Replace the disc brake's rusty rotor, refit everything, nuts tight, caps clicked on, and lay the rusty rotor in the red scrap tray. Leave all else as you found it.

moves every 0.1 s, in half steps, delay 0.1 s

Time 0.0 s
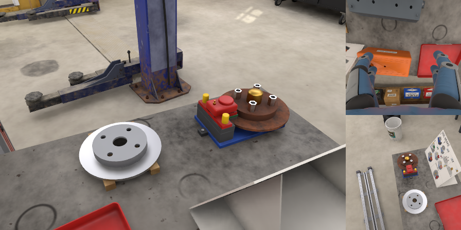C538 R388568289500600501586500551126t518426647i518574647m482574647r482426647e345447350

hold
B500502500
B500508500
B500516500
B500525500
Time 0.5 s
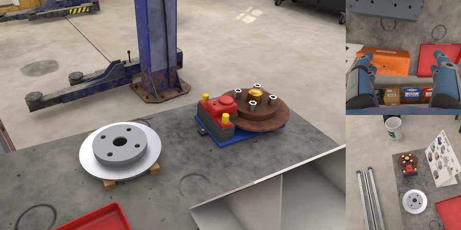C538 R390568290500600501586500551126t518426647i518574647m482574647r482426647e346447350

B499533500
B499540500
B500547499
B500553499
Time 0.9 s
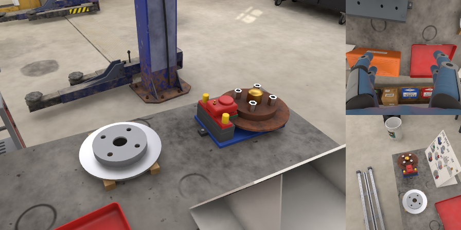C538 R402568298500600501586500551126t518426647i518574647m482574647r482426647e357447357

B499558499
B499563500
B499567500
B499570500
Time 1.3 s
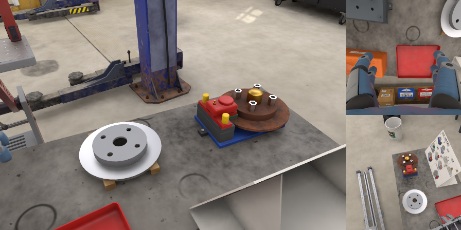C538 R423568311500600501586500551126t518426647i518574647m482574647r482426647e377447370

B499572499
B499573499
B499574499
B499573500
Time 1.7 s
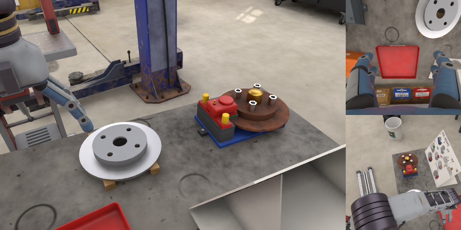C538 R449568327500600501586500551126t518426647i518574647m482574647r482426647e403447385

B498571500
B498568500
B499565499
B500561499
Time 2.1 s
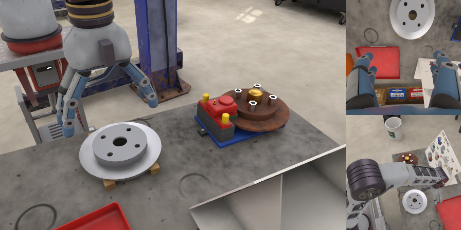C538 R474568343500600501586500551126t518426647i518574647m482574647r482426647e428447401

B499556499
B499550500
B499544500
B499537500
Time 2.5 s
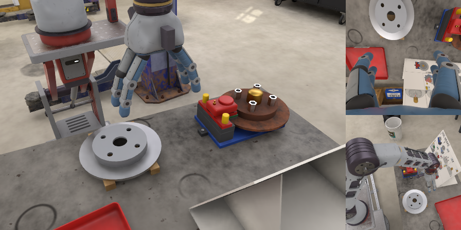C538 R493568354500600500586500551126t518426647i518574647m482574647r482426647e449447414

B499529500
B500521500
B500513500
hold
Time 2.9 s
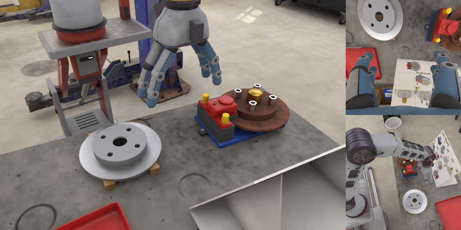C538 R503568360500600500586500550126t518426647i518574647m482574647r482426647e460447421

hold
hold
hold
R501502501
R511510509499506499500t500504500i500496500m500496500r500504500
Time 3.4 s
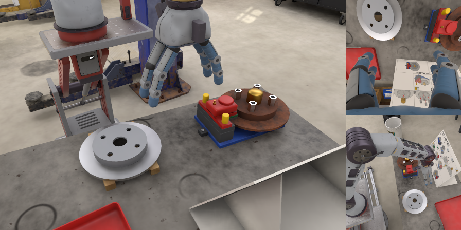C538 R503568361500600501586500551126t518426647i518574647m482574647r482426647e461447421

R525520517496512499500t500507500i500493500m500493500r500507500
R542536528494520497500t500510500i500491500m500491500r500509500
R558548538493526496500t500510500i500490500m500490500r500510500
R569558547490532496500t500508500i500490500m500490500r500510500
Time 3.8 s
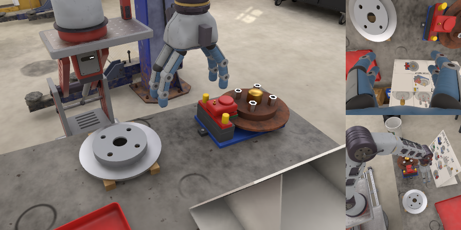C538 R508573364501600498590500543116t518434647i518566647m482566647r482434647e464449422

R576562551487534496500t500506500i500490500m500490500r500510500
R576562551487534496500t500505500i500489500m500489500r500511500
R571558548487532496500t500506500i500489500m500489500r500511500
R559550543490528496500t500507500i500489500m500489500r500511500
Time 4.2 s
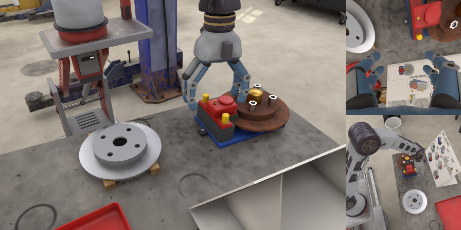C538 R524585374501599490598501521094t518444647i518553647m482553647r482447647e476454425

R548540534493522499500t500508500i500489500m500489500r500511500
R534528523496516499500t500508500i500489500m500489500r500511500
R523518514496510499500t500508500i500489500m500489500r500511500
R510508507t500508500i500489500m500489500r500511500
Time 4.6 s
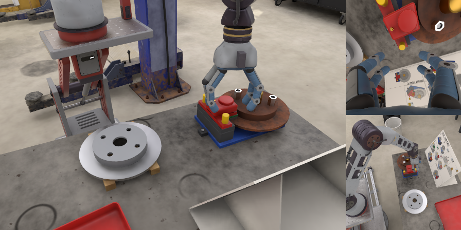C538 R534594381500599484600501504071t518453647i518540647m482540647r482460647e486459427

Rt500508500i500489500m500489500r500511500
Rt500509500i500494500m500494500r500506500
Rt500510500i500494500m500494500r500506500
Rt500511500i500495500m500495500r500505500
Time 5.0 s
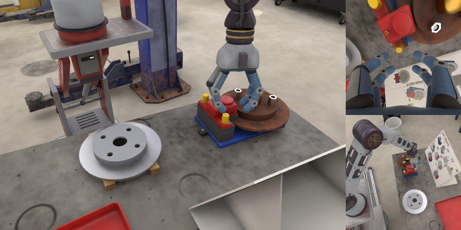C538 R535595382500598482600500502048t518464647i518528647m482528647r482472647e487460428

Rt500501499i500497499m500497499r500502499
Rt500510497i500484495m500484495r500516495
R499506499500502500500t500504500i500499500m500499500r500501500
R493518496
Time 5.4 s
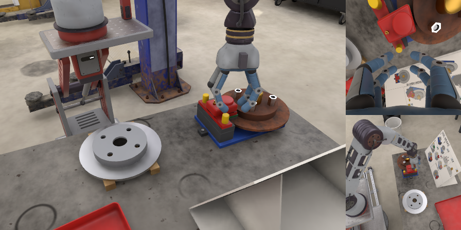C538 R535595382500598482600500502031t518473646i518520646m482520646r482479646e487460428

R487532493t500500501
R486544494
R490546496500502500500
R494536497
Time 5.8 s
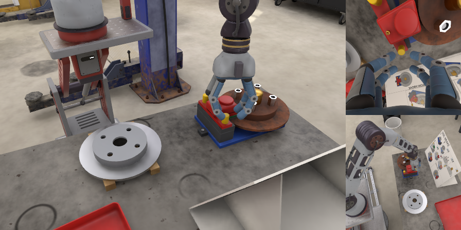C538 R533601380500598482600500501030t518476647i518522647m482522647r482478647e489463425

R497522500
R500510500
hold
hold
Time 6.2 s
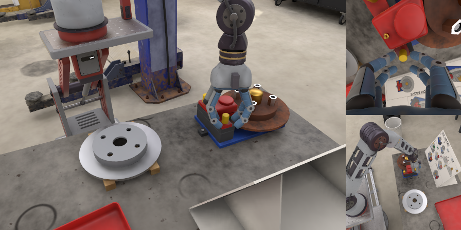C538 R533606380500598482600500500030t518477647i518522647m482522647r482477647e491466423

Rt500501500i500498500m500498500r500501500
Rt500504500i500495500m500495500r500505500
Rt500505500i500495500m500495500
Rt500505500i500494500m500494500r500505500
Rt500505500i500494500m500494500r500505500
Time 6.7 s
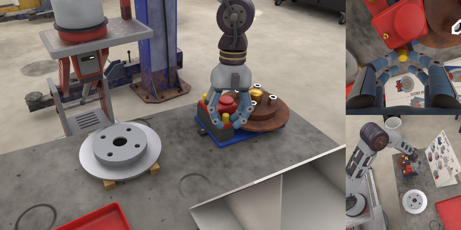C538 R533606380500598482600500500021t518481646i518518647m482518647r482482647e491466423

Rt500505500i500494500m500494500r500505500
Rt500505500i500494500m500494500r500506500
Rt500503499i500495498m500496498r500504498
Rt500513494i500480490m500482491r500518491
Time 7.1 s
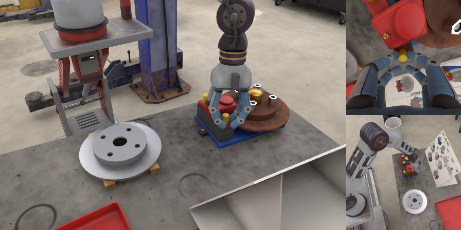C538 R533606380500598482600500500013t518485647i518514648m482511647r482488647e491466423

Rt500523488i500467480m500471482r500529482
Rt500527485i500462475m500470479r500530480
Rm500472481
Ri500462476m500471481r500529482
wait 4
R500496500
hold
hold
R500492500
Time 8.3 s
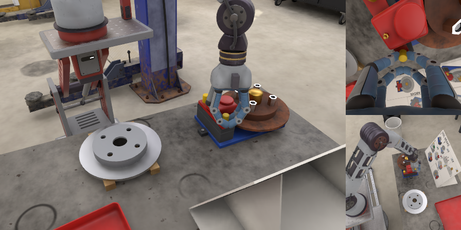C538 R533607380500598482600500500010t518487646i518512646m482504643r482495643e491466423

R500486500
R500482500
R499488501
R499490499
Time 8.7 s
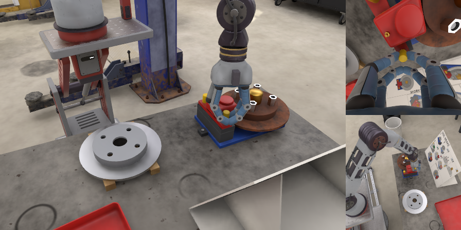C538 R533604380500598482600500500010t518487646i518513646m482504643r482495643e490465424

R500486500
R500476500501496499500
R494464497500490500500
R475458474500482500500
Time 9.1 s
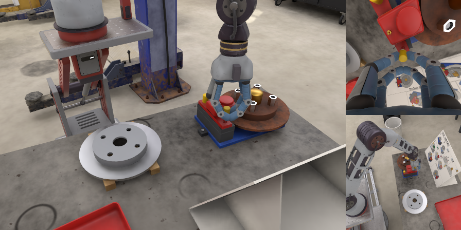C538 R533600380501598483600499502010t518487646i518513646m482504643r482495643e488463425

R455466452501474501500
R435500432501472501500
R424536423500472500500
R420556416500474500500
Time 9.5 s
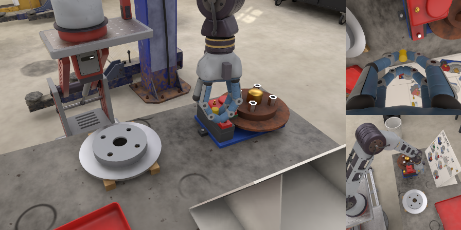C538 R522597369503599484598500520010t518487646i518513646m482504643r482495643e480459421

R420558416499474501500
R421558418499474501500
R421558420499474499500
R431560430499476499500
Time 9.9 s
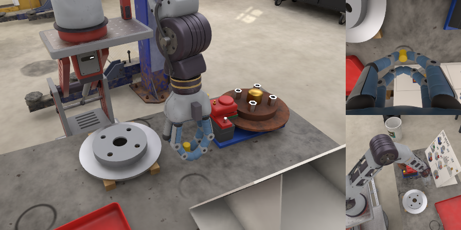C538 R505609352507599485592500538010t518487646i518513646m482504643r482495643e473466406

R446560446499480501500
R470554467499486501500
R486546486499490501500
R496530496
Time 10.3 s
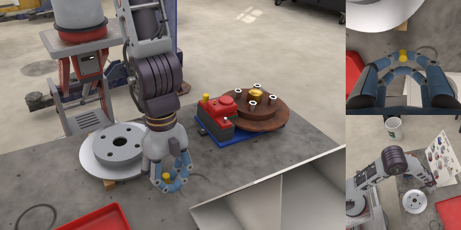C538 R496621342509599486587500550010t518487646i518513646m482504643r482495643e468476394

R500518500
hold
R500502500
hold
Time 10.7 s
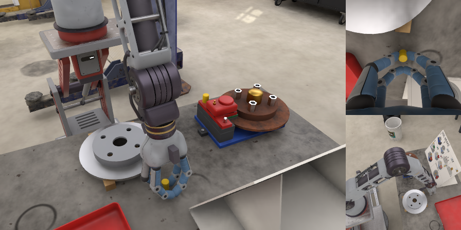C538 R496624342508599485586500551010t518487646i518513646m482504643r482495643e469480392

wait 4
R500502500
hold
hold
hold
Rt500520490i500470483m500477486r500522487
Rt500507497i500489496m500492496r500508496
Rt500499500i500500501m500500501r500500501
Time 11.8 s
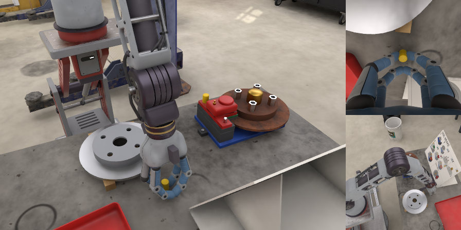C538 R496624342508599485586500551010t518486646i518513646m482504643r482494643e469480392

Ri500501500m500501500r500499500
hold
Rt500500499i500500499m500500499r500500499
Rt500498500i500502500m500502500r500498500
Rt500493500i500508500m500509501r500491501
Rt500491501i500510500m500513502r500488502
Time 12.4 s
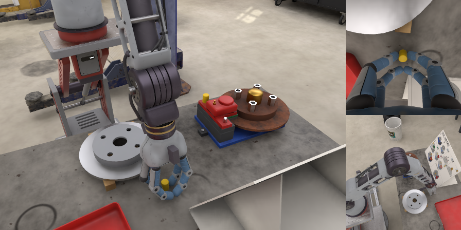C538 R496625342508599485586500551017t518483646i518516647m482508644r482491644e469480392

Rt500494501i500506500m500512502r500489502
Rt500499501m500508502r500493502
Rt500501500r500496501
hold
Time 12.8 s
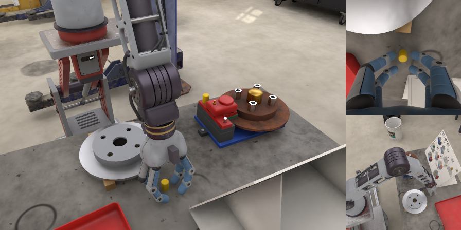C538 R496625342508599485586500551031t518476647i518523647m482521647r482479646e469480392

Rm500502500
Rr500499500
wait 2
R500480500
R501460501500504500500
R506446514499526499500
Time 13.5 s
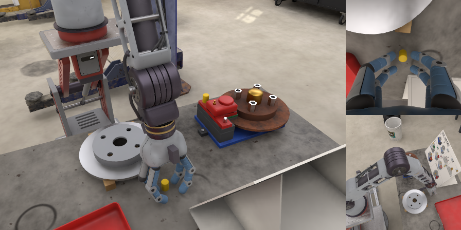C538 R496623342508599485586500551030t518477647i518523647m482523647r482477647e468479393

R510448527501552499500
R514452540501564499500
R518464550500568500500
R522472559500568500500
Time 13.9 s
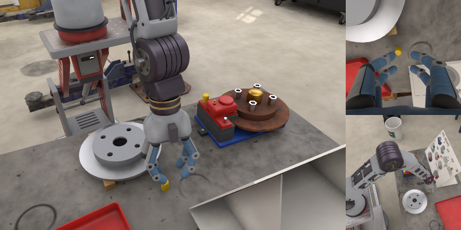C538 R497613347504599483597499523030t518477647i518523647m482523647r482477647e469470400

R525476565501572499500
R527474575503580500500
R531470582503586500500
R532468589500594500500
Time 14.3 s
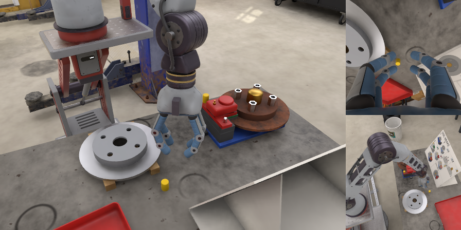C538 R502607361495599484596500471030t518477647i518523647m482523647r482477647e475464410

R534466596500602500500
R535466601503606500500
R536466599501606499500
R535466601501604499500
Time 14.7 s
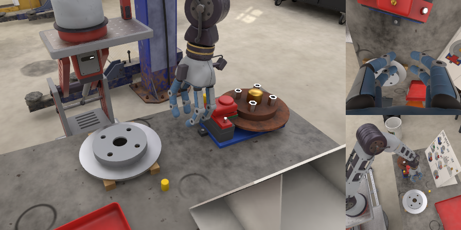C538 R509600381485598490553500415030t518477647i518523647m482523647r482477647e480458422

R534466599503604500500
R531472591503604500500
R529482581501598499500
R521502561501584499500
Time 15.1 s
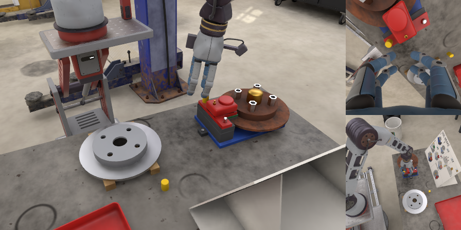C538 R516593401483598503481499402030t518477647i518523647m482523647r482477647e482454432

R513518538503570500500
R506524517503550500500
R503522506501532499500
R500514500501516499500
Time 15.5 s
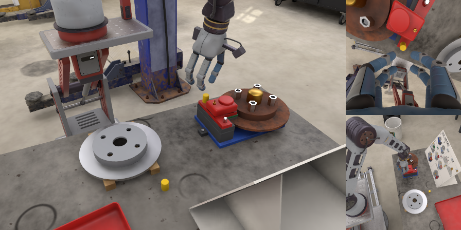C538 R519595411486598511435500424030t518477647i518523647m482523647r482477647e484455433

hold
R500500500
hold
R500502500
R500512500
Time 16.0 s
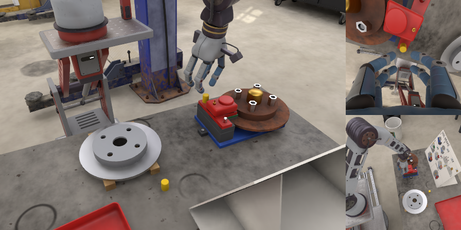C538 R519597411488598513430501429030t518477647i518523647m482523647r482477647e485456432

R500524500
R500536500
R499540501
R500534500
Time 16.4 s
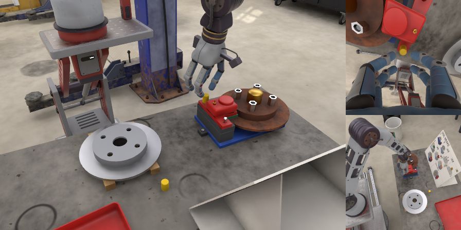C538 R519601411488598513430501429030t518477647i518523647m482523647r482477647e487458431

R500522500
R500510500
hold
hold
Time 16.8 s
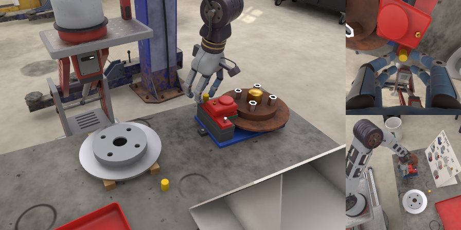C538 R519606411488598513430501429030t518477647i518523647m482523647r482477647e490462429

hold
Rt500504500i500496500m500496500r500503500
Rt500505500i500495500m500495500r500505500
Rt500505500i500495500m500495500
Rt500505500i500495500m500495500r500505500
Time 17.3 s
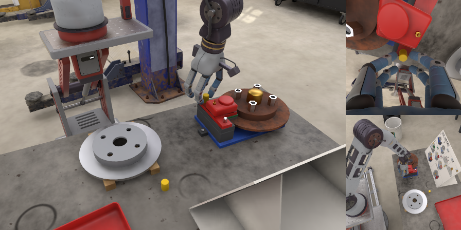C538 R519606411488598513430501429023t518481647i518520647m482520647r482480647e490462429

Rt500505500i500495500m500495500r500505500
Rt500505500i500495500m500495500r500505500
Rt500500499i500495500m500495500r500505500
Rt500502500i500498500m500498500r500502500
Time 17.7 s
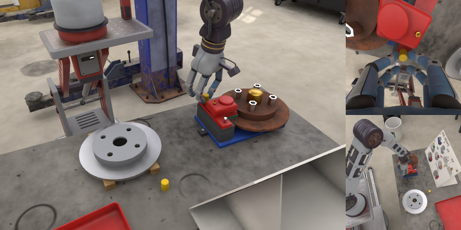C538 R519606411488598513430501429014t518485647i518515647m482514647r482486647e490462429

Rt500512495i500484493m500486494r500514494
Rt500523490i500471484m500473485r500527485
Rt500529483i500462475m500467477r500533477
Rt500528484i500463476m500472481r500528481
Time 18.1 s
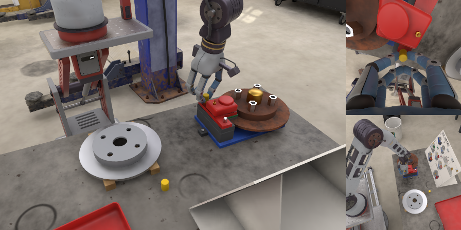C538 R519607411488598513430501429010t518487646i518513646m482505643r482495643e490462429

Rt500528484i500462476m500471481r500528481
Rr500528482
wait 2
R500494500
R500488500
R500484500
R500488500
R501490499
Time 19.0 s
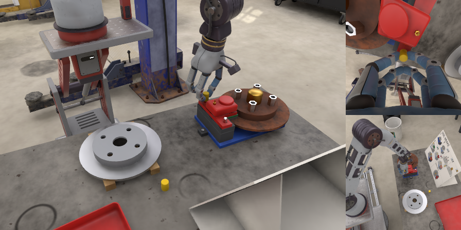C538 R519605411488598513430501429010t519488646i518513646m482505643r482495643e489460430

R500486500499502501500
R497474500500510500500
R492466500500522500500
R465468496500544500500
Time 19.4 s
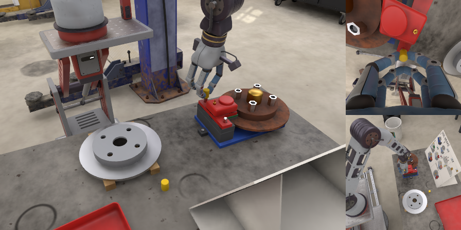C538 R519601411488598513428500431010t519488646i518513646m482505643r482495643e487458431

R436482495500564500500
R410516494500568500500
R397552492500564500500
R391570492500560500500
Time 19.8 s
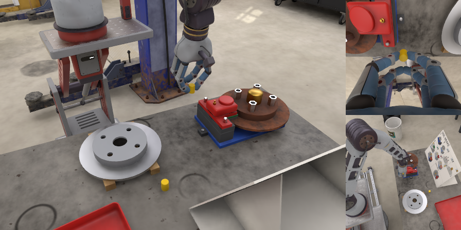C538 R507598411494599516407500464010t519488646i518513646m482505643r482495643e478453429

R395570494500558500500
R412570497500554500500
R434568495500548500500
R460560497499534501500
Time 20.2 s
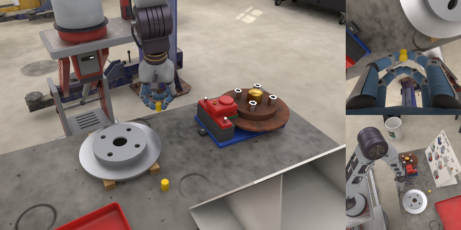C538 R487613410502598518400501506010t519488646i518513646m482505643r482495643e473459414

R482548499499522501500
R496532501
R499518499500504500500
R500508500
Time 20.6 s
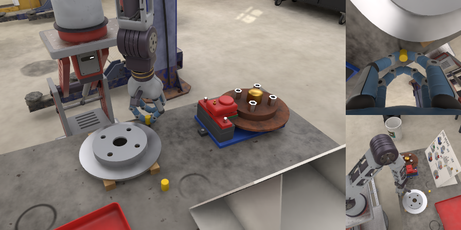C538 R481623409504598517403500524010t519488646i518513646m482505643r482495643e474467406

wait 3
Rt500516493i500477489m500483491r500517491
Rt500502499i500497499m500498499r500502499
Rt500499500i500501500m500501500r500499500
hold
Rt500500499
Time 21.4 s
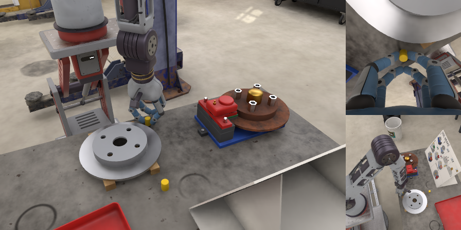C538 R481624409504598517403500525014t518486646i518516647m482507644r482493644e474468405

Rt500499500i500500499m500500499r500500499
Rt500496500i500504500m500503500r500497500
Rt500491500i500508500m500511502r500489502
Rt500492500i500508500m500513502r500487502
Rt500496500i500504500m500511502r500489502
Rm500507501
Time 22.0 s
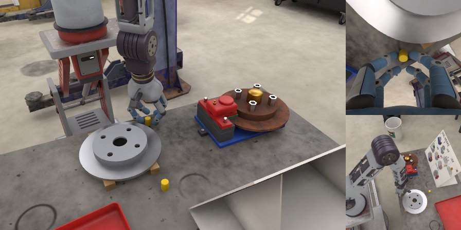C538 R481624409505598517403500525029t518477646i518522646m482516645r482484645e474468405

Rm500504501r500496501
Rr500498501
hold
hold
R500482500t500496500i500504500m500504500r500496500
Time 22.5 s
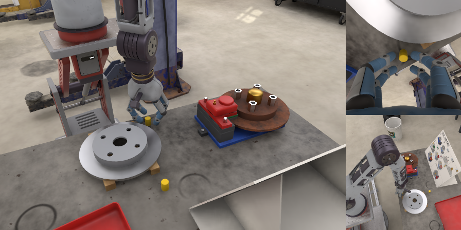C538 R481624409505598517403500525031t518477646i518523646m482523646r482477646e474468405

R500460500500498500500t500493500i500507500m500508500r500492500
R500430500497490500500t500490500i500510500m500511500r500489500
R506410500494482500500t500490500i500511500m500511500r500489500
R518396499493472501500t500489500i500511500m500511500r500489500
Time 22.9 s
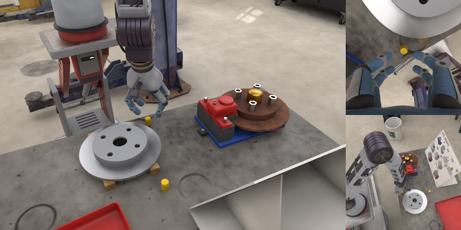C538 R481614409504599516402501520047t518468646i518531646m482531646r482469647e471461410

R537400494492466503500t500489500i500512500m500512500r500489500
R569430488490464501500t500489500i500512500m500512500r500488500
R600466479492466500500t500489500i500512500m500512500r500488500
R619490475492468500500t500491500i500509500m500509500r500490500
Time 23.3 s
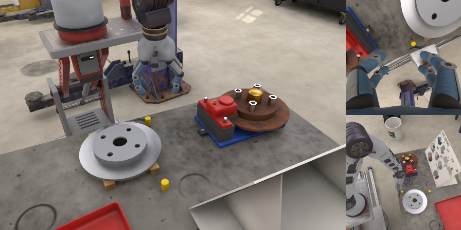C538 R492596407500600509400501496076t518454646i518546647m482546647r482455647e466447427

R619496478492470500500i500506500m500506500
R616500478493470499500
R610502478494472497500
R593502481494476497500
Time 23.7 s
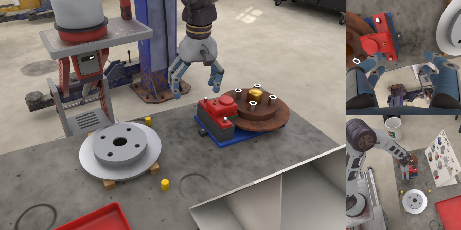C538 R516596402499600504403500474090t518447646i518553647m482553647r482447647e477452430

R575502485494482497500
R552500490496488496500
R535500493497492497500
R517500497
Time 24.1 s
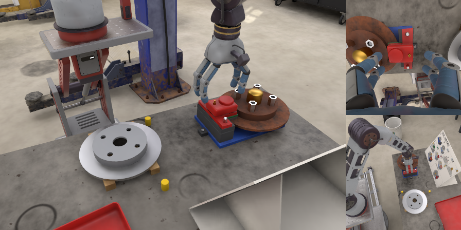C538 R531596399500600500407500463090t518447646i518553647m482553647r482447647e485457431

hold
hold
hold
R500516500
R500532500
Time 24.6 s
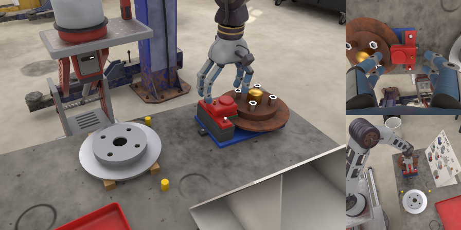C538 R532596398500600500408500462090t518447646i518553647m482553647r482447647e486457431

R500546500
R499548499
R499542499
R500528500
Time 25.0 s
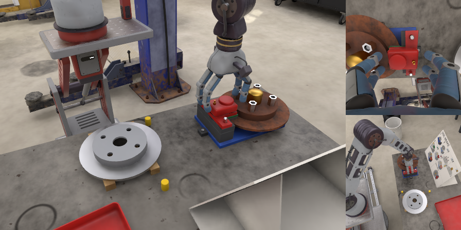C538 R532604398500600500408500462090t518447646i518553647m482553647r482447647e490462428

R501514501
R500504500
hold
R500498500500498500500
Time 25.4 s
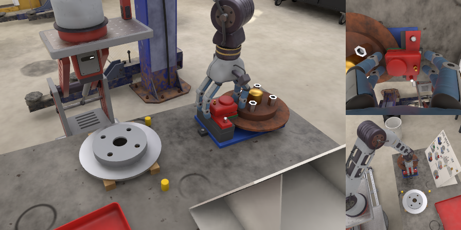C538 R532608398500600500408500462090t518447646i518553647m482553647r482447647e492465427

hold
R500500500
Rt500506500i500498500m500498500r500501500
Rt500510500i500495500m500495500r500505500
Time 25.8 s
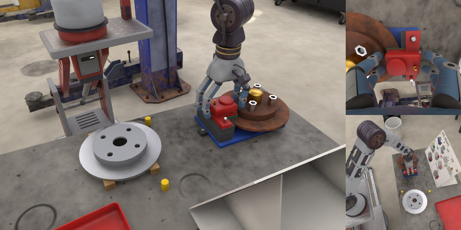C538 R532608398500600500408500461090t518447646i518553647m482553647r482447647e491465427

Rt500512500i500492500m500491500r500508500
Rt500508500i500490500m500490500r500511500
Rt500493500i500489500m500489500r500511500
Rt500496500i500496500m500496500r500504500
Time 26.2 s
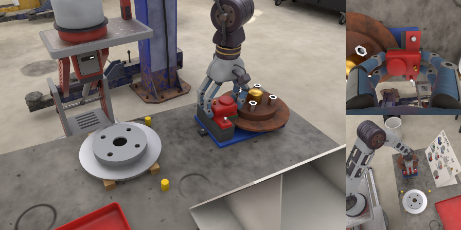C538 R532608398500600500408500461071t518457647i518544647m482544647r482456647e491465427

Rt500512499i500479497m500478497r500522497
Rt500529495i500460489m500460489r500541489
Rt500533492i500453483m500452483r500550483
hold
Rt500531493i500454484
hold
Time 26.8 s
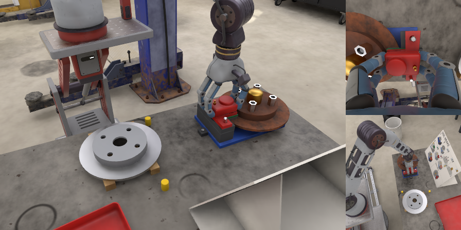C538 R532608398500600500408500461066t518458646i518540646m482540646r482458647e492465427

hold
R500486500
R500472500
R500460500
R500452497
R496444487
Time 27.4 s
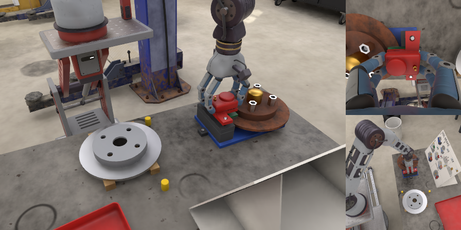C538 R532604398500600500408500461066t518458646i518540646m482540646r482458647e490462428

R489442472
R475462440
R462486414
R457506399
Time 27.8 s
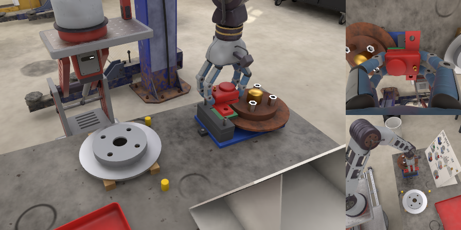C538 R529594392500600500408500461066t518458646i518540646m482540646r482458647e483457428

R455512401
R457520399
R458528404
R465550422
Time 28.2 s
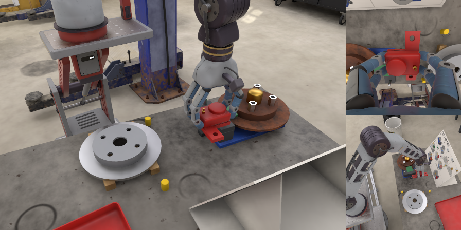C538 R520598371500600501408500461066t518458646i518540646m482540646r482458647e479462415

R476572445
R487582470
R496578490497498500500
R500562500
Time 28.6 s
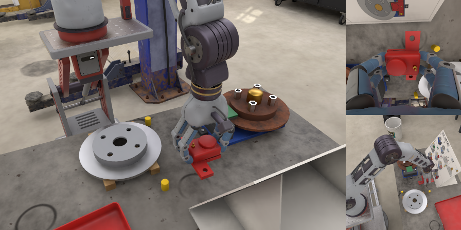C538 R515612358500600501408500461066t518458646i518540646m482540646r482458647e479474404

R501544501
R501524501
R501510501
R500500500
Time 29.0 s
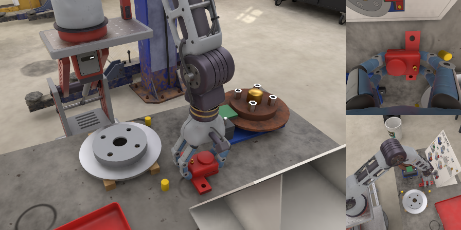C538 R515623358500600500408500460066t518458646i518540646m482540646r482458647e482482400

R500500500
hold
hold
R500496500500500500500
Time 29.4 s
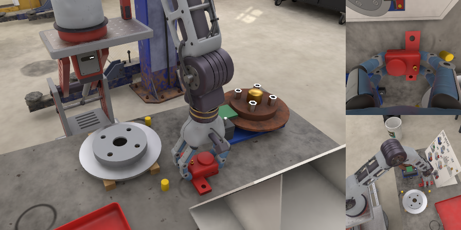C538 R515623358501600500408501460066t518458646i518540646m482540646r482458646e482482400

hold
hold
hold
R500496500500500500500
hold
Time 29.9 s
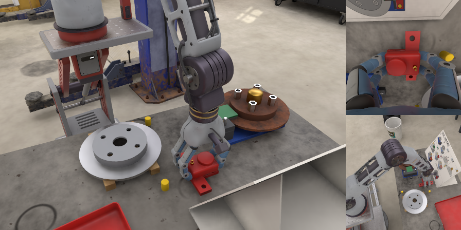C538 R515623358501600500408501460066t518458646i518540646m482540646r482458646e482482400

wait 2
R500500500t500522496i500466491m500465491r500536491
Rt500506499i500490499m500489499r500511499
Rt500499500i500500501m500500501r500500501
Ri500501500m500501500r500499500
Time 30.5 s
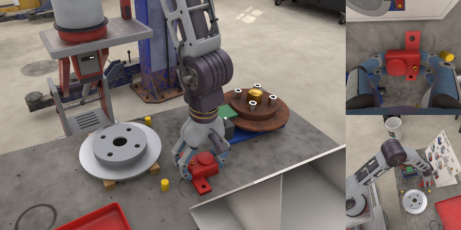C538 R515623358501600500408501460067t518457646i518541647m482541647r482457646e482482400

hold
Rt500499500r500500499
Rt500497500i500502500m500502500r500498500
Rt500493500i500508500m500508500r500493500
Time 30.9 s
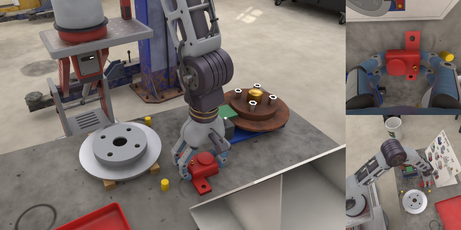C538 R515623358501600500408501460072t518455646i518543647m482543647r482455646e482482400

Rt500491500i500512499m500512499r500490500
Rt500494500i500508499m500508499r500493500
Rt500498500i500504500m500504500r500497500
hold
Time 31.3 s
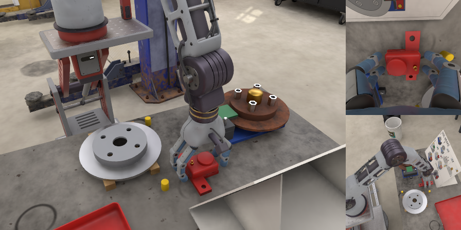C538 R515623358501600500408501460091t518447646i518553646m482554646r482446647e482482400

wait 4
R500484500t500499500i500501500m500501500r500499500
R500466500499498501500t500495500i500504500m500504500r500496500
R500440500499490501500i500505500m500505500r500495500
R503426506501476501500
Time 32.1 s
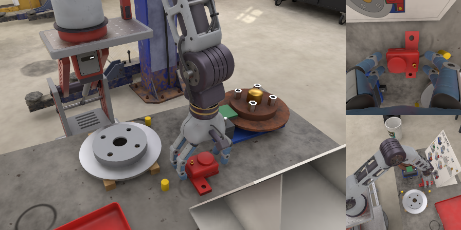C538 R515620358501600500409500460094t518445646i518555647m482555647r482445647e481479401

R511420523501448501500
R524432544500422500500
R541456569500412500500
R551482588501412501500
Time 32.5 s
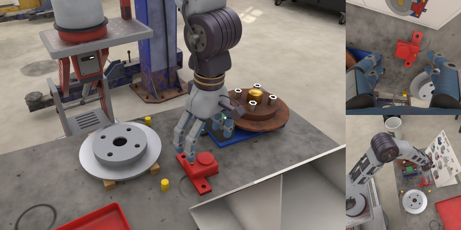C538 R517604363500600500428500430100t518442646i518558647m482559647r482442647e479468409

R558496598500414503500
R556498596500418500500
R555500595500422500500
R549502586500428500500
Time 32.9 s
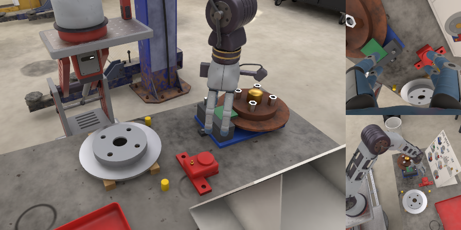C538 R529602382500600500483500401101t518442646i518559647m482559647r482442647e485464420

R542502574500438500500
R534500560501450499500
R524500541503464500500
R515502527501478501500
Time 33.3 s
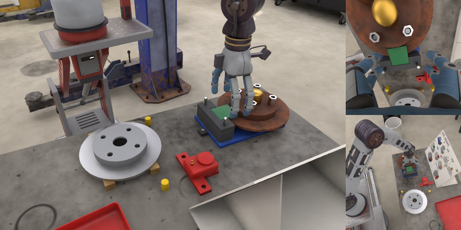C538 R538602398500600499529499404101t518442646i518558647m482559647r482442647e491463429

R507502513500490500500
hold
hold
hold
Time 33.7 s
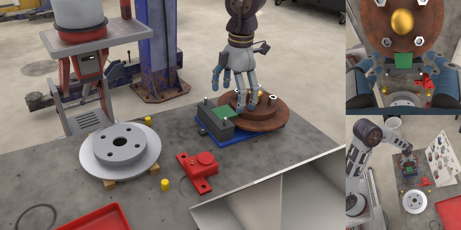C538 R540602402500600500539500408101t518442646i518558647m482559647r482442647e492463431

R500514500
R503530500
R503544500
R500548500
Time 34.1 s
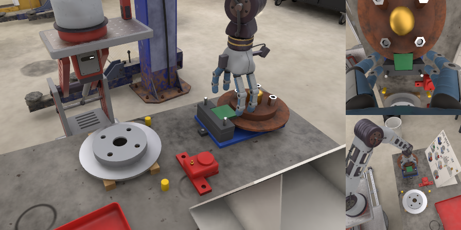C538 R540605401500600500538500408101t518442646i518559647m482559647r482442647e494465430

R500540500
R500526500
R500512500
hold
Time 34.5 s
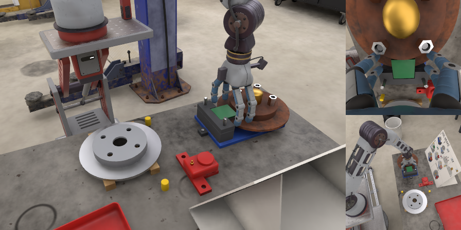C538 R540613402500600500538500408101t518442646i518559647m482559647r482442647e497470428

hold
hold
Rm500483501r500517501
Rm500478501r500522501
Rm500478500r500521500
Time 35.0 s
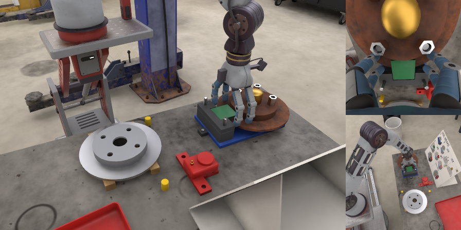C538 R540614401500600500538500408101t518442646i518558647m482550648r482450647e498471428

Rm500482500r500518500
Rm500484500r500516500
Rm500484499r500515499
Rm500483498r500517498
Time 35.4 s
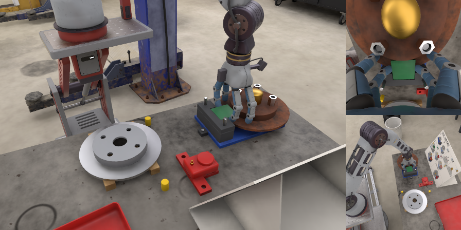C538 R540614401500600500538500408101t518442646i518559647m482534649r482466648e498471428

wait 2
R501488501
R500476500500498500500
R500462500500492500500
R501450496500482500500
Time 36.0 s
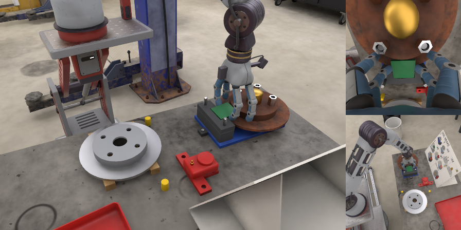C538 R540611402500600500539500408101t518442646i518558647m482533649r482466649e497469429

R507432482500462500500
R514424460500442500500
R526444427500434500500
R536472400500432503500
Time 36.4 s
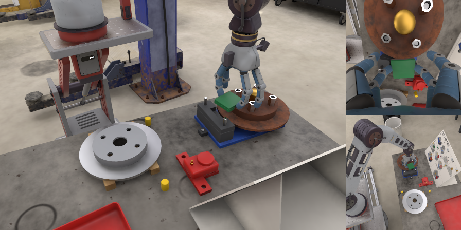C538 R541598398501600500561500421101t518442646i518559647m482533649r482466649e491462430

R540504384500430503500
R539524391500426500500
R527564422499426499500
R516596459499428499500
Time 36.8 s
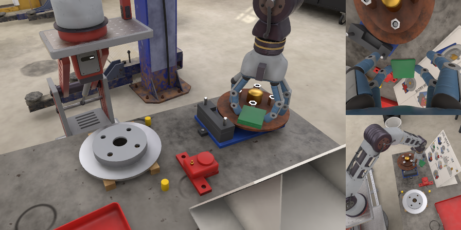C538 R549597375500600501592501461101t518442646i518559647m482533649r482466649e493472419

R506606486497438500500
R501596496497452500500
R500572500499468499500
R500552500500480500500
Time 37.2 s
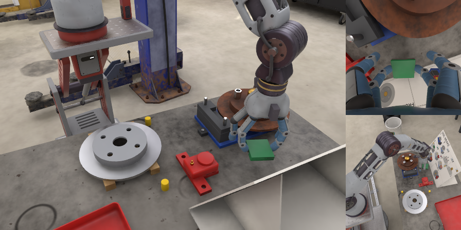C538 R551617370500600500600500505101t518442646i518559647m482533649r482466649e499488412

R500528500
R501516501
R499506501499500499500
hold
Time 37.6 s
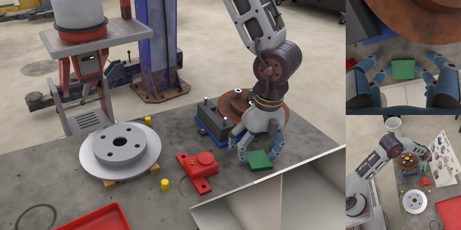C538 R551625370500600500599500514101t518442646i518559647m482533649r482466649e501494411

hold
hold
Rm500519500r500483500
Rm500522499r500478499
Rm500522499r500478499
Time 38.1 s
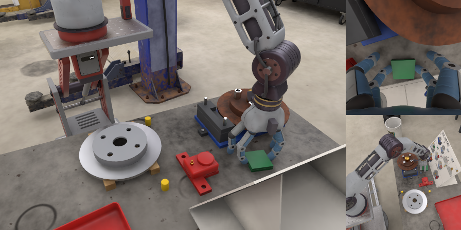C538 R551625370500600500599500515101t518442646i518559647m482535650r482465649e501493411

Rm500515498r500478497
Rm500501500r500485497
Rm500494500r500501499
Rm500492499r500511500
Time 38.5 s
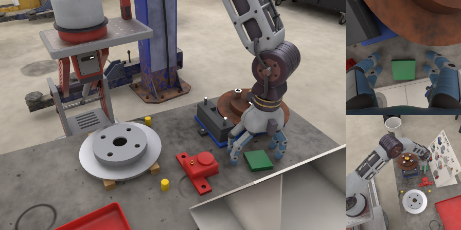C538 R551625370500600500599500515101t518442646i518559647m482557648r482437647e501494411

Rr500512501
Rr500508500
Rm500500499
hold
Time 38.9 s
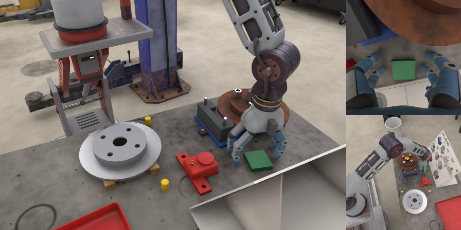C538 R551625370500600500599500514101t518442646i518559647m482549648r482449647e501493411

hold
R500482500t500504500i500499500m500499500
R500458500500502500500t500507500i500495500m500496500r500504500
R500430500500510500500t500510500i500492500m500493500r500507500
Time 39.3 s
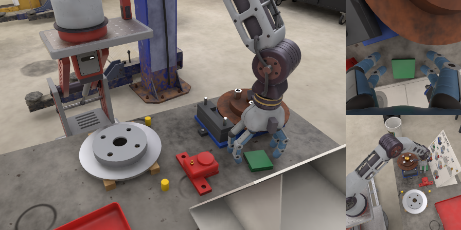C538 R551623370500600500599500514098t518444646i518558647m482549647r482450647e501493411

R500410503500520500500t500511500i500489500m500490500r500510500
R504396518500528500500t500510500i500489500m500489500r500511500
R508400540501532501500t500507500i500489500m500489500r500511500
R512430575501534501500t500506500i500489500m500495500r500505500
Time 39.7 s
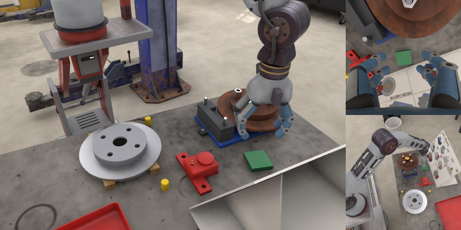C538 R552604372501600500600499499072t518457646i518546647m482537647r482462647e497480416

R517464602501532501500t500506500i500489500m500495500r500505500
R521486615500530500500i500495500
R519492610501528499500t500505500i500495500
R517494596503522500500t500505500i500496500
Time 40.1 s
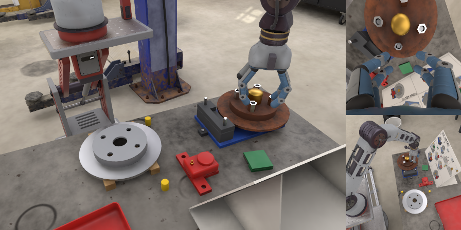C538 R555596393500600499597500476055t518464646i518535647m482532647r482468647e496469428

R514496576501518501500t500501500i500499500m500499499r500502499
R510498555500512500500t500506499i500490498m500490497r500511497
R506498537501508499500t500501500i500498500m500501500r500501500
R501500516t500504499i500494499m500496499r500504499
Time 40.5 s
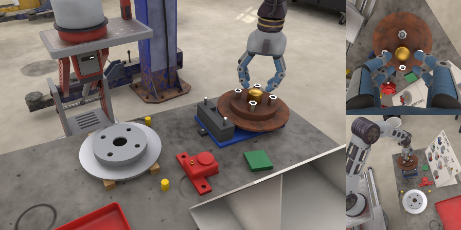C538 R558595408500600500593500464043t518469646i518529646m482526645r482474645e498466437

R501500504t500499501i500503501m500505501r500495501
R500500500500500500500
hold
hold
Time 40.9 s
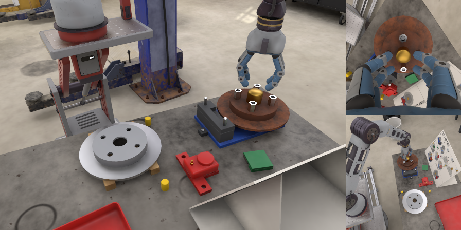C538 R558595409500600500593500463045t518469647i518530647m482530646r482470646e498465438

R501514499
R503528500
R501542501
R499546501
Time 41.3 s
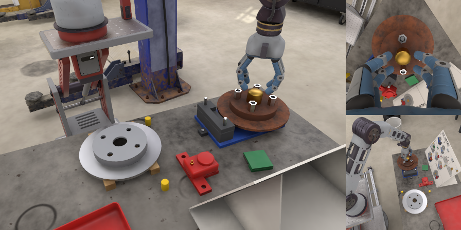C538 R558599409500600500593500463046t518469647i518531647m482531646r482469646e499467437

R500540500
R500526500
R500512500
hold
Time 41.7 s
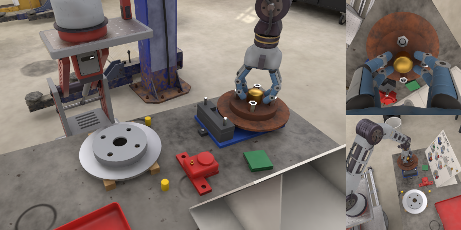C538 R558606409500600500593500463046t518469647i518531647m482531646r482469646e503472436

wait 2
Rt500504500i500496500m500497500r500503500
Rt500508500i500493500m500493500r500507500
Rt500510500i500490500m500490500r500510500
Rt500511500i500489500m500489500r500511500
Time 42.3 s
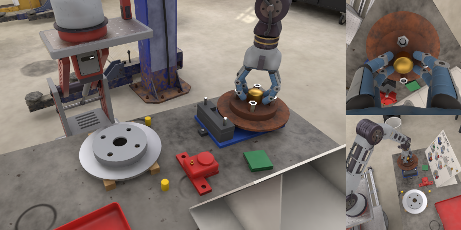C538 R558607409500600500593500463039t518473647i518528647m482528646r482472646e503472436

Rt500506500i500489500m500489500r500511500
Rt500502499i500499499m500499500r500501500
Rt500514494i500482492m500483493r500517493
Rt500526488i500466482m500468483r500533483
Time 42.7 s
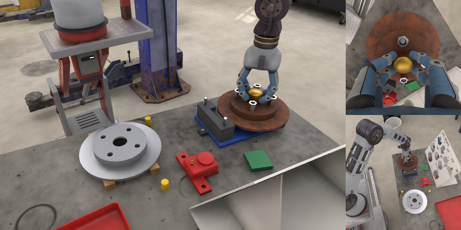C538 R558606409500600500593500463025t519479647i518520647m482521647r482479647e503472436

Rm500468483r500533483
Rm500468484
Rt499524488i500466481m500466482r500535481
Rt499526486i500462478m500462478r500538478
Rt499529484i500458474m500459475r500542474
Rt498529483i500458473m500458473r500543473
hold
Rt498529484
hold
R503496500
hold
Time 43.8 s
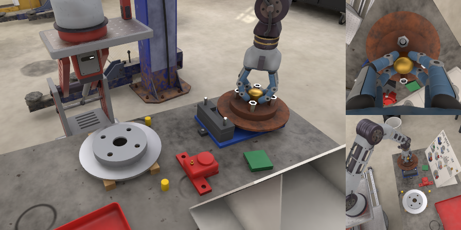C538 R558607409500600500593500464017t520484645i518518646m482518645r482481646e503472436

hold
R500488500
R500480500
R500474500
R501480499
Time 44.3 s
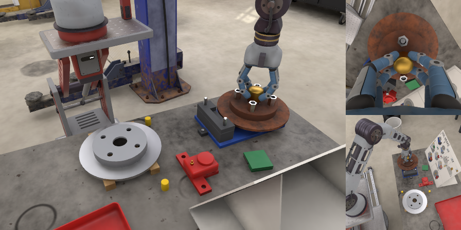C538 R558604409500600500593500463017t520484645i518518646m482518645r482481646e502471436

R500480500
R500478500
R501476499500496500500
R504472490500490500500
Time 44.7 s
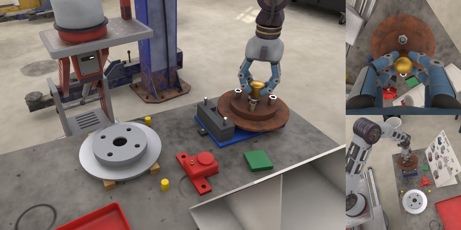C538 R558600409500600500593500464017t520484645i518518646m482518645r482481646e500468437

R514474466500480500500
R524478439500470503500
R537492412499464501500
R544504397500460500500i501458473m501458473r501543472
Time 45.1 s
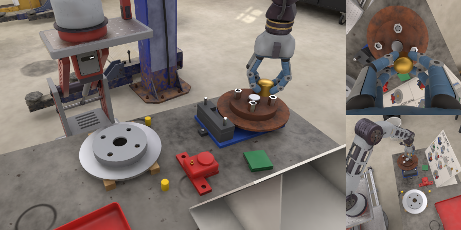C538 R562595400500600500598501480017t520484645i518518646m482518645r482481646e499468435

R546516390500458500500i501458473m501458473r501543472
R544528394500456500500i501458473m501458473r501543472
R534558418499454499500i501458473m501458473r501543472
R523588446499454499500i501458473m501458473r501543472
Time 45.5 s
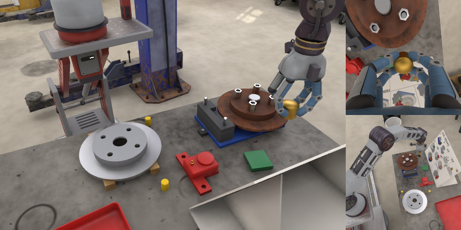C538 R571599378500600501599500511017t520484645i518518646m482518645r482482646e504483423

R510594476499460499500t498528485i502458473m502458473r501543473
R503586492499470499500i502458473m502458473r502543473
R500566500499480499500i502458473m502458473r502543472
R500550500500488500500i502458473m502458473r502543472
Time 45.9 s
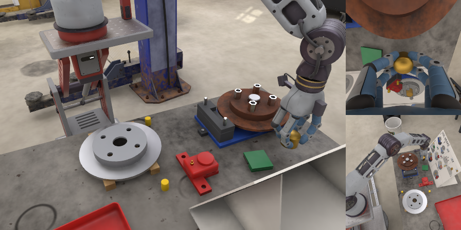C538 R573618373500600501593500536017t520484645i518518646m482518645r482482646e508500417

R500530500i502458473m502458473r502543472
R500516500499500499500t497528485i502458473m502458473r502543473
Ri502458473m502458473r502543473
Ri502458473m502458473r502543473
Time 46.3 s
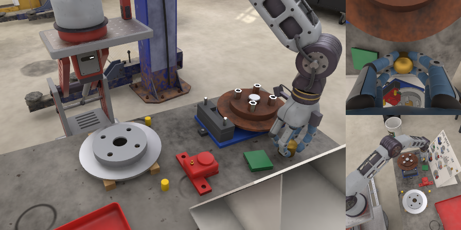C538 R573623373500600500592500539017t520484645i518518646m482518645r482482646e510505416

Ri502458473m502458474r502542473
Ri502458473m502458473r502542473
Ri502458473m502458473r502542473
Ri502458473m502458473r502542473
R500502500i502458473m502458473r502542473
Ri502458473m502458473r502542473
Ri502458473m502458473r502542473
Ri502458473m502458473r502542473
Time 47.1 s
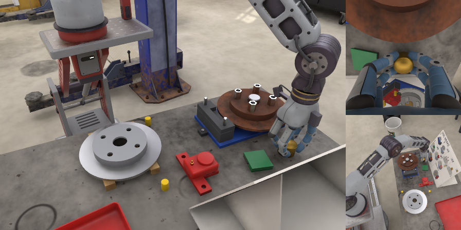C538 R573624373500600500592500539017t520484645i518518646m482518645r482481646e510505416

Ri502458473m502458473r502542473
Ri502458473m502458473r502542473
Rt499515494i501476490m501476490r501524490
Rt500501500i500499500m500499500r500501500
Rt500499500i500501500m500501500r500500501
Rr500500499
Rt499500499r500500499
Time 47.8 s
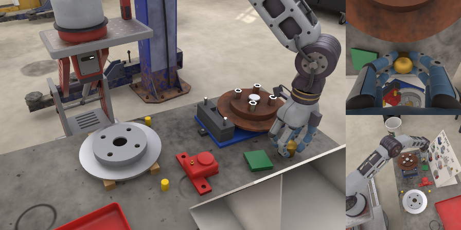C538 R573623373500600500592500539022t520482646i518520646m482521646r482479647e510505416

Rt499500499i500500499m500500499
Rt499495500i500504500m500504500r500496500
Rt499490500i500510500m500509500r500491500
Rt499486500i500512500m500512500r500488500
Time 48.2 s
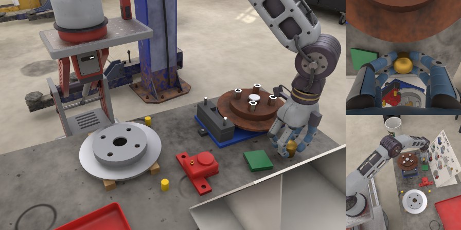C538 R573624373500600500592500539028t519478646i518522646m482523646r482476646e510505416

Rt500492500i500507500m500507500r500493500
Rt500498501m500502501r500498501
hold
Rr500501500
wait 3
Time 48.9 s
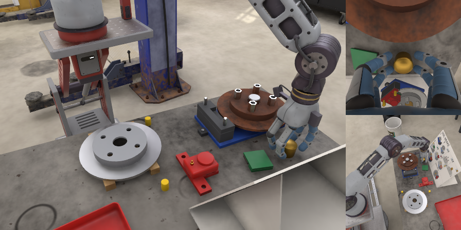C538 R573624373500600500592500539046t519469647i518531646m482531647r482469646e510505416

R500482500t500504500i500497501m500496500r500503500
R500462500500504500500t500505500i500496501m500494500r500505500
R500446500500522500500t500505500i500496500m500494500
R499442501497548500500t500505500i500495500m500495500r500505500
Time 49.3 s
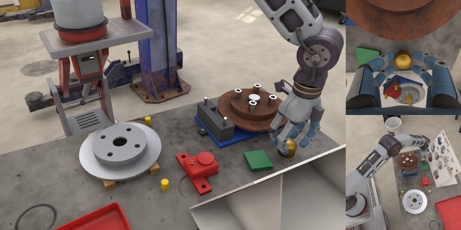C538 R573618373500600500593500537039t519473647i518528647m482527647r482472646e509502417

R497442506497572500500t500501500i500498500m500498500r500501500
R496446507494588500500t500508498i500487497m500487496r500512497
R490456513496596501500t500501500i500499500m500499500r500501500
R487460521496598501500t500503499i500496499m500496499r500503499
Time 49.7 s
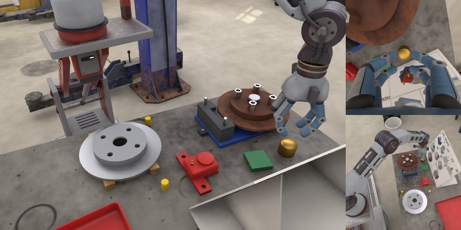C538 R572607374499600497599500483025t519479646i518520646m482518645r482480645e507493419

R482468527496598501500t500497501i500503501m500505501r500497501
R477472534496598504500r500498501
R472478539497600506500
R469484542499600504500
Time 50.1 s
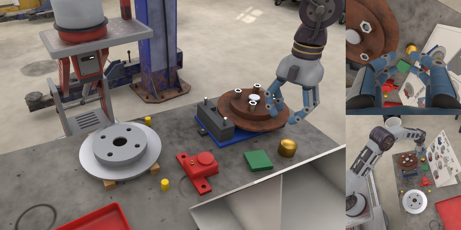C538 R568600380494600495564500423029t519477647i518522646m482522646r482478646e505485424

R466488545499598504500
R466488545500598506500
R466488545500598506500
R466488545503598506500
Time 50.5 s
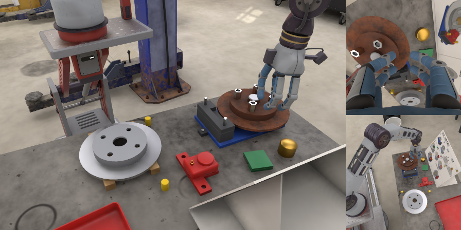C538 R561597390489599500497500400029t519477647i518522646m482523646r482477646e503478427

R467494544503598506500
R469498537503598506500
R474508531504596504500
R480516523506588503500
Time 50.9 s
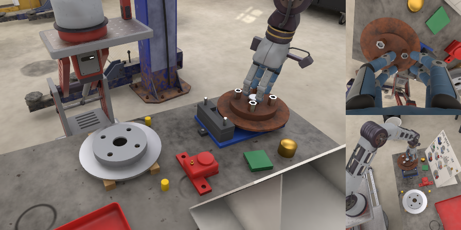C538 R554596399489599510433500426029t519477647i518522646m482523646r482477646e500473429

R489530514504566501500
R494538506501542501500
R499538501501520501500
R500530500
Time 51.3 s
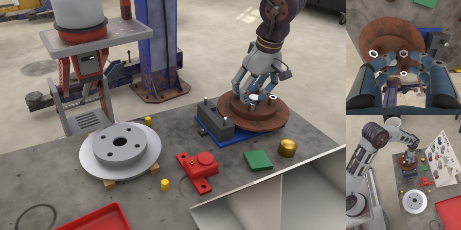C538 R552603402493599516408500461029t519477647i518522646m482523646r482477646e499473427

R500516500
R500506500500500500500
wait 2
Rt500504500i500497500m500498500r500503500
Rt500507500i500494500m500494500r500507500
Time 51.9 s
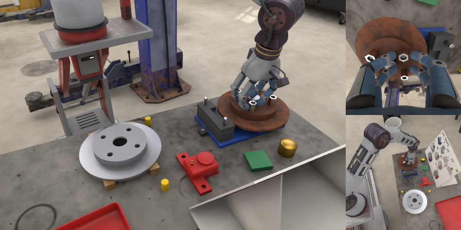C538 R552606402493598516407500462029t519477647i518522646m482523646r482477646e501476426

Rt500510500i500491500m500491500r500510500
Rt500505500i500495500m500490500r500505500
Rt500501500i500499500m500496500r500505500
Rt500502499i500499499r500502500
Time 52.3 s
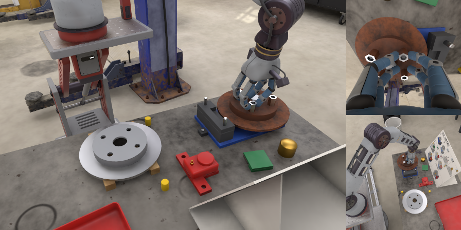C538 R552606402493598516407500462016t519485647i518517647m482515646r482485647e501476426

Rt500513495i500483493m500487494r500515494
Rt500523489i500469484m500473485r500528484
Rt500530483i500460475m500466477r500534476
Ri500461476m500472481r500528480
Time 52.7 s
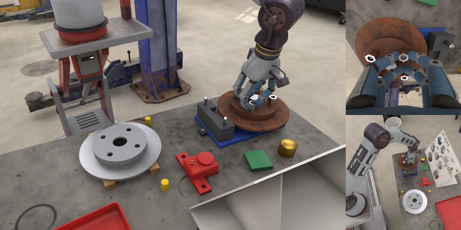C538 R552606402493598516408500462013t519486647i518515646m482506643r482495643e501476426

R497498500500492500500i500461476m500472482
R494498500500476500500r500528482
R493498499500458500500
R492498497500440500500
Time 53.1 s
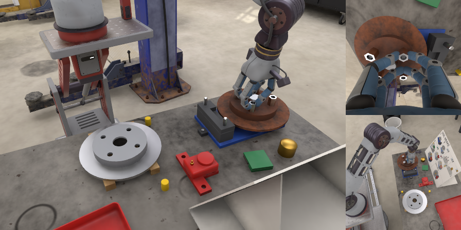C538 R552606402492598516411500455012t519487646i518515646m482505642r482495642e501476426

R492498494500420500500
R492498491499400501500
R493498487497390500500
R494498486500388500500
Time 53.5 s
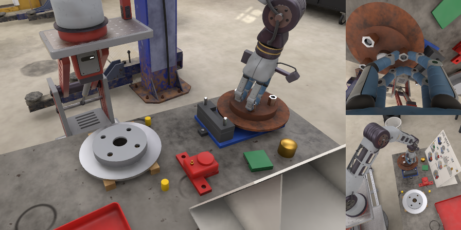C538 R550606400485598510447500415012t520487646i518515646m482505642r482495642e502476428

R497498486500390500500
R501498487499390501500
R504498487497388500500
R507498487499388499500
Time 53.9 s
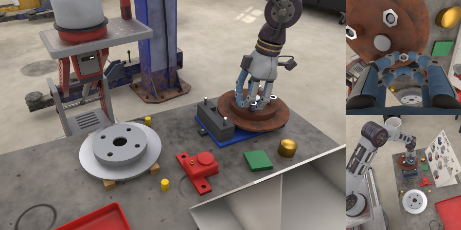C538 R549606397483598496525500403012t519487646i518515646m482505642r482495642e503475431

R510498490500390500500
R511498492500390500500
R513498496500388500500
R514498497500388500500
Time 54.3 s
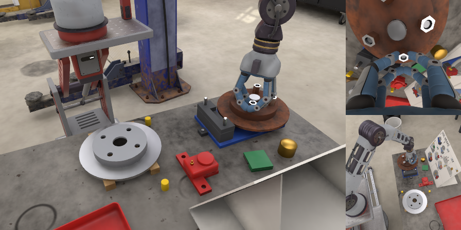C538 R551606394491599485587500451012t519487646i518515646m482505642r482495642e502473433

R514498500500392500500
R514498503499396499500
R513498504499400499500
R510498507500408500500
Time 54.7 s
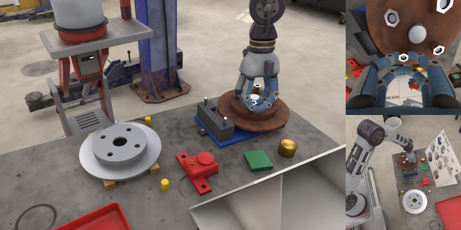C538 R554606394505598483596500528012t519487646i518515646m482505642r482495642e500470433

R508498509500414500500
R507498510500414500500
R506498511500414500500
R506498511501414501500
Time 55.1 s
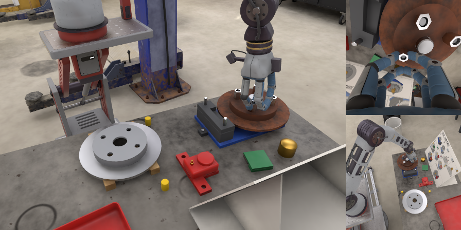C538 R557606395514598489559500581012t519487646i518515646m482505642r482495642e498469431

R503498511501414501500
R501498513501412501500t499529484i501461476r500528481
R500498514500408500500i501461476
R497498514500400500500i501461476
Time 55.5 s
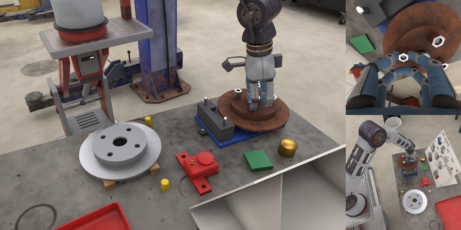C538 R558606398517599500500500600012t519487646i518515646m482505642r482495642e497469429

R496498513500418500500i501461476
R496498507501458501500i501461476
R499498504i501461476
Ri501462476
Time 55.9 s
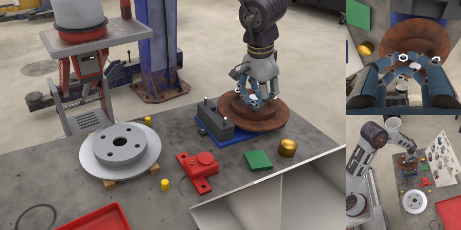C538 R557606400515598509449500586012t519486646i518514646m482505642r482495642e497471427

Ri501461476
R500500500500500500500i501461476
Ri501461476
Ri501461476
Ri501461476
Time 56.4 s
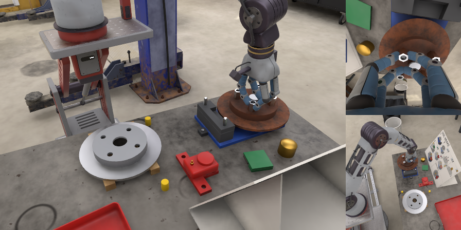C538 R557606400515598509448500585012t518487646i518515646m482505642r482495642e497471427

Rt500518491i501475488m500482490r500518490
R500498503500504500500t500503499i500495499m500497499r500503499
R500498503500508500500t500499500i500500501m500501500r500499500
R500500500500514500500i500501500m500501500r500499500
R500500497500526500500t500501499m500501499r500499499
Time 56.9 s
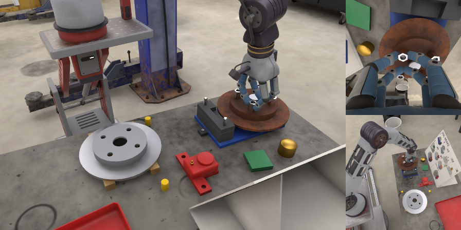C538 R557605400515598509450500587016t519484647i518515647m482507643r482494643e497470427

R503500494500546500500t500501499i500501499
R501500493500566500500t500498499i500504499m500503500r500497500
R501500490500580500500t500493499i500508500m500511502r500489502
R499500490501588499500t500493499i500508500m500512503r500488503
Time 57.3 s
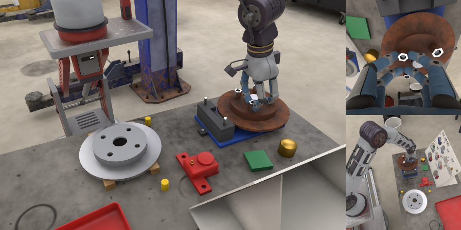C538 R558605399517598503479500598019t518482647i518518646m482508642r482492643e497470428

R499500490501588499500t500496500i500504501m500510503r500489503
R497500492500586500500i500500501m500506502
R497500492500584500500t500501501i500499500m500504501r500496501
R494500491500586500500
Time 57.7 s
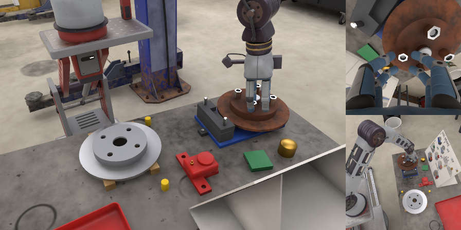C538 R557605396516598493541500591032t518476646i518524647m482520646r482479646e497469431

R492500491500586500500
R492500494501590499500
R492500494501594499500
R490500496501598501500
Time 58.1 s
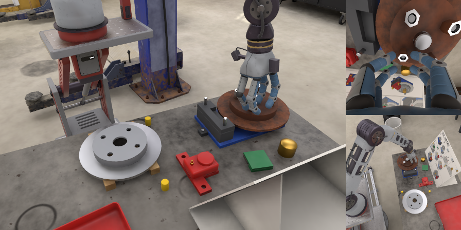C538 R555605395509598485587500550030t518477647i518523646m482523646r482478646e499469432

R487500499501606501500
R486500500500612500500
R486500503500612500500
R487502507500612500500
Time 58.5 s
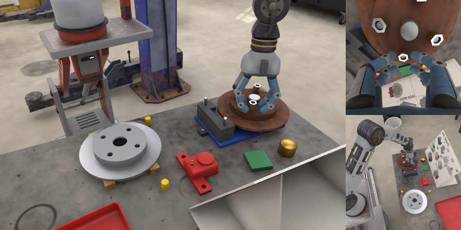C538 R552605394496599483597500477030t518477647i518523646m482523646r482477646e501471433

R490502510500614500500
R491500511500614500500
R493500513500612500500
R496500513501612499500
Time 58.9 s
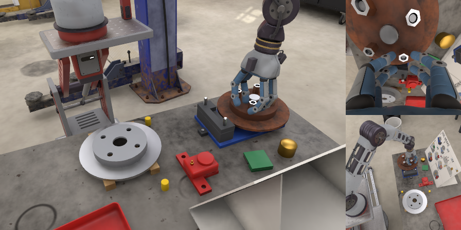C538 R550605396485598491549500413030t518477647i518523646m482523646r482477646e503474432

R499500513501612499500
R501500513500612500500
R504500513500612500500
R508500511501612499500
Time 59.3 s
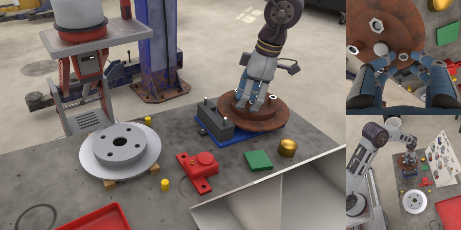C538 R549605399483598505471500404030t518477647i518523646m482523646r482477646e502476429

R510500510501612499500
R511500509500612500500
R511498506500612500500
R511500503501600499500
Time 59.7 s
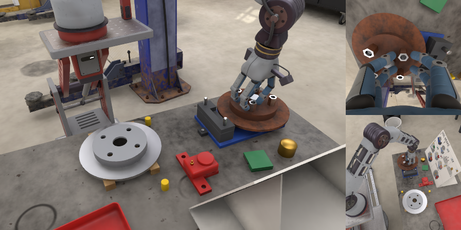C538 R552606402492599515410500456030t518477647i518523646m482523646r482477646e501475427

R507500501501558499500
R503500500500520500500
R500500500
hold
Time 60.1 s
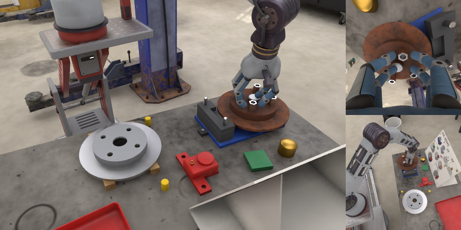C538 R554605402500599517400500501030t518477647i518523646m482523646r482477646e499474426

Rt500503499i500498500m500499500r500502500
Rt500506499i500495500m500495500r500506500
Rt500505500i500491500m500492500r500509500
Rt500504500i500495500m500496500r500505500
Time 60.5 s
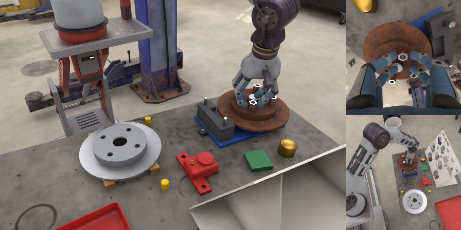C538 R553605402500599517400500501023t518481646i518520646m482520646r482481647e499474426

Rt500504500i500495500m500496500r500505500
Rt500505500i500496500m500496500
Rt500505498i500492497m500493498r500507497
Rt500512495i500482492m500484493r500517492
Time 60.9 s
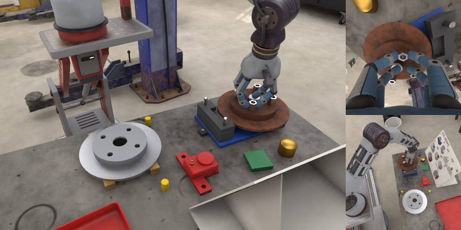C538 R554605402500599517400500501016t518484647i518516647m482514646r482487646e499474426

Rt500519490i500472485m500476487r500525486
hold
R499500499500492500500t500520490i500471485m500481490r500519490
R496498499500468500500t500520491
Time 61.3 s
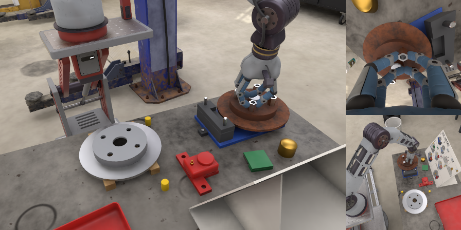C538 R553606402500599517400500501013t518485646i518514646m482506643r482496642e499474426

R493498499500440500500
R489498497500412500500
R489498494499394501500
R489500491499386501500
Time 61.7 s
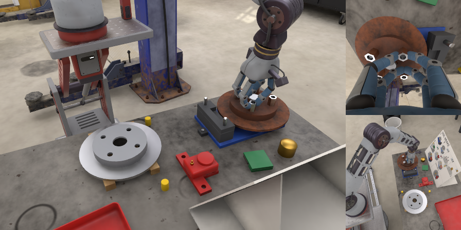C538 R551606402492598516412500453013t519485646i518514646m482507643r482496642e500475426

R492498489500384500500
R493498487500384500500
R496500487499384501500
R500498486499386501500
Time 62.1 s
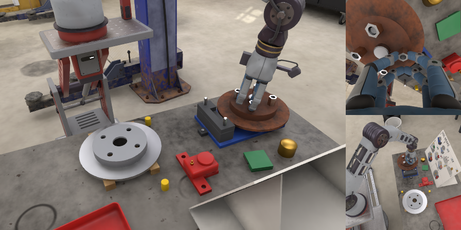C538 R549605399483598504476500403013t519486646i518514646m482507643r482496642e502476429

R503498486500386500500
R506500489500386500500
R509500489499384499500
R511498492499384499500
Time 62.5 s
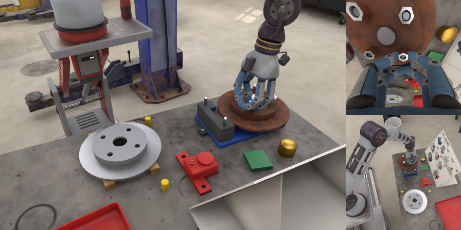C538 R550605395485598490556500417013t518486646i518515646m482507643r482496642e503475432

R511498494500384500500
R514498497500386500500
R514498500500388500500
R514498503500392500500
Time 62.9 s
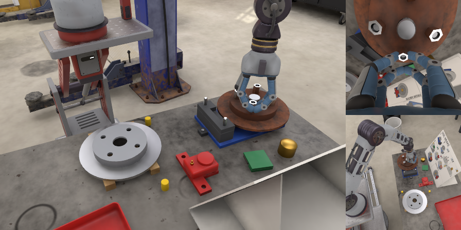C538 R553605394497599483599500486013t518486646i518515646m482507643r482496642e501471433

R513498504500398500500
R510498507500404500500
R508498509500410500500
R507500510500412500500
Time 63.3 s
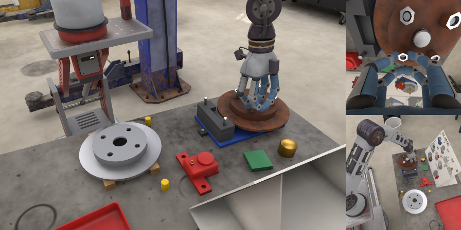C538 R556605394509598485583500556013t518485646i518514646m482507643r482496642e499469432

R506500511500414500500
R504498510500414500500
R503500511501414501500
R500500511501414501500
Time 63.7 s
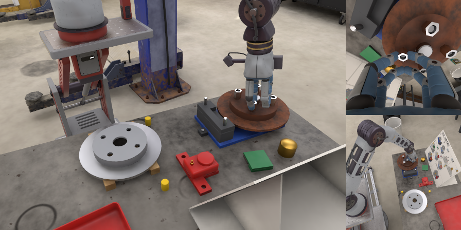C538 R558605397516598493534501594013t518485646i518514646m482507643r482496642e498469431

R499498513500412500500
R496500513500406500500
R496500513501402501500
R494500508501430501500
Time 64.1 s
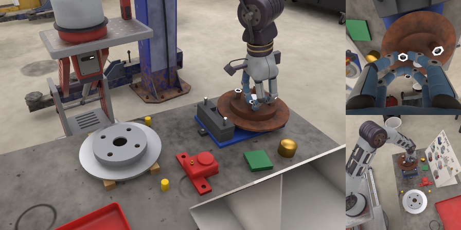C538 R558605399517598505469501595013t518485646i518514646m482507643r482496642e497470428

R497500503500470500500
R499500501500494500500
hold
Rt500517492i500475488m500483491r500516491
R499498499500502500500t500507497i500489496m500493497r500507497
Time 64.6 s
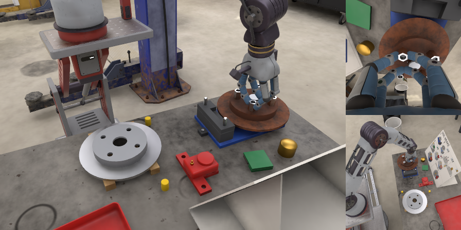C538 R557605400515599509448500586013t518485646i518514646m482507643r482496642e497471427

R499498499500504500500t500499500i500500501m500500501r500500501
R499500499500510500500i500501500m500501500r500499500
R500500497500518500500
R501500496500536500500t500500499i500501499m500500499r500500499
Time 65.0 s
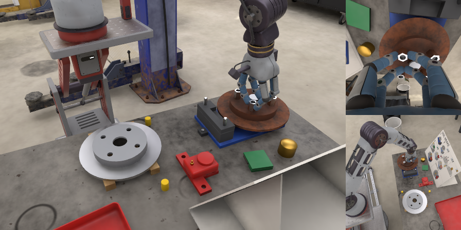C538 R557605400515599508453500588017t518483647i518516647m482509644r482494643e497470427

R503500494500556500500t500498499i500502499m500502499r500498499
R503500492501574499500t500494500i500506500m500507501r500492501
R501500490501584499500t500493500i500506500m500510502r500487502
R499500490500588500500t500495500m500510502r500487503
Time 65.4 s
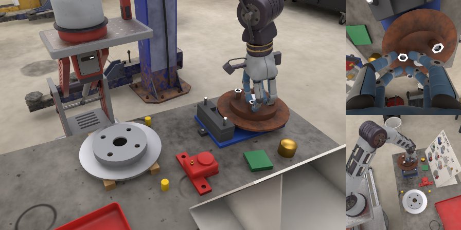C538 R558605398518598501495500600025t518479646i518520646m482513644r482490643e497469428

R499500490500588500500t500499500m500507502r500491502
R496500490500586500500t500501500m500505501r500495501
R494500491500586500500m500503501r500497501
R493500493500586500500
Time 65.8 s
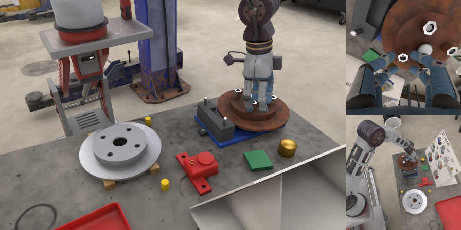C538 R557605396515598491554500584030t518476646i518523646m482522646r482479646e498469431

R493500493501588499500
R492500494501592499500
R490500496501596501500
R489500497501602501500
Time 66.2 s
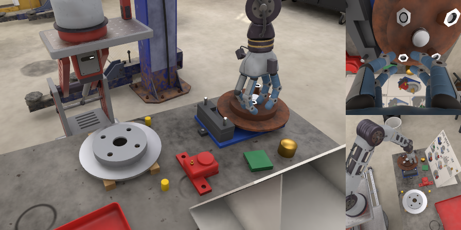C538 R555605394506599484594500534030t518477646i518523646m482523646r482478646e499469433

R486500500500608500500
R486500503500612500500
R487500504500614500500
R490500507500612500500
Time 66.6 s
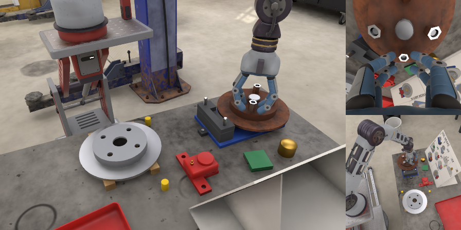C538 R552605394493599485591500457030t518477646i518523646m482523646r482478646e501471433

R490500510500612500500
R491500511500612500500
R494500511500612500500
R497502514500612500500
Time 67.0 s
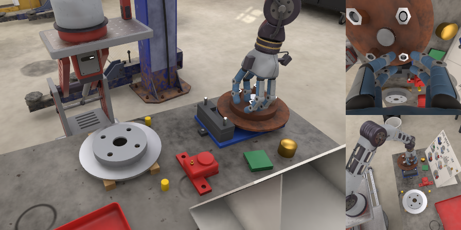C538 R549605397483598494531500405030t518477646i518523646m482523646r482478646e503474432

R500502514501612499500
R503500514501612499500
R506498511501612499500
R508500511501610501500
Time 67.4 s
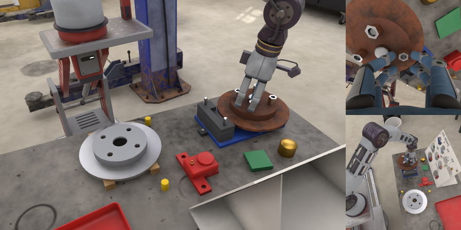C538 R550605400485599508452500412030t518477646i518523646m482523646r482478646e502476429

R510500507501610501500
R511500506500612500500
R513498504500610497500
R508500503501576499500
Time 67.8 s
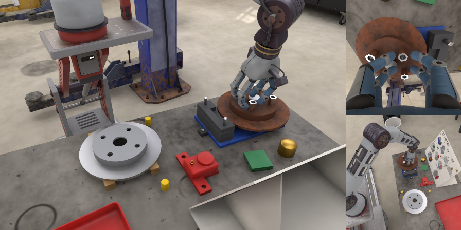C538 R552605402495598517403500474030t518477646i518523646m482523646r482478646e500475426

hold
R500500500500506500500
hold
hold
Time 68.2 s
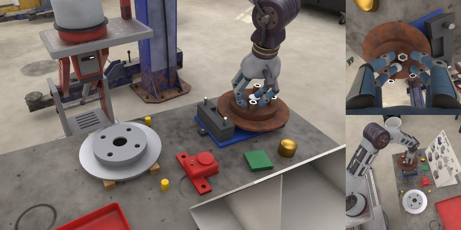C538 R553605402500598518400500498030t518477646i518523646m482523646r482478646e499474426

Rm500499500r500501500
Rt500504500i500496500m500496500r500504500
Rt500507500i500493500m500493500r500507500
Rt500509500i500490500m500496500r500504500
Rt500504500i500496500m500495500r500505500
Rt500499500i500496500m500495500r500505500
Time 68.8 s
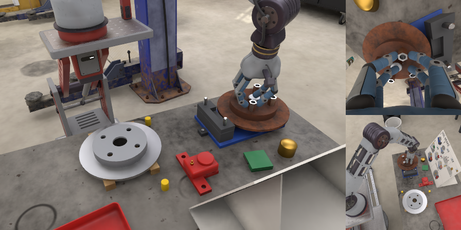C538 R553605402500598518400500498018t518483646i518517646m482517646r482483646e499474426

Rt500502499m500498499r500502499
Rt500510496i500486495m500489495r500511495
Rt500518493i500477489m500480490r500520490
Rt500521491i500472485m500477488r500523488
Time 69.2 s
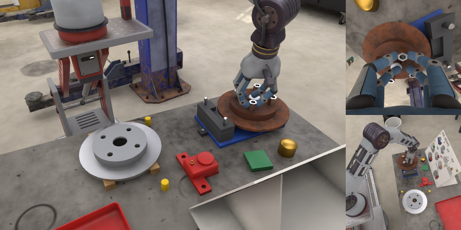C538 R553605402500598518400500498015t518483646i518515647m482512645r482488645e499474426

R500500500500498500500m500483491r500517491
R497500500500478500500t500521491i500471485m500483491r500517491
R494500500500450500500
R492500497499420501500
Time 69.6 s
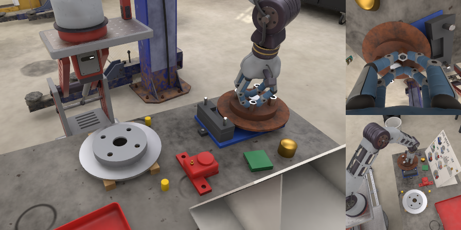C538 R553605402499598518400500492013t518485646i518514646m482505642r482495642e499474426

R489500494499400501500
R489500491500390500500
R490500490500386500500
R493500490499386501500
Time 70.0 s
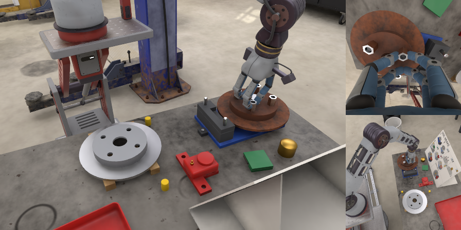C538 R551605401488598513427500432013t518485646i518514646m482505642r482495642e501476427

R496500487499386501500
R499500487500386500500
R501500487500386500500
R504500487500386500500
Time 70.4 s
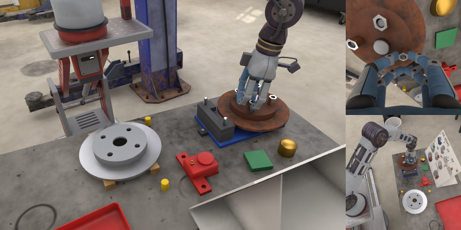C538 R549605398483598500501500400013t518486646i518515647m482505642r482495642e503475430

R507500487500386500500
R510500490499386499500
R511500494499384499500
R513500496499384501500
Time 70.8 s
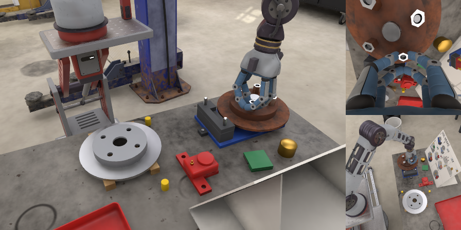C538 R551605395488599488574500433013t518486646i518515647m482505642r482495642e502473432

R516500499499386501500
R514500503500392500500
R513500504500396500500
R511500506500402500500
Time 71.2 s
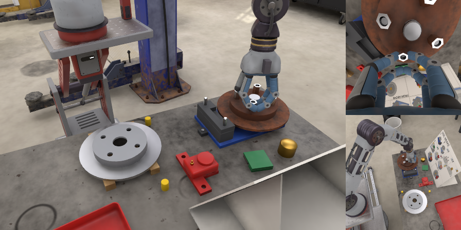C538 R554605394501598483600501509013t518486646i518515647m482505642r482495642e500470433

R510500507500408500500
R508500509501412499500
R507500510501414499500
R504500510500416500500
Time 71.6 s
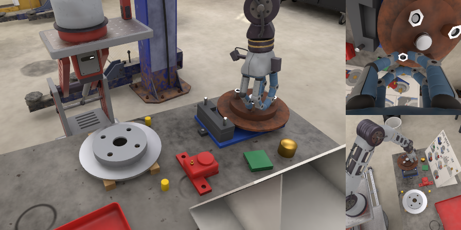C538 R556605395512599488571500570013t518485646i518514647m482505642r482495642e498469432

R503500511500416500500
R501500513500414500500
R500500511500414500500
R497500511501410501500
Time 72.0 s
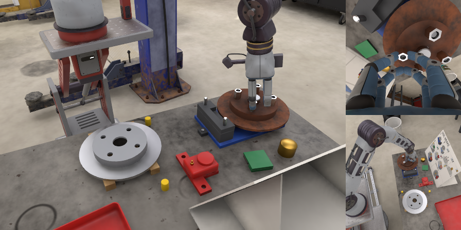C538 R558605397517598497517500599013t518485647i518514647m482505642r482495642e497469430

R496500513501402501500t500519491i500471485m500484492r500516492
R494500511500416500500
R497500506501456499500
hold
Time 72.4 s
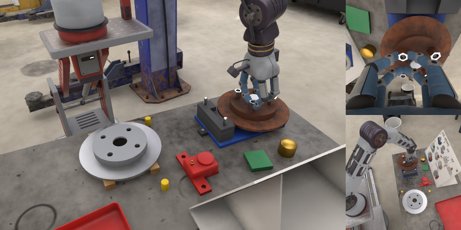C538 R557605400515599508453500588013t518485647i518514647m482505642r482495642e497470428

R500500500501500501500t500519491i500473486
hold
R499500501500500500500
Rt500518491m500485492r500515492
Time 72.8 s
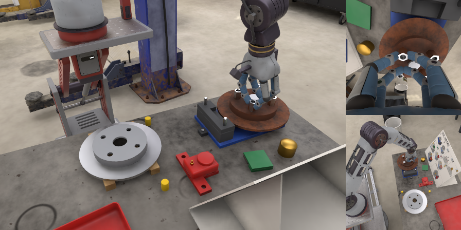C538 R557605400515599509448500586013t518485646i518514647m482505642r482495643e497470427

hold
Rt500511496i500484494m500492496r500508496
R500500500500504500500t500501500i500498500m500499500r500501500
R499500499500508500500t500499500i500501500m500501500r500499500
R500502497500514500500
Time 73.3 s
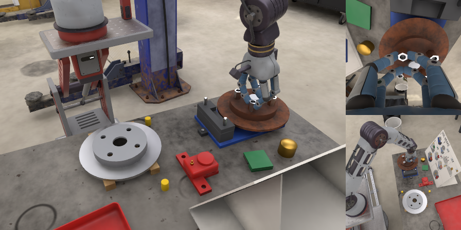C538 R557605400515598509449500586014t518484647i518515647m482506643r482494643e497470427

R501502496500526500500t500500499i500501499m500500499r500500499
R503500494500548500500m500501500r500499500
R503498492500568500500t500496500i500504500m500504500r500496500
R501500490500582500500t500493500i500508500m500511502r500489502
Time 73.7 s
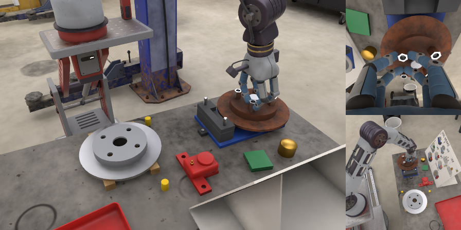C538 R557605399516598506468500595018t518482647i518516647m482508643r482493643e497470428

R500500489500588500500i500508500m500512503r500488503
R499500490501588499500t500498500i500504500m500510503r500490503
R497500492501586499500m500506502r500494502
R497500492500584500500t500501500i500499500
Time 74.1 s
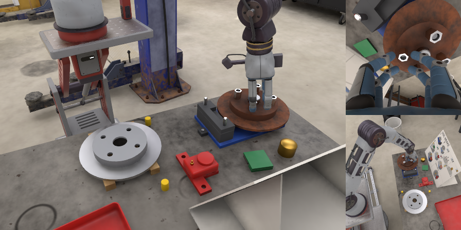C538 R557605397517599495528500596032t518476647i518524647m482519646r482481646e497469430

R494500491500586500500r500498500
R493500493500588500500m500501500
R492500494500590500500m500501500r500499500
R490500496500592500500
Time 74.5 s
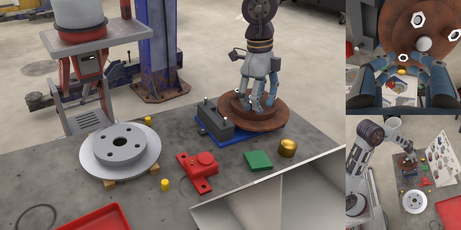C538 R556605395511599487579500562031t518477647i518523647m482522646r482478646e498469432

R487500496500598500500
R487500499500606500500
R487500501500612500500
R487500504501616499500
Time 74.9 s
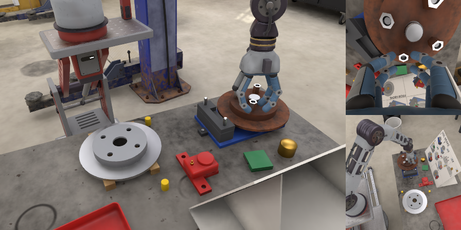C538 R553605394499598483600500496030t518477647i518523647m482523647r482477646e500470433

R487500507501618499500
R489502508500618500500
R491502511501618501500
R494500514500618500500
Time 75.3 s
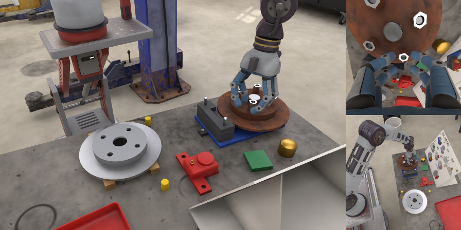C538 R550605395487598489563500422030t518477647i518523647m482523647r482477646e502473432

R497500514500618500500
R500500514501618499500
R501500513501612499500
R503498508500574500500
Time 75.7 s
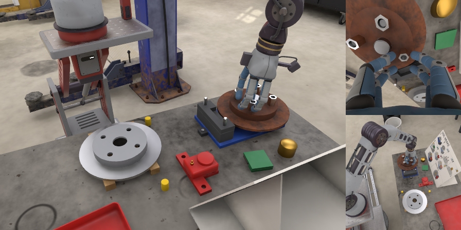C538 R549605399483598503482500402030t518477647i518523647m482523647r482477646e502476430

R501500504501530501500
hold
hold
Rt500502500i500499500m500499500r500501500
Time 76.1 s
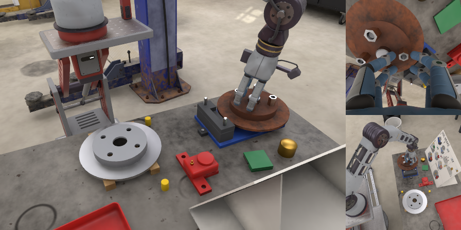C538 R550605400484598509451500413030t518477647i518523647m482523647r482477646e502476428

Rt500505500i500495500m500495500r500504500
Rt500508500i500492500m500492500r500508500
Rt500505500i500495500m500495500r500504500
Rt500505500i500495500m500495500r500505500
Rt500501500i500498500m500499500r500501500
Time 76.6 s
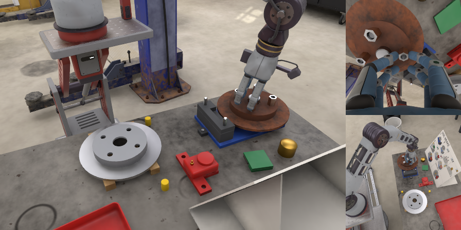C538 R550605400484598509451500413018t518484647i518518647m482517647r482483646e502476428

Rt500507497i500488496m500490496r500510496
Rt500515493i500478490m500480491r500520491
R500500500500498500500t500520490i500471484m500474486r500526486
R499500496499476499500i500472485m500482490r500518490
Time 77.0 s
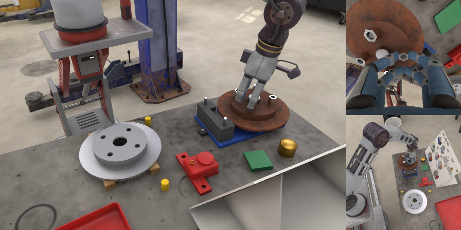C538 R550605400484598509451500413013t518486646i518515646m482506643r482494642e502476428

R499500493499448499500t500520491i500471486m500482491r500518491
R499498490500420500500
R500498486500400500500
R503498486499392499500
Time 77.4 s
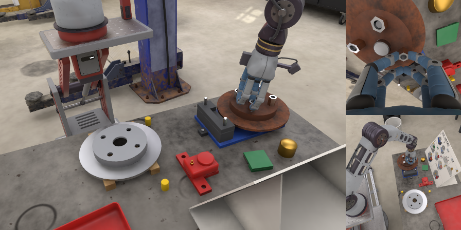C538 R549605398483598502492501400013t518486646i518515646m482505643r482495643e502476429

R504498487497390500500
R509500489499390501500
R510500490500390500500t500518491i500473486m500484491r500516491
R513498493500390500500t500518492i500474487m500485492r500515492
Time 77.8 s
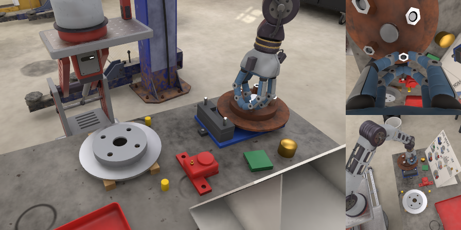C538 R550605395487598489566500425013t518486646i518515646m482505643r482495643e502474432

R514498494499390499500t500517492
R516498499499390499500
R514498500500390500500
R513498504500396500500
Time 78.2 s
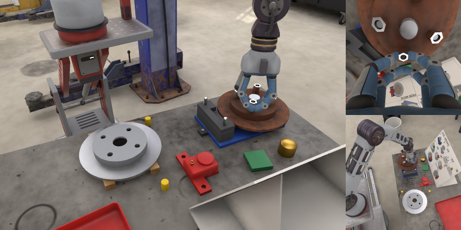C538 R553605394499598483600500495013t518486646i518515646m482505643r482495643e501471433

R513500507500402500500
R511498509500406500500
R508498509500412500500
R507498510500416500500
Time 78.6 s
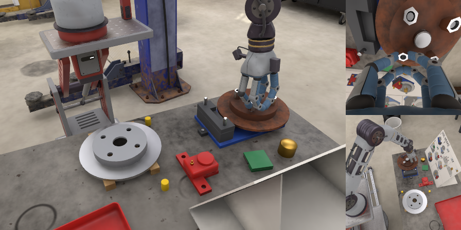C538 R556605394510598486579500562013t518486646i518515646m482505643r482495643e499469432

R506496511500416500500
R503496511500416500500
R501496513500414500500
R499496513501412501500
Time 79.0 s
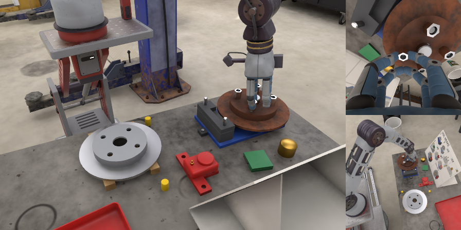C538 R558605397517598494529501596013t518486646i518515646m482505643r482495643e497468431

R497496511501416501500
R499496507501446501500
hold
R499500501500496500500
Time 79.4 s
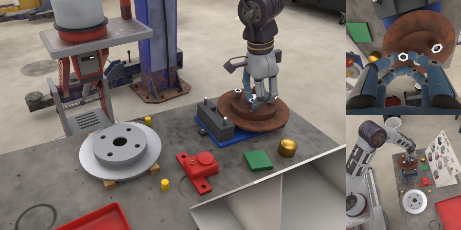C538 R558604399517598503481500598013t518486646i518515646m482505643r482495643e496469429

hold
hold
R500482500500502500500
R494462500500508500500
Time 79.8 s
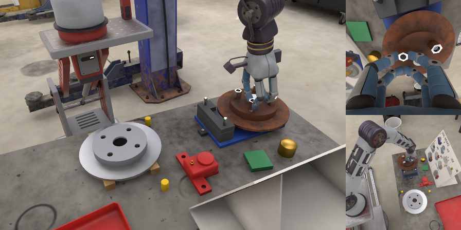C538 R558604399517598503481500598013t518486646i518515646m482505643r482495643e496469429

R475452503500536500500
R449458503501568501500
R422474504501584501500
R402494504500588500500
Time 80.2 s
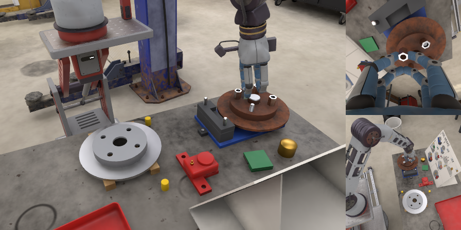C538 R550595399517599498514500599013t518486646i518515646m482505643r482495643e491461432

R395504505500586500500
R401504505500582500500
R405506504500578500500
R408506504500576500500
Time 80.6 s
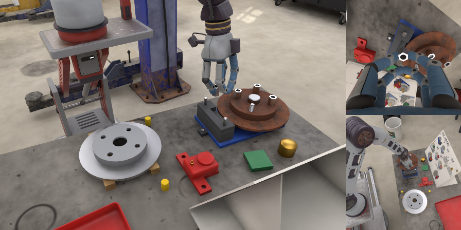C538 R529595400513598488568500574013t518486646i518515646m482505643r482495643e482453434

R408506504503574500500
R414508504501574501500
R418512502501574501500
R424516503500572500500
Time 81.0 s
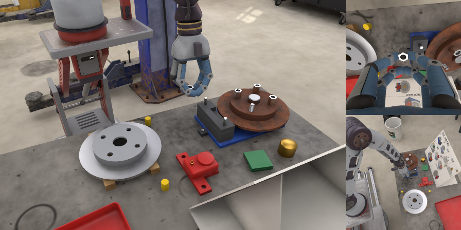C538 R510597401505599484596500529013t518486646i518515646m482505643r482495643e477449434

R438530503500572500500
R459550501501572501500t501518492i499475488
R473562501501574501500
R483572500500572500500
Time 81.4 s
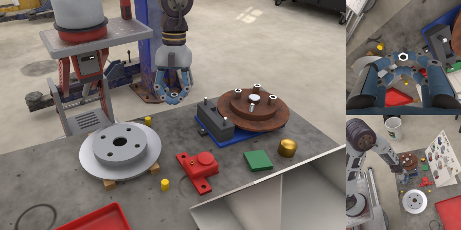C538 R498605401496599484597500477013t519486646i518515646m482505643r482495643e478451430

R494578500499568501500
R500570500500552500500
R501550501500532500500
R500530500500514500500
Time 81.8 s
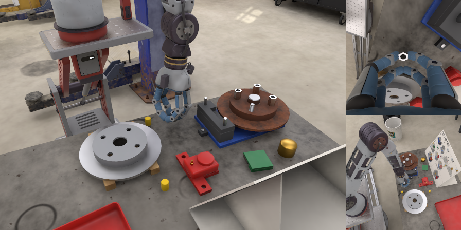C538 R496620401489598487579500439013t519486646i518515646m482505643r482495643e488464423

R501518499
Ri499476488m500486492r500514493
hold
hold
R500500500
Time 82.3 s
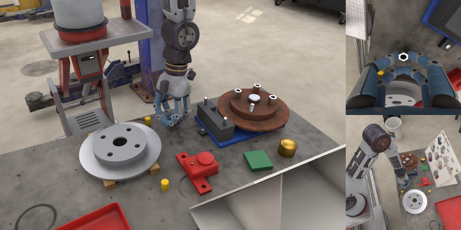C538 R496623401489598487577500436013t519486646i518515646m482505643r482494643e490468421

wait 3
R500500500
hold
hold
Rm500487492r500513493
Rt499518492i500475488r500513492
Rt500509496i500487495m500494496r500506496
Rt501500500i500499500m500502500r500498500
Rt500499500i500501500m500503501r500497501
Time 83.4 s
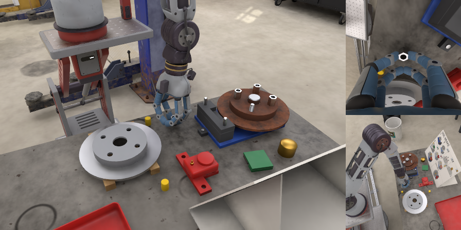C538 R496623401489598487577501436013t519486646i518515646m482506642r482494642e490468421

Rr500497501
Rt500499499m500502500
Rt500499500i500501500r500498500
Rt500495500i500504500m500505501r500495501
Rt500493500i500508499m500511502r500489502
Rt500495500i500506500m500512503r500489503
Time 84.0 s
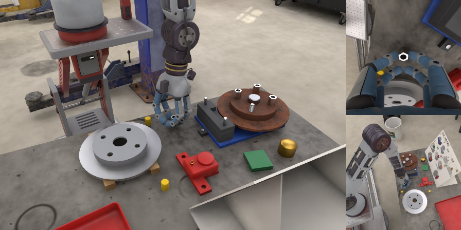C538 R496623401489598487577500436020t519482646i518518647m482510643r482489643e490468421

Ri500502500m500509502r500491502
Rm500505501
Rm500503501
Rm500501501
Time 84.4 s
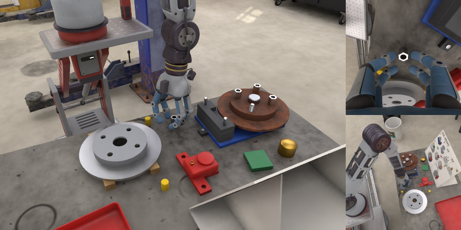C538 R496623401488598487577500436030t519477646i518523646m482522646r482478646e490468421

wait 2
R500482500500502500500
R501460499500506500500
R506442500499524499500
R510434501500542500500
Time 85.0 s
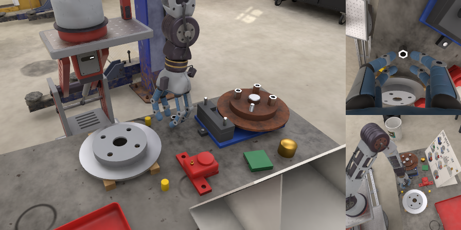C538 R496619401488598487576500435030t519477646i518523646m482523647r482478646e488465422

R517430506500554500500
R548438517500570500500
R583448530500586500500
R609464539503590500500
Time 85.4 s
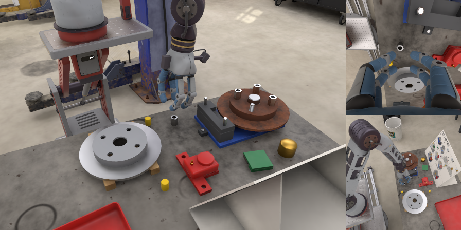C538 R501605403485598491546499411030t519477646i518523646m482523647r482477646e483455430

R617476542503588500500
R620486542501584499500
R619486543500582500500
R617486542501584499500
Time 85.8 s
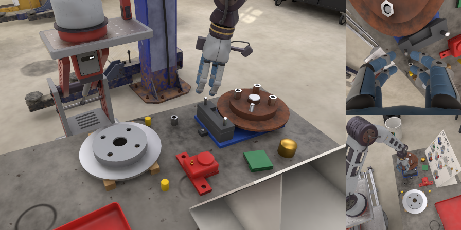C538 R525599411483598503483500401030t519477646i518523646m482523647r482477646e490459436

R617486542501584499500
R614490541501584499500
R606500539501584499500
R573526526500570500500
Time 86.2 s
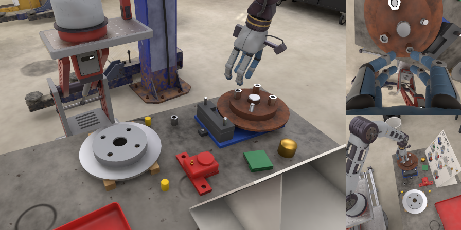C538 R550596421487598512430500429030t519477646i518523646m482523647r482477646e499465440

R540548514500550500500
R514550506500526497500
R503536500
R499518499
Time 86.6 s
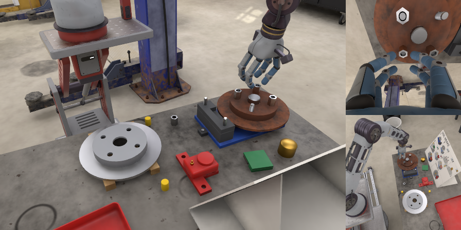C538 R561603425492598516408500460030t519477646i518523646m482523647r482477646e506473440

hold
R500500500500500500500
R500500500
Rt500501500i500499500m500498500r500501501
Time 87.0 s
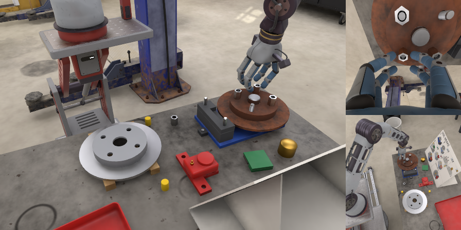C538 R561606424493598516408500461030t519477646i518523646m482523647r482477646e506474439

Rt500505500i500495500m500494500r500504501
Rt500508500i500492500m500491500r500508500
Rt500510500i500490500m500495500r500510500
Rt500505500i500495500m500494500r500506500
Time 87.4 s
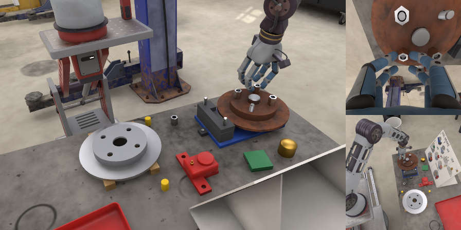C538 R561606424493598516408500461021t519482646i518519646m482518647r482481647e506474439

Rt500499500i500501500m500495500r500505500
Rt500511495i500484493m500485493r500514493
Rt500522489i500469484m500472484r500527484
R500500500500498500500t500529484i500460475m500467477r500533477
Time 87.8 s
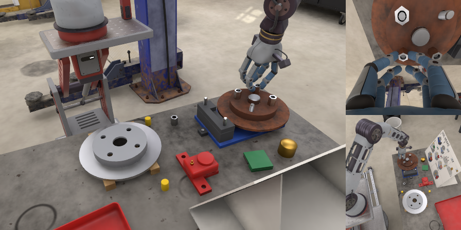C538 R561606424493598516408500461015t519485647i518516646m482509645r482491645e506474439

R499500499500484500500i500462476m500471480r500529480
R496500499500468500500t499529484i500461476r500529481
R493500496500448500500
R492500494499430501500
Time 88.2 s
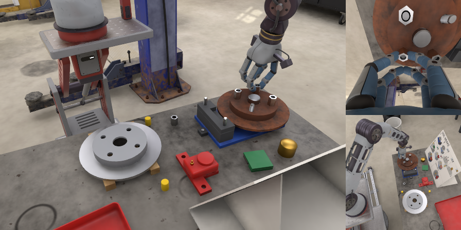C538 R561606424492598515413500451012t519486646i518514646m482505643r482495643e507475439

R492500491499408501500
R493500490500392500500
R496500487500386500500
R497500486500386500500
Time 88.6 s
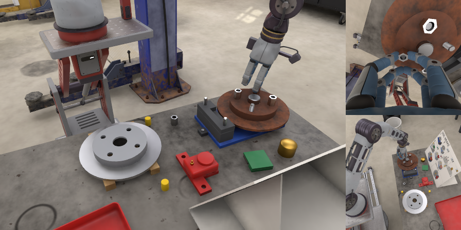C538 R559606422484598507459500409012t518486646i518514646m482505643r482495642e508476441

R500500486500386500500
R501500487499386499500
R506500489497386500500
R509500489499386501500
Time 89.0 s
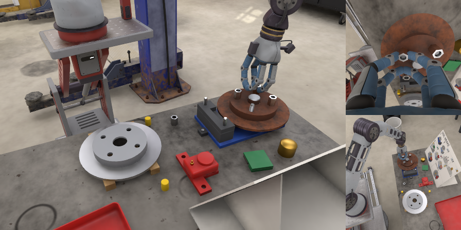C538 R559606419484599494539500408012t518486646i518514646m482505643r482495642e508474444

R511500492499386501500
R511500494500386500500
R514500497500386500500
R514500500500386500500
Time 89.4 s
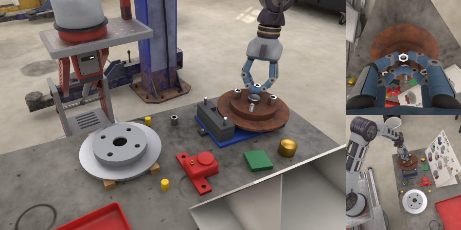C538 R561606417494598484594500467012t518486646i518515646m482505643r482495642e507472446

R514498503500390500500
R513498504500394500500
R510500507499400499500
R508500509499408499500
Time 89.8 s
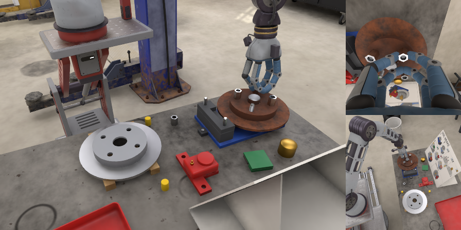C538 R564606417507599485589500545012t518486646i518514646m482505643r482495642e505469446

R507500510500412500500
R506500509499414501500
R504500510500416500500
R503500511500416500500
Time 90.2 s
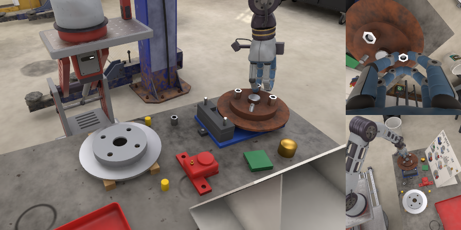C538 R566606419516598492543500590012t518486646i518514646m482505643r482495642e503468444

R500500511500414500500
R499500513499410501500t501528485i499461476
R496500513499406501500i499461475
R494500511501402501500i499461475
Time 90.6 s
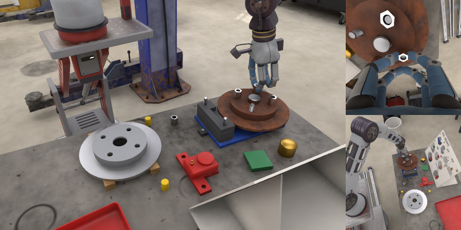C538 R567606421517598503482500598012t518486646i518514646m482505643r482495642e503469442

R494500508501426501500t500528484i499461475
R496500504500466500500i499461475
R499500501500492500500i499461475
Ri499461476
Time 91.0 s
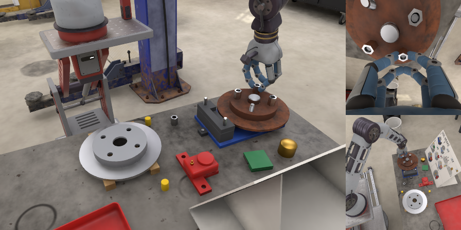C538 R566606423513599511437500577012t519486646i518514646m482505643r482495642e503470440

Rt500526486i499464479m500474483r500526483
R499500501500502500500t500512495i499482493m500487494r500513494
R500500500500504500500t500499500i500499500m500499500r500501500
R499500499500510500500i500501500m500501500r500499500
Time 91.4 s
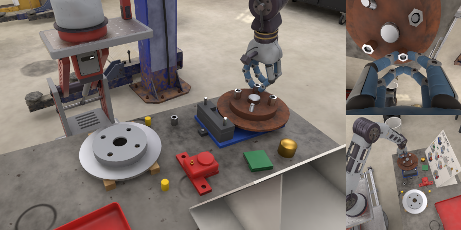C538 R566606423513598511437500577013t519485646i518514646m482505643r482495643e503470440

R500500497500516500500
R501500496500534500500t500500499i500500499m500500499r500500499
R503500494500556500500t500499499i500501499m500501499r500499499
R503500492500574500500t500495500i500505500m500507501r500494501
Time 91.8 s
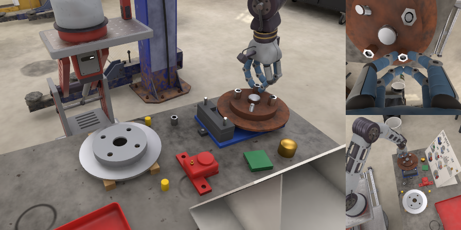C538 R566606423515599508452500588018t519483646i518516646m482507643r482493643e503470440

R504500490500584500500t500493500i500508500m500512502r500488502
R501500490500588500500i500506501m500512503r500488503
R500500492501586499500t500498500i500503500m500509502r500491502
R499500490501584499500t500501500r500495501
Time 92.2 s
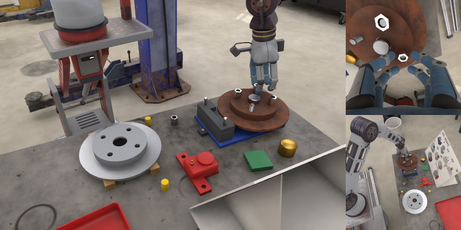C538 R566606420517599498511500599031t519476646i518523647m482519645r482481645e503468442

R497500489500584500500m500503501r500497501
R496500490500584500500
R493500493500584500500
R492500494500590500500
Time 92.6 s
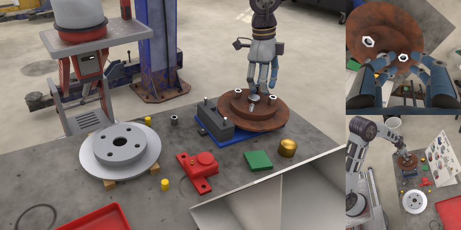C538 R566606418513599489565500576030t519477646i518523646m482522647r482478646e504468444

R492500494500596500500
R489500494500602500500
R486500497500608500500
R486500500500612500500
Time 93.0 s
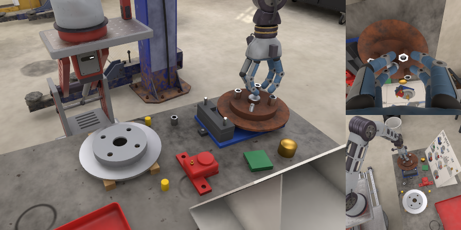C538 R563605416503598483599500515030t519477646i518523646m482522647r482478647e505470446

R489500503500612500500
R489500506500612500500
R489500508501614499500
R489502508501614499500
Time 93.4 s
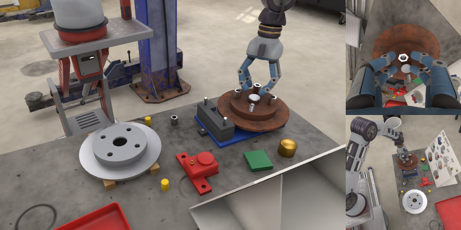C538 R560606417489598486579500439030t519477646i518523646m482522647r482478647e507472446

R491500511500614500500
R496500513501612501500
R497500514501612499500
R501502513501612499500
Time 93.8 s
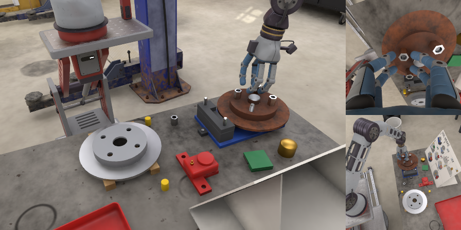C538 R558605420483598499508500400030t519477646i518523646m482522647r482478647e508475444

R503500514500612500500
R507500513501612501500
R508500511501614499500
R510500507501614499500
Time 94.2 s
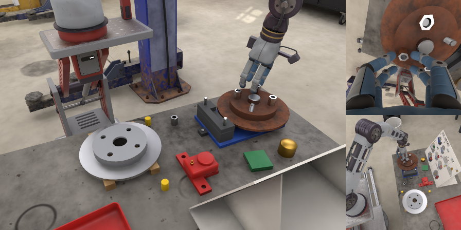C538 R560606424487598512433500426030t519477646i518523646m482522647r482478647e508475441

R511500506500612500500
R510500504500588500500
R506500503500544500500
hold
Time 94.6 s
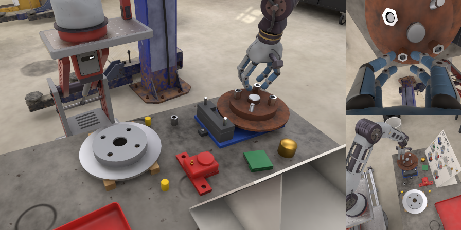C538 R562606425498599517401500487030t519477646i518523646m482522647r482478647e506474439

hold
hold
R500500500500500500500t500503500i500497500m500496500r500503500
Rt500506500i500494500m500495500r500507500
Rt500509500i500491500m500495500r500505500
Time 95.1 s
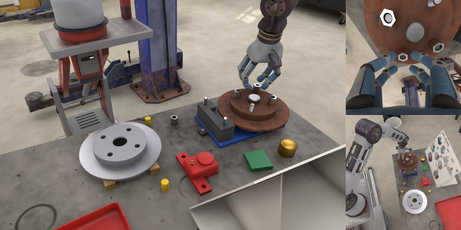C538 R562606425498599517401500488027t519479646i518522646m482521647r482479647e505473439

Rt500504500i500496500m500495500r500505500
Rt499499500i500496500m500495500r500505500
Rt499503499i500496499m500496499r500504499
Rt500512496i500485494m500486494r500514494
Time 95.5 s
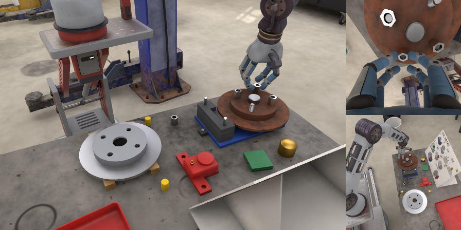C538 R562606425498599517401500488018t518483647i518516647m482515647r482486647e505473439

Rt500519492i500475488m500477488r500523488
R499498499500486500500t500520490i500472485m500477487r500522487
R494498497500460500500t500521490i500472485m500482490r500518490
R492498497500430500500i500472486
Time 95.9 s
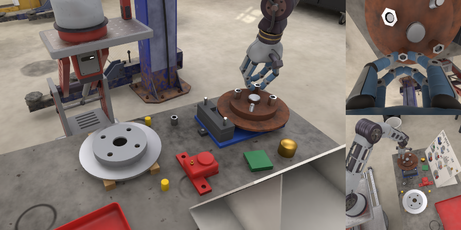C538 R562606425496598517402500480013t518485646i518514646m482505642r482495642e506474439

R489498494500404500500
R490498490500390500500
R492498489500386500500
R493498487497384500500
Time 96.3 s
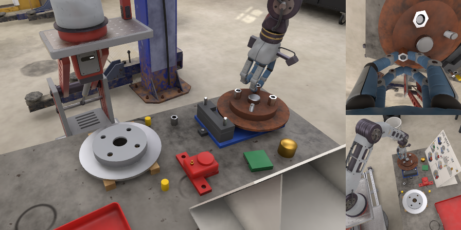C538 R559606423486598511438500422013t518486646i518514646m482505642r482495642e507475440

R497498486497384500500
R500498486500384500500
R503498486500386500500
R504498487499386499500
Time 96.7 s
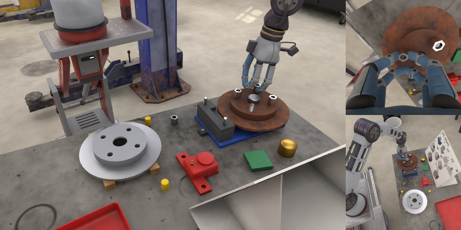C538 R558606420483598498517501401013t518486646i518515646m482505642r482495642e508475443

R509498489499384499500
R511498492500384500500
R513498493500386500500
R514498497500386500500
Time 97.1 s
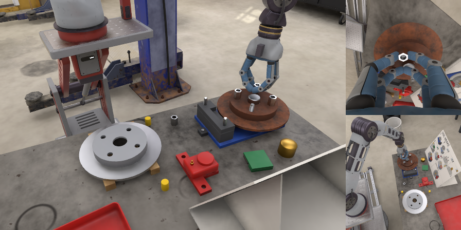C538 R560606417491599486584500446013t518486646i518515646m482505642r482495642e507473446

R514498500499384499500
R514498503499388499500
R513498504500394500500
R511498506500400500500
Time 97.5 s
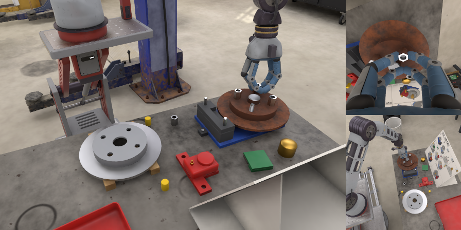C538 R564606416505598483597500525013t518486646i518515646m482505642r482495642e505470446

R508498509500408500500
R507498510500412500500
R506498511500414500500
R503498511500416500500
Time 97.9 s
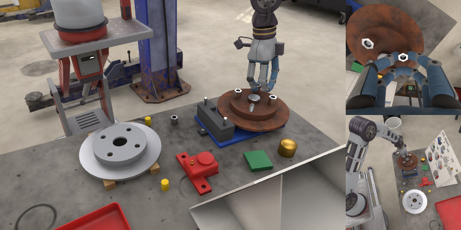C538 R566605418514598489559500580013t518486646i518514646m482505642r482495642e504468445

R503498511500416500500
R500498511501416501500
R497498511501416501500
R497498511500414500500
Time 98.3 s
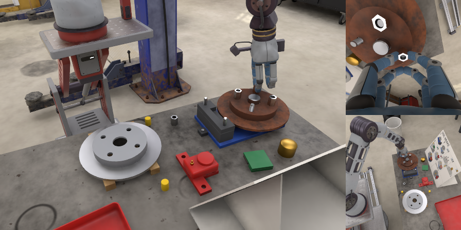C538 R567605420517598500502500600013t518486646i518514646m482505642r482495642e503468443

R494498511500408500500
R491498511500406503500
R494498508501434501500
R497498503500472500500
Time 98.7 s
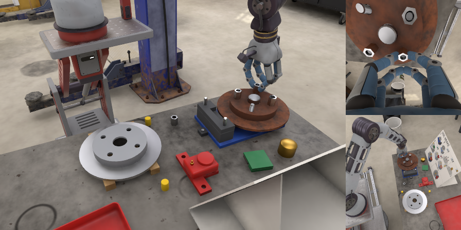C538 R566605423514599510441500581013t518486646i518514646m482505642r482495642e503469440

R497498500500494500500
hold
hold
R499498499500502500500t500517492i500475488m500485492r500515492
R499498499500506500500t500507497i500489496m500493497r500506497
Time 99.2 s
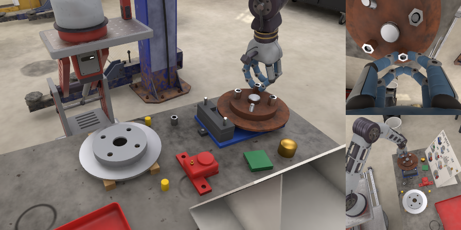C538 R566605423514598511436500577013t518486646i518514646m482505642r482495642e503470440

R499498499500512500500t500499500i500500501m500500501r500500501
R500498497500520500500i500501500m500501500r500499500
R501500496500540500500
R504500493500562500500t500500499i500500499m500501499r500500499
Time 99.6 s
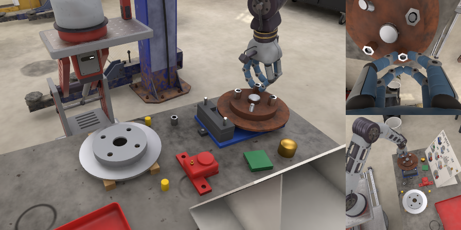C538 R566605423515598510443500582017t518483647i518516647m482507643r482493643e503469440

R503500492501578501500t500498500i500502500m500502500r500498500
R501500490501586501500t500494500i500506500m500508501r500492501
R501500490500588500500t500493500i500507500m500511503r500489503
R500500492500586500500t500496500i500505500m500511503r500489503
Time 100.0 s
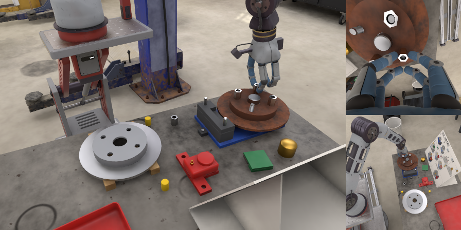C538 R567605421517599502491499600023t518480646i518519647m482510643r482490643e503468442

R499500490500584500500i500502500m500508502r500492502
R496500490500584500500t500501500r500495501
R494500491500586500500i500499500m500503501r500497501
R493500493500588500500
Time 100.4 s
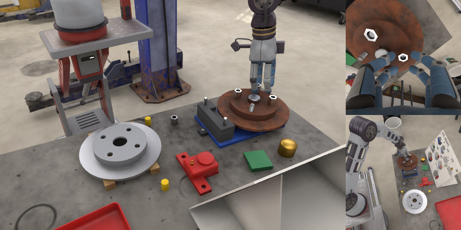C538 R566605418515599491550500586031t518476646i518524647m482521646r482479646e503468444

R493500493500592500500
R489500494500598500500r500499500
R487500496500604500500
R487500499500608500500
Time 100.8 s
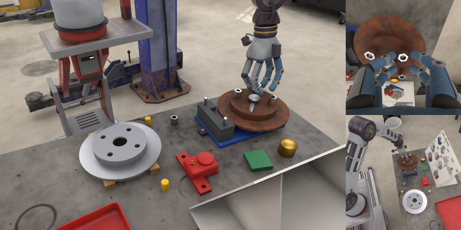C538 R564605417506599484593500537030t518477646i518523647m482523647r482478647e505469446

R487502501501612499500
R486500503501614499500
R486500506500614500500
R489500508501612501500
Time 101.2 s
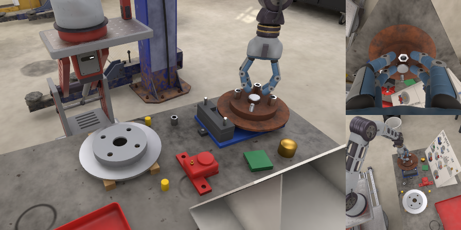C538 R561605417493599484591500459030t518477646i518523647m482523647r482477647e507471446

R491500511500612500500
R494500511500612500500
R497500514500612500500
R499502513503612500500
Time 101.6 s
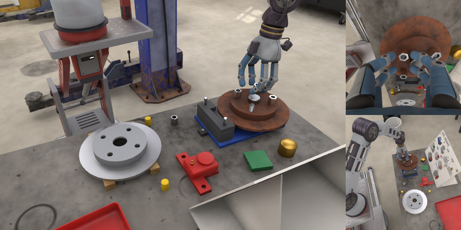C538 R559605419484598494532500405030t518477646i518523647m482523647r482477647e508474445

R501500513501612499500
R503500511500612500500
R507500513500612500500
R510500510501612499500
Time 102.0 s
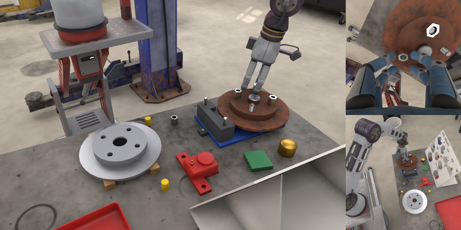C538 R559605423485599508453500412030t518477646i518523647m482523647r482477647e508475441

R510500507501612499500
R511500506500606500500
R507500504501570501500
R504498501501528499500
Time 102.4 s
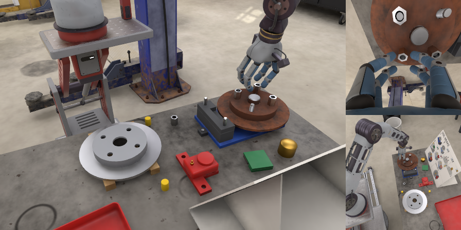C538 R561605425495599516404500473030t518477646i518523647m482523647r482477647e506474439

R501500499500506500500
R500500500500500500500
Rt500501500i500498500m500498500r500501500
Rt500505500i500495500m500495500r500505500
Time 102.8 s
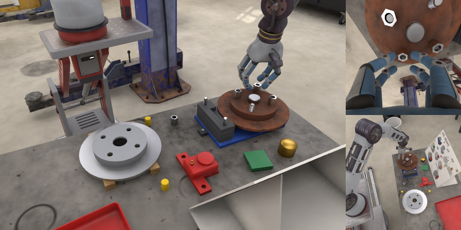C538 R562605425497598517401500485030t518477646i518523647m482523647r482477647e505473439

Rt500508500i500495500m500495500r500508500
Rt500505500i500495500m500495500r500505500
Rt500505500i500495500m500495500r500505500
Rt500501500i500497500m500497500r500502500
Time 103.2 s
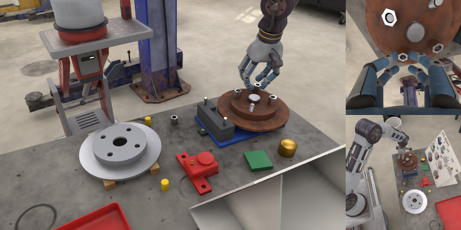C538 R562605425497598517401500485019t518483647i518518647m482518647r482483647e505473439

Rt500506498i500492497m500493497r500508497
Rt500513494i500482492m500483492r500517492
Rt500520490i500473485m500475486r500525486
Rt500520490i500473486m500480489r500519489
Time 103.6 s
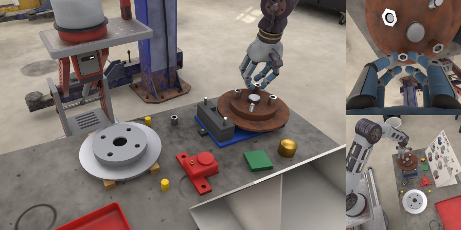C538 R562605425497598517401500485014t518485646i518515646m482508644r482492643e505473439

R500498500500498500500t500521491i500472486m500482491r500518491
R496498499500476500500
R493500499500448500500
R490500496499418501500
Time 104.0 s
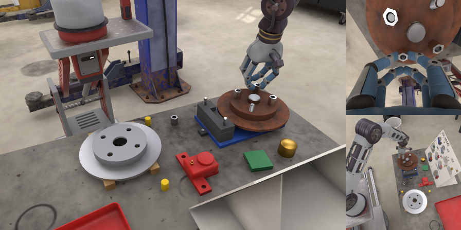C538 R562605425496598517402500478013t518485646i518514646m482505642r482495642e505473439

R490500493499398501500
R490500490500388500500
R492500489500386500500
R494500486499386499500
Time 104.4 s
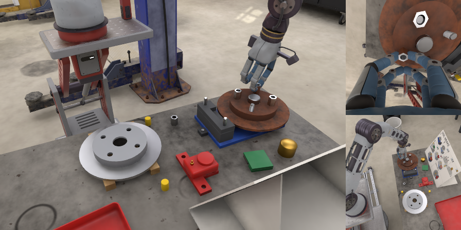C538 R559605423486598511438500422013t518486646i518515646m482505643r482495642e507475441

R497500486497386500500
R500498486499384501500t500519491i500473487m500483491r500517491
R504498487499384501500
R507500487500386500500
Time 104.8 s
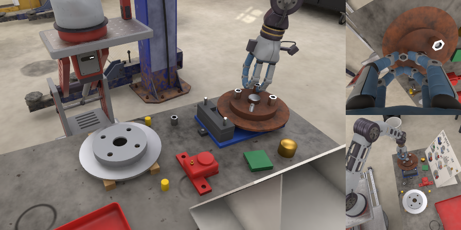C538 R558605420483598497517500401013t518486646i518515646m482505643r482495643e508475444

R510500490500386500500t500518491i500474487m500484492r500516492
R511500492500386500500
R513498496499386499500
R514498497499386499500m500485492r500515492
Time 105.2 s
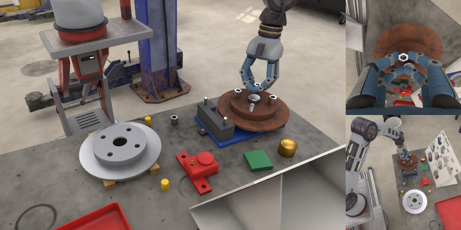C538 R560605417490599486584500446013t518486646i518515646m482506643r482495643e507472446

R514500500500386500500
R514500503500390500500
R513498507500394500500
R511498509500400500500
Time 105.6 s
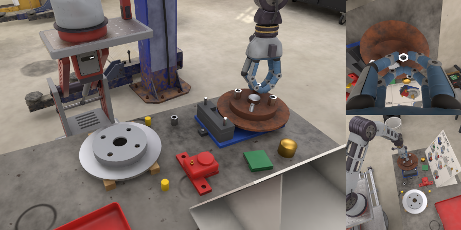C538 R564605416504599483597500525013t518486646i518515646m482506643r482495643e505469446

R508500509500406500500m500484491r500516491
R507500510500412500500
R504498510500414500500
R503498511500416500500t500520491i500473487m500483491r500517491
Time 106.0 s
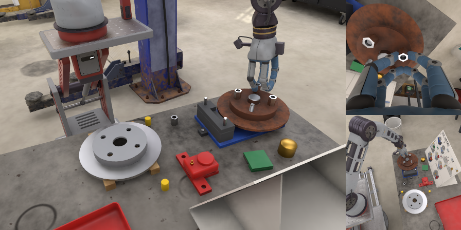C538 R566605418514598490558500581013t518486646i518514646m482506643r482495643e503468444

R501500513500416500500
R499500513500414500500
R497500511501412501500
R496500513501406501500t501519491i500475487m500484491r500516491
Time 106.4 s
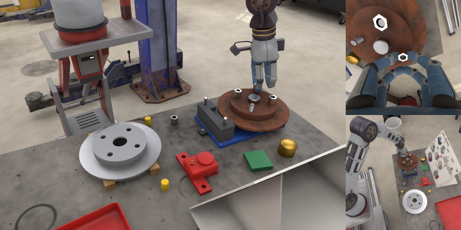C538 R567605421518598499499501600013t518485646i518514646m482506643r482495643e503468442

R493500513501402501500
R494500508500424500500t500518491i500475488m500485492r500515492
R496500504500462500500
hold
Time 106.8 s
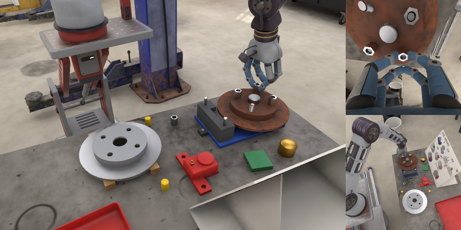C538 R566605423514598510440500580013t519486646i518514646m482506643r482495643e503469440

hold
Rm500484491r500516491
R499500499501504501500t500509496i500487495m500492496r500508496
R499500499500506500500t501500500i500500501m500500501r500500501
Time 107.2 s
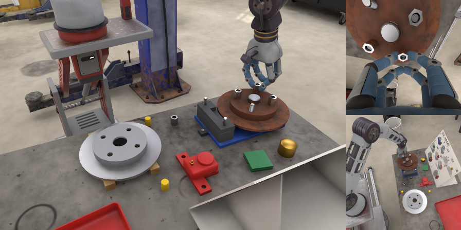C538 R566605423514598511436500577013t518485646i518514646m482506643r482495643e503470440

R499500499500512500500t500499500i500501500m500501500r500499500
R501500499500520500500
R501500496500540500500t500500499i500501499m500500499r500500499
R503500494500560500500t500499500i500501500m500501500r500499500
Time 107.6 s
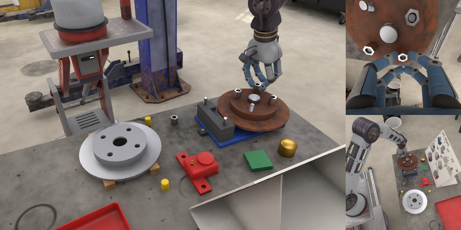C538 R566605423514598510443500582017t518483647i518516647m482508644r482493643e503469440

R503500492500576500500t500496500i500505500m500506501r500494501
R504500490500584500500t500493500i500507500m500511502r500488502
R501498490500586500500m500512502r500488502
R499498490501586499500t500498500i500503500m500509502r500491502
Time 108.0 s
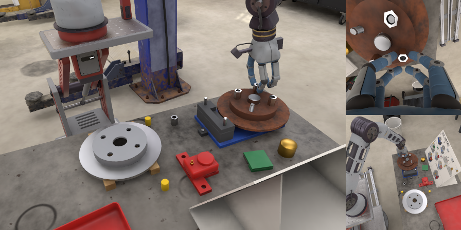C538 R567605421517599502491500600026t518478647i518520647m482513645r482488644e503468442

R499498490501586499500t500501500r500494501
R496500490500586500500m500503501
R494502491500586500500
R493500493500588500500
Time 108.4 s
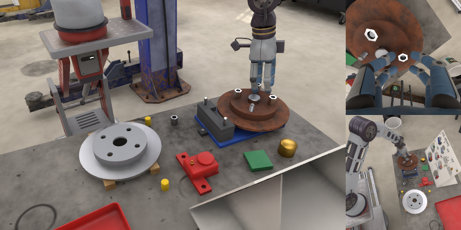C538 R566605419515599492550500586030t518477647i518523646m482522646r482478646e503468444

R493500493500592500500
R490500493500596500500
R487500496500602500500
R487500499500610500500
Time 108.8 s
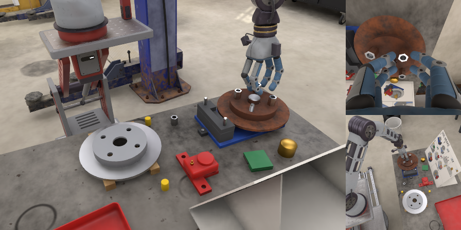C538 R564605417506598484593500537030t518477647i518523646m482522647r482477646e505469446

R487500501500616500500
R486502503501618499500
R487500507501620499500
R489500508501620501500
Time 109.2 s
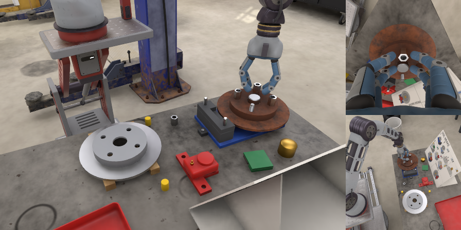C538 R561605417493598484591500458030t518477647i518523646m482522647r482477646e507471446

R491500511501618501500
R493500513500618500500
R497500514500618500500
R500502514500618500500
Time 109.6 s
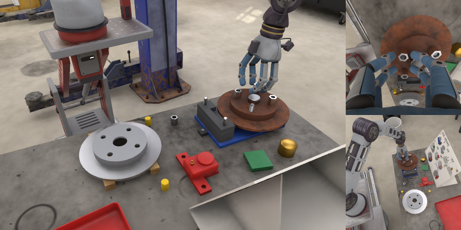C538 R558605420483598495526500404030t518477647i518523646m482522647r482477646e508474444

R500500511500596500500
R501500507501552499500
R500500503
hold
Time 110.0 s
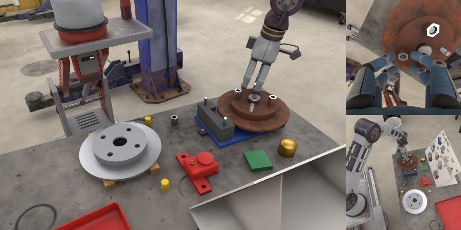C538 R559605422484598507462500407030t518477647i518523646m482522647r482477646e508475442

hold
Rt500503500i500497500m500497500r500502500
Rt500507500i500494500m500495500r500506500
Rt500505500i500491500m500495500r500509500
Rt500505500i500495500m500495500r500504500
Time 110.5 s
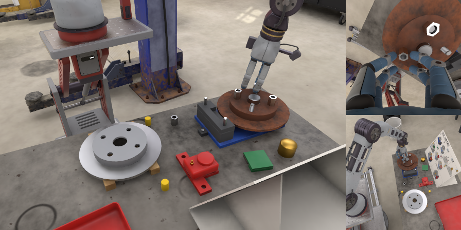C538 R559605422484598507462500408024t518480647i518521647m482520647r482479646e507475442

Rt500505500i500495500m500495500r500504500
Rt500502499i500496499m500497499
Rt500509496i500485494m500487494r500513495
Rt500516492i500474488m500478489r500523489
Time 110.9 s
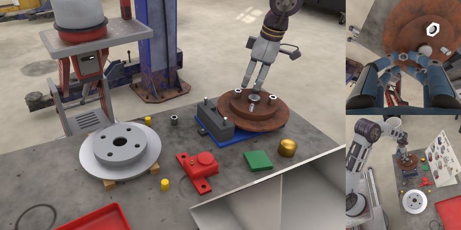C538 R559605422484599507462500408016t518484647i518517647m482515647r482485646e507475442

R500500497500488500500t500519491i500471485m500477488r500524487
R500500494499462501500m500483491r500517490
R500500492499432501500t500520491i500471485m500482491r500518491
R500498489500404500500
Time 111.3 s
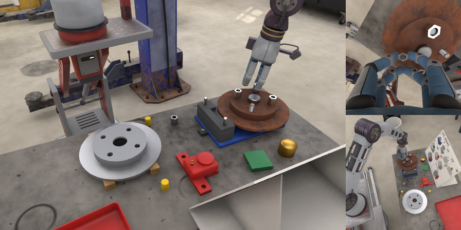C538 R558605422483598505473500404013t518485646i518514646m482505642r482495642e508475442

R503498486500388500500
R506498486500382500500
R509498489500380500500
R511498492499380499500
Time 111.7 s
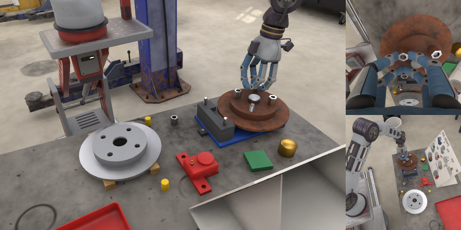C538 R559605418484598492547501412013t518486646i518515646m482505643r482495643e508474445

R513498493499380499500
R514498497500380500500
R514498500500384500500
R514498503500388500500
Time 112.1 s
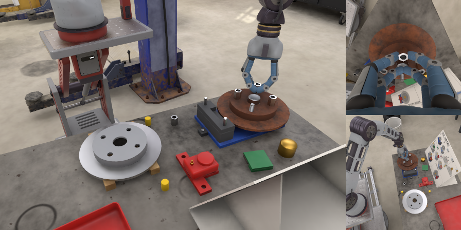C538 R562605416496599483598500479013t518486646i518515646m482505643r482495643e506471446

R511498506500392500500
R511498509500400500500
R507498510500406500500
R506498511500410500500
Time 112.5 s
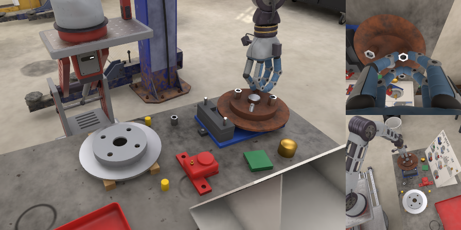C538 R565605417509599485584500554013t518486646i518514646m482505643r482495643e504469446

R504496510500412500500
R503496511500414500500
R500496511500416500500
R499496513500416500500t501519491i500472486m500484491r500517491
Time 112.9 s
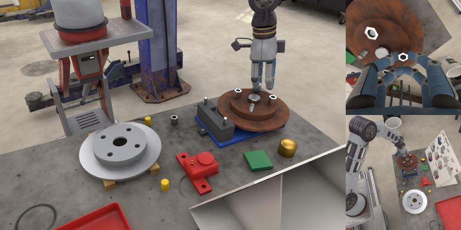C538 R567605419516598494535500594013t518485646i518514646m482505643r482495643e503468444

R497496511501422501500
R500496506501450501500
hold
hold
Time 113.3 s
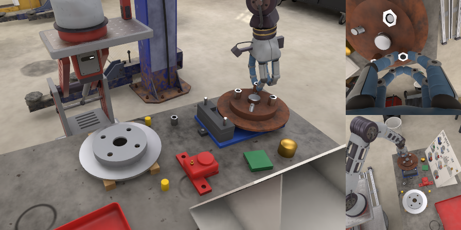C538 R567604421517598503484500599013t519486646i518514646m482505643r482495643e502468442

R497500500500500500500
hold
hold
R499480501500502500500
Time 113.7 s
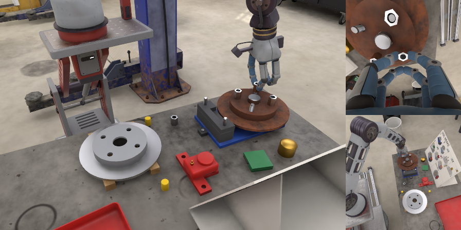C538 R567604421517598503482500598013t519485646i518514646m482505643r482495643e502468442

R499462501500510500500
R499460507500538500500
R501472513501566501500
R503482523501580501500
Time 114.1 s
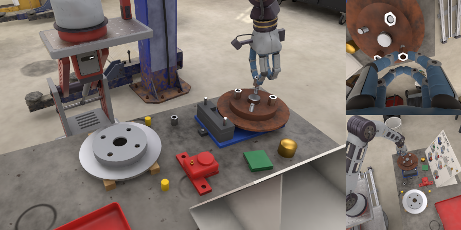C538 R566598422518598501494500600013t519486646i518514646m482505643r482495643e499464444

R503488525500582500500
R501492530500582500500
R503494531500582500500
R503498534500582500500
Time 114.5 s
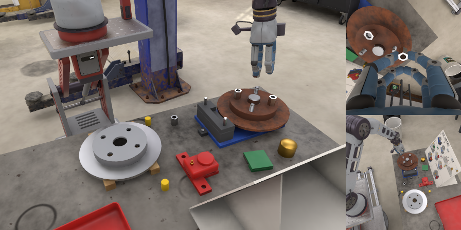C538 R567595427515599491550500587013t519486646i518514646m482505643r482495643e499461450

R504500538500586500500
R504500541501592499500
R504500544501598499500
R504500544500602500500
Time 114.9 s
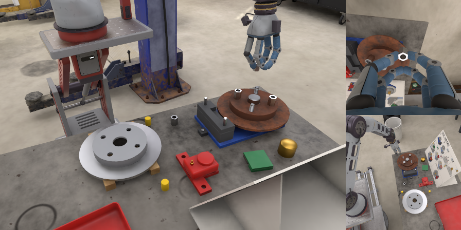C538 R567595434507598484591500541013t519486646i518514646m482505643r482495643e502462457

R504504544501604501500
R504508541501606499500
R503510537501606499500
R504514533500606500500t499519491i501472486
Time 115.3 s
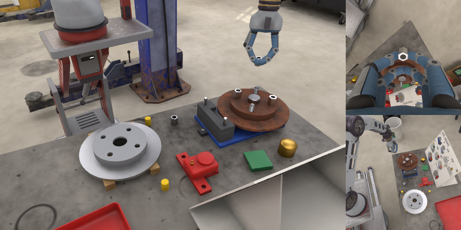C538 R568596443494598484595500468013t519486646i518514646m482505643r482495643e506466462

R503522525501606501500i501472486
R501526518501606501500i501472486
R501530513501604499500i501472486
R500536508500604500500i501472486
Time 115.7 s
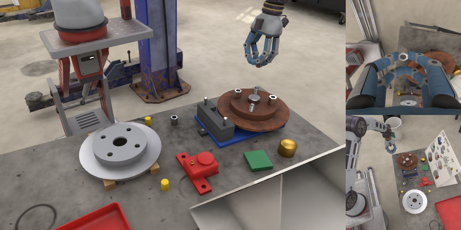C538 R568600449484598492546500411013t518486646i518514646m482505643r482495643e511472463

R501540504500606500500i501472486
R501544501500606500500i501472486
R499544499501604499500i501472486
R499546499501604499500i501472486
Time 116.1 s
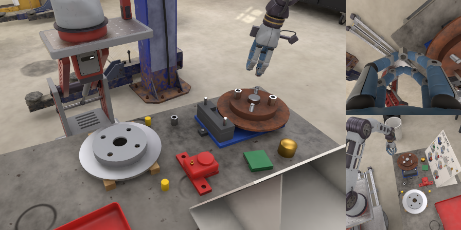C538 R568608451483598505471500404013t518486646i518514646m482505643r482495643e514479459

R499542499500598500500i501472486
R499538499500588500500i501472486
R499532499499568499500i501472486
R499530499500544500500i501472486
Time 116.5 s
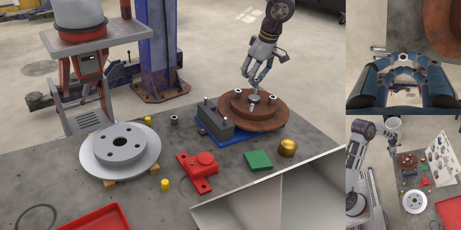C538 R568617451490598515416500446013t518486646i518514646m482505643r482495643e516482454

R500524500500522500500i501472486
R500518500i501472486
R499508501i501472486
Ri501472486
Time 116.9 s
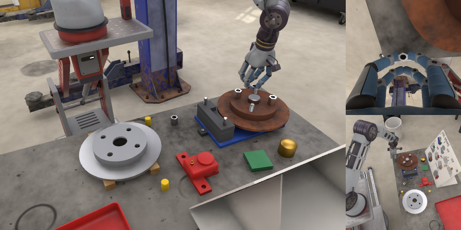C538 R568622451493598516406499465013t518486646i518514646m482505643r482495643e517485453

hold
hold
R500502500500502500500t500510496i501485494m500491496r500509496
Rt500501500i500499500m500499500r500501500
Rt500499500i500501500m500501500r500499500
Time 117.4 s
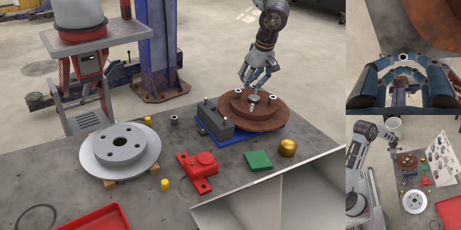C538 R568623451494598516406500465013t518485646i518515646m482505643r482495643e517485453

hold
Rt500499499m500500499r500500499
Ri500501500m500501500r500499500
Rt500496500i500505500m500505500r500495500
Rt500492500i500508500m500511502r500488502
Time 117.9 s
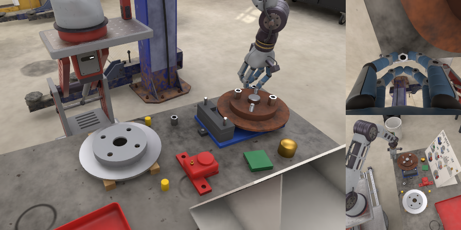C538 R568623451494598516406500466018t518483646i518517647m482508643r482492643e517485453

Rt500494501i500505500m500512503r500488503
Rt500498500m500510503r500490502
hold
Rm500503501
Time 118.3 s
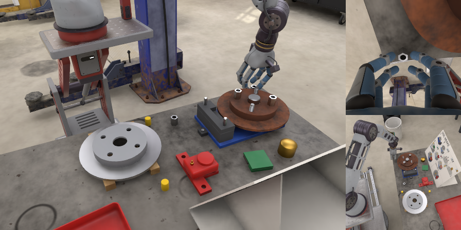C538 R568623451494598516406500466031t518476647i518523647m482519646r482480646e517485453

Rm500502500
Rr500499500
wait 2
R500480500
R500456497
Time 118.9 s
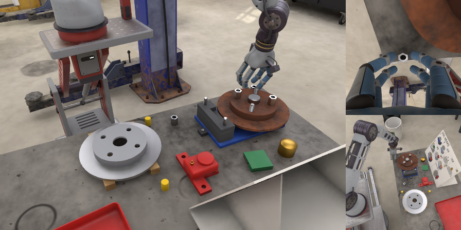C538 R568623451494598516406500466030t518477646i518523647m482523646r482477646e517485453

R497426494500498500500
R490412487
R472414460500498500500
R452430429500498500500
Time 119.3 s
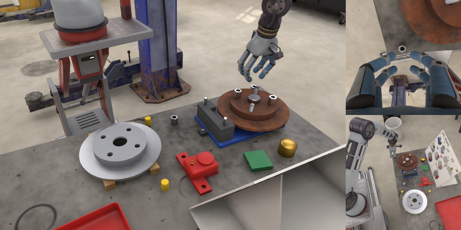C538 R567609450494598516406500465030t518477646i518523647m482523646r482477646e511476453

R438450409500496500500
R433466404
R431482402
R437492408500498503500
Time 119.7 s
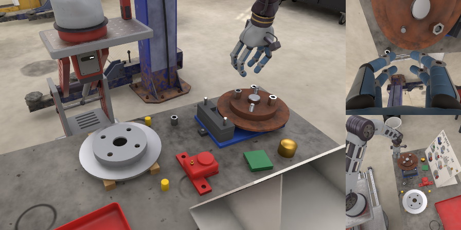C538 R555598432494599516407501463030t518477646i518523647m482523646r482477646e501465445

R455518435
R475544463500498500500
R489548486
R497536494
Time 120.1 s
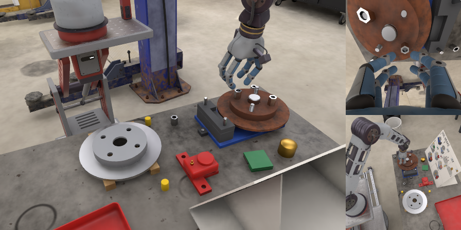C538 R545601418494598517407500462030t518477646i518523647m482523646r482477646e497465436

R500518500
hold
hold
hold
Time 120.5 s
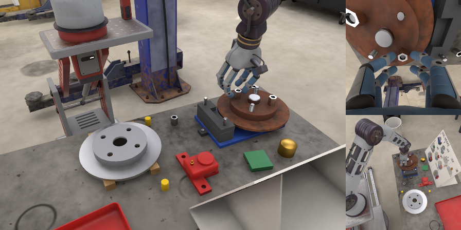C538 R545606418494598516408500462030t518477646i518523647m482523646r482477646e499468434

Rt501501500i500498499m500499500r500501500
Rt501504500i500494499m500495500r500504500
Rt500508500i500491500m500492500r500508500
Rt500510500i500490500m500490500r500510500
Rt500503499i500496499m500495499r500504499
Rt500511495i500484492m500484493r500515493
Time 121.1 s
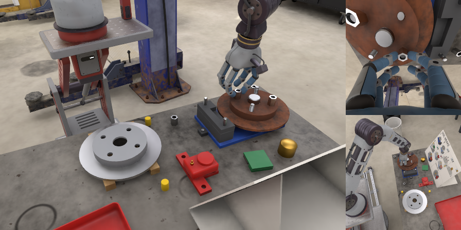C538 R545606418494598516408500462016t518483647i518516647m482516647r482484646e499468434

Rt500521489i500470483m500472484r500527485
Rt500527485i500463477m500468479r500532480
R500500500500496500500t500526486i500464478m500475483r500526484
R500498500499484501500t500527485i500463477m500474483r500526483
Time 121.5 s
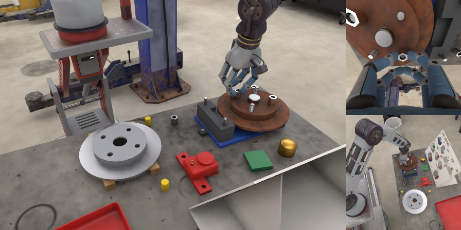C538 R545606418494598516408500462013t519485645i518514645m482505642r482495641e499468434

R497498500499468501500t500527486r500526484
R494498497500448500500
R493498493500430500500
R493498490500410500500
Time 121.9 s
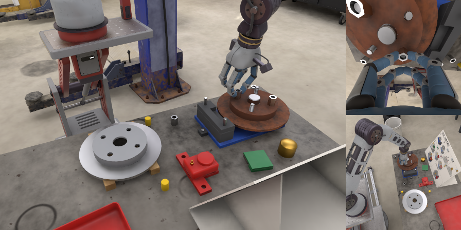C538 R544606417490598514418500443012t520486645i518514646m482505642r482495642e500469435

R493498490500396500500
R496498487499390499500
R499498487499388499500
R501498487499388501500
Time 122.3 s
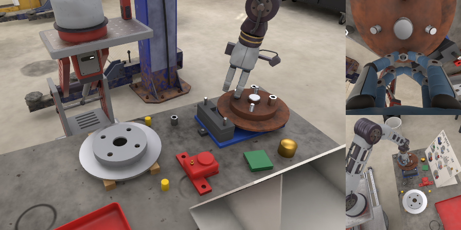C538 R542606415483598505475500403012t519486645i518514646m482505642r482495642e501469437

R503498489499390501500
R506498489500390500500
R509498492500390500500
R510498493500390500500
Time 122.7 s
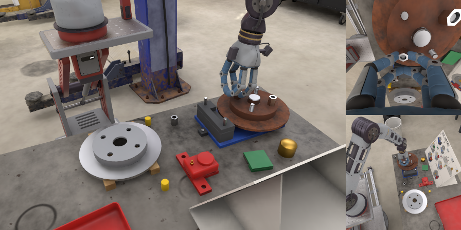C538 R543606412485598491553500415012t519486645i518514646m482505642r482495642e501468440

R511498494500388500500
R514498497500388500500
R514498500500390500500
R513498504500394500500
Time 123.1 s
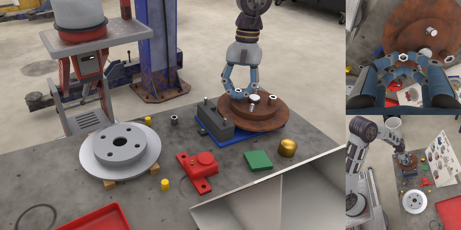C538 R546606410496598483598501480012t519486645i518514646m482505642r482495642e500465441

R511498506500398500500
R510498507501406499500
R508498509501416499500
R506498509500420500500
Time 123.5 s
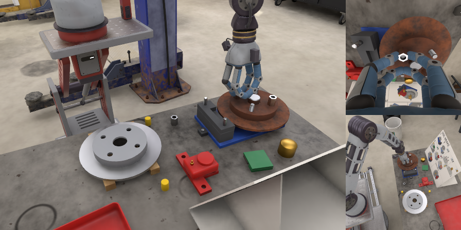C538 R549606410508598485586500551012t519486645i518514646m482505642r482495642e498464440

R506498509500424500500
R504498510500426500500
R503498508500428500500
R501498510500426500500
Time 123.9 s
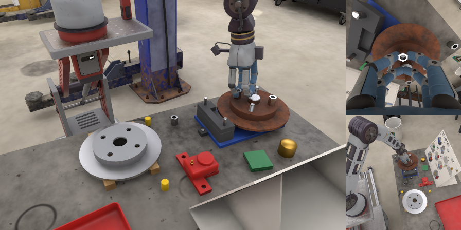C538 R550606412515598492545500589012t519486645i518514646m482505642r482495642e497463439

R500498511501424501500
R499498510501422501500
R497498511500416500500
R494498511500410500500
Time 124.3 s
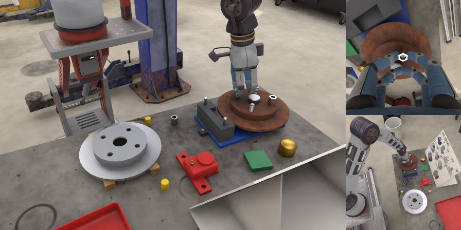C538 R551606414517599501492500600012t519486645i518514646m482505642r482495642e496463437

R494500508500434500500
R497500503
hold
hold
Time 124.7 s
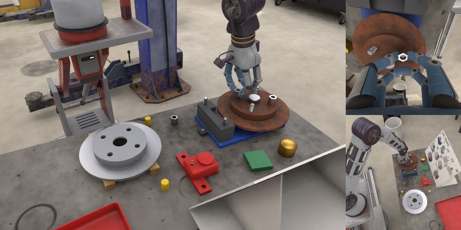C538 R550606416515598509449500586012t519486646i518514646m482505642r482495642e496464435

R499498501499502501500t500516493i501475488m500483491r500517491
R500498500499504501500t500503499i500495499m500497499r500503499
R499498499500510500500t500499500i500501500m500500499r500499500
R500500497500520500500m500500499
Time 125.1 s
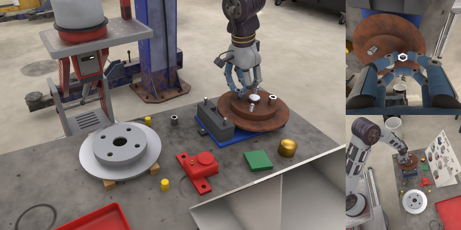C538 R550605416515599508451500587014t519485646i518514646m482505642r482494642e496464435

R501500496500540500500t500500499i500500499m500500499
R501500493500560500500i500500499r500500499
R500500492500572500500t500497500i500503500m500503500r500497500
R500500492500576500500t500494500i500507500m500510502r500490502
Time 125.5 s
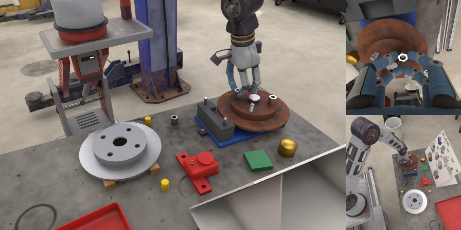C538 R551605415517599504476500597018t519482646i518516646m482507642r482493642e496463436

R500500492500578500500t500493500i500507500m500512503r500488503
R500500492501578499500t500497500i500504500m500511503r500489503
R499500490501576499500i500501501m500507503r500493503
R497498492500576500500t500501501m500504502
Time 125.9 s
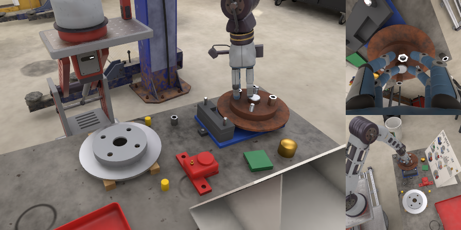C538 R550606413516599495531500595031t519476646i518523646m482518645r482482645e496463438

R496498493500578500500r500498501
R494500494500578500500m500501500
R492500494500580500500m500501500r500499500
R490500496500588500500
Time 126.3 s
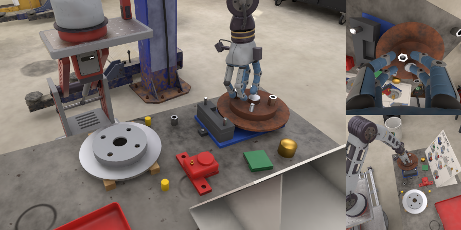C538 R549605411511599487576500565030t519477647i518523647m482522647r482478647e497463440

R487500496500596500500
R486502497500604500500
R486500500500610500500
R487500504500614500500
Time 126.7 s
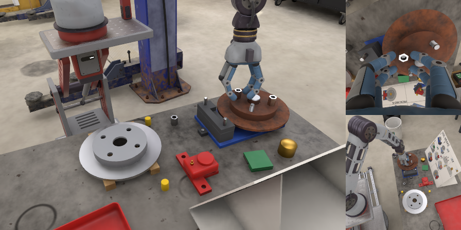C538 R546605410500598483600500502030t519477647i518523647m482523647r482477647e499464441

R489500506500614500500
R490502507500614500500
R490500510500614500500
R491500511501612499500
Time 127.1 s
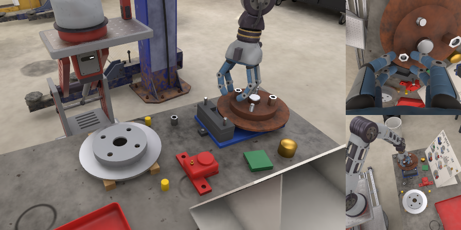C538 R544605411487598488569500428030t519477647i518523647m482523647r482477647e501467441

R496500513501612499500
R499500513500612500500
R501500516500612500500
R504500513500612500500
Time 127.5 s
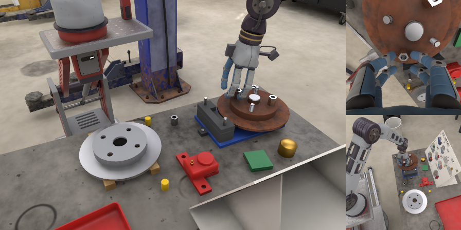C538 R542605414482598501494500400030t519477647i518523647m482523647r482477647e501469438

R506502511500614500500
R510500510501614499500
R511500509501612499500
R511500506500612500500
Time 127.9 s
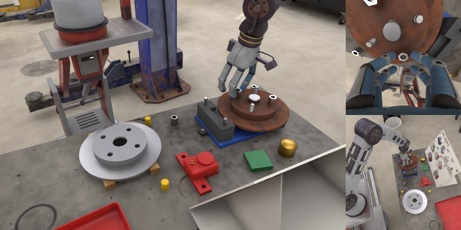C538 R544605417489598513423500436030t519477647i518523647m482523647r482477647e500469435

R511500503500608500500
R510498501501572499500
hold
R500500500500504500500
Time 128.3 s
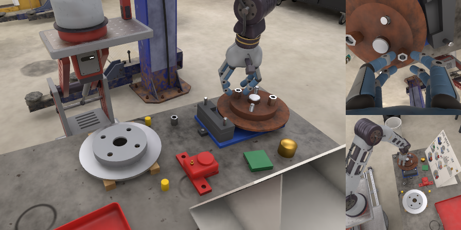C538 R547605418500598518400500502030t519477647i518523647m482523647r482477647e498467434

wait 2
Rt500502500i500498500m500499500r500502500
Rt500506500i500495500m500495500r500505500
Ri500494500m500492500r500508500
Rt500506500i500494500m500495500r500505500
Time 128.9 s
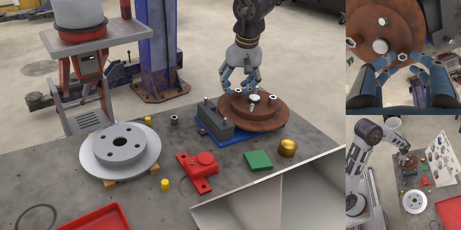C538 R547605418500598518400500504026t519479647i518521647m482521647r482479647e498467434

Rt500506500i500494500m500495500r500505500
Rt500503499i500497499m500497499r500503499
Rt500508496i500489495m500489495r500511495
Rt500516492i500479489m500480490r500521490
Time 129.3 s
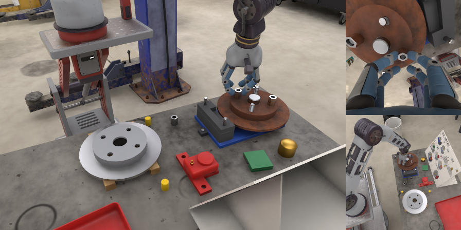C538 R547605418500598517400500504016t519484648i518516647m482515646r482485647e498467434

R500500500500498500500t500521490i500473486m500476487r500524487
R497500500500476500500m500483491r500517491
R494498500500448500500i500473487m500482491r500518491
R490498499499418501500
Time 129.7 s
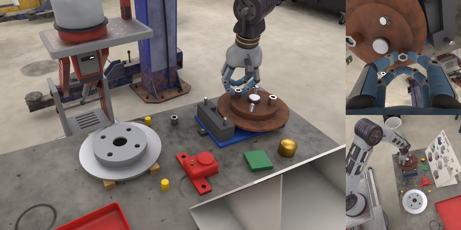C538 R546606418499598518400500497013t519485646i518514646m482505642r482495642e498467434

R489498494497398500500i500473486
R489498491500386500500
R490498490500384500500
R494500489500384500500
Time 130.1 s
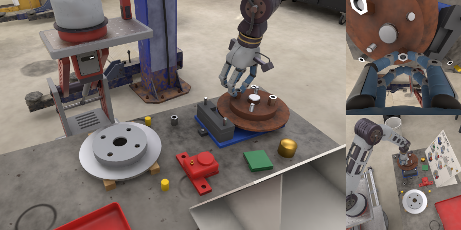C538 R544605417489598513425500434013t519485646i518514646m482505643r482495643e500469435

R496498487499386501500
R499498487499386501500
R501498487499384499500
R504498487500384500500
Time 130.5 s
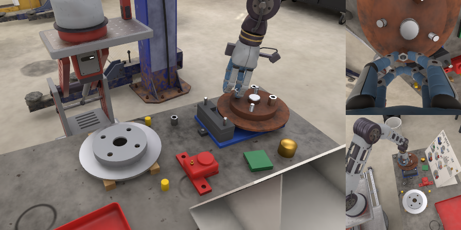C538 R542605414482598500498500400013t519486646i518514646m482505643r482495643e501469438

R507498490500384500500
R511498492500384500500
R511498494499384499500
R513498496499384499500
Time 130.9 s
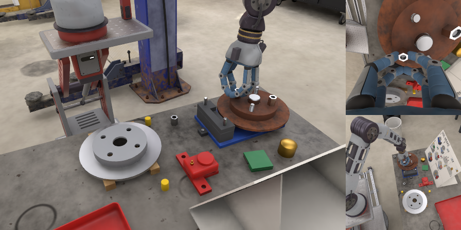C538 R544605411488598487574500432013t519486646i518515646m482505643r482495643e501467441

R514498500500386500500
R514498503500388500500
R513498504500392500500
R511498506500402500500
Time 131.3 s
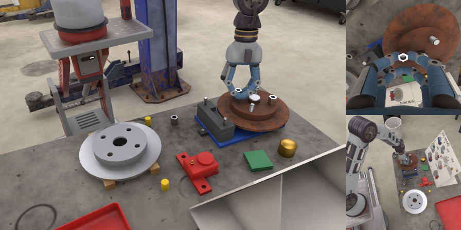C538 R547605410501598482600500508013t519486646i518514646m482505643r482495643e499464441

R508498509500412500500
R507498510500416500500
R507498510500420500500
R504498510500424500500
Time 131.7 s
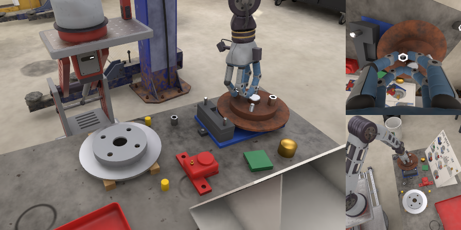C538 R550605411512598487573501569013t519485646i518514646m482505643r482495643e497463440

R503498511500426500500
R501498510501426501500
R500498511501426501500
R500498511500424500500
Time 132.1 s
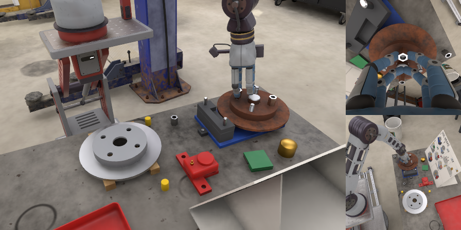C538 R551605413516599495525501597013t519485646i518514646m482505643r482495643e496463438

R497498511500418500500
R494498511501410501500
R496500510501422501500
R497500506500458500500
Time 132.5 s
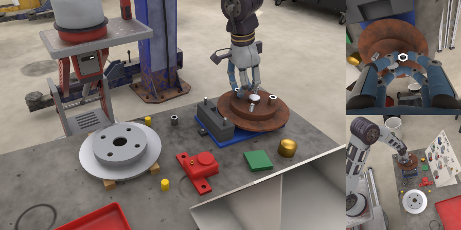C538 R551605415516599505466500594013t519485646i518514646m482505643r482495643e496464436

hold
hold
Rt500516493i500477489m500485492r500514492
R499498499500506500500t500506498i500491497m500494498r500506498
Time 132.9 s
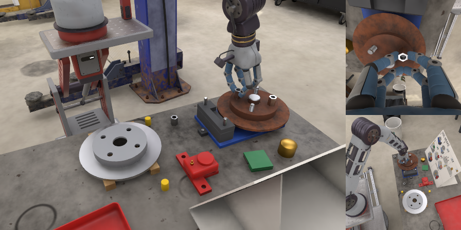C538 R550605416515599508449500586013t519485646i518514646m482505643r482495643e496464435

R499498499500512500500t500499500i500500501m500500501r500500501
R500500497500520500500i500501500m500501500r500499500
R501500496500540500500t500500499
R501500493500560500500t500500499i500501499m500500499r500500499
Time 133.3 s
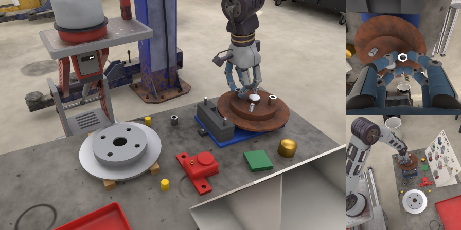C538 R550605416516599507460500591017t519483647i518516647m482507644r482493644e496464436

R501500493500572500500t500498499i500502499m500502499r500498499
R500500492501576499500t500494500i500506500m500509501r500491501
R500498492501578499500t500493500i500508500m500512502r500488502
R499498490500576500500t500496501i500505501m500511503r500489503
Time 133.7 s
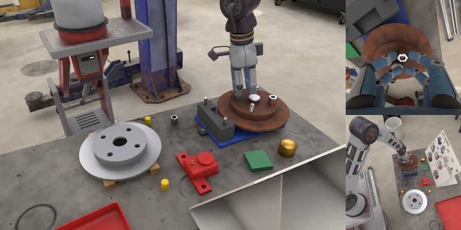C538 R551605414517598498510500599026t519478646i518520646m482512644r482488644e496463437

R497500492500576500500t500500501i500501500m500508502r500492502
R497500492500576500500t500501500
R496500493500576500500r500497501
R494500494500578500500m500501501
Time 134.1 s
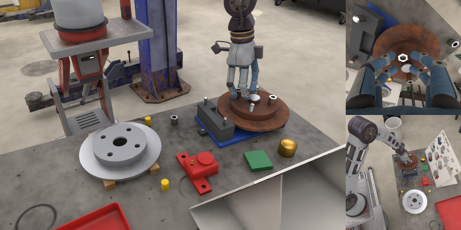C538 R550605412514599489561500579030t519477647i518523646m482522646r482478646e496463439

R493500493501582499500m500501501
R492500494501588499500
R487500496500594500500
R487500499500602500500
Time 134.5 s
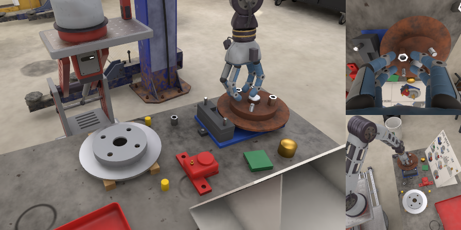C538 R548605410505599484595500530030t519477646i518523646m482523647r482477647e498463441

R486500500500610500500
R486502503500614500500
R489502506500614500500
R490500507501612499500
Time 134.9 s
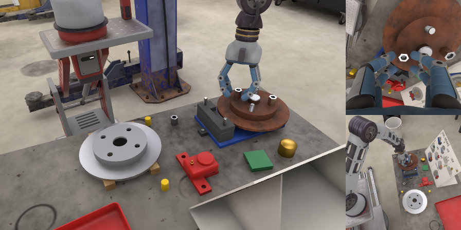C538 R545605410492598484588500453030t519477646i518523646m482523647r482477647e500465442

R490500510501612499500
R491500511501612501500
R496500513501612501500
R497500514500612500500
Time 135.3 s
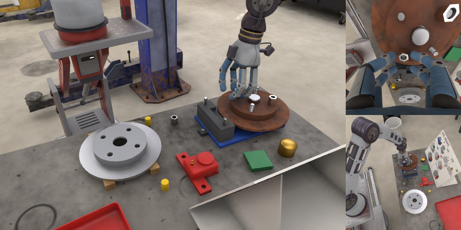C538 R543605413483598495527500404030t519477646i518523646m482523647r482477647e501468440

R500500514500612500500
R504500513500612500500
R506500511501612499500
R508500511501612499500
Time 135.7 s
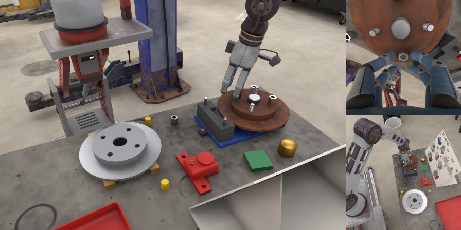C538 R543605416485598509448500415030t519477646i518523646m482523647r482477647e501469437

R511500509500612500500
R511500506500612500500
R513500504500606500500
R510500501501570499500
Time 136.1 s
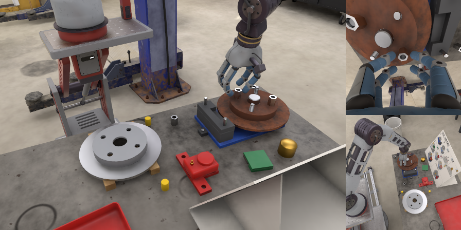C538 R546605418496598517402500480030t519477646i518523646m482523647r482477647e499468434

R504500501500528500500
hold
R500500500500500500500
hold
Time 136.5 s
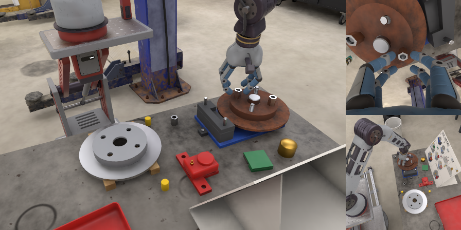C538 R547605418500598517400499501030t519477646i518523646m482523647r482477647e498467434

hold
Rt500501500m500498500r500502500
Rt500505500i500496500m500495500r500505500
Rt500508500i500493500m500494500r500505500
Rt500505500i500490500m500494500r500505500
Rt500505500i500496500m500494500r500505500
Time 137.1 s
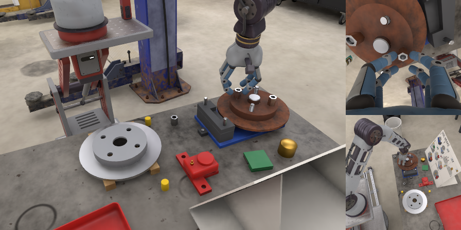C538 R547605418500598517400500501022t519481647i518520646m482519647r482481647e498467434

Rt499500500i500496500m500495500r500505500
Rt500507497i500491496m500491496r500509496
Rt500514494i500480491m500482491r500518491
R500500500500496500500t500521490i500472485m500475486r500525486
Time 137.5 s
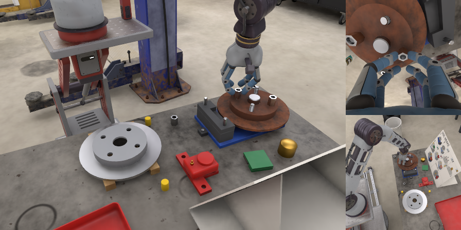C538 R547605418500598517400500501016t518484647i518515647m482512646r482488646e498467434

R497498500500476500500t500520491i500473486m500482490r500518490
R493498499500448500500t500520491i500472486m500482491r500518491
R489498497500418500500
R487498496499398499500m500482490
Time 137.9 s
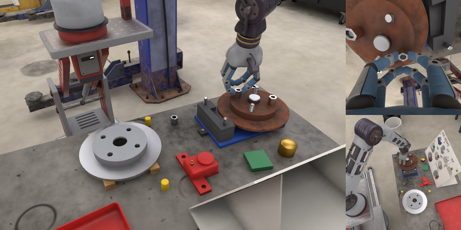C538 R546605418497598517401500483013t519485646i518514646m482505642r482494642e498467434

R489498491499388499500
R490498490499386501500
R494500489499386501500
R496498487499386501500
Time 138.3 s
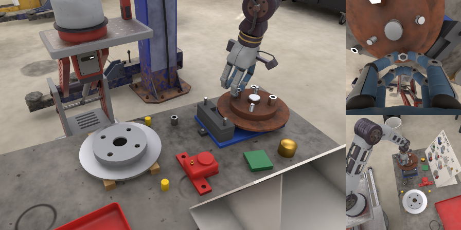C538 R543605416486598510442500419013t519485646i518514646m482505643r482494643e500468436

R499498487500384500500
R501498487500384500500
R504498487500386500500
R509498489499386499500
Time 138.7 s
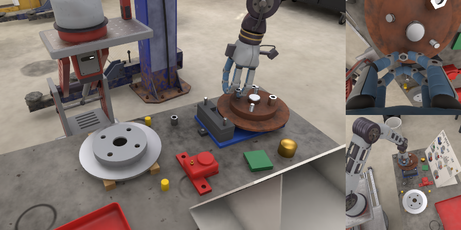C538 R542605413483598497522500402013t519486646i518515646m482505643r482494643e501468439

R511498492499386499500
R513498493500386500500
R513498496500384500500
R514498500500386500500
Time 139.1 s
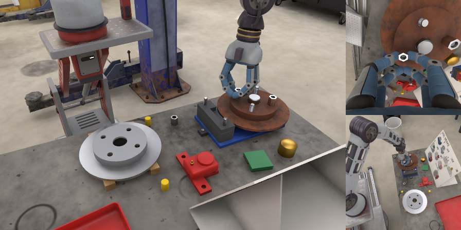C538 R544605410491598485587500450013t518486646i518515646m482505643r482494643e500466441

R514498503500390500500
R513498504500394500500
R510498507500402500500
R508500509500410500500
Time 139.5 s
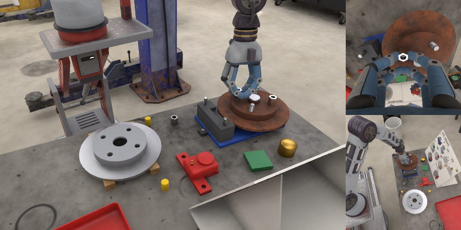C538 R548605410504598483596501528013t518486646i518515646m482505643r482494643e498464441

R507500510500416500500
R506498509501422499500
R504498510501426499500
R503500511500426500500
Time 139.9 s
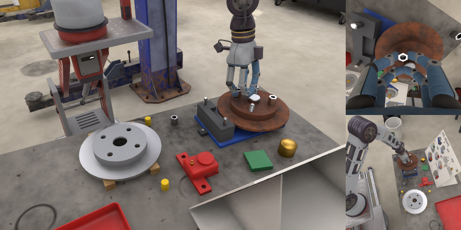C538 R550605411514598489561500579013t518485646i518514646m482505643r482494643e497463440

R501500510500426500500
R500500511501426501500
R499500510501424501500
R497498511500418500500
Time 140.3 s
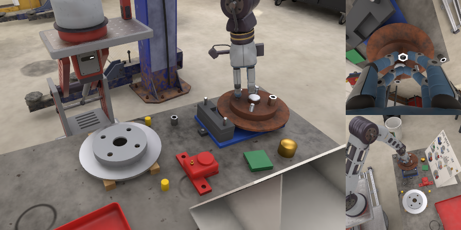C538 R551605413517598498511500599013t518485646i518514646m482505643r482494643e496463438

R494498511500412500500
R496500510500424500500
R497500506501458501500
hold
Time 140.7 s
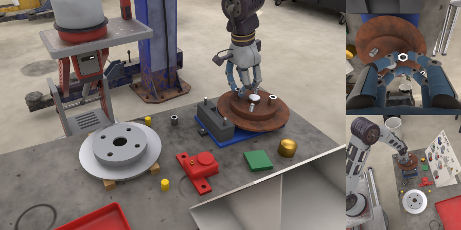C538 R551605416516598508454501589013t518485646i518514646m482505643r482494643e496464436

hold
R497498500500504500500t500516493i499477489m500486493r500514493
R499500499500506500500t500506498i500491497m500494498r500506498
R499500499500512500500t500499500i500500501m500501500r500500501
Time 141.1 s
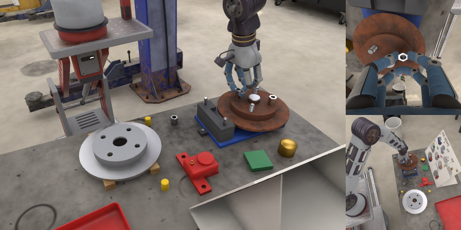C538 R550605416515598509450500586013t518485646i518514646m482505643r482494643e496464435

R500500497500520500500i500501500r500499500
R501500496500540500500
R501500493500560500500t500500499i500501499m500500499r500499499
R501500493500572500500t500498499i500502499m500502499r500498499
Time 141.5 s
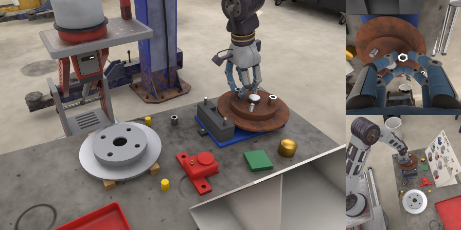C538 R550605415516599506464500593017t518483647i518516647m482507644r482493644e495463436

R500500492500578500500t500494499i500506499m500509501r500491501
R501498490500578500500t500493500i500508500m500512503r500488503
R499498490501576499500t500495501i500505501m500512503r500489503
R497500492500576497500t500500501m500508502r500493502
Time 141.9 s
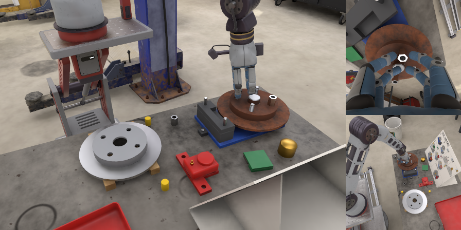C538 R550605413516599497518500598028t518477646i518521646m482514644r482485644e496463438

R496500493500574500500r500496501
R496500493500576500500i500499500
R493500493500578500500m500502501
R492500494500580500500r500499500
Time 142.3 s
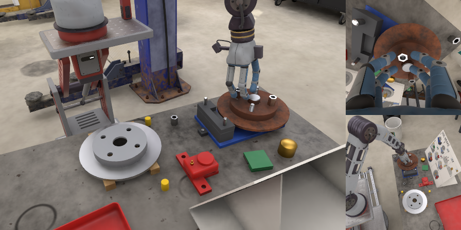C538 R550605411513598489566500575031t518477647i518523647m482522646r482478646e497463440

R492500494500586500500m500501500
R490500496500596500500
R487500499500606500500
R486500500501612499500
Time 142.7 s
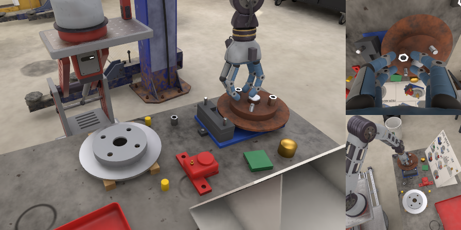C538 R547605410504598483597500522030t518477647i518523647m482523647r482477646e498463441

R486502503501616499500
R486502506500618500500
R489500508500618500500
R491498511500618500500
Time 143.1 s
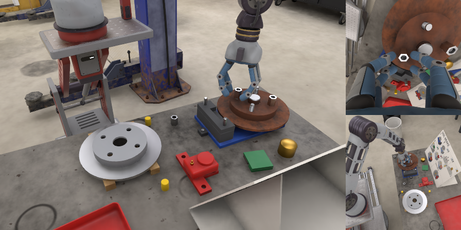C538 R544605411490598486582500443030t518477647i518523647m482523646r482477646e500466441

R493500513503618500500
R497502514501618499500
R499500513500616500500
R503500514500616500500
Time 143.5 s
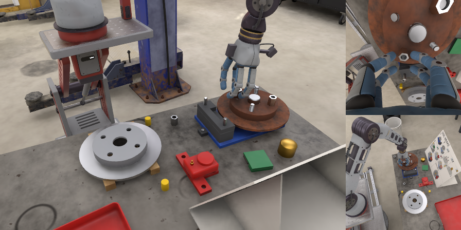C538 R542605414483599498510500401030t518477647i518523647m482523646r482477646e501468439

R503500511501592499500
R500500506500546500500
R499500501500512500500
R500500500
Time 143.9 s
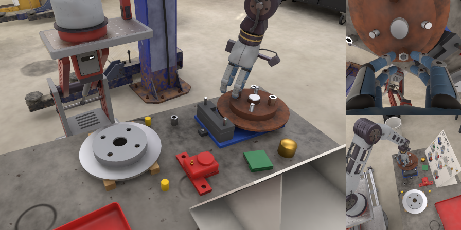C538 R543605416485599508450500413030t518477647i518523647m482523646r482477646e500468437

hold
Rt500505500i500496500m500497500r500503500
Rt500506500i500493500m500493500r500507500
Rt500506500i500495500m500490500r500510500
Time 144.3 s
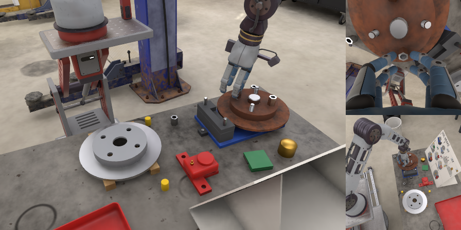C538 R543605416485599508450500413025t518480647i518521647m482522646r482479646e500468437

Rt500506500i500495500m500495500r500505500
Rt500505500i500495500m500495500r500504500
Rt500508497i500488496m500491496r500509496
Rt500515493i500478490m500481491r500520491
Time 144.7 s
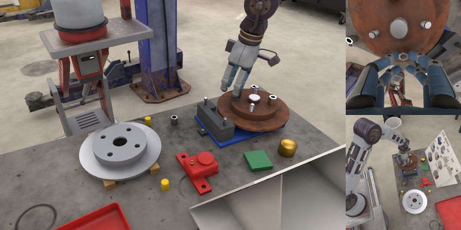C538 R543605416485599508450500413016t518485648i518516647m482514646r482486646e500468437

Rt500518491i500474487m500479489r500522489
R500500497500486500500t500516492i500477488m500487493r500514493
R499500496500460500500i500478489m500488494r500512494
R497500492500430500500t500515493i500478490
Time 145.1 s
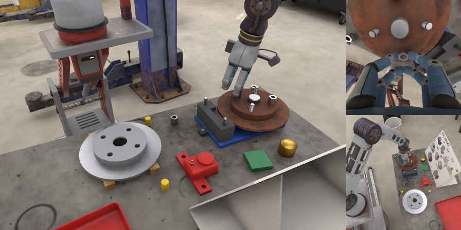C538 R543605416484598507457500410013t518486647i518515646m482506643r482495643e500468437

R499498487500408500500t500517492i500475488m500486492r500514492
R501498487500396500500t500518491i500473486m500484491r500516491
R504498487499390501500
R507498487497390500500m500483491
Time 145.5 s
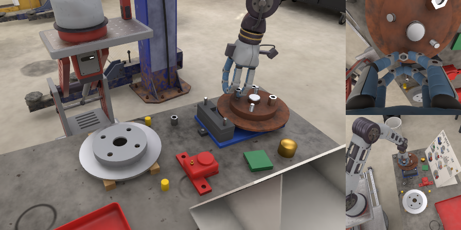C538 R542605413483598497522500403013t518486646i518515646m482506642r482495643e501468439

R510498490499390499500t500519491i500472486r500517491
R511498492500390500500
R514498494500388500500
R514498497500388500500
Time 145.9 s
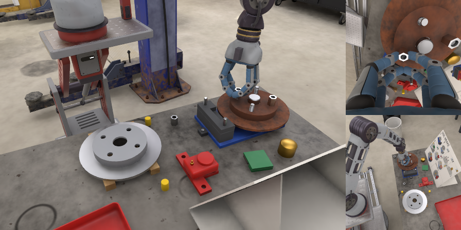C538 R544605410491598485586500448013t518486646i518515646m482506642r482495643e500466441

R514498500500390500500
R514498503500394500500
R513498507500398500500
R511498509500404500500
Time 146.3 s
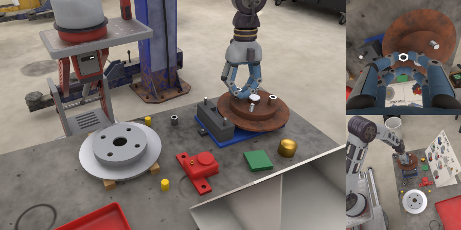C538 R548605409504598483597500525013t518486646i518515646m482506642r482495643e498464441

R508498509500414500500
R507498510500422500500t501518491i500474487m500484492r500516491
R504496510500424500500
R503496511500424500500
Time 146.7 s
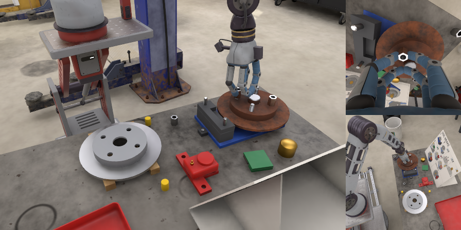C538 R550605411513598488564501577013t518485646i518514646m482506643r482495643e497463440

R501496510501426501500
R500496511501426501500
R499496513501424501500
R497494511501422501500
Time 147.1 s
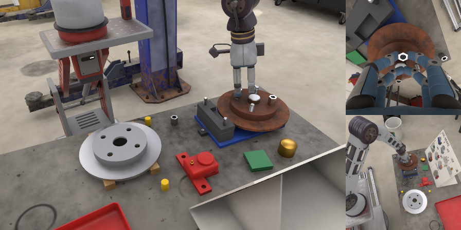C538 R551605413517598497515501599013t519485646i518514646m482506643r482495643e496462438

R497494508501442501500
R499498504500472500500t500520490i500473486m500483490r500517490
hold
hold
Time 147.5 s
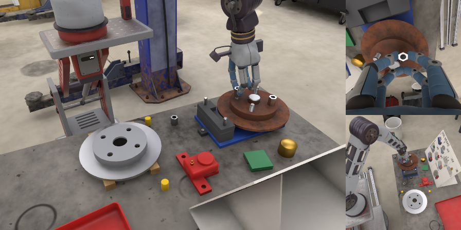C538 R551604415517598503481501598013t519486646i518514646m482506643r482495643e495462437

R499498501
R499480501501502501500
R497464500501508501500
R490460501500536500500
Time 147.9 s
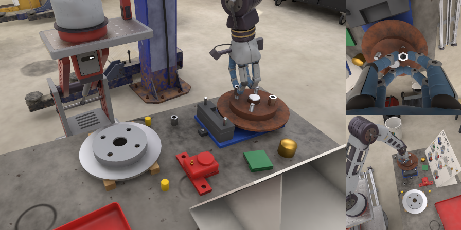C538 R551601415517599503482500598013t519486646i518515646m482505642r482495643e494462437

R486468503501566499500
R480476506501578499500
R473486504500576500500
R469492506500576500500
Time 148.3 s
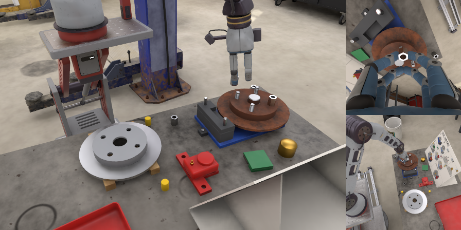C538 R547595415517598496526500596013t519486646i518515646m482505642r482495643e490456441

R465496507500576500500
R462500507501576501500
R459502507501578501500
R456504507500580500500
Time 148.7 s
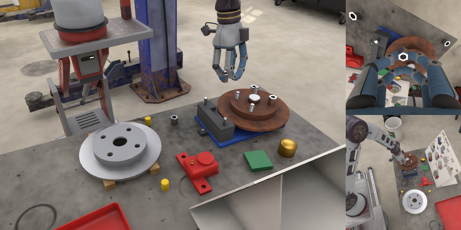C538 R539595416512599488573500569013t519486646i518515646m482505642r482495643e487452445

R453504507500584500500
R449504508500592500500
R445504507500600500500
R441504508500604500500
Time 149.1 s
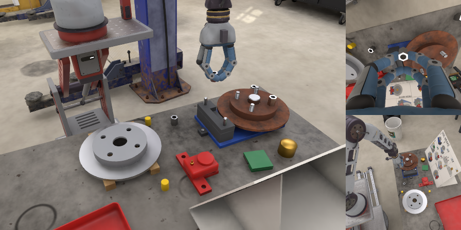C538 R529596418502598483599500513013t519486646i518515646m482505642r482495643e486451447

R441506505501606501500
R442506507501608501500
R442506507500608500500
R445508507500606500500
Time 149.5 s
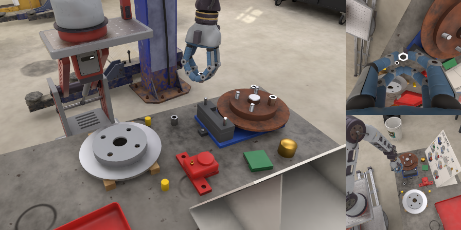C538 R516597419489598486580501440013t519486646i518515646m482505642r482495643e485450446

R448514504500606500500
R458522503500606500500
R463528503500604500500
R473536501500604500500
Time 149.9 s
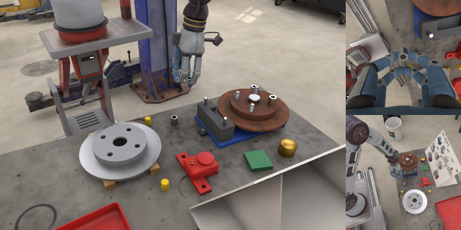C538 R506600421482598497515500401013t519486646i518515646m482505642r482495643e484451441

R480544500501604499500
R490552499501604499500
R496556499500604500500i501472486
R499554499500596500500i501472486
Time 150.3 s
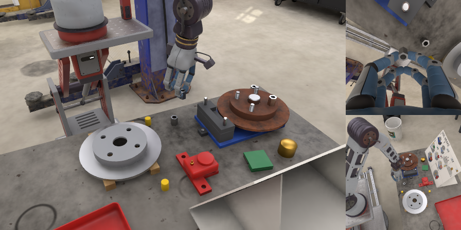C538 R502610421486598510442500418013t519486646i518515646m482505642r482495643e487457433

R497548497500584500500i501472486
R499542499500562500500i501472486
R499534499500540500500i501472486
R500526500499520499500i501472486
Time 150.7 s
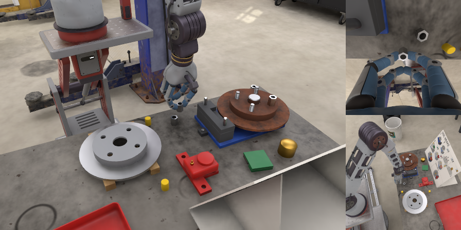C538 R502620421492598516408500460013t519486646i518515646m482505642r482495643e490465424

R500516500i501472486
R500508500t499519491i501472486
R500502500i501472486
Ri502472486
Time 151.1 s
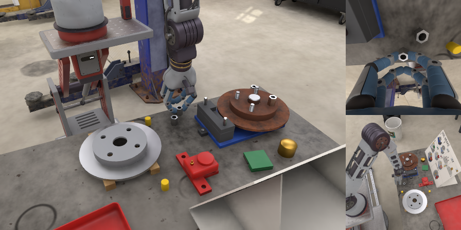C538 R502623421494599516406500466013t518486646i518515646m482505642r482495643e492468422

Rt500519491i502472486
Rt500517492i501475487m500484492r500515491
Rt500508497i501488496m500493497r500507497
Rt500499500i500500501m500499500r500500501
Ri500501500m500501500r500499500
hold
Rt500499500i500500499m500501499r500500499
Rt500498500i500501500m500501500r500499500
Rt500494500i500505500m500507501r500493501
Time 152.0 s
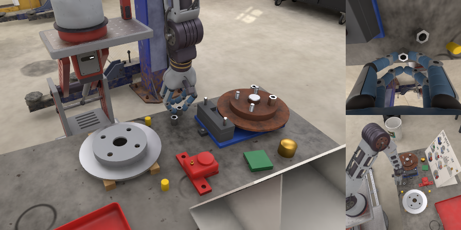C538 R502623421494599516406500465018t518483646i518517646m482508643r482493643e492468422

Rt500493500i500507500m500511502r500488502
Rt500496500i500505500m500511503r500488503
Ri500502500m500508502r500491502
Rt501500500m500505501
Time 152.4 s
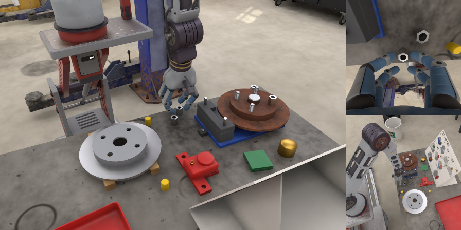C538 R502623421494599516406500465030t518477646i518523646m482518645r482481646e492468422

Rm500503501r500497501
hold
hold
R500480500m500501500
R500456500
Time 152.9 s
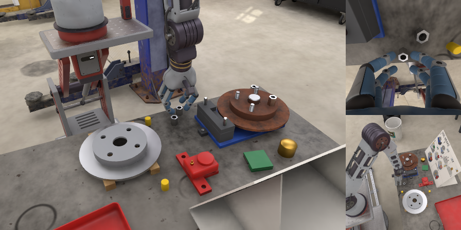C538 R502623421494599516406500465030t519477647i518523646m482522647r482477647e492468422

R503428500
R514412497
R548414492500498500500
R584432485
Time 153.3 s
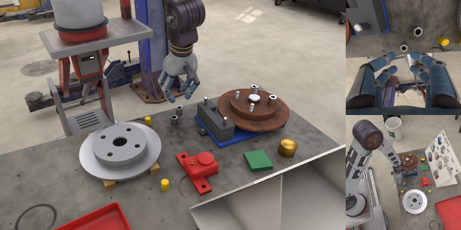C538 R503609421494599516406500465030t519477647i518523646m482523647r482477647e484457428

R609458479501498501500
R619476478501498501500
R625488478
R625486478501498499500
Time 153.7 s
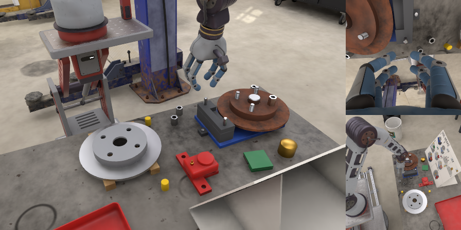C538 R524599417493598516407499464030t519477647i518523646m482523647r482477647e487457434

R623486476
R622488478499498499500
R619494478499498499500
R612502479
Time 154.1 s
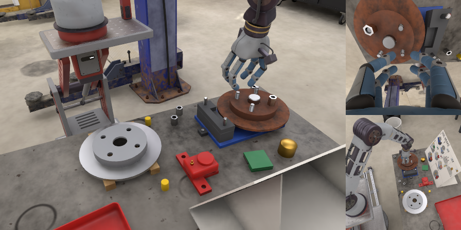C538 R550596412493598516407499463030t519477647i518523646m482523647r482477647e497466434

R578526485501498499500
R544548493
R516550496
R504536499499500499500
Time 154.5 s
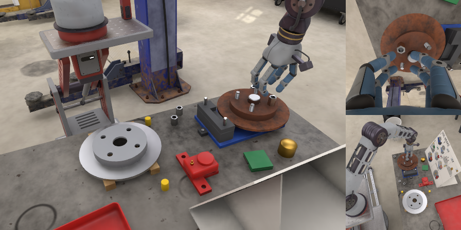C538 R567601409493598517408500461030t519477647i518523646m482523647r482477647e506480432

R500518500
hold
hold
hold
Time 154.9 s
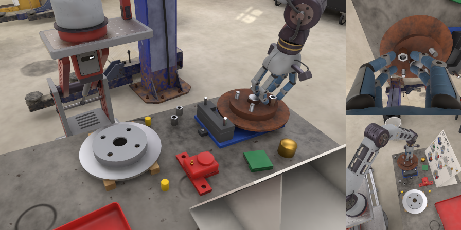C538 R568606409493598516408500461030t519477647i518523646m482523646r482477647e508483431

Rt500503500i500497500m500497500r500504500
Rt500507500i500493500m500493500r500508500
Rt500510500i500490500m500490500r500510500
Rt500505500i500495500m500495500r500506500
Rt500499500i500495500m500495500r500505500
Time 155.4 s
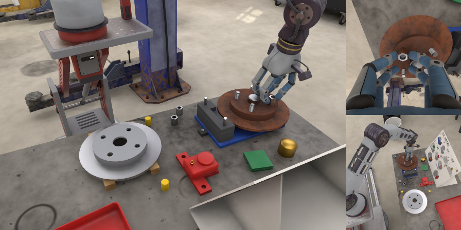C538 R568606409493598516408500461018t519483647i518517647m482517647r482484647e508482431

Rt500506498i500492497m500493498r500508497
Rt500518492i500477489m500478489r500522488
Rt500528486i500465479m500468480r500533479
R499500499500492500500t500530483i500462475m500470479r500530479
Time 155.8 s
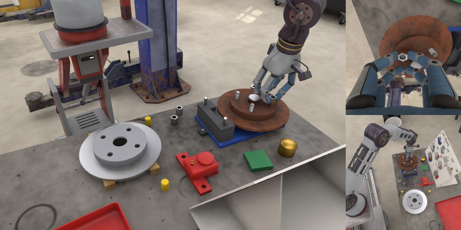C538 R568606409493598516408500461014t519484647i518514646m482507644r482495644e508482431

R496500499500476500500t500529484i500461475
R494500497500458500500m500471481
R493498496500440500500
R493500493500420500500
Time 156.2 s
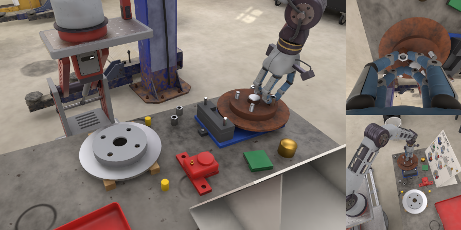C538 R567606408491598515415500447012t520486646i518514646m482506643r482496642e508483432

R493500490499400501500
R493498487499388501500
R497498486500386500500
R500498486499386499500
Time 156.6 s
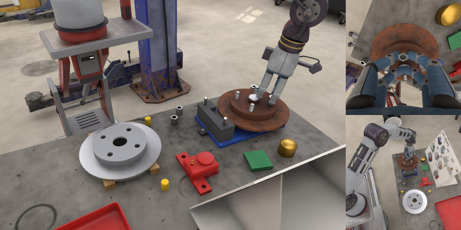C538 R565606406483598506468500405012t520486646i518514646m482506643r482496642e510484434

R503498486499386499500
R504498487499386501500
R509498489499386501500
R510498490500384500500
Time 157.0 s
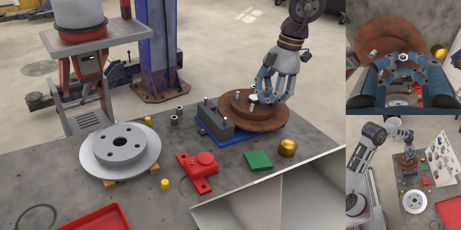C538 R565606403485598492548500412012t519486646i518514646m482506643r482496642e510482436

R511498494500384500500
R513498496499386499500
R514498500500386500500
R514498503500388500500
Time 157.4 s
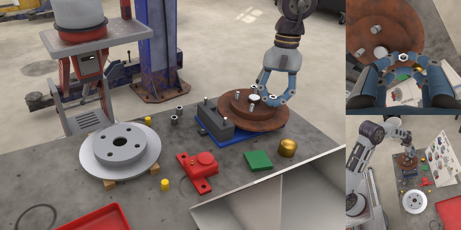C538 R568606400496598483597500477012t519486646i518514646m482506643r482496642e508478438

R511498506500392500500
R510498507500398500500
R508498509500404500500
R507498510500408500500
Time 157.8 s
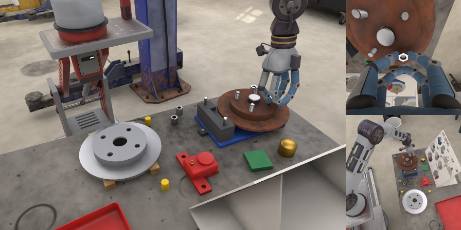C538 R572606401509598485585500552012t519486646i518514646m482506643r482496642e506476437

R504498510500408500500
R503498511501408501500
R501500513501408501500
R499500513501408501500
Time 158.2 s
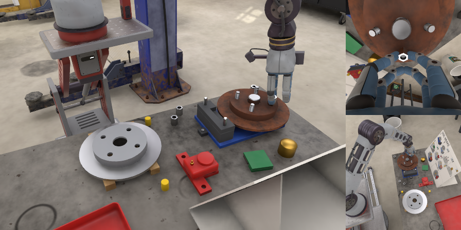C538 R573606403516598494534501594012t519486646i518514646m482506643r482496642e505475435

R496498513500406500500
R493498513500400500500
R493500513501398501500
R493500507501428501500
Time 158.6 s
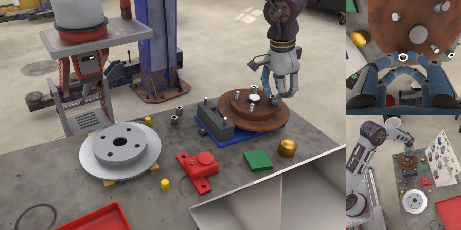C538 R573606406517598505465501594012t519486646i518514646m482506643r482496642e504476433

R494498503501470501500
R497498500500494500500
R497500500
hold
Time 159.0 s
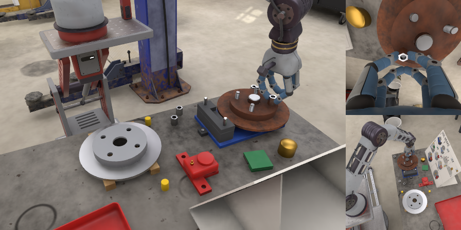C538 R573606407514598511437500578012t519486646i518514646m482506643r482496642e505477432

R500500500500500500500
hold
hold
hold
R500500500500500500500
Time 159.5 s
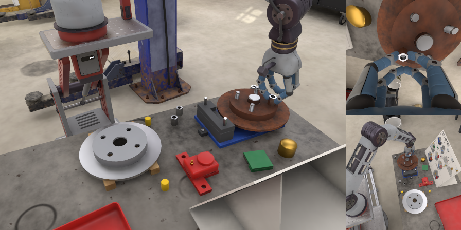C538 R573606407514598511436501577012t519486646i518514646m482506643r482496642e505477432

hold
Rm500472481r500528480
Rt499527485r500527481
Rm500473481r500526481
R500500500500502500500t500516493i500476489m500485491r500514491
R499500499501504501500t500502499i500497499m500501499r500499499
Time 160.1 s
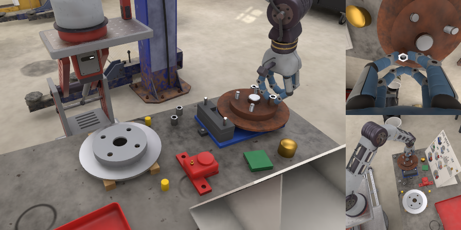C538 R573606407514598511437501577012t518486646i518514646m482506643r482496642e505477432

R499498499501508501500t501500500i500501500m500504500r500496500
R499500499500514500500t501500500m500504501r500496501
R500500497500528500500t500500499m500504501
R501500496500550500500t500500499i500500499m500502500r500498500
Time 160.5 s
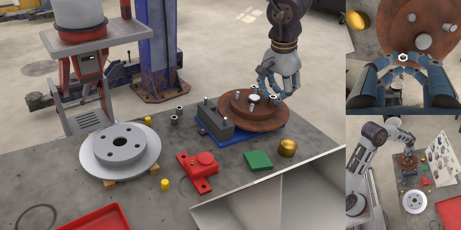C538 R573606407515598510443500582017t519483647i518516646m482510643r482492643e505477432

R503500492500570500500t500497499i500504500m500504500r500496500
R504500490500584500500t500493500i500508500m500510502r500488502
R503500489500594500500t499493500i500506500m500510503r500487503
R499498490500594500500t499496500i500503500m500508502r500490503
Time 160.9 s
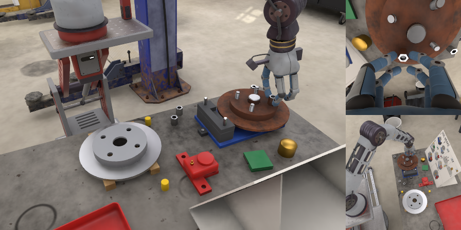C538 R573606405517599501492500600027t519478646i518521646m482517644r482485644e504476433

R497498489500592500500t500501500m500504501r500494502
R497500489501590499500t500502500
R494502491501592499500m500502501
R492500491500592500500m500501501
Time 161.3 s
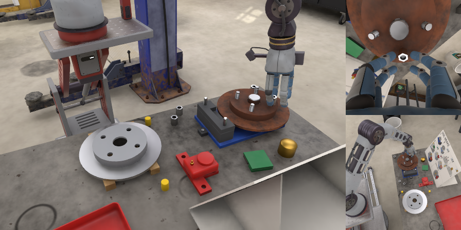C538 R573606402515598491556499583030t518477646i518523646m482523646r482477646e505475436

R492500494500594500500
R492500494500598500500
R489500497500604500500
R486500497500608500500
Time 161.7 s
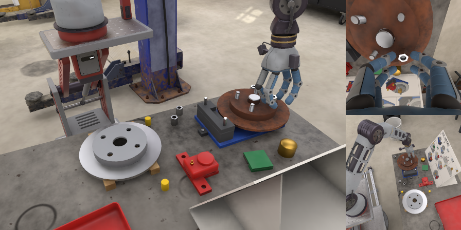C538 R570606401505598483596500528029t518477646i518523646m482523647r482477646e507476438

R486500500500612500500
R486502503501614501500
R487500507501614499500
R489500508500614500500
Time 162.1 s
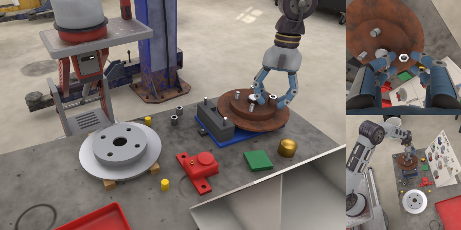C538 R567606401491598485586500450029t518477646i518523646m482523647r482477646e509479438

R491500511500612500500
R494502511500612500500
R496500513501614499500
R499500513501614499500
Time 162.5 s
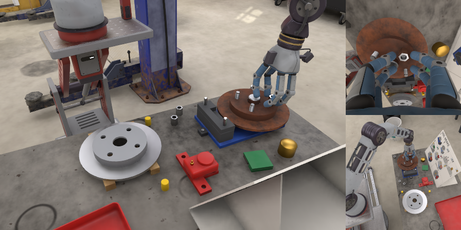C538 R565606404483598496522500402029t518477646i518523646m482523647r482477646e510482436

R501500513500612500500
R504500513500612500500
R507500513501612499500
R510500510501612499500
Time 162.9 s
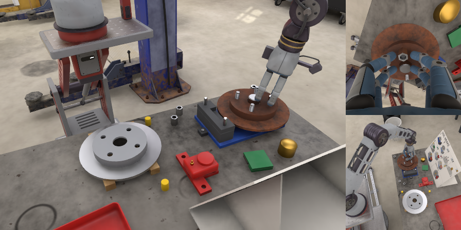C538 R566606407486599509443500418029t518477646i518523646m482523647r482477646e509483433

R511500509503612500500
R511500506503610500500
R508500503500576500500
R504500501500532500500
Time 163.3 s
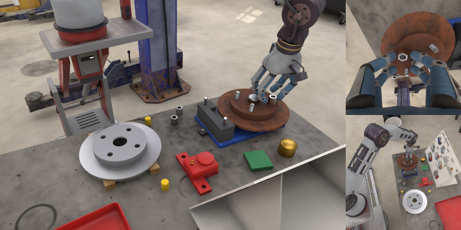C538 R568606409497598518402500482029t518477646i518523646m482523647r482477646e507482431

hold
R499498499500500500500
hold
R500500500m500499500r500501500
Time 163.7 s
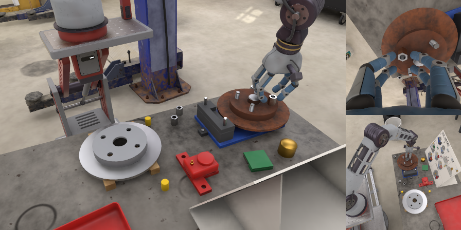C538 R569605409498598517401500489029t518477646i518523646m482523647r482477646e507481431

Rt500504500i500496500m500495500r500504500
Rt500507500i500493500m500492500r500508500
Rt500509500i500490500m500495500r500510500
Rt500504500i500496500m500495500r500505500
Rt500499500i500496500m500495500r500504500
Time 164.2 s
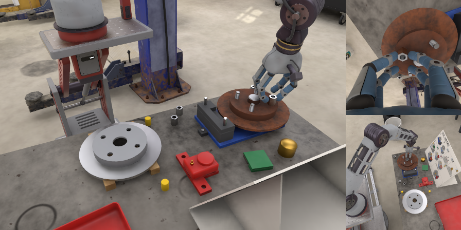C538 R569606409498598517401500488017t518483647i518517646m482517647r482483647e507481431

Rt500506498i500491497m500491497r500508497
Rt500515494i500481491m500481491r500518491
R500500500500498500500t500522490i500473486m500475486r500525486
R499500499500478500500m500481489r500518489
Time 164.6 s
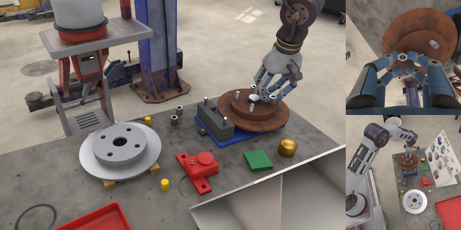C538 R569606409498598517401500488014t518484647i518514646m482507644r482494643e507481431

R494500497500452500500t500521490i500473486m500481490r500518490
R490500496500422500500
R489498494499398501500
R490498490497388500500
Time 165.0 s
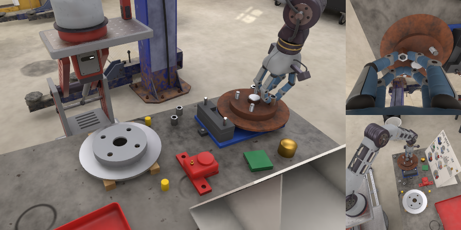C538 R567606409493598516410500457013t518485646i518514646m482505643r482495642e508483431

R492500489500386500500
R494498489500384500500
R497498486500384500500
R500498486500384500500
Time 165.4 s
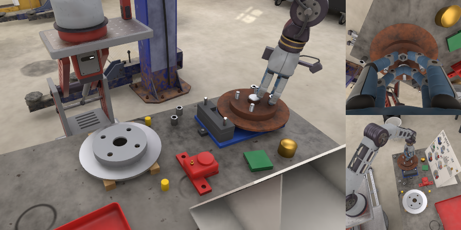C538 R565606406483598506470500404013t518485646i518514646m482505643r482495642e510484434

R503500486499386501500
R506500489497386500500
R509498489499384499500
R511498492500384500500
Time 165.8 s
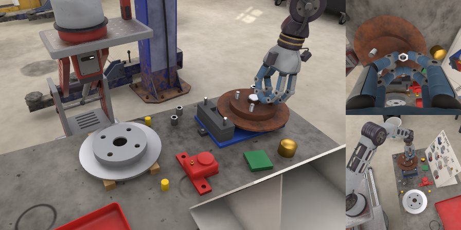C538 R566606402485598491551500414013t518486646i518514646m482505643r482495642e510482437

R511498494500384500500
R514498497500386500500
R514498500500386500500
R514498503500388500500i500471485m500482490
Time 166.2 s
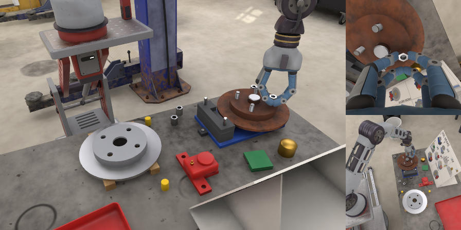C538 R569605400497598483598500480013t518486646i518515646m482505643r482495642e508478438

R513498504500392500500
R510498507500398500500
R508498509500404500500
R507498510500408500500
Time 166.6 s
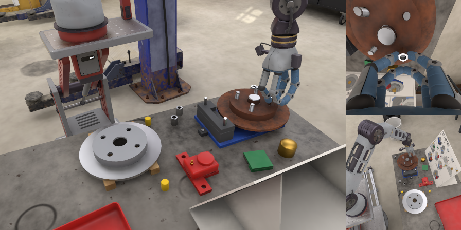C538 R572605401509598485583500556013t518486646i518514646m482505643r482495642e506475437

R506498511500408500500
R503498511500408500500
R500500511500408500500
R499500513501406501500
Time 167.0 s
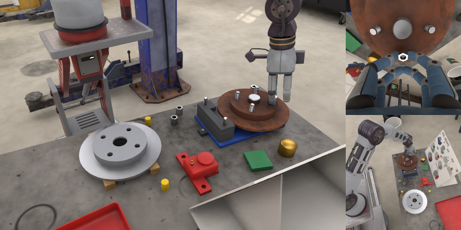C538 R573605403517598494530501595013t518486646i518514646m482505643r482495642e505475435

R497500514501404501500
R494500514501398501500
R491498511500402500500
R494498506500438500500
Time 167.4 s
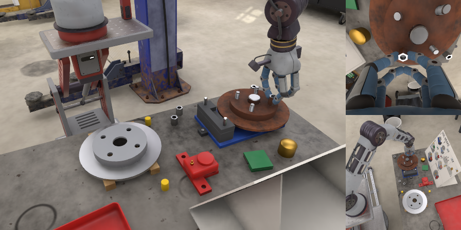C538 R573605406516599507460500592013t518485646i518514646m482505643r482495642e504476433

hold
hold
Rt500519491i500473486r500517491
Rt500509496i500486494m500491496r500509496
R499500499500506500500t500499500i500499500m500499500r500501500
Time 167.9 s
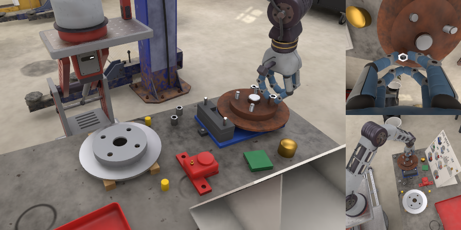C538 R573605407514598511437500578013t518486646i518514646m482505643r482495642e505477432

R499500499500512500500i500501500m500501500r500499500
R500500497500522500500
R501500496500540500500t500500499m500500499r500500499
R504500493500562500500t500499500i500501500m500501500r500499500
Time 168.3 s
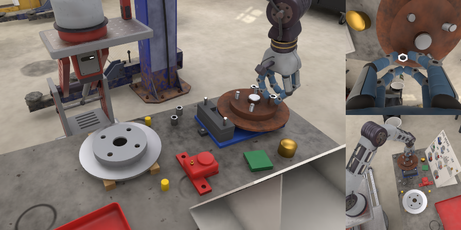C538 R573605407515598510444500583017t518483647i518516647m482507643r482493643e504476432

R503500492501580501500t500495500i500505500m500506501r500494501
R503498489501592499500t500493500i500508500m500512502r500489502
R500498489501596499500t500494500i500506500m500512503r500488503
R499500490500594500500t500498500i500503500m500509502r500491502
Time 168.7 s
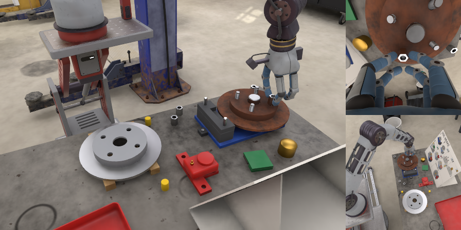C538 R573605405517598501494500600026t518478646i518521647m482513644r482487644e504475434

R499502490500590500500t500501500m500505501r500494501
R496500490500590500500i500499500r500497501
R493500490500590500500m500502500
R493500493500592500500
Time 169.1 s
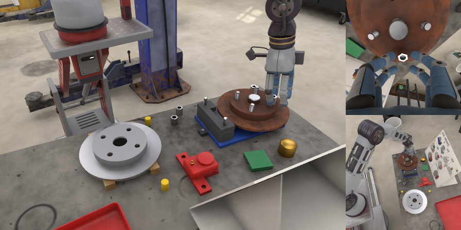C538 R573605402514598490557500582031t518477646i518523647m482522646r482478646e505475436

R492500494500596500500
R487500496500602500500
R486500497501608499500
R487500499501612499500
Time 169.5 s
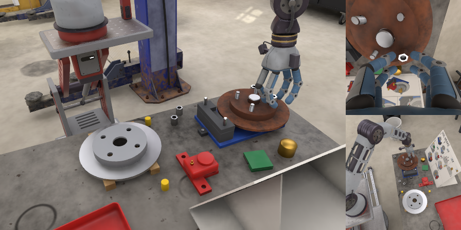C538 R570605401504598483596500527030t518477646i518523647m482523646r482477647e507476438

R487500501500612500500
R486502506500612500500
R489500508500612500500
R490500510500614500500
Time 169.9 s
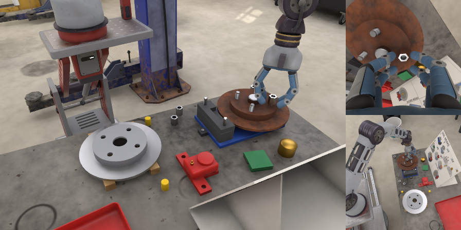C538 R567605401491598485586500449030t518477646i518523647m482523646r482477647e509479438

R491500511501614499500
R494502511501612499500
R499500513501612501500
R503500514501612501500
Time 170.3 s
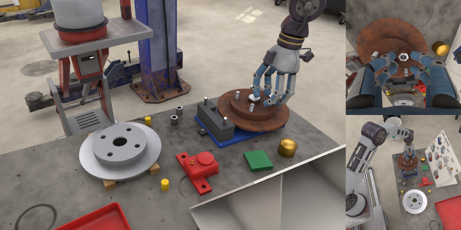C538 R565605404483599496520500402030t518477646i518523647m482523646r482477647e510482436

R503500514501612499500
R504500513501612499500
R507500510500612500500
R511500509500612500500
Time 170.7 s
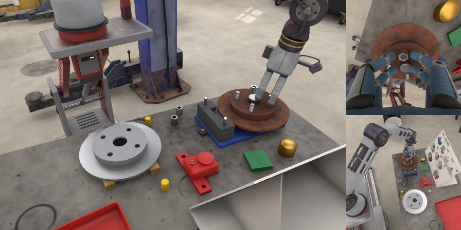C538 R566605407486598510443500418030t518477646i518523647m482523646r482477647e509483433

R513500507500612500500
R510500504501592499500
R506500500501550499500
hold
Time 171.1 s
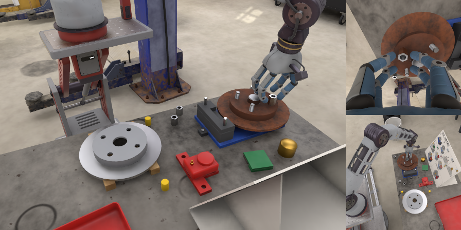C538 R569605409497598517402500481030t518477646i518523647m482523646r482477647e507482431

R500500500
hold
Rt500503500i500497500m500498500r500503500
Rt500506500i500493500m500494500r500507500
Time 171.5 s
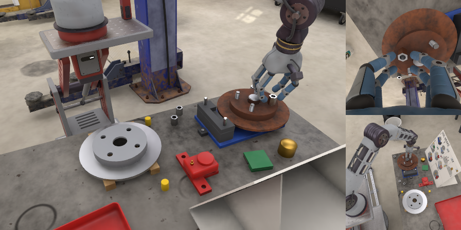C538 R569605409498598518401500487029t518477646i518523647m482523646r482478647e507481431

Rt500509500i500495500m500491500r500505500
Rt500505500i500495500m500496500r500505500
Rt500499500i500495500m500496500r500505500
Rt500504498i500495498m500496498r500505498
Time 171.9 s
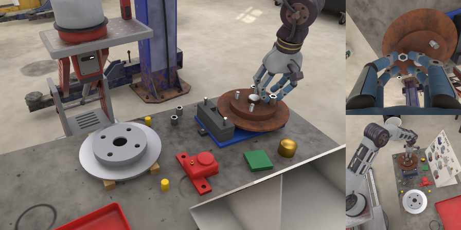C538 R569605409498598518401500487017t518483647i518517647m482516646r482484647e507481431

Rt500512495i500485493m500485494r500514493
Rt500520492i500476488m500477489r500523488
R500500500500488500500t500521490i500474486m500478488r500522488
R496500499499462501500t500521490i500473486m500482490r500517491
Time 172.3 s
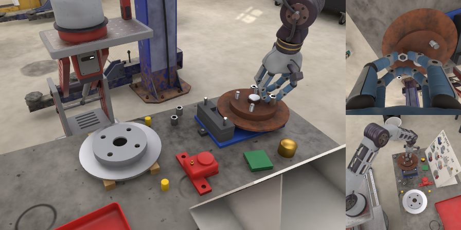C538 R569605409498598518401500486013t518485646i518514646m482506642r482495642e507481431

R492500497499434501500m500483491
R489498494500408500500t500520491
R489498491500392500500
R490500490499386501500
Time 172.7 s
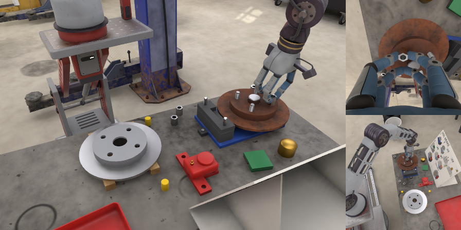C538 R567605408489598514422500438013t518485646i518514646m482505642r482495642e508483432

R492500489499384501500
R496498487500384500500
R499498487500386500500
R501500487499386499500
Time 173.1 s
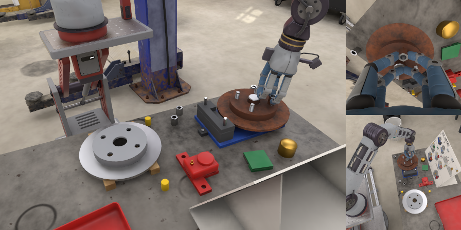C538 R565605405483598501494500400013t518486646i518515646m482505642r482495642e510483434

R504500487499384499500
R509498489499384501500
R510498490499386501500
R513498493500386500500
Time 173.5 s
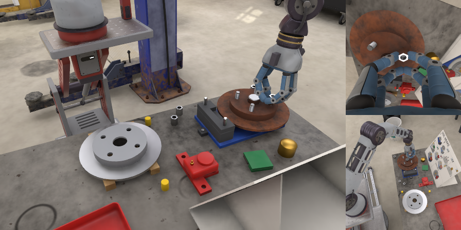C538 R566605402487598488570500429013t518486646i518515646m482505642r482495642e510481437

R513498496500384500500
R514498500500384500500
R514498503499386499500
R513498504500392500500
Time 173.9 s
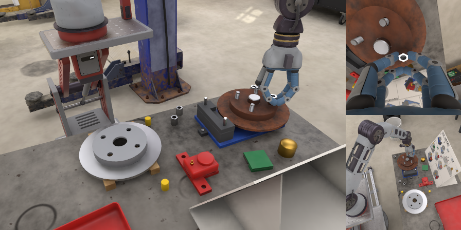C538 R569605400500598483600500504013t518486646i518515646m482505642r482495642e508477438

R511498506500396500500
R510498507500402500500
R507498510500406500500
R506500511500408500500
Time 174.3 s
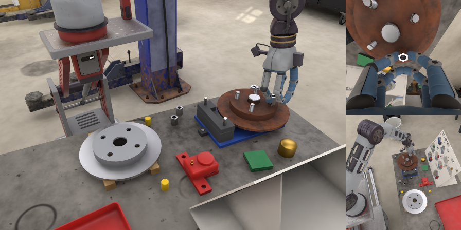C538 R572605402512598487571501571013t518486646i518515646m482505642r482495642e506475437

R504500513500408500500
R503498511501408501500
R501500513501408501500
R499500513500406500500
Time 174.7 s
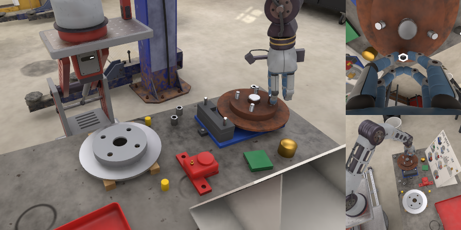C538 R574605404517599498511501599013t518486646i518515646m482505642r482495642e504475435

R496498513500400500500
R493500513501396501500
R494500508501424501500
R496498504500464500500
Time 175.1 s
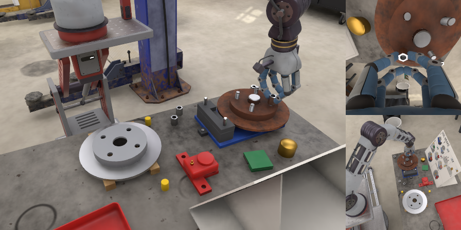C538 R573605407514599510444500583013t518486646i518514646m482505642r482495642e504476432

hold
R499500501
Rt500518492i500475488m500484492r500515493
R500500500501502501500t500508497i500488496m500493497r500507497
R500500500501504501500t500499500i500500501m500500499r500501500
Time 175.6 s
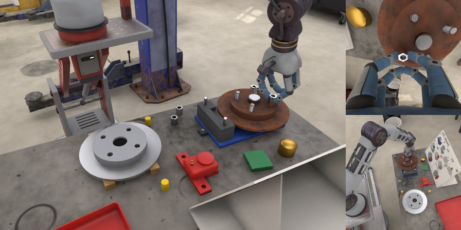C538 R573605407514598511437501577013t518486646i518514646m482505642r482495642e505477432

R500500500500510500500i500501500m500501500r500500499
R501500499500518500500r500499500
R501500496500534500500t500500499i500501499m500500499
R503500494500556500500t500499500i500502500m500501500r500498500
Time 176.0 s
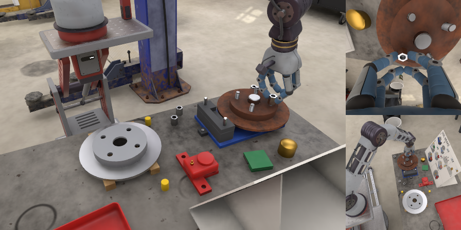C538 R573605407514599510442500582017t518483647i518516646m482508643r482493642e504477432

R503498492500576500500t500495500i500506500m500507501r500493501
R503500489500588500500t500493500i500506500m500511503r500489502
R501500487501594499500m500511503r500488503
R499500490501594499500t500498500m500508502
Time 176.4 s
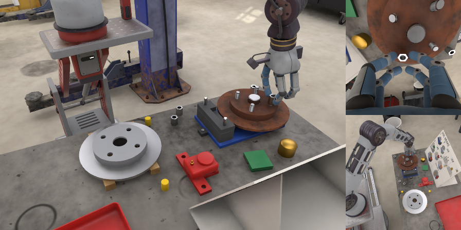C538 R573605405517599502489500599027t518478647i518521646m482513644r482487644e504475434

R496500490500592500500t500501500m500505501r500494502
R496500490500592500500m500503501
R494500491500592500500m500502501
R493500493500594500500
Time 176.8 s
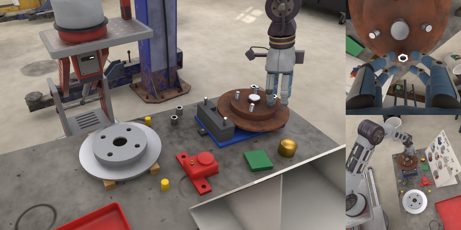C538 R573605403515599491553500585030t518477647i518523646m482521646r482478646e505474436

R492500494500598500500m500501500
R489500494500602500500
R487500496500608500500
R486500497500614500500
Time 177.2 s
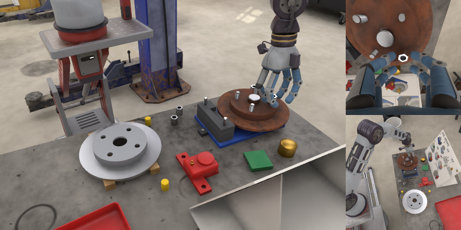C538 R570605401505599484595500530030t518477647i518523646m482523647r482478646e507476438

R486500503500618500500
R486500506500618500500
R489502508500618500500
R489500508501618499500
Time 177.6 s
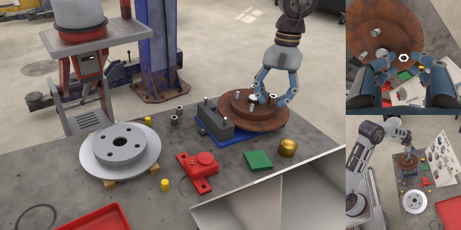C538 R567605401491598485586500449030t518477647i518523646m482523646r482477646e509479438

R491500511501616499500
R493500513500616500500
R499502516500618500500
R503500514500612500500
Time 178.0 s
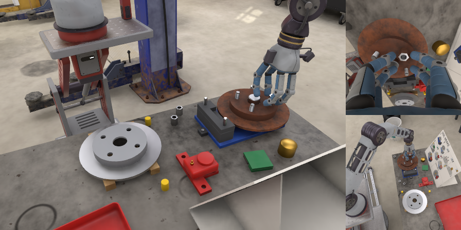C538 R565605404483598497519500402030t518477647i518523646m482523646r482477646e510482436

R503500508500574500500
R500500503500530500500
hold
hold
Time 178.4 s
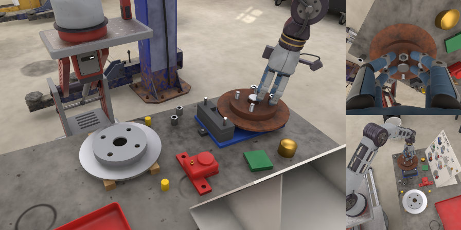C538 R565605406484598506465499407030t518477647i518523646m482523646r482477646e510483434

Rt500501500m500499500r500501500
Rt500505500i500496500m500495500r500505500
Rt500508500i500493500m500492500r500508500
Rt500505500i500490500m500495500r500505500
Rt500505500i500496500m500495500r500505500
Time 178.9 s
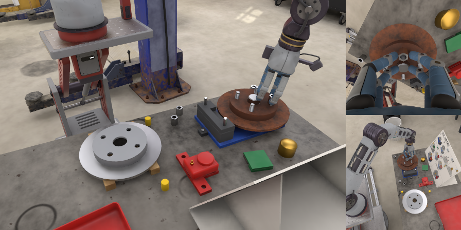C538 R565605406484598506465499406019t518483647i518518646m482518647r482483647e510483434

Rt500501500i500501500m500498500r500501500
Rt500507497i500491496m500490496r500510496
Rt500515494i500479491m500481491r500520491
R500500500500498500500t500520490i500471485m500475486r500526486
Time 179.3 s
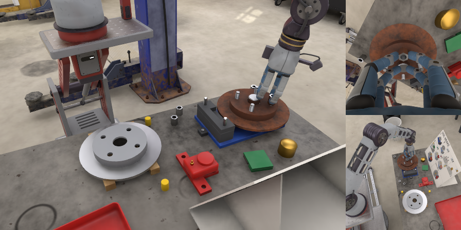C538 R565605406484598506465499406015t518485646i518516646m482510644r482490644e510483434

R500500497500476500500i500473486m500482490r500518490
R499500493500448500500t500520490i500472486m500482490r500518490
R500498489500416500500m500482491
R501498487500394500500
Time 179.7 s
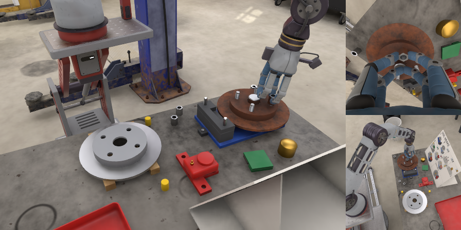C538 R565605405483598502489500401013t518486646i518515646m482506642r482495642e510483434

R504498487500384500500
R507498487500382500500
R511498489500382500500
R511498492500382500500
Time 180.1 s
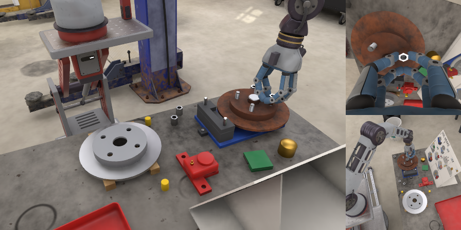C538 R566605402487599489567500426013t518486646i518515646m482505642r482495642e509481437

R514498494499382499500
R516498499499382499500
R516498501499384501500
R513498504499388501500
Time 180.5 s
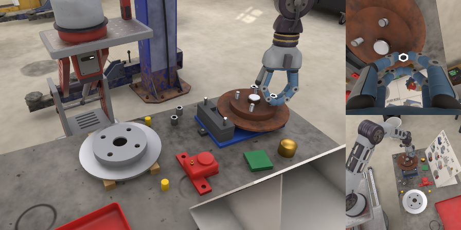C538 R569605400500599483600500502013t518486646i518515646m482505642r482495642e508477438

R513498507500396500500
R510498510500402500500
R508496511500406500500
R506496511500408500500
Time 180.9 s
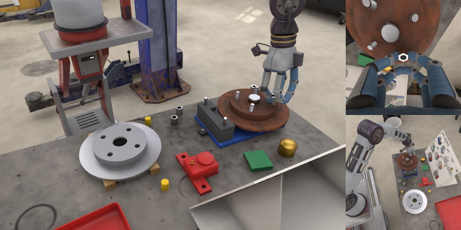C538 R572605401512598487572501570013t518486646i518515646m482505642r482495642e506475437

R504496513501408501500
R501496513501408501500
R501496513501406501500
R499494513500414500500
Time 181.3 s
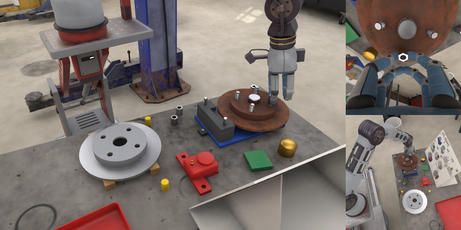C538 R574605404517598497513501599013t518486646i518515646m482505642r482495642e504474435

R499496507500448500500
hold
hold
hold
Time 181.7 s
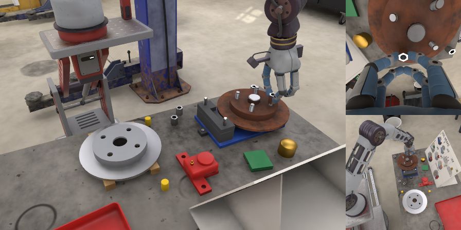C538 R574604406517598503481501598013t518486646i518515646m482505642r482495642e504475434

R500480500
R497462500500508500500
R487454499501540499500
R476462496503572500500
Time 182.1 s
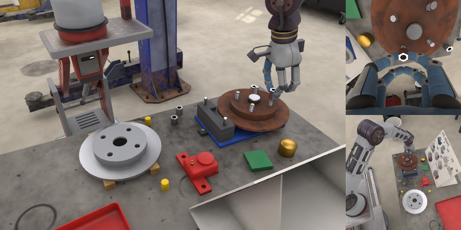C538 R573599405517598502486500599013t518486646i518515646m482505642r482495642e502472434

R459472490501588501500
R448486487500594500500
R438494486500596500500
R435500486500596500500
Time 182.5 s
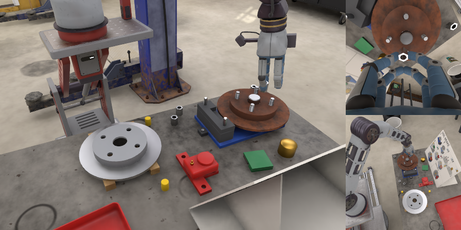C538 R564594403516598492548500588013t518486646i518515646m482505642r482495642e497464437

R431502484501598501500
R429502483501600501500
R428502481500602500500
R428504481500604500500
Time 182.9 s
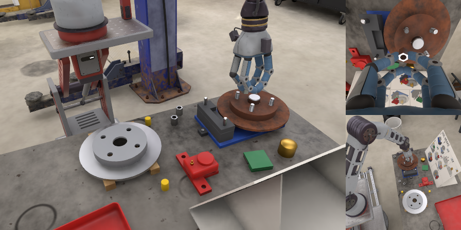C538 R549595399506599484594500535013t518486646i518515646m482505642r482495642e493460438

R427504480501606501500
R425504478501608501500
R424502480500606500500
R425502478500606500500
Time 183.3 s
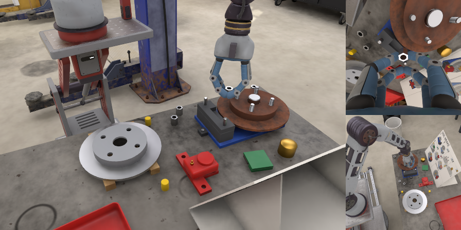C538 R533595395493599485592500460013t518486646i518515646m482505642r482495642e489458435

R425502478500606500500
R425504478501606501500
R429508480501606501500
R436516481501606501500
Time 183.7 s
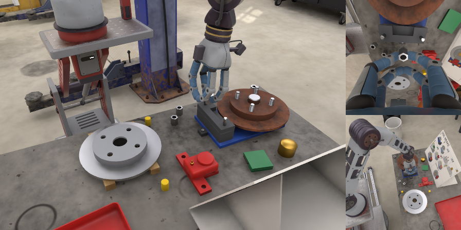C538 R517596391484599494538500407013t518486646i518515646m482505642r482495642e484457429

R448528484500606500500
R460542489500604500500
R475556491500604500500
R487566493500604500500
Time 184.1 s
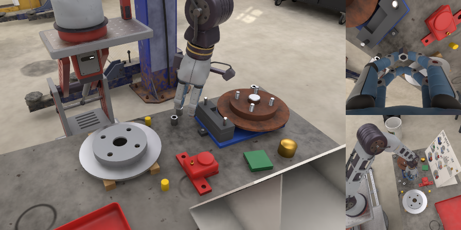C538 R507603389484599507463501407013t518486646i518515646m482505642r482495642e481460420

R494568497500598500500
R497564500500588500500
R499554499500568500500
R500544497500544500500
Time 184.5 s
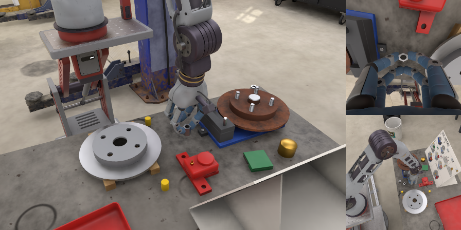C538 R506617389492598515412500452013t518486646i518515646m482505642r482495642e483469411

R500530500500522500500
R500520500500508500500
R500510500499502499500
hold
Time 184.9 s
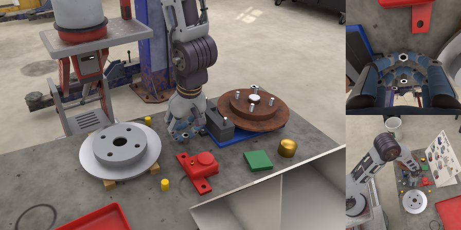C538 R506623388494598517406500465013t518486646i518515646m482505642r482495642e484475407

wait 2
Rt500510496i499485495m500491496r500509496
Rt500499500i500499500m500499500r500501500
Ri500501500m500501500r500499500
hold
Rt500500499m500500499r500500499
Rt500499500i500501500m500501500r500499500
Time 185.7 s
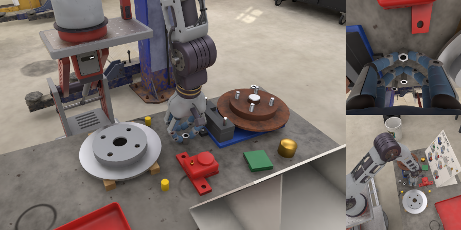C538 R506623388494599516406500465017t518484646i518517646m482507643r482493643e484475407

Rt500495500i500504500m500505500r500495500
Rt500492500i500508500m500511502r500489502
Rt500494500i500506500m500512503r500488503
Rt501498501i500502501m500510503r500490503
hold
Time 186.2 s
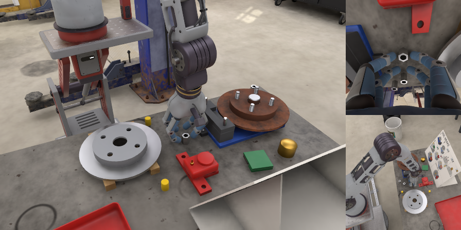C538 R506623388494598516406500465030t518477646i518523646m482517645r482484645e484475407

Ri500499500m500503501r500497501
hold
Rm500501500r500499500
Rr500499500
R500490500t500497500i500503500m500503500r500496500
R500474500t500494500i500507500m500507500r500493500
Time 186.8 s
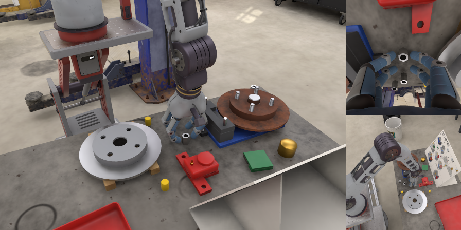C538 R506623388494598516406500465030t519477647i518523646m482523646r482478647e484475407

R501448501499486499500t500491500i500509500m500510500r500491500
R504422501496462499500t500490500i500511500m500511500r500489500
R523412511494436497500t500489500i500511500m500511500r500489500
R554420523493418496500t500489500i500512500m500511500r500488500
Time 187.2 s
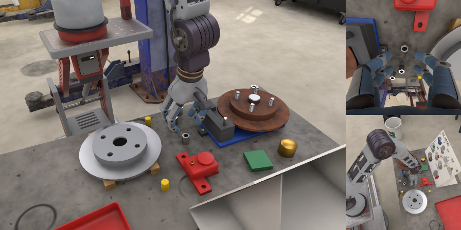C538 R506610389493599513414500449051t519466647i518533647m482533647r482467647e481467412

R582442534494412494500t500489500i500512500m500511500r500488500
R599466543494416494500t500489500i500512500m500512500r500488500
R607484546496422493500t500489500i500511500m500512500r500489500
R610488546497424492500t500490500i500511500m500512500r500489500
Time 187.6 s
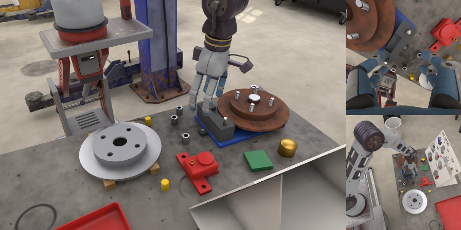C538 R524600396492600503460500409080t519452647i518548647m482547647r482452647e485460425

R607488543500426492500t500490500i500511500m500511500r500489500
R604488543500430492500t500490500i500511500m500511500r500489500
R592490539501436493500t500489500i500511500m500511500r500489500
R576492531501446493500t500489499i500511499m500511499r500489499
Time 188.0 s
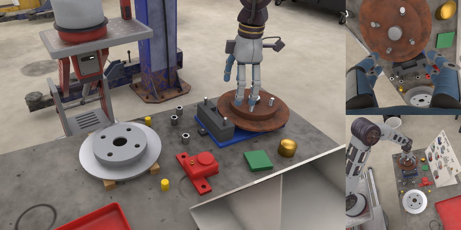C538 R546597405497600500512500401108t519438647i518562647m482562647r482438647e494462434

R556494523500460494500t500491500i500510500m500510500r500490500
R540496517501474496500t500494500i500507500r500493500
R523496509501486499500m500503500r500497500
R508500503501494499500
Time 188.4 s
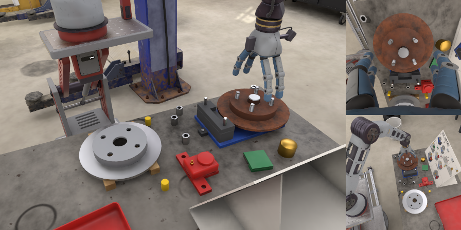C538 R557596409500600500537500407126t519426647i518574647m482574647r482426647e498465438

hold
R500500500
hold
Rt499498499i500501499m500502499r500498499
Rt499491495i500509496m500509496r500491496
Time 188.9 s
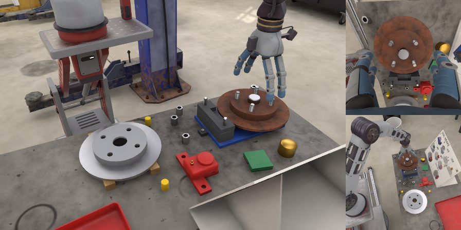C538 R558596409500600500539500408126t519426647i518574647m482574647r482426647e499466438

Rt500482488i500519489m500519489r500481489
Rt500478484i500524485m500524485r500476485
Rt500482485i500519486m500519486r500480486
Rt500491491i500511491m500511491
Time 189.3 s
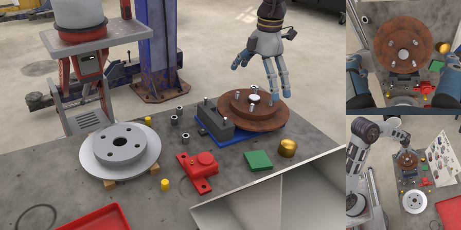C538 R558596409500600500539500408126t518405633i518595635m482595635r482405635e498466438

hold
Rt500499499
hold
R500508500t500504504i500496503m500496503r500504502
R500522500t500508507i500492505m500492505r500508505
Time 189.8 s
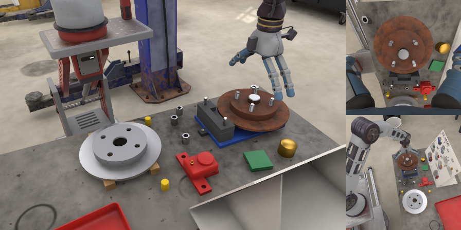C538 R558596409500600500539500408126t518399627i518602629m482602629r482398629e498466438

R500540500t500511509i500489507m500489507r500511506
R500556500t500511508i500488507m500488507r500511507
R500562500t500505504i500490507m500490507r500510507
R500560500t500504503i500497502m500497502r500504503
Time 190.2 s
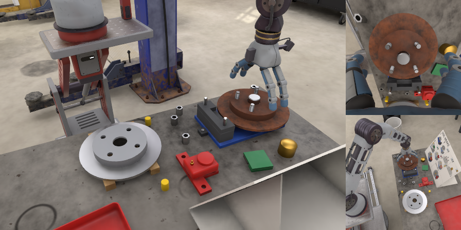C538 R558605409500600501539501408126t518412638i518589637m482589637r482410637e502470436

R500548500t500503502i500497502m500497502r500504502
R500534500t500504502i500492504m500492504r500508504
R500518500t500500501i500499501m500499501r500501501
R500508500t500503501i500495502m500495502r500504502
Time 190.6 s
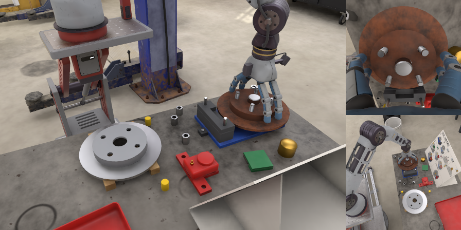C538 R558614409500600500539500408126t518416640i518583641m482582641r482418641e506477434

Rt500499500i500502499m500502499r500498499
Rt500499500m500502499r500498499
hold
Rt500504502i500498501m500498501r500502501
Rt500508504i500494504m500494504r500506504
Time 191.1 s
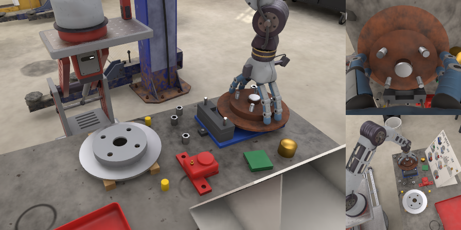C538 R558615409500600500539500408126t518415641i518584640m482584640r482416640e506477434

Rt500510506i500491506m500491506r500509506
Rt500510504i500490505m500490505r500510505
Rt500508502i500489503m500489503r500511503
Rt500507500i500488501m500488501r500512501
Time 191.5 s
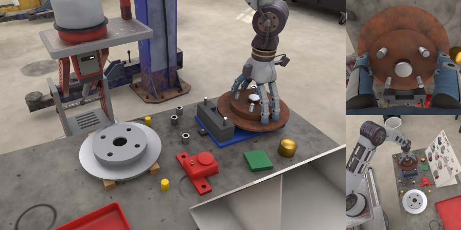C538 R558615409500600500539500408126t518427646i518575646m482575646r482425646e506477434

Rt500502501i500488504m500488504r500512504
Rt500518505i500463507m500463507r500537507
Rt500536505i500439502m500438502r500562502
Rt500542504i500431497m500431497r500571497
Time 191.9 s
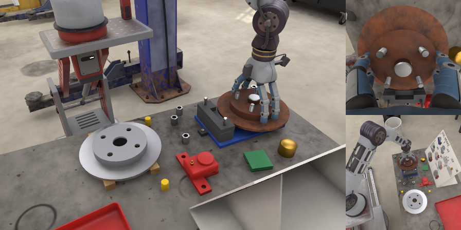C538 R558615409500600500539500408126t518428646i518570647m482570647r482429646e506477434

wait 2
R500484500
R500466500
R500446500
R501434499i500430496m500430496r500570496
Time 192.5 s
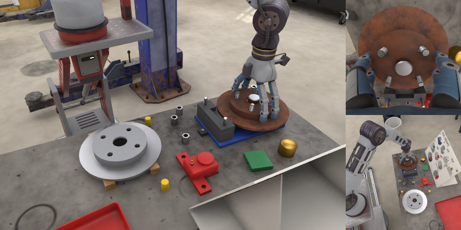C538 R558613409500600501539501408124t519429647i518570647m482570647r482430647e505476435

R501422499
R499420496500504500500
R486416483500510500500
R468420465500516500500
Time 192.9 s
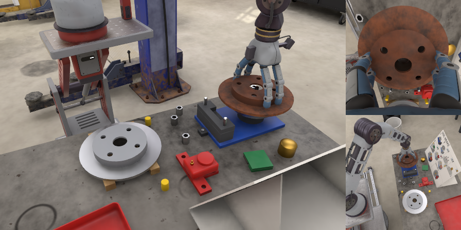C538 R558600409500600500538500407124t519429647i518570647m482570647r482430647e500468437

R445440442500518500500
R427468426500518500500
R420486416500518500500
R420488416500516500500
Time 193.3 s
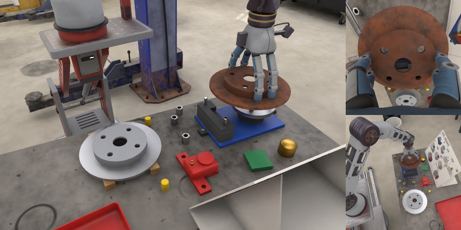C538 R547590398500600501526501403124t519429647i518570647m482570647r482430647e490460433

R421490418499516501500
R418492418499516501500
R418488418499516501500
R420488416500516500500
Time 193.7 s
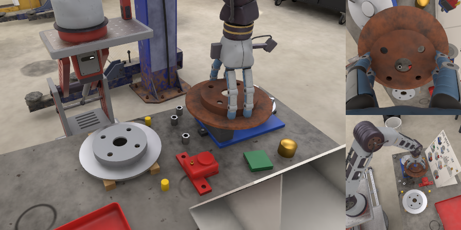C538 R530590381500600500514500401124t519429647i518570647m482570647r482430647e481458424

R420490416500518500500
R421490415499518501500
R423490413499516501500
R425488413500516500500
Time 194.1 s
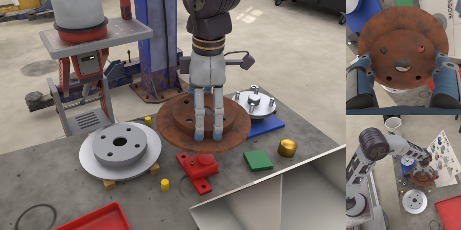C538 R513590363500600501502501400124t519429647i518570647m482570647r482430647e472459414

R424490412500516500500
R425488411497516500500
R427488412497516500500
R428490411499516501500
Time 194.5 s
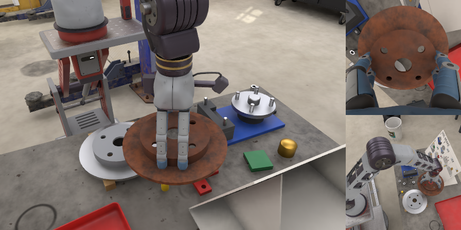C538 R497590345500600501490501401124t519429647i518570647m482570647r482430647e463462404

R430490409499516501500
R431490408500518500500
R431488408500518500500
R433490406499516501500
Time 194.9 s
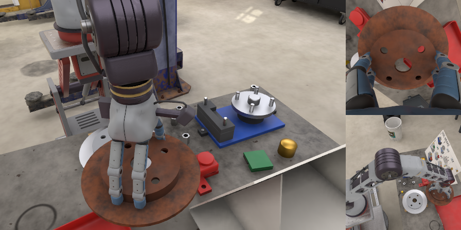C538 R482590326500600501478501402124t519429647i518570647m482570647r482430647e455468395

R433488406497516500500
R433490406497516500500
R433494406499518501500
R437504411500518500500
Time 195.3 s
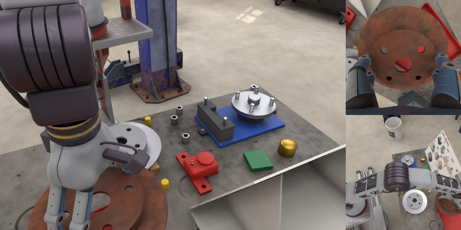C538 R468590306500600501466501406124t519429647i518570647m482570647r482430647e448478385

R451534428499518499500
R466564452497518500500
R486578477499516501500
R496568493499514501500
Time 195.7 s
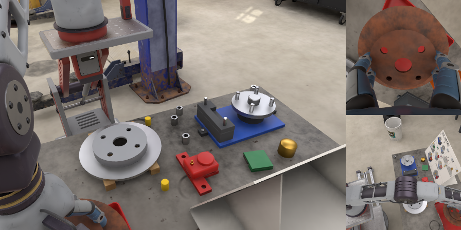C538 R457599291500600501454501411124t519429647i518570647m482570647r482430647e442495375

R503548500497508500500
R503528500497504500500
R503506500
hold
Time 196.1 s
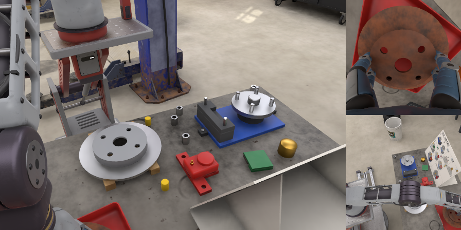C538 R456612290500600500448500415124t519429647i518570647m482570647r482430647e442504372

hold
hold
R497506503
R494524506499500499500
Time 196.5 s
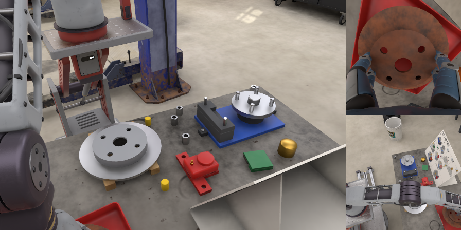C538 R456613290500600500448500415124t519429647i518570647m482570647r482430647e442504372

R496536504
R499530501
R499518499
R499506501
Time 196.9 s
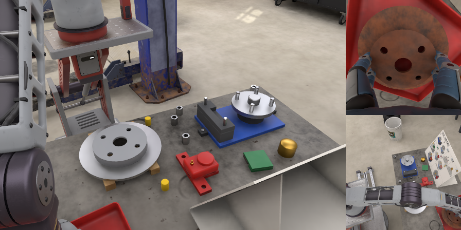C538 R456621290500600500448500415124t519429647i518570647m482570647r482430647e442509371

R500498500
R500496500
hold
hold
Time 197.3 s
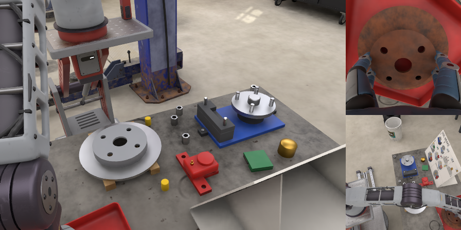C538 R456623291500600500448500415124t519429647i518569647m482570647r482430647e442511370

R500500500t500520504i500464505m500464505r500536505
R500500500500500500500t499500500i500500501m500500501r500500501
Rt500500501
Rt500500501i500500501m500500501r500501501
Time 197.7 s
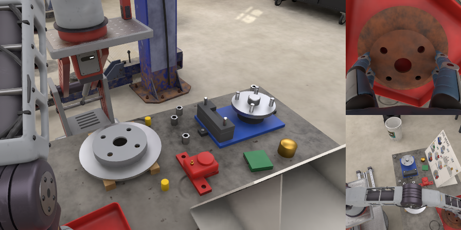C538 R456623290501600500448500415126t519427646i518572647m482572647r482426646e442511370

Ri500499501m500499501r500502501
Rt500501500i500500501m500499500r500502501
R500504503t500497499i500503498m500503498r500499499
Rt500493496i500508495m500508495r500495497
Rt500489494i500512493m500513493r500490494
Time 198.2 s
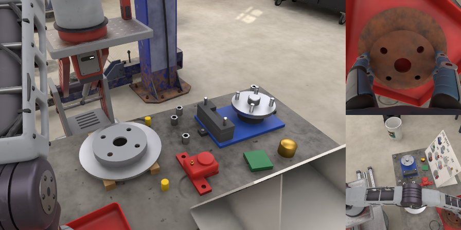C538 R456623290501600499448500415126t519423645i518574646m482574646r482424645e442511370

Rt500493496i500509495m500509495
Rr500495497
hold
Rt499501500
Rr500501500
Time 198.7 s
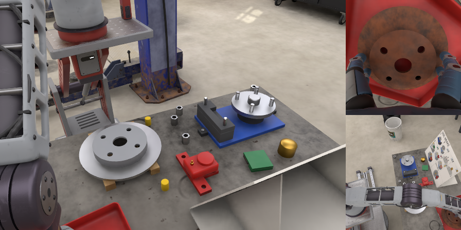C538 R456623290501600500448500415126t519415640i518584641m482585640r482415640e442511370

hold
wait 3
R500480500
R500458506500498500500
R503440525500486500500
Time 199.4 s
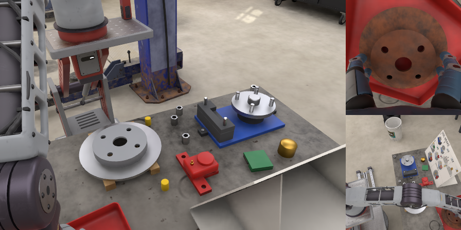C538 R456621291501600500448500415126t518416640i518584641m482585640r482416640e442510370

R505438554500472500500
R510452586500462500500
R512474612501460501500
R515486623501460501500
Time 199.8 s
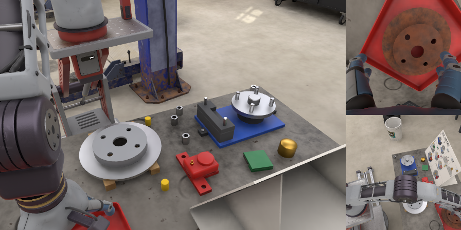C538 R457610304501600500467500406126t518416640i518584641m482585640r482416640e443492376

R514486625501460501500
R512488626501460501500
R512490626503460500500
R514488625501460499500
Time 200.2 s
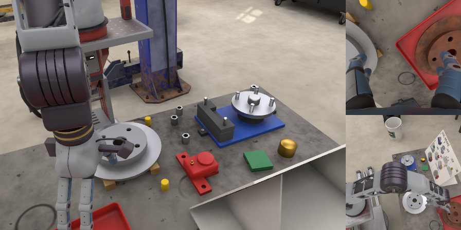C538 R460608331500600499496499400126t518416640i518584641m482585640r482416640e446473387

R514488625500460500500
R514488622501462501500
R512490615503464500500
R511490599503468500500
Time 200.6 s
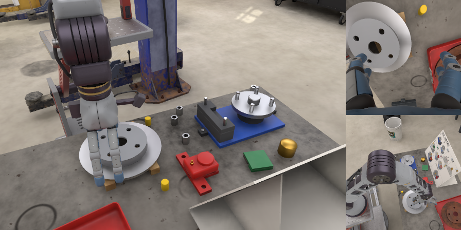C538 R463605356500600499524499403126t518416640i518584641m482585640r482416640e449461399

R508492582501474501500
R505494557501482501500
R504496535501488499500
R503500517
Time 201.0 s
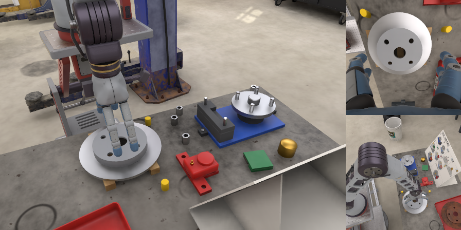C538 R465603372500600500541500409126t518416640i518584641m482585640r482416640e451454407

R501500507
hold
hold
R499520501
R497542503500502500500
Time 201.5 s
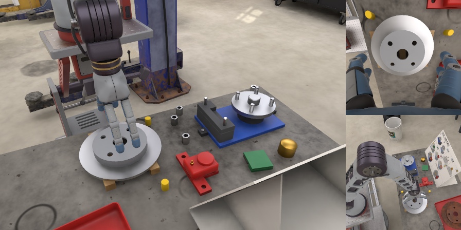C538 R465603373501600500542500409126t518416640i518584641m482585640r482416640e451454407

R497560503
R499564501
R500554500
R500538500
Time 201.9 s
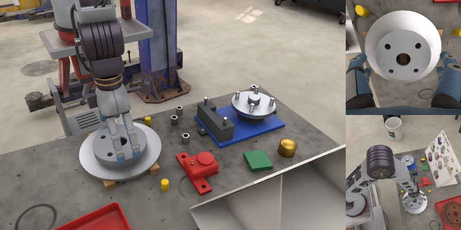C538 R465614374500600500541500409126t518416640i518584641m482585640r482416640e454461400

R500518500
hold
hold
Rt500502501i500497501m500499501
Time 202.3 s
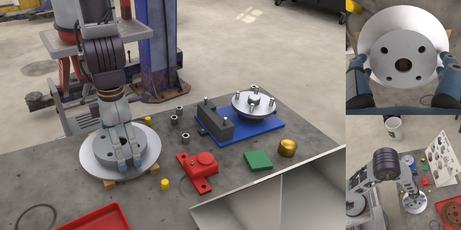C538 R465619374501600500541500409126t518416640i518584641m482585640r482416640e455465397

Rt500505503i500494503m500495503r500503502
Rt500508505i500491505m500492505r500506504
Rt500510505i500490505m500490505r500509506
Rt500509503i500490503m500489504r500510505
Rt500507501i500491501m500489502r500511503
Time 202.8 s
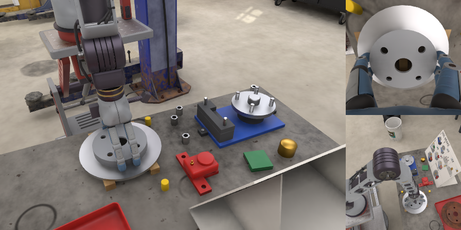C538 R465619374501600500541500409126t518425646i518574646m482576645r482422645e455465397

Rt500503500i500498501m500496501r500511501
Rt500501500i500486504m500487504r500513504
Rt500518505i500458506m500460506r500537507
Rt500536506i500434499m500435500r500562502
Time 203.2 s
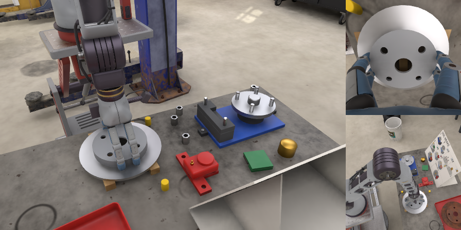C538 R465619374501600500541500409126t518427645i518571646m482571646r482428646e455465397

Rt500542505i500430495m500431496r500571498
Rt500542504
Rm500432495r500570497
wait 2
R499482501
R501462501
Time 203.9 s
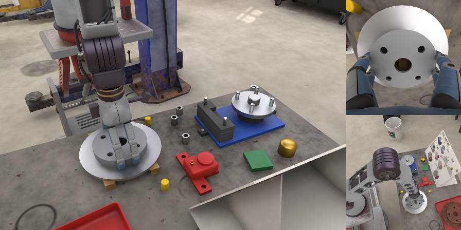C538 R465619374501600500541500409124t519429646i518569647m482569647r482429646e455465397

R511430503
R525400509t500541504i500430494m500430495r500570497
R554410520
R580438530
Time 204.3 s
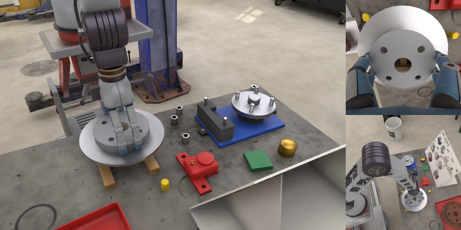C538 R468605375501600500541500409124t519429646i518569647m482569647r482429646e454457405

R597466536501502501500
R600474539
R602482540
R603484539
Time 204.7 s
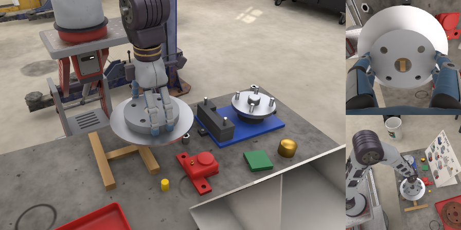C538 R488600383499600500540500408124t519429646i518569647m482569647r482429646e463452416

R602484540
R603482539
R602480540
R602480540
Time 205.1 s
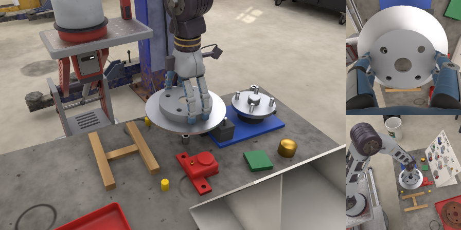C538 R510599391499600500540500408124t519429646i518569647m482569647r482429646e475454423

R600482539
R602482537
R603480539
R602482540500502497500
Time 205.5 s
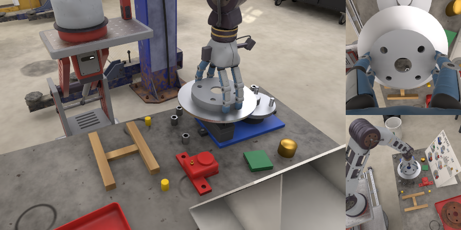C538 R531597399499600500540500408124t519429646i518569647m482569647r482429646e485457430

R600482539
R596486537
R582496531
R561510524500500500500
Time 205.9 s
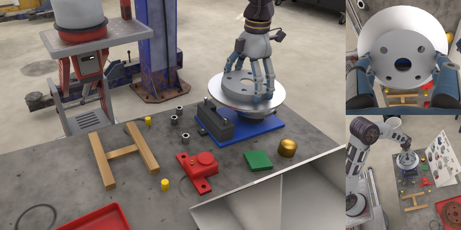C538 R552596407500600500539500408124t519429646i518569647m482569647r482429646e494462436

R532516513
R513516504
R500506500
hold
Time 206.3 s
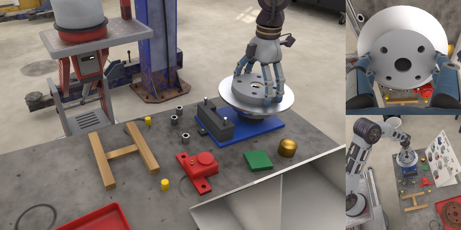C538 R558601409499600500539500408124t519429646i518569647m482569647r482429646e501468437

hold
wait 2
R500492500
R500496500
R500500500
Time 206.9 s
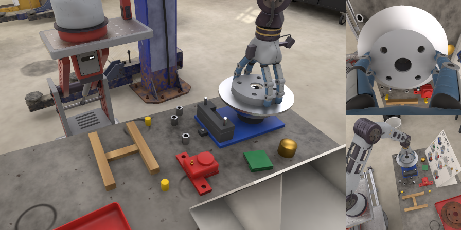C538 R558601409500600500539500408124t519429646i518569647m482569647r482429646e501469437

R500502500
R500502500500500497500
R500502500
R500500500
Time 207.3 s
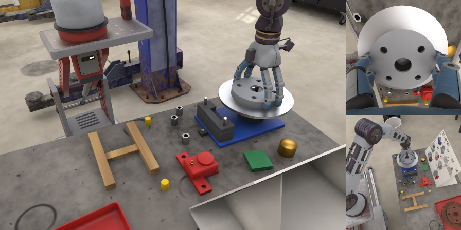C538 R558604409500600500539500408124t519429646i518569647m482569647r482429646e502470436

R500500500
R499500501
R499502501
R500502500
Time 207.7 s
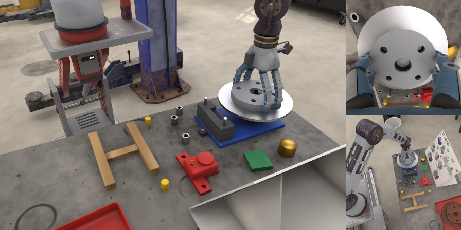C538 R558606409501600500539499408124t519429646i518569647m482569647r482429646e502471436

R500500500
R500500500
R500502500
R500502500
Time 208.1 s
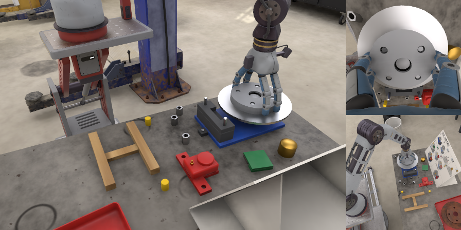C538 R558609409501600500539500408124t519429646i518569647m482569647r482429646e503473435

R499500501
R499500501
R500502500
R500502500
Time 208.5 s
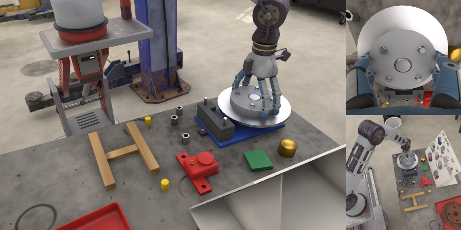C538 R558611409501600500539499408124t519429646i518569647m482569647r482429646e504474435

R500500500
R500498500
R500498500
R499498501
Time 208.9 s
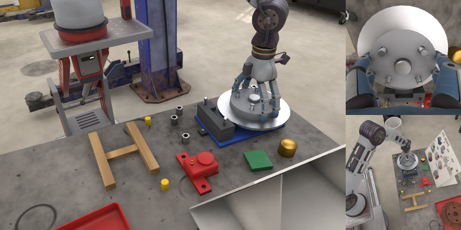C538 R558614409501600500539500408124t519429646i518569647m482569647r482429646e505476435

R499496501
hold
hold
R500490500
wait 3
R500500500t499530505i500446501m500446501r500554503
Rt500510503i500482504m500482504r500518505
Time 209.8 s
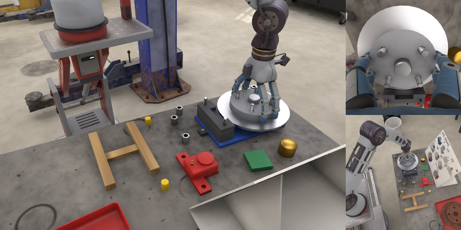C538 R558614409501600500539500408124t519429646i518569647m482569647r482429646e506477434

Rt500499500i500500501m500500501r500500501
Ri500501500m500501500
Rr500501501
Rt500501501i500500501m500499501r500502501
Rt500499501i500501501m500501501r500500501
Rt500495498i500506498m500506498r500496498
Rt500492495i500510495m500510495r500492495
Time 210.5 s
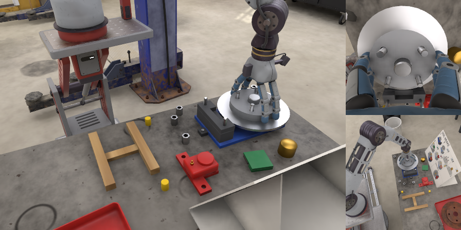C538 R558614409501600500539499408126t519424646i518574647m482574647r482424646e506477434

Rt499490493i500511493m500511493r500489492
Rt499495496i500507495m500507495r500494495
Ri500503498m500503498r500498499
hold
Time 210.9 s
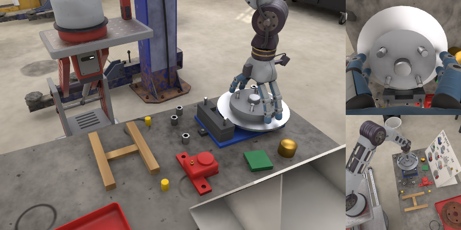C538 R558614409501600500539499408126t518415640i518584640m482584640r482415639e506477434

hold
Rt500500501
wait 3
R500484500
R500466500
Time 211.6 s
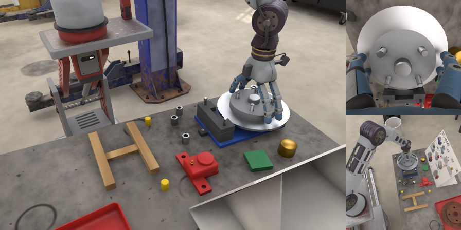C538 R558614409501600500539499408126t518415640i518585640m482585640r482415640e506477434

R500448500
R500442500
R500450500
R500466500
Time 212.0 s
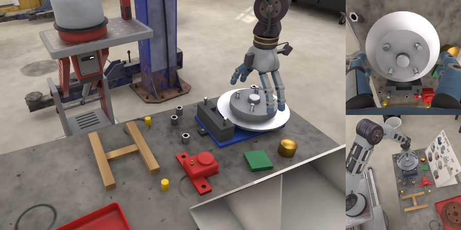C538 R558605409501600500539499408126t518415640i518585640m482585640r482415640e502471436

R500484500
hold
hold
hold
Rt500502501i500498501m500499501r500502501
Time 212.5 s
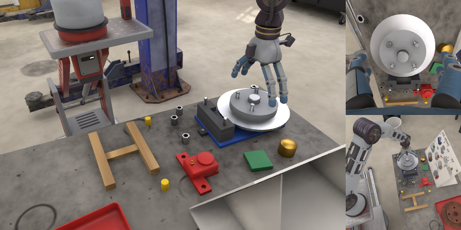C538 R558601409501600500539499408126t518415641i518585640m482585640r482415640e500468437

Rt500505503i500495503m500495503r500505503
Rt500509505i500492505m500492505r500508505
Rt500509505i500491505m500491505r500509505
hold
hold
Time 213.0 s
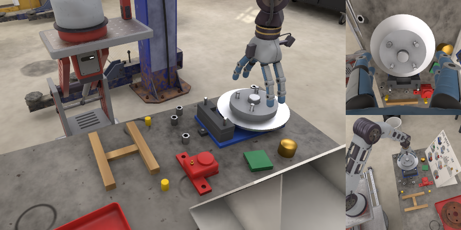C538 R558601409501600500539499408126t518425646i518576645m482576645r482424645e500468437

hold
hold
R504500516500512503500t500502499i500497500m500497500r500503500
R507500535499528504500t500505500i500494500m500494500r500506500
R514500559500550506500t500508500i500492500m500492500r500508500
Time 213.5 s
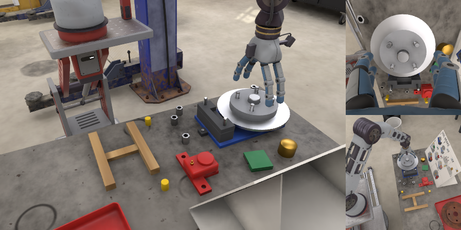C538 R558601410500600500536500407126t518427647i518573646m482573646r482427647e501468438

R518500578499566507500t500509500i500491500m500491500r500509500
R524500595500580508500t500510500i500490500m500490500r500510500
R525500605501588510500t500508500i500489500m500490500r500510500
R525504605504592510500t500506500i500489500m500489500r500511500
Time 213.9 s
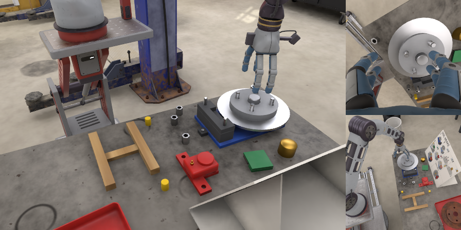C538 R562600426495600500492499400107t518438647i518562647m482562647r482439647e504468446

R524510601506592509500t500505500i500489500m500489500r500511500
R519522579507588507500t500506500i500489500m500489500r500511500
R514538557508582506500t500507500i500489500m500489500r500511500
R507548533507570504500t500508500i500489500m500489500r500511500
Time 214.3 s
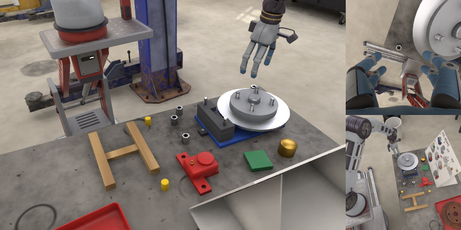C538 R567603446491599508433499426085t518447647i518548647m482548647r482452647e509472455

R503548517506554503500t500508500i500489500m500489500r500512500
R501540504504538501500t500509500i500489500m500488500r500512500
R500530500504526501500t500509500i500488500m500488500r500512500
R499516499503514500500t500509500i500488500m500488500r500511500
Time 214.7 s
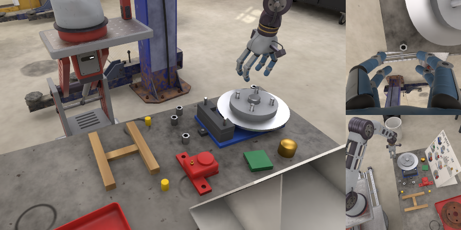C538 R568612451493599515409499460062t518457647i518535647m482535647r482466647e513478455

Rt500509500i500495500m500495500r500505500
Rt500510500i500496500m500495500r500504500
Rt500510500
Rt500505499i500491498m500491498r500509498
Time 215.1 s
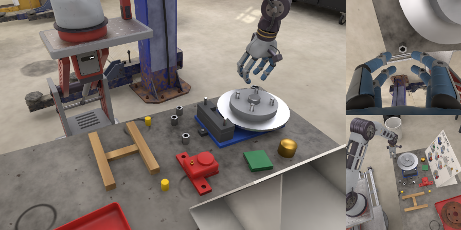C538 R568614451494598517406500465040t518469647i518525647m482525647r482475647e514479454

R500502500t500501500i500499500m500499500r500501500
R500518500t500503500
R500536500500498500500t500503500
R500542500
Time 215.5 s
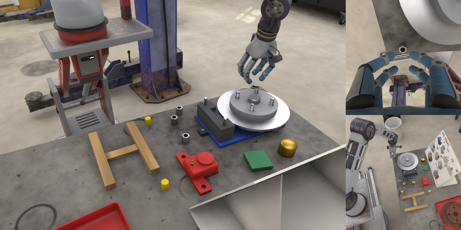C538 R568615451494598517406500465031t518475647i518522646m482521646r482479646e514480454

R500534500m500501500
R500520500
R500508500
hold
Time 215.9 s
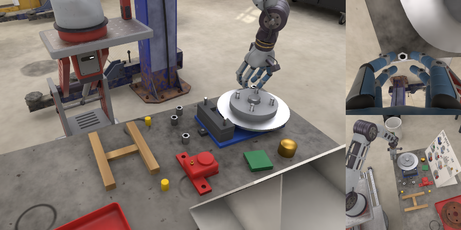C538 R568623451493598517407500464030t518477646i518523647m482523647r482477647e517485453

hold
Rt500503500i500497500m500497500r500503500
Rt500506500i500494500m500493500r500507500
Rt500509500i500494500r500505500
Rt500505500i500495500m500495500r500505500
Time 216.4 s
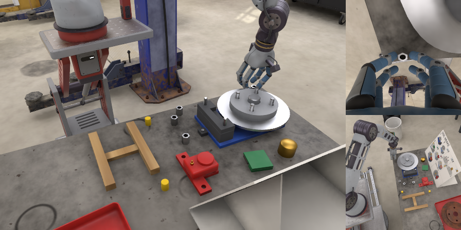C538 R568623451494598516407500464022t518481646i518519647m482519647r482481647e517485453

Rt500505500i500495500m500495500r500505500
Rt500503498i500495498m500495498r500505498
Rt500511495i500484493m500485493r500514493
Rt500518491i500474487m500477488r500523488
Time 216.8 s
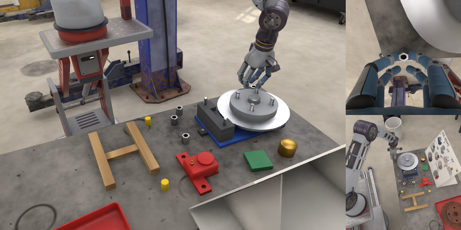C538 R568623451494598516407500464015t518485646i518516647m482512645r482488645e517485453

Rt500520491i500472486m500479489r500522489
Ri500472486
Rm500483491
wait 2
R500486500500490500500
R500470500500478500500
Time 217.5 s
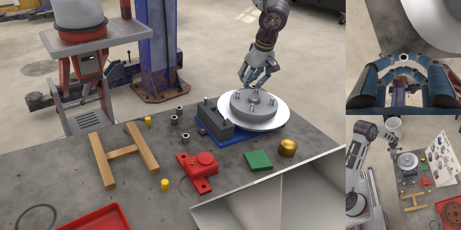C538 R568623451494598516407500464013t518487646i518516646m482505642r482495642e517485453

R501456501500452500500
R501452501500424500500
R503446500499406501500
R501444499499398501500
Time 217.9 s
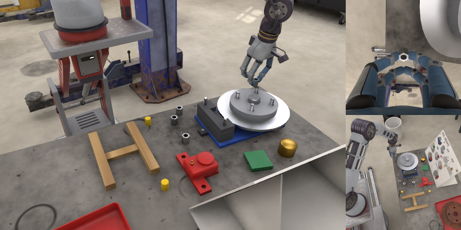C538 R568615451489598514424500436013t518487646i518516646m482505642r482495642e515481455

R499448496500396500500
R497452489500396500500
R496460482499396501500
R496466476499396501500
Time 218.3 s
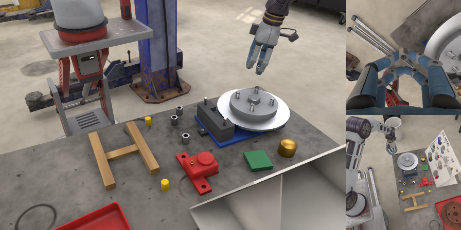C538 R568604449483598502488500401013t518487646i518516646m482505642r482495642e512475459

R492474466500394500500
R490480459500394500500
R487486450499396501500
R486490446499396501500
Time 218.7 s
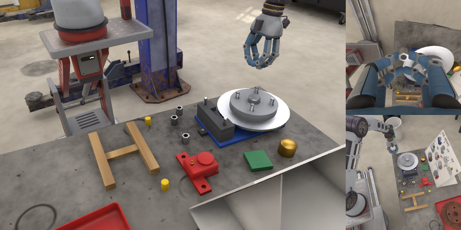C538 R566598442486598490560500420013t518487646i518516646m482505642r482495642e508470460

R486492443500396500500
R486492443500396500500
R486492443499394499500
R486492443499396499500
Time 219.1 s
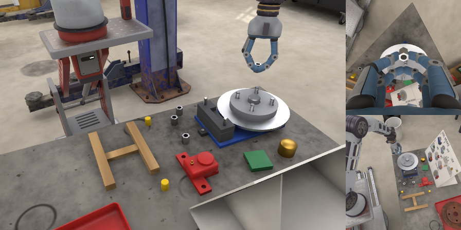C538 R564596430497599483599500483013t518487646i518516646m482505642r482495642e503464455

R486492446499402501500
R489492449499408501500
R489492452500414500500
R490494453500420500500
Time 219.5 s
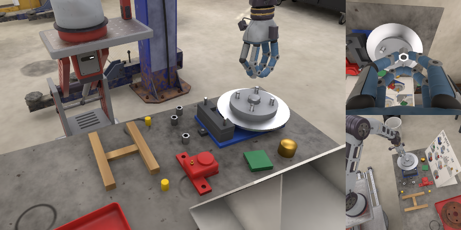C538 R561594419509599485585500552013t518487646i518516646m482505642r482495642e498460448

R490494456499422501500
R490496459499422501500
R490498459499422499500
R492500460500420500500
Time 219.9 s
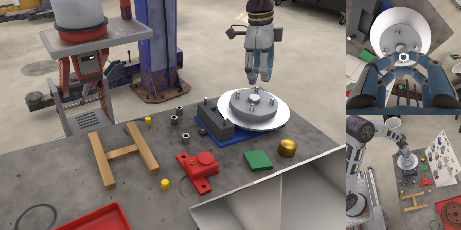C538 R559593410515599493543500590013t518487646i518516646m482505642r482495642e494459441

R493504462499416501500
R494510466499416501500
R494516475500422500500
R497520483500432500500
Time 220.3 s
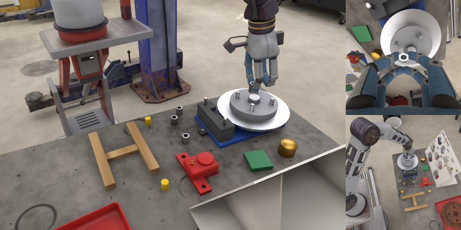C538 R558594402517599502486500599013t518487646i518516646m482505642r482495642e493462433

R499522490500452500500
R499522496500474500500
R499512499500490500500
hold
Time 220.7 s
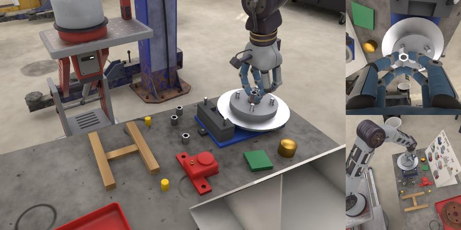C538 R557599400515598509452500587013t518487646i518516646m482505642r482495642e494466429

hold
hold
R501504499
R503508500
R501510499
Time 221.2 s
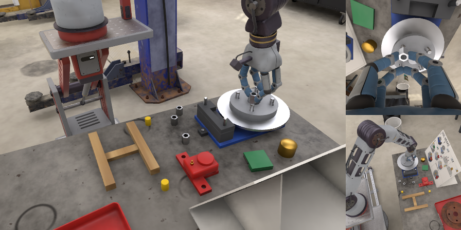C538 R557599400515599509450500587013t518487646i518516646m482505642r482495642e495467429

R500510500
R500510500
R500510500
R500510500
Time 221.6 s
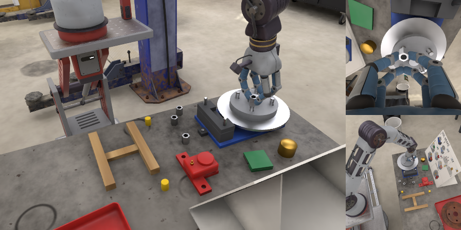C538 R557602400515599509451500587013t518487646i518515646m482505642r482495642e496468428

R500512500
R500510500
R500510500
R500508500
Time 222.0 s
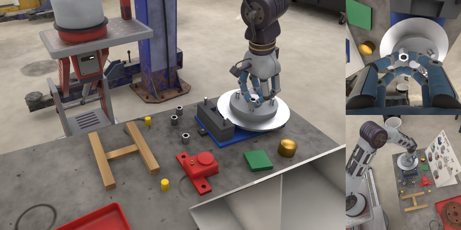C538 R557604400515599509451500587013t518487646i518515646m482505642r482495642e497470428

R500506500
R500504500
hold
hold
R499500499500514500500
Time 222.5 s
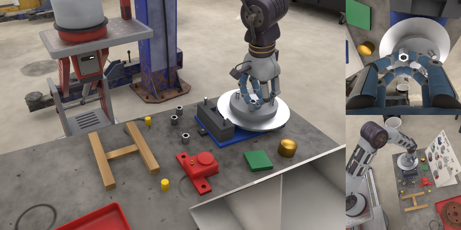C538 R558605400515599509451500587013t518487646i518515646m482505642r482495642e497471427

R499500499500532500500
R499500496500554500500
R499500493500570500500
R499502490500580500500
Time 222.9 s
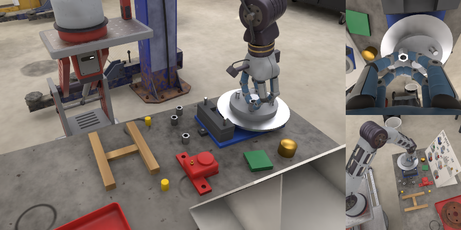C538 R558605399516599505470500595013t518486646i518515646m482505642r482495642e497470428

R497502492501586499500
R497500492501588499500
R494500491500588500500
R493502493500588500500
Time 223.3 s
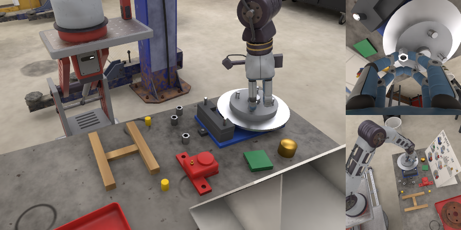C538 R558605397517598495529500596013t518486646i518515646m482505642r482495642e497469430

R492502494500588500500
R490502496501588501500
R490502496501590501500
R489502497501596499500
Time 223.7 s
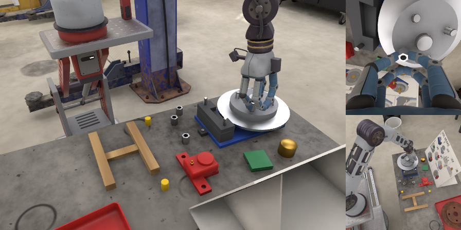C538 R556605394510598486580500560013t518486646i518515646m482505642r482495642e499469432

R487502501500604500500
R486502503500610500500
R487502504500614500500
R487502507501616499500
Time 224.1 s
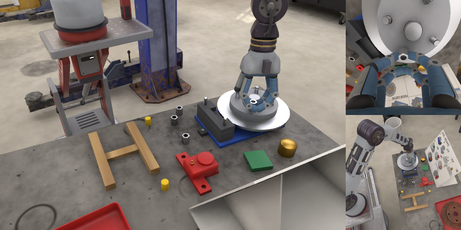C538 R553605394498598483600500492013t518486646i518515646m482505642r482495642e501471433

R489502511500616500500
R490502513500616500500
R493502513500616500500
R497502514501616499500
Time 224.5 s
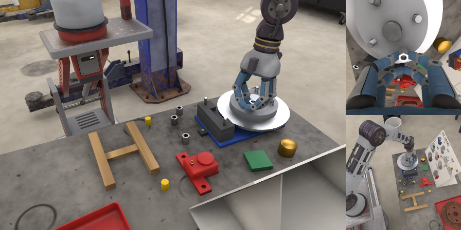C538 R550605395486598489561500421013t518486646i518515646m482505642r482495642e502474432

R499502516501616499500
R501502516500616500500
R504502516500616500500
R507502513501614499500
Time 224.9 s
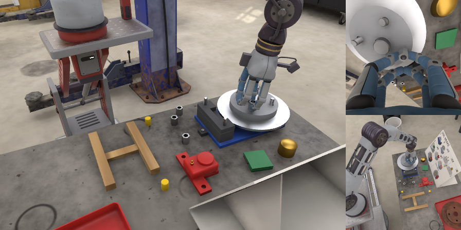C538 R549605399483598503482500402013t518486646i518515646m482505642r482495642e503476430

R508500511501614499500
R511500509500616500500
R513502507500616500500
R514502503501614499500
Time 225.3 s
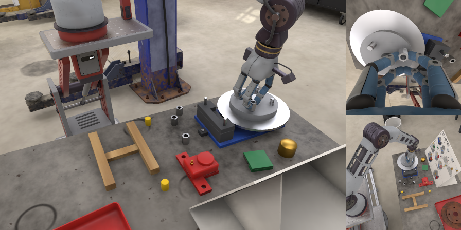C538 R551605402491599514415500448013t518486646i518515646m482505642r482495642e501475427

R514502500501614499500
R514502497501616499500
R511500494501610499500
R507500496500572500500
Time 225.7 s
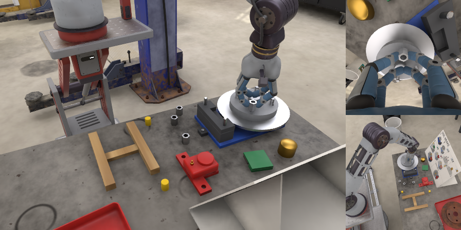C538 R555605402505599516404500528013t518486646i518515646m482505642r482495642e499473426

R501502499500530500500i499473487
Rt501520490i499473487
Ri499473487
Rt500516493i499478490m500486493r500514493
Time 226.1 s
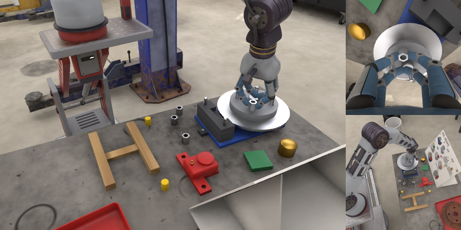C538 R556605401510598514418501558013t518486646i518515646m482505642r482495642e498472426

R497500500501498501500t500506498i500491497m500494498r500505498
R497498500501494501500t499500500i500500501m500501500r500499500
R497498500500488500500t500499500i500501500
R496498501500482500500
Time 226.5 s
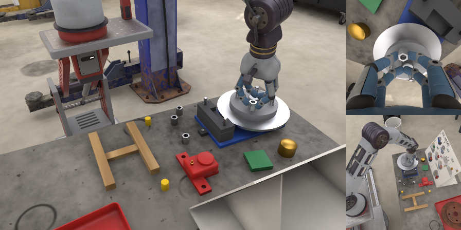C538 R556605402510598515418500557015t518485647i518516647m482506643r482494643e498472426

R494500503500462500500t500500499i500501499m500500499r500500499
R493500504499440501500t500499499i500502500m500502500r500498500
R492500503499416501500t500495499i500506500m500509501r500491501
R489500503500398500500t500493500i500506501m500512503r500488503
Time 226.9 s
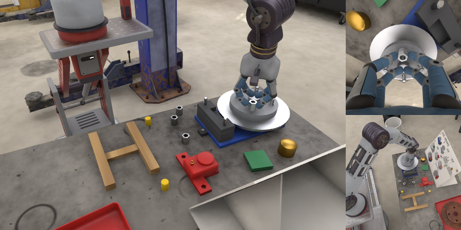C538 R555605402506599516405500533019t518482647i518517646m482508643r482492643e498473426

R487500499500388500500i500504500m500511503r500489503
R486500497500388500500t500499500m500507502r500492502
R487500493499388501500m500504501
R490500490499388501500t500501500m500503501r500497501
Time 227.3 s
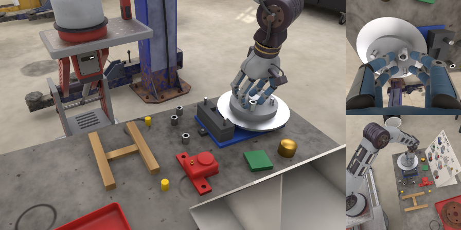C538 R552605402493598516410500457031t518476646i518522646m482520646r482480646e500475427

R493500490500386500500
R493500487500388500500
R496500487499388501500
R500500486499388501500
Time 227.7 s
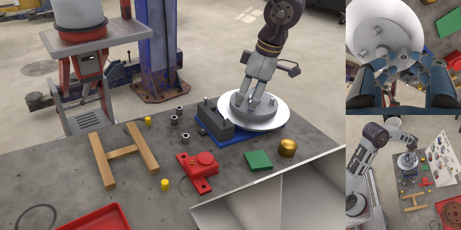C538 R549605399484599506470500405030t518477646i518523646m482523647r482477647e502476429

R504500487500388500500
R504500487500388500500
R507500487499388501500
R510500490499388501500
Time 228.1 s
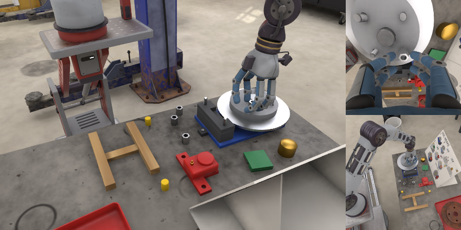C538 R550605396485599492549500413030t518477646i518523646m482523647r482477647e502474432

R513498493500386500500
R513498496500386500500
R514500497499390499500
R513500501500394500500
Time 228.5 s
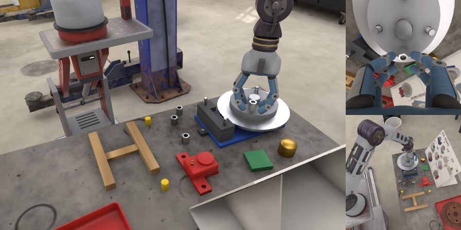C538 R553605394496599483597500477030t518477646i518523646m482523647r482477647e501471433

R511500503500398500500
R511500503500404500500
R507500504500410500500
R507500507499412501500
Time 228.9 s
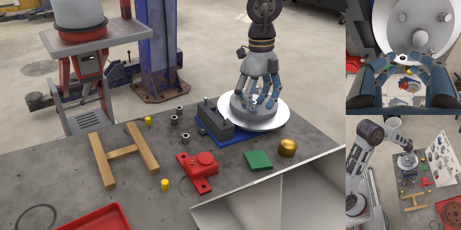C538 R556605395508599485587500549030t518477646i518523646m482523647r482477647e499469433

R507500507497412500500
R506500509500412500500
R503500508500414500500
R503500508500422500500
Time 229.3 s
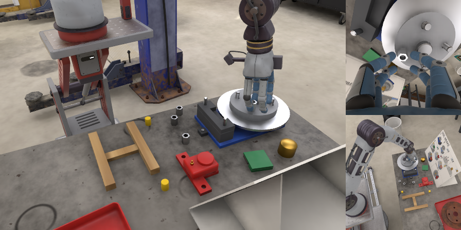C538 R557605396516599493541500591030t518477646i518523646m482523647r482477647e497469431

R503500506500450500500
hold
hold
hold
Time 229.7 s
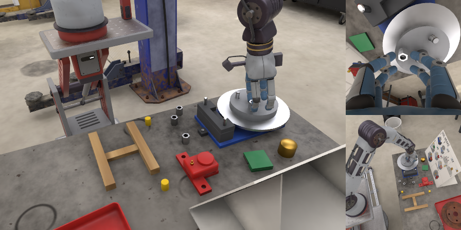C538 R558605398517598499505500600030t518477646i518523646m482523647r482477647e497469429

Rt500501500i500499500m500498500r500502500
Rt500505500i500495500m500494500r500505500
Rt500508500i500492500m500491500r500509500
Rt500504500i500496500m500495500r500505500
Rt500504500i500496500m500495500r500505500
Rt500501500i500499500m500499500r500501500
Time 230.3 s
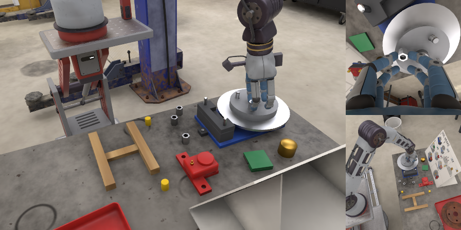C538 R558605398517598499505500600018t518483646i518517646m482516647r482484647e497469429

Rt500508497i500488496m500488495r500512495
Rt500515493i500478490m500479489r500521489
R500500500500506500500t500520490i500472485m500475486r500525486
R500500497500530500500t500519491i500474486m500482490r500518490
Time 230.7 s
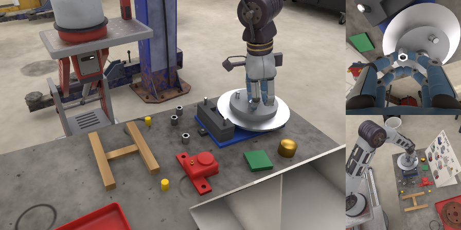C538 R558605398517598499506500600013t518485646i518514646m482505642r482494642e497469429

R499498493500554500500t500519491i500473486m500482490r500518490
R497498492500572500500r500518491
R494498491500582500500
R494498491501586499500
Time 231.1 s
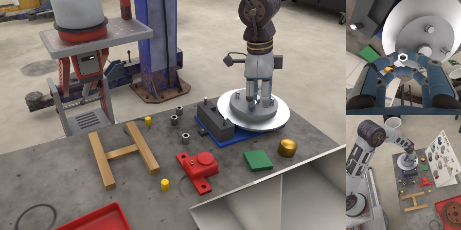C538 R557605396515599492545500589013t518485646i518514645m482505642r482495642e497469430

R493498493501588499500
R492498494500590500500
R490500496500594500500
R489500497500598500500
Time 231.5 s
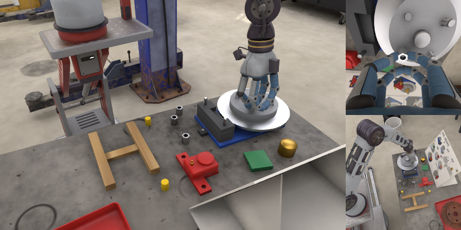C538 R555605394508598484590500544013t518485646i518514645m482505642r482495643e499469432

R487498499503604500500
R486500503503610500500
R486500506500614500500
R487498507500616500500
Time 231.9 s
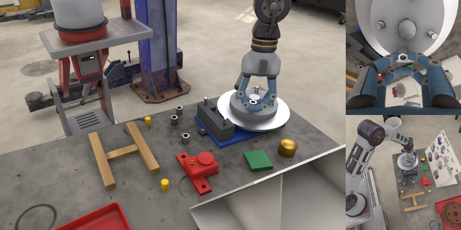C538 R552605394495599484595500470013t518485646i518514646m482505642r482495643e501471433

R489500511501616499500
R490500513501616499500
R494500514500616500500
R497500514501616501500
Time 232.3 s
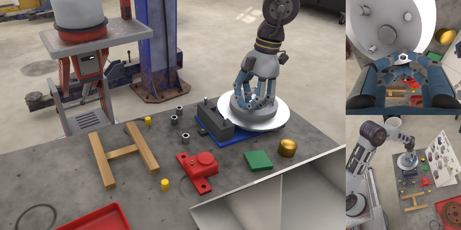C538 R550605396484598492542499409013t518485646i518514646m482505642r482495643e502474432

R499500516501614499500
R501500516501614499500
R506500514501616499500
R510500513501616499500
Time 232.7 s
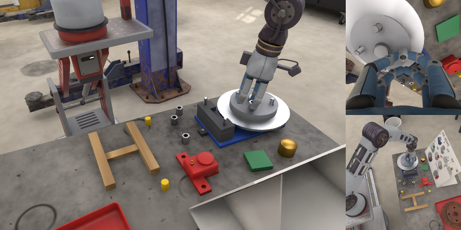C538 R550605400484598507460500408013t518486646i518514646m482505642r482495643e502476429

R510498510501614499500
R511498509501614499500
R514500506500616500500
R514500503500616500500
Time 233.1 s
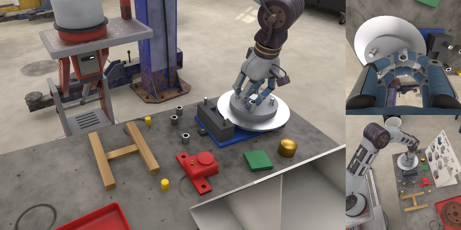C538 R552605402495598516405500468013t518486646i518514646m482505642r482495643e501475427

R514498500501614499500
R514498497501614499500
R510500496500590500500
R506500497500546500500
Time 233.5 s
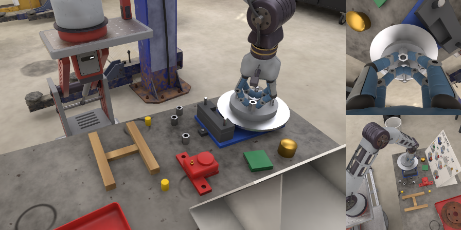C538 R556605402508598515412500548013t518486646i518514646m482505642r482495643e498473426

hold
hold
R499498501500498500500t500514494i499479490m500486493r500514493
R499498501500494500500t500505498i500492497m500495498r500505498
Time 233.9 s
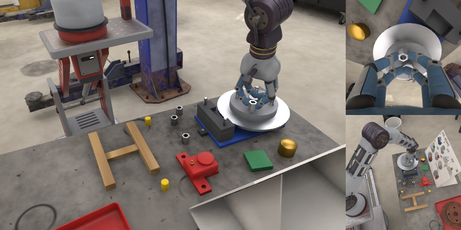C538 R556605401510598514418500557013t518486646i518514646m482505642r482495643e498472426

R499498501500488500500t500500499i500501500m500500499r500499500
R499500501500480500500t500500499m500500499
R496500501500460500500t500500499m500500499
R492500503499438501500t500499500i500501500m500501500r500499500
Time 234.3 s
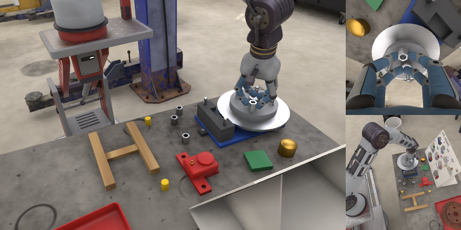C538 R556605402508598516412500548017t518483646i518516646m482507642r482493643e498472426

R489500503499414501500t500498500i500502500m500502500r500498500
R487500501500396500500t500494501i500506500m500509502r500491502
R487500499500390500500t500493501i500507500m500512503r500488503
R486500497500388500500t500495501i500504500m500511503r500489503
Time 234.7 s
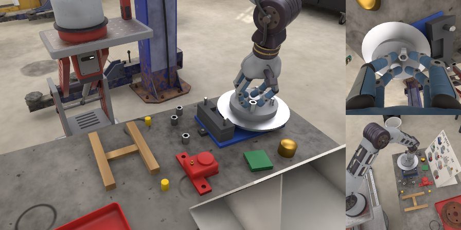C538 R553605402497598517401500484026t518479646i518521646m482512644r482488644e499474426

R489500494499388501500t500499500m500507502r500492501
R490500490499388501500t500501500m500504501r500496501
R493500490500388500500m500503501
R493500487500388500500r500499500
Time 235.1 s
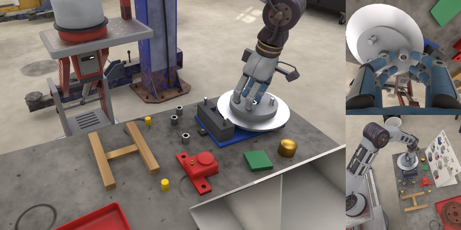C538 R550605400486599510444500417031t518476647i518523646m482521646r482478646e502476428

R496500487499388501500r500499500
R500500486499388501500
R504500487500388500500
R504500487500390500500
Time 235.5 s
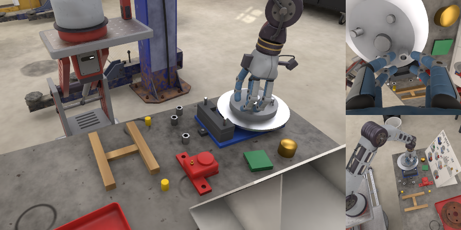C538 R550605397483598496522500402031t518477647i518523646m482523647r482477646e503475431

R507500490499390501500
R510500490499388501500
R513498493500388500500
R511498494500388500500
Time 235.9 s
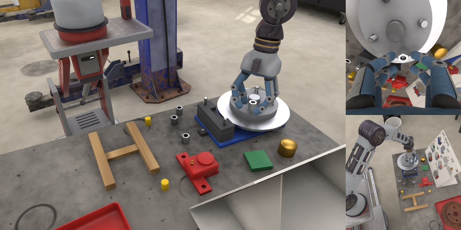C538 R552605394491598485586500449031t518477647i518523646m482523647r482477646e502473433

R514500497500388500500
R514500500500390500500
R511500503499396499500
R510500504499402499500
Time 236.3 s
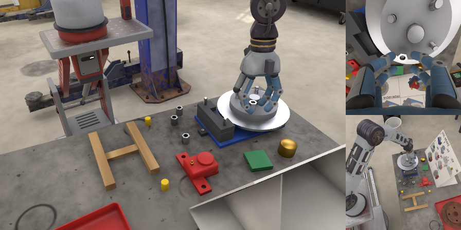C538 R555605394504599483597500526031t518477647i518523646m482523647r482477646e500470433

R508500506499408501500
R508500506499412501500
R507500507500412500500
R506500509500412500500
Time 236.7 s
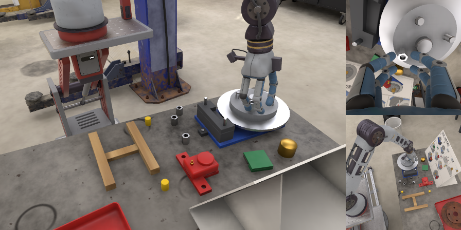C538 R557605396514598489560500580031t518477647i518523646m482523647r482477646e498469432

R504500510500414500500
R503500508500430500500
R501500504500462500500
hold
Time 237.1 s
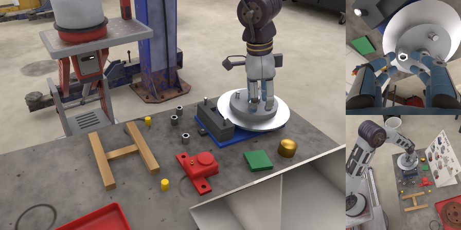C538 R558605398517598498510500599031t518477647i518523646m482523647r482477646e497469429

R500500500500498500500
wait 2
Rt500503500i500497500m500497500r500503500
Rt500507500i500494500m500493500r500506500
Rt500509500i500491500m500495500r500509500
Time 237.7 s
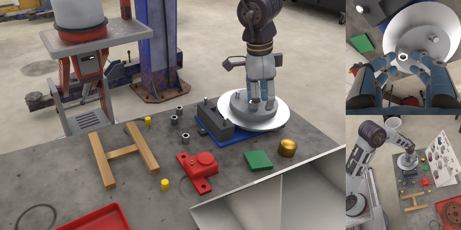C538 R558605398517598499508500600029t518477647i518523646m482522647r482478646e497469429

Rt500505500i500496500m500495500r500505500
Rt501500500i500495500m500495500r500505500
Rt500504499i500496499m500496499r500504499
Rt500512495i500485494m500486494r500514494
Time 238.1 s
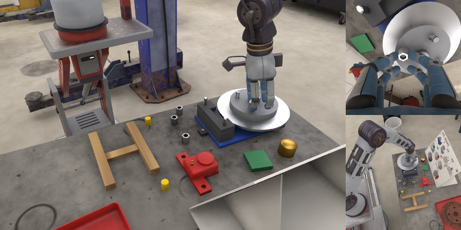C538 R558605398517598499508500600017t518483647i518517647m482516647r482485647e497469429

Rt500519491i500475488m500477488r500523488
R499500499500512500500t500521489i500472485m500477487r500523487
R499500496500538500500t500521490i500472486m500482490r500518490
R497500494500562500500
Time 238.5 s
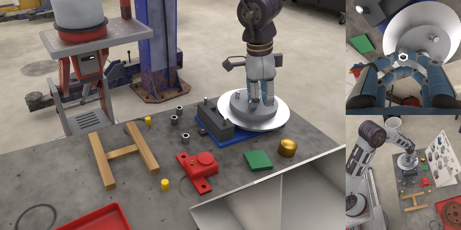C538 R558605397517598498511500599013t518486646i518515646m482506642r482495642e497469429

R496500493500576500500
R494500491500582500500
R493500493500586500500
R492500494501588499500
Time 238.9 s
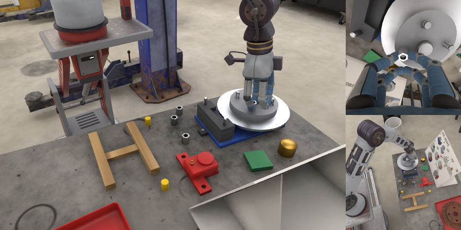C538 R557605395514598490558500582013t518486646i518514646m482506642r482495642e498469431

R490500496501590499500
R489500497501596501500
R489500500501602501500
R487500501500608500500
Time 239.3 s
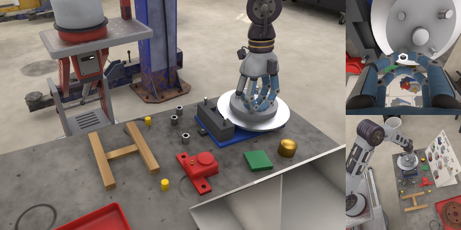C538 R555605394505599484596500529013t518486646i518514646m482506642r482495642e500470433

R487500504500614500500
R487500507500616500500
R489500508500616500500
R491500511501616499500
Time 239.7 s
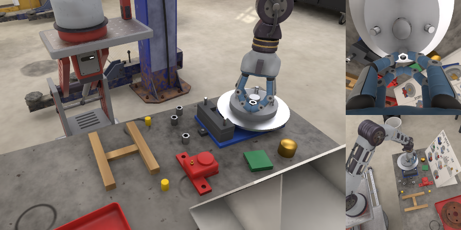C538 R551605394491598485587500451013t518486646i518515646m482506642r482495642e502472433

R493500513501616499500
R496500516501614499500
R499500516500614500500
R503500514500616500500
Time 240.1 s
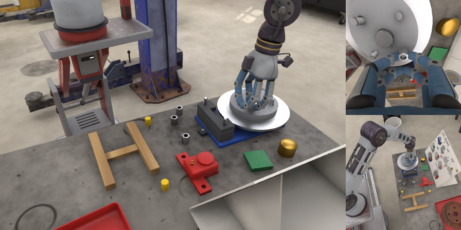C538 R549605397483599496523500403013t518486646i518515646m482506642r482495642e503475431

R504500513501616499500
R507500513501614499500
R508500511501614499500
R511500509501616499500
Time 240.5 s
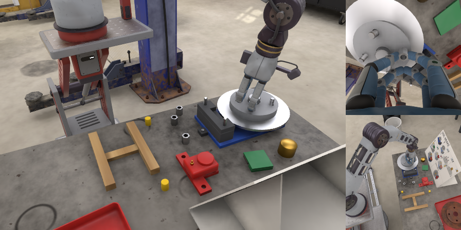C538 R550606400486599509443499418013t518486646i518515646m482506642r482495642e502476428

R513500507501616499500
R514500503501614499500
R514500500500614500500t500519491i500471485
R514500497500614500500
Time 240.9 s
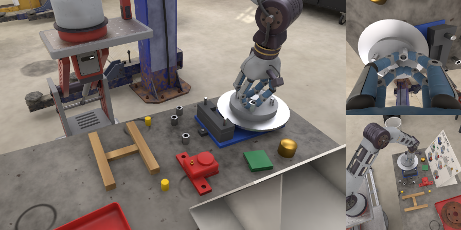C538 R553606402498599517401500487013t518486646i518515646m482506642r482495642e500475426

R513500496501610499500
R508500497501572499500
R501500499500530500500
R500500500
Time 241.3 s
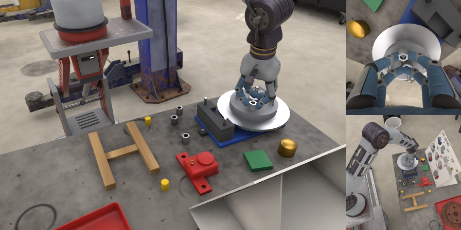C538 R556606401510598515417500555013t518486646i518515646m482506642r482495642e498472426

hold
R500500500500498500500t501516493i500477489m500485493r500514493
Rt500506498i500491497m500494498r500506498
R499500501500496500500t500499500i500499500m500501500r500499500
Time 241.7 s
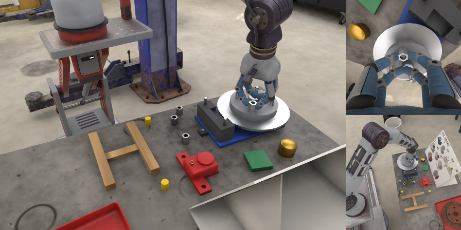C538 R556606401510599514418500557013t518486646i518515646m482506643r482495642e498472426

R499500501500490500500i500501500
R499500501500480500500t500500499
R496500501500462500500t500500499i500501500m500500499r500500499
R492500503500440500500t500498500i500502500m500502500r500498500
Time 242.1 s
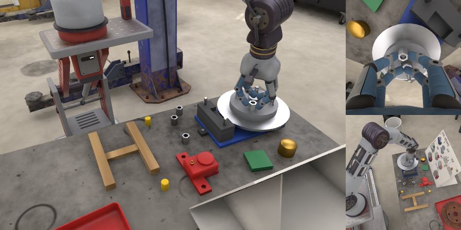C538 R556605402509599515414500551017t518483646i518517647m482508643r482493643e498472426

R489500503500416500500t500494500i500506499m500508501r500491501
R487500501500400500500t500492500i500507500m500511503r500488503
R487500499500392500500i500504500m500511503r500488503
R487500496499390501500t500499500m500508502
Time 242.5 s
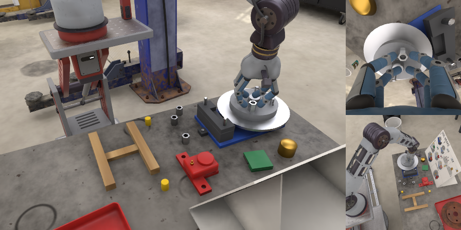C538 R553605402500598517400500497028t518478646i518522646m482514644r482486644e499474426

R489500494499390501500r500495501
R490500493500390500500r500497501
R493500490500390500500
R494500489499390501500
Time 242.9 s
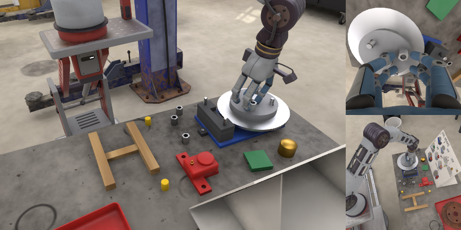C538 R550605401487598512433500426030t518476646i518523646m482522646r482478646e502476428

R496500487499388501500
R500500486500388500500
R503500486500390500500
R504500487499390501500
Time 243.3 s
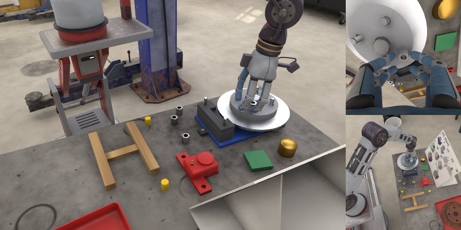C538 R549605398483598499507500400030t518477646i518523646m482522646r482477647e503476430

R506500489499390501500
R509500492500394500500
R506500494500430500500
hold
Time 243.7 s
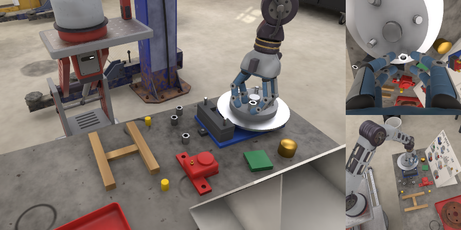C538 R551606395488598487576500435030t518477646i518523646m482522646r482477647e502473433

R500500500500496500500
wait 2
Ri500499500r500501500
Rt500504500i500496500m500496500r500505500
hold
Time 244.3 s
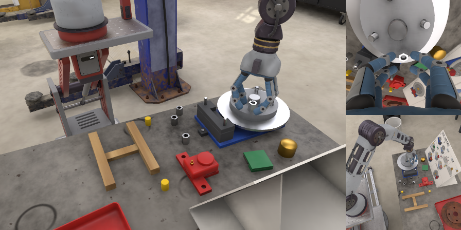C538 R551606395490598486583500445030t518477646i518522646m482522646r482478647e502473433

Rt500504500i500496500r500505500
Rt500504500i500496500m500496500r500505500
Rt500504500i500496500r500505500
Rt500504500i500496500m500496500r500505500
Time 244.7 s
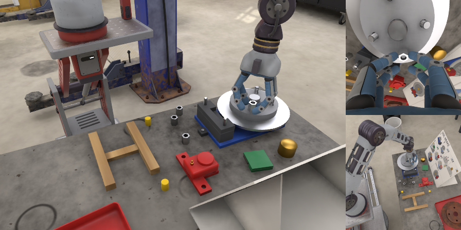C538 R551606395490598486583500445019t518483646i518518646m482517646r482484647e502473433

Rt500504500i500501500m500496500r500505500
Rt500499500i500501500
Rm500496501
Rt500505498i500492497m500494498r500507497
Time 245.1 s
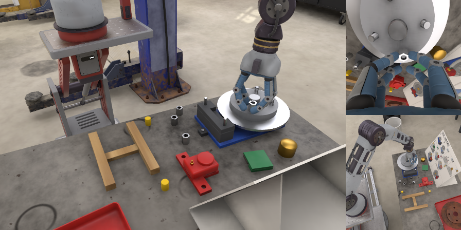C538 R551605395490598486583500445018t518484647i518518647m482513646r482489647e502473433

Rt500521491i500472486m500475486r500526485
Rt500532482i500457472m500461471r500540470
Rt500535477i500453465m500460467r500540466
R501498499500502500500i500453465
R499498501500524500500
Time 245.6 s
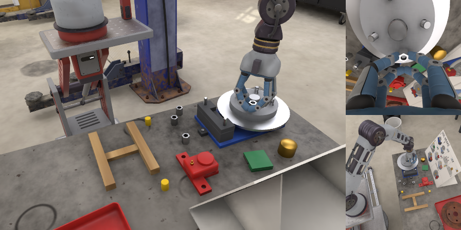C538 R551606395490598486583500445012t518487646i518515645m482506643r482497643e502473433

R496498501499552499500
R494498506500580497500
R494498508501600499500
R496498510501610499500
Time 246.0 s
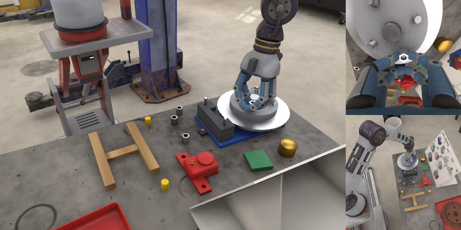C538 R550606396486598489561500420012t518487645i518515645m482506643r482497643e503474432

R497498511500612500500
R500498511500612500500
R500498511501610499500
R504498510501610499500
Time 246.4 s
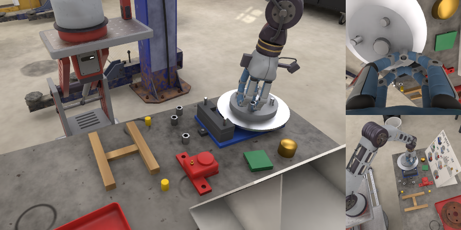C538 R550606399483598502486500401012t518487645i518515645m482506643r482497643e503476430

R507498510501612499500
R508498509500612500500
R508498506500610500500
R508498503501600499500
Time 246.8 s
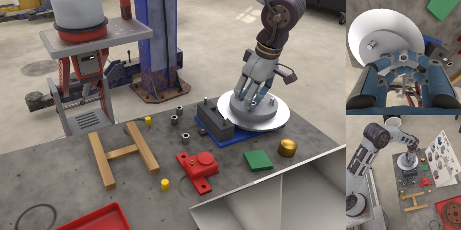C538 R551606401490599514419500441012t518487645i518515645m482506643r482497643e501476427

R508498503501586499500
R507498501500570500500
R506498500500560500500
R503498500500550500500
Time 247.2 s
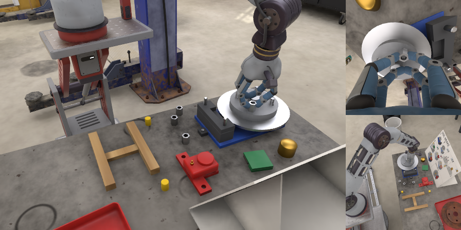C538 R554606402500598517400500500012t517487645i518515645m482506643r482497643e500475426

R503498500500542500500
R501498501500526500500
R499498501500512500500
R499498501
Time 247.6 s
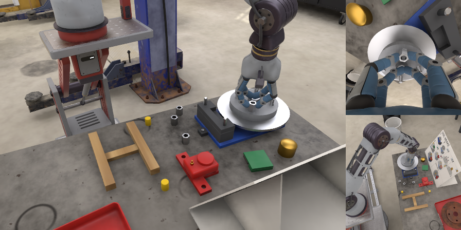C538 R555606402505599517404500528012t516487645i518515645m482506643r482497643e499474426

Rt503535477i499454466
Rt502529483i499460475m500466476r500533475
Rt501512495i500483493m500486493r500514493
Rt500499500i500499500m500499500r500501500
Ri500501500m500501500r500500499
Rt500500499r500500499
Rm500500499r500500499
Rt500499500i500501500m500501500r500499500
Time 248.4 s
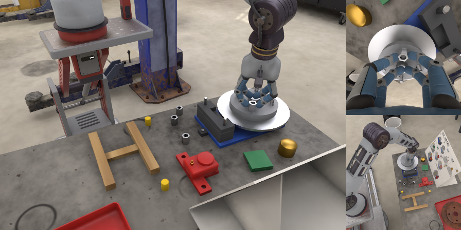C538 R555606402505599516404500529017t515484646i518517646m482509644r482495643e499473426

Rt501494500i500506500m500508501r500492501
Rt502492500i500509500m500511502r500486502
Ri500506501m500510502r500486503
Rt502499501i500502501m500507502r500490502
Ri500499501m500504501r500494501
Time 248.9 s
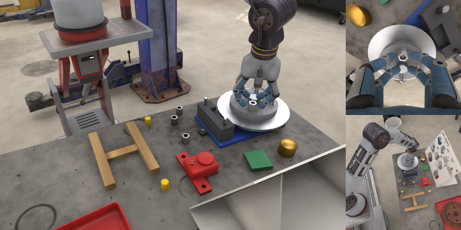C538 R555606402505599516404500530032t517476646i518524646m482519646r482483645e499473426

Ri500498500
hold
Rm500501500
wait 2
R500480500
R494462500500498500500
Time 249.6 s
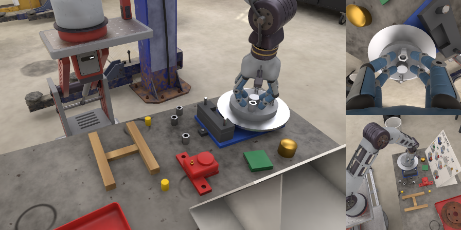C538 R555606402505599516404500530030t518477647i518523647m482523647r482477646e499473426

R466456491500484500500
R435468480500470500500
R407488471500464500500
R390510468500464500500
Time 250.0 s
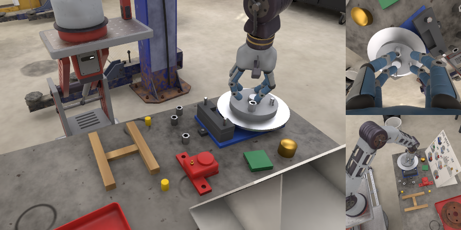C538 R548598400503599517402500519030t518477647i518523647m482523647r482477646e493467426

R383522467500464500500
R383522467499464501500
R388526467500464503500
R397530470500466503500
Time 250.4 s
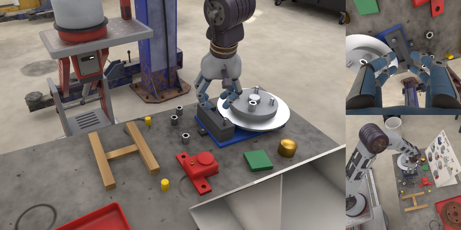C538 R524601393499599517400501493030t518477647i518523647m482523647r482477646e484462420

R421542477500468500500
R448550487500472500500
R475546494499480501500
R490534499499488501500
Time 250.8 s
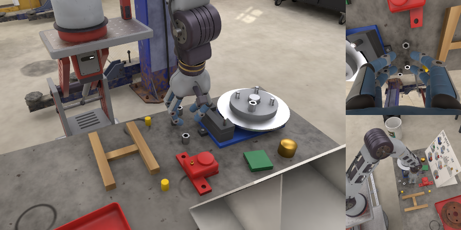C538 R507609389496598517405501470030t518477647i518523647m482523647r482477646e479465412

R499518499
hold
hold
R500520500
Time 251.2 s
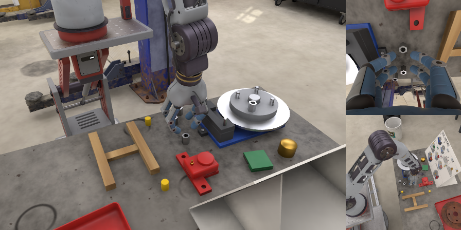C538 R505614388494599516406500465030t518477647i518523647m482523647r482477646e481468410

R500538500
R500544500500498500500
R500532500
R500520500
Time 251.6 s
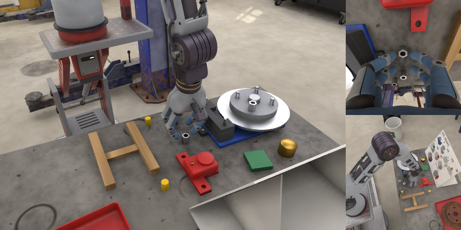C538 R505620388494598516407500464030t518477647i518523647m482523647r482477646e483472408

hold
hold
hold
Rt500504500i500496500m500496500r500503500
Rt500506500i500493500m500493500r500506500
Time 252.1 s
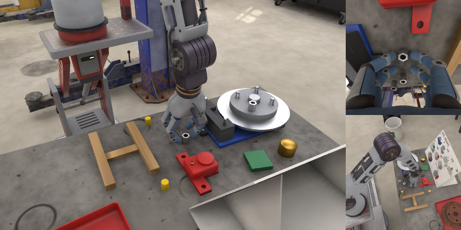C538 R505623388494599516407500464029t518477647i518523647m482523647r482477646e484474407

Rt500506500i500495500m500495500r500509500
Rt500506500i500495500m500495500r500505500
Rt500505500i500495500m500495500r500505500
Rt500505498i500493498m500494498r500505498
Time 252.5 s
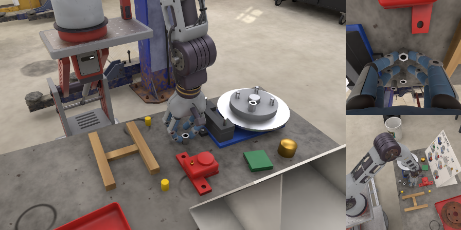C538 R505623388494599516407500464017t518484647i518517647m482516647r482485646e484474407

Rt500512494i500482492m500484493r500515493
Rt500518491i500473486m500477488r500523488
Rt500518491i500473486
Rt500518491i500472486m500484491r500516491
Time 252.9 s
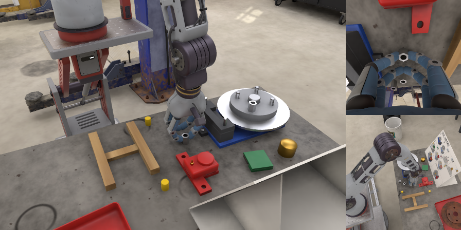C538 R505623388494599516407500464013t518486646i518515646m482506643r482495642e484474407

Rr500516491
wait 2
R500484500500492500500
R500468500500480500500
R501454501500456500500
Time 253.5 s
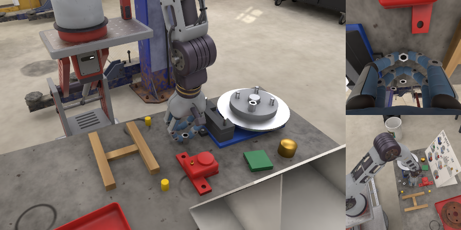C538 R505622388494599516407500462013t518486646i518515646m482506642r482495642e484474408

R501448501499430501500
R503440503499412501500
R504436504501404501500
R510440507501400501500
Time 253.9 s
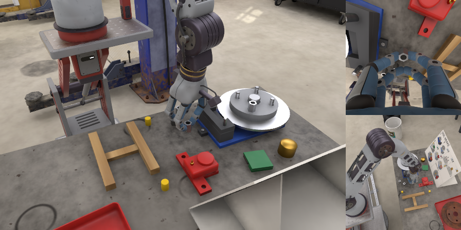C538 R505611388487599511434500425013t518486646i518515646m482506642r482495642e482466414

R516448510499400501500
R525460517499400501500
R535468521500400500500
R544478527501400501500
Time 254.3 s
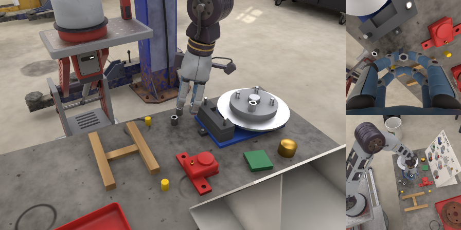C538 R509600390483599499500500400013t518486646i518515646m482506642r482495642e481458424

R551486531500400500500
R555492536500400500500
R555494536500400500500
R558494536500400500500
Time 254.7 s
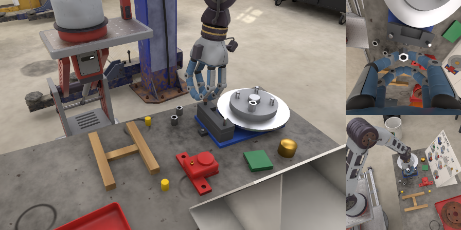C538 R519596396487599488567500426013t518486646i518515646m482506642r482495642e484455433

R558496536500400500500
R556494537500400500500
R555494536500398500500
R556494534500398500500
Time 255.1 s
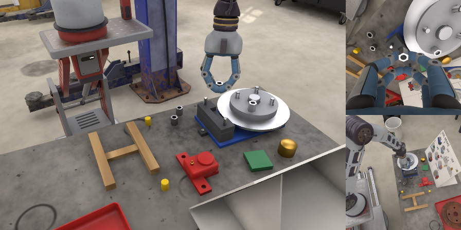C538 R531595403498598483600500490013t518486646i518515646m482506642r482495642e487454439

R555496533500400500500
R554496531500404500500
R552494530500406500500
R552494530500408500500
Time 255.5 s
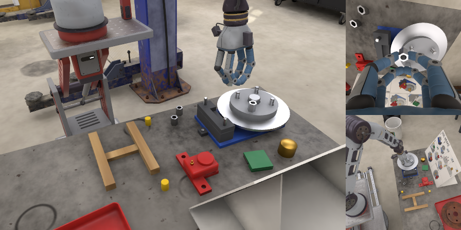C538 R543594410509599486581501558013t518486646i518515646m482506642r482495642e489454443

R551496528500410500500
R551496528501412499500
R549496527501410499500
R547500527500408500500
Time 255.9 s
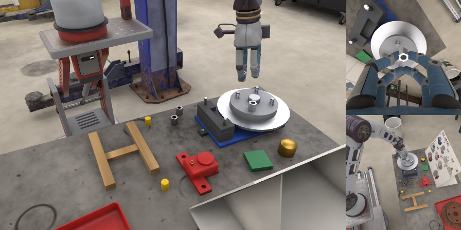C538 R554593417516599495529500596013t518486646i518515646m482506642r482495642e492456443

R545506526500406500500
R538512521500412500500
R525520511499424499500
R514522506499442499500
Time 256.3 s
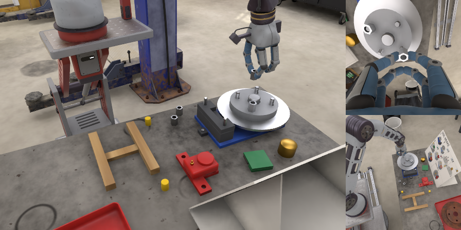C538 R564594422516599506464500593013t518486646i518515646m482506642r482495642e497461443

R506522503500464500500
R501518501500482500500
R500510500
hold
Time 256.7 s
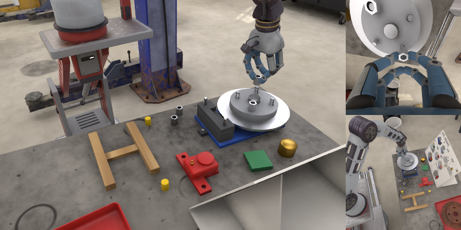C538 R566599423513599510438500579013t518486646i518515646m482506642r482495642e500466441

R500500500
hold
R501502499
R501506499501500501500
R501508499
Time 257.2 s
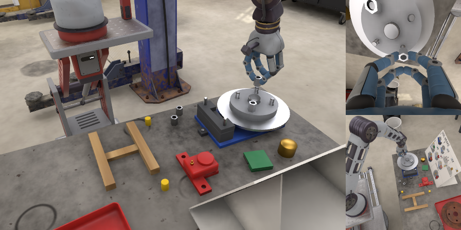C538 R566599423514599510438500578013t518486646i518515646m482506642r482495642e500466441

R501510499
R500510500
R500510500
R500510500
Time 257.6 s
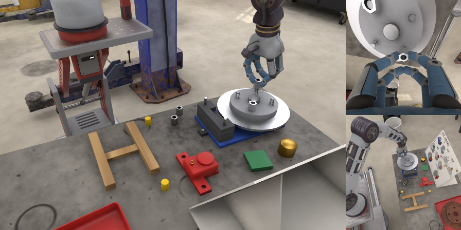C538 R566602423513599511438499578013t518486646i518515646m482506642r482495642e501468441

R500510500
R500510500
R500510500
R500510500
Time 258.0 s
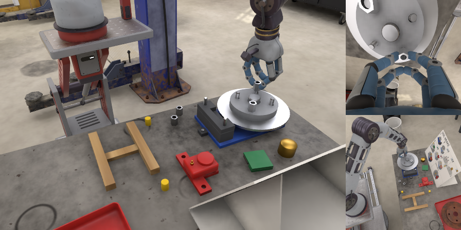C538 R566604423513599511438499578013t518486646i518515646m482506642r482495642e502469440

R500508500
R500506500
hold
hold
R499500499500516500500
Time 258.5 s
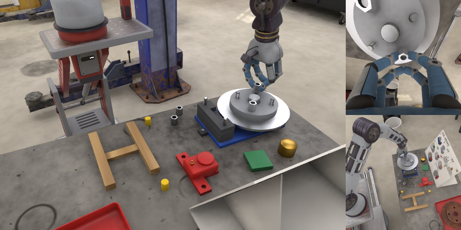C538 R566605423513599511438500578013t518486646i518515646m482506642r482495642e503470440

R500500497500534500500
R500502494499554499500
R500502492500568500500
R500500492501578499500
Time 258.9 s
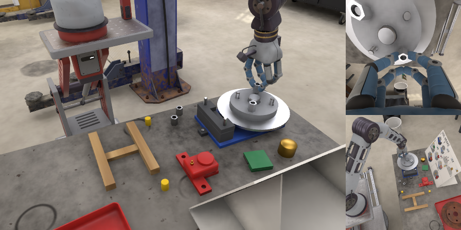C538 R567605422515599507457500590013t518486646i518515646m482506642r482495642e503469441

R499500490501584499500
R497502492500586500500
R496502490500586500500
R494500491500586500500
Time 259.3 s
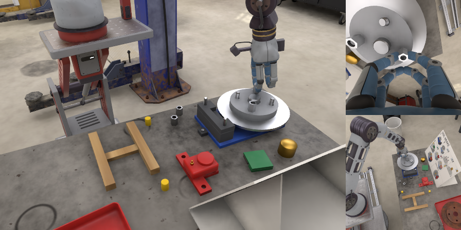C538 R567605420517598498514500599013t518486646i518515646m482506642r482495642e503468443

R493502493500588500500
R492502494501588501500
R492500494501590501500
R489502494500596500500
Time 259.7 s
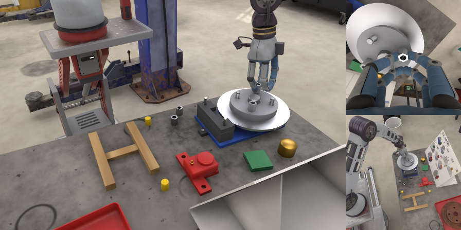C538 R566605418513598488569500572013t518486646i518515646m482506642r482495642e504468445

R486502497500602500500
R486502500500608500500
R484502501500614500500
R486502506500616500500
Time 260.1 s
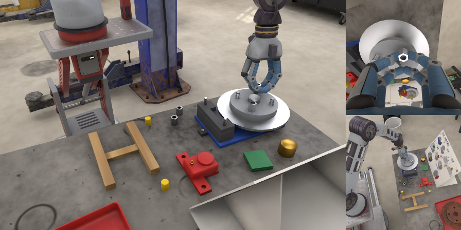C538 R563605416502599483600500509013t518486646i518515646m482506642r482495642e506470446

R486502508500616500500i499472485
R487502510500616500500
R490502513501616501500
R493502513503616500500
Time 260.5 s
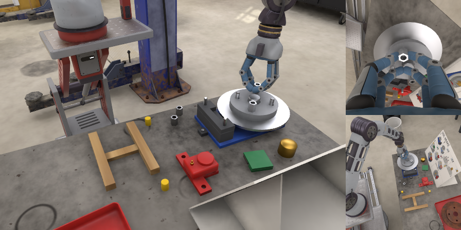C538 R560605417488598487573500432013t518486646i518515646m482506642r482495642e507473446

R496502516501616499500
R499502516500614500500
R501502516500614500500
R504500513500614500500
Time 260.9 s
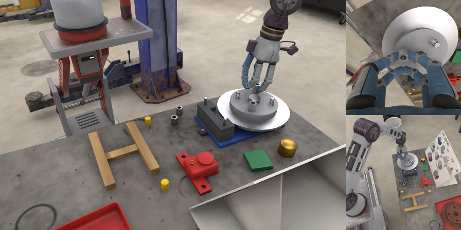C538 R558605421483599500498500400013t518486646i518515646m482506642r482495642e508475443

R507500513501616499500
R510502510501616499500
R511500509501614499500
R511500506501614501500
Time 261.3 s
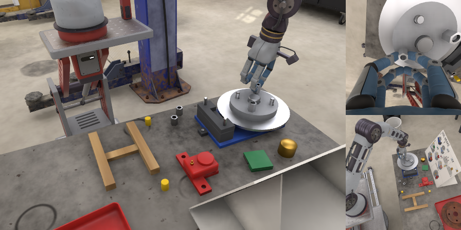C538 R560605424489599513424500434013t518486646i518514646m482506642r482495642e507475440

R514500503501614501500
R514500500500614500500i499473486
R514500497500612497500
R508500497501578499500
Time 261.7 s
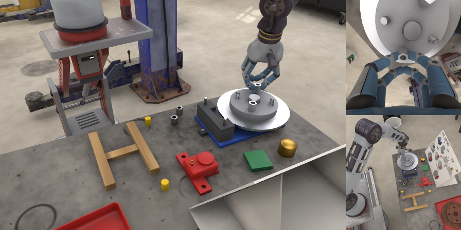C538 R563605425501599517401500511013t518486646i518514646m482506642r482495642e505473439

R503500497500534500500
hold
R499500499500500500500
hold
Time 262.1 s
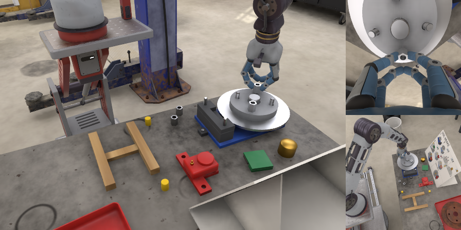C538 R565605425508599515411500545013t518485646i518514646m482506642r482495642e504471439

Rt501516493i499477489m500486493r500514493
R497498500500498500500t500507497i499490496m500494497r500506497
R497496500500496500500t500499500i500500501m500500501r500500501
R497496500500490500500i500501500m500501500r500499500
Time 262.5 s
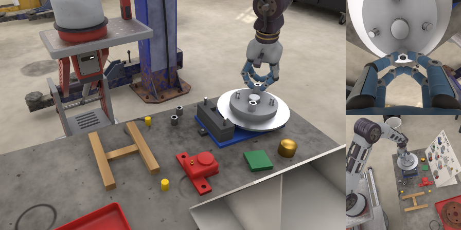C538 R564605425508598516411500545014t518485646i518514646m482506643r482495642e504471439

R497498500500482500500
R496500501500464500500t500501499i500501499m500500499r500499499
R493500501499442501500t500499500i500502500m500502500r500498500
R490500501499418501500t500495499i500507500m500508501r500492501
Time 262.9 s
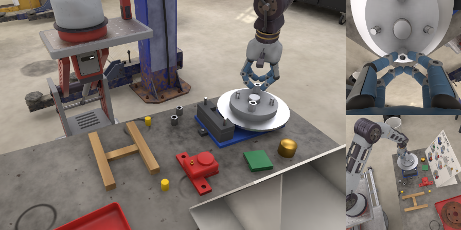C538 R564605425506598517405500532017t518483647i518516646m482508643r482493643e504471439

R487500501500400500500t500493499i500508500m500511502r500489502
R487500499500390500500t500494500i500505501m500511503r500489503
R487500496499388501500t500499501m500508503r500492503
R489500491499388501500r500495502
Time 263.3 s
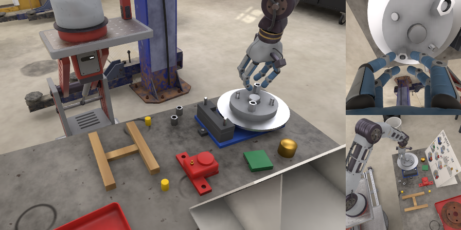C538 R561605425494598516406500465031t518476646i518523646m482517645r482483645e506474439

R490500490500388500500i500499500m500503501r500497501
R493500487500388500500m500502500
R496500487499388501500
R499500487499388501500
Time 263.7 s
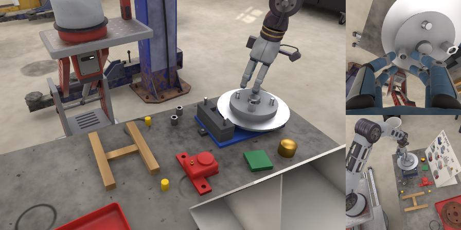C538 R559605422484599507462500408030t518477647i518523647m482522647r482478647e507475442

R501500487500388500500
R504500487500388500500
R507500487500388500500
R507500490499388501500
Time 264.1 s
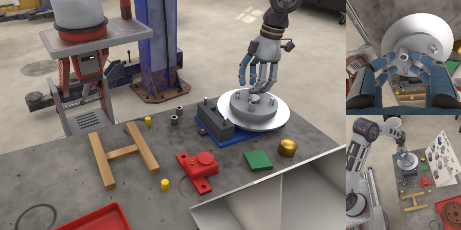C538 R559605419484599493541500409030t518477647i518523647m482523647r482478647e508474445

R510500490499388499500
R513498496499388499500
R514498497500388500500
R514500500499388501500
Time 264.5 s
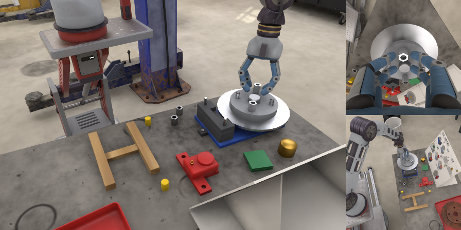C538 R561605417495599484595500468030t518477647i518523647m482523647r482478647e506471446

R514500500500388500500
R513500504500394500500
R510500504500402500500
R508500506499408499500
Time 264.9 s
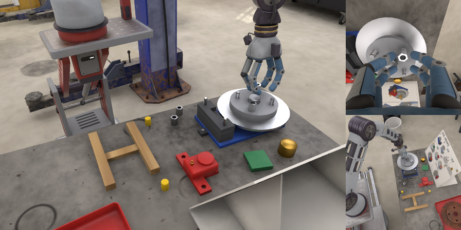C538 R564605417508599485589500545030t518477647i518523647m482523647r482478647e504469446

R507500507499412499500
R504500510499416501500
R504500510499416501500
R503500508500416500500
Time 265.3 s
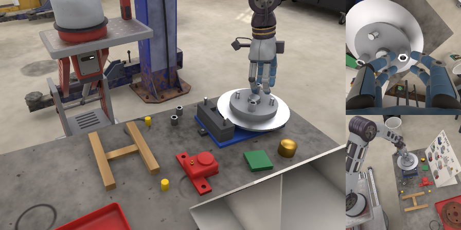C538 R566605419515599492544500590030t518477647i518523647m482523647r482478647e503468444

R503500508500422500500
R500500506500450500500
R500500503500480500500
hold
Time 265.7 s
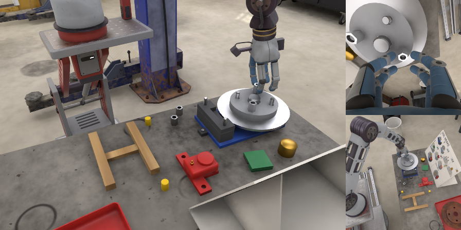C538 R567605421517599501494500600030t518477647i518523647m482523647r482478647e503468442

hold
Rt500502500i500497500m500498500r500502500
Rt500505500i500494500m500494500r500505500
Rt500505500m500491500r500505500
Rt500505500i500494500m500495500r500505500
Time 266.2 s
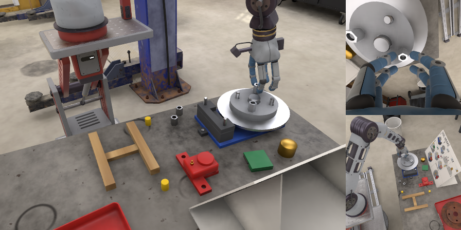C538 R567605421517599501493500600025t518479647i518521647m482521647r482479647e503468442

Rt500505500i500494500m500494500r500505500
Rt500505500r500505500
Rt500507497i500489495m500489496r500510496
Rt500514493i500479489m500480490r500519491
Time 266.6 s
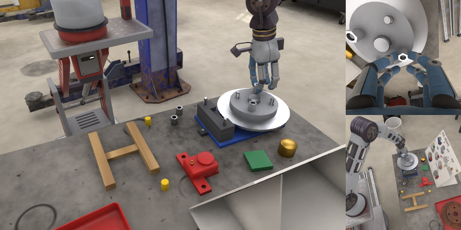C538 R567605421517599501493500600016t518484647i518516648m482514647r482485647e503468442

R500500500500504500500t500517491i500474486m500478488r500521489
R500498497500528500500t500518491
R501498493500554500500t500519491i500473486m500483490r500517490
R499498490500572500500
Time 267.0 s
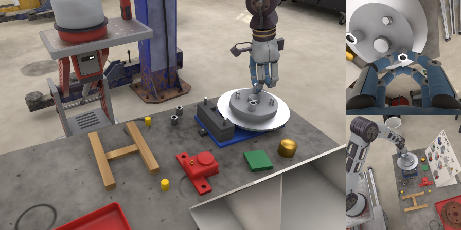C538 R567605421517599500501500600013t518485646i518514646m482505643r482494643e503468442

R497498492501580499500
R496498490501584499500
R494498491500586500500
R493498493500588500500
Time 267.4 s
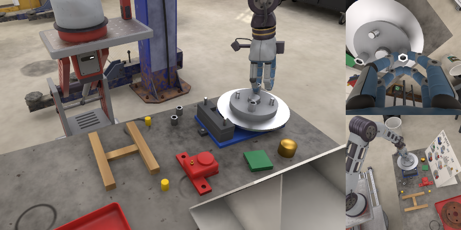C538 R566605418515598491553500585013t518485646i518514646m482505643r482494643e503468444

R492498494500594500500
R489498494501600501500
R487498496501606501500
R486498500501612499500
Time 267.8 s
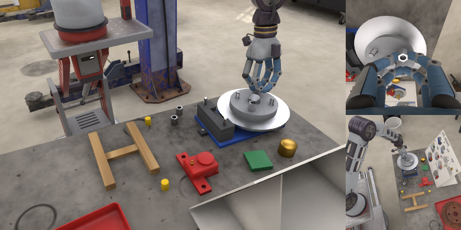C538 R564605417506598484594500533013t518485646i518514646m482505643r482494643e505469446

R486498503501616499500
R486498506500616500500
R487498507500614500500
R489498511500614500500
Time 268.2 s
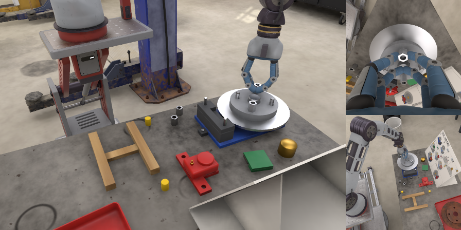C538 R561605417492598485588500453013t518485646i518514646m482505643r482494643e507472446

R491498511501616499500
R494498514501616499500
R497498514501614499500
R500498514503614500500
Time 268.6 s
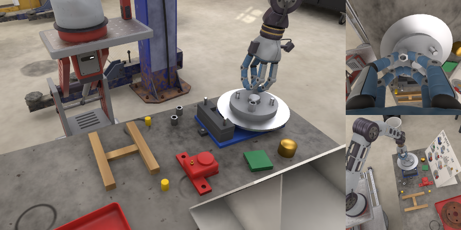C538 R559605420483598495524500403013t518486646i518515646m482505643r482494643e508474444

R503498514501614499500
R506498514500614500500
R508498511500614500500
R510498510501614499500
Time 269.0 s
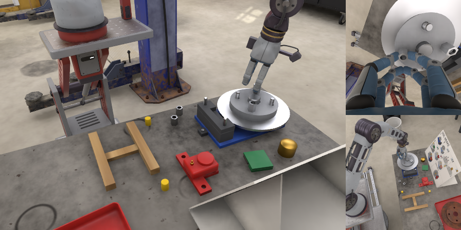C538 R559605423485598509445500417013t518486646i518515646m482505643r482494643e508475441

R513498507501614499500
R513498504501614499500
R513498501500614500500
R514498500500614500500
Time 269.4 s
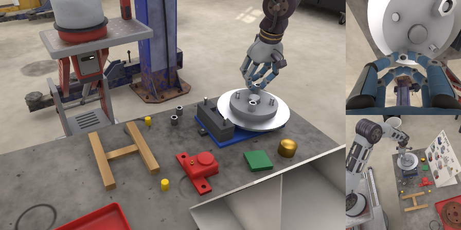C538 R562605425497598517401500485013t518485646i518514646m482505643r482494643e505473439

R511498497500590500500
R504498499500546500500
hold
R500498500
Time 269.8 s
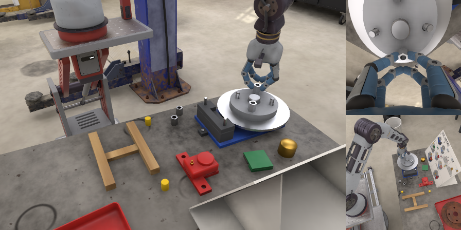C538 R564605424507598516410499545013t518485646i518514646m482505643r482494643e504471439

hold
Rt500510496i500485494m500491496r500509496
R500498500499498499500t500499500i500499500m500499500r500501500
R499498501499492499500i500501500m500501500r500499500
R499498501500486500500
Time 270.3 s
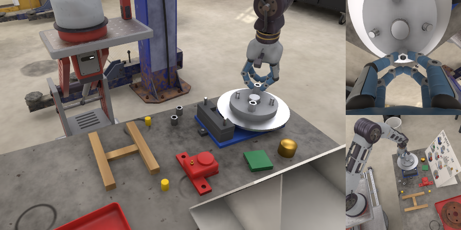C538 R564605424508598516410500544015t518484646i518515647m482505643r482493643e504471439

R497500503500470500500t500500499i500500499m500500499r500500499
R493500501500448500500t500499500i500500499m500501500r500499500
R490500501499424501500t500495500i500504499m500505500r500495500
R487502499499406501500t500492500i500507500m500512502r500490502
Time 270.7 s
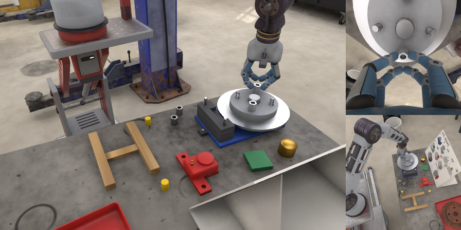C538 R564605425504598517403500523018t518483646i518517646m482507643r482492643e504472439

R487502499500394500500i500507500m500513503r500489503
R487500496500388500500t500498501i500503501m500510503r500491503
R489498494499386501500t500501500m500506501
R489500491499388501500m500503501r500497501
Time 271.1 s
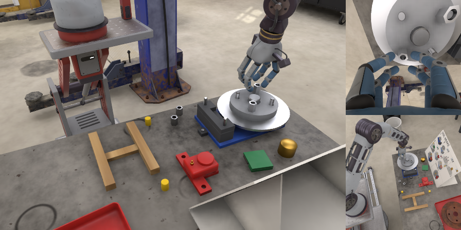C538 R561605424492599515412500452032t518475646i518524646m482519646r482481646e506474440

R492502489500388500500r500498500
R494500486500388500500m500501500
R499500487499388501500r500499500
R501500487499388501500
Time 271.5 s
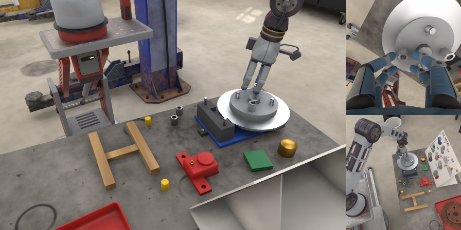C538 R559605422483599505476500403030t518477646i518523647m482522647r482478646e508475442

R504500487500388500500
R504498487500388500500
R507500490499388499500
R511500492499388499500
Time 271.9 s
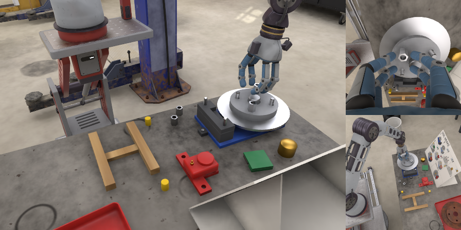C538 R559605418485599491554500416030t518477646i518523647m482523646r482477646e508474445

R513500493499388501500
R513500496499388501500
R513500499500388500500
R514498500500388500500
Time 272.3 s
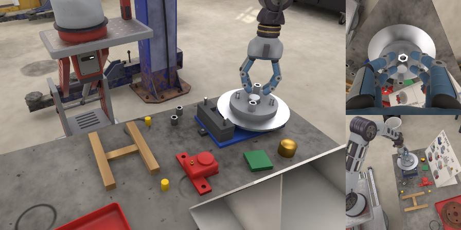C538 R562605417497598483598500482030t518477646i518523647m482523646r482477646e506471447

R514498503499392499500
R511500506499400499500
R508500506499406501500
R507500507499412501500
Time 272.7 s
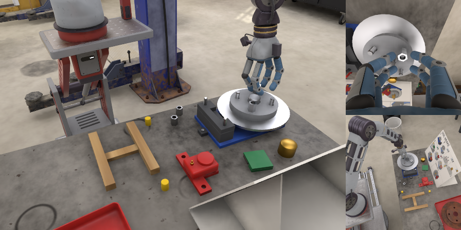C538 R565605417510598486583500556030t518477646i518523647m482523646r482477646e504469446

R506500509500414500500
R504500510500416500500
R503500508500416500500
R501500510500418500500
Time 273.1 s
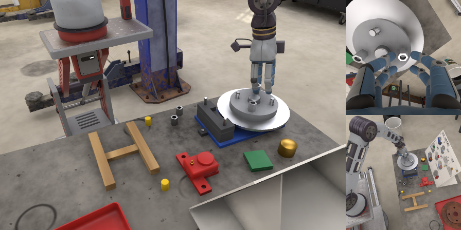C538 R567605419516599494534500594030t518477646i518523647m482523646r482477646e503468444

R501500507500440500500
R500500503500472500500
R500500500
hold
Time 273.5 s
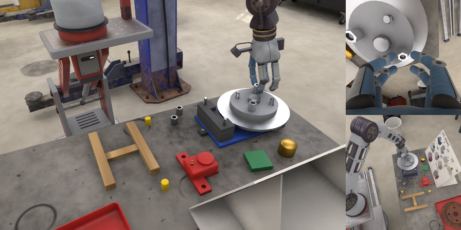C538 R567605421517598501493500600030t518477646i518523647m482523646r482477646e503468442

Ri500498499
Rt500503500i500495499m500497500r500504500
Rt500507500i500493500m500493500r500507500
Rt500510500i500496500m500490500r500505500
Rt500504500i500496500m500496500r500505500
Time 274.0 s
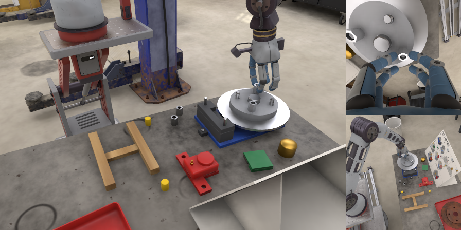C538 R567605421517598501492500600020t518482646i518518647m482518646r482482647e503468442

Rt500499500i500495500m500496500r500505500
Rt500501500i500497500m500499500r500502500
Rt500510497i500489496m500488496r500511496
Rt500517493i500478490m500479490r500520490
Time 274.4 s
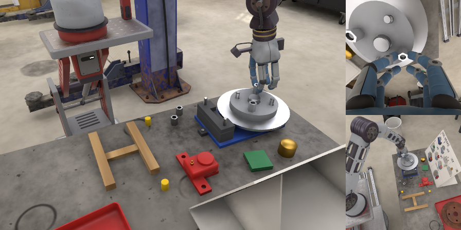C538 R567605421517598501492500600016t518483647i518516647m482513646r482486646e503468442

Rt500521490i500472485m500475486r500524486
Rm500482489r500518489
R499500499500520500500t501521490i500472485m500481489r500519490
R500500494500546500500m500481490
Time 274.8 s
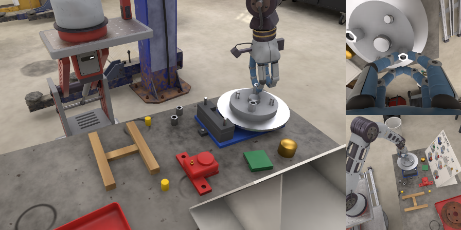C538 R567605421517598501494500600013t518486646i518515646m482505642r482494642e503468442

R499500493500568500500
R497500492500580500500
R496500493500584500500
R493500493500586500500
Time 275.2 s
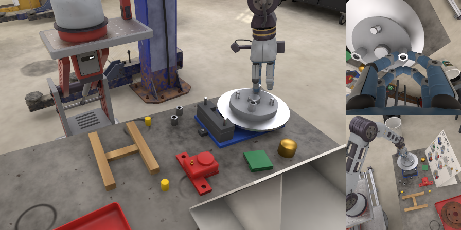C538 R567605419516598492542500591013t519486646i518514646m482505643r482494643e503468444

R493500493501588499500
R492500494501592499500
R490500496501598501500
R487500499501604501500
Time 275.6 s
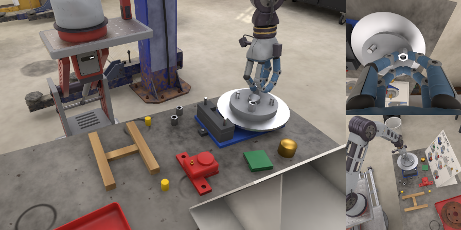C538 R565605417508598485588500547013t519486646i518514646m482504643r482494643e504469445

R487500501500610500500
R486500503500614500500
R487500507500616500500
R489500508501616499500
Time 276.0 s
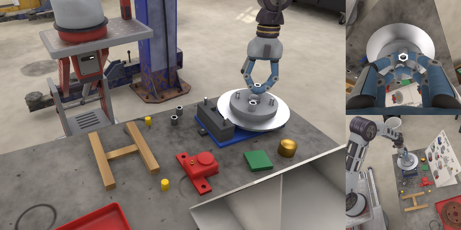C538 R561605416494598483595500469013t519486646i518515646m482504643r482494643e506471446

R490500510501616499500
R493500513501616499500
R496500516500616500500
R499500516500616500500
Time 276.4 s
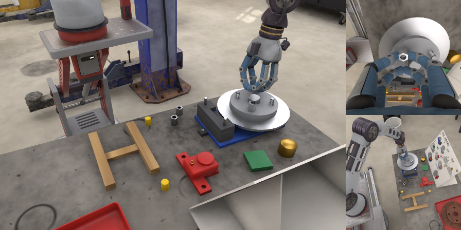C538 R559605419484598493541500409013t519486646i518515646m482504643r482494643e508474445

R501500516501616499500
R503500514501616499500
R507500513501616499500t500520491i501472486
R510500513501614499500i501472486
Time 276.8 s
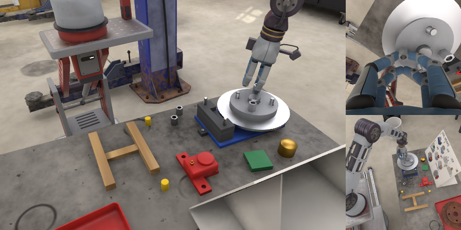C538 R559605422484598506460499409013t519486646i518515646m482504643r482494643e508475442

R511500509501614499500
R513500507501616499500i501473486m500482490r500518490
R513500504501616499500t500519491i501474487m500483491r500517491
R514500503501614499500t500518491i501474487r500516491
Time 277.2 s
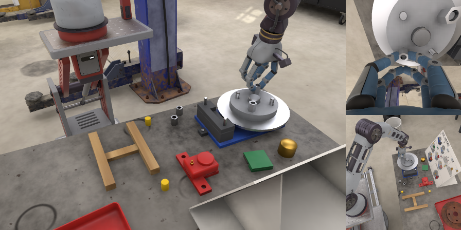C538 R561606425495599516405500469013t518486646i518515646m482505643r482494643e506474440

R516500499500614500500t500518492i501475489m500484492r500516492
R511500497500600500500i501475489
R506500497501560499500t500517492i501476489r500515492
Ri501476489m500485492
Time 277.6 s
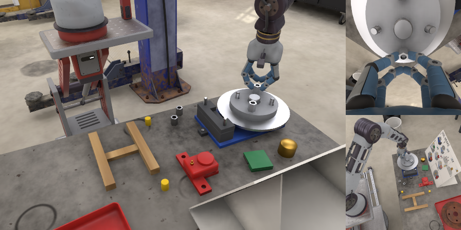C538 R565606424507599515409500542013t518486646i518515646m482505643r482494643e504472439

R500500500t500516493i501478490m500486493r500514493
Ri501478490m500487493r500513494
Rt500511496i501485494m500491496r500509496
R500500500500498500500t500503499i500496499m500498499r500502499
R499500501499494501500t500499500i500501500m500501500r500500499
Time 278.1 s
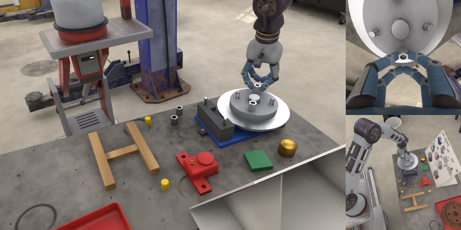C538 R565605424508598516411500545014t518485647i518515646m482505643r482493644e504471439

R499500501499488501500r500500499
R499502501500476500500r500499500
R494502500500456500500t500500499i500501500m500501500
R490500501501434501500t500497499i500503500m500503500r500497500
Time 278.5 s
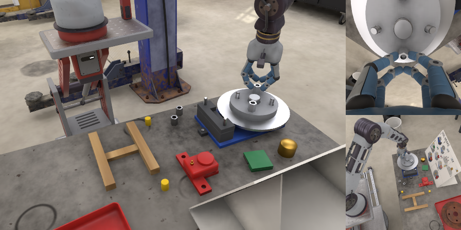C538 R564606425506599516405500532017t518484647i518517647m482506644r482492644e504472439

R487500501501410501500t500492499i500507499m500512501r500490501
R487500499500396500500t500491500m500513502r500488502
R489500497500390500500t500496500i500503500m500511502r500490502
R489500494500390500500t500500501m500507502r500494502
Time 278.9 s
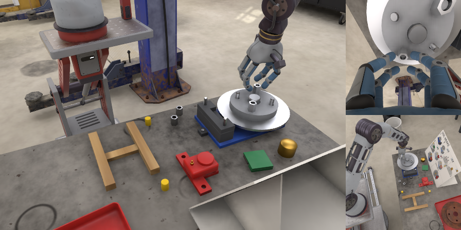C538 R561605425494598517406500467032t518475646i518523646m482517645r482482645e506474439

R489500491499390501500
R492500489497390500500t500501500r500498501
R494500489500390500500
R496500487500390500500
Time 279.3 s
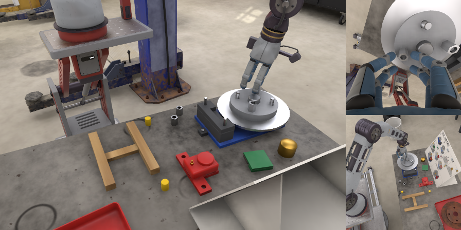C538 R559606422484599507458500409031t518477647i518523647m482522647r482478647e508475441

R499500487500390500500
R503500489499390501500
R504500487499390501500
R509500489500390500500
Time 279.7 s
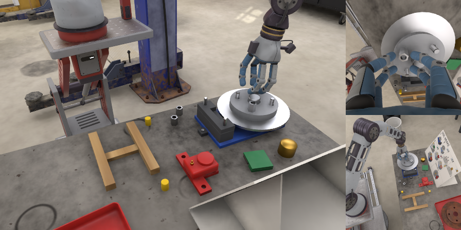C538 R559606419483598494536500407030t518477646i518523647m482522647r482477647e508475444

R509500489500390500500
R510500493499402499500
R506498497499442499500
hold
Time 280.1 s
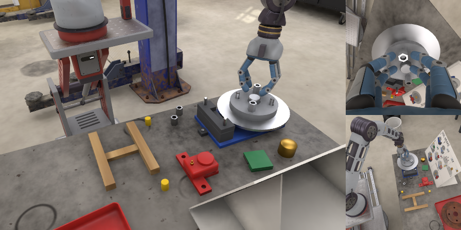C538 R561606417492598484589500455030t518477646i518523647m482522647r482477647e507472446

hold
Rm500499500r500501500
Rt500504500i500496500m500496500r500504500
Ri500495500m500495500r500505500
Rt500504500i500495500m500495500r500505500
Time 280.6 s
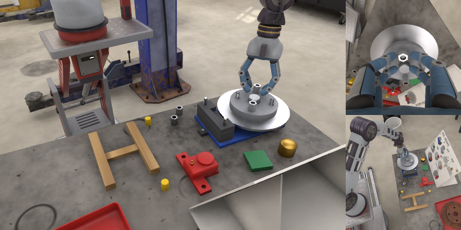C538 R561605417493598484590500457026t518479646i518521647m482520647r482480647e507472446

Rt500504500i500495500m500495500r500505500
Rt500504500i500495500m500495500r500505500
Rt500504500i500495500m500495500r500505500
Rt501500500i500499500m500495500r500505500
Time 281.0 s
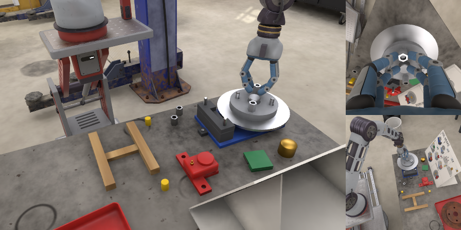C538 R561605417493598484590500457017t518483647i518516647m482514647r482486647e507472446

Rt500510496i500485494m500486494r500514494
Rt500524488i500466481m500469481r500531481
Rt500534478i500453464m500459466r500541466
R497500500500520500500t500534478i500453463r500538468
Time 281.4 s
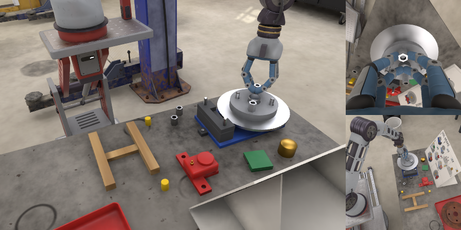C538 R561606417493598484590500457013t518486646i518514646m482505643r482495643e507472446

R494500500500546500500t500535478i500452463m500462469r500539469
R493500504501574501500
R491500508501596501500t500534478r500538469
R493500510500608500500
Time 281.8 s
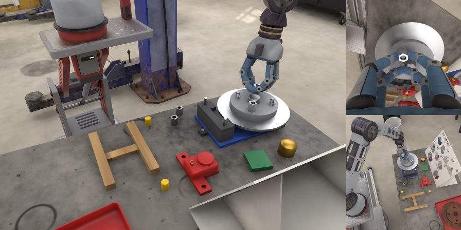C538 R560606418487598488567500426012t518486645i518514646m482505642r482496643e508473446

R494500511500610500500
R496500513501610499500
R499500513501610499500
R501500513500610500500
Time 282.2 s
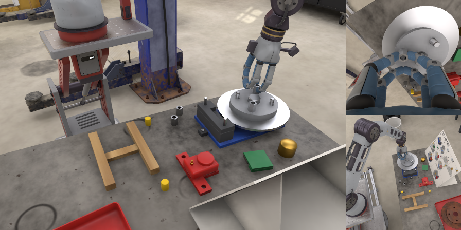C538 R559606421483599501494500400012t518486645i518514646m482505642r482496642e508475443

R504500513501610501500
R506500511501610499500
R508500509501610499500
R508498506500600500500
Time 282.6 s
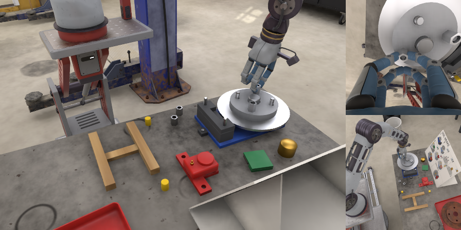C538 R560606424489599513424500435012t518486645i518514646m482505642r482496642e507475440

R508498506500586500500
R507500504501572499500
R507498501501562499500
R506498500500550500500
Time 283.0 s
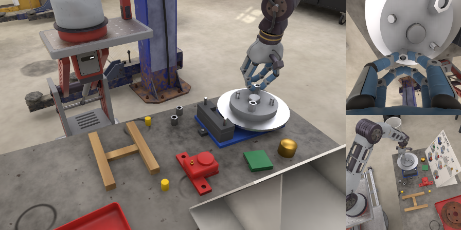C538 R562606424498598517401500489012t518486645i518514646m482505642r482496642e506474439

R504498501500542500500
R503498500500530500500
R501498501
hold
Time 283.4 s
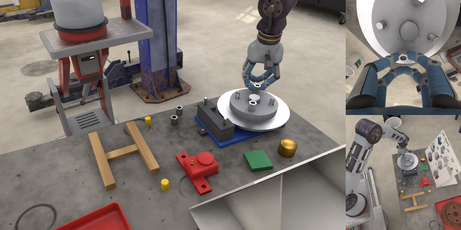C538 R563606424502598517401499515012t516486645i518514646m482505642r482496642e505473439

hold
Rt502524487i500465479m500473482r500527482
Rt500506498i500491497m500493497r500507497
Rt500499500i500500501m500500501r500500501
Ri500501500m500500499r500500499
Rt500500499m500500499r500500499
Rt500500499i500500499m500500499r500500499
R500500500t500497500i500502500m500502500r500498500
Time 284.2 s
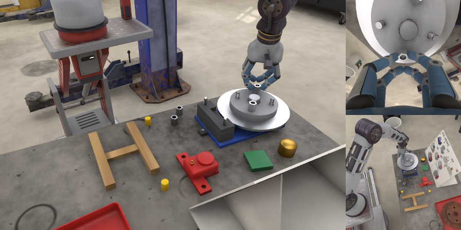C538 R563606425502598517401499515018t516483646i518517647m482507643r482493643e505473439

Rt501493501i500506500m500511502r500489502
Rt502493501i500507500m500513503r500487503
Rt502496501i500504500m500511503r500489503
Rt501500500m500507501r500493501
Rm500504501
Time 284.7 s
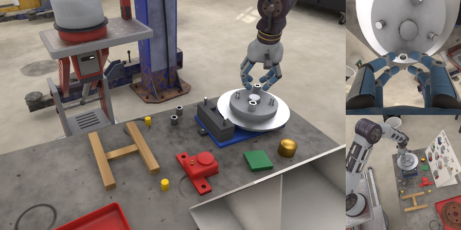C538 R563606425502598517401499515031t518476647i518523647m482519646r482481646e505473439

Rr500498500
hold
hold
R500482500
R494464500500498500500
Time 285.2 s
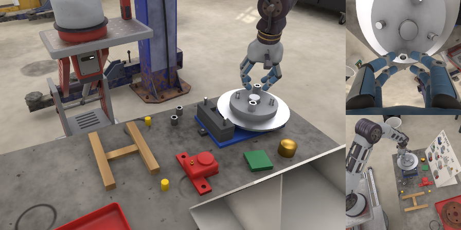C538 R563606425502598517401499515030t518477646i518523647m482523647r482478646e505473439

R467454498500490500500
R436462495500482500500
R407482494500478500500
R391504492500476500500
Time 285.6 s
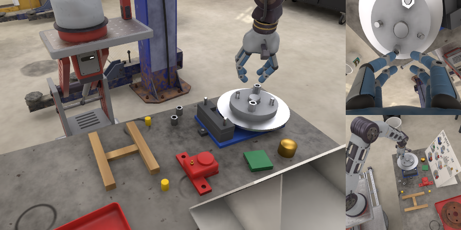C538 R557598424501599517400500508030t518477646i518523647m482523647r482478646e499465440

R381514491500476500500
R380516492500476500500
R381516494500478503500
R383518492500478503500
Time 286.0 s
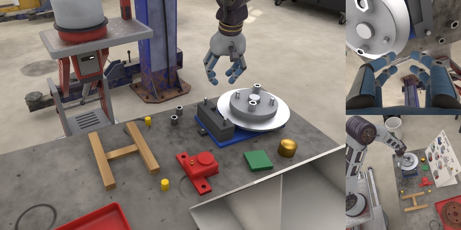C538 R533599423499598517400501491030t518477646i518523647m482523647r482478646e490457437

R385522492499476501500
R395530494500476500500
R424542497501480501500
R452552497500484503500
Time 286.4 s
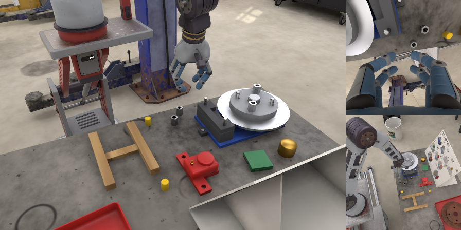C538 R509604422496599517403501475030t518477646i518523647m482523647r482478646e483455432

R477546500499488501500
R492532500499492501500
R499516499500496500500
hold
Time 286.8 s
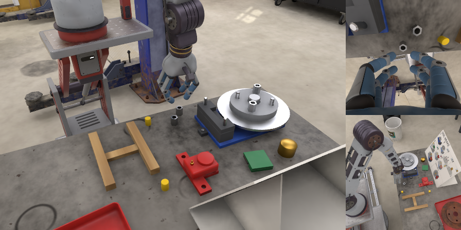C538 R502613421494598517406500466030t518477646i518523647m482523647r482478646e486460426

R500500500
hold
R500504500
R500520500
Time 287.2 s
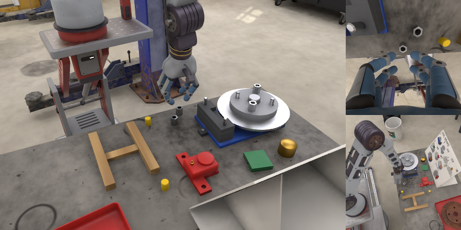C538 R502614421494598517406500465030t518477646i518523647m482523647r482478646e487461426

R500538500500502500500
R501542499
R501534499
R500518500
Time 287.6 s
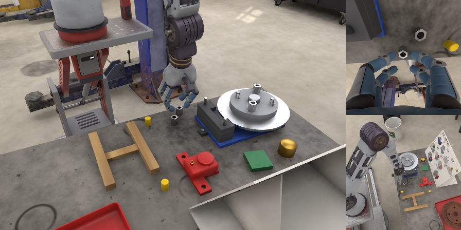C538 R502621421494598517406500466030t518477646i518523647m482523647r482478646e490466423

hold
R500500500
hold
Rt500501500i500498500m500498500r500501500
Rt500505500i500495500m500495500r500504500
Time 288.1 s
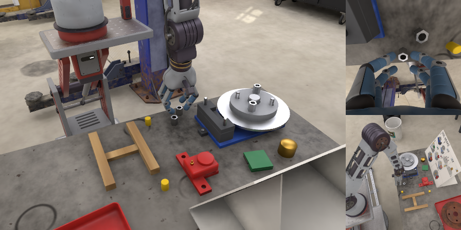C538 R502623421494598517406500466030t518477646i518523647m482523647r482478646e491468422

Rt500508500i500492500m500495500r500508500
Rt500504500i500495500m500495500r500504500
Rt500504500i500495500m500495500r500504500
Rt501500500i500499500m500499500r500501500
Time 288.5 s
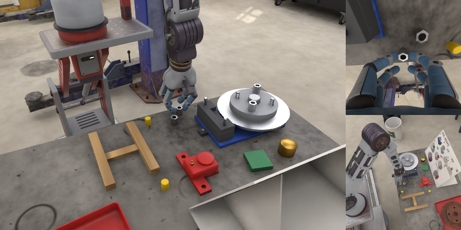C538 R502623421494598517406500466018t518483646i518517647m482517647r482483646e491468422

Rt500508497i500488495m500489495r500511496
Rt500515493i500478489m500479490r500521490
Rt500520490i500472485m500474486r500525486
Rt500519491m500483491r500517491
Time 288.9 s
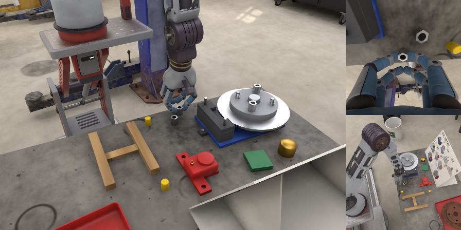C538 R502623421494598517406500466013t518485646i518514646m482506642r482494642e491468422

Rt500520491i500472486m500483491r500517491
hold
hold
R500486500500492500500
R500470500500480500500
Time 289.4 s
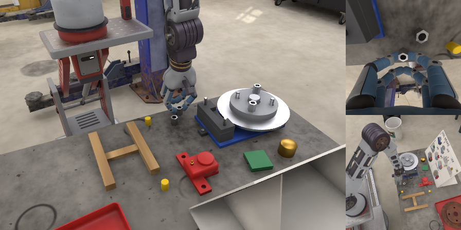C538 R502622421494598517406500466013t518486646i518514646m482505642r482495642e491468422

R501458501500452500500
R501454501499424501500
R503448503499406501500
R503446503500398500500
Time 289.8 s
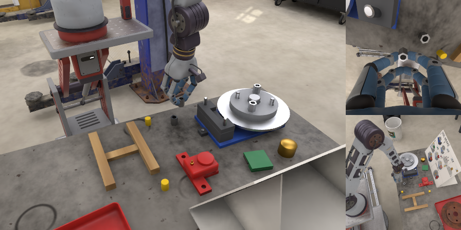C538 R502613421488599512428500431013t518486646i518514646m482505642r482495642e489462428

R507450501500396500500
R511454500499396501500
R518460501499396501500
R525464500500396500500
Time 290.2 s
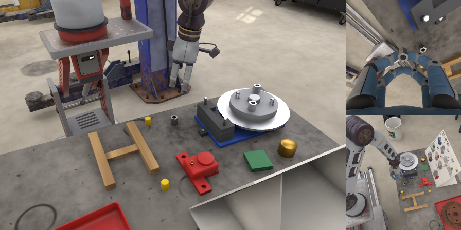C538 R504603421483598500496500400013t518486646i518514646m482505642r482495642e485454437

R533472499500396500500
R540478497499396501500
R547484499499396501500
R551490497500396500500
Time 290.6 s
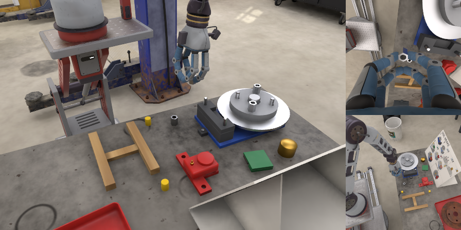C538 R511597420487598488566500425013t518486646i518514646m482505642r482495642e484450444

R552492496500396500500
R554492495500396500500
R554492495500396500500
R551492495500396500500
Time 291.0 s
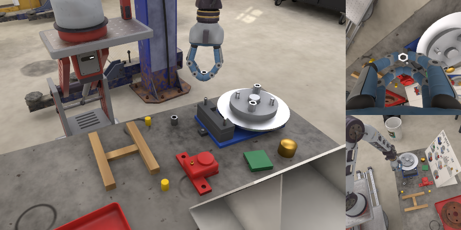C538 R523596419498598483600500491013t518486646i518514646m482505642r482495642e485450447

R548492495499404499500
R544494493499414499500
R540494495499420501500
R538494496499424501500
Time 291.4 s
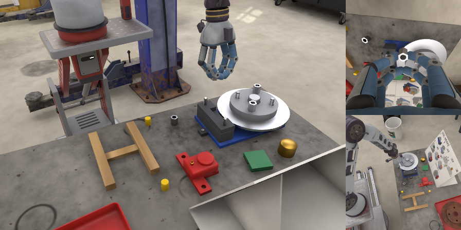C538 R533595418510598485583500555013t518486646i518514646m482505642r482495642e485450446

R538494496500426500500
R537496494500426500500
R535498493500424500500
R535498493500424500500
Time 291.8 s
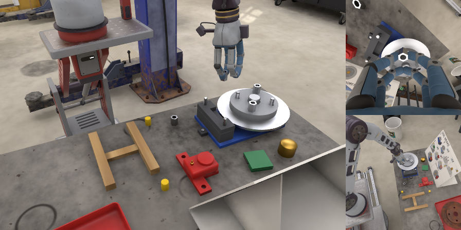C538 R541593417515599492543500590013t518486646i518514646m482505642r482495642e486451444

R534502494500422500500
R531508497500416500500
R527512496499418499500
R521516496499426499500
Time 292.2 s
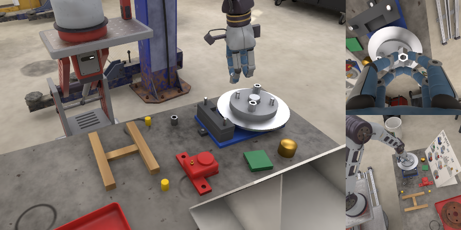C538 R548594416517599502487500599013t518486646i518514646m482505642r482495642e488455441

R513518499500442500500
R506522500500462500500
R501518499500480500500
hold
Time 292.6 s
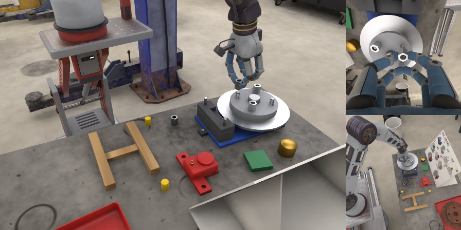C538 R550598416515598508452500588013t518486646i518514646m482505642r482495642e492459437

hold
hold
R500502500i501472487
R500504500497500500500
R500508500
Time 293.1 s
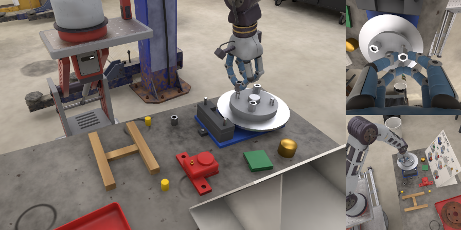C538 R550599416515598509451500587013t518486646i518515646m482505642r482495642e493460437

R500510500
R500510500
R500510500
R500510500
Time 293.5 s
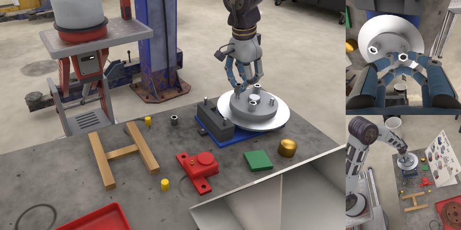C538 R550601416515599507451501587013t518486646i518515646m482505642r482495642e494461437

R500512500
R500510500i501472486
R500510500
R500508500
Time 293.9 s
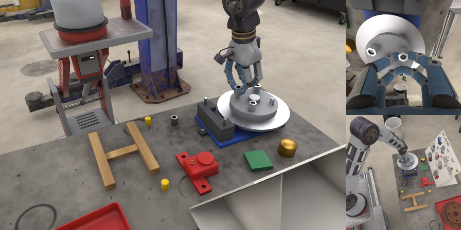C538 R550603416515599507451501587013t518486646i518515646m482505642r482495642e495463436

R500508500
R499506501
hold
R500498500
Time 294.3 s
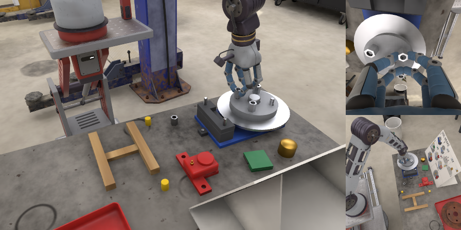C538 R551605416515599507451501587013t518486646i518514646m482505642r482495642e496464436

hold
R499500499
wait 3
R499498499500516500500
R499498496503534500500
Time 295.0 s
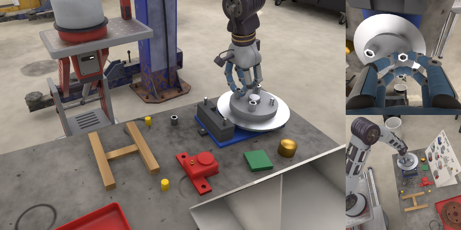C538 R551605416515599507452501588013t518485646i518514646m482505642r482495642e496464436

R500498494503554500500
R500500492500568500500
R499498490500576500500
R497498492500578500500
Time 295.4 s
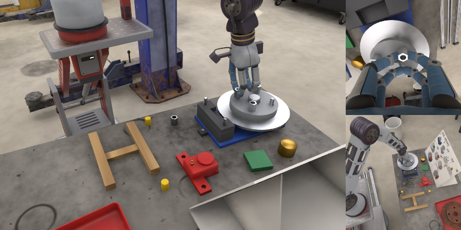C538 R551605414517598501491500600013t518485646i518514646m482505642r482495642e496463436

R497498492500578500500
R494498491500576500500
R493500493500576500500
R493498493500576500500
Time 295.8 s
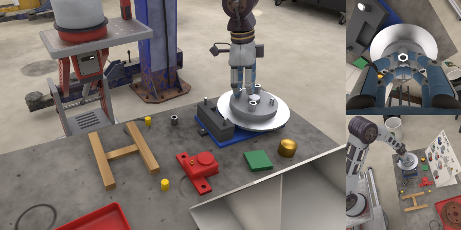C538 R551605412516598492544500590013t518485646i518514646m482505642r482495642e496463439

R492498494500578500500
R490500496501580499500
R489500497503584500500
R487500499501594501500
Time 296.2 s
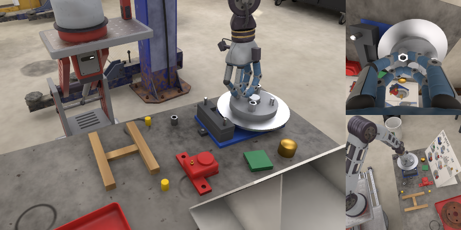C538 R549605410510598485585499552013t518485646i518514646m482505642r482495642e497463440

R486500500501602501500
R486500503500608500500
R484500504500614500500
R486500508500616500500
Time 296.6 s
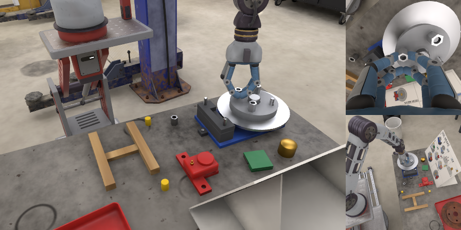C538 R546605410497598483598500481013t518486646i518514646m482505642r482495642e499464441

R487500510500616500500
R490500513501616499500
R491500514501618499500
R496500516503618500500
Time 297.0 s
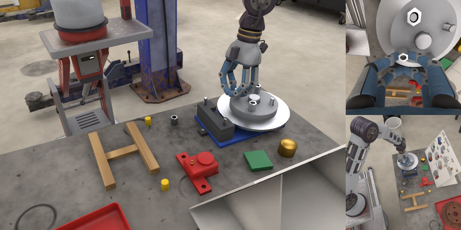C538 R543605412486599490552499414013t518486646i518515646m482505642r482495642e501467441

R499500516503616500500
R501500516500616500500
R504500516500616500500
R507500513501616499500
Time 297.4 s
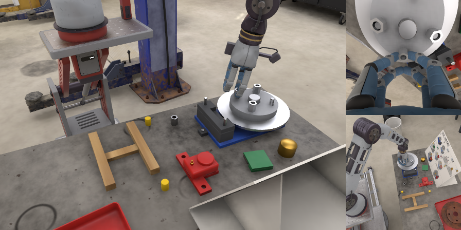C538 R543605415483598504470499404013t518486646i518515646m482505642r482495642e501468438

R508500511501614499500
R511500509501614499500
R513500507501614499500
R513498504501614499500
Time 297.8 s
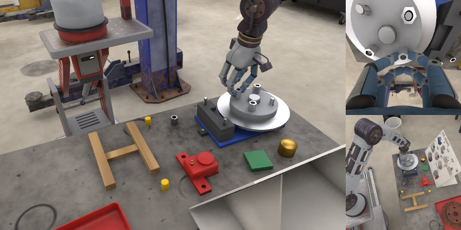C538 R545605418493599515409500458013t518486646i518514646m482505642r482495642e499468435

R514500500500614500500
R514500497500616500500
R511500494501610499500
R507500496501572499500
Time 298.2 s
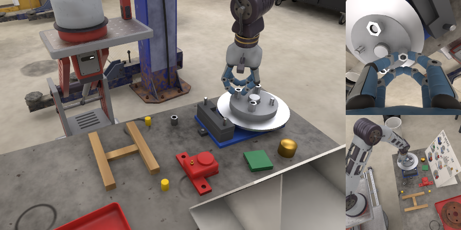C538 R548605418507599516408500539013t518486646i518514646m482505642r482495642e497466434

R501498499500530500500
hold
hold
R497498500500496500500t500516493i500477489m500486493r500514493
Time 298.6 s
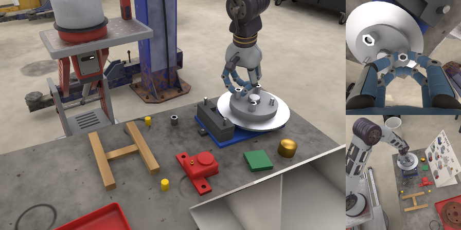C538 R549605417510598514419500559013t518485646i518514646m482505642r482495642e496465434

R497498500500494500500t500506498i500491497m500495498r500506498
R497498500500488500500t500499500i500500501m500501500r500499500
R496498501500480500500i500501500
R494498503499460501500t500500499
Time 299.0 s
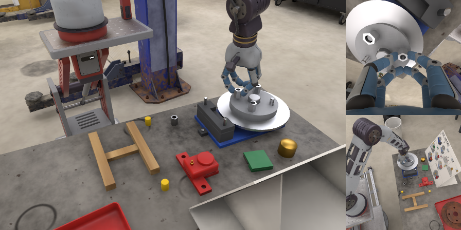C538 R549605418510598515416500554016t518483647i518516647m482507643r482493643e496465434

R492500503499436501500t500500499i500501499m500500499r500500499
R489500503500412500500t500499500i500503500m500502500r500498500
R487500501500396500500t500495500i500507500m500509502r500492502
R487500499499390501500t500494500i500508500m500512503r500489503
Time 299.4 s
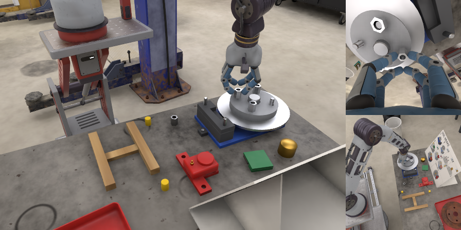C538 R547605418501599517400500506021t518481647i518518647m482508642r482491642e497466434

R487502496499388501500i500504500m500511503r500489503
R489502494499388501500t501499500m500508502r500492502
R490500493500388500500
R493498490500388500500t500501500m500503501r500497501
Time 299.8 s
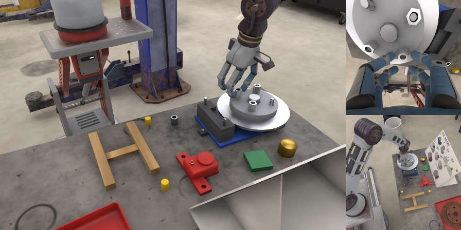C538 R544605417488599512427500431031t518476646i518523647m482521646r482480646e499468435

R493500487499388501500
R496500487499388501500
R499500487499388501500
R503500486499388501500
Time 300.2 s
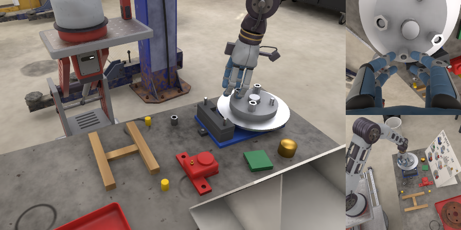C538 R542605414483599500501500400031t518477646i518523647m482523647r482478646e501468438

R507500487500388500500
R509500489500388500500
R509498492499388501500
R511500492499388501500
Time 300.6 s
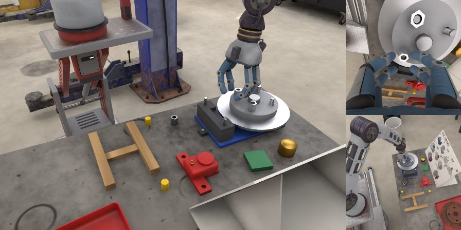C538 R544605411488598487574500432031t518477646i518523647m482523647r482478646e501467441

R513500496500388500500
R514500497500388500500
R514498500500390500500
R513500501500396500500
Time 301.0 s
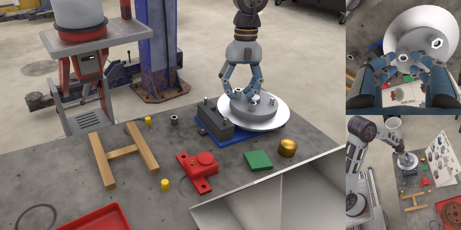C538 R547605410501598483600500507031t518477646i518523647m482523647r482478646e499464442

R510500504499404499500
R508500506499412499500
R507500507499420501500
R507500507499424501500
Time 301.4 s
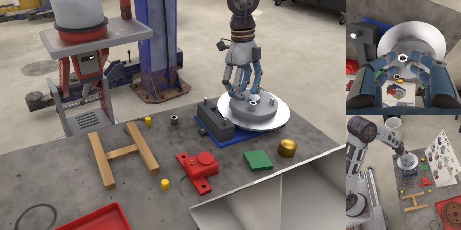C538 R549605411512598487573500568031t518477646i518523647m482523647r482478646e497463440

R504500507500424500500
R503500506500424500500
R503500508500424500500
R503500508500440500500
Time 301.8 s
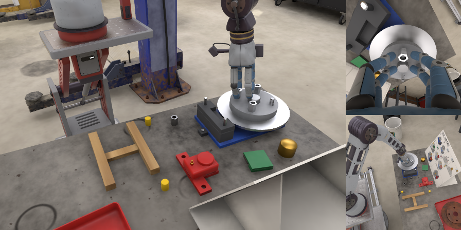C538 R551605413517598495527500596031t518477646i518523647m482523647r482478646e496462438

R501500504500470500500
hold
hold
Rt500501500i500498500m500498500r500501500
Rt500505500i500494500m500495500r500505500
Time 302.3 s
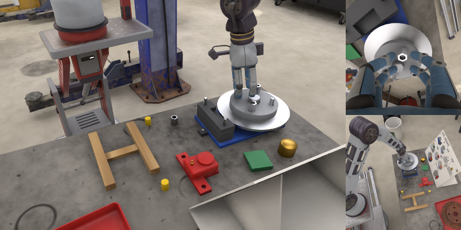C538 R551605414517598499507500600030t518477646i518523647m482523647r482478646e496463437

Rt500508500i500491500r500508500
Rt500505500i500495500m500495500r500505500
Rt500505500i500494500m500495500r500505500
Rt500499500m500495500r500504500
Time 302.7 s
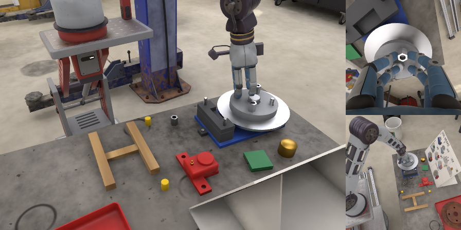C538 R551605414517598499507500600017t518483647i518516647m482517647r482484646e496463437

Rt500505498i500493497m500494498r500506498
R500500500t500513495i500483492m500485493r500515493
Rt500520491i500474486m500477487r500524487
Rt500521490i500473485m500480488r500521488
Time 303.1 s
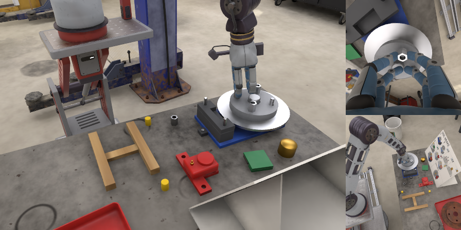C538 R551605414517598499507500600014t518484646i518514646m482506643r482494643e496463437

R500498500500504500500t500521490i500471485m500482490r500518490
R499498496500526500500m500482491
R499498493500552500500
R497498492500568500500
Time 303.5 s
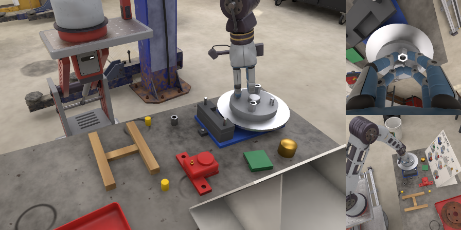C538 R551605413517598496520500598013t518485646i518514646m482506642r482495642e496463438

R497498492500572500500
R496498493500574500500
R494498494500578500500
R493498493501582499500
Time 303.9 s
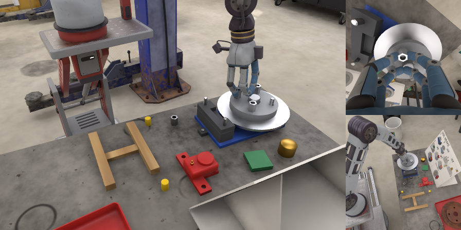C538 R550605411513598488566500575013t518485646i518514646m482505643r482495642e497463440

R492498494501584499500
R490498496500592500500
R489500497501602501500
R486500500503610500500
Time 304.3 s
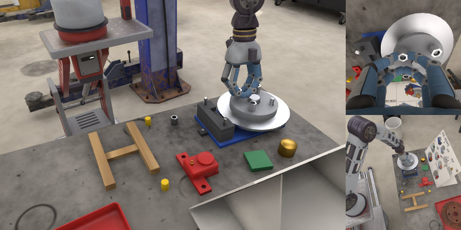C538 R548605410504598482598500521013t518485646i518514646m482505643r482495642e498464441

R486498503501614499500
R486498506500614500500
R487500507500616500500
R489500511500616500500
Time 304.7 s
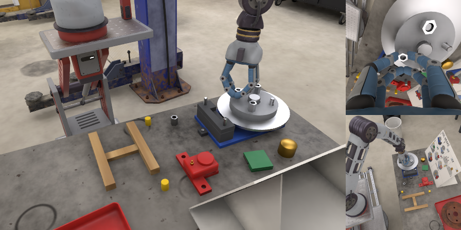C538 R544605410490598485582500443013t518485646i518514646m482505643r482495642e500466441

R491500514501616499500
R494500514501614499500
R497498514501614499500
R500498514501614499500
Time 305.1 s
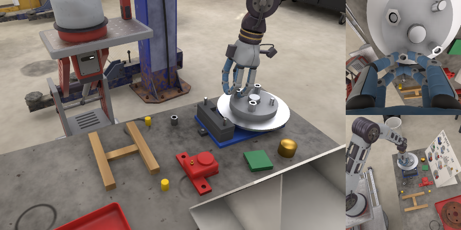C538 R543605413483598497512499401013t518485646i518514646m482505643r482495642e501468439

R503500514501614499500
R506500514501614499500
R508498511501616499500
R511498509501616499500
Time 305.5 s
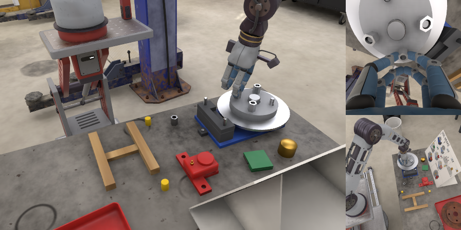C538 R544605417487599511434500425013t518486646i518514647m482505643r482495642e500469436

R513498507501614499500
R513498504501614499500
R516500501501614499500
R516500499500614500500
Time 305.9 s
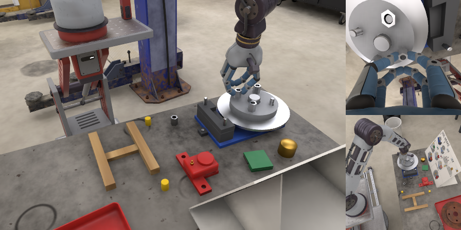C538 R547605418500599517400500499013t518485646i518514646m482505643r482495642e498467434

R513498496500610500500
R508498497501572499500
R504498499501530499500
hold
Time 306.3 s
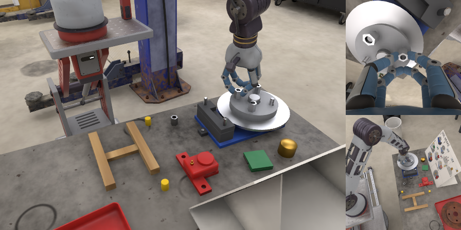C538 R549605417510598514419500558013t518485646i518514646m482505643r482495642e496465434

hold
R500498500500496500500t500516493i500475488m500486493r500515493
R500498500500494500500t500506498i500490497m500494498r500506498
R499500501497488500500t500499500i500500501m500500501r500500499
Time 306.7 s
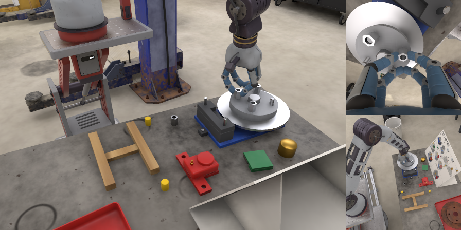C538 R549605417510598515419500558013t518485646i518514647m482506643r482495643e496465434

R499500501497478500500i500501500m500501500r500500499
R494500503500458500500r500500499
R492500503500438500500t500500499i500500499m500501499r500499500
R489500503500414500500t500498499i500502499m500502499r500498500
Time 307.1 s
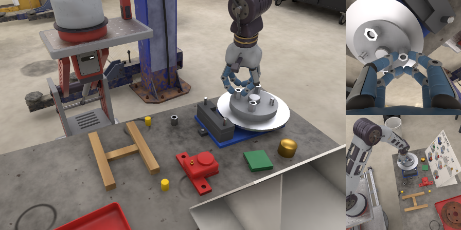C538 R548605418507598516408500539017t518483646i518517647m482508643r482493643e497466434

R487500501499396501500t500494500i500507499m500509501r500491501
R487502499499390501500t500492500i500507499m500511502r500488502
R489500497499388501500t500495501i500505500m500511503r500489503
R489500494501388501500t500499500i500501500m500507502r500492502
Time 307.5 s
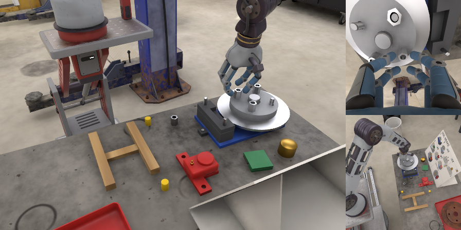C538 R545605418494599516406500466031t518476646i518523646m482516644r482484644e498467434

R489500491500388500500t500502500m500505501
R492502489499388501500m500503501r500497501
R494500489499388501500
R497500486499388501500
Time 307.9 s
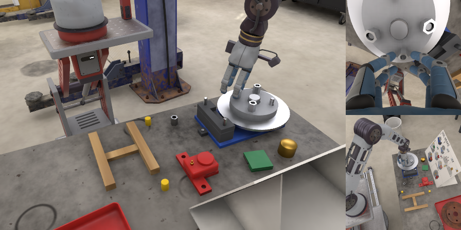C538 R543605416484599507461500408030t518477646i518523646m482523646r482478646e500469436

R499500487500388500500
R501500487500388500500
R504500487499388501500
R509498489499388501500
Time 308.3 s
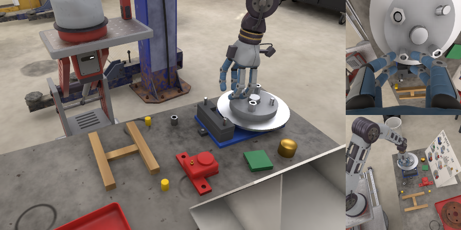C538 R543605412484599493540500408030t518477646i518523646m482523647r482477646e501468439

R510498490500388500500
R511500492500388500500
R513500496500388500500
R516500499499388499500
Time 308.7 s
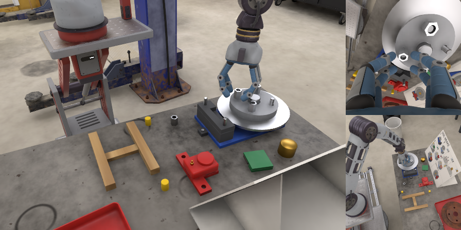C538 R545605410494599484594500467030t518477646i518523646m482523647r482477646e500466441

R513500499497390500500
R511500503499398501500
R510500504500406500500
R510500504500412500500
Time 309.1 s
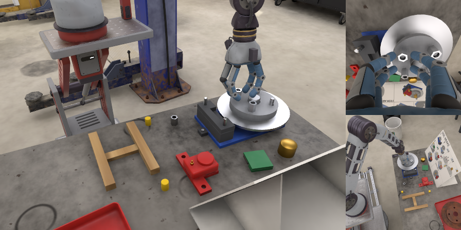C538 R548605410507598484591500542030t518477646i518523646m482523647r482477646e498464441

R508500506500418500500
R507498507500424500500
R504498507500426500500
R503500508499424501500
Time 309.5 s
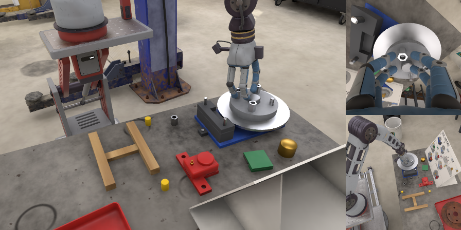C538 R550605412515598491553500585030t518477646i518523646m482523647r482477646e497463439

R503500508499424501500
R501500507500440500500
R500500503500470500500
hold
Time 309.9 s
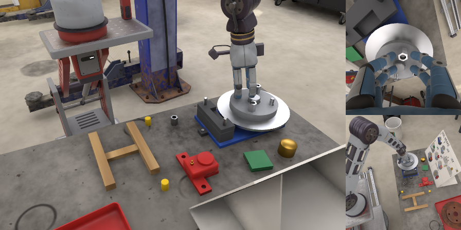C538 R551605414517599498509500600030t518477646i518523646m482523647r482477646e496463438

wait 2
Rt500503500i500497500m500496500r500503500
Rt500506500i500494500m500493500r500507500
Rt500509500i500491500m500495500r500510500
Rt500504500i500496500m500495500r500505500
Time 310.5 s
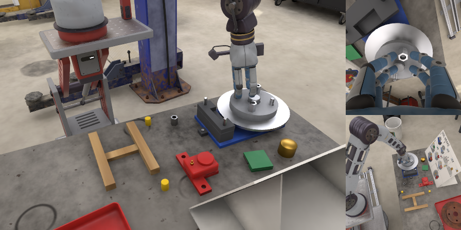C538 R551605414517599498508500600024t518480646i518521646m482520647r482480646e496463437

Ri500495500m500495500r500504500
Rt500504498i500495498m500495498r500505498
Rt500512495i500484493m500485493r500516493
Rt500519491i500474487m500477487r500524487
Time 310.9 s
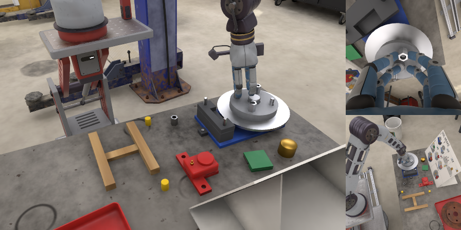C538 R551605414517599498508500600016t518484646i518516647m482514646r482487646e496463437

R501500499500514500500t500520491i500473486m500479489r500521488
R500500494501540499500t500520491i500473486r500518490
R499500493501560499500
R499500493500570500500
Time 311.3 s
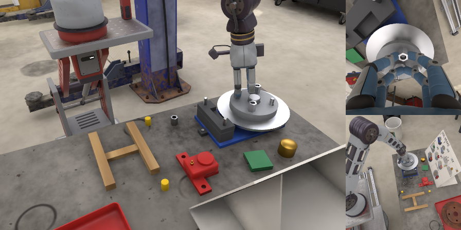C538 R551605413517598496521500598013t518486646i518515646m482506642r482496642e496463438

R497500494500574500500r500517491
R496500493500576500500
R494500494500580500500
R493500496500582500500
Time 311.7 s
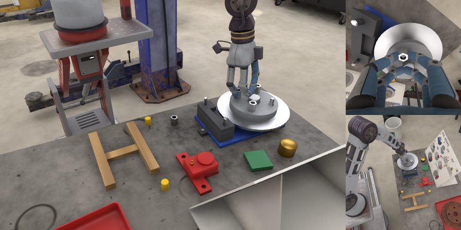C538 R550605411513598488567500574013t518486646i518515646m482506642r482496642e497463440

R492500497501588499500
R489500497501596499500
R489500500500604500500
R487500501500612500500
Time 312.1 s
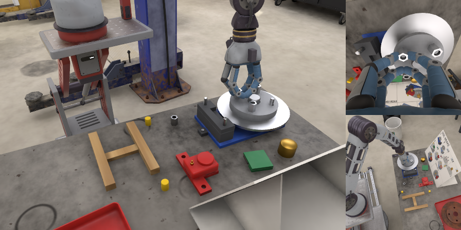C538 R547605410504598483598500520013t518486646i518515646m482506642r482496642e498464441

R487500504500616500500
R489500506501616499500
R490500510501616499500
R491500511501616499500
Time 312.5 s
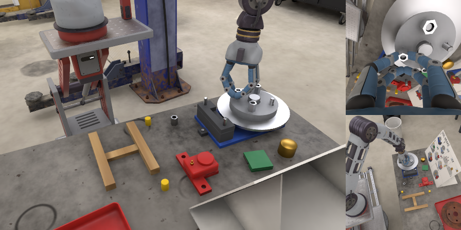C538 R544605410490598485582500442013t518486646i518515646m482506642r482496642e500466441

R494500511500616500500
R497500514501616499500
R500500514501616499500
R503500514501616499500
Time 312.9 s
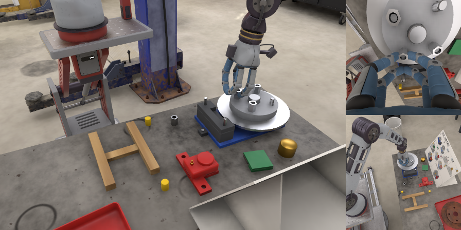C538 R543605413483598497512499401013t518486646i518515646m482506642r482496642e501468439

R504500513501614499500
R508500511501614499500
R510500510503614500500
R511500509503616500500
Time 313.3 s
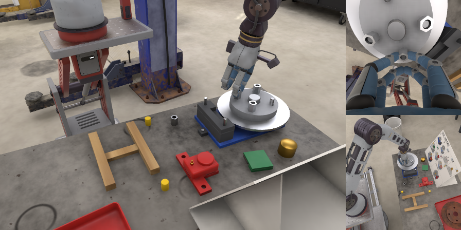C538 R544605417487599511434500425013t518486646i518515646m482506642r482496642e500469436

R513500504500616500500
R514500503500614500500
R514500500500614500500
R514500497501614499500
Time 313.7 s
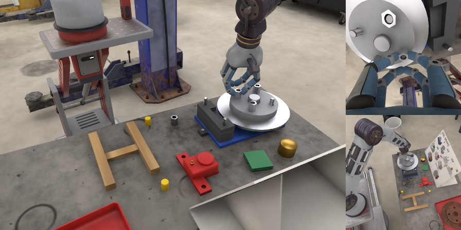C538 R547605418500599517400500498013t518486646i518515646m482506642r482496642e498467434

R510500496501594499500
R506500497500550500500
hold
hold
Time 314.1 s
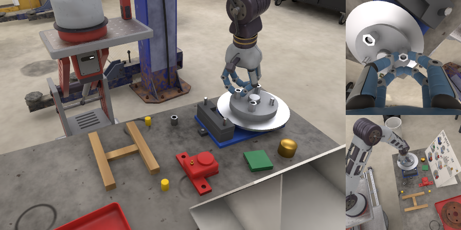C538 R549605417510598514419500558013t518486646i518515646m482506642r482496642e496465434

R500500500500500500500
hold
hold
R500500500500498500500t500511495i500484493m500490495r500510495
R499500501500494500500t500501500i500498500m500499500r500501500
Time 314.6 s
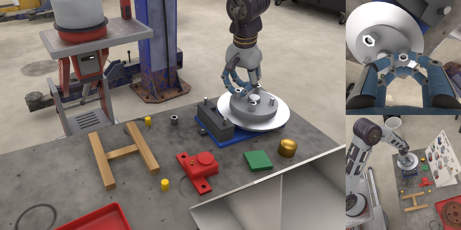C538 R549605417510599514419500558013t518486646i518515646m482506642r482496642e497465434

R499500501500488500500t500499500i500501500m500501500r500499500
R497500503500480500500
R494502503500460500500t500500499m500500499r500500499
R492502503500438500500t500499500i500501500m500501500r500499500
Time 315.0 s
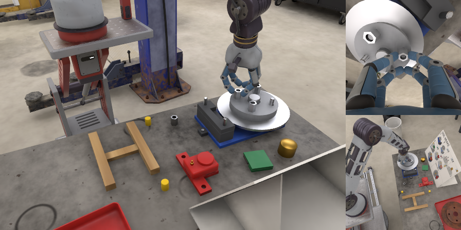C538 R549605418508599515413500548017t518484646i518517646m482508643r482494643e497466434

R490500501500416500500t500496500i500504500m500504500r500496500
R489500500500398500500t500493500i500508500m500510502r500488502
R487500499499390501500t500493500m500511503r500487503
R489500497499390501500t500497500i500503500m500509503r500489503
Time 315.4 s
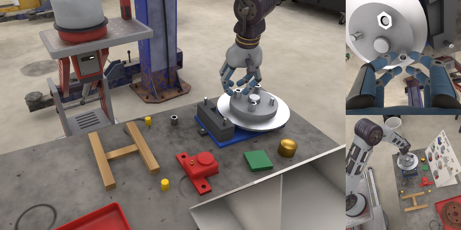C538 R546606418498598517401500486028t518478646i518522646m482514644r482487644e498467434

R489500494500390500500t500501500m500506502
R489500491500390500500t500501500i500499500r500496501
R490500490499390501500
R494500489499390501500m500501500
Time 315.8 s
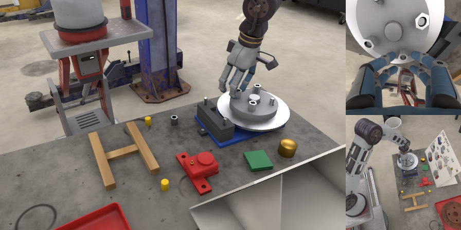C538 R543605416486599510441500419031t518477646i518524646m482522646r482478646e500469435

R499500487499390501500
R499500487500390500500
R501500487500388500500
R504500487500388500500
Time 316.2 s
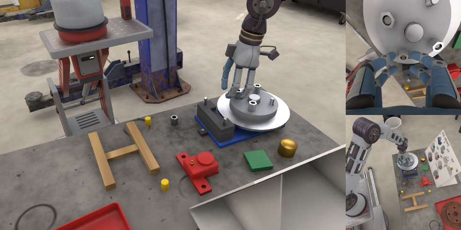C538 R543606413483599497518500402030t518477646i518523646m482523646r482477646e501469438

R509500489497390500500
R509500492497398500500
R506500494500434500500
hold
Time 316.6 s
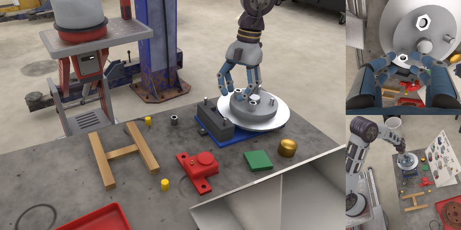C538 R544606411490598486581500441030t518477646i518523646m482523646r482477646e501467441

hold
hold
Rt500501500m500499500r500501500
Rt500504500i500496500m500496500r500505500
Rt500504500
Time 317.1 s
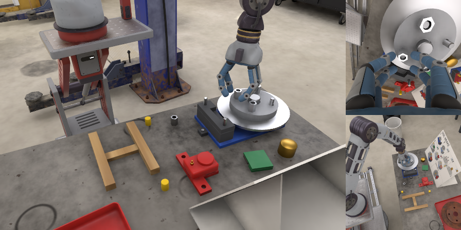C538 R544606410491599486583500444030t518477646i518523646m482522646r482478646e501466441

Rt500504500i500496500m500496500r500505500
Rt500504500i500496500m500496500r500505500
Rt500504500i500496500m500496500r500505500
Rt500504500i500496500m500496500r500505500
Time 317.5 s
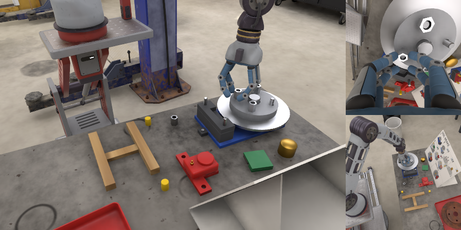C538 R544606410490599486583500444019t518483646i518518646m482517646r482484646e501466441

Rt500499500i500496500m500496500r500505500
Ri500501500m500496500
Rt500501500i500499500m500498500r500501500
Rt500516494i500480491m500482491r500519491
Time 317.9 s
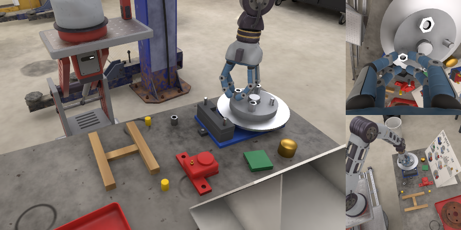C538 R544606410491599486583500444018t518482647i518517646m482512646r482489646e501466441

Rt500529485i500462477m500465477r500536476
R500500500500504500500t500536476i500453463m500459465r500542464
R497498503500526500500t500535477i500453465m500461469r500539467
R494498503500554500500m500461469
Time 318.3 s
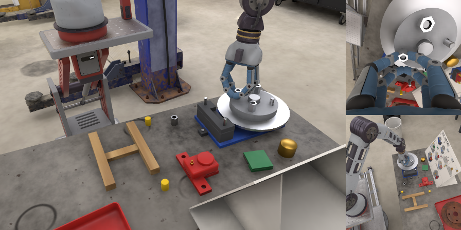C538 R544606410490599486581500442012t518486645i518514645m482506642r482497643e501466441

R493498507500582500500i500453465
R493498510500600500500
R494498511500608500500
R497498511501608499500
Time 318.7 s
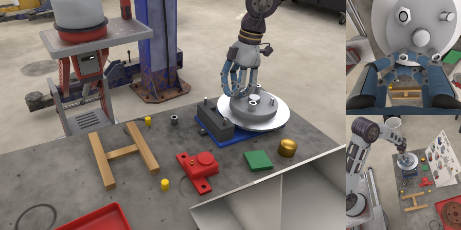C538 R543606413483598494532500405012t518486645i518514645m482505642r482496643e501468440

R501498513501610499500
R501498513501610499500
R506498511500610500500
R507498510500610500500
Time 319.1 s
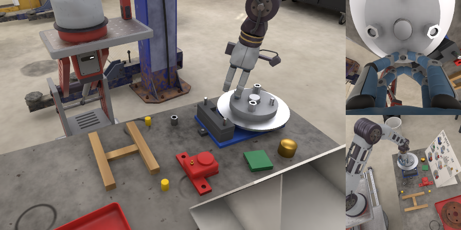C538 R543606416485599508455500411012t518486645i518514645m482505642r482496643e501469437

R508498509501610499500
R510498507501606499500
R510498504501596499500
R510498501500582500500
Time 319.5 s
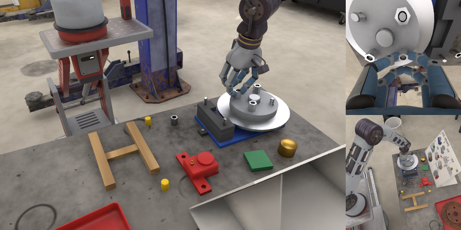C538 R545606418494598517405500468012t518486645i518514645m482505642r482496643e499469434

R508498500499568499500
R506498500499558499500
R506498500500548500500
R504498499500540500500
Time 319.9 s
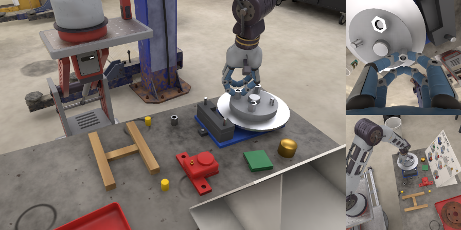C538 R547606418503599517401500515012t517486645i518514645m482505642r482496643e498467434

R503498500500524500500
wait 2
Rt502527485i499462477m500469479r500531478
Rt501510496i500485494m500488494r500512494
Rt500499500i500499500m500499500r500501500
Ri500501500m500500499r500500499
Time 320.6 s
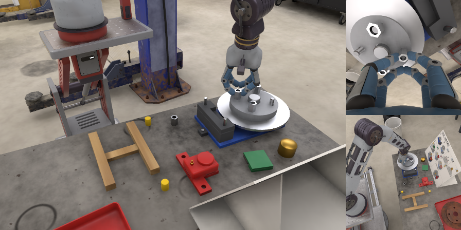C538 R548606418504599517404500528013t516485646i518514645m482506643r482496643e497467434

Rt500500499m500500499r500500499
R500500500t500500499m500500499r500500499
Rt500498500i500501500m500502500r500498500
Rt501493500i500506499m500509501r500491501
Rt502492500i500508500m500511502r500486502
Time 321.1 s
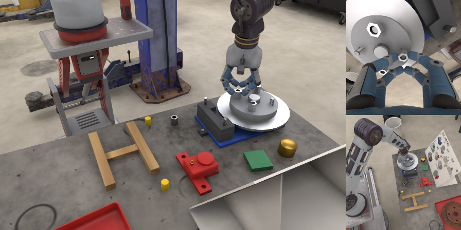C538 R548606418505599516404500529019t516482646i518518646m482509643r482493643e497467434

Rt502496501i500506501m500511503r500487503
Ri500501501
Rm500504502r500496501
Ri500499500r500498500
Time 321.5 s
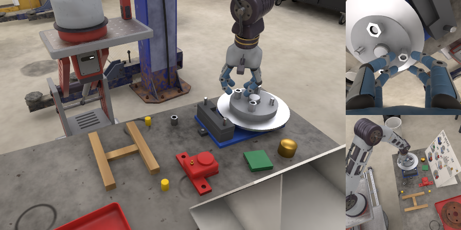C538 R548606418505599516404500529030t518477647i518523647m482522647r482478646e497467434

Rm500502500
Rm500501500r500499500
R500496500
R500482500
R497466500500496500500
R489458497500468500500
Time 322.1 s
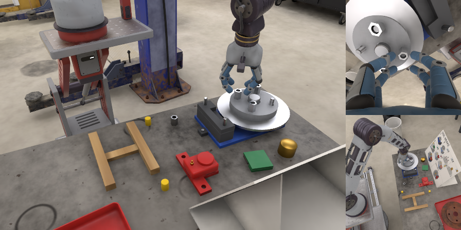C538 R548603418505599517404500529030t518477647i518523647m482523647r482478646e497466434

R476462490500436500500
R458478483500414500500
R439494479500406500500
R427508477499402501500
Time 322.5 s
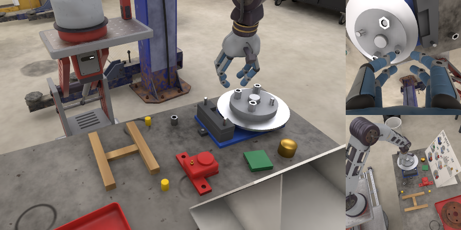C538 R541597415497599517402500481030t518477647i518523647m482523647r482477646e493461435

R421512474499400501500
R418514474499400501500
R418514474499402501500
R418514474499402501500
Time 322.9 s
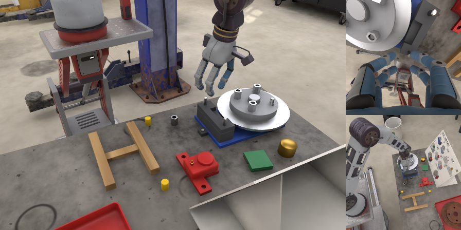C538 R524599410487599510439500421030t518477647i518523647m482523647r482477646e489459432

R419514476499400501500
R419516476499400501500
R424518477499402501500
R435528480500406503500
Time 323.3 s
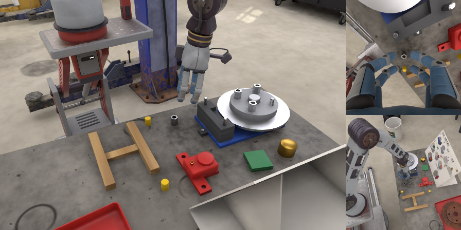C538 R507603404483599498506500400030t518477647i518523647m482523647r482477646e484456430

R449534486500410503500
R469540491500422500500
R482538496500438500500
R493532499500456500500
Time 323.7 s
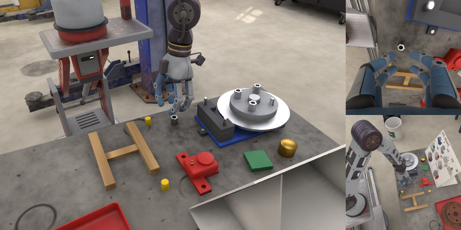C538 R497610401487599489563500422030t518477647i518523647m482523647r482477646e483457427

R496522501500472500500
R499510501500486500500
hold
hold
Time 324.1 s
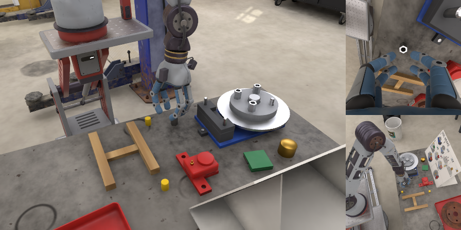C538 R496614401489599487576500435030t518477647i518523647m482523647r482477646e485461425

hold
R500520500
R500540500
R500546500
R500534500
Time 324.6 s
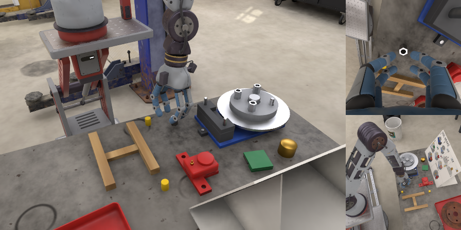C538 R497618401489599487576500435030t518477647i518523647m482523647r482477646e488464423

R501518499
hold
R500500500
hold
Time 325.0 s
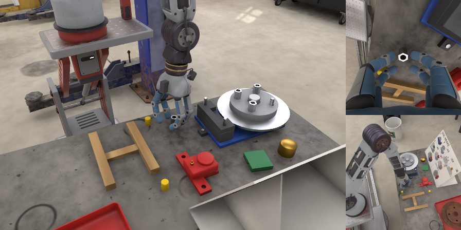C538 R497623401489599487576500435030t518477647i518523647m482523647r482477646e490468421

hold
Rt500502500i500498500m500498500r500501500
Rt500506500i500495500m500495500r500505500
Rt500509500i500492500m500492500r500508500
Rt500505500i500495500m500495500r500504500
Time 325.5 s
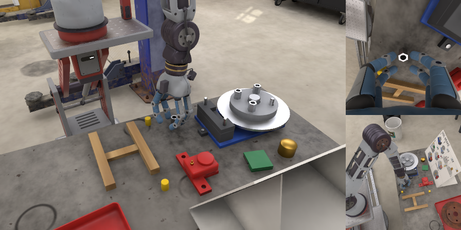C538 R497623401489599487576500435026t518479647i518521647m482521647r482479646e490468421

Rt500505500i500495500m500495500r500505500
Rt500504499i500495499m500495499r500504499
Rt500511495i500484493m500485493r500515494
Rt500518491i500474487m500477488r500523488
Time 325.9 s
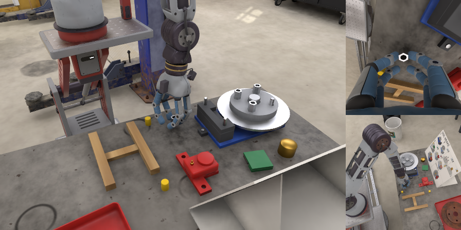C538 R497623401489599487576500435016t518485647i518517647m482514647r482485646e490468421

Rt500520490i500471485m500478488r500522488
Rt500520490i500471485r500518490
Rr500518491
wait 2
R500480500500492500500
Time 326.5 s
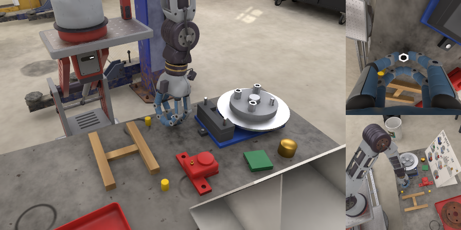C538 R497623401489599487576500435013t518487646i518515646m482505642r482494642e490468421

R500456500499480499500
R501428501499454499500
R504412501499430501500
R516418501499420501500
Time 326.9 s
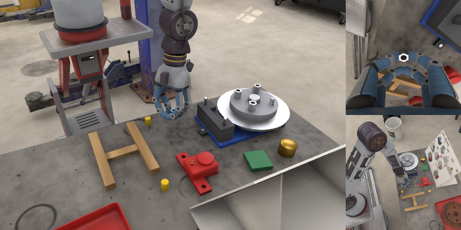C538 R497614401492599485585499448013t518487646i518515646m482505642r482494643e485460425

R531436503499422501500
R544452504500426500500
R559466506500426500500
R574482506499426501500
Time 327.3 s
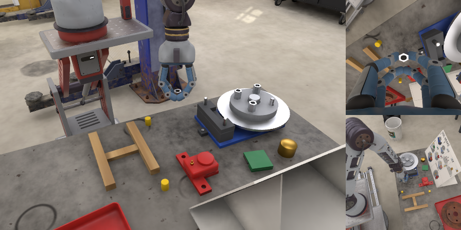C538 R503600402501598482600500502013t518487646i518515646m482505642r482494643e476449433

R582490506499428501500
R583490505500428500500
R585492506500426500500
R586492507500426500500
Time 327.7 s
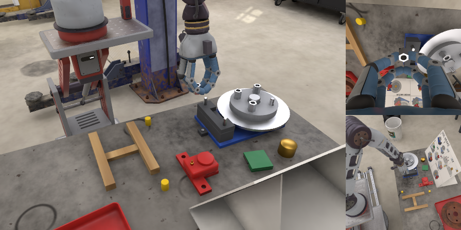C538 R519597403509598485586500551013t518487646i518515646m482505642r482494643e479450436

R589492507500424500500
R593492506500422500500
R599492506499416501500
R610490509500408500500
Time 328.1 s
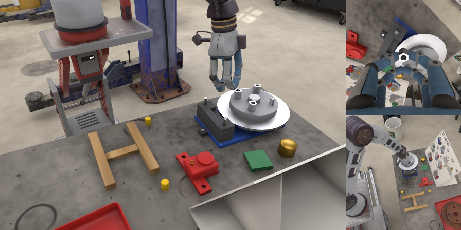C538 R538595405515599492547500588013t518487646i518515646m482505642r482494643e485454437

R616490509500402500500
R616494506500400500500
R599504506499408499500
R569518505499422499500
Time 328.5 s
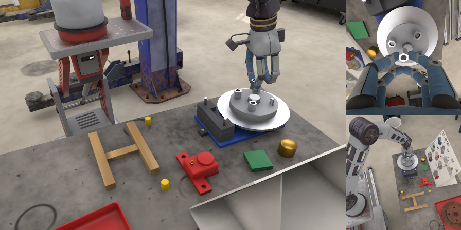C538 R562593406516599503480500598013t518487646i518515646m482505642r482494643e495463436

R540526503500444500500
R518528501501466499500
R506522500501484499500
hold
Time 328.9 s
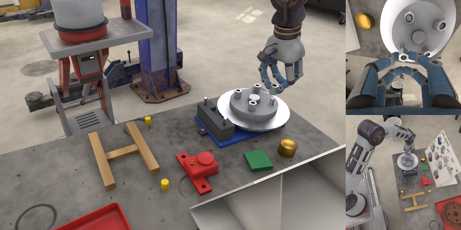C538 R573598407514599510441500580013t518487646i518515646m482505642r482494643e502472433

hold
R499498499499500499500
hold
R499500501
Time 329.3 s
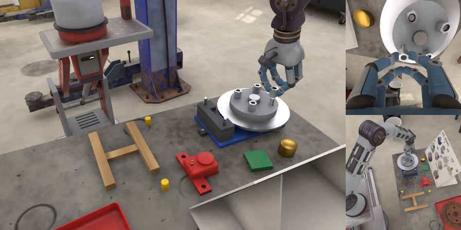C538 R573599407514598511439500579013t518487646i518515646m482505642r482494643e502473433

hold
R500502500
R501506499500500503500
R501510499
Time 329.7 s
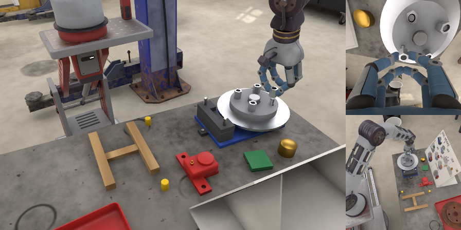C538 R573599407514598510439501579013t518487646i518515646m482505642r482494643e502473433

R500512500
R500510500
R500512500
R500512500
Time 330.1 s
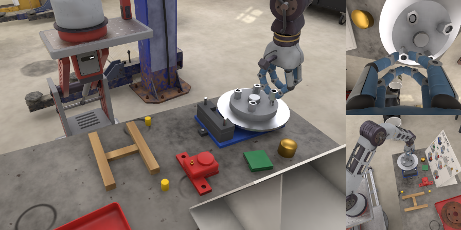C538 R573601407513599510439500579013t518487646i518515646m482505642r482494643e503475433

R500512500
R500508500
R500508500
R500508500
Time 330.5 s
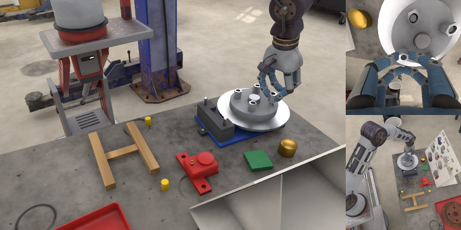C538 R573604407513599510439500579013t518487646i518515646m482505642r482494643e504476432

R500508500
R500506500
hold
hold
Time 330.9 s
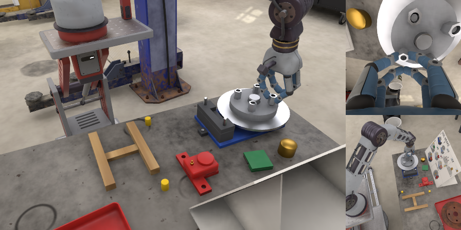C538 R573605407513599510439500579013t518486646i518515646m482505642r482494643e505477432

R499500499501516499500
R499500499500534497500
R499502496499554499500
R500502494500570500500
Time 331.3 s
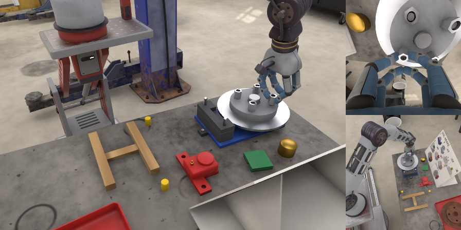C538 R573605407515598509448500585013t518486646i518515646m482505642r482494643e504476432

R500500492501584501500
R499500490500592500500
R496500490501594499500
R494500491501594499500
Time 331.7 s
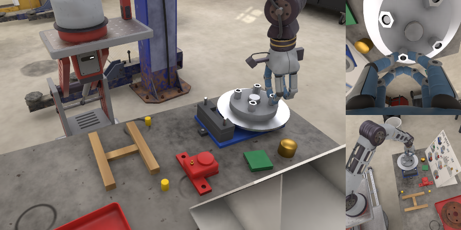C538 R574605404517599499502501600013t518486646i518515646m482505642r482494643e504475434

R494502491500594500500
R493502493500594500500
R490500493500594500500
R489502494501596501500
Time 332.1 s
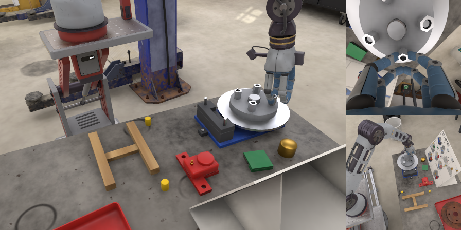C538 R573605402514598488564500577013t517486646i518515646m482505642r482494643e505475436

R489502497503600500500
R486500500501606499500
R484500501500612500500
R484502504500616500500t501520491i499471485
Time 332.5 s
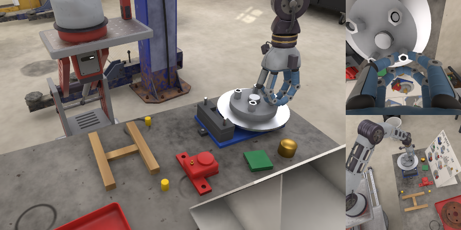C538 R570605400503599483599500516013t517486646i518515646m482505642r482494643e507476438

R486502506500616500500i499471485
R487502510500616500500i499471485
R489502511500616500500i499471485
R491502514501616499500i499471485
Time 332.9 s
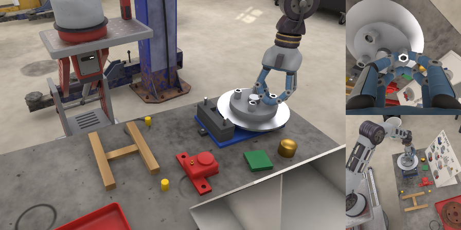C538 R567605401489598486578500438013t518486646i518515646m482505642r482494643e509480438

R494502514501616499500i498471485
R497502514503616500500i498471485
R500502514501616501500i498471485
R503502514500616500500i498471485
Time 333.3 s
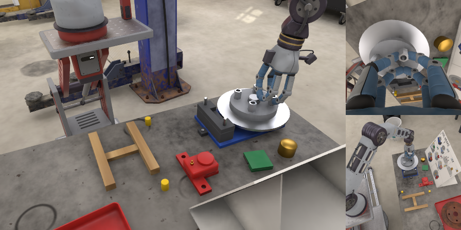C538 R565605405483599499506500400013t518486646i518515646m482505642r482494643e510483435

R506502514500616500500i498471486
R507502513501616499500i498471486
R510502510501616499500i498471485
R510502507501616499500i498471485
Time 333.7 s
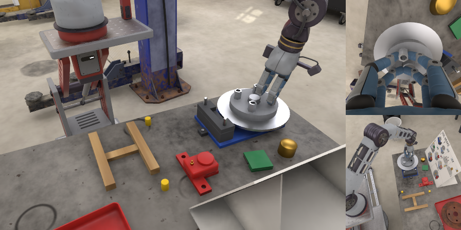C538 R566606408488599512430500429013t518486646i518515646m482505642r482494643e509483432

R513502504501614499500i498471485
R513502501500614500500i498471486
R513502499501616501500i498472486
R508502497503594500500i498472486
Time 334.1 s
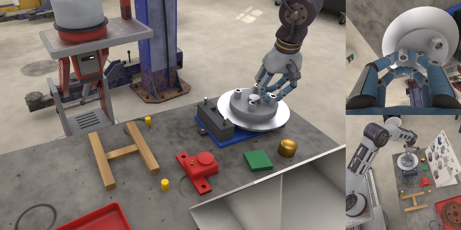C538 R570606409501599517400500504013t518486646i518515646m482505642r482494643e507480431

R503500497501550499500i498472486
R500502500500516500500i498472486
Ri498472485
Ri499472485
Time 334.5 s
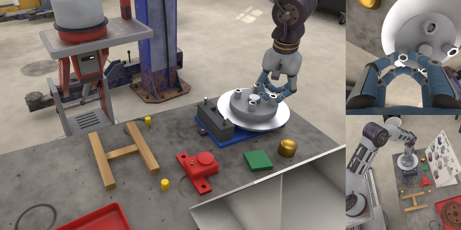C538 R571606409508598515411500546013t518486646i518514646m482505642r482494643e506479431

R497500500500498500500t500512495i499484493m500490495r500510495
R497498500500496500500t500501500i500498500m500499500r500501500
R496496501500492500500t500499500i500501500m500501500r500499500
R496496501500486500500
R496498501500472500500t500500499i500501499m500500499r500500499
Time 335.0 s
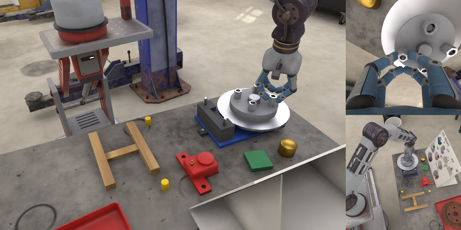C538 R571605409508598515410500544016t518483647i518515646m482506643r482493643e505478431

R496500501500450500500m500501500r500499500
R492500503499426501500t500498499i500504500m500504500r500496500
R489500500499406501500t500494499i500507500m500511502r500489502
R487500499499394501500t500494500i500507501m500512503r500488503
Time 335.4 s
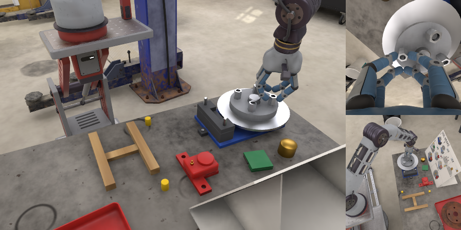C538 R570605409502599517401500511020t518481647i518517646m482508643r482491643e506480431

R487502496500390500500t500497500i500504501m500510503r500490503
R487500493500388500500m500506502
R490500490499388501500m500504501r500497501
R493500490499388501500
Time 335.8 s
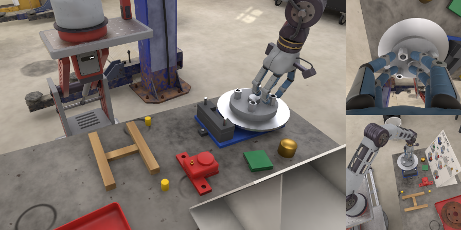C538 R567605408490599513422500437031t518476646i518523647m482520646r482479646e508482432

R494500489499388501500
R497500486499388501500r500499500
R500500486499388501500
R501500487500388500500
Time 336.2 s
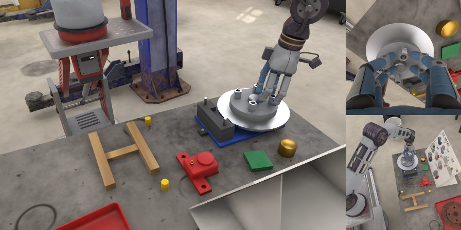C538 R565605405483599501492499400031t518476646i518524647m482522646r482478647e510483435

R504500487500388500500
R509498489499388501500
R510500490499388501500
R513500493500388500500
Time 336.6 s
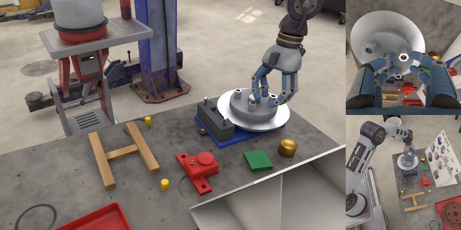C538 R566605402487598488567500426031t518476646i518524647m482522646r482477647e509480437

R513500496500388500500
R513498499499388501500
R513498499499390501500
R513500501500394500500
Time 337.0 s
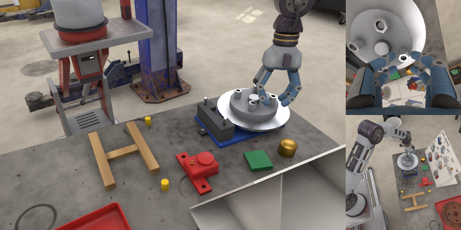C538 R569605401500598482600500499031t518476646i518524647m482523646r482477647e508477438

R511500506500400500500
R510500507500402500500
R508500509500406500500
R507500507500408500500
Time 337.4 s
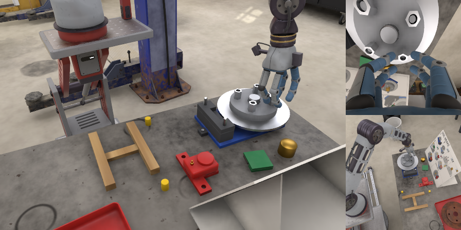C538 R572605402511599487575500567031t518476646i518524647m482523646r482477647e506475437

R506500509500408500500
R501500510500408500500
R501500510499416499500
R501500507499446499500
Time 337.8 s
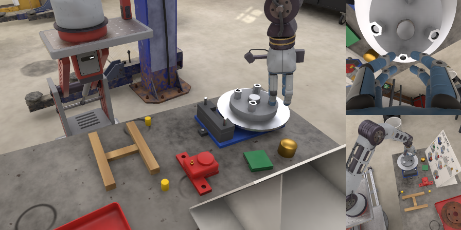C538 R573605404517599497517500598031t518476646i518524647m482523646r482477647e504474435

hold
hold
hold
Rt500503500i500496500m500497500r500504500
Rt500507500i500492500m500493500r500507500
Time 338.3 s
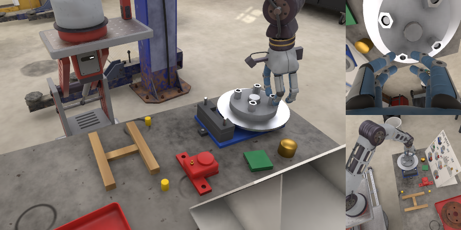C538 R573605405518598501494500600031t518476646i518524647m482523646r482477647e504475434

Rt500509500i500490500m500490500r500505500
Rt500504500i500495500m500496500r500505500
Rt500499500i500496500m500496500r500505500
Rt500507497i500489495m500491496r500511496
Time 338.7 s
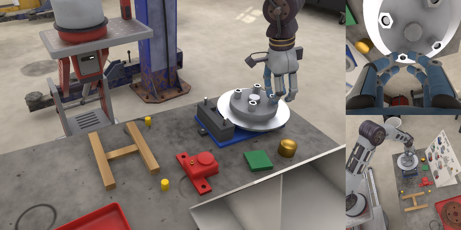C538 R573605405518598501494500600017t518483647i518516647m482515646r482483647e504475434

Rt500516493i500478489m500480490r500520490
Rt500520490i500472484m500476486r500524486
R500500497500516500500t500519491i500473485m500482490r500518490
R501500493501544501500t500520491i500472486
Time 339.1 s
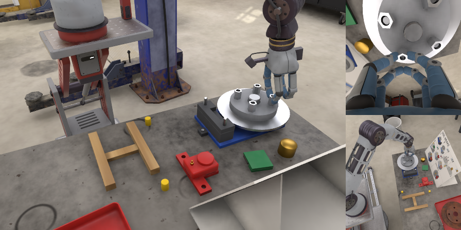C538 R573605405518598501494500600013t518485646i518514646m482505642r482494642e504475434

R500498492501568501500
R499498490500582500500
R496500490500588500500
R494500491500592500500
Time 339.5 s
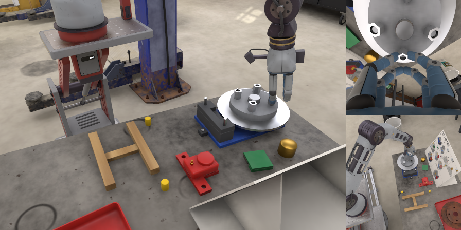C538 R573605403516599494537500593013t518485645i518514646m482505642r482495642e505475435

R493500493500592500500
R492500494500596500500
R489500494500600500500
R487500496500606500500
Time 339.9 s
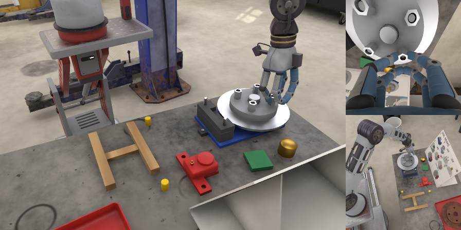C538 R571605401509599485586500550013t518485646i518514646m482505642r482495642e506475437

R487500499500612500500
R486500503500614500500
R486500506500614500500
R487500507501616499500
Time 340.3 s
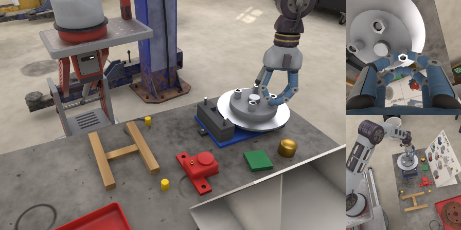C538 R568605401495598483597500474013t518485646i518514646m482505642r482495642e508478438

R489500508501616499500
R491500511500614500500
R493500513500614500500
R496500516500614500500
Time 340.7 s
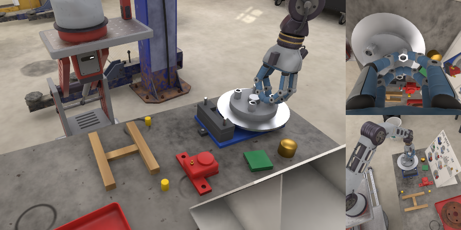C538 R566605403484598492545500411013t518486645i518514646m482505642r482495642e510482437

R499500516501614499500
R501500516501614499500
R504500513501616499500t501518492
R507500513501616499500
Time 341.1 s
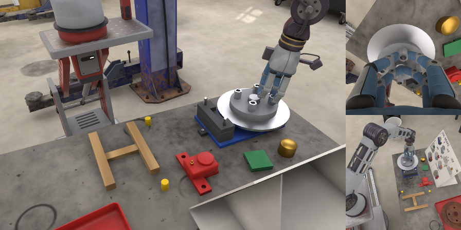C538 R566605406484599506465500406013t518486645i518515646m482505642r482495642e510483434

R510500510501614499500i500471484
R511500509500614500500
R514500506500614500500
R514500503501614499500
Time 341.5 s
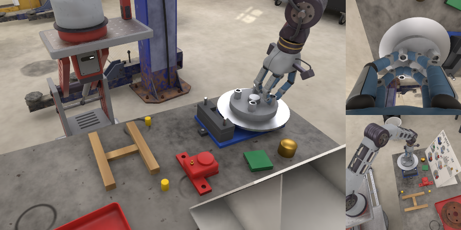C538 R568605409493599516407500464013t519485646i518514646m482505642r482495642e508482431

R514500500501614499500
R511500497501594499500
R507500499500550500500
hold
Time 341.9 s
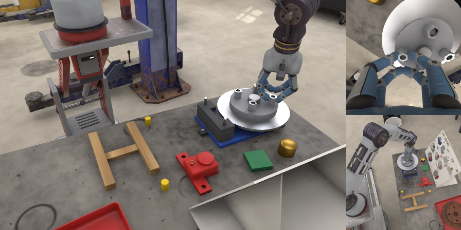C538 R571605409507598516408500540013t519485646i518514646m482505642r482495642e506479431

hold
Rt500515493i500477489m500486493r500514493
R499500501500496500500t500506498i500491497m500495498r500506498
R499500501500488500500t500499500i500500501m500501500r500499500
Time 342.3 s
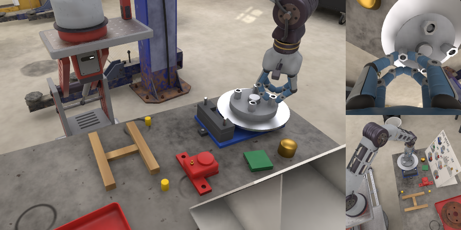C538 R571605408508599515411500546013t519485646i518514646m482505642r482494642e506479431

R499500501500480500500i500501500
R496500501500460500500
R492500503500438500500t500499500i500500499m500500499r500500499
R490500501500414500500t500498500i500502499m500502500r500498500
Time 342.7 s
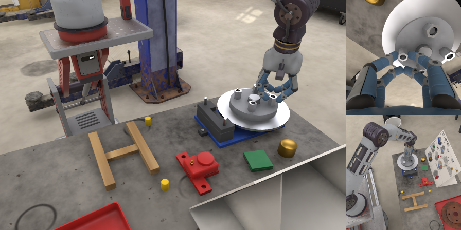C538 R571605409505599516405500531017t519483646i518516647m482507642r482493643e506479431

R487502499500396500500t500494500i500506500m500509502r500491502
R487502496499390501500t499493500i500507500m500512503r500489503
R487500493499390501500t499496500i500505500m500511503r500489503
R489498491500388500500t499500500i500502500m500508502r500492502
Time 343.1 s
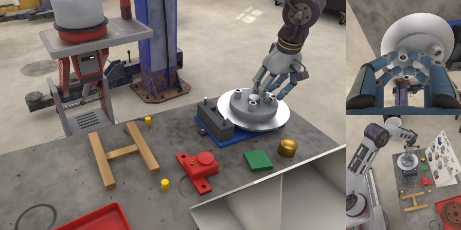C538 R568606409493599516408500462028t519477646i518522647m482514644r482486644e508482431

R490500490500388500500t500501500m500505502
R493500490499388501500i500499500
R496500487499388501500
R499500487499390501500
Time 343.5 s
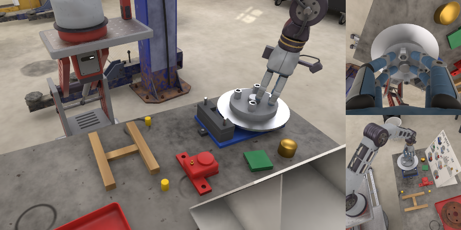C538 R566605406484599506464500407031t518477646i518524647m482522646r482478646e510483434

R501500487499390501500
R504500487500388500500
R507500487500388500500
R509500489499388501500
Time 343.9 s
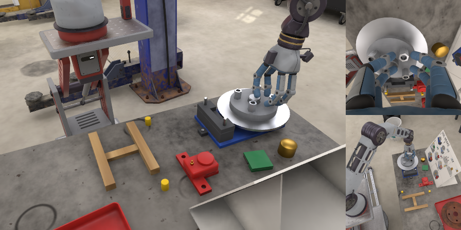C538 R566605403484598492543500410030t518477646i518523646m482523647r482478646e510482436

R511500492499390501500
R511500494500390500500
R514498497500388500500
R513498499499388501500
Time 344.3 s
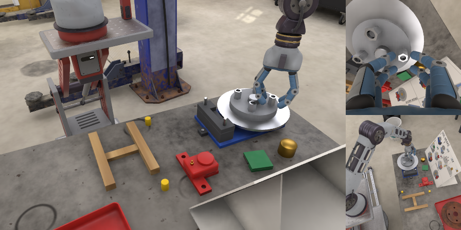C538 R568606401495598484595500469030t518477646i518523646m482523647r482478646e509479438

R513500501499390501500
R513500504500396500500
R511500506500400500500
R510500507500402500500
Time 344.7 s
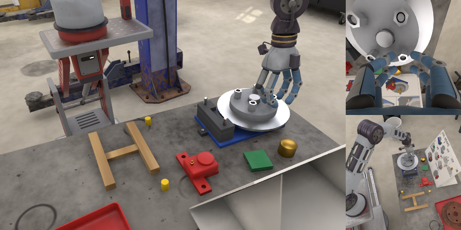C538 R571605401508598484589500546030t518477646i518523646m482523647r482478646e506476438

R507500510500406500500
R506500509500406500500
R503500508500406500500
R501500510500410500500
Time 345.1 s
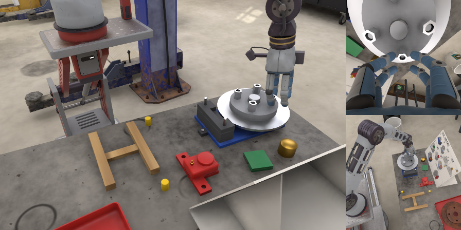C538 R573605403516598493539500592030t518477646i518523646m482523647r482478646e505475436

R503500508500440500500
R501500504
R499500501500496500500
hold
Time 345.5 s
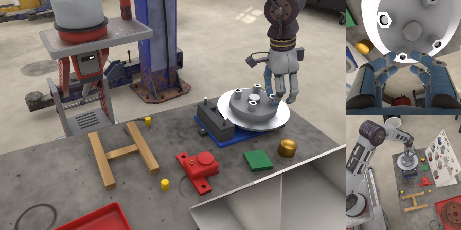C538 R574605405517598501497500600030t518477646i518523646m482523647r482478646e504475434

Rt500501500i500499500m500498500
Rt500504500i500495500m500495500r500504500
Rt500508500i500492500m500495500r500507500
Ri500495500m500495500r500509500
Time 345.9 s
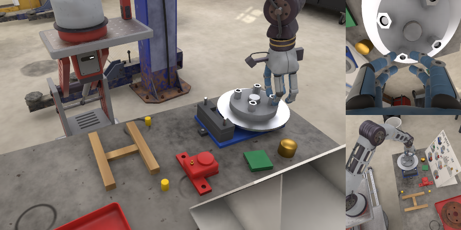C538 R574605405517598501497500600025t518479646i518520647m482520647r482480646e504475434

Rt500505500i500495500m500495500r500504500
Rt500499500i500496500m500495500r500504500
Rt500507497i500490496m500491496r500508497
Rt500515494i500480491m500482491r500518492
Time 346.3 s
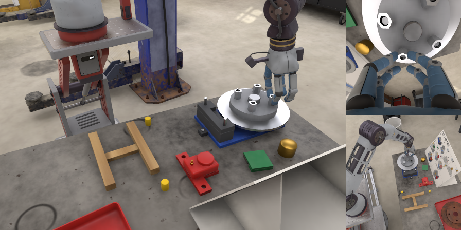C538 R574605405517598500497500600017t518483647i518515647m482514647r482487646e504475434

R501500499500502500500t500521490i500473485m500476486r500524486
R500500497500524500500m500482490r500518490
R499500493500552500500t500521491i500472486m500482491r500518491
R497500492500572500500
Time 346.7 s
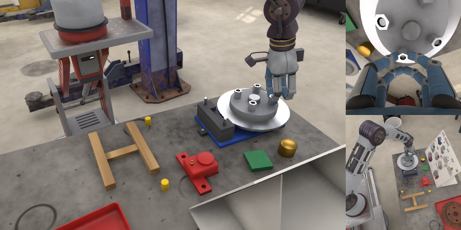C538 R574605404517598498509500600013t518485646i518514646m482505642r482495642e504475434

R496500490500584500500
R496500490500590500500
R494500491500594500500
R493500493501596499500
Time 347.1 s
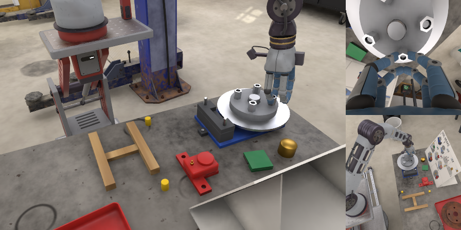C538 R573605402513599489564500577013t518486646i518514646m482505643r482495643e505475436

R489500494501600499500
R487500496500604500500t501519491i500473486m500484491r500516491
R487500499500608500500
R487500501500612500500
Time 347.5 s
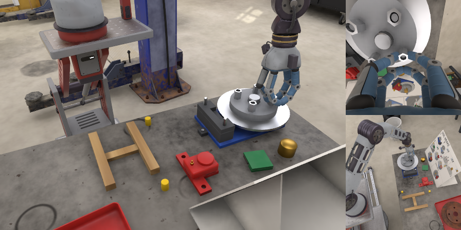C538 R570605400502598483599500514013t518486646i518515646m482505643r482495643e507476438

R487500504500614500500
R487500507501614499500
R489500508501614499500
R491500511501616499500
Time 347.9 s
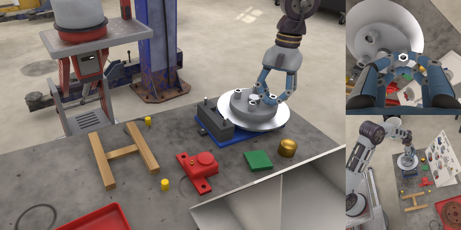C538 R567605401489598486578500438013t519486646i518515646m482505643r482495643e509480438

R493502513500616500500
R494500514500614500500t500518492i500473487m500484492
R500500514500614500500
R501502516501614499500
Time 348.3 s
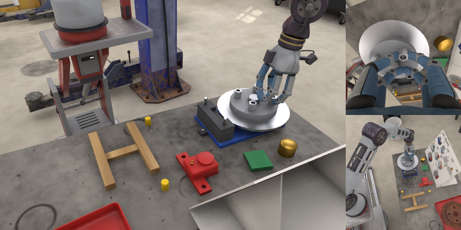C538 R565605404482598499506500400013t519486646i518515646m482505643r482495643e510483436

R504500513501614499500i500474487m500485492r500515492
R507500513501614499500t500517492
R510502510500614500500
R511500509500614500500r500514492
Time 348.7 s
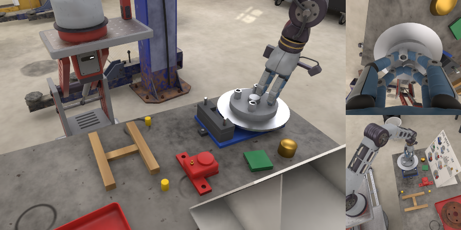C538 R566605408488599512430500428013t518486646i518515646m482505643r482495643e509484433

R511500506500614500500
R513500504501614499500
R514500500501614499500
R513500499501610499500
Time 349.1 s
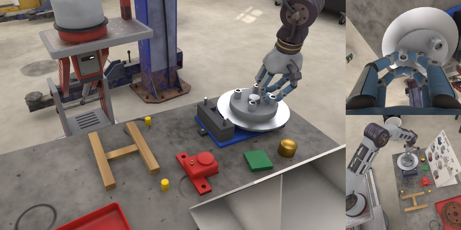C538 R570606409500598517400500503013t518486646i518515646m482505643r482495643e507481431

R508500497500576500500
R504500499500532500500
hold
R500500500500500500500
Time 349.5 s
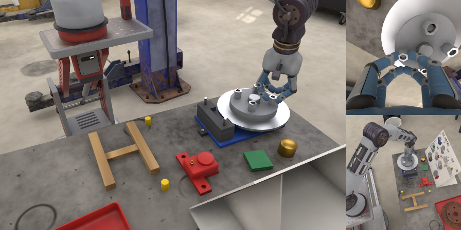C538 R571606408508598515411500546013t518486646i518515646m482505643r482495643e506479431

hold
Rt500515493i500477489m500487493r500513493
R499500501500498500500t500506498i500490497m500494498r500506498
R499500501500496500500t500499500i500500501m500500501r500500501
R499500501500490500500i500501500m500501500r500499500
R499502501500484500500
R496502501500466500500t500500499i500501499m500501499r500500499
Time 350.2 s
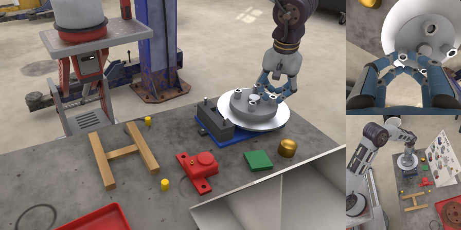C538 R571605409507599516409500542017t518483647i518516647m482507644r482493644e506479431

R493500501500442500500t500498499i500502499m500502499r500498499
R490500501500418500500t500494500i500506500m500508501r500492501
R489500500499400501500t500493500i500507500m500512502r500488502
R487502499499392501500t500496501m500511503r500488503
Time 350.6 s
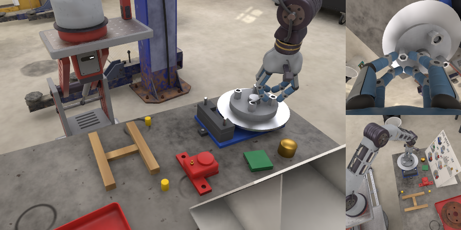C538 R570606409501598517400500504022t518481646i518519646m482510643r482490643e507481431

R487500496500390500500t500499500i500502500m500508502
R489500491500390500500r500495501
R490500490499390501500m500503501
R492500489499390501500
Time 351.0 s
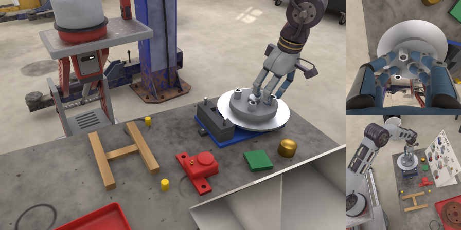C538 R567606408489599513427500432031t518477647i518524646m482521646r482479646e509483432

R496500487499388501500
R499500487500388500500
R501500487500390500500
R503500486499390501500
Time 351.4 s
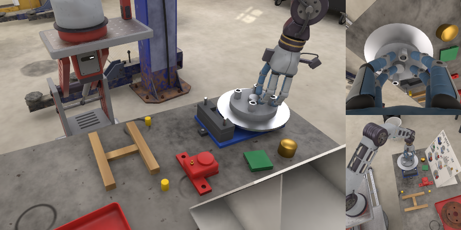C538 R565606405483599500499500400031t518477646i518524646m482523647r482477646e510483435

R506500489499390501500
R509498489500390500500
R510498490500392500500
R509500494499426501500
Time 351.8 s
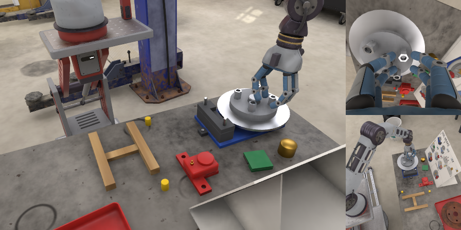C538 R567606402488599488571500430031t518477646i518524646m482523647r482477646e510481437

R503500500499468501500
R500500500
hold
Rt500501500m500499500
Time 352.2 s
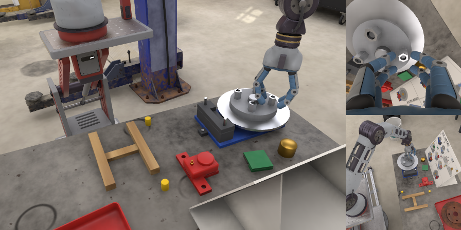C538 R568606401492598484590500457031t518477646i518524646m482523647r482477646e509479438

Rt500504500i500496500m500495500r500504500
Rt500505500
Rt500505500i500495500m500495500r500504500
Rt500505500i500496500m500495500r500504500
Rt500504500i500496500m500495500r500504500
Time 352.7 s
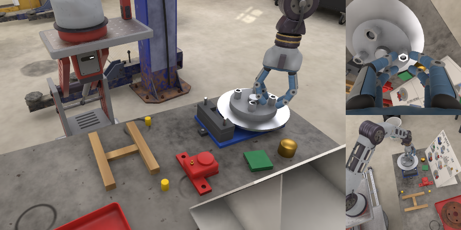C538 R568606401492598484590500457022t518482646i518520646m482518647r482481646e509479438

Rt500502500i500495500m500495500r500504500
Rt500499500m500495500r500504500
Ri500501500r500504500
Ri500501500r500504501
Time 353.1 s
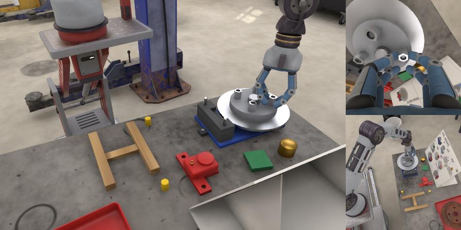C538 R568606401492598484590500457017t518484647i518516647m482512647r482485646e509479438

Rt500505498i500492497m500494497r500505498
Rt500520491i500471486m500474485r500525486
Rt500532482i500456471m500460470r500539471
Rt500536477i500452463m500460466r500540467
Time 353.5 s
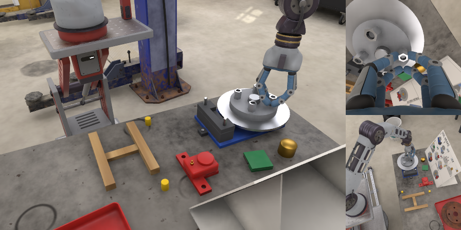C538 R568606401492598484590500457014t518485646i518515646m482504644r482493644e509479438

R500500500500502500500m500461467
R497500500501522499500i500452463
R496498501501548499500t500534478m500462468
R493498504500576500500
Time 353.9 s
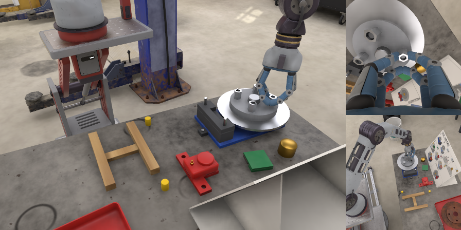C538 R567606401491598485588500452012t518486645i518514646m482503642r482494643e509480438

R491500508500596500500
R493500510500606500500
R494500511501610499500
R497500511501610499500
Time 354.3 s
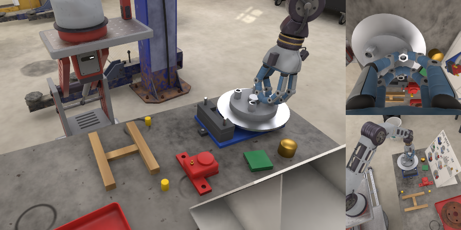C538 R566606403484598493541500409012t518486645i518514646m482503642r482494643e510482436

R499500513500608500500
R501500513500608500500
R504498513501610499500
R507498510501610499500
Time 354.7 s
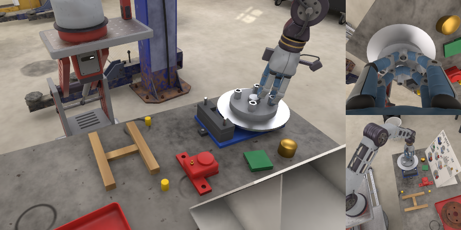C538 R566606406484598506464499407012t518486645i518514646m482503642r482494643e510484434

R508500509500608500500
R508498506500598500500
R508498503501586499500
R507498501501572499500
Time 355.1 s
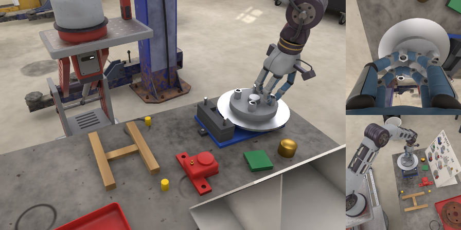C538 R568606408492599515410499457012t518486646i518514646m482503642r482494643e508483431

R507498501500560500500
R504498501500550500500
R504498501499542499500
R503498500499526499500
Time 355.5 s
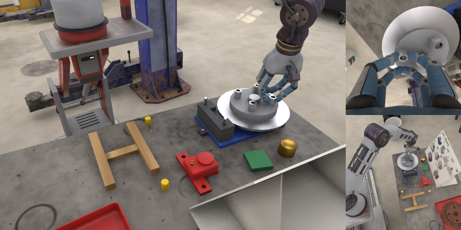C538 R570606409500598517400500501012t517486646i518514646m482503642r482494643e507481431

R500498500500512500500
hold
hold
Rt502523488i499467482m500474483r500527483
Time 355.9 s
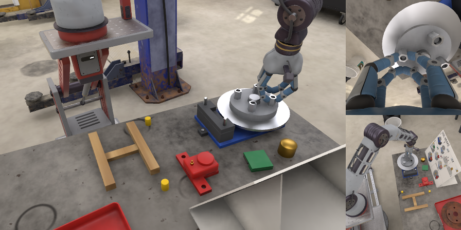C538 R570606408502599517401500512012t516486646i518514646m482503643r482493643e507481431

Rt500504499i500494498m500495498r500505498
Rt500499500i500500501m500500501r500500501
Ri500501500m500500499r500500499
Rt500500499m500500499r500500499
Ri500500499m500500499r500500499
Rt500497499i500503499m500503499r500497499
Rt502493500i500507500m500512502r500490501
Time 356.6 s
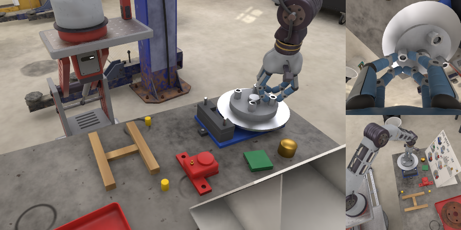C538 R570606409502599517401500513018t516482646i518516646m482505643r482491644e506481431

Rt502492500i500507500m500515503r500489502
Rt502496501i500504501m500513503r500491503
Rt501500501r500494502
Rt501502500m500504501
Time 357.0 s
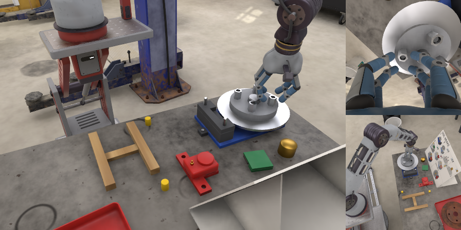C538 R570606409502599517401500513032t518475646i518523647m482520646r482480646e506481431

hold
Rt500501500
Rm500501500
R501494501t500497500i500503500m500504500r500496500
R500476500500498500500t500493500i500506500m500507500r500493500
R501462499500484500500t500493500i500507500m500508500r500492500
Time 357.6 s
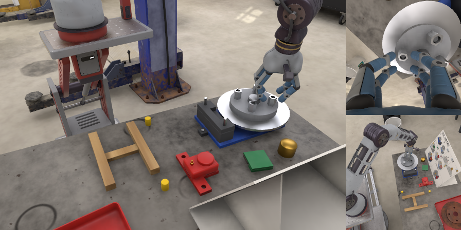C538 R570605409502599517401500513033t518475646i518524647m482524647r482476647e506480431

R501464493497452500500t500495500
R504474487496422499500
R504484479496404499500
R503492469494398500500
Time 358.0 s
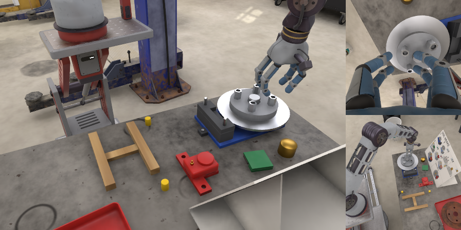C538 R570598407497599515404501473045t518469646i518530647m482531647r482469647e506478432

R504500462496396499500
R504504459496396496500
R504508456496396496500
R504508456496396496500
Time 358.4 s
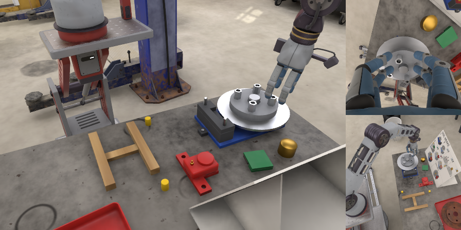C538 R571598398490599506448501414046t518469646i518530647m482531647r482469647e508482431

R506512455497396497500
R504512453499396496500
R504512453500396494500
R504512453501396496500
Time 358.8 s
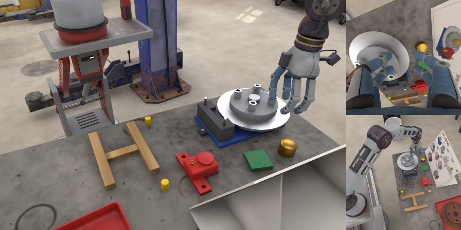C538 R572600389492600498521500402046t518469646i518530647m482531647r482469647e508485428

R503512455501394496500
R503516458503394497500
R502518462503396497500
R503522466503396497500
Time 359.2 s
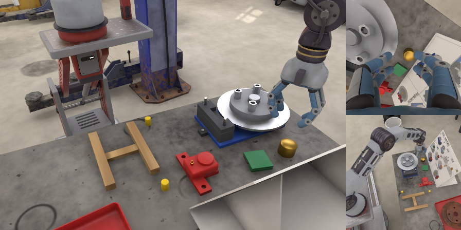C538 R573603379497600496583500444046t518469646i518530647m482531647r482469647e507488424

R502524473504398499500
R502528479503406500500
R501528487503420500500
R500524492503436500500
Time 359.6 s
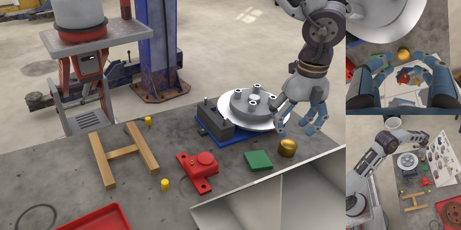C538 R573609374500600498599500511046t518469646i518530647m482531647r482469647e507494419

R500516494501456501500
R500512500501474501500
R501504501500488500500
hold
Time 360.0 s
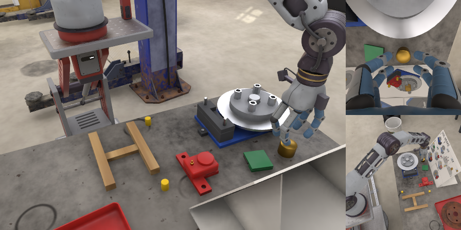C538 R573612373500600500592500539046t518469646i518530647m482531647r482469647e508497418

hold
hold
R500516500
R500530500
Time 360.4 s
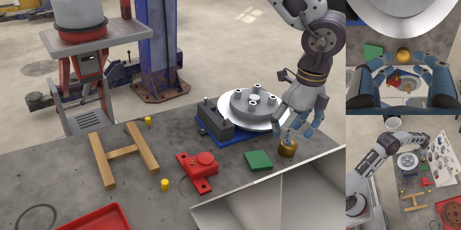C538 R573612373500600500592500540046t518469646i518530647m482531647r482469647e508497418

R500544500
R500546500
R500538500
R499526501
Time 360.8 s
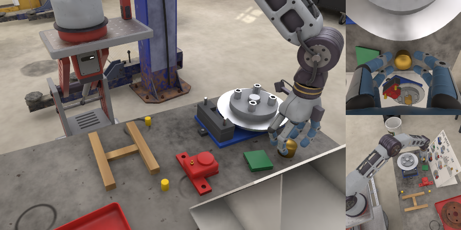C538 R573621373500600500592500539046t518469646i518530647m482531647r482469647e509503417

R500512500
hold
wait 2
Rt500503500i500496500m500496500r500504500
Rt500507500i500492500m500493500r500507500
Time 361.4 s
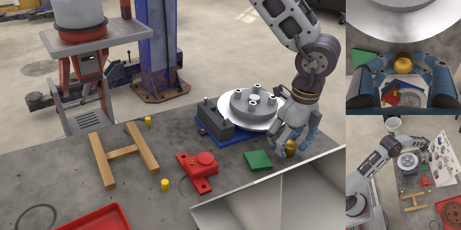C538 R573623373500600500592500539046t518469646i518530647m482531647r482469647e510505416

Rt500510500i500489500m500490500r500510500
Rt500510500i500489500m500489500r500511500
Rt500510500i500494500m500489500r500511500
Rt500501500i500498499m500499499r500501499
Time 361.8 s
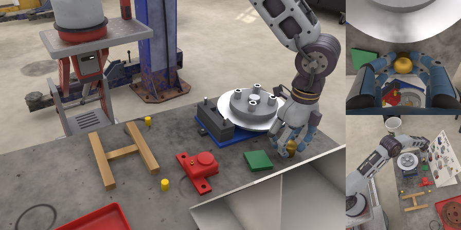C538 R573623373500600500592500539026t518479647i518521647m482522647r482478647e510505416

Rt500511495i500480492m500482492r500518492
Rt500523488i500464480m500465481r500535481
Rt500531482i500455471m500455472r500545472
Ri500457472m500457473
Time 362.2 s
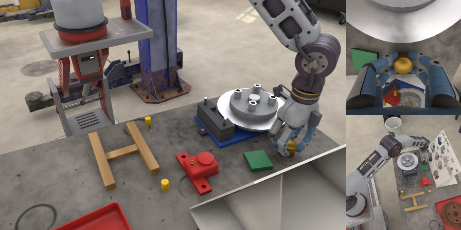C538 R573623373500600500592500539019t519482646i518517646m482519646r482480646e510505416

Rt499528484i500458473m500458474
Rt498528485
hold
hold
R500480500500504500500
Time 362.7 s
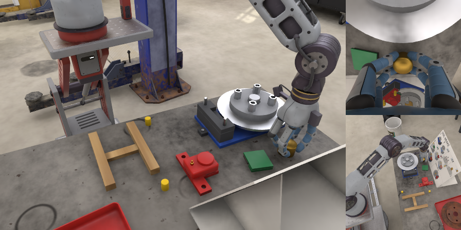C538 R573623373500600500592500539017t519484645i518516646m482518645r482481646e510505416

R500456500500508500500
R499426501500520500500
R496408507500532500500
R489402531500542500500
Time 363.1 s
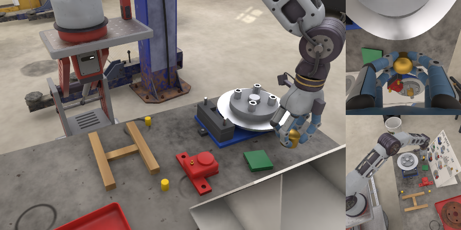C538 R573613374500600500596500530017t519484645i518516646m482518645r482481646e508499417

R476412561501548501500
R463438588501548501500
R456462603501544499500
R454480610503542500500
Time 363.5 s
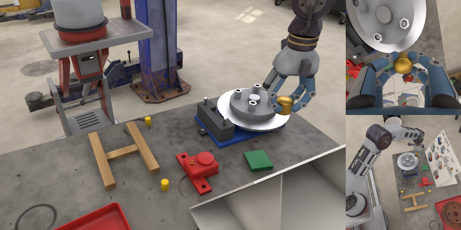C538 R567597387500600499600500496017t519484645i518516646m482518645r482481646e503480425

R456486606501540501500
R466508582501538501500
R476528555500532500500
R487538527501520501500
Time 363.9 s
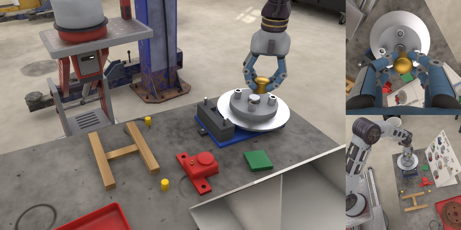C538 R559596407500600500595500468017t519484645i518516645m482518645r482481646e499467436

R496530513
R500518500
hold
hold
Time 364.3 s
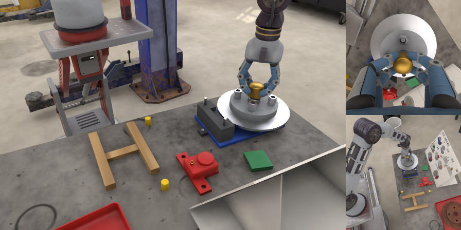C538 R558601409500600500593500463017t519484645i518516645m482518645r482481646e501469437

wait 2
R501504501
R501508501i501458473m501458474r501544472
R501510501
R500510500
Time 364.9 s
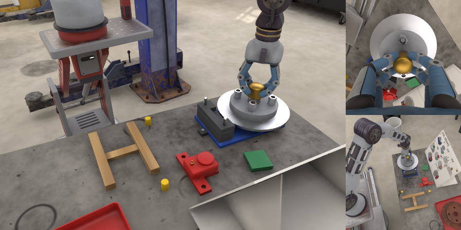C538 R558602409500600500593500463017t519484645i518516646m482518645r482481646e501469437

R500510500
R500510500t498527485i501458473m501458474r501544472
R500510500i501458473m501458474r501544472
R500510500i501458473m501458474r501544472
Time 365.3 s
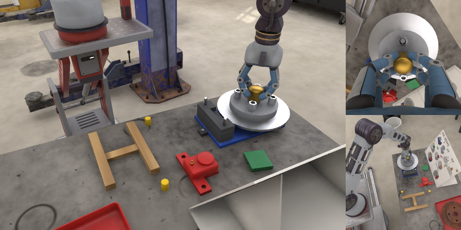C538 R558604409500600500593500463017t519484645i518516646m482518645r482481646e502471437

R500508500i501458473m501458474r501543472
R500508500i501458473m501458474r501543472
Ri501458473m501458474r501543472
Ri501458473m501458474r501543473
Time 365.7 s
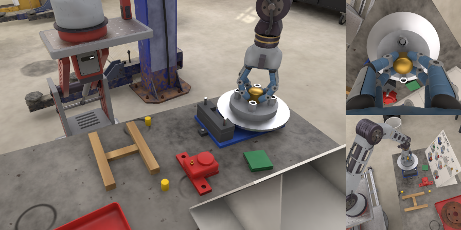C538 R558606409500600500593500463017t519483645i518516646m482518645r482481645e503472436

Ri501458473m501458474r501543473
Ri501458473m501458474r501543473
Ri502458473m502458474r501543472
R500504500i502458473m502458474r502543472
R500508500i502458473m502458474r502543472
R500510500i502458473m502458474r502543472
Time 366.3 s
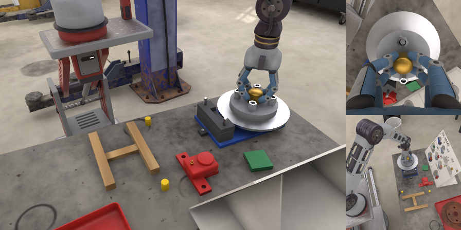C538 R558607409500600500593500463017t519484645i518516645m482518645r482481645e503472436

R500512500i502458473m502458474r502543473
R500512500i502458473m502458474r502543473
Ri502458473m502458474r502543473
R500506500i502458473m502458474r502543473
R500502500i502458473m502458474r502543473
R500500500i502458473m502458474r502543473
R501498501i502458473m502458474r502543473
Ri502458473m502458474r502543473
Ri502458473m502458474r502543473
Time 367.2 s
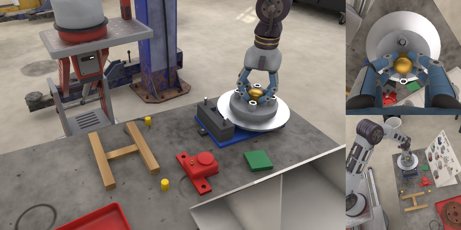C538 R558607409500600500593500463017t519483645i518517646m482518645r482481645e503472436

Ri502458473m502458474r502543473
Ri502458473m502458474r502543473
Rt499521490i502467482m502467483r502535482
Rt500507498i501488496m501488496r501513496
Rt500499500i500500501m500500501r500500501
R500498500i500501500m500501500r500500499
Rr500500499
Rt500500499i500500499m500500499
Rt499498499i500502499m500501499r500499499
Rt499492500i500509500m500506500r500494500
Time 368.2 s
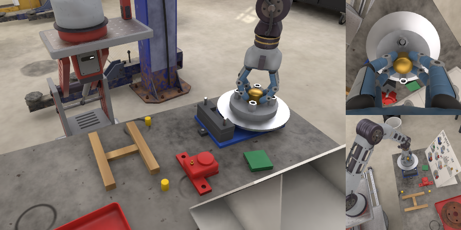C538 R558607409500600500593500463023t520481645i518519646m482521646r482478646e503472436

Rt499487501i500514500m500511500r500489501
Ri500510501
Rt500496501i500504500m500505500r500496500
Rm500501501
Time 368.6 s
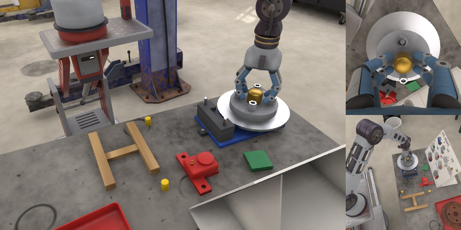C538 R558607409500600500593500463047t519468646i518531646m482531646r482468646e503472436

Rr500501500
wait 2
R500482500t500496500i500505500m500504499r500496500
R500462497t500492500i500508500m500507499r500493500
R497444480500490500500t500490500i500511500m500510500r500490500
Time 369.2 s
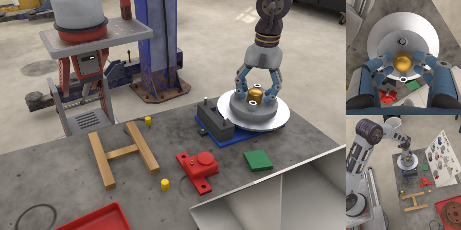C538 R558604409500600500593500463050t519467646i518533646m482533646r482467646e503471436

R492444458500480500500t500489500i500511500m500511500r500489500
R486464424500474500500t500489500i500511500m500512500r500488500
R482492397500472500500t500489500i500511500m500512500r500488500
R481512384500470500500t500489500i500512500m500512500r500488500
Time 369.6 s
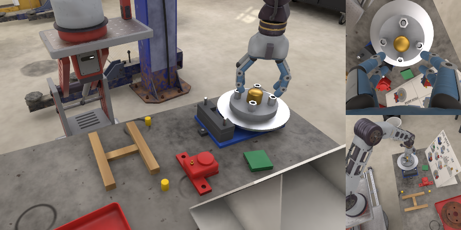C538 R556595398500600500597500477078t519453646i518546646m482547646r482453647e497467434

R479518385500470500500t500491500i500510500m500510500r500490500
R481534398499468501500i500507500
R485550414497468500500
R490562448499472499500
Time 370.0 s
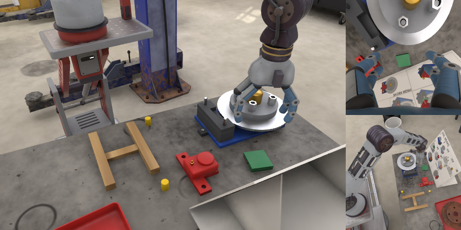C538 R552601375500600500600500500099t519442646i518558647m482558647r482442647e496475420

R494564475500480500500
R499550493499486501500
R500532497497490500500
R500516500
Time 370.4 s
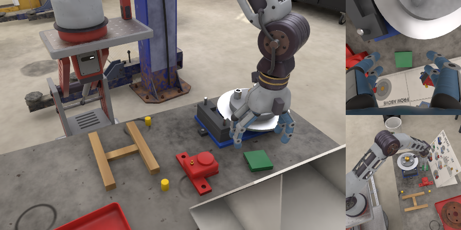C538 R551612370500600500599500514100t519442646i518558647m482558647r482442647e498484414

hold
hold
hold
R500516500
R500532500
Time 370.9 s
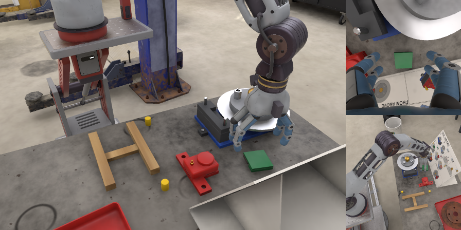C538 R551613370500600500599500515100t519442646i518558647m482558647r482442647e498485413

R499544501
R499546501501502499500
R501540501
R500528500
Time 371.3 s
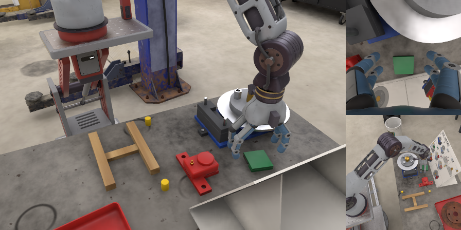C538 R551621370500600500599500515100t519442646i518558647m482558647r482442647e500491412

R500512500
hold
hold
hold
Rm500483501r500517501
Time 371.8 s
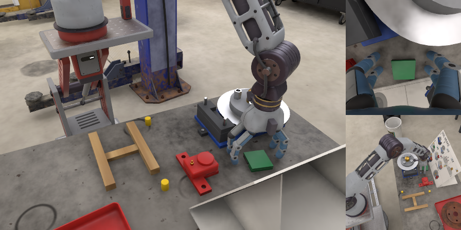C538 R551625370500600500599500514100t519442646i518558647m482558647r482442647e501493411

Rm500478501r500522501
Rm500479500r500521500
Rm500482500r500518500
Rm500484500r500516500
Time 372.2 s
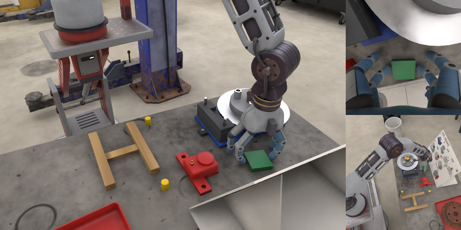C538 R551625370500600500599500514100t519442646i518558647m482537647r482464647e501493411

Rm500485500r500515500
Rm500484498r500517498
Rm500484498
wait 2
R500486500500504500500
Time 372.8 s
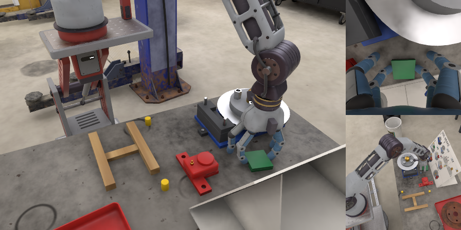C538 R551625370500600500599499514101t519442646i518558647m482534649r482467649e501493411

R500466500500510500500
R500438500500524500500
R500416500500540500500
R499398504500554500500
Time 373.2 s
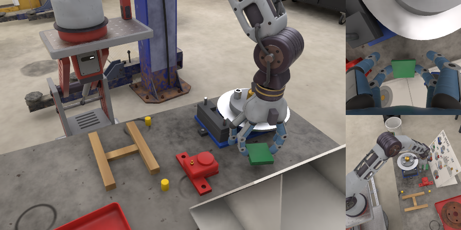C538 R551616370500600500600500502101t519442646i518558647m482534649r482467649e499488412

R496394516501562501500
R486414545501570501500
R474442576500572500500
R466472596500568500500
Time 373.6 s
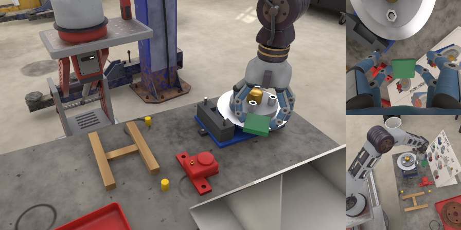C538 R549597376500600500590500456101t519442646i518558647m482534649r482467649e494473419

R463492602500564500500
R466518596503564500500
R471534582503564500500
R483550551500554500500
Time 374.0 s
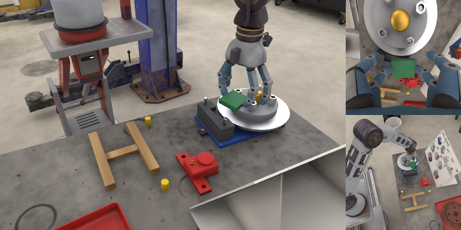C538 R542597397500600500560500420101t519442646i518558647m482534649r482467649e491462429

R491554525500540500500
R497546506500522500500
R499530501
R501514501
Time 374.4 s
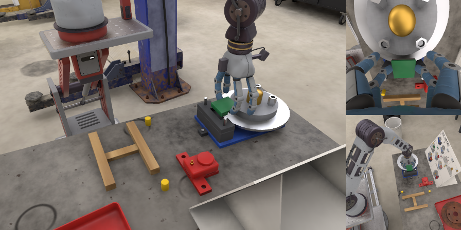C538 R540607402500600499538499408101t519442646i518558647m482534649r482467649e494466430

hold
hold
hold
R500502500499498499500
R499506501494496494500
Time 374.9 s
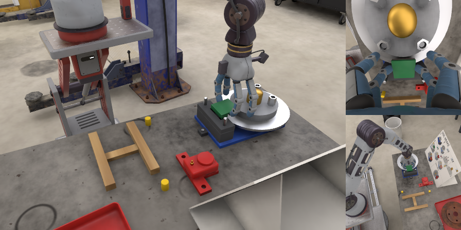C538 R540608402500600499538499408101t519442646i518558647m482534649r482467649e495467430

R497508503494496494500
R499508501
R500508500499500499500
R500508500
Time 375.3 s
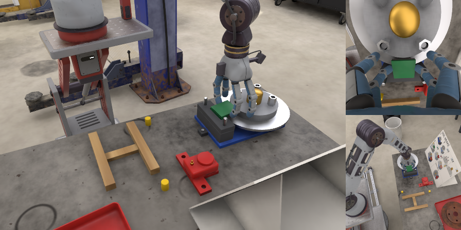C538 R540610402503600497540496409101t519442646i518558647m482534649r482467649e496467430

R500508500
R500510500
R500508500
R500506500
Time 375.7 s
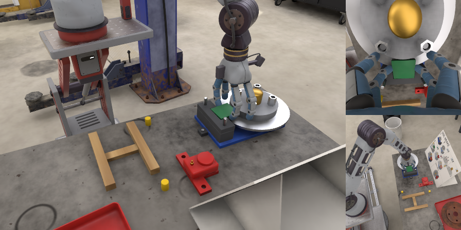C538 R540612402504600496540495409101t519442646i518558647m482534649r482467649e496468430

R500506500
R500506500
R500498500
hold
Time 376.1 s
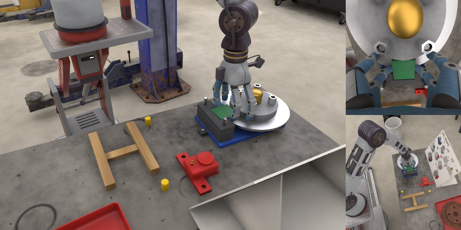C538 R540613402504600496540495409101t519442646i518558647m482534649r482467649e497469429

R500500500
hold
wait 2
Rm500500499r500501500
Rm500521499r500478499
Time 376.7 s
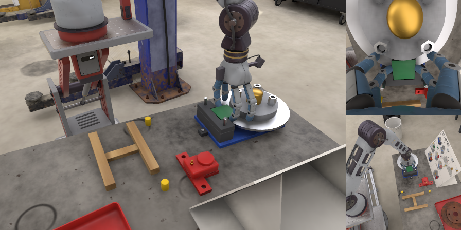C538 R540613402504600496540495409101t519442646i518558647m482534650r482467649e497469429

Rm500522499r500478499
Rm500522498r500478498
Rm500504499r500487498
Rm500495499r500501499
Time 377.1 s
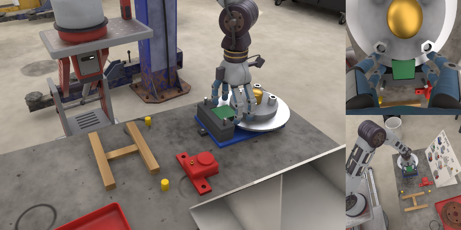C538 R540613402504600496540495409101t519442646i518558647m482555649r482446648e497469429

Rr500507499
Rm500495499r500508499
hold
Rm500499499r500502500
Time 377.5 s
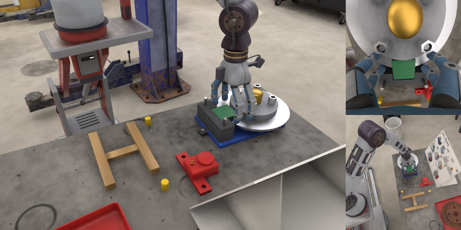C538 R540613402504600496540495409100t519442646i518558647m482550648r482449647e497469429

hold
hold
R500484500t500504500i500498500m500504500r500496500
R500462500500502500500t500505500i500495500
R499436499500522500500
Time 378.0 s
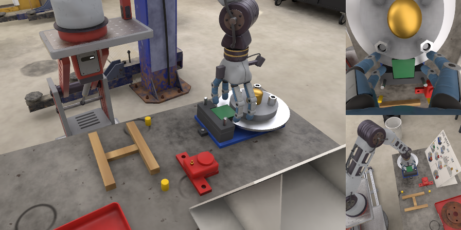C538 R540611402504600496540495409097t519444646i518557647m482551647r482449647e496468430

R496422490503546500500
R480432463504568501500
R464458435504582501500
R451492414503584503500
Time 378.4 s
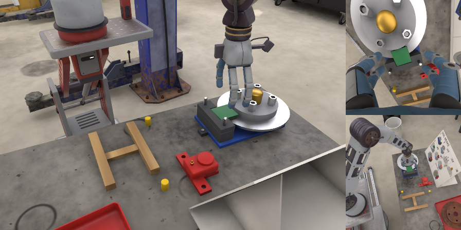C538 R537597397502600497504497400091t519447646i518554647m482553647r482447647e489459432

R445514405501578501500
R444526401503574500500
R445526402501572499500
R448528405503570500500
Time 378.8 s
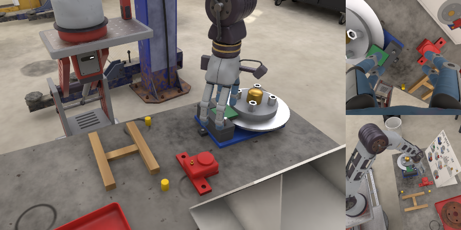C538 R526599377500600499449499414091t519447646i518554647m482553647r482447647e483462421

R451530414501568501500
R459536431500560500500
R472538452499552499500
R485534473500538500500
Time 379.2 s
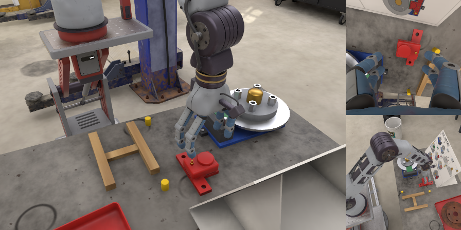C538 R516606361500600500416500446091t519447646i518554647m482553647r482447647e479469408

R494528489500524500500
R499516499
hold
R500500500500500500500
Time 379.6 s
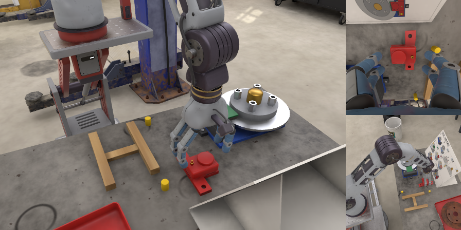C538 R515611359500600500408500460091t519447646i518554647m482553647r482447647e479474404

hold
R500502500
R500514500
R500530500
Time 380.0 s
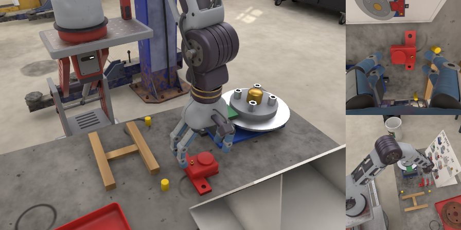C538 R515611359500600500408500460091t519447646i518554647m482553647r482447647e479474404

R500546500
R500550500
R500542500
R500528500
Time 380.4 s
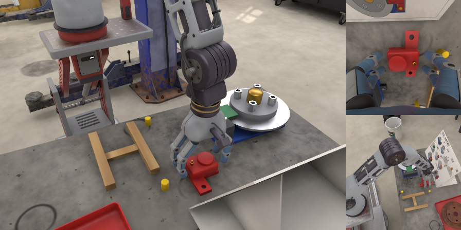C538 R515621359500600500408500460091t519447646i518554647m482553647r482447647e482479401

hold
R500504500
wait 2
Rt500503500i500496500m500497500r500503500
Rt500507500i500493500m500494500r500507500
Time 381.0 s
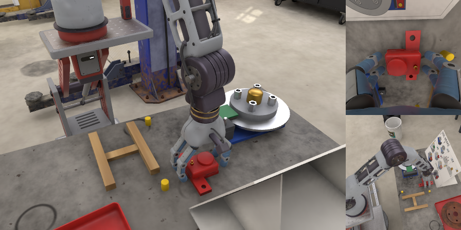C538 R515623359500600500408500460091t519447646i518554647m482553647r482447647e483482400

Rt500510500i500490500m500491500r500510500
Rt500509500i500489500m500489500r500511500
Rt500507500i500489500m500489500r500511500
Rt500493500i500495500m500495500r500501500
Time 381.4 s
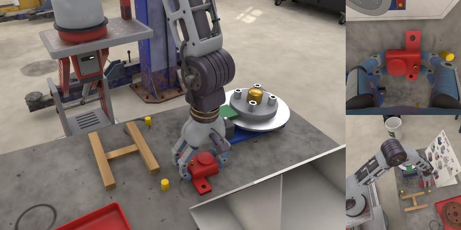C538 R515623359500600500408500460070t519457646i518543647m482543647r482457647e483482400

Rt500506500i500482498m500482498r500518498
Rt500522497i500463491m500463491r500538491
Rt500535492i500450481m500450481r500552481
Rt500533492r500552481
Rt500532492
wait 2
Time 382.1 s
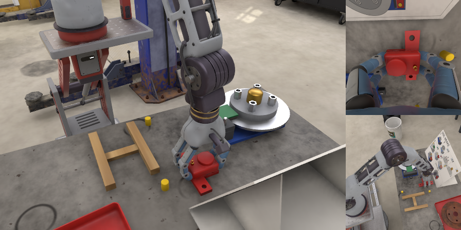C538 R515623359500600500408500460066t519457646i518540646m482540647r482458647e483482400

R500482500
R500460500
R501428499
R503406503
R508398520
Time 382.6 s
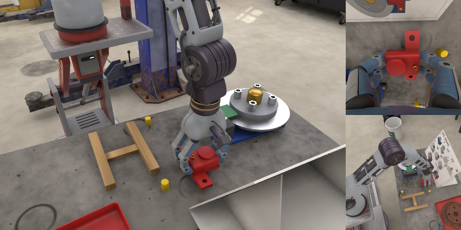C538 R515616359500600500408500460066t519457646i518540646m482540647r482458647e481477402

R517406542500502500500
R531432568
R538458586
R542474596
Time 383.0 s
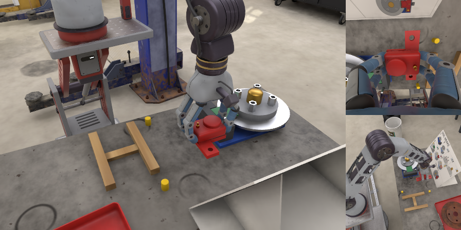C538 R518598367500600500408500461066t519457646i518540646m482540647r482458647e478464413

R542478596
R542482596
R539488591
R531506574
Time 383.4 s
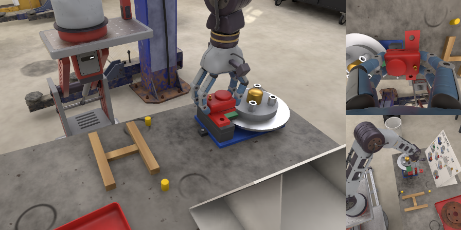C538 R527595387500600500408499461066t519457646i518540646m482540647r482458647e482458425

R521524550501502499500
R511530526
R503524508
R500512500
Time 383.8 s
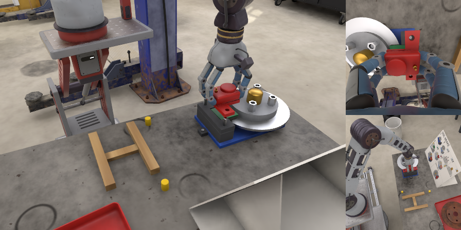C538 R532599398500600500408500462066t519457646i518540646m482540647r482458647e487459430

hold
R500494500
hold
hold
R499500501
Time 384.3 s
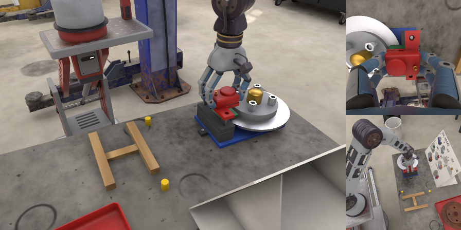C538 R532601398500600500408500462066t519457646i518540646m482540647r482458647e488460429

R497504500
R497508500
R500508500
R500508500
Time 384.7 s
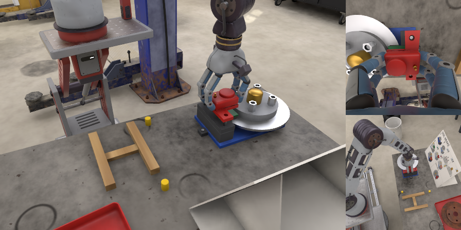C538 R532603398500600500408500462066t519457646i518540646m482540647r482458647e489461429

R500506500
R499506501
R500506500
R500508500
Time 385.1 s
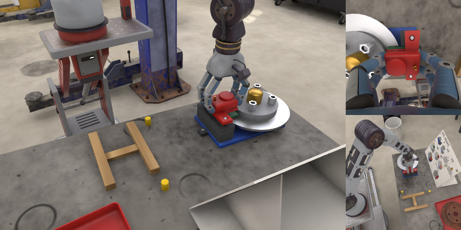C538 R532605399500600500408500462066t519457646i518540646m482540647r482458647e490462428

R500508500
R500506500
R500504500
R500504500
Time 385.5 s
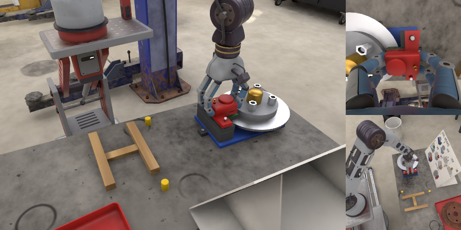C538 R532607398500600500408500462066t519457646i518540646m482540647r482458647e491464427

R500502500
R500500500
hold
R500496500
hold
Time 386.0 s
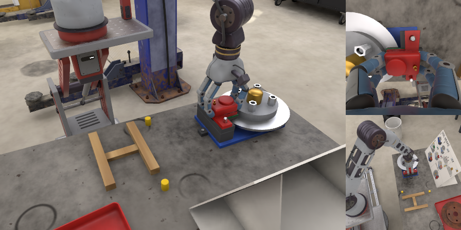C538 R532608398500600500408500462066t519457646i518539646m482540647r482458647e492465427

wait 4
R500500500t500528494i500455484m500455484r500547484
Rt500513498i500478496m500478496r500523496
Rt500499500i500500501m500500501r500500501
Rr500499500
Ri500501500m500501500
Rt500500499
Rt500499500i500501499m500501499r500499500
Rt500495500i500506500m500506500r500495500
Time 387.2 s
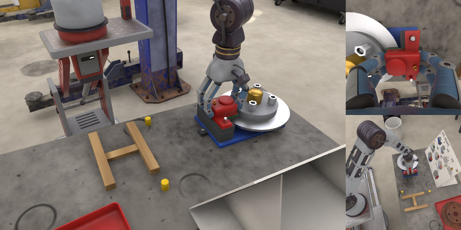C538 R532608398500600500408500462071t519455646i518542647m482543647r482455647e491465427

Rt500491501i500511500m500511500r500491500
Ri500510500r500492500
Rt500497500r500496500
hold
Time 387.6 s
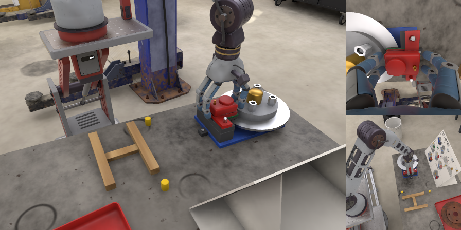C538 R532608398500600500408500462089t519447647i518551647m482552647r482448647e491465427

hold
hold
R500482500t500506500i500498500m500498500r500501500
R499460501t500509500i500494500m500495500r500505500
R489436503503506500500t500511500i500491500m500492500r500508500
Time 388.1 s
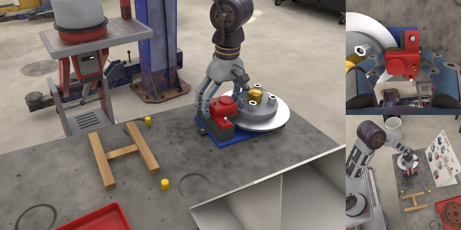C538 R532607398500600500408500462089t519448647i518553647m482553647r482447647e491464427

R473428504504514501500t500508500i500489500m500490500r500511500
R438452511506524503500i500489500m500489500r500511500
R404488519508532503500t500503500i500489500m500488500r500511500
R384510522510534501500t500504500i500489500m500488500r500511500
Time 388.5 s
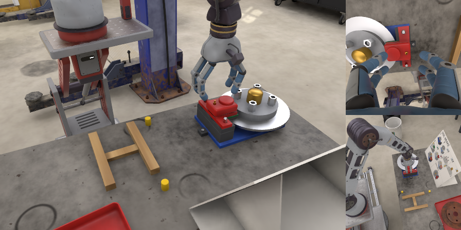C538 R525595400500600502404500471066t519459647i518541647m482542647r482458647e482454431

R381516522508532503500t500507500i500488500m500488500r500512500
R383518524508530503500t500509500i500488500m500489500r500512500
R385522524510530501500t500510500i500495500m500495500r500506500
R394534521508532500500t500510500i500496500m500495500r500505500
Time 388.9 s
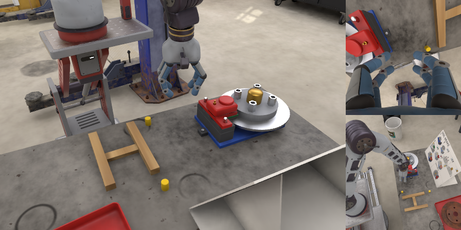C538 R501597405500600509400501494045t519467647i518527647m482528647r482472647e472449428

R409548517508532500500t500508498i500488496m500487496r500513496
R439558512507528501500t500501500i500499500m500498500r500502500
R467562507507522501500t500501500i500500501m500499500r500501500
R489552503504514501500t500500501i500504502m500504502r500496502
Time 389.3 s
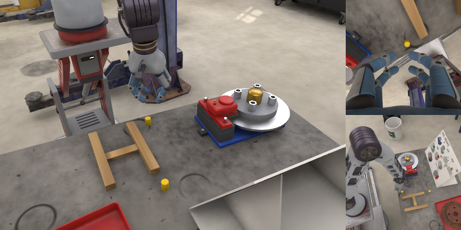C538 R483606409503599515401501517026t519477646i518519645m482519645r482481645e467453418

R497536500503510500500
R500518500m500502500r500498500
hold
hold
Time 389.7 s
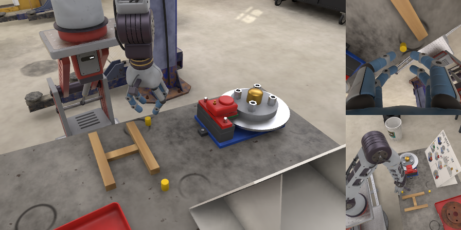C538 R481615409504598517403500525030t519477647i518523647m482522647r482478647e470459411

hold
R500512500
R500524500
R499536499
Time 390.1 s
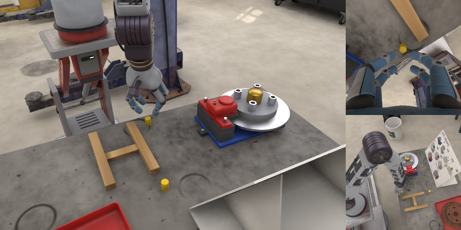C538 R481616410504598517403500524030t519477647i518523647m482523646r482477646e470460411

R499538499
R500532500
R500520500
R500510500
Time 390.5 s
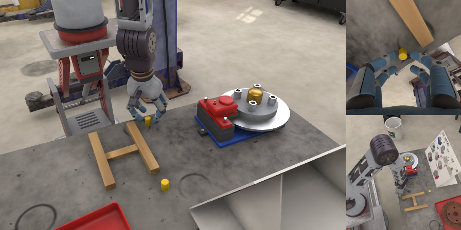C538 R481623410504598517403500525030t519477647i518523647m482523646r482477646e474467406

hold
hold
Rt500502500i500498500m500499500r500501500
Rt500505500i500494500m500495500r500505500
Rt500505500
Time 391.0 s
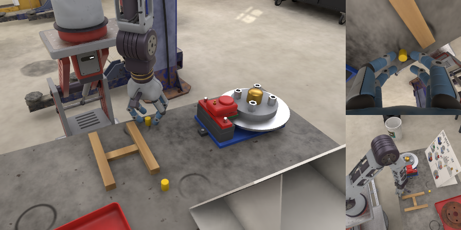C538 R481624409504598517403500524028t519478647i518522647m482523646r482477646e474468405

Rt500505500i500494500m500495500r500505500
Rt500505500i500494500m500495500r500505500
Rt500505500i500494500m500495500r500505500
Rt500503500i500497500m500495500r500505500
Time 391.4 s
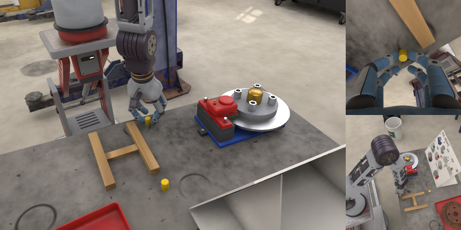C538 R481624409504598517403500524015t519484647i518515647m482516646r482484647e474468405

Rt500500499i500499499m500495500r500505500
Rt500503499i500496499m500499500r500501500
Rt500513495i500481492m500486494r500514494
Rt500523489i500468482m500473484r500527484
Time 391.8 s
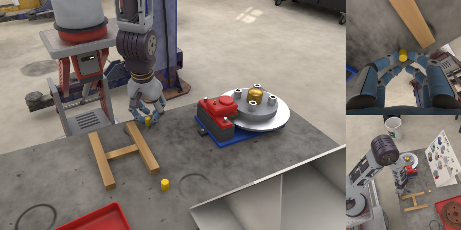C538 R481624409504598517403500524013t519485647i518514647m482512646r482488646e474468405

Rt500528484i500460474m500467478r500533478
Rm500472481r500528481
hold
hold
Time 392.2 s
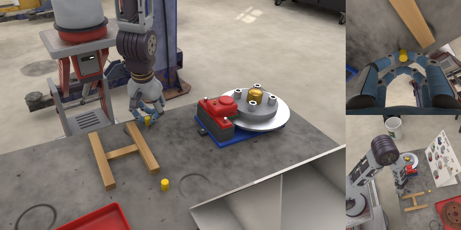C538 R481624409504598517403500524010t519487646i518513647m482505643r482495643e474468405

R501482499500496500500
R506464500500488500500
R523448503500476500500
R541444502500464500500
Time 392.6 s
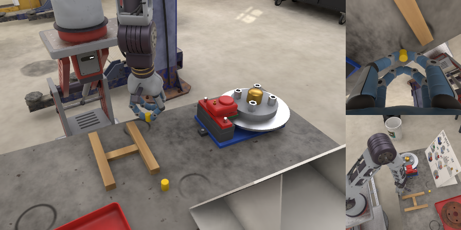C538 R482619409504598517402500519010t519487646i518513647m482505643r482495643e473465408

R562438503500452500500
R581436505500444500500
R595434507500442500500
R598434507500442500500
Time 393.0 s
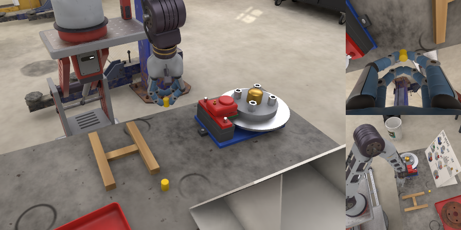C538 R496606410497599517401500483010t519487646i518513647m482505643r482495643e475456420

R596440506500438500500
R595452505500434500500
R575484505500442500500
R544524504500456500500
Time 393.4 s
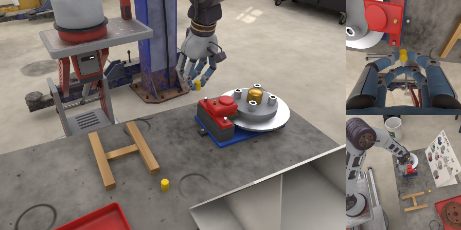C538 R516594411490599514419500441010t519487646i518513647m482505643r482495643e480453432

R516542501500472500500
R506538500
R500522500
hold
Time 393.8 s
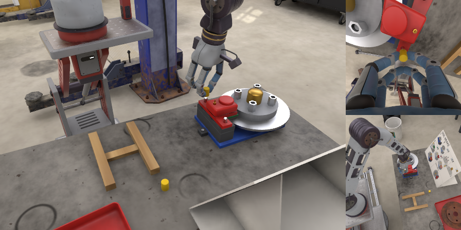C538 R519602411487599512430500429010t519487646i518513647m482505643r482495643e487458431

hold
hold
R500502500
R500504500499500501500
R501508501
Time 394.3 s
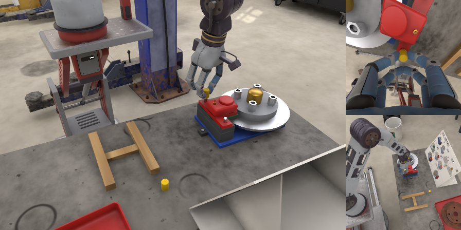C538 R519602411488599512430500429010t519487646i518513647m482505643r482495643e488459431

R501510501499500501500
R500510500
R500510500
R500510500
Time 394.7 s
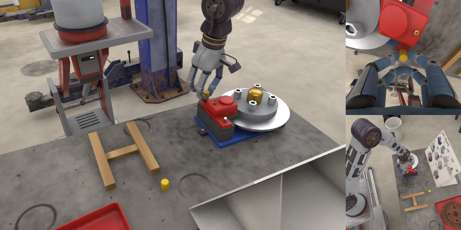C538 R519604411487599511430498429010t519487646i518513647m482505643r482495643e489460431

R501510501
R500510500
R500506500
hold
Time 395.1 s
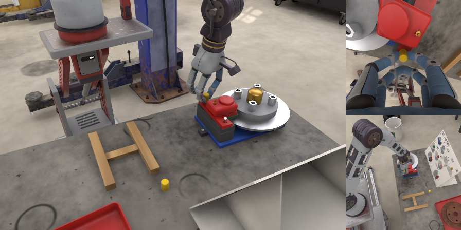C538 R519606411487599511430498429010t519487646i518513647m482505643r482495643e490461430

hold
R500502500
R500504500
R500508500
R500512500
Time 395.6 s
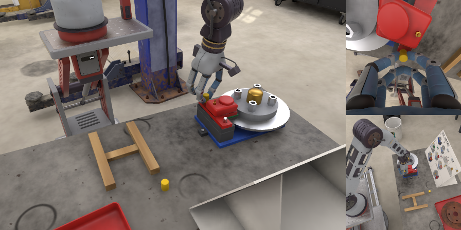C538 R519607411487599511430498429010t519487646i518513646m482505643r482495643e490462430

R500512500
R500510500
hold
R500506500
R500502500
R500500500
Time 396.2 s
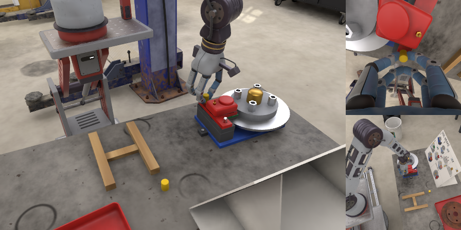C538 R519607411487599510430498429009t519488645i518513646m482505643r482495643e490462430

R500498500
R500498500
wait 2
Rt500514494i500478490m500485492r500515492
Rt499500500i500499500m500499500r500501500
Rt500499500i500501500m500501500r500499500
hold
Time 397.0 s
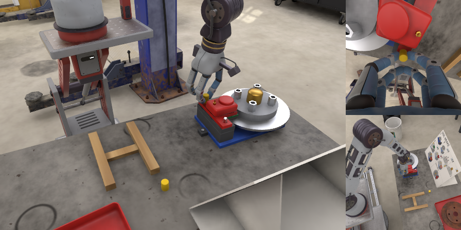C538 R519607411487599511430498429013t518486646i518515647m482506644r482494644e490462430

Rt500500499i500500499m500500499r500500499
Rt500500499m500500499r500500499
Rt500496499i500504499m500504500r500496500
Rt500491500i500509500m500512502r500488502
Rt500492501i500508500m500513503r500487503
Rt500496501i500504500m500510502r500490502
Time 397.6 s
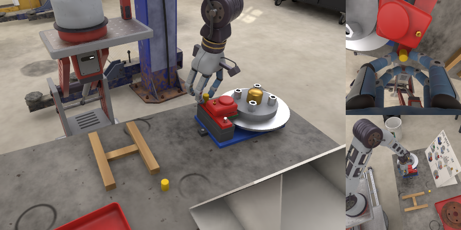C538 R519607412487599511430498429027t519478646i518521646m482514644r482486644e490462430

Rt500500501m500506502r500494502
hold
hold
Rm500501500r500499500
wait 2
R500480500
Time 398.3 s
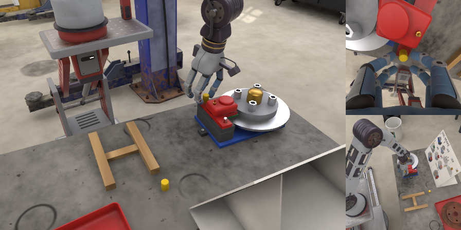C538 R519607411487599511430498429030t519477647i518523646m482523647r482477647e490462430

R500458500500494500500
R497438494500466500500
R496436484500434500500
R489452463500412500500
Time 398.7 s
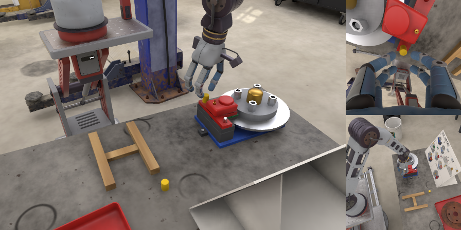C538 R519599411486599509437499422030t519477647i518523646m482523647r482477647e486457433

R482478442500400500500
R472506421500396503500
R468524408499396501500
R466534401499396501500
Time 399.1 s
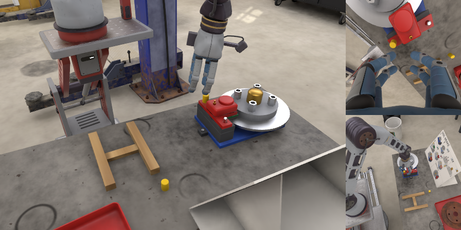C538 R515593400483599499501499400030t519477647i518523646m482523647r482477647e482454432

R465534399499396501500
R465534399499394501500
R466534401500396500500
R466532407500402500500
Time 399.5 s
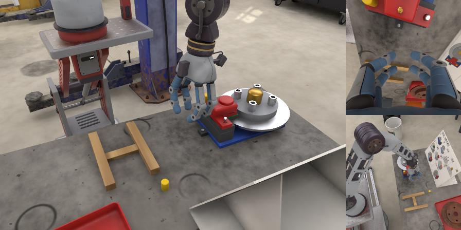C538 R508601378488599488570500428030t519477647i518523646m482523647r482477647e479459421

R468530411497410500500
R471528419497418500500
R475524429499424501500
R476522433499430501500
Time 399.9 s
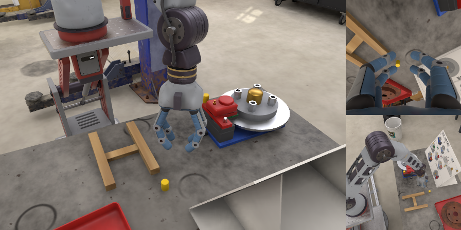C538 R501607360498599483599499487030t519477647i518523646m482523647r482477647e473464409

R478522435499434501500
R479524439497436500500
R485520453497446500500
R489516472499462501500
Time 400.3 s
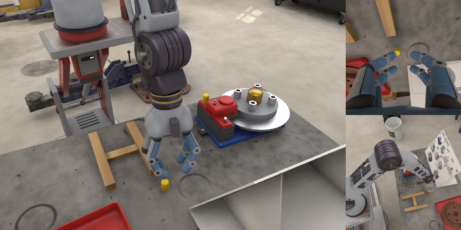C538 R497612346506599484594500535030t519477647i518523646m482523647r482477647e468470399

R494510486500478500500
hold
hold
R501500501
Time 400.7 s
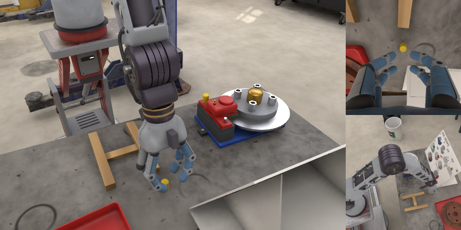C538 R495614342509598485586500551030t519477647i518523646m482523647r482477647e466473396

hold
R500510500
R500522500
R500534500
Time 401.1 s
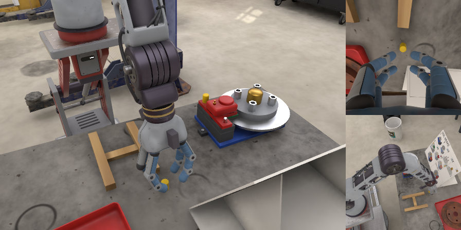C538 R496615342509598485586500551030t519477647i518523646m482523647r482477647e466473396

R501538501
R501534501
R499524501
R499514501
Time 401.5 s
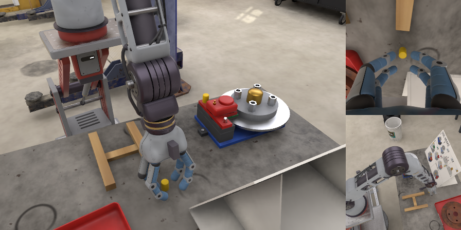C538 R496622342509599485586500551030t519477647i518523646m482523647r482477647e468478393

R500506500
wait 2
Rt500501500r500501500
Rt500505500i500496500m500496500r500504500
Rt500505500m500495500r500505500
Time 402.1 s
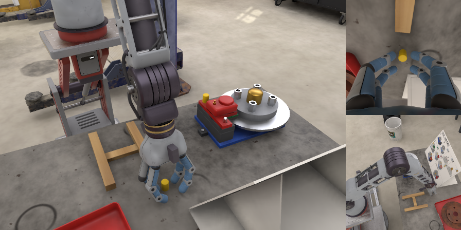C538 R496624342509598485586500551029t519478647i518523646m482523647r482478647e468480392

Rt500505500i500496500m500495500r500505500
Rt500505500i500496500m500495500r500505500
Rt500505500i500496500m500495500r500505500
Rt500505500i500496500m500495500r500505500
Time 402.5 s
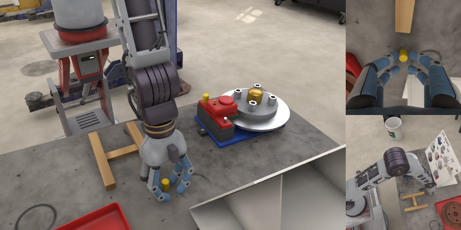C538 R496624342509598485586500551017t519485647i518518646m482517647r482484647e468480392

Rt500505500i500495500m500495500r500505500
Rt500503499i500497499m500498499r500503499
Rt500513494i500482492m500484492r500516492
Rt500522488i500469483m500472484r500528483
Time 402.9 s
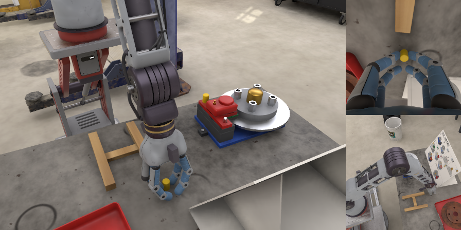C538 R496624342509598485586500551013t519488647i518517647m482511646r482489646e468479392

Rt500526484i500463478m500469480r500530480
Ri500463478
Rt500526485i500462478m500472482r500529482
hold
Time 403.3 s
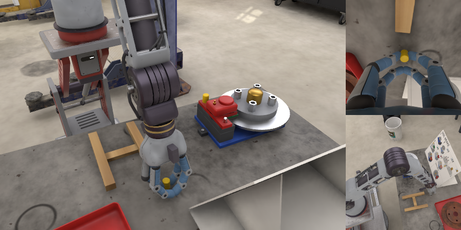C538 R496624342509598485586500551010t519490646i518516646m482505643r482495643e468480392

hold
R500488500500502500500
R503470503500504500500
R515452516500510500500
R534442534500516500500
R552438553500522500500
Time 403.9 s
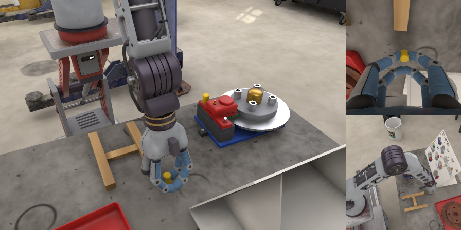C538 R497619344509598485588500548010t519490646i518516646m482505643r482496643e468475395

R566442567500524500500
R573446574500524500500
R573448577501526501500
R575450575503526500500
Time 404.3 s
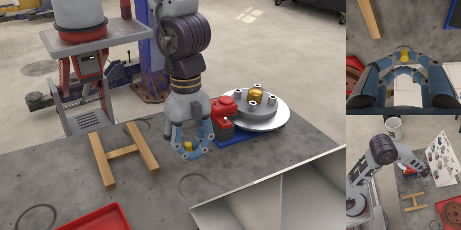C538 R509606357506598483594500533010t519490646i518516646m482505643r482496643e475465408

R576450577501526499500
R575456575500526500500
R570466574500526500500
R554500554501524499500
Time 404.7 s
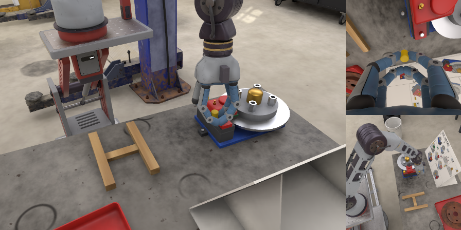C538 R525596372502598482599500515010t519490646i518516646m482505643r482496643e481459422

R530532530501518499500
R511548511503512500500
R503536506
R500520500
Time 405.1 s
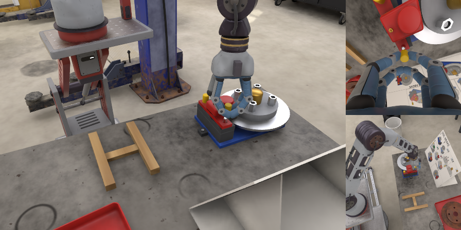C538 R533600380500599483600500501010t519490646i518516646m482505643r482496643e488462425

R500508500
R500502500
hold
hold
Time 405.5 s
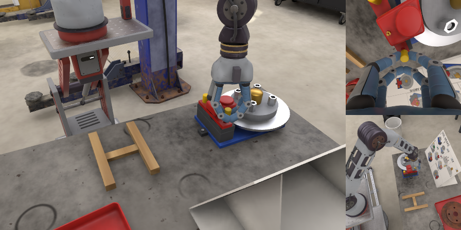C538 R533602380500599483600500501010t519490646i518516646m482505643r482496643e489464425

R497502500
R494506500497500500500
R494508500t500525486i500461477r500528481
R497510500500500500500
R499510499
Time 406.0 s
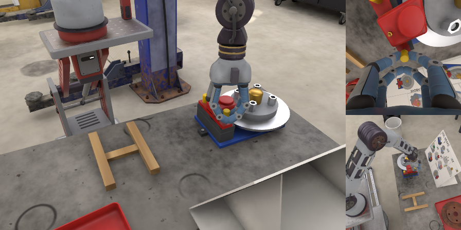C538 R532604380500598482600500501010t519490646i518516646m482505643r482496643e489464424

R500512500
R500510500
R500510500
R500506500
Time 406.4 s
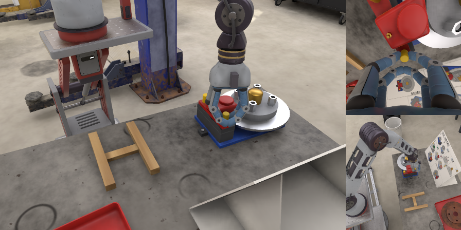C538 R532606380500598482600500501010t519490646i518516646m482505643r482496643e490466424

hold
hold
R500504500
R500508500
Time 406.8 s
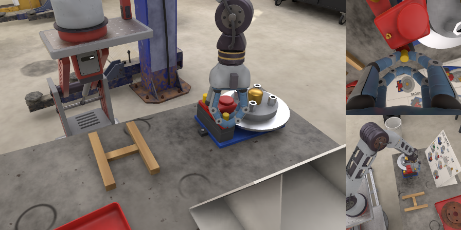C538 R532607380500598482600500501010t519490646i518516646m482505643r482496643e490466423

R500512500
R500514500
hold
hold
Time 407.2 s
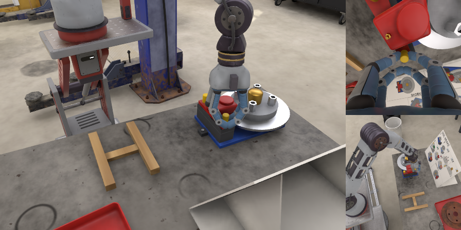C538 R532607380500598483600500501010t519490646i518515645m482505643r482496643e491467423

R499506501
R499502501
R500500500
R500498500
hold
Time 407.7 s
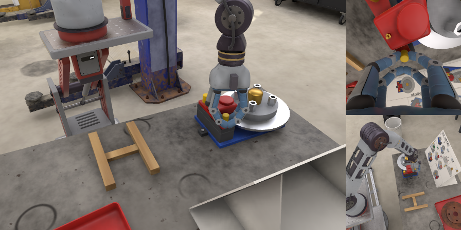C538 R532607380500598483600500501010t519490646i518515646m482505643r482496643e490466423

hold
Rt500519490i500470484m500478487r500522487
Rt500507497i500489496m500492496r500508496
Rt500499500i500500501m500500501r500500501
Ri500501500m500501500r500499500
hold
Rt500500499i500500499m500500499r500500499
Rt500498499i500502499m500502499r500498499
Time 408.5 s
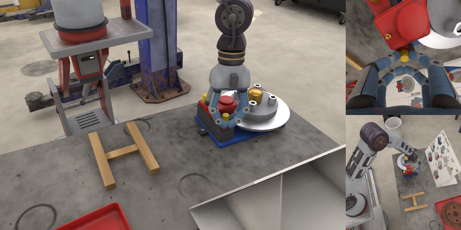C538 R532607380500598482600500501015t519487646i518518646m482508644r482493644e490466423

Rt500492500i500506500m500508501r500491501
Rt500490500i500510500m500512502r500487502
Rt500493501i500506501m500511503r500488503
Ri500502501m500508502r500492502
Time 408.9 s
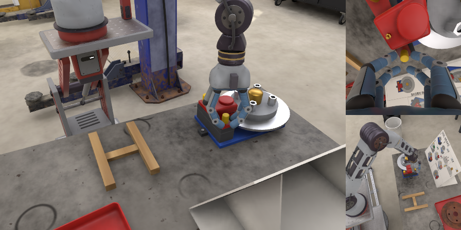C538 R532607380500598482600500501030t519479646i518525646m482516645r482484645e490466423

Ri500498500
Rm500503500r500498500
Ri500497500
Rm500501500r500499500
Ri500499500
hold
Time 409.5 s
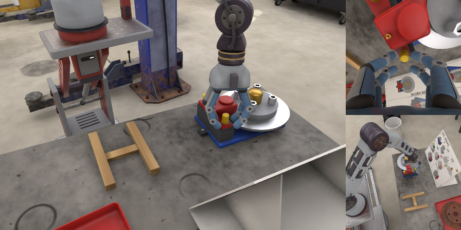C538 R532607380500598482600500501030t519477647i518523647m482523646r482478646e490466423

R500496500t500498500i500502500m500502500r500498500
R500480500t500495500i500505500m500505500r500494500
R499458501t500491500i500508500m500509500r500491500
R497428500506500500500t500490500i500510500m500511500r500489500
R496406501511500500500t500489500i500511500m500511500r500489500
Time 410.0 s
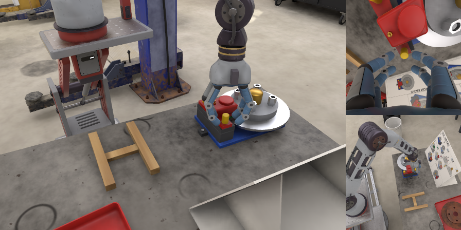C538 R532602380500598482600500501039t519472647i518527647m482527646r482472646e488463425

R487392507517500500500t500489500i500512500m500511500r500489500
R477392517518500501500t500489500i500512500m500511500r500488500
R473406521516500501500t500489500i500512500m500512500r500488500
R473428524513500501500t500489500i500512500m500512500r500488500
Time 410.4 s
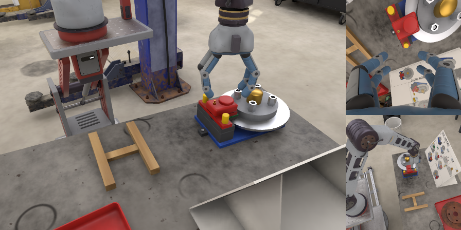C538 R529581382500600492600500501067t519458647i518541647m482541646r482459647e478452430

R477452520510500501500t500490500i500511500m500512500r500489500
R484470513506500500500t500491500i500510500m500510500r500490500
R493486504503500500500
hold
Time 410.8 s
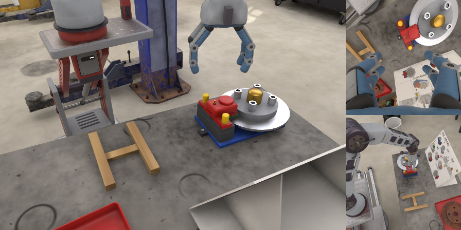C538 R525570387500600499600500501095t519444647i518555647m482555647r482445647e470445434

hold
hold
hold
hold
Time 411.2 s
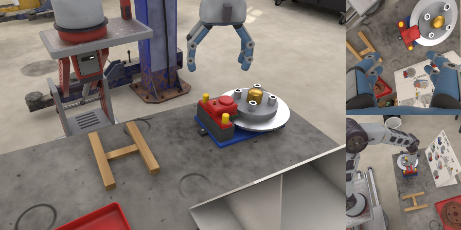C538 R524569387500600500600500501100t519442647i518558647m482558647r482442647e470445434

hold
hold
hold
hold
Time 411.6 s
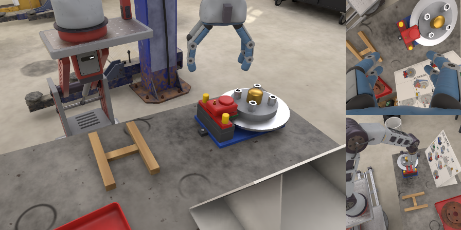C538 R524569387500600500600500501100t519442647i518558647m482558647r482442647e470445434

hold
hold
hold
hold
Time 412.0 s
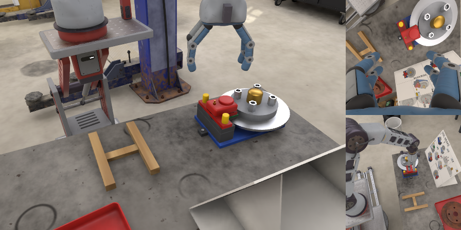C538 R524569387500600500600500501100t519442647i518558647m482558647r482442647e470445434

done
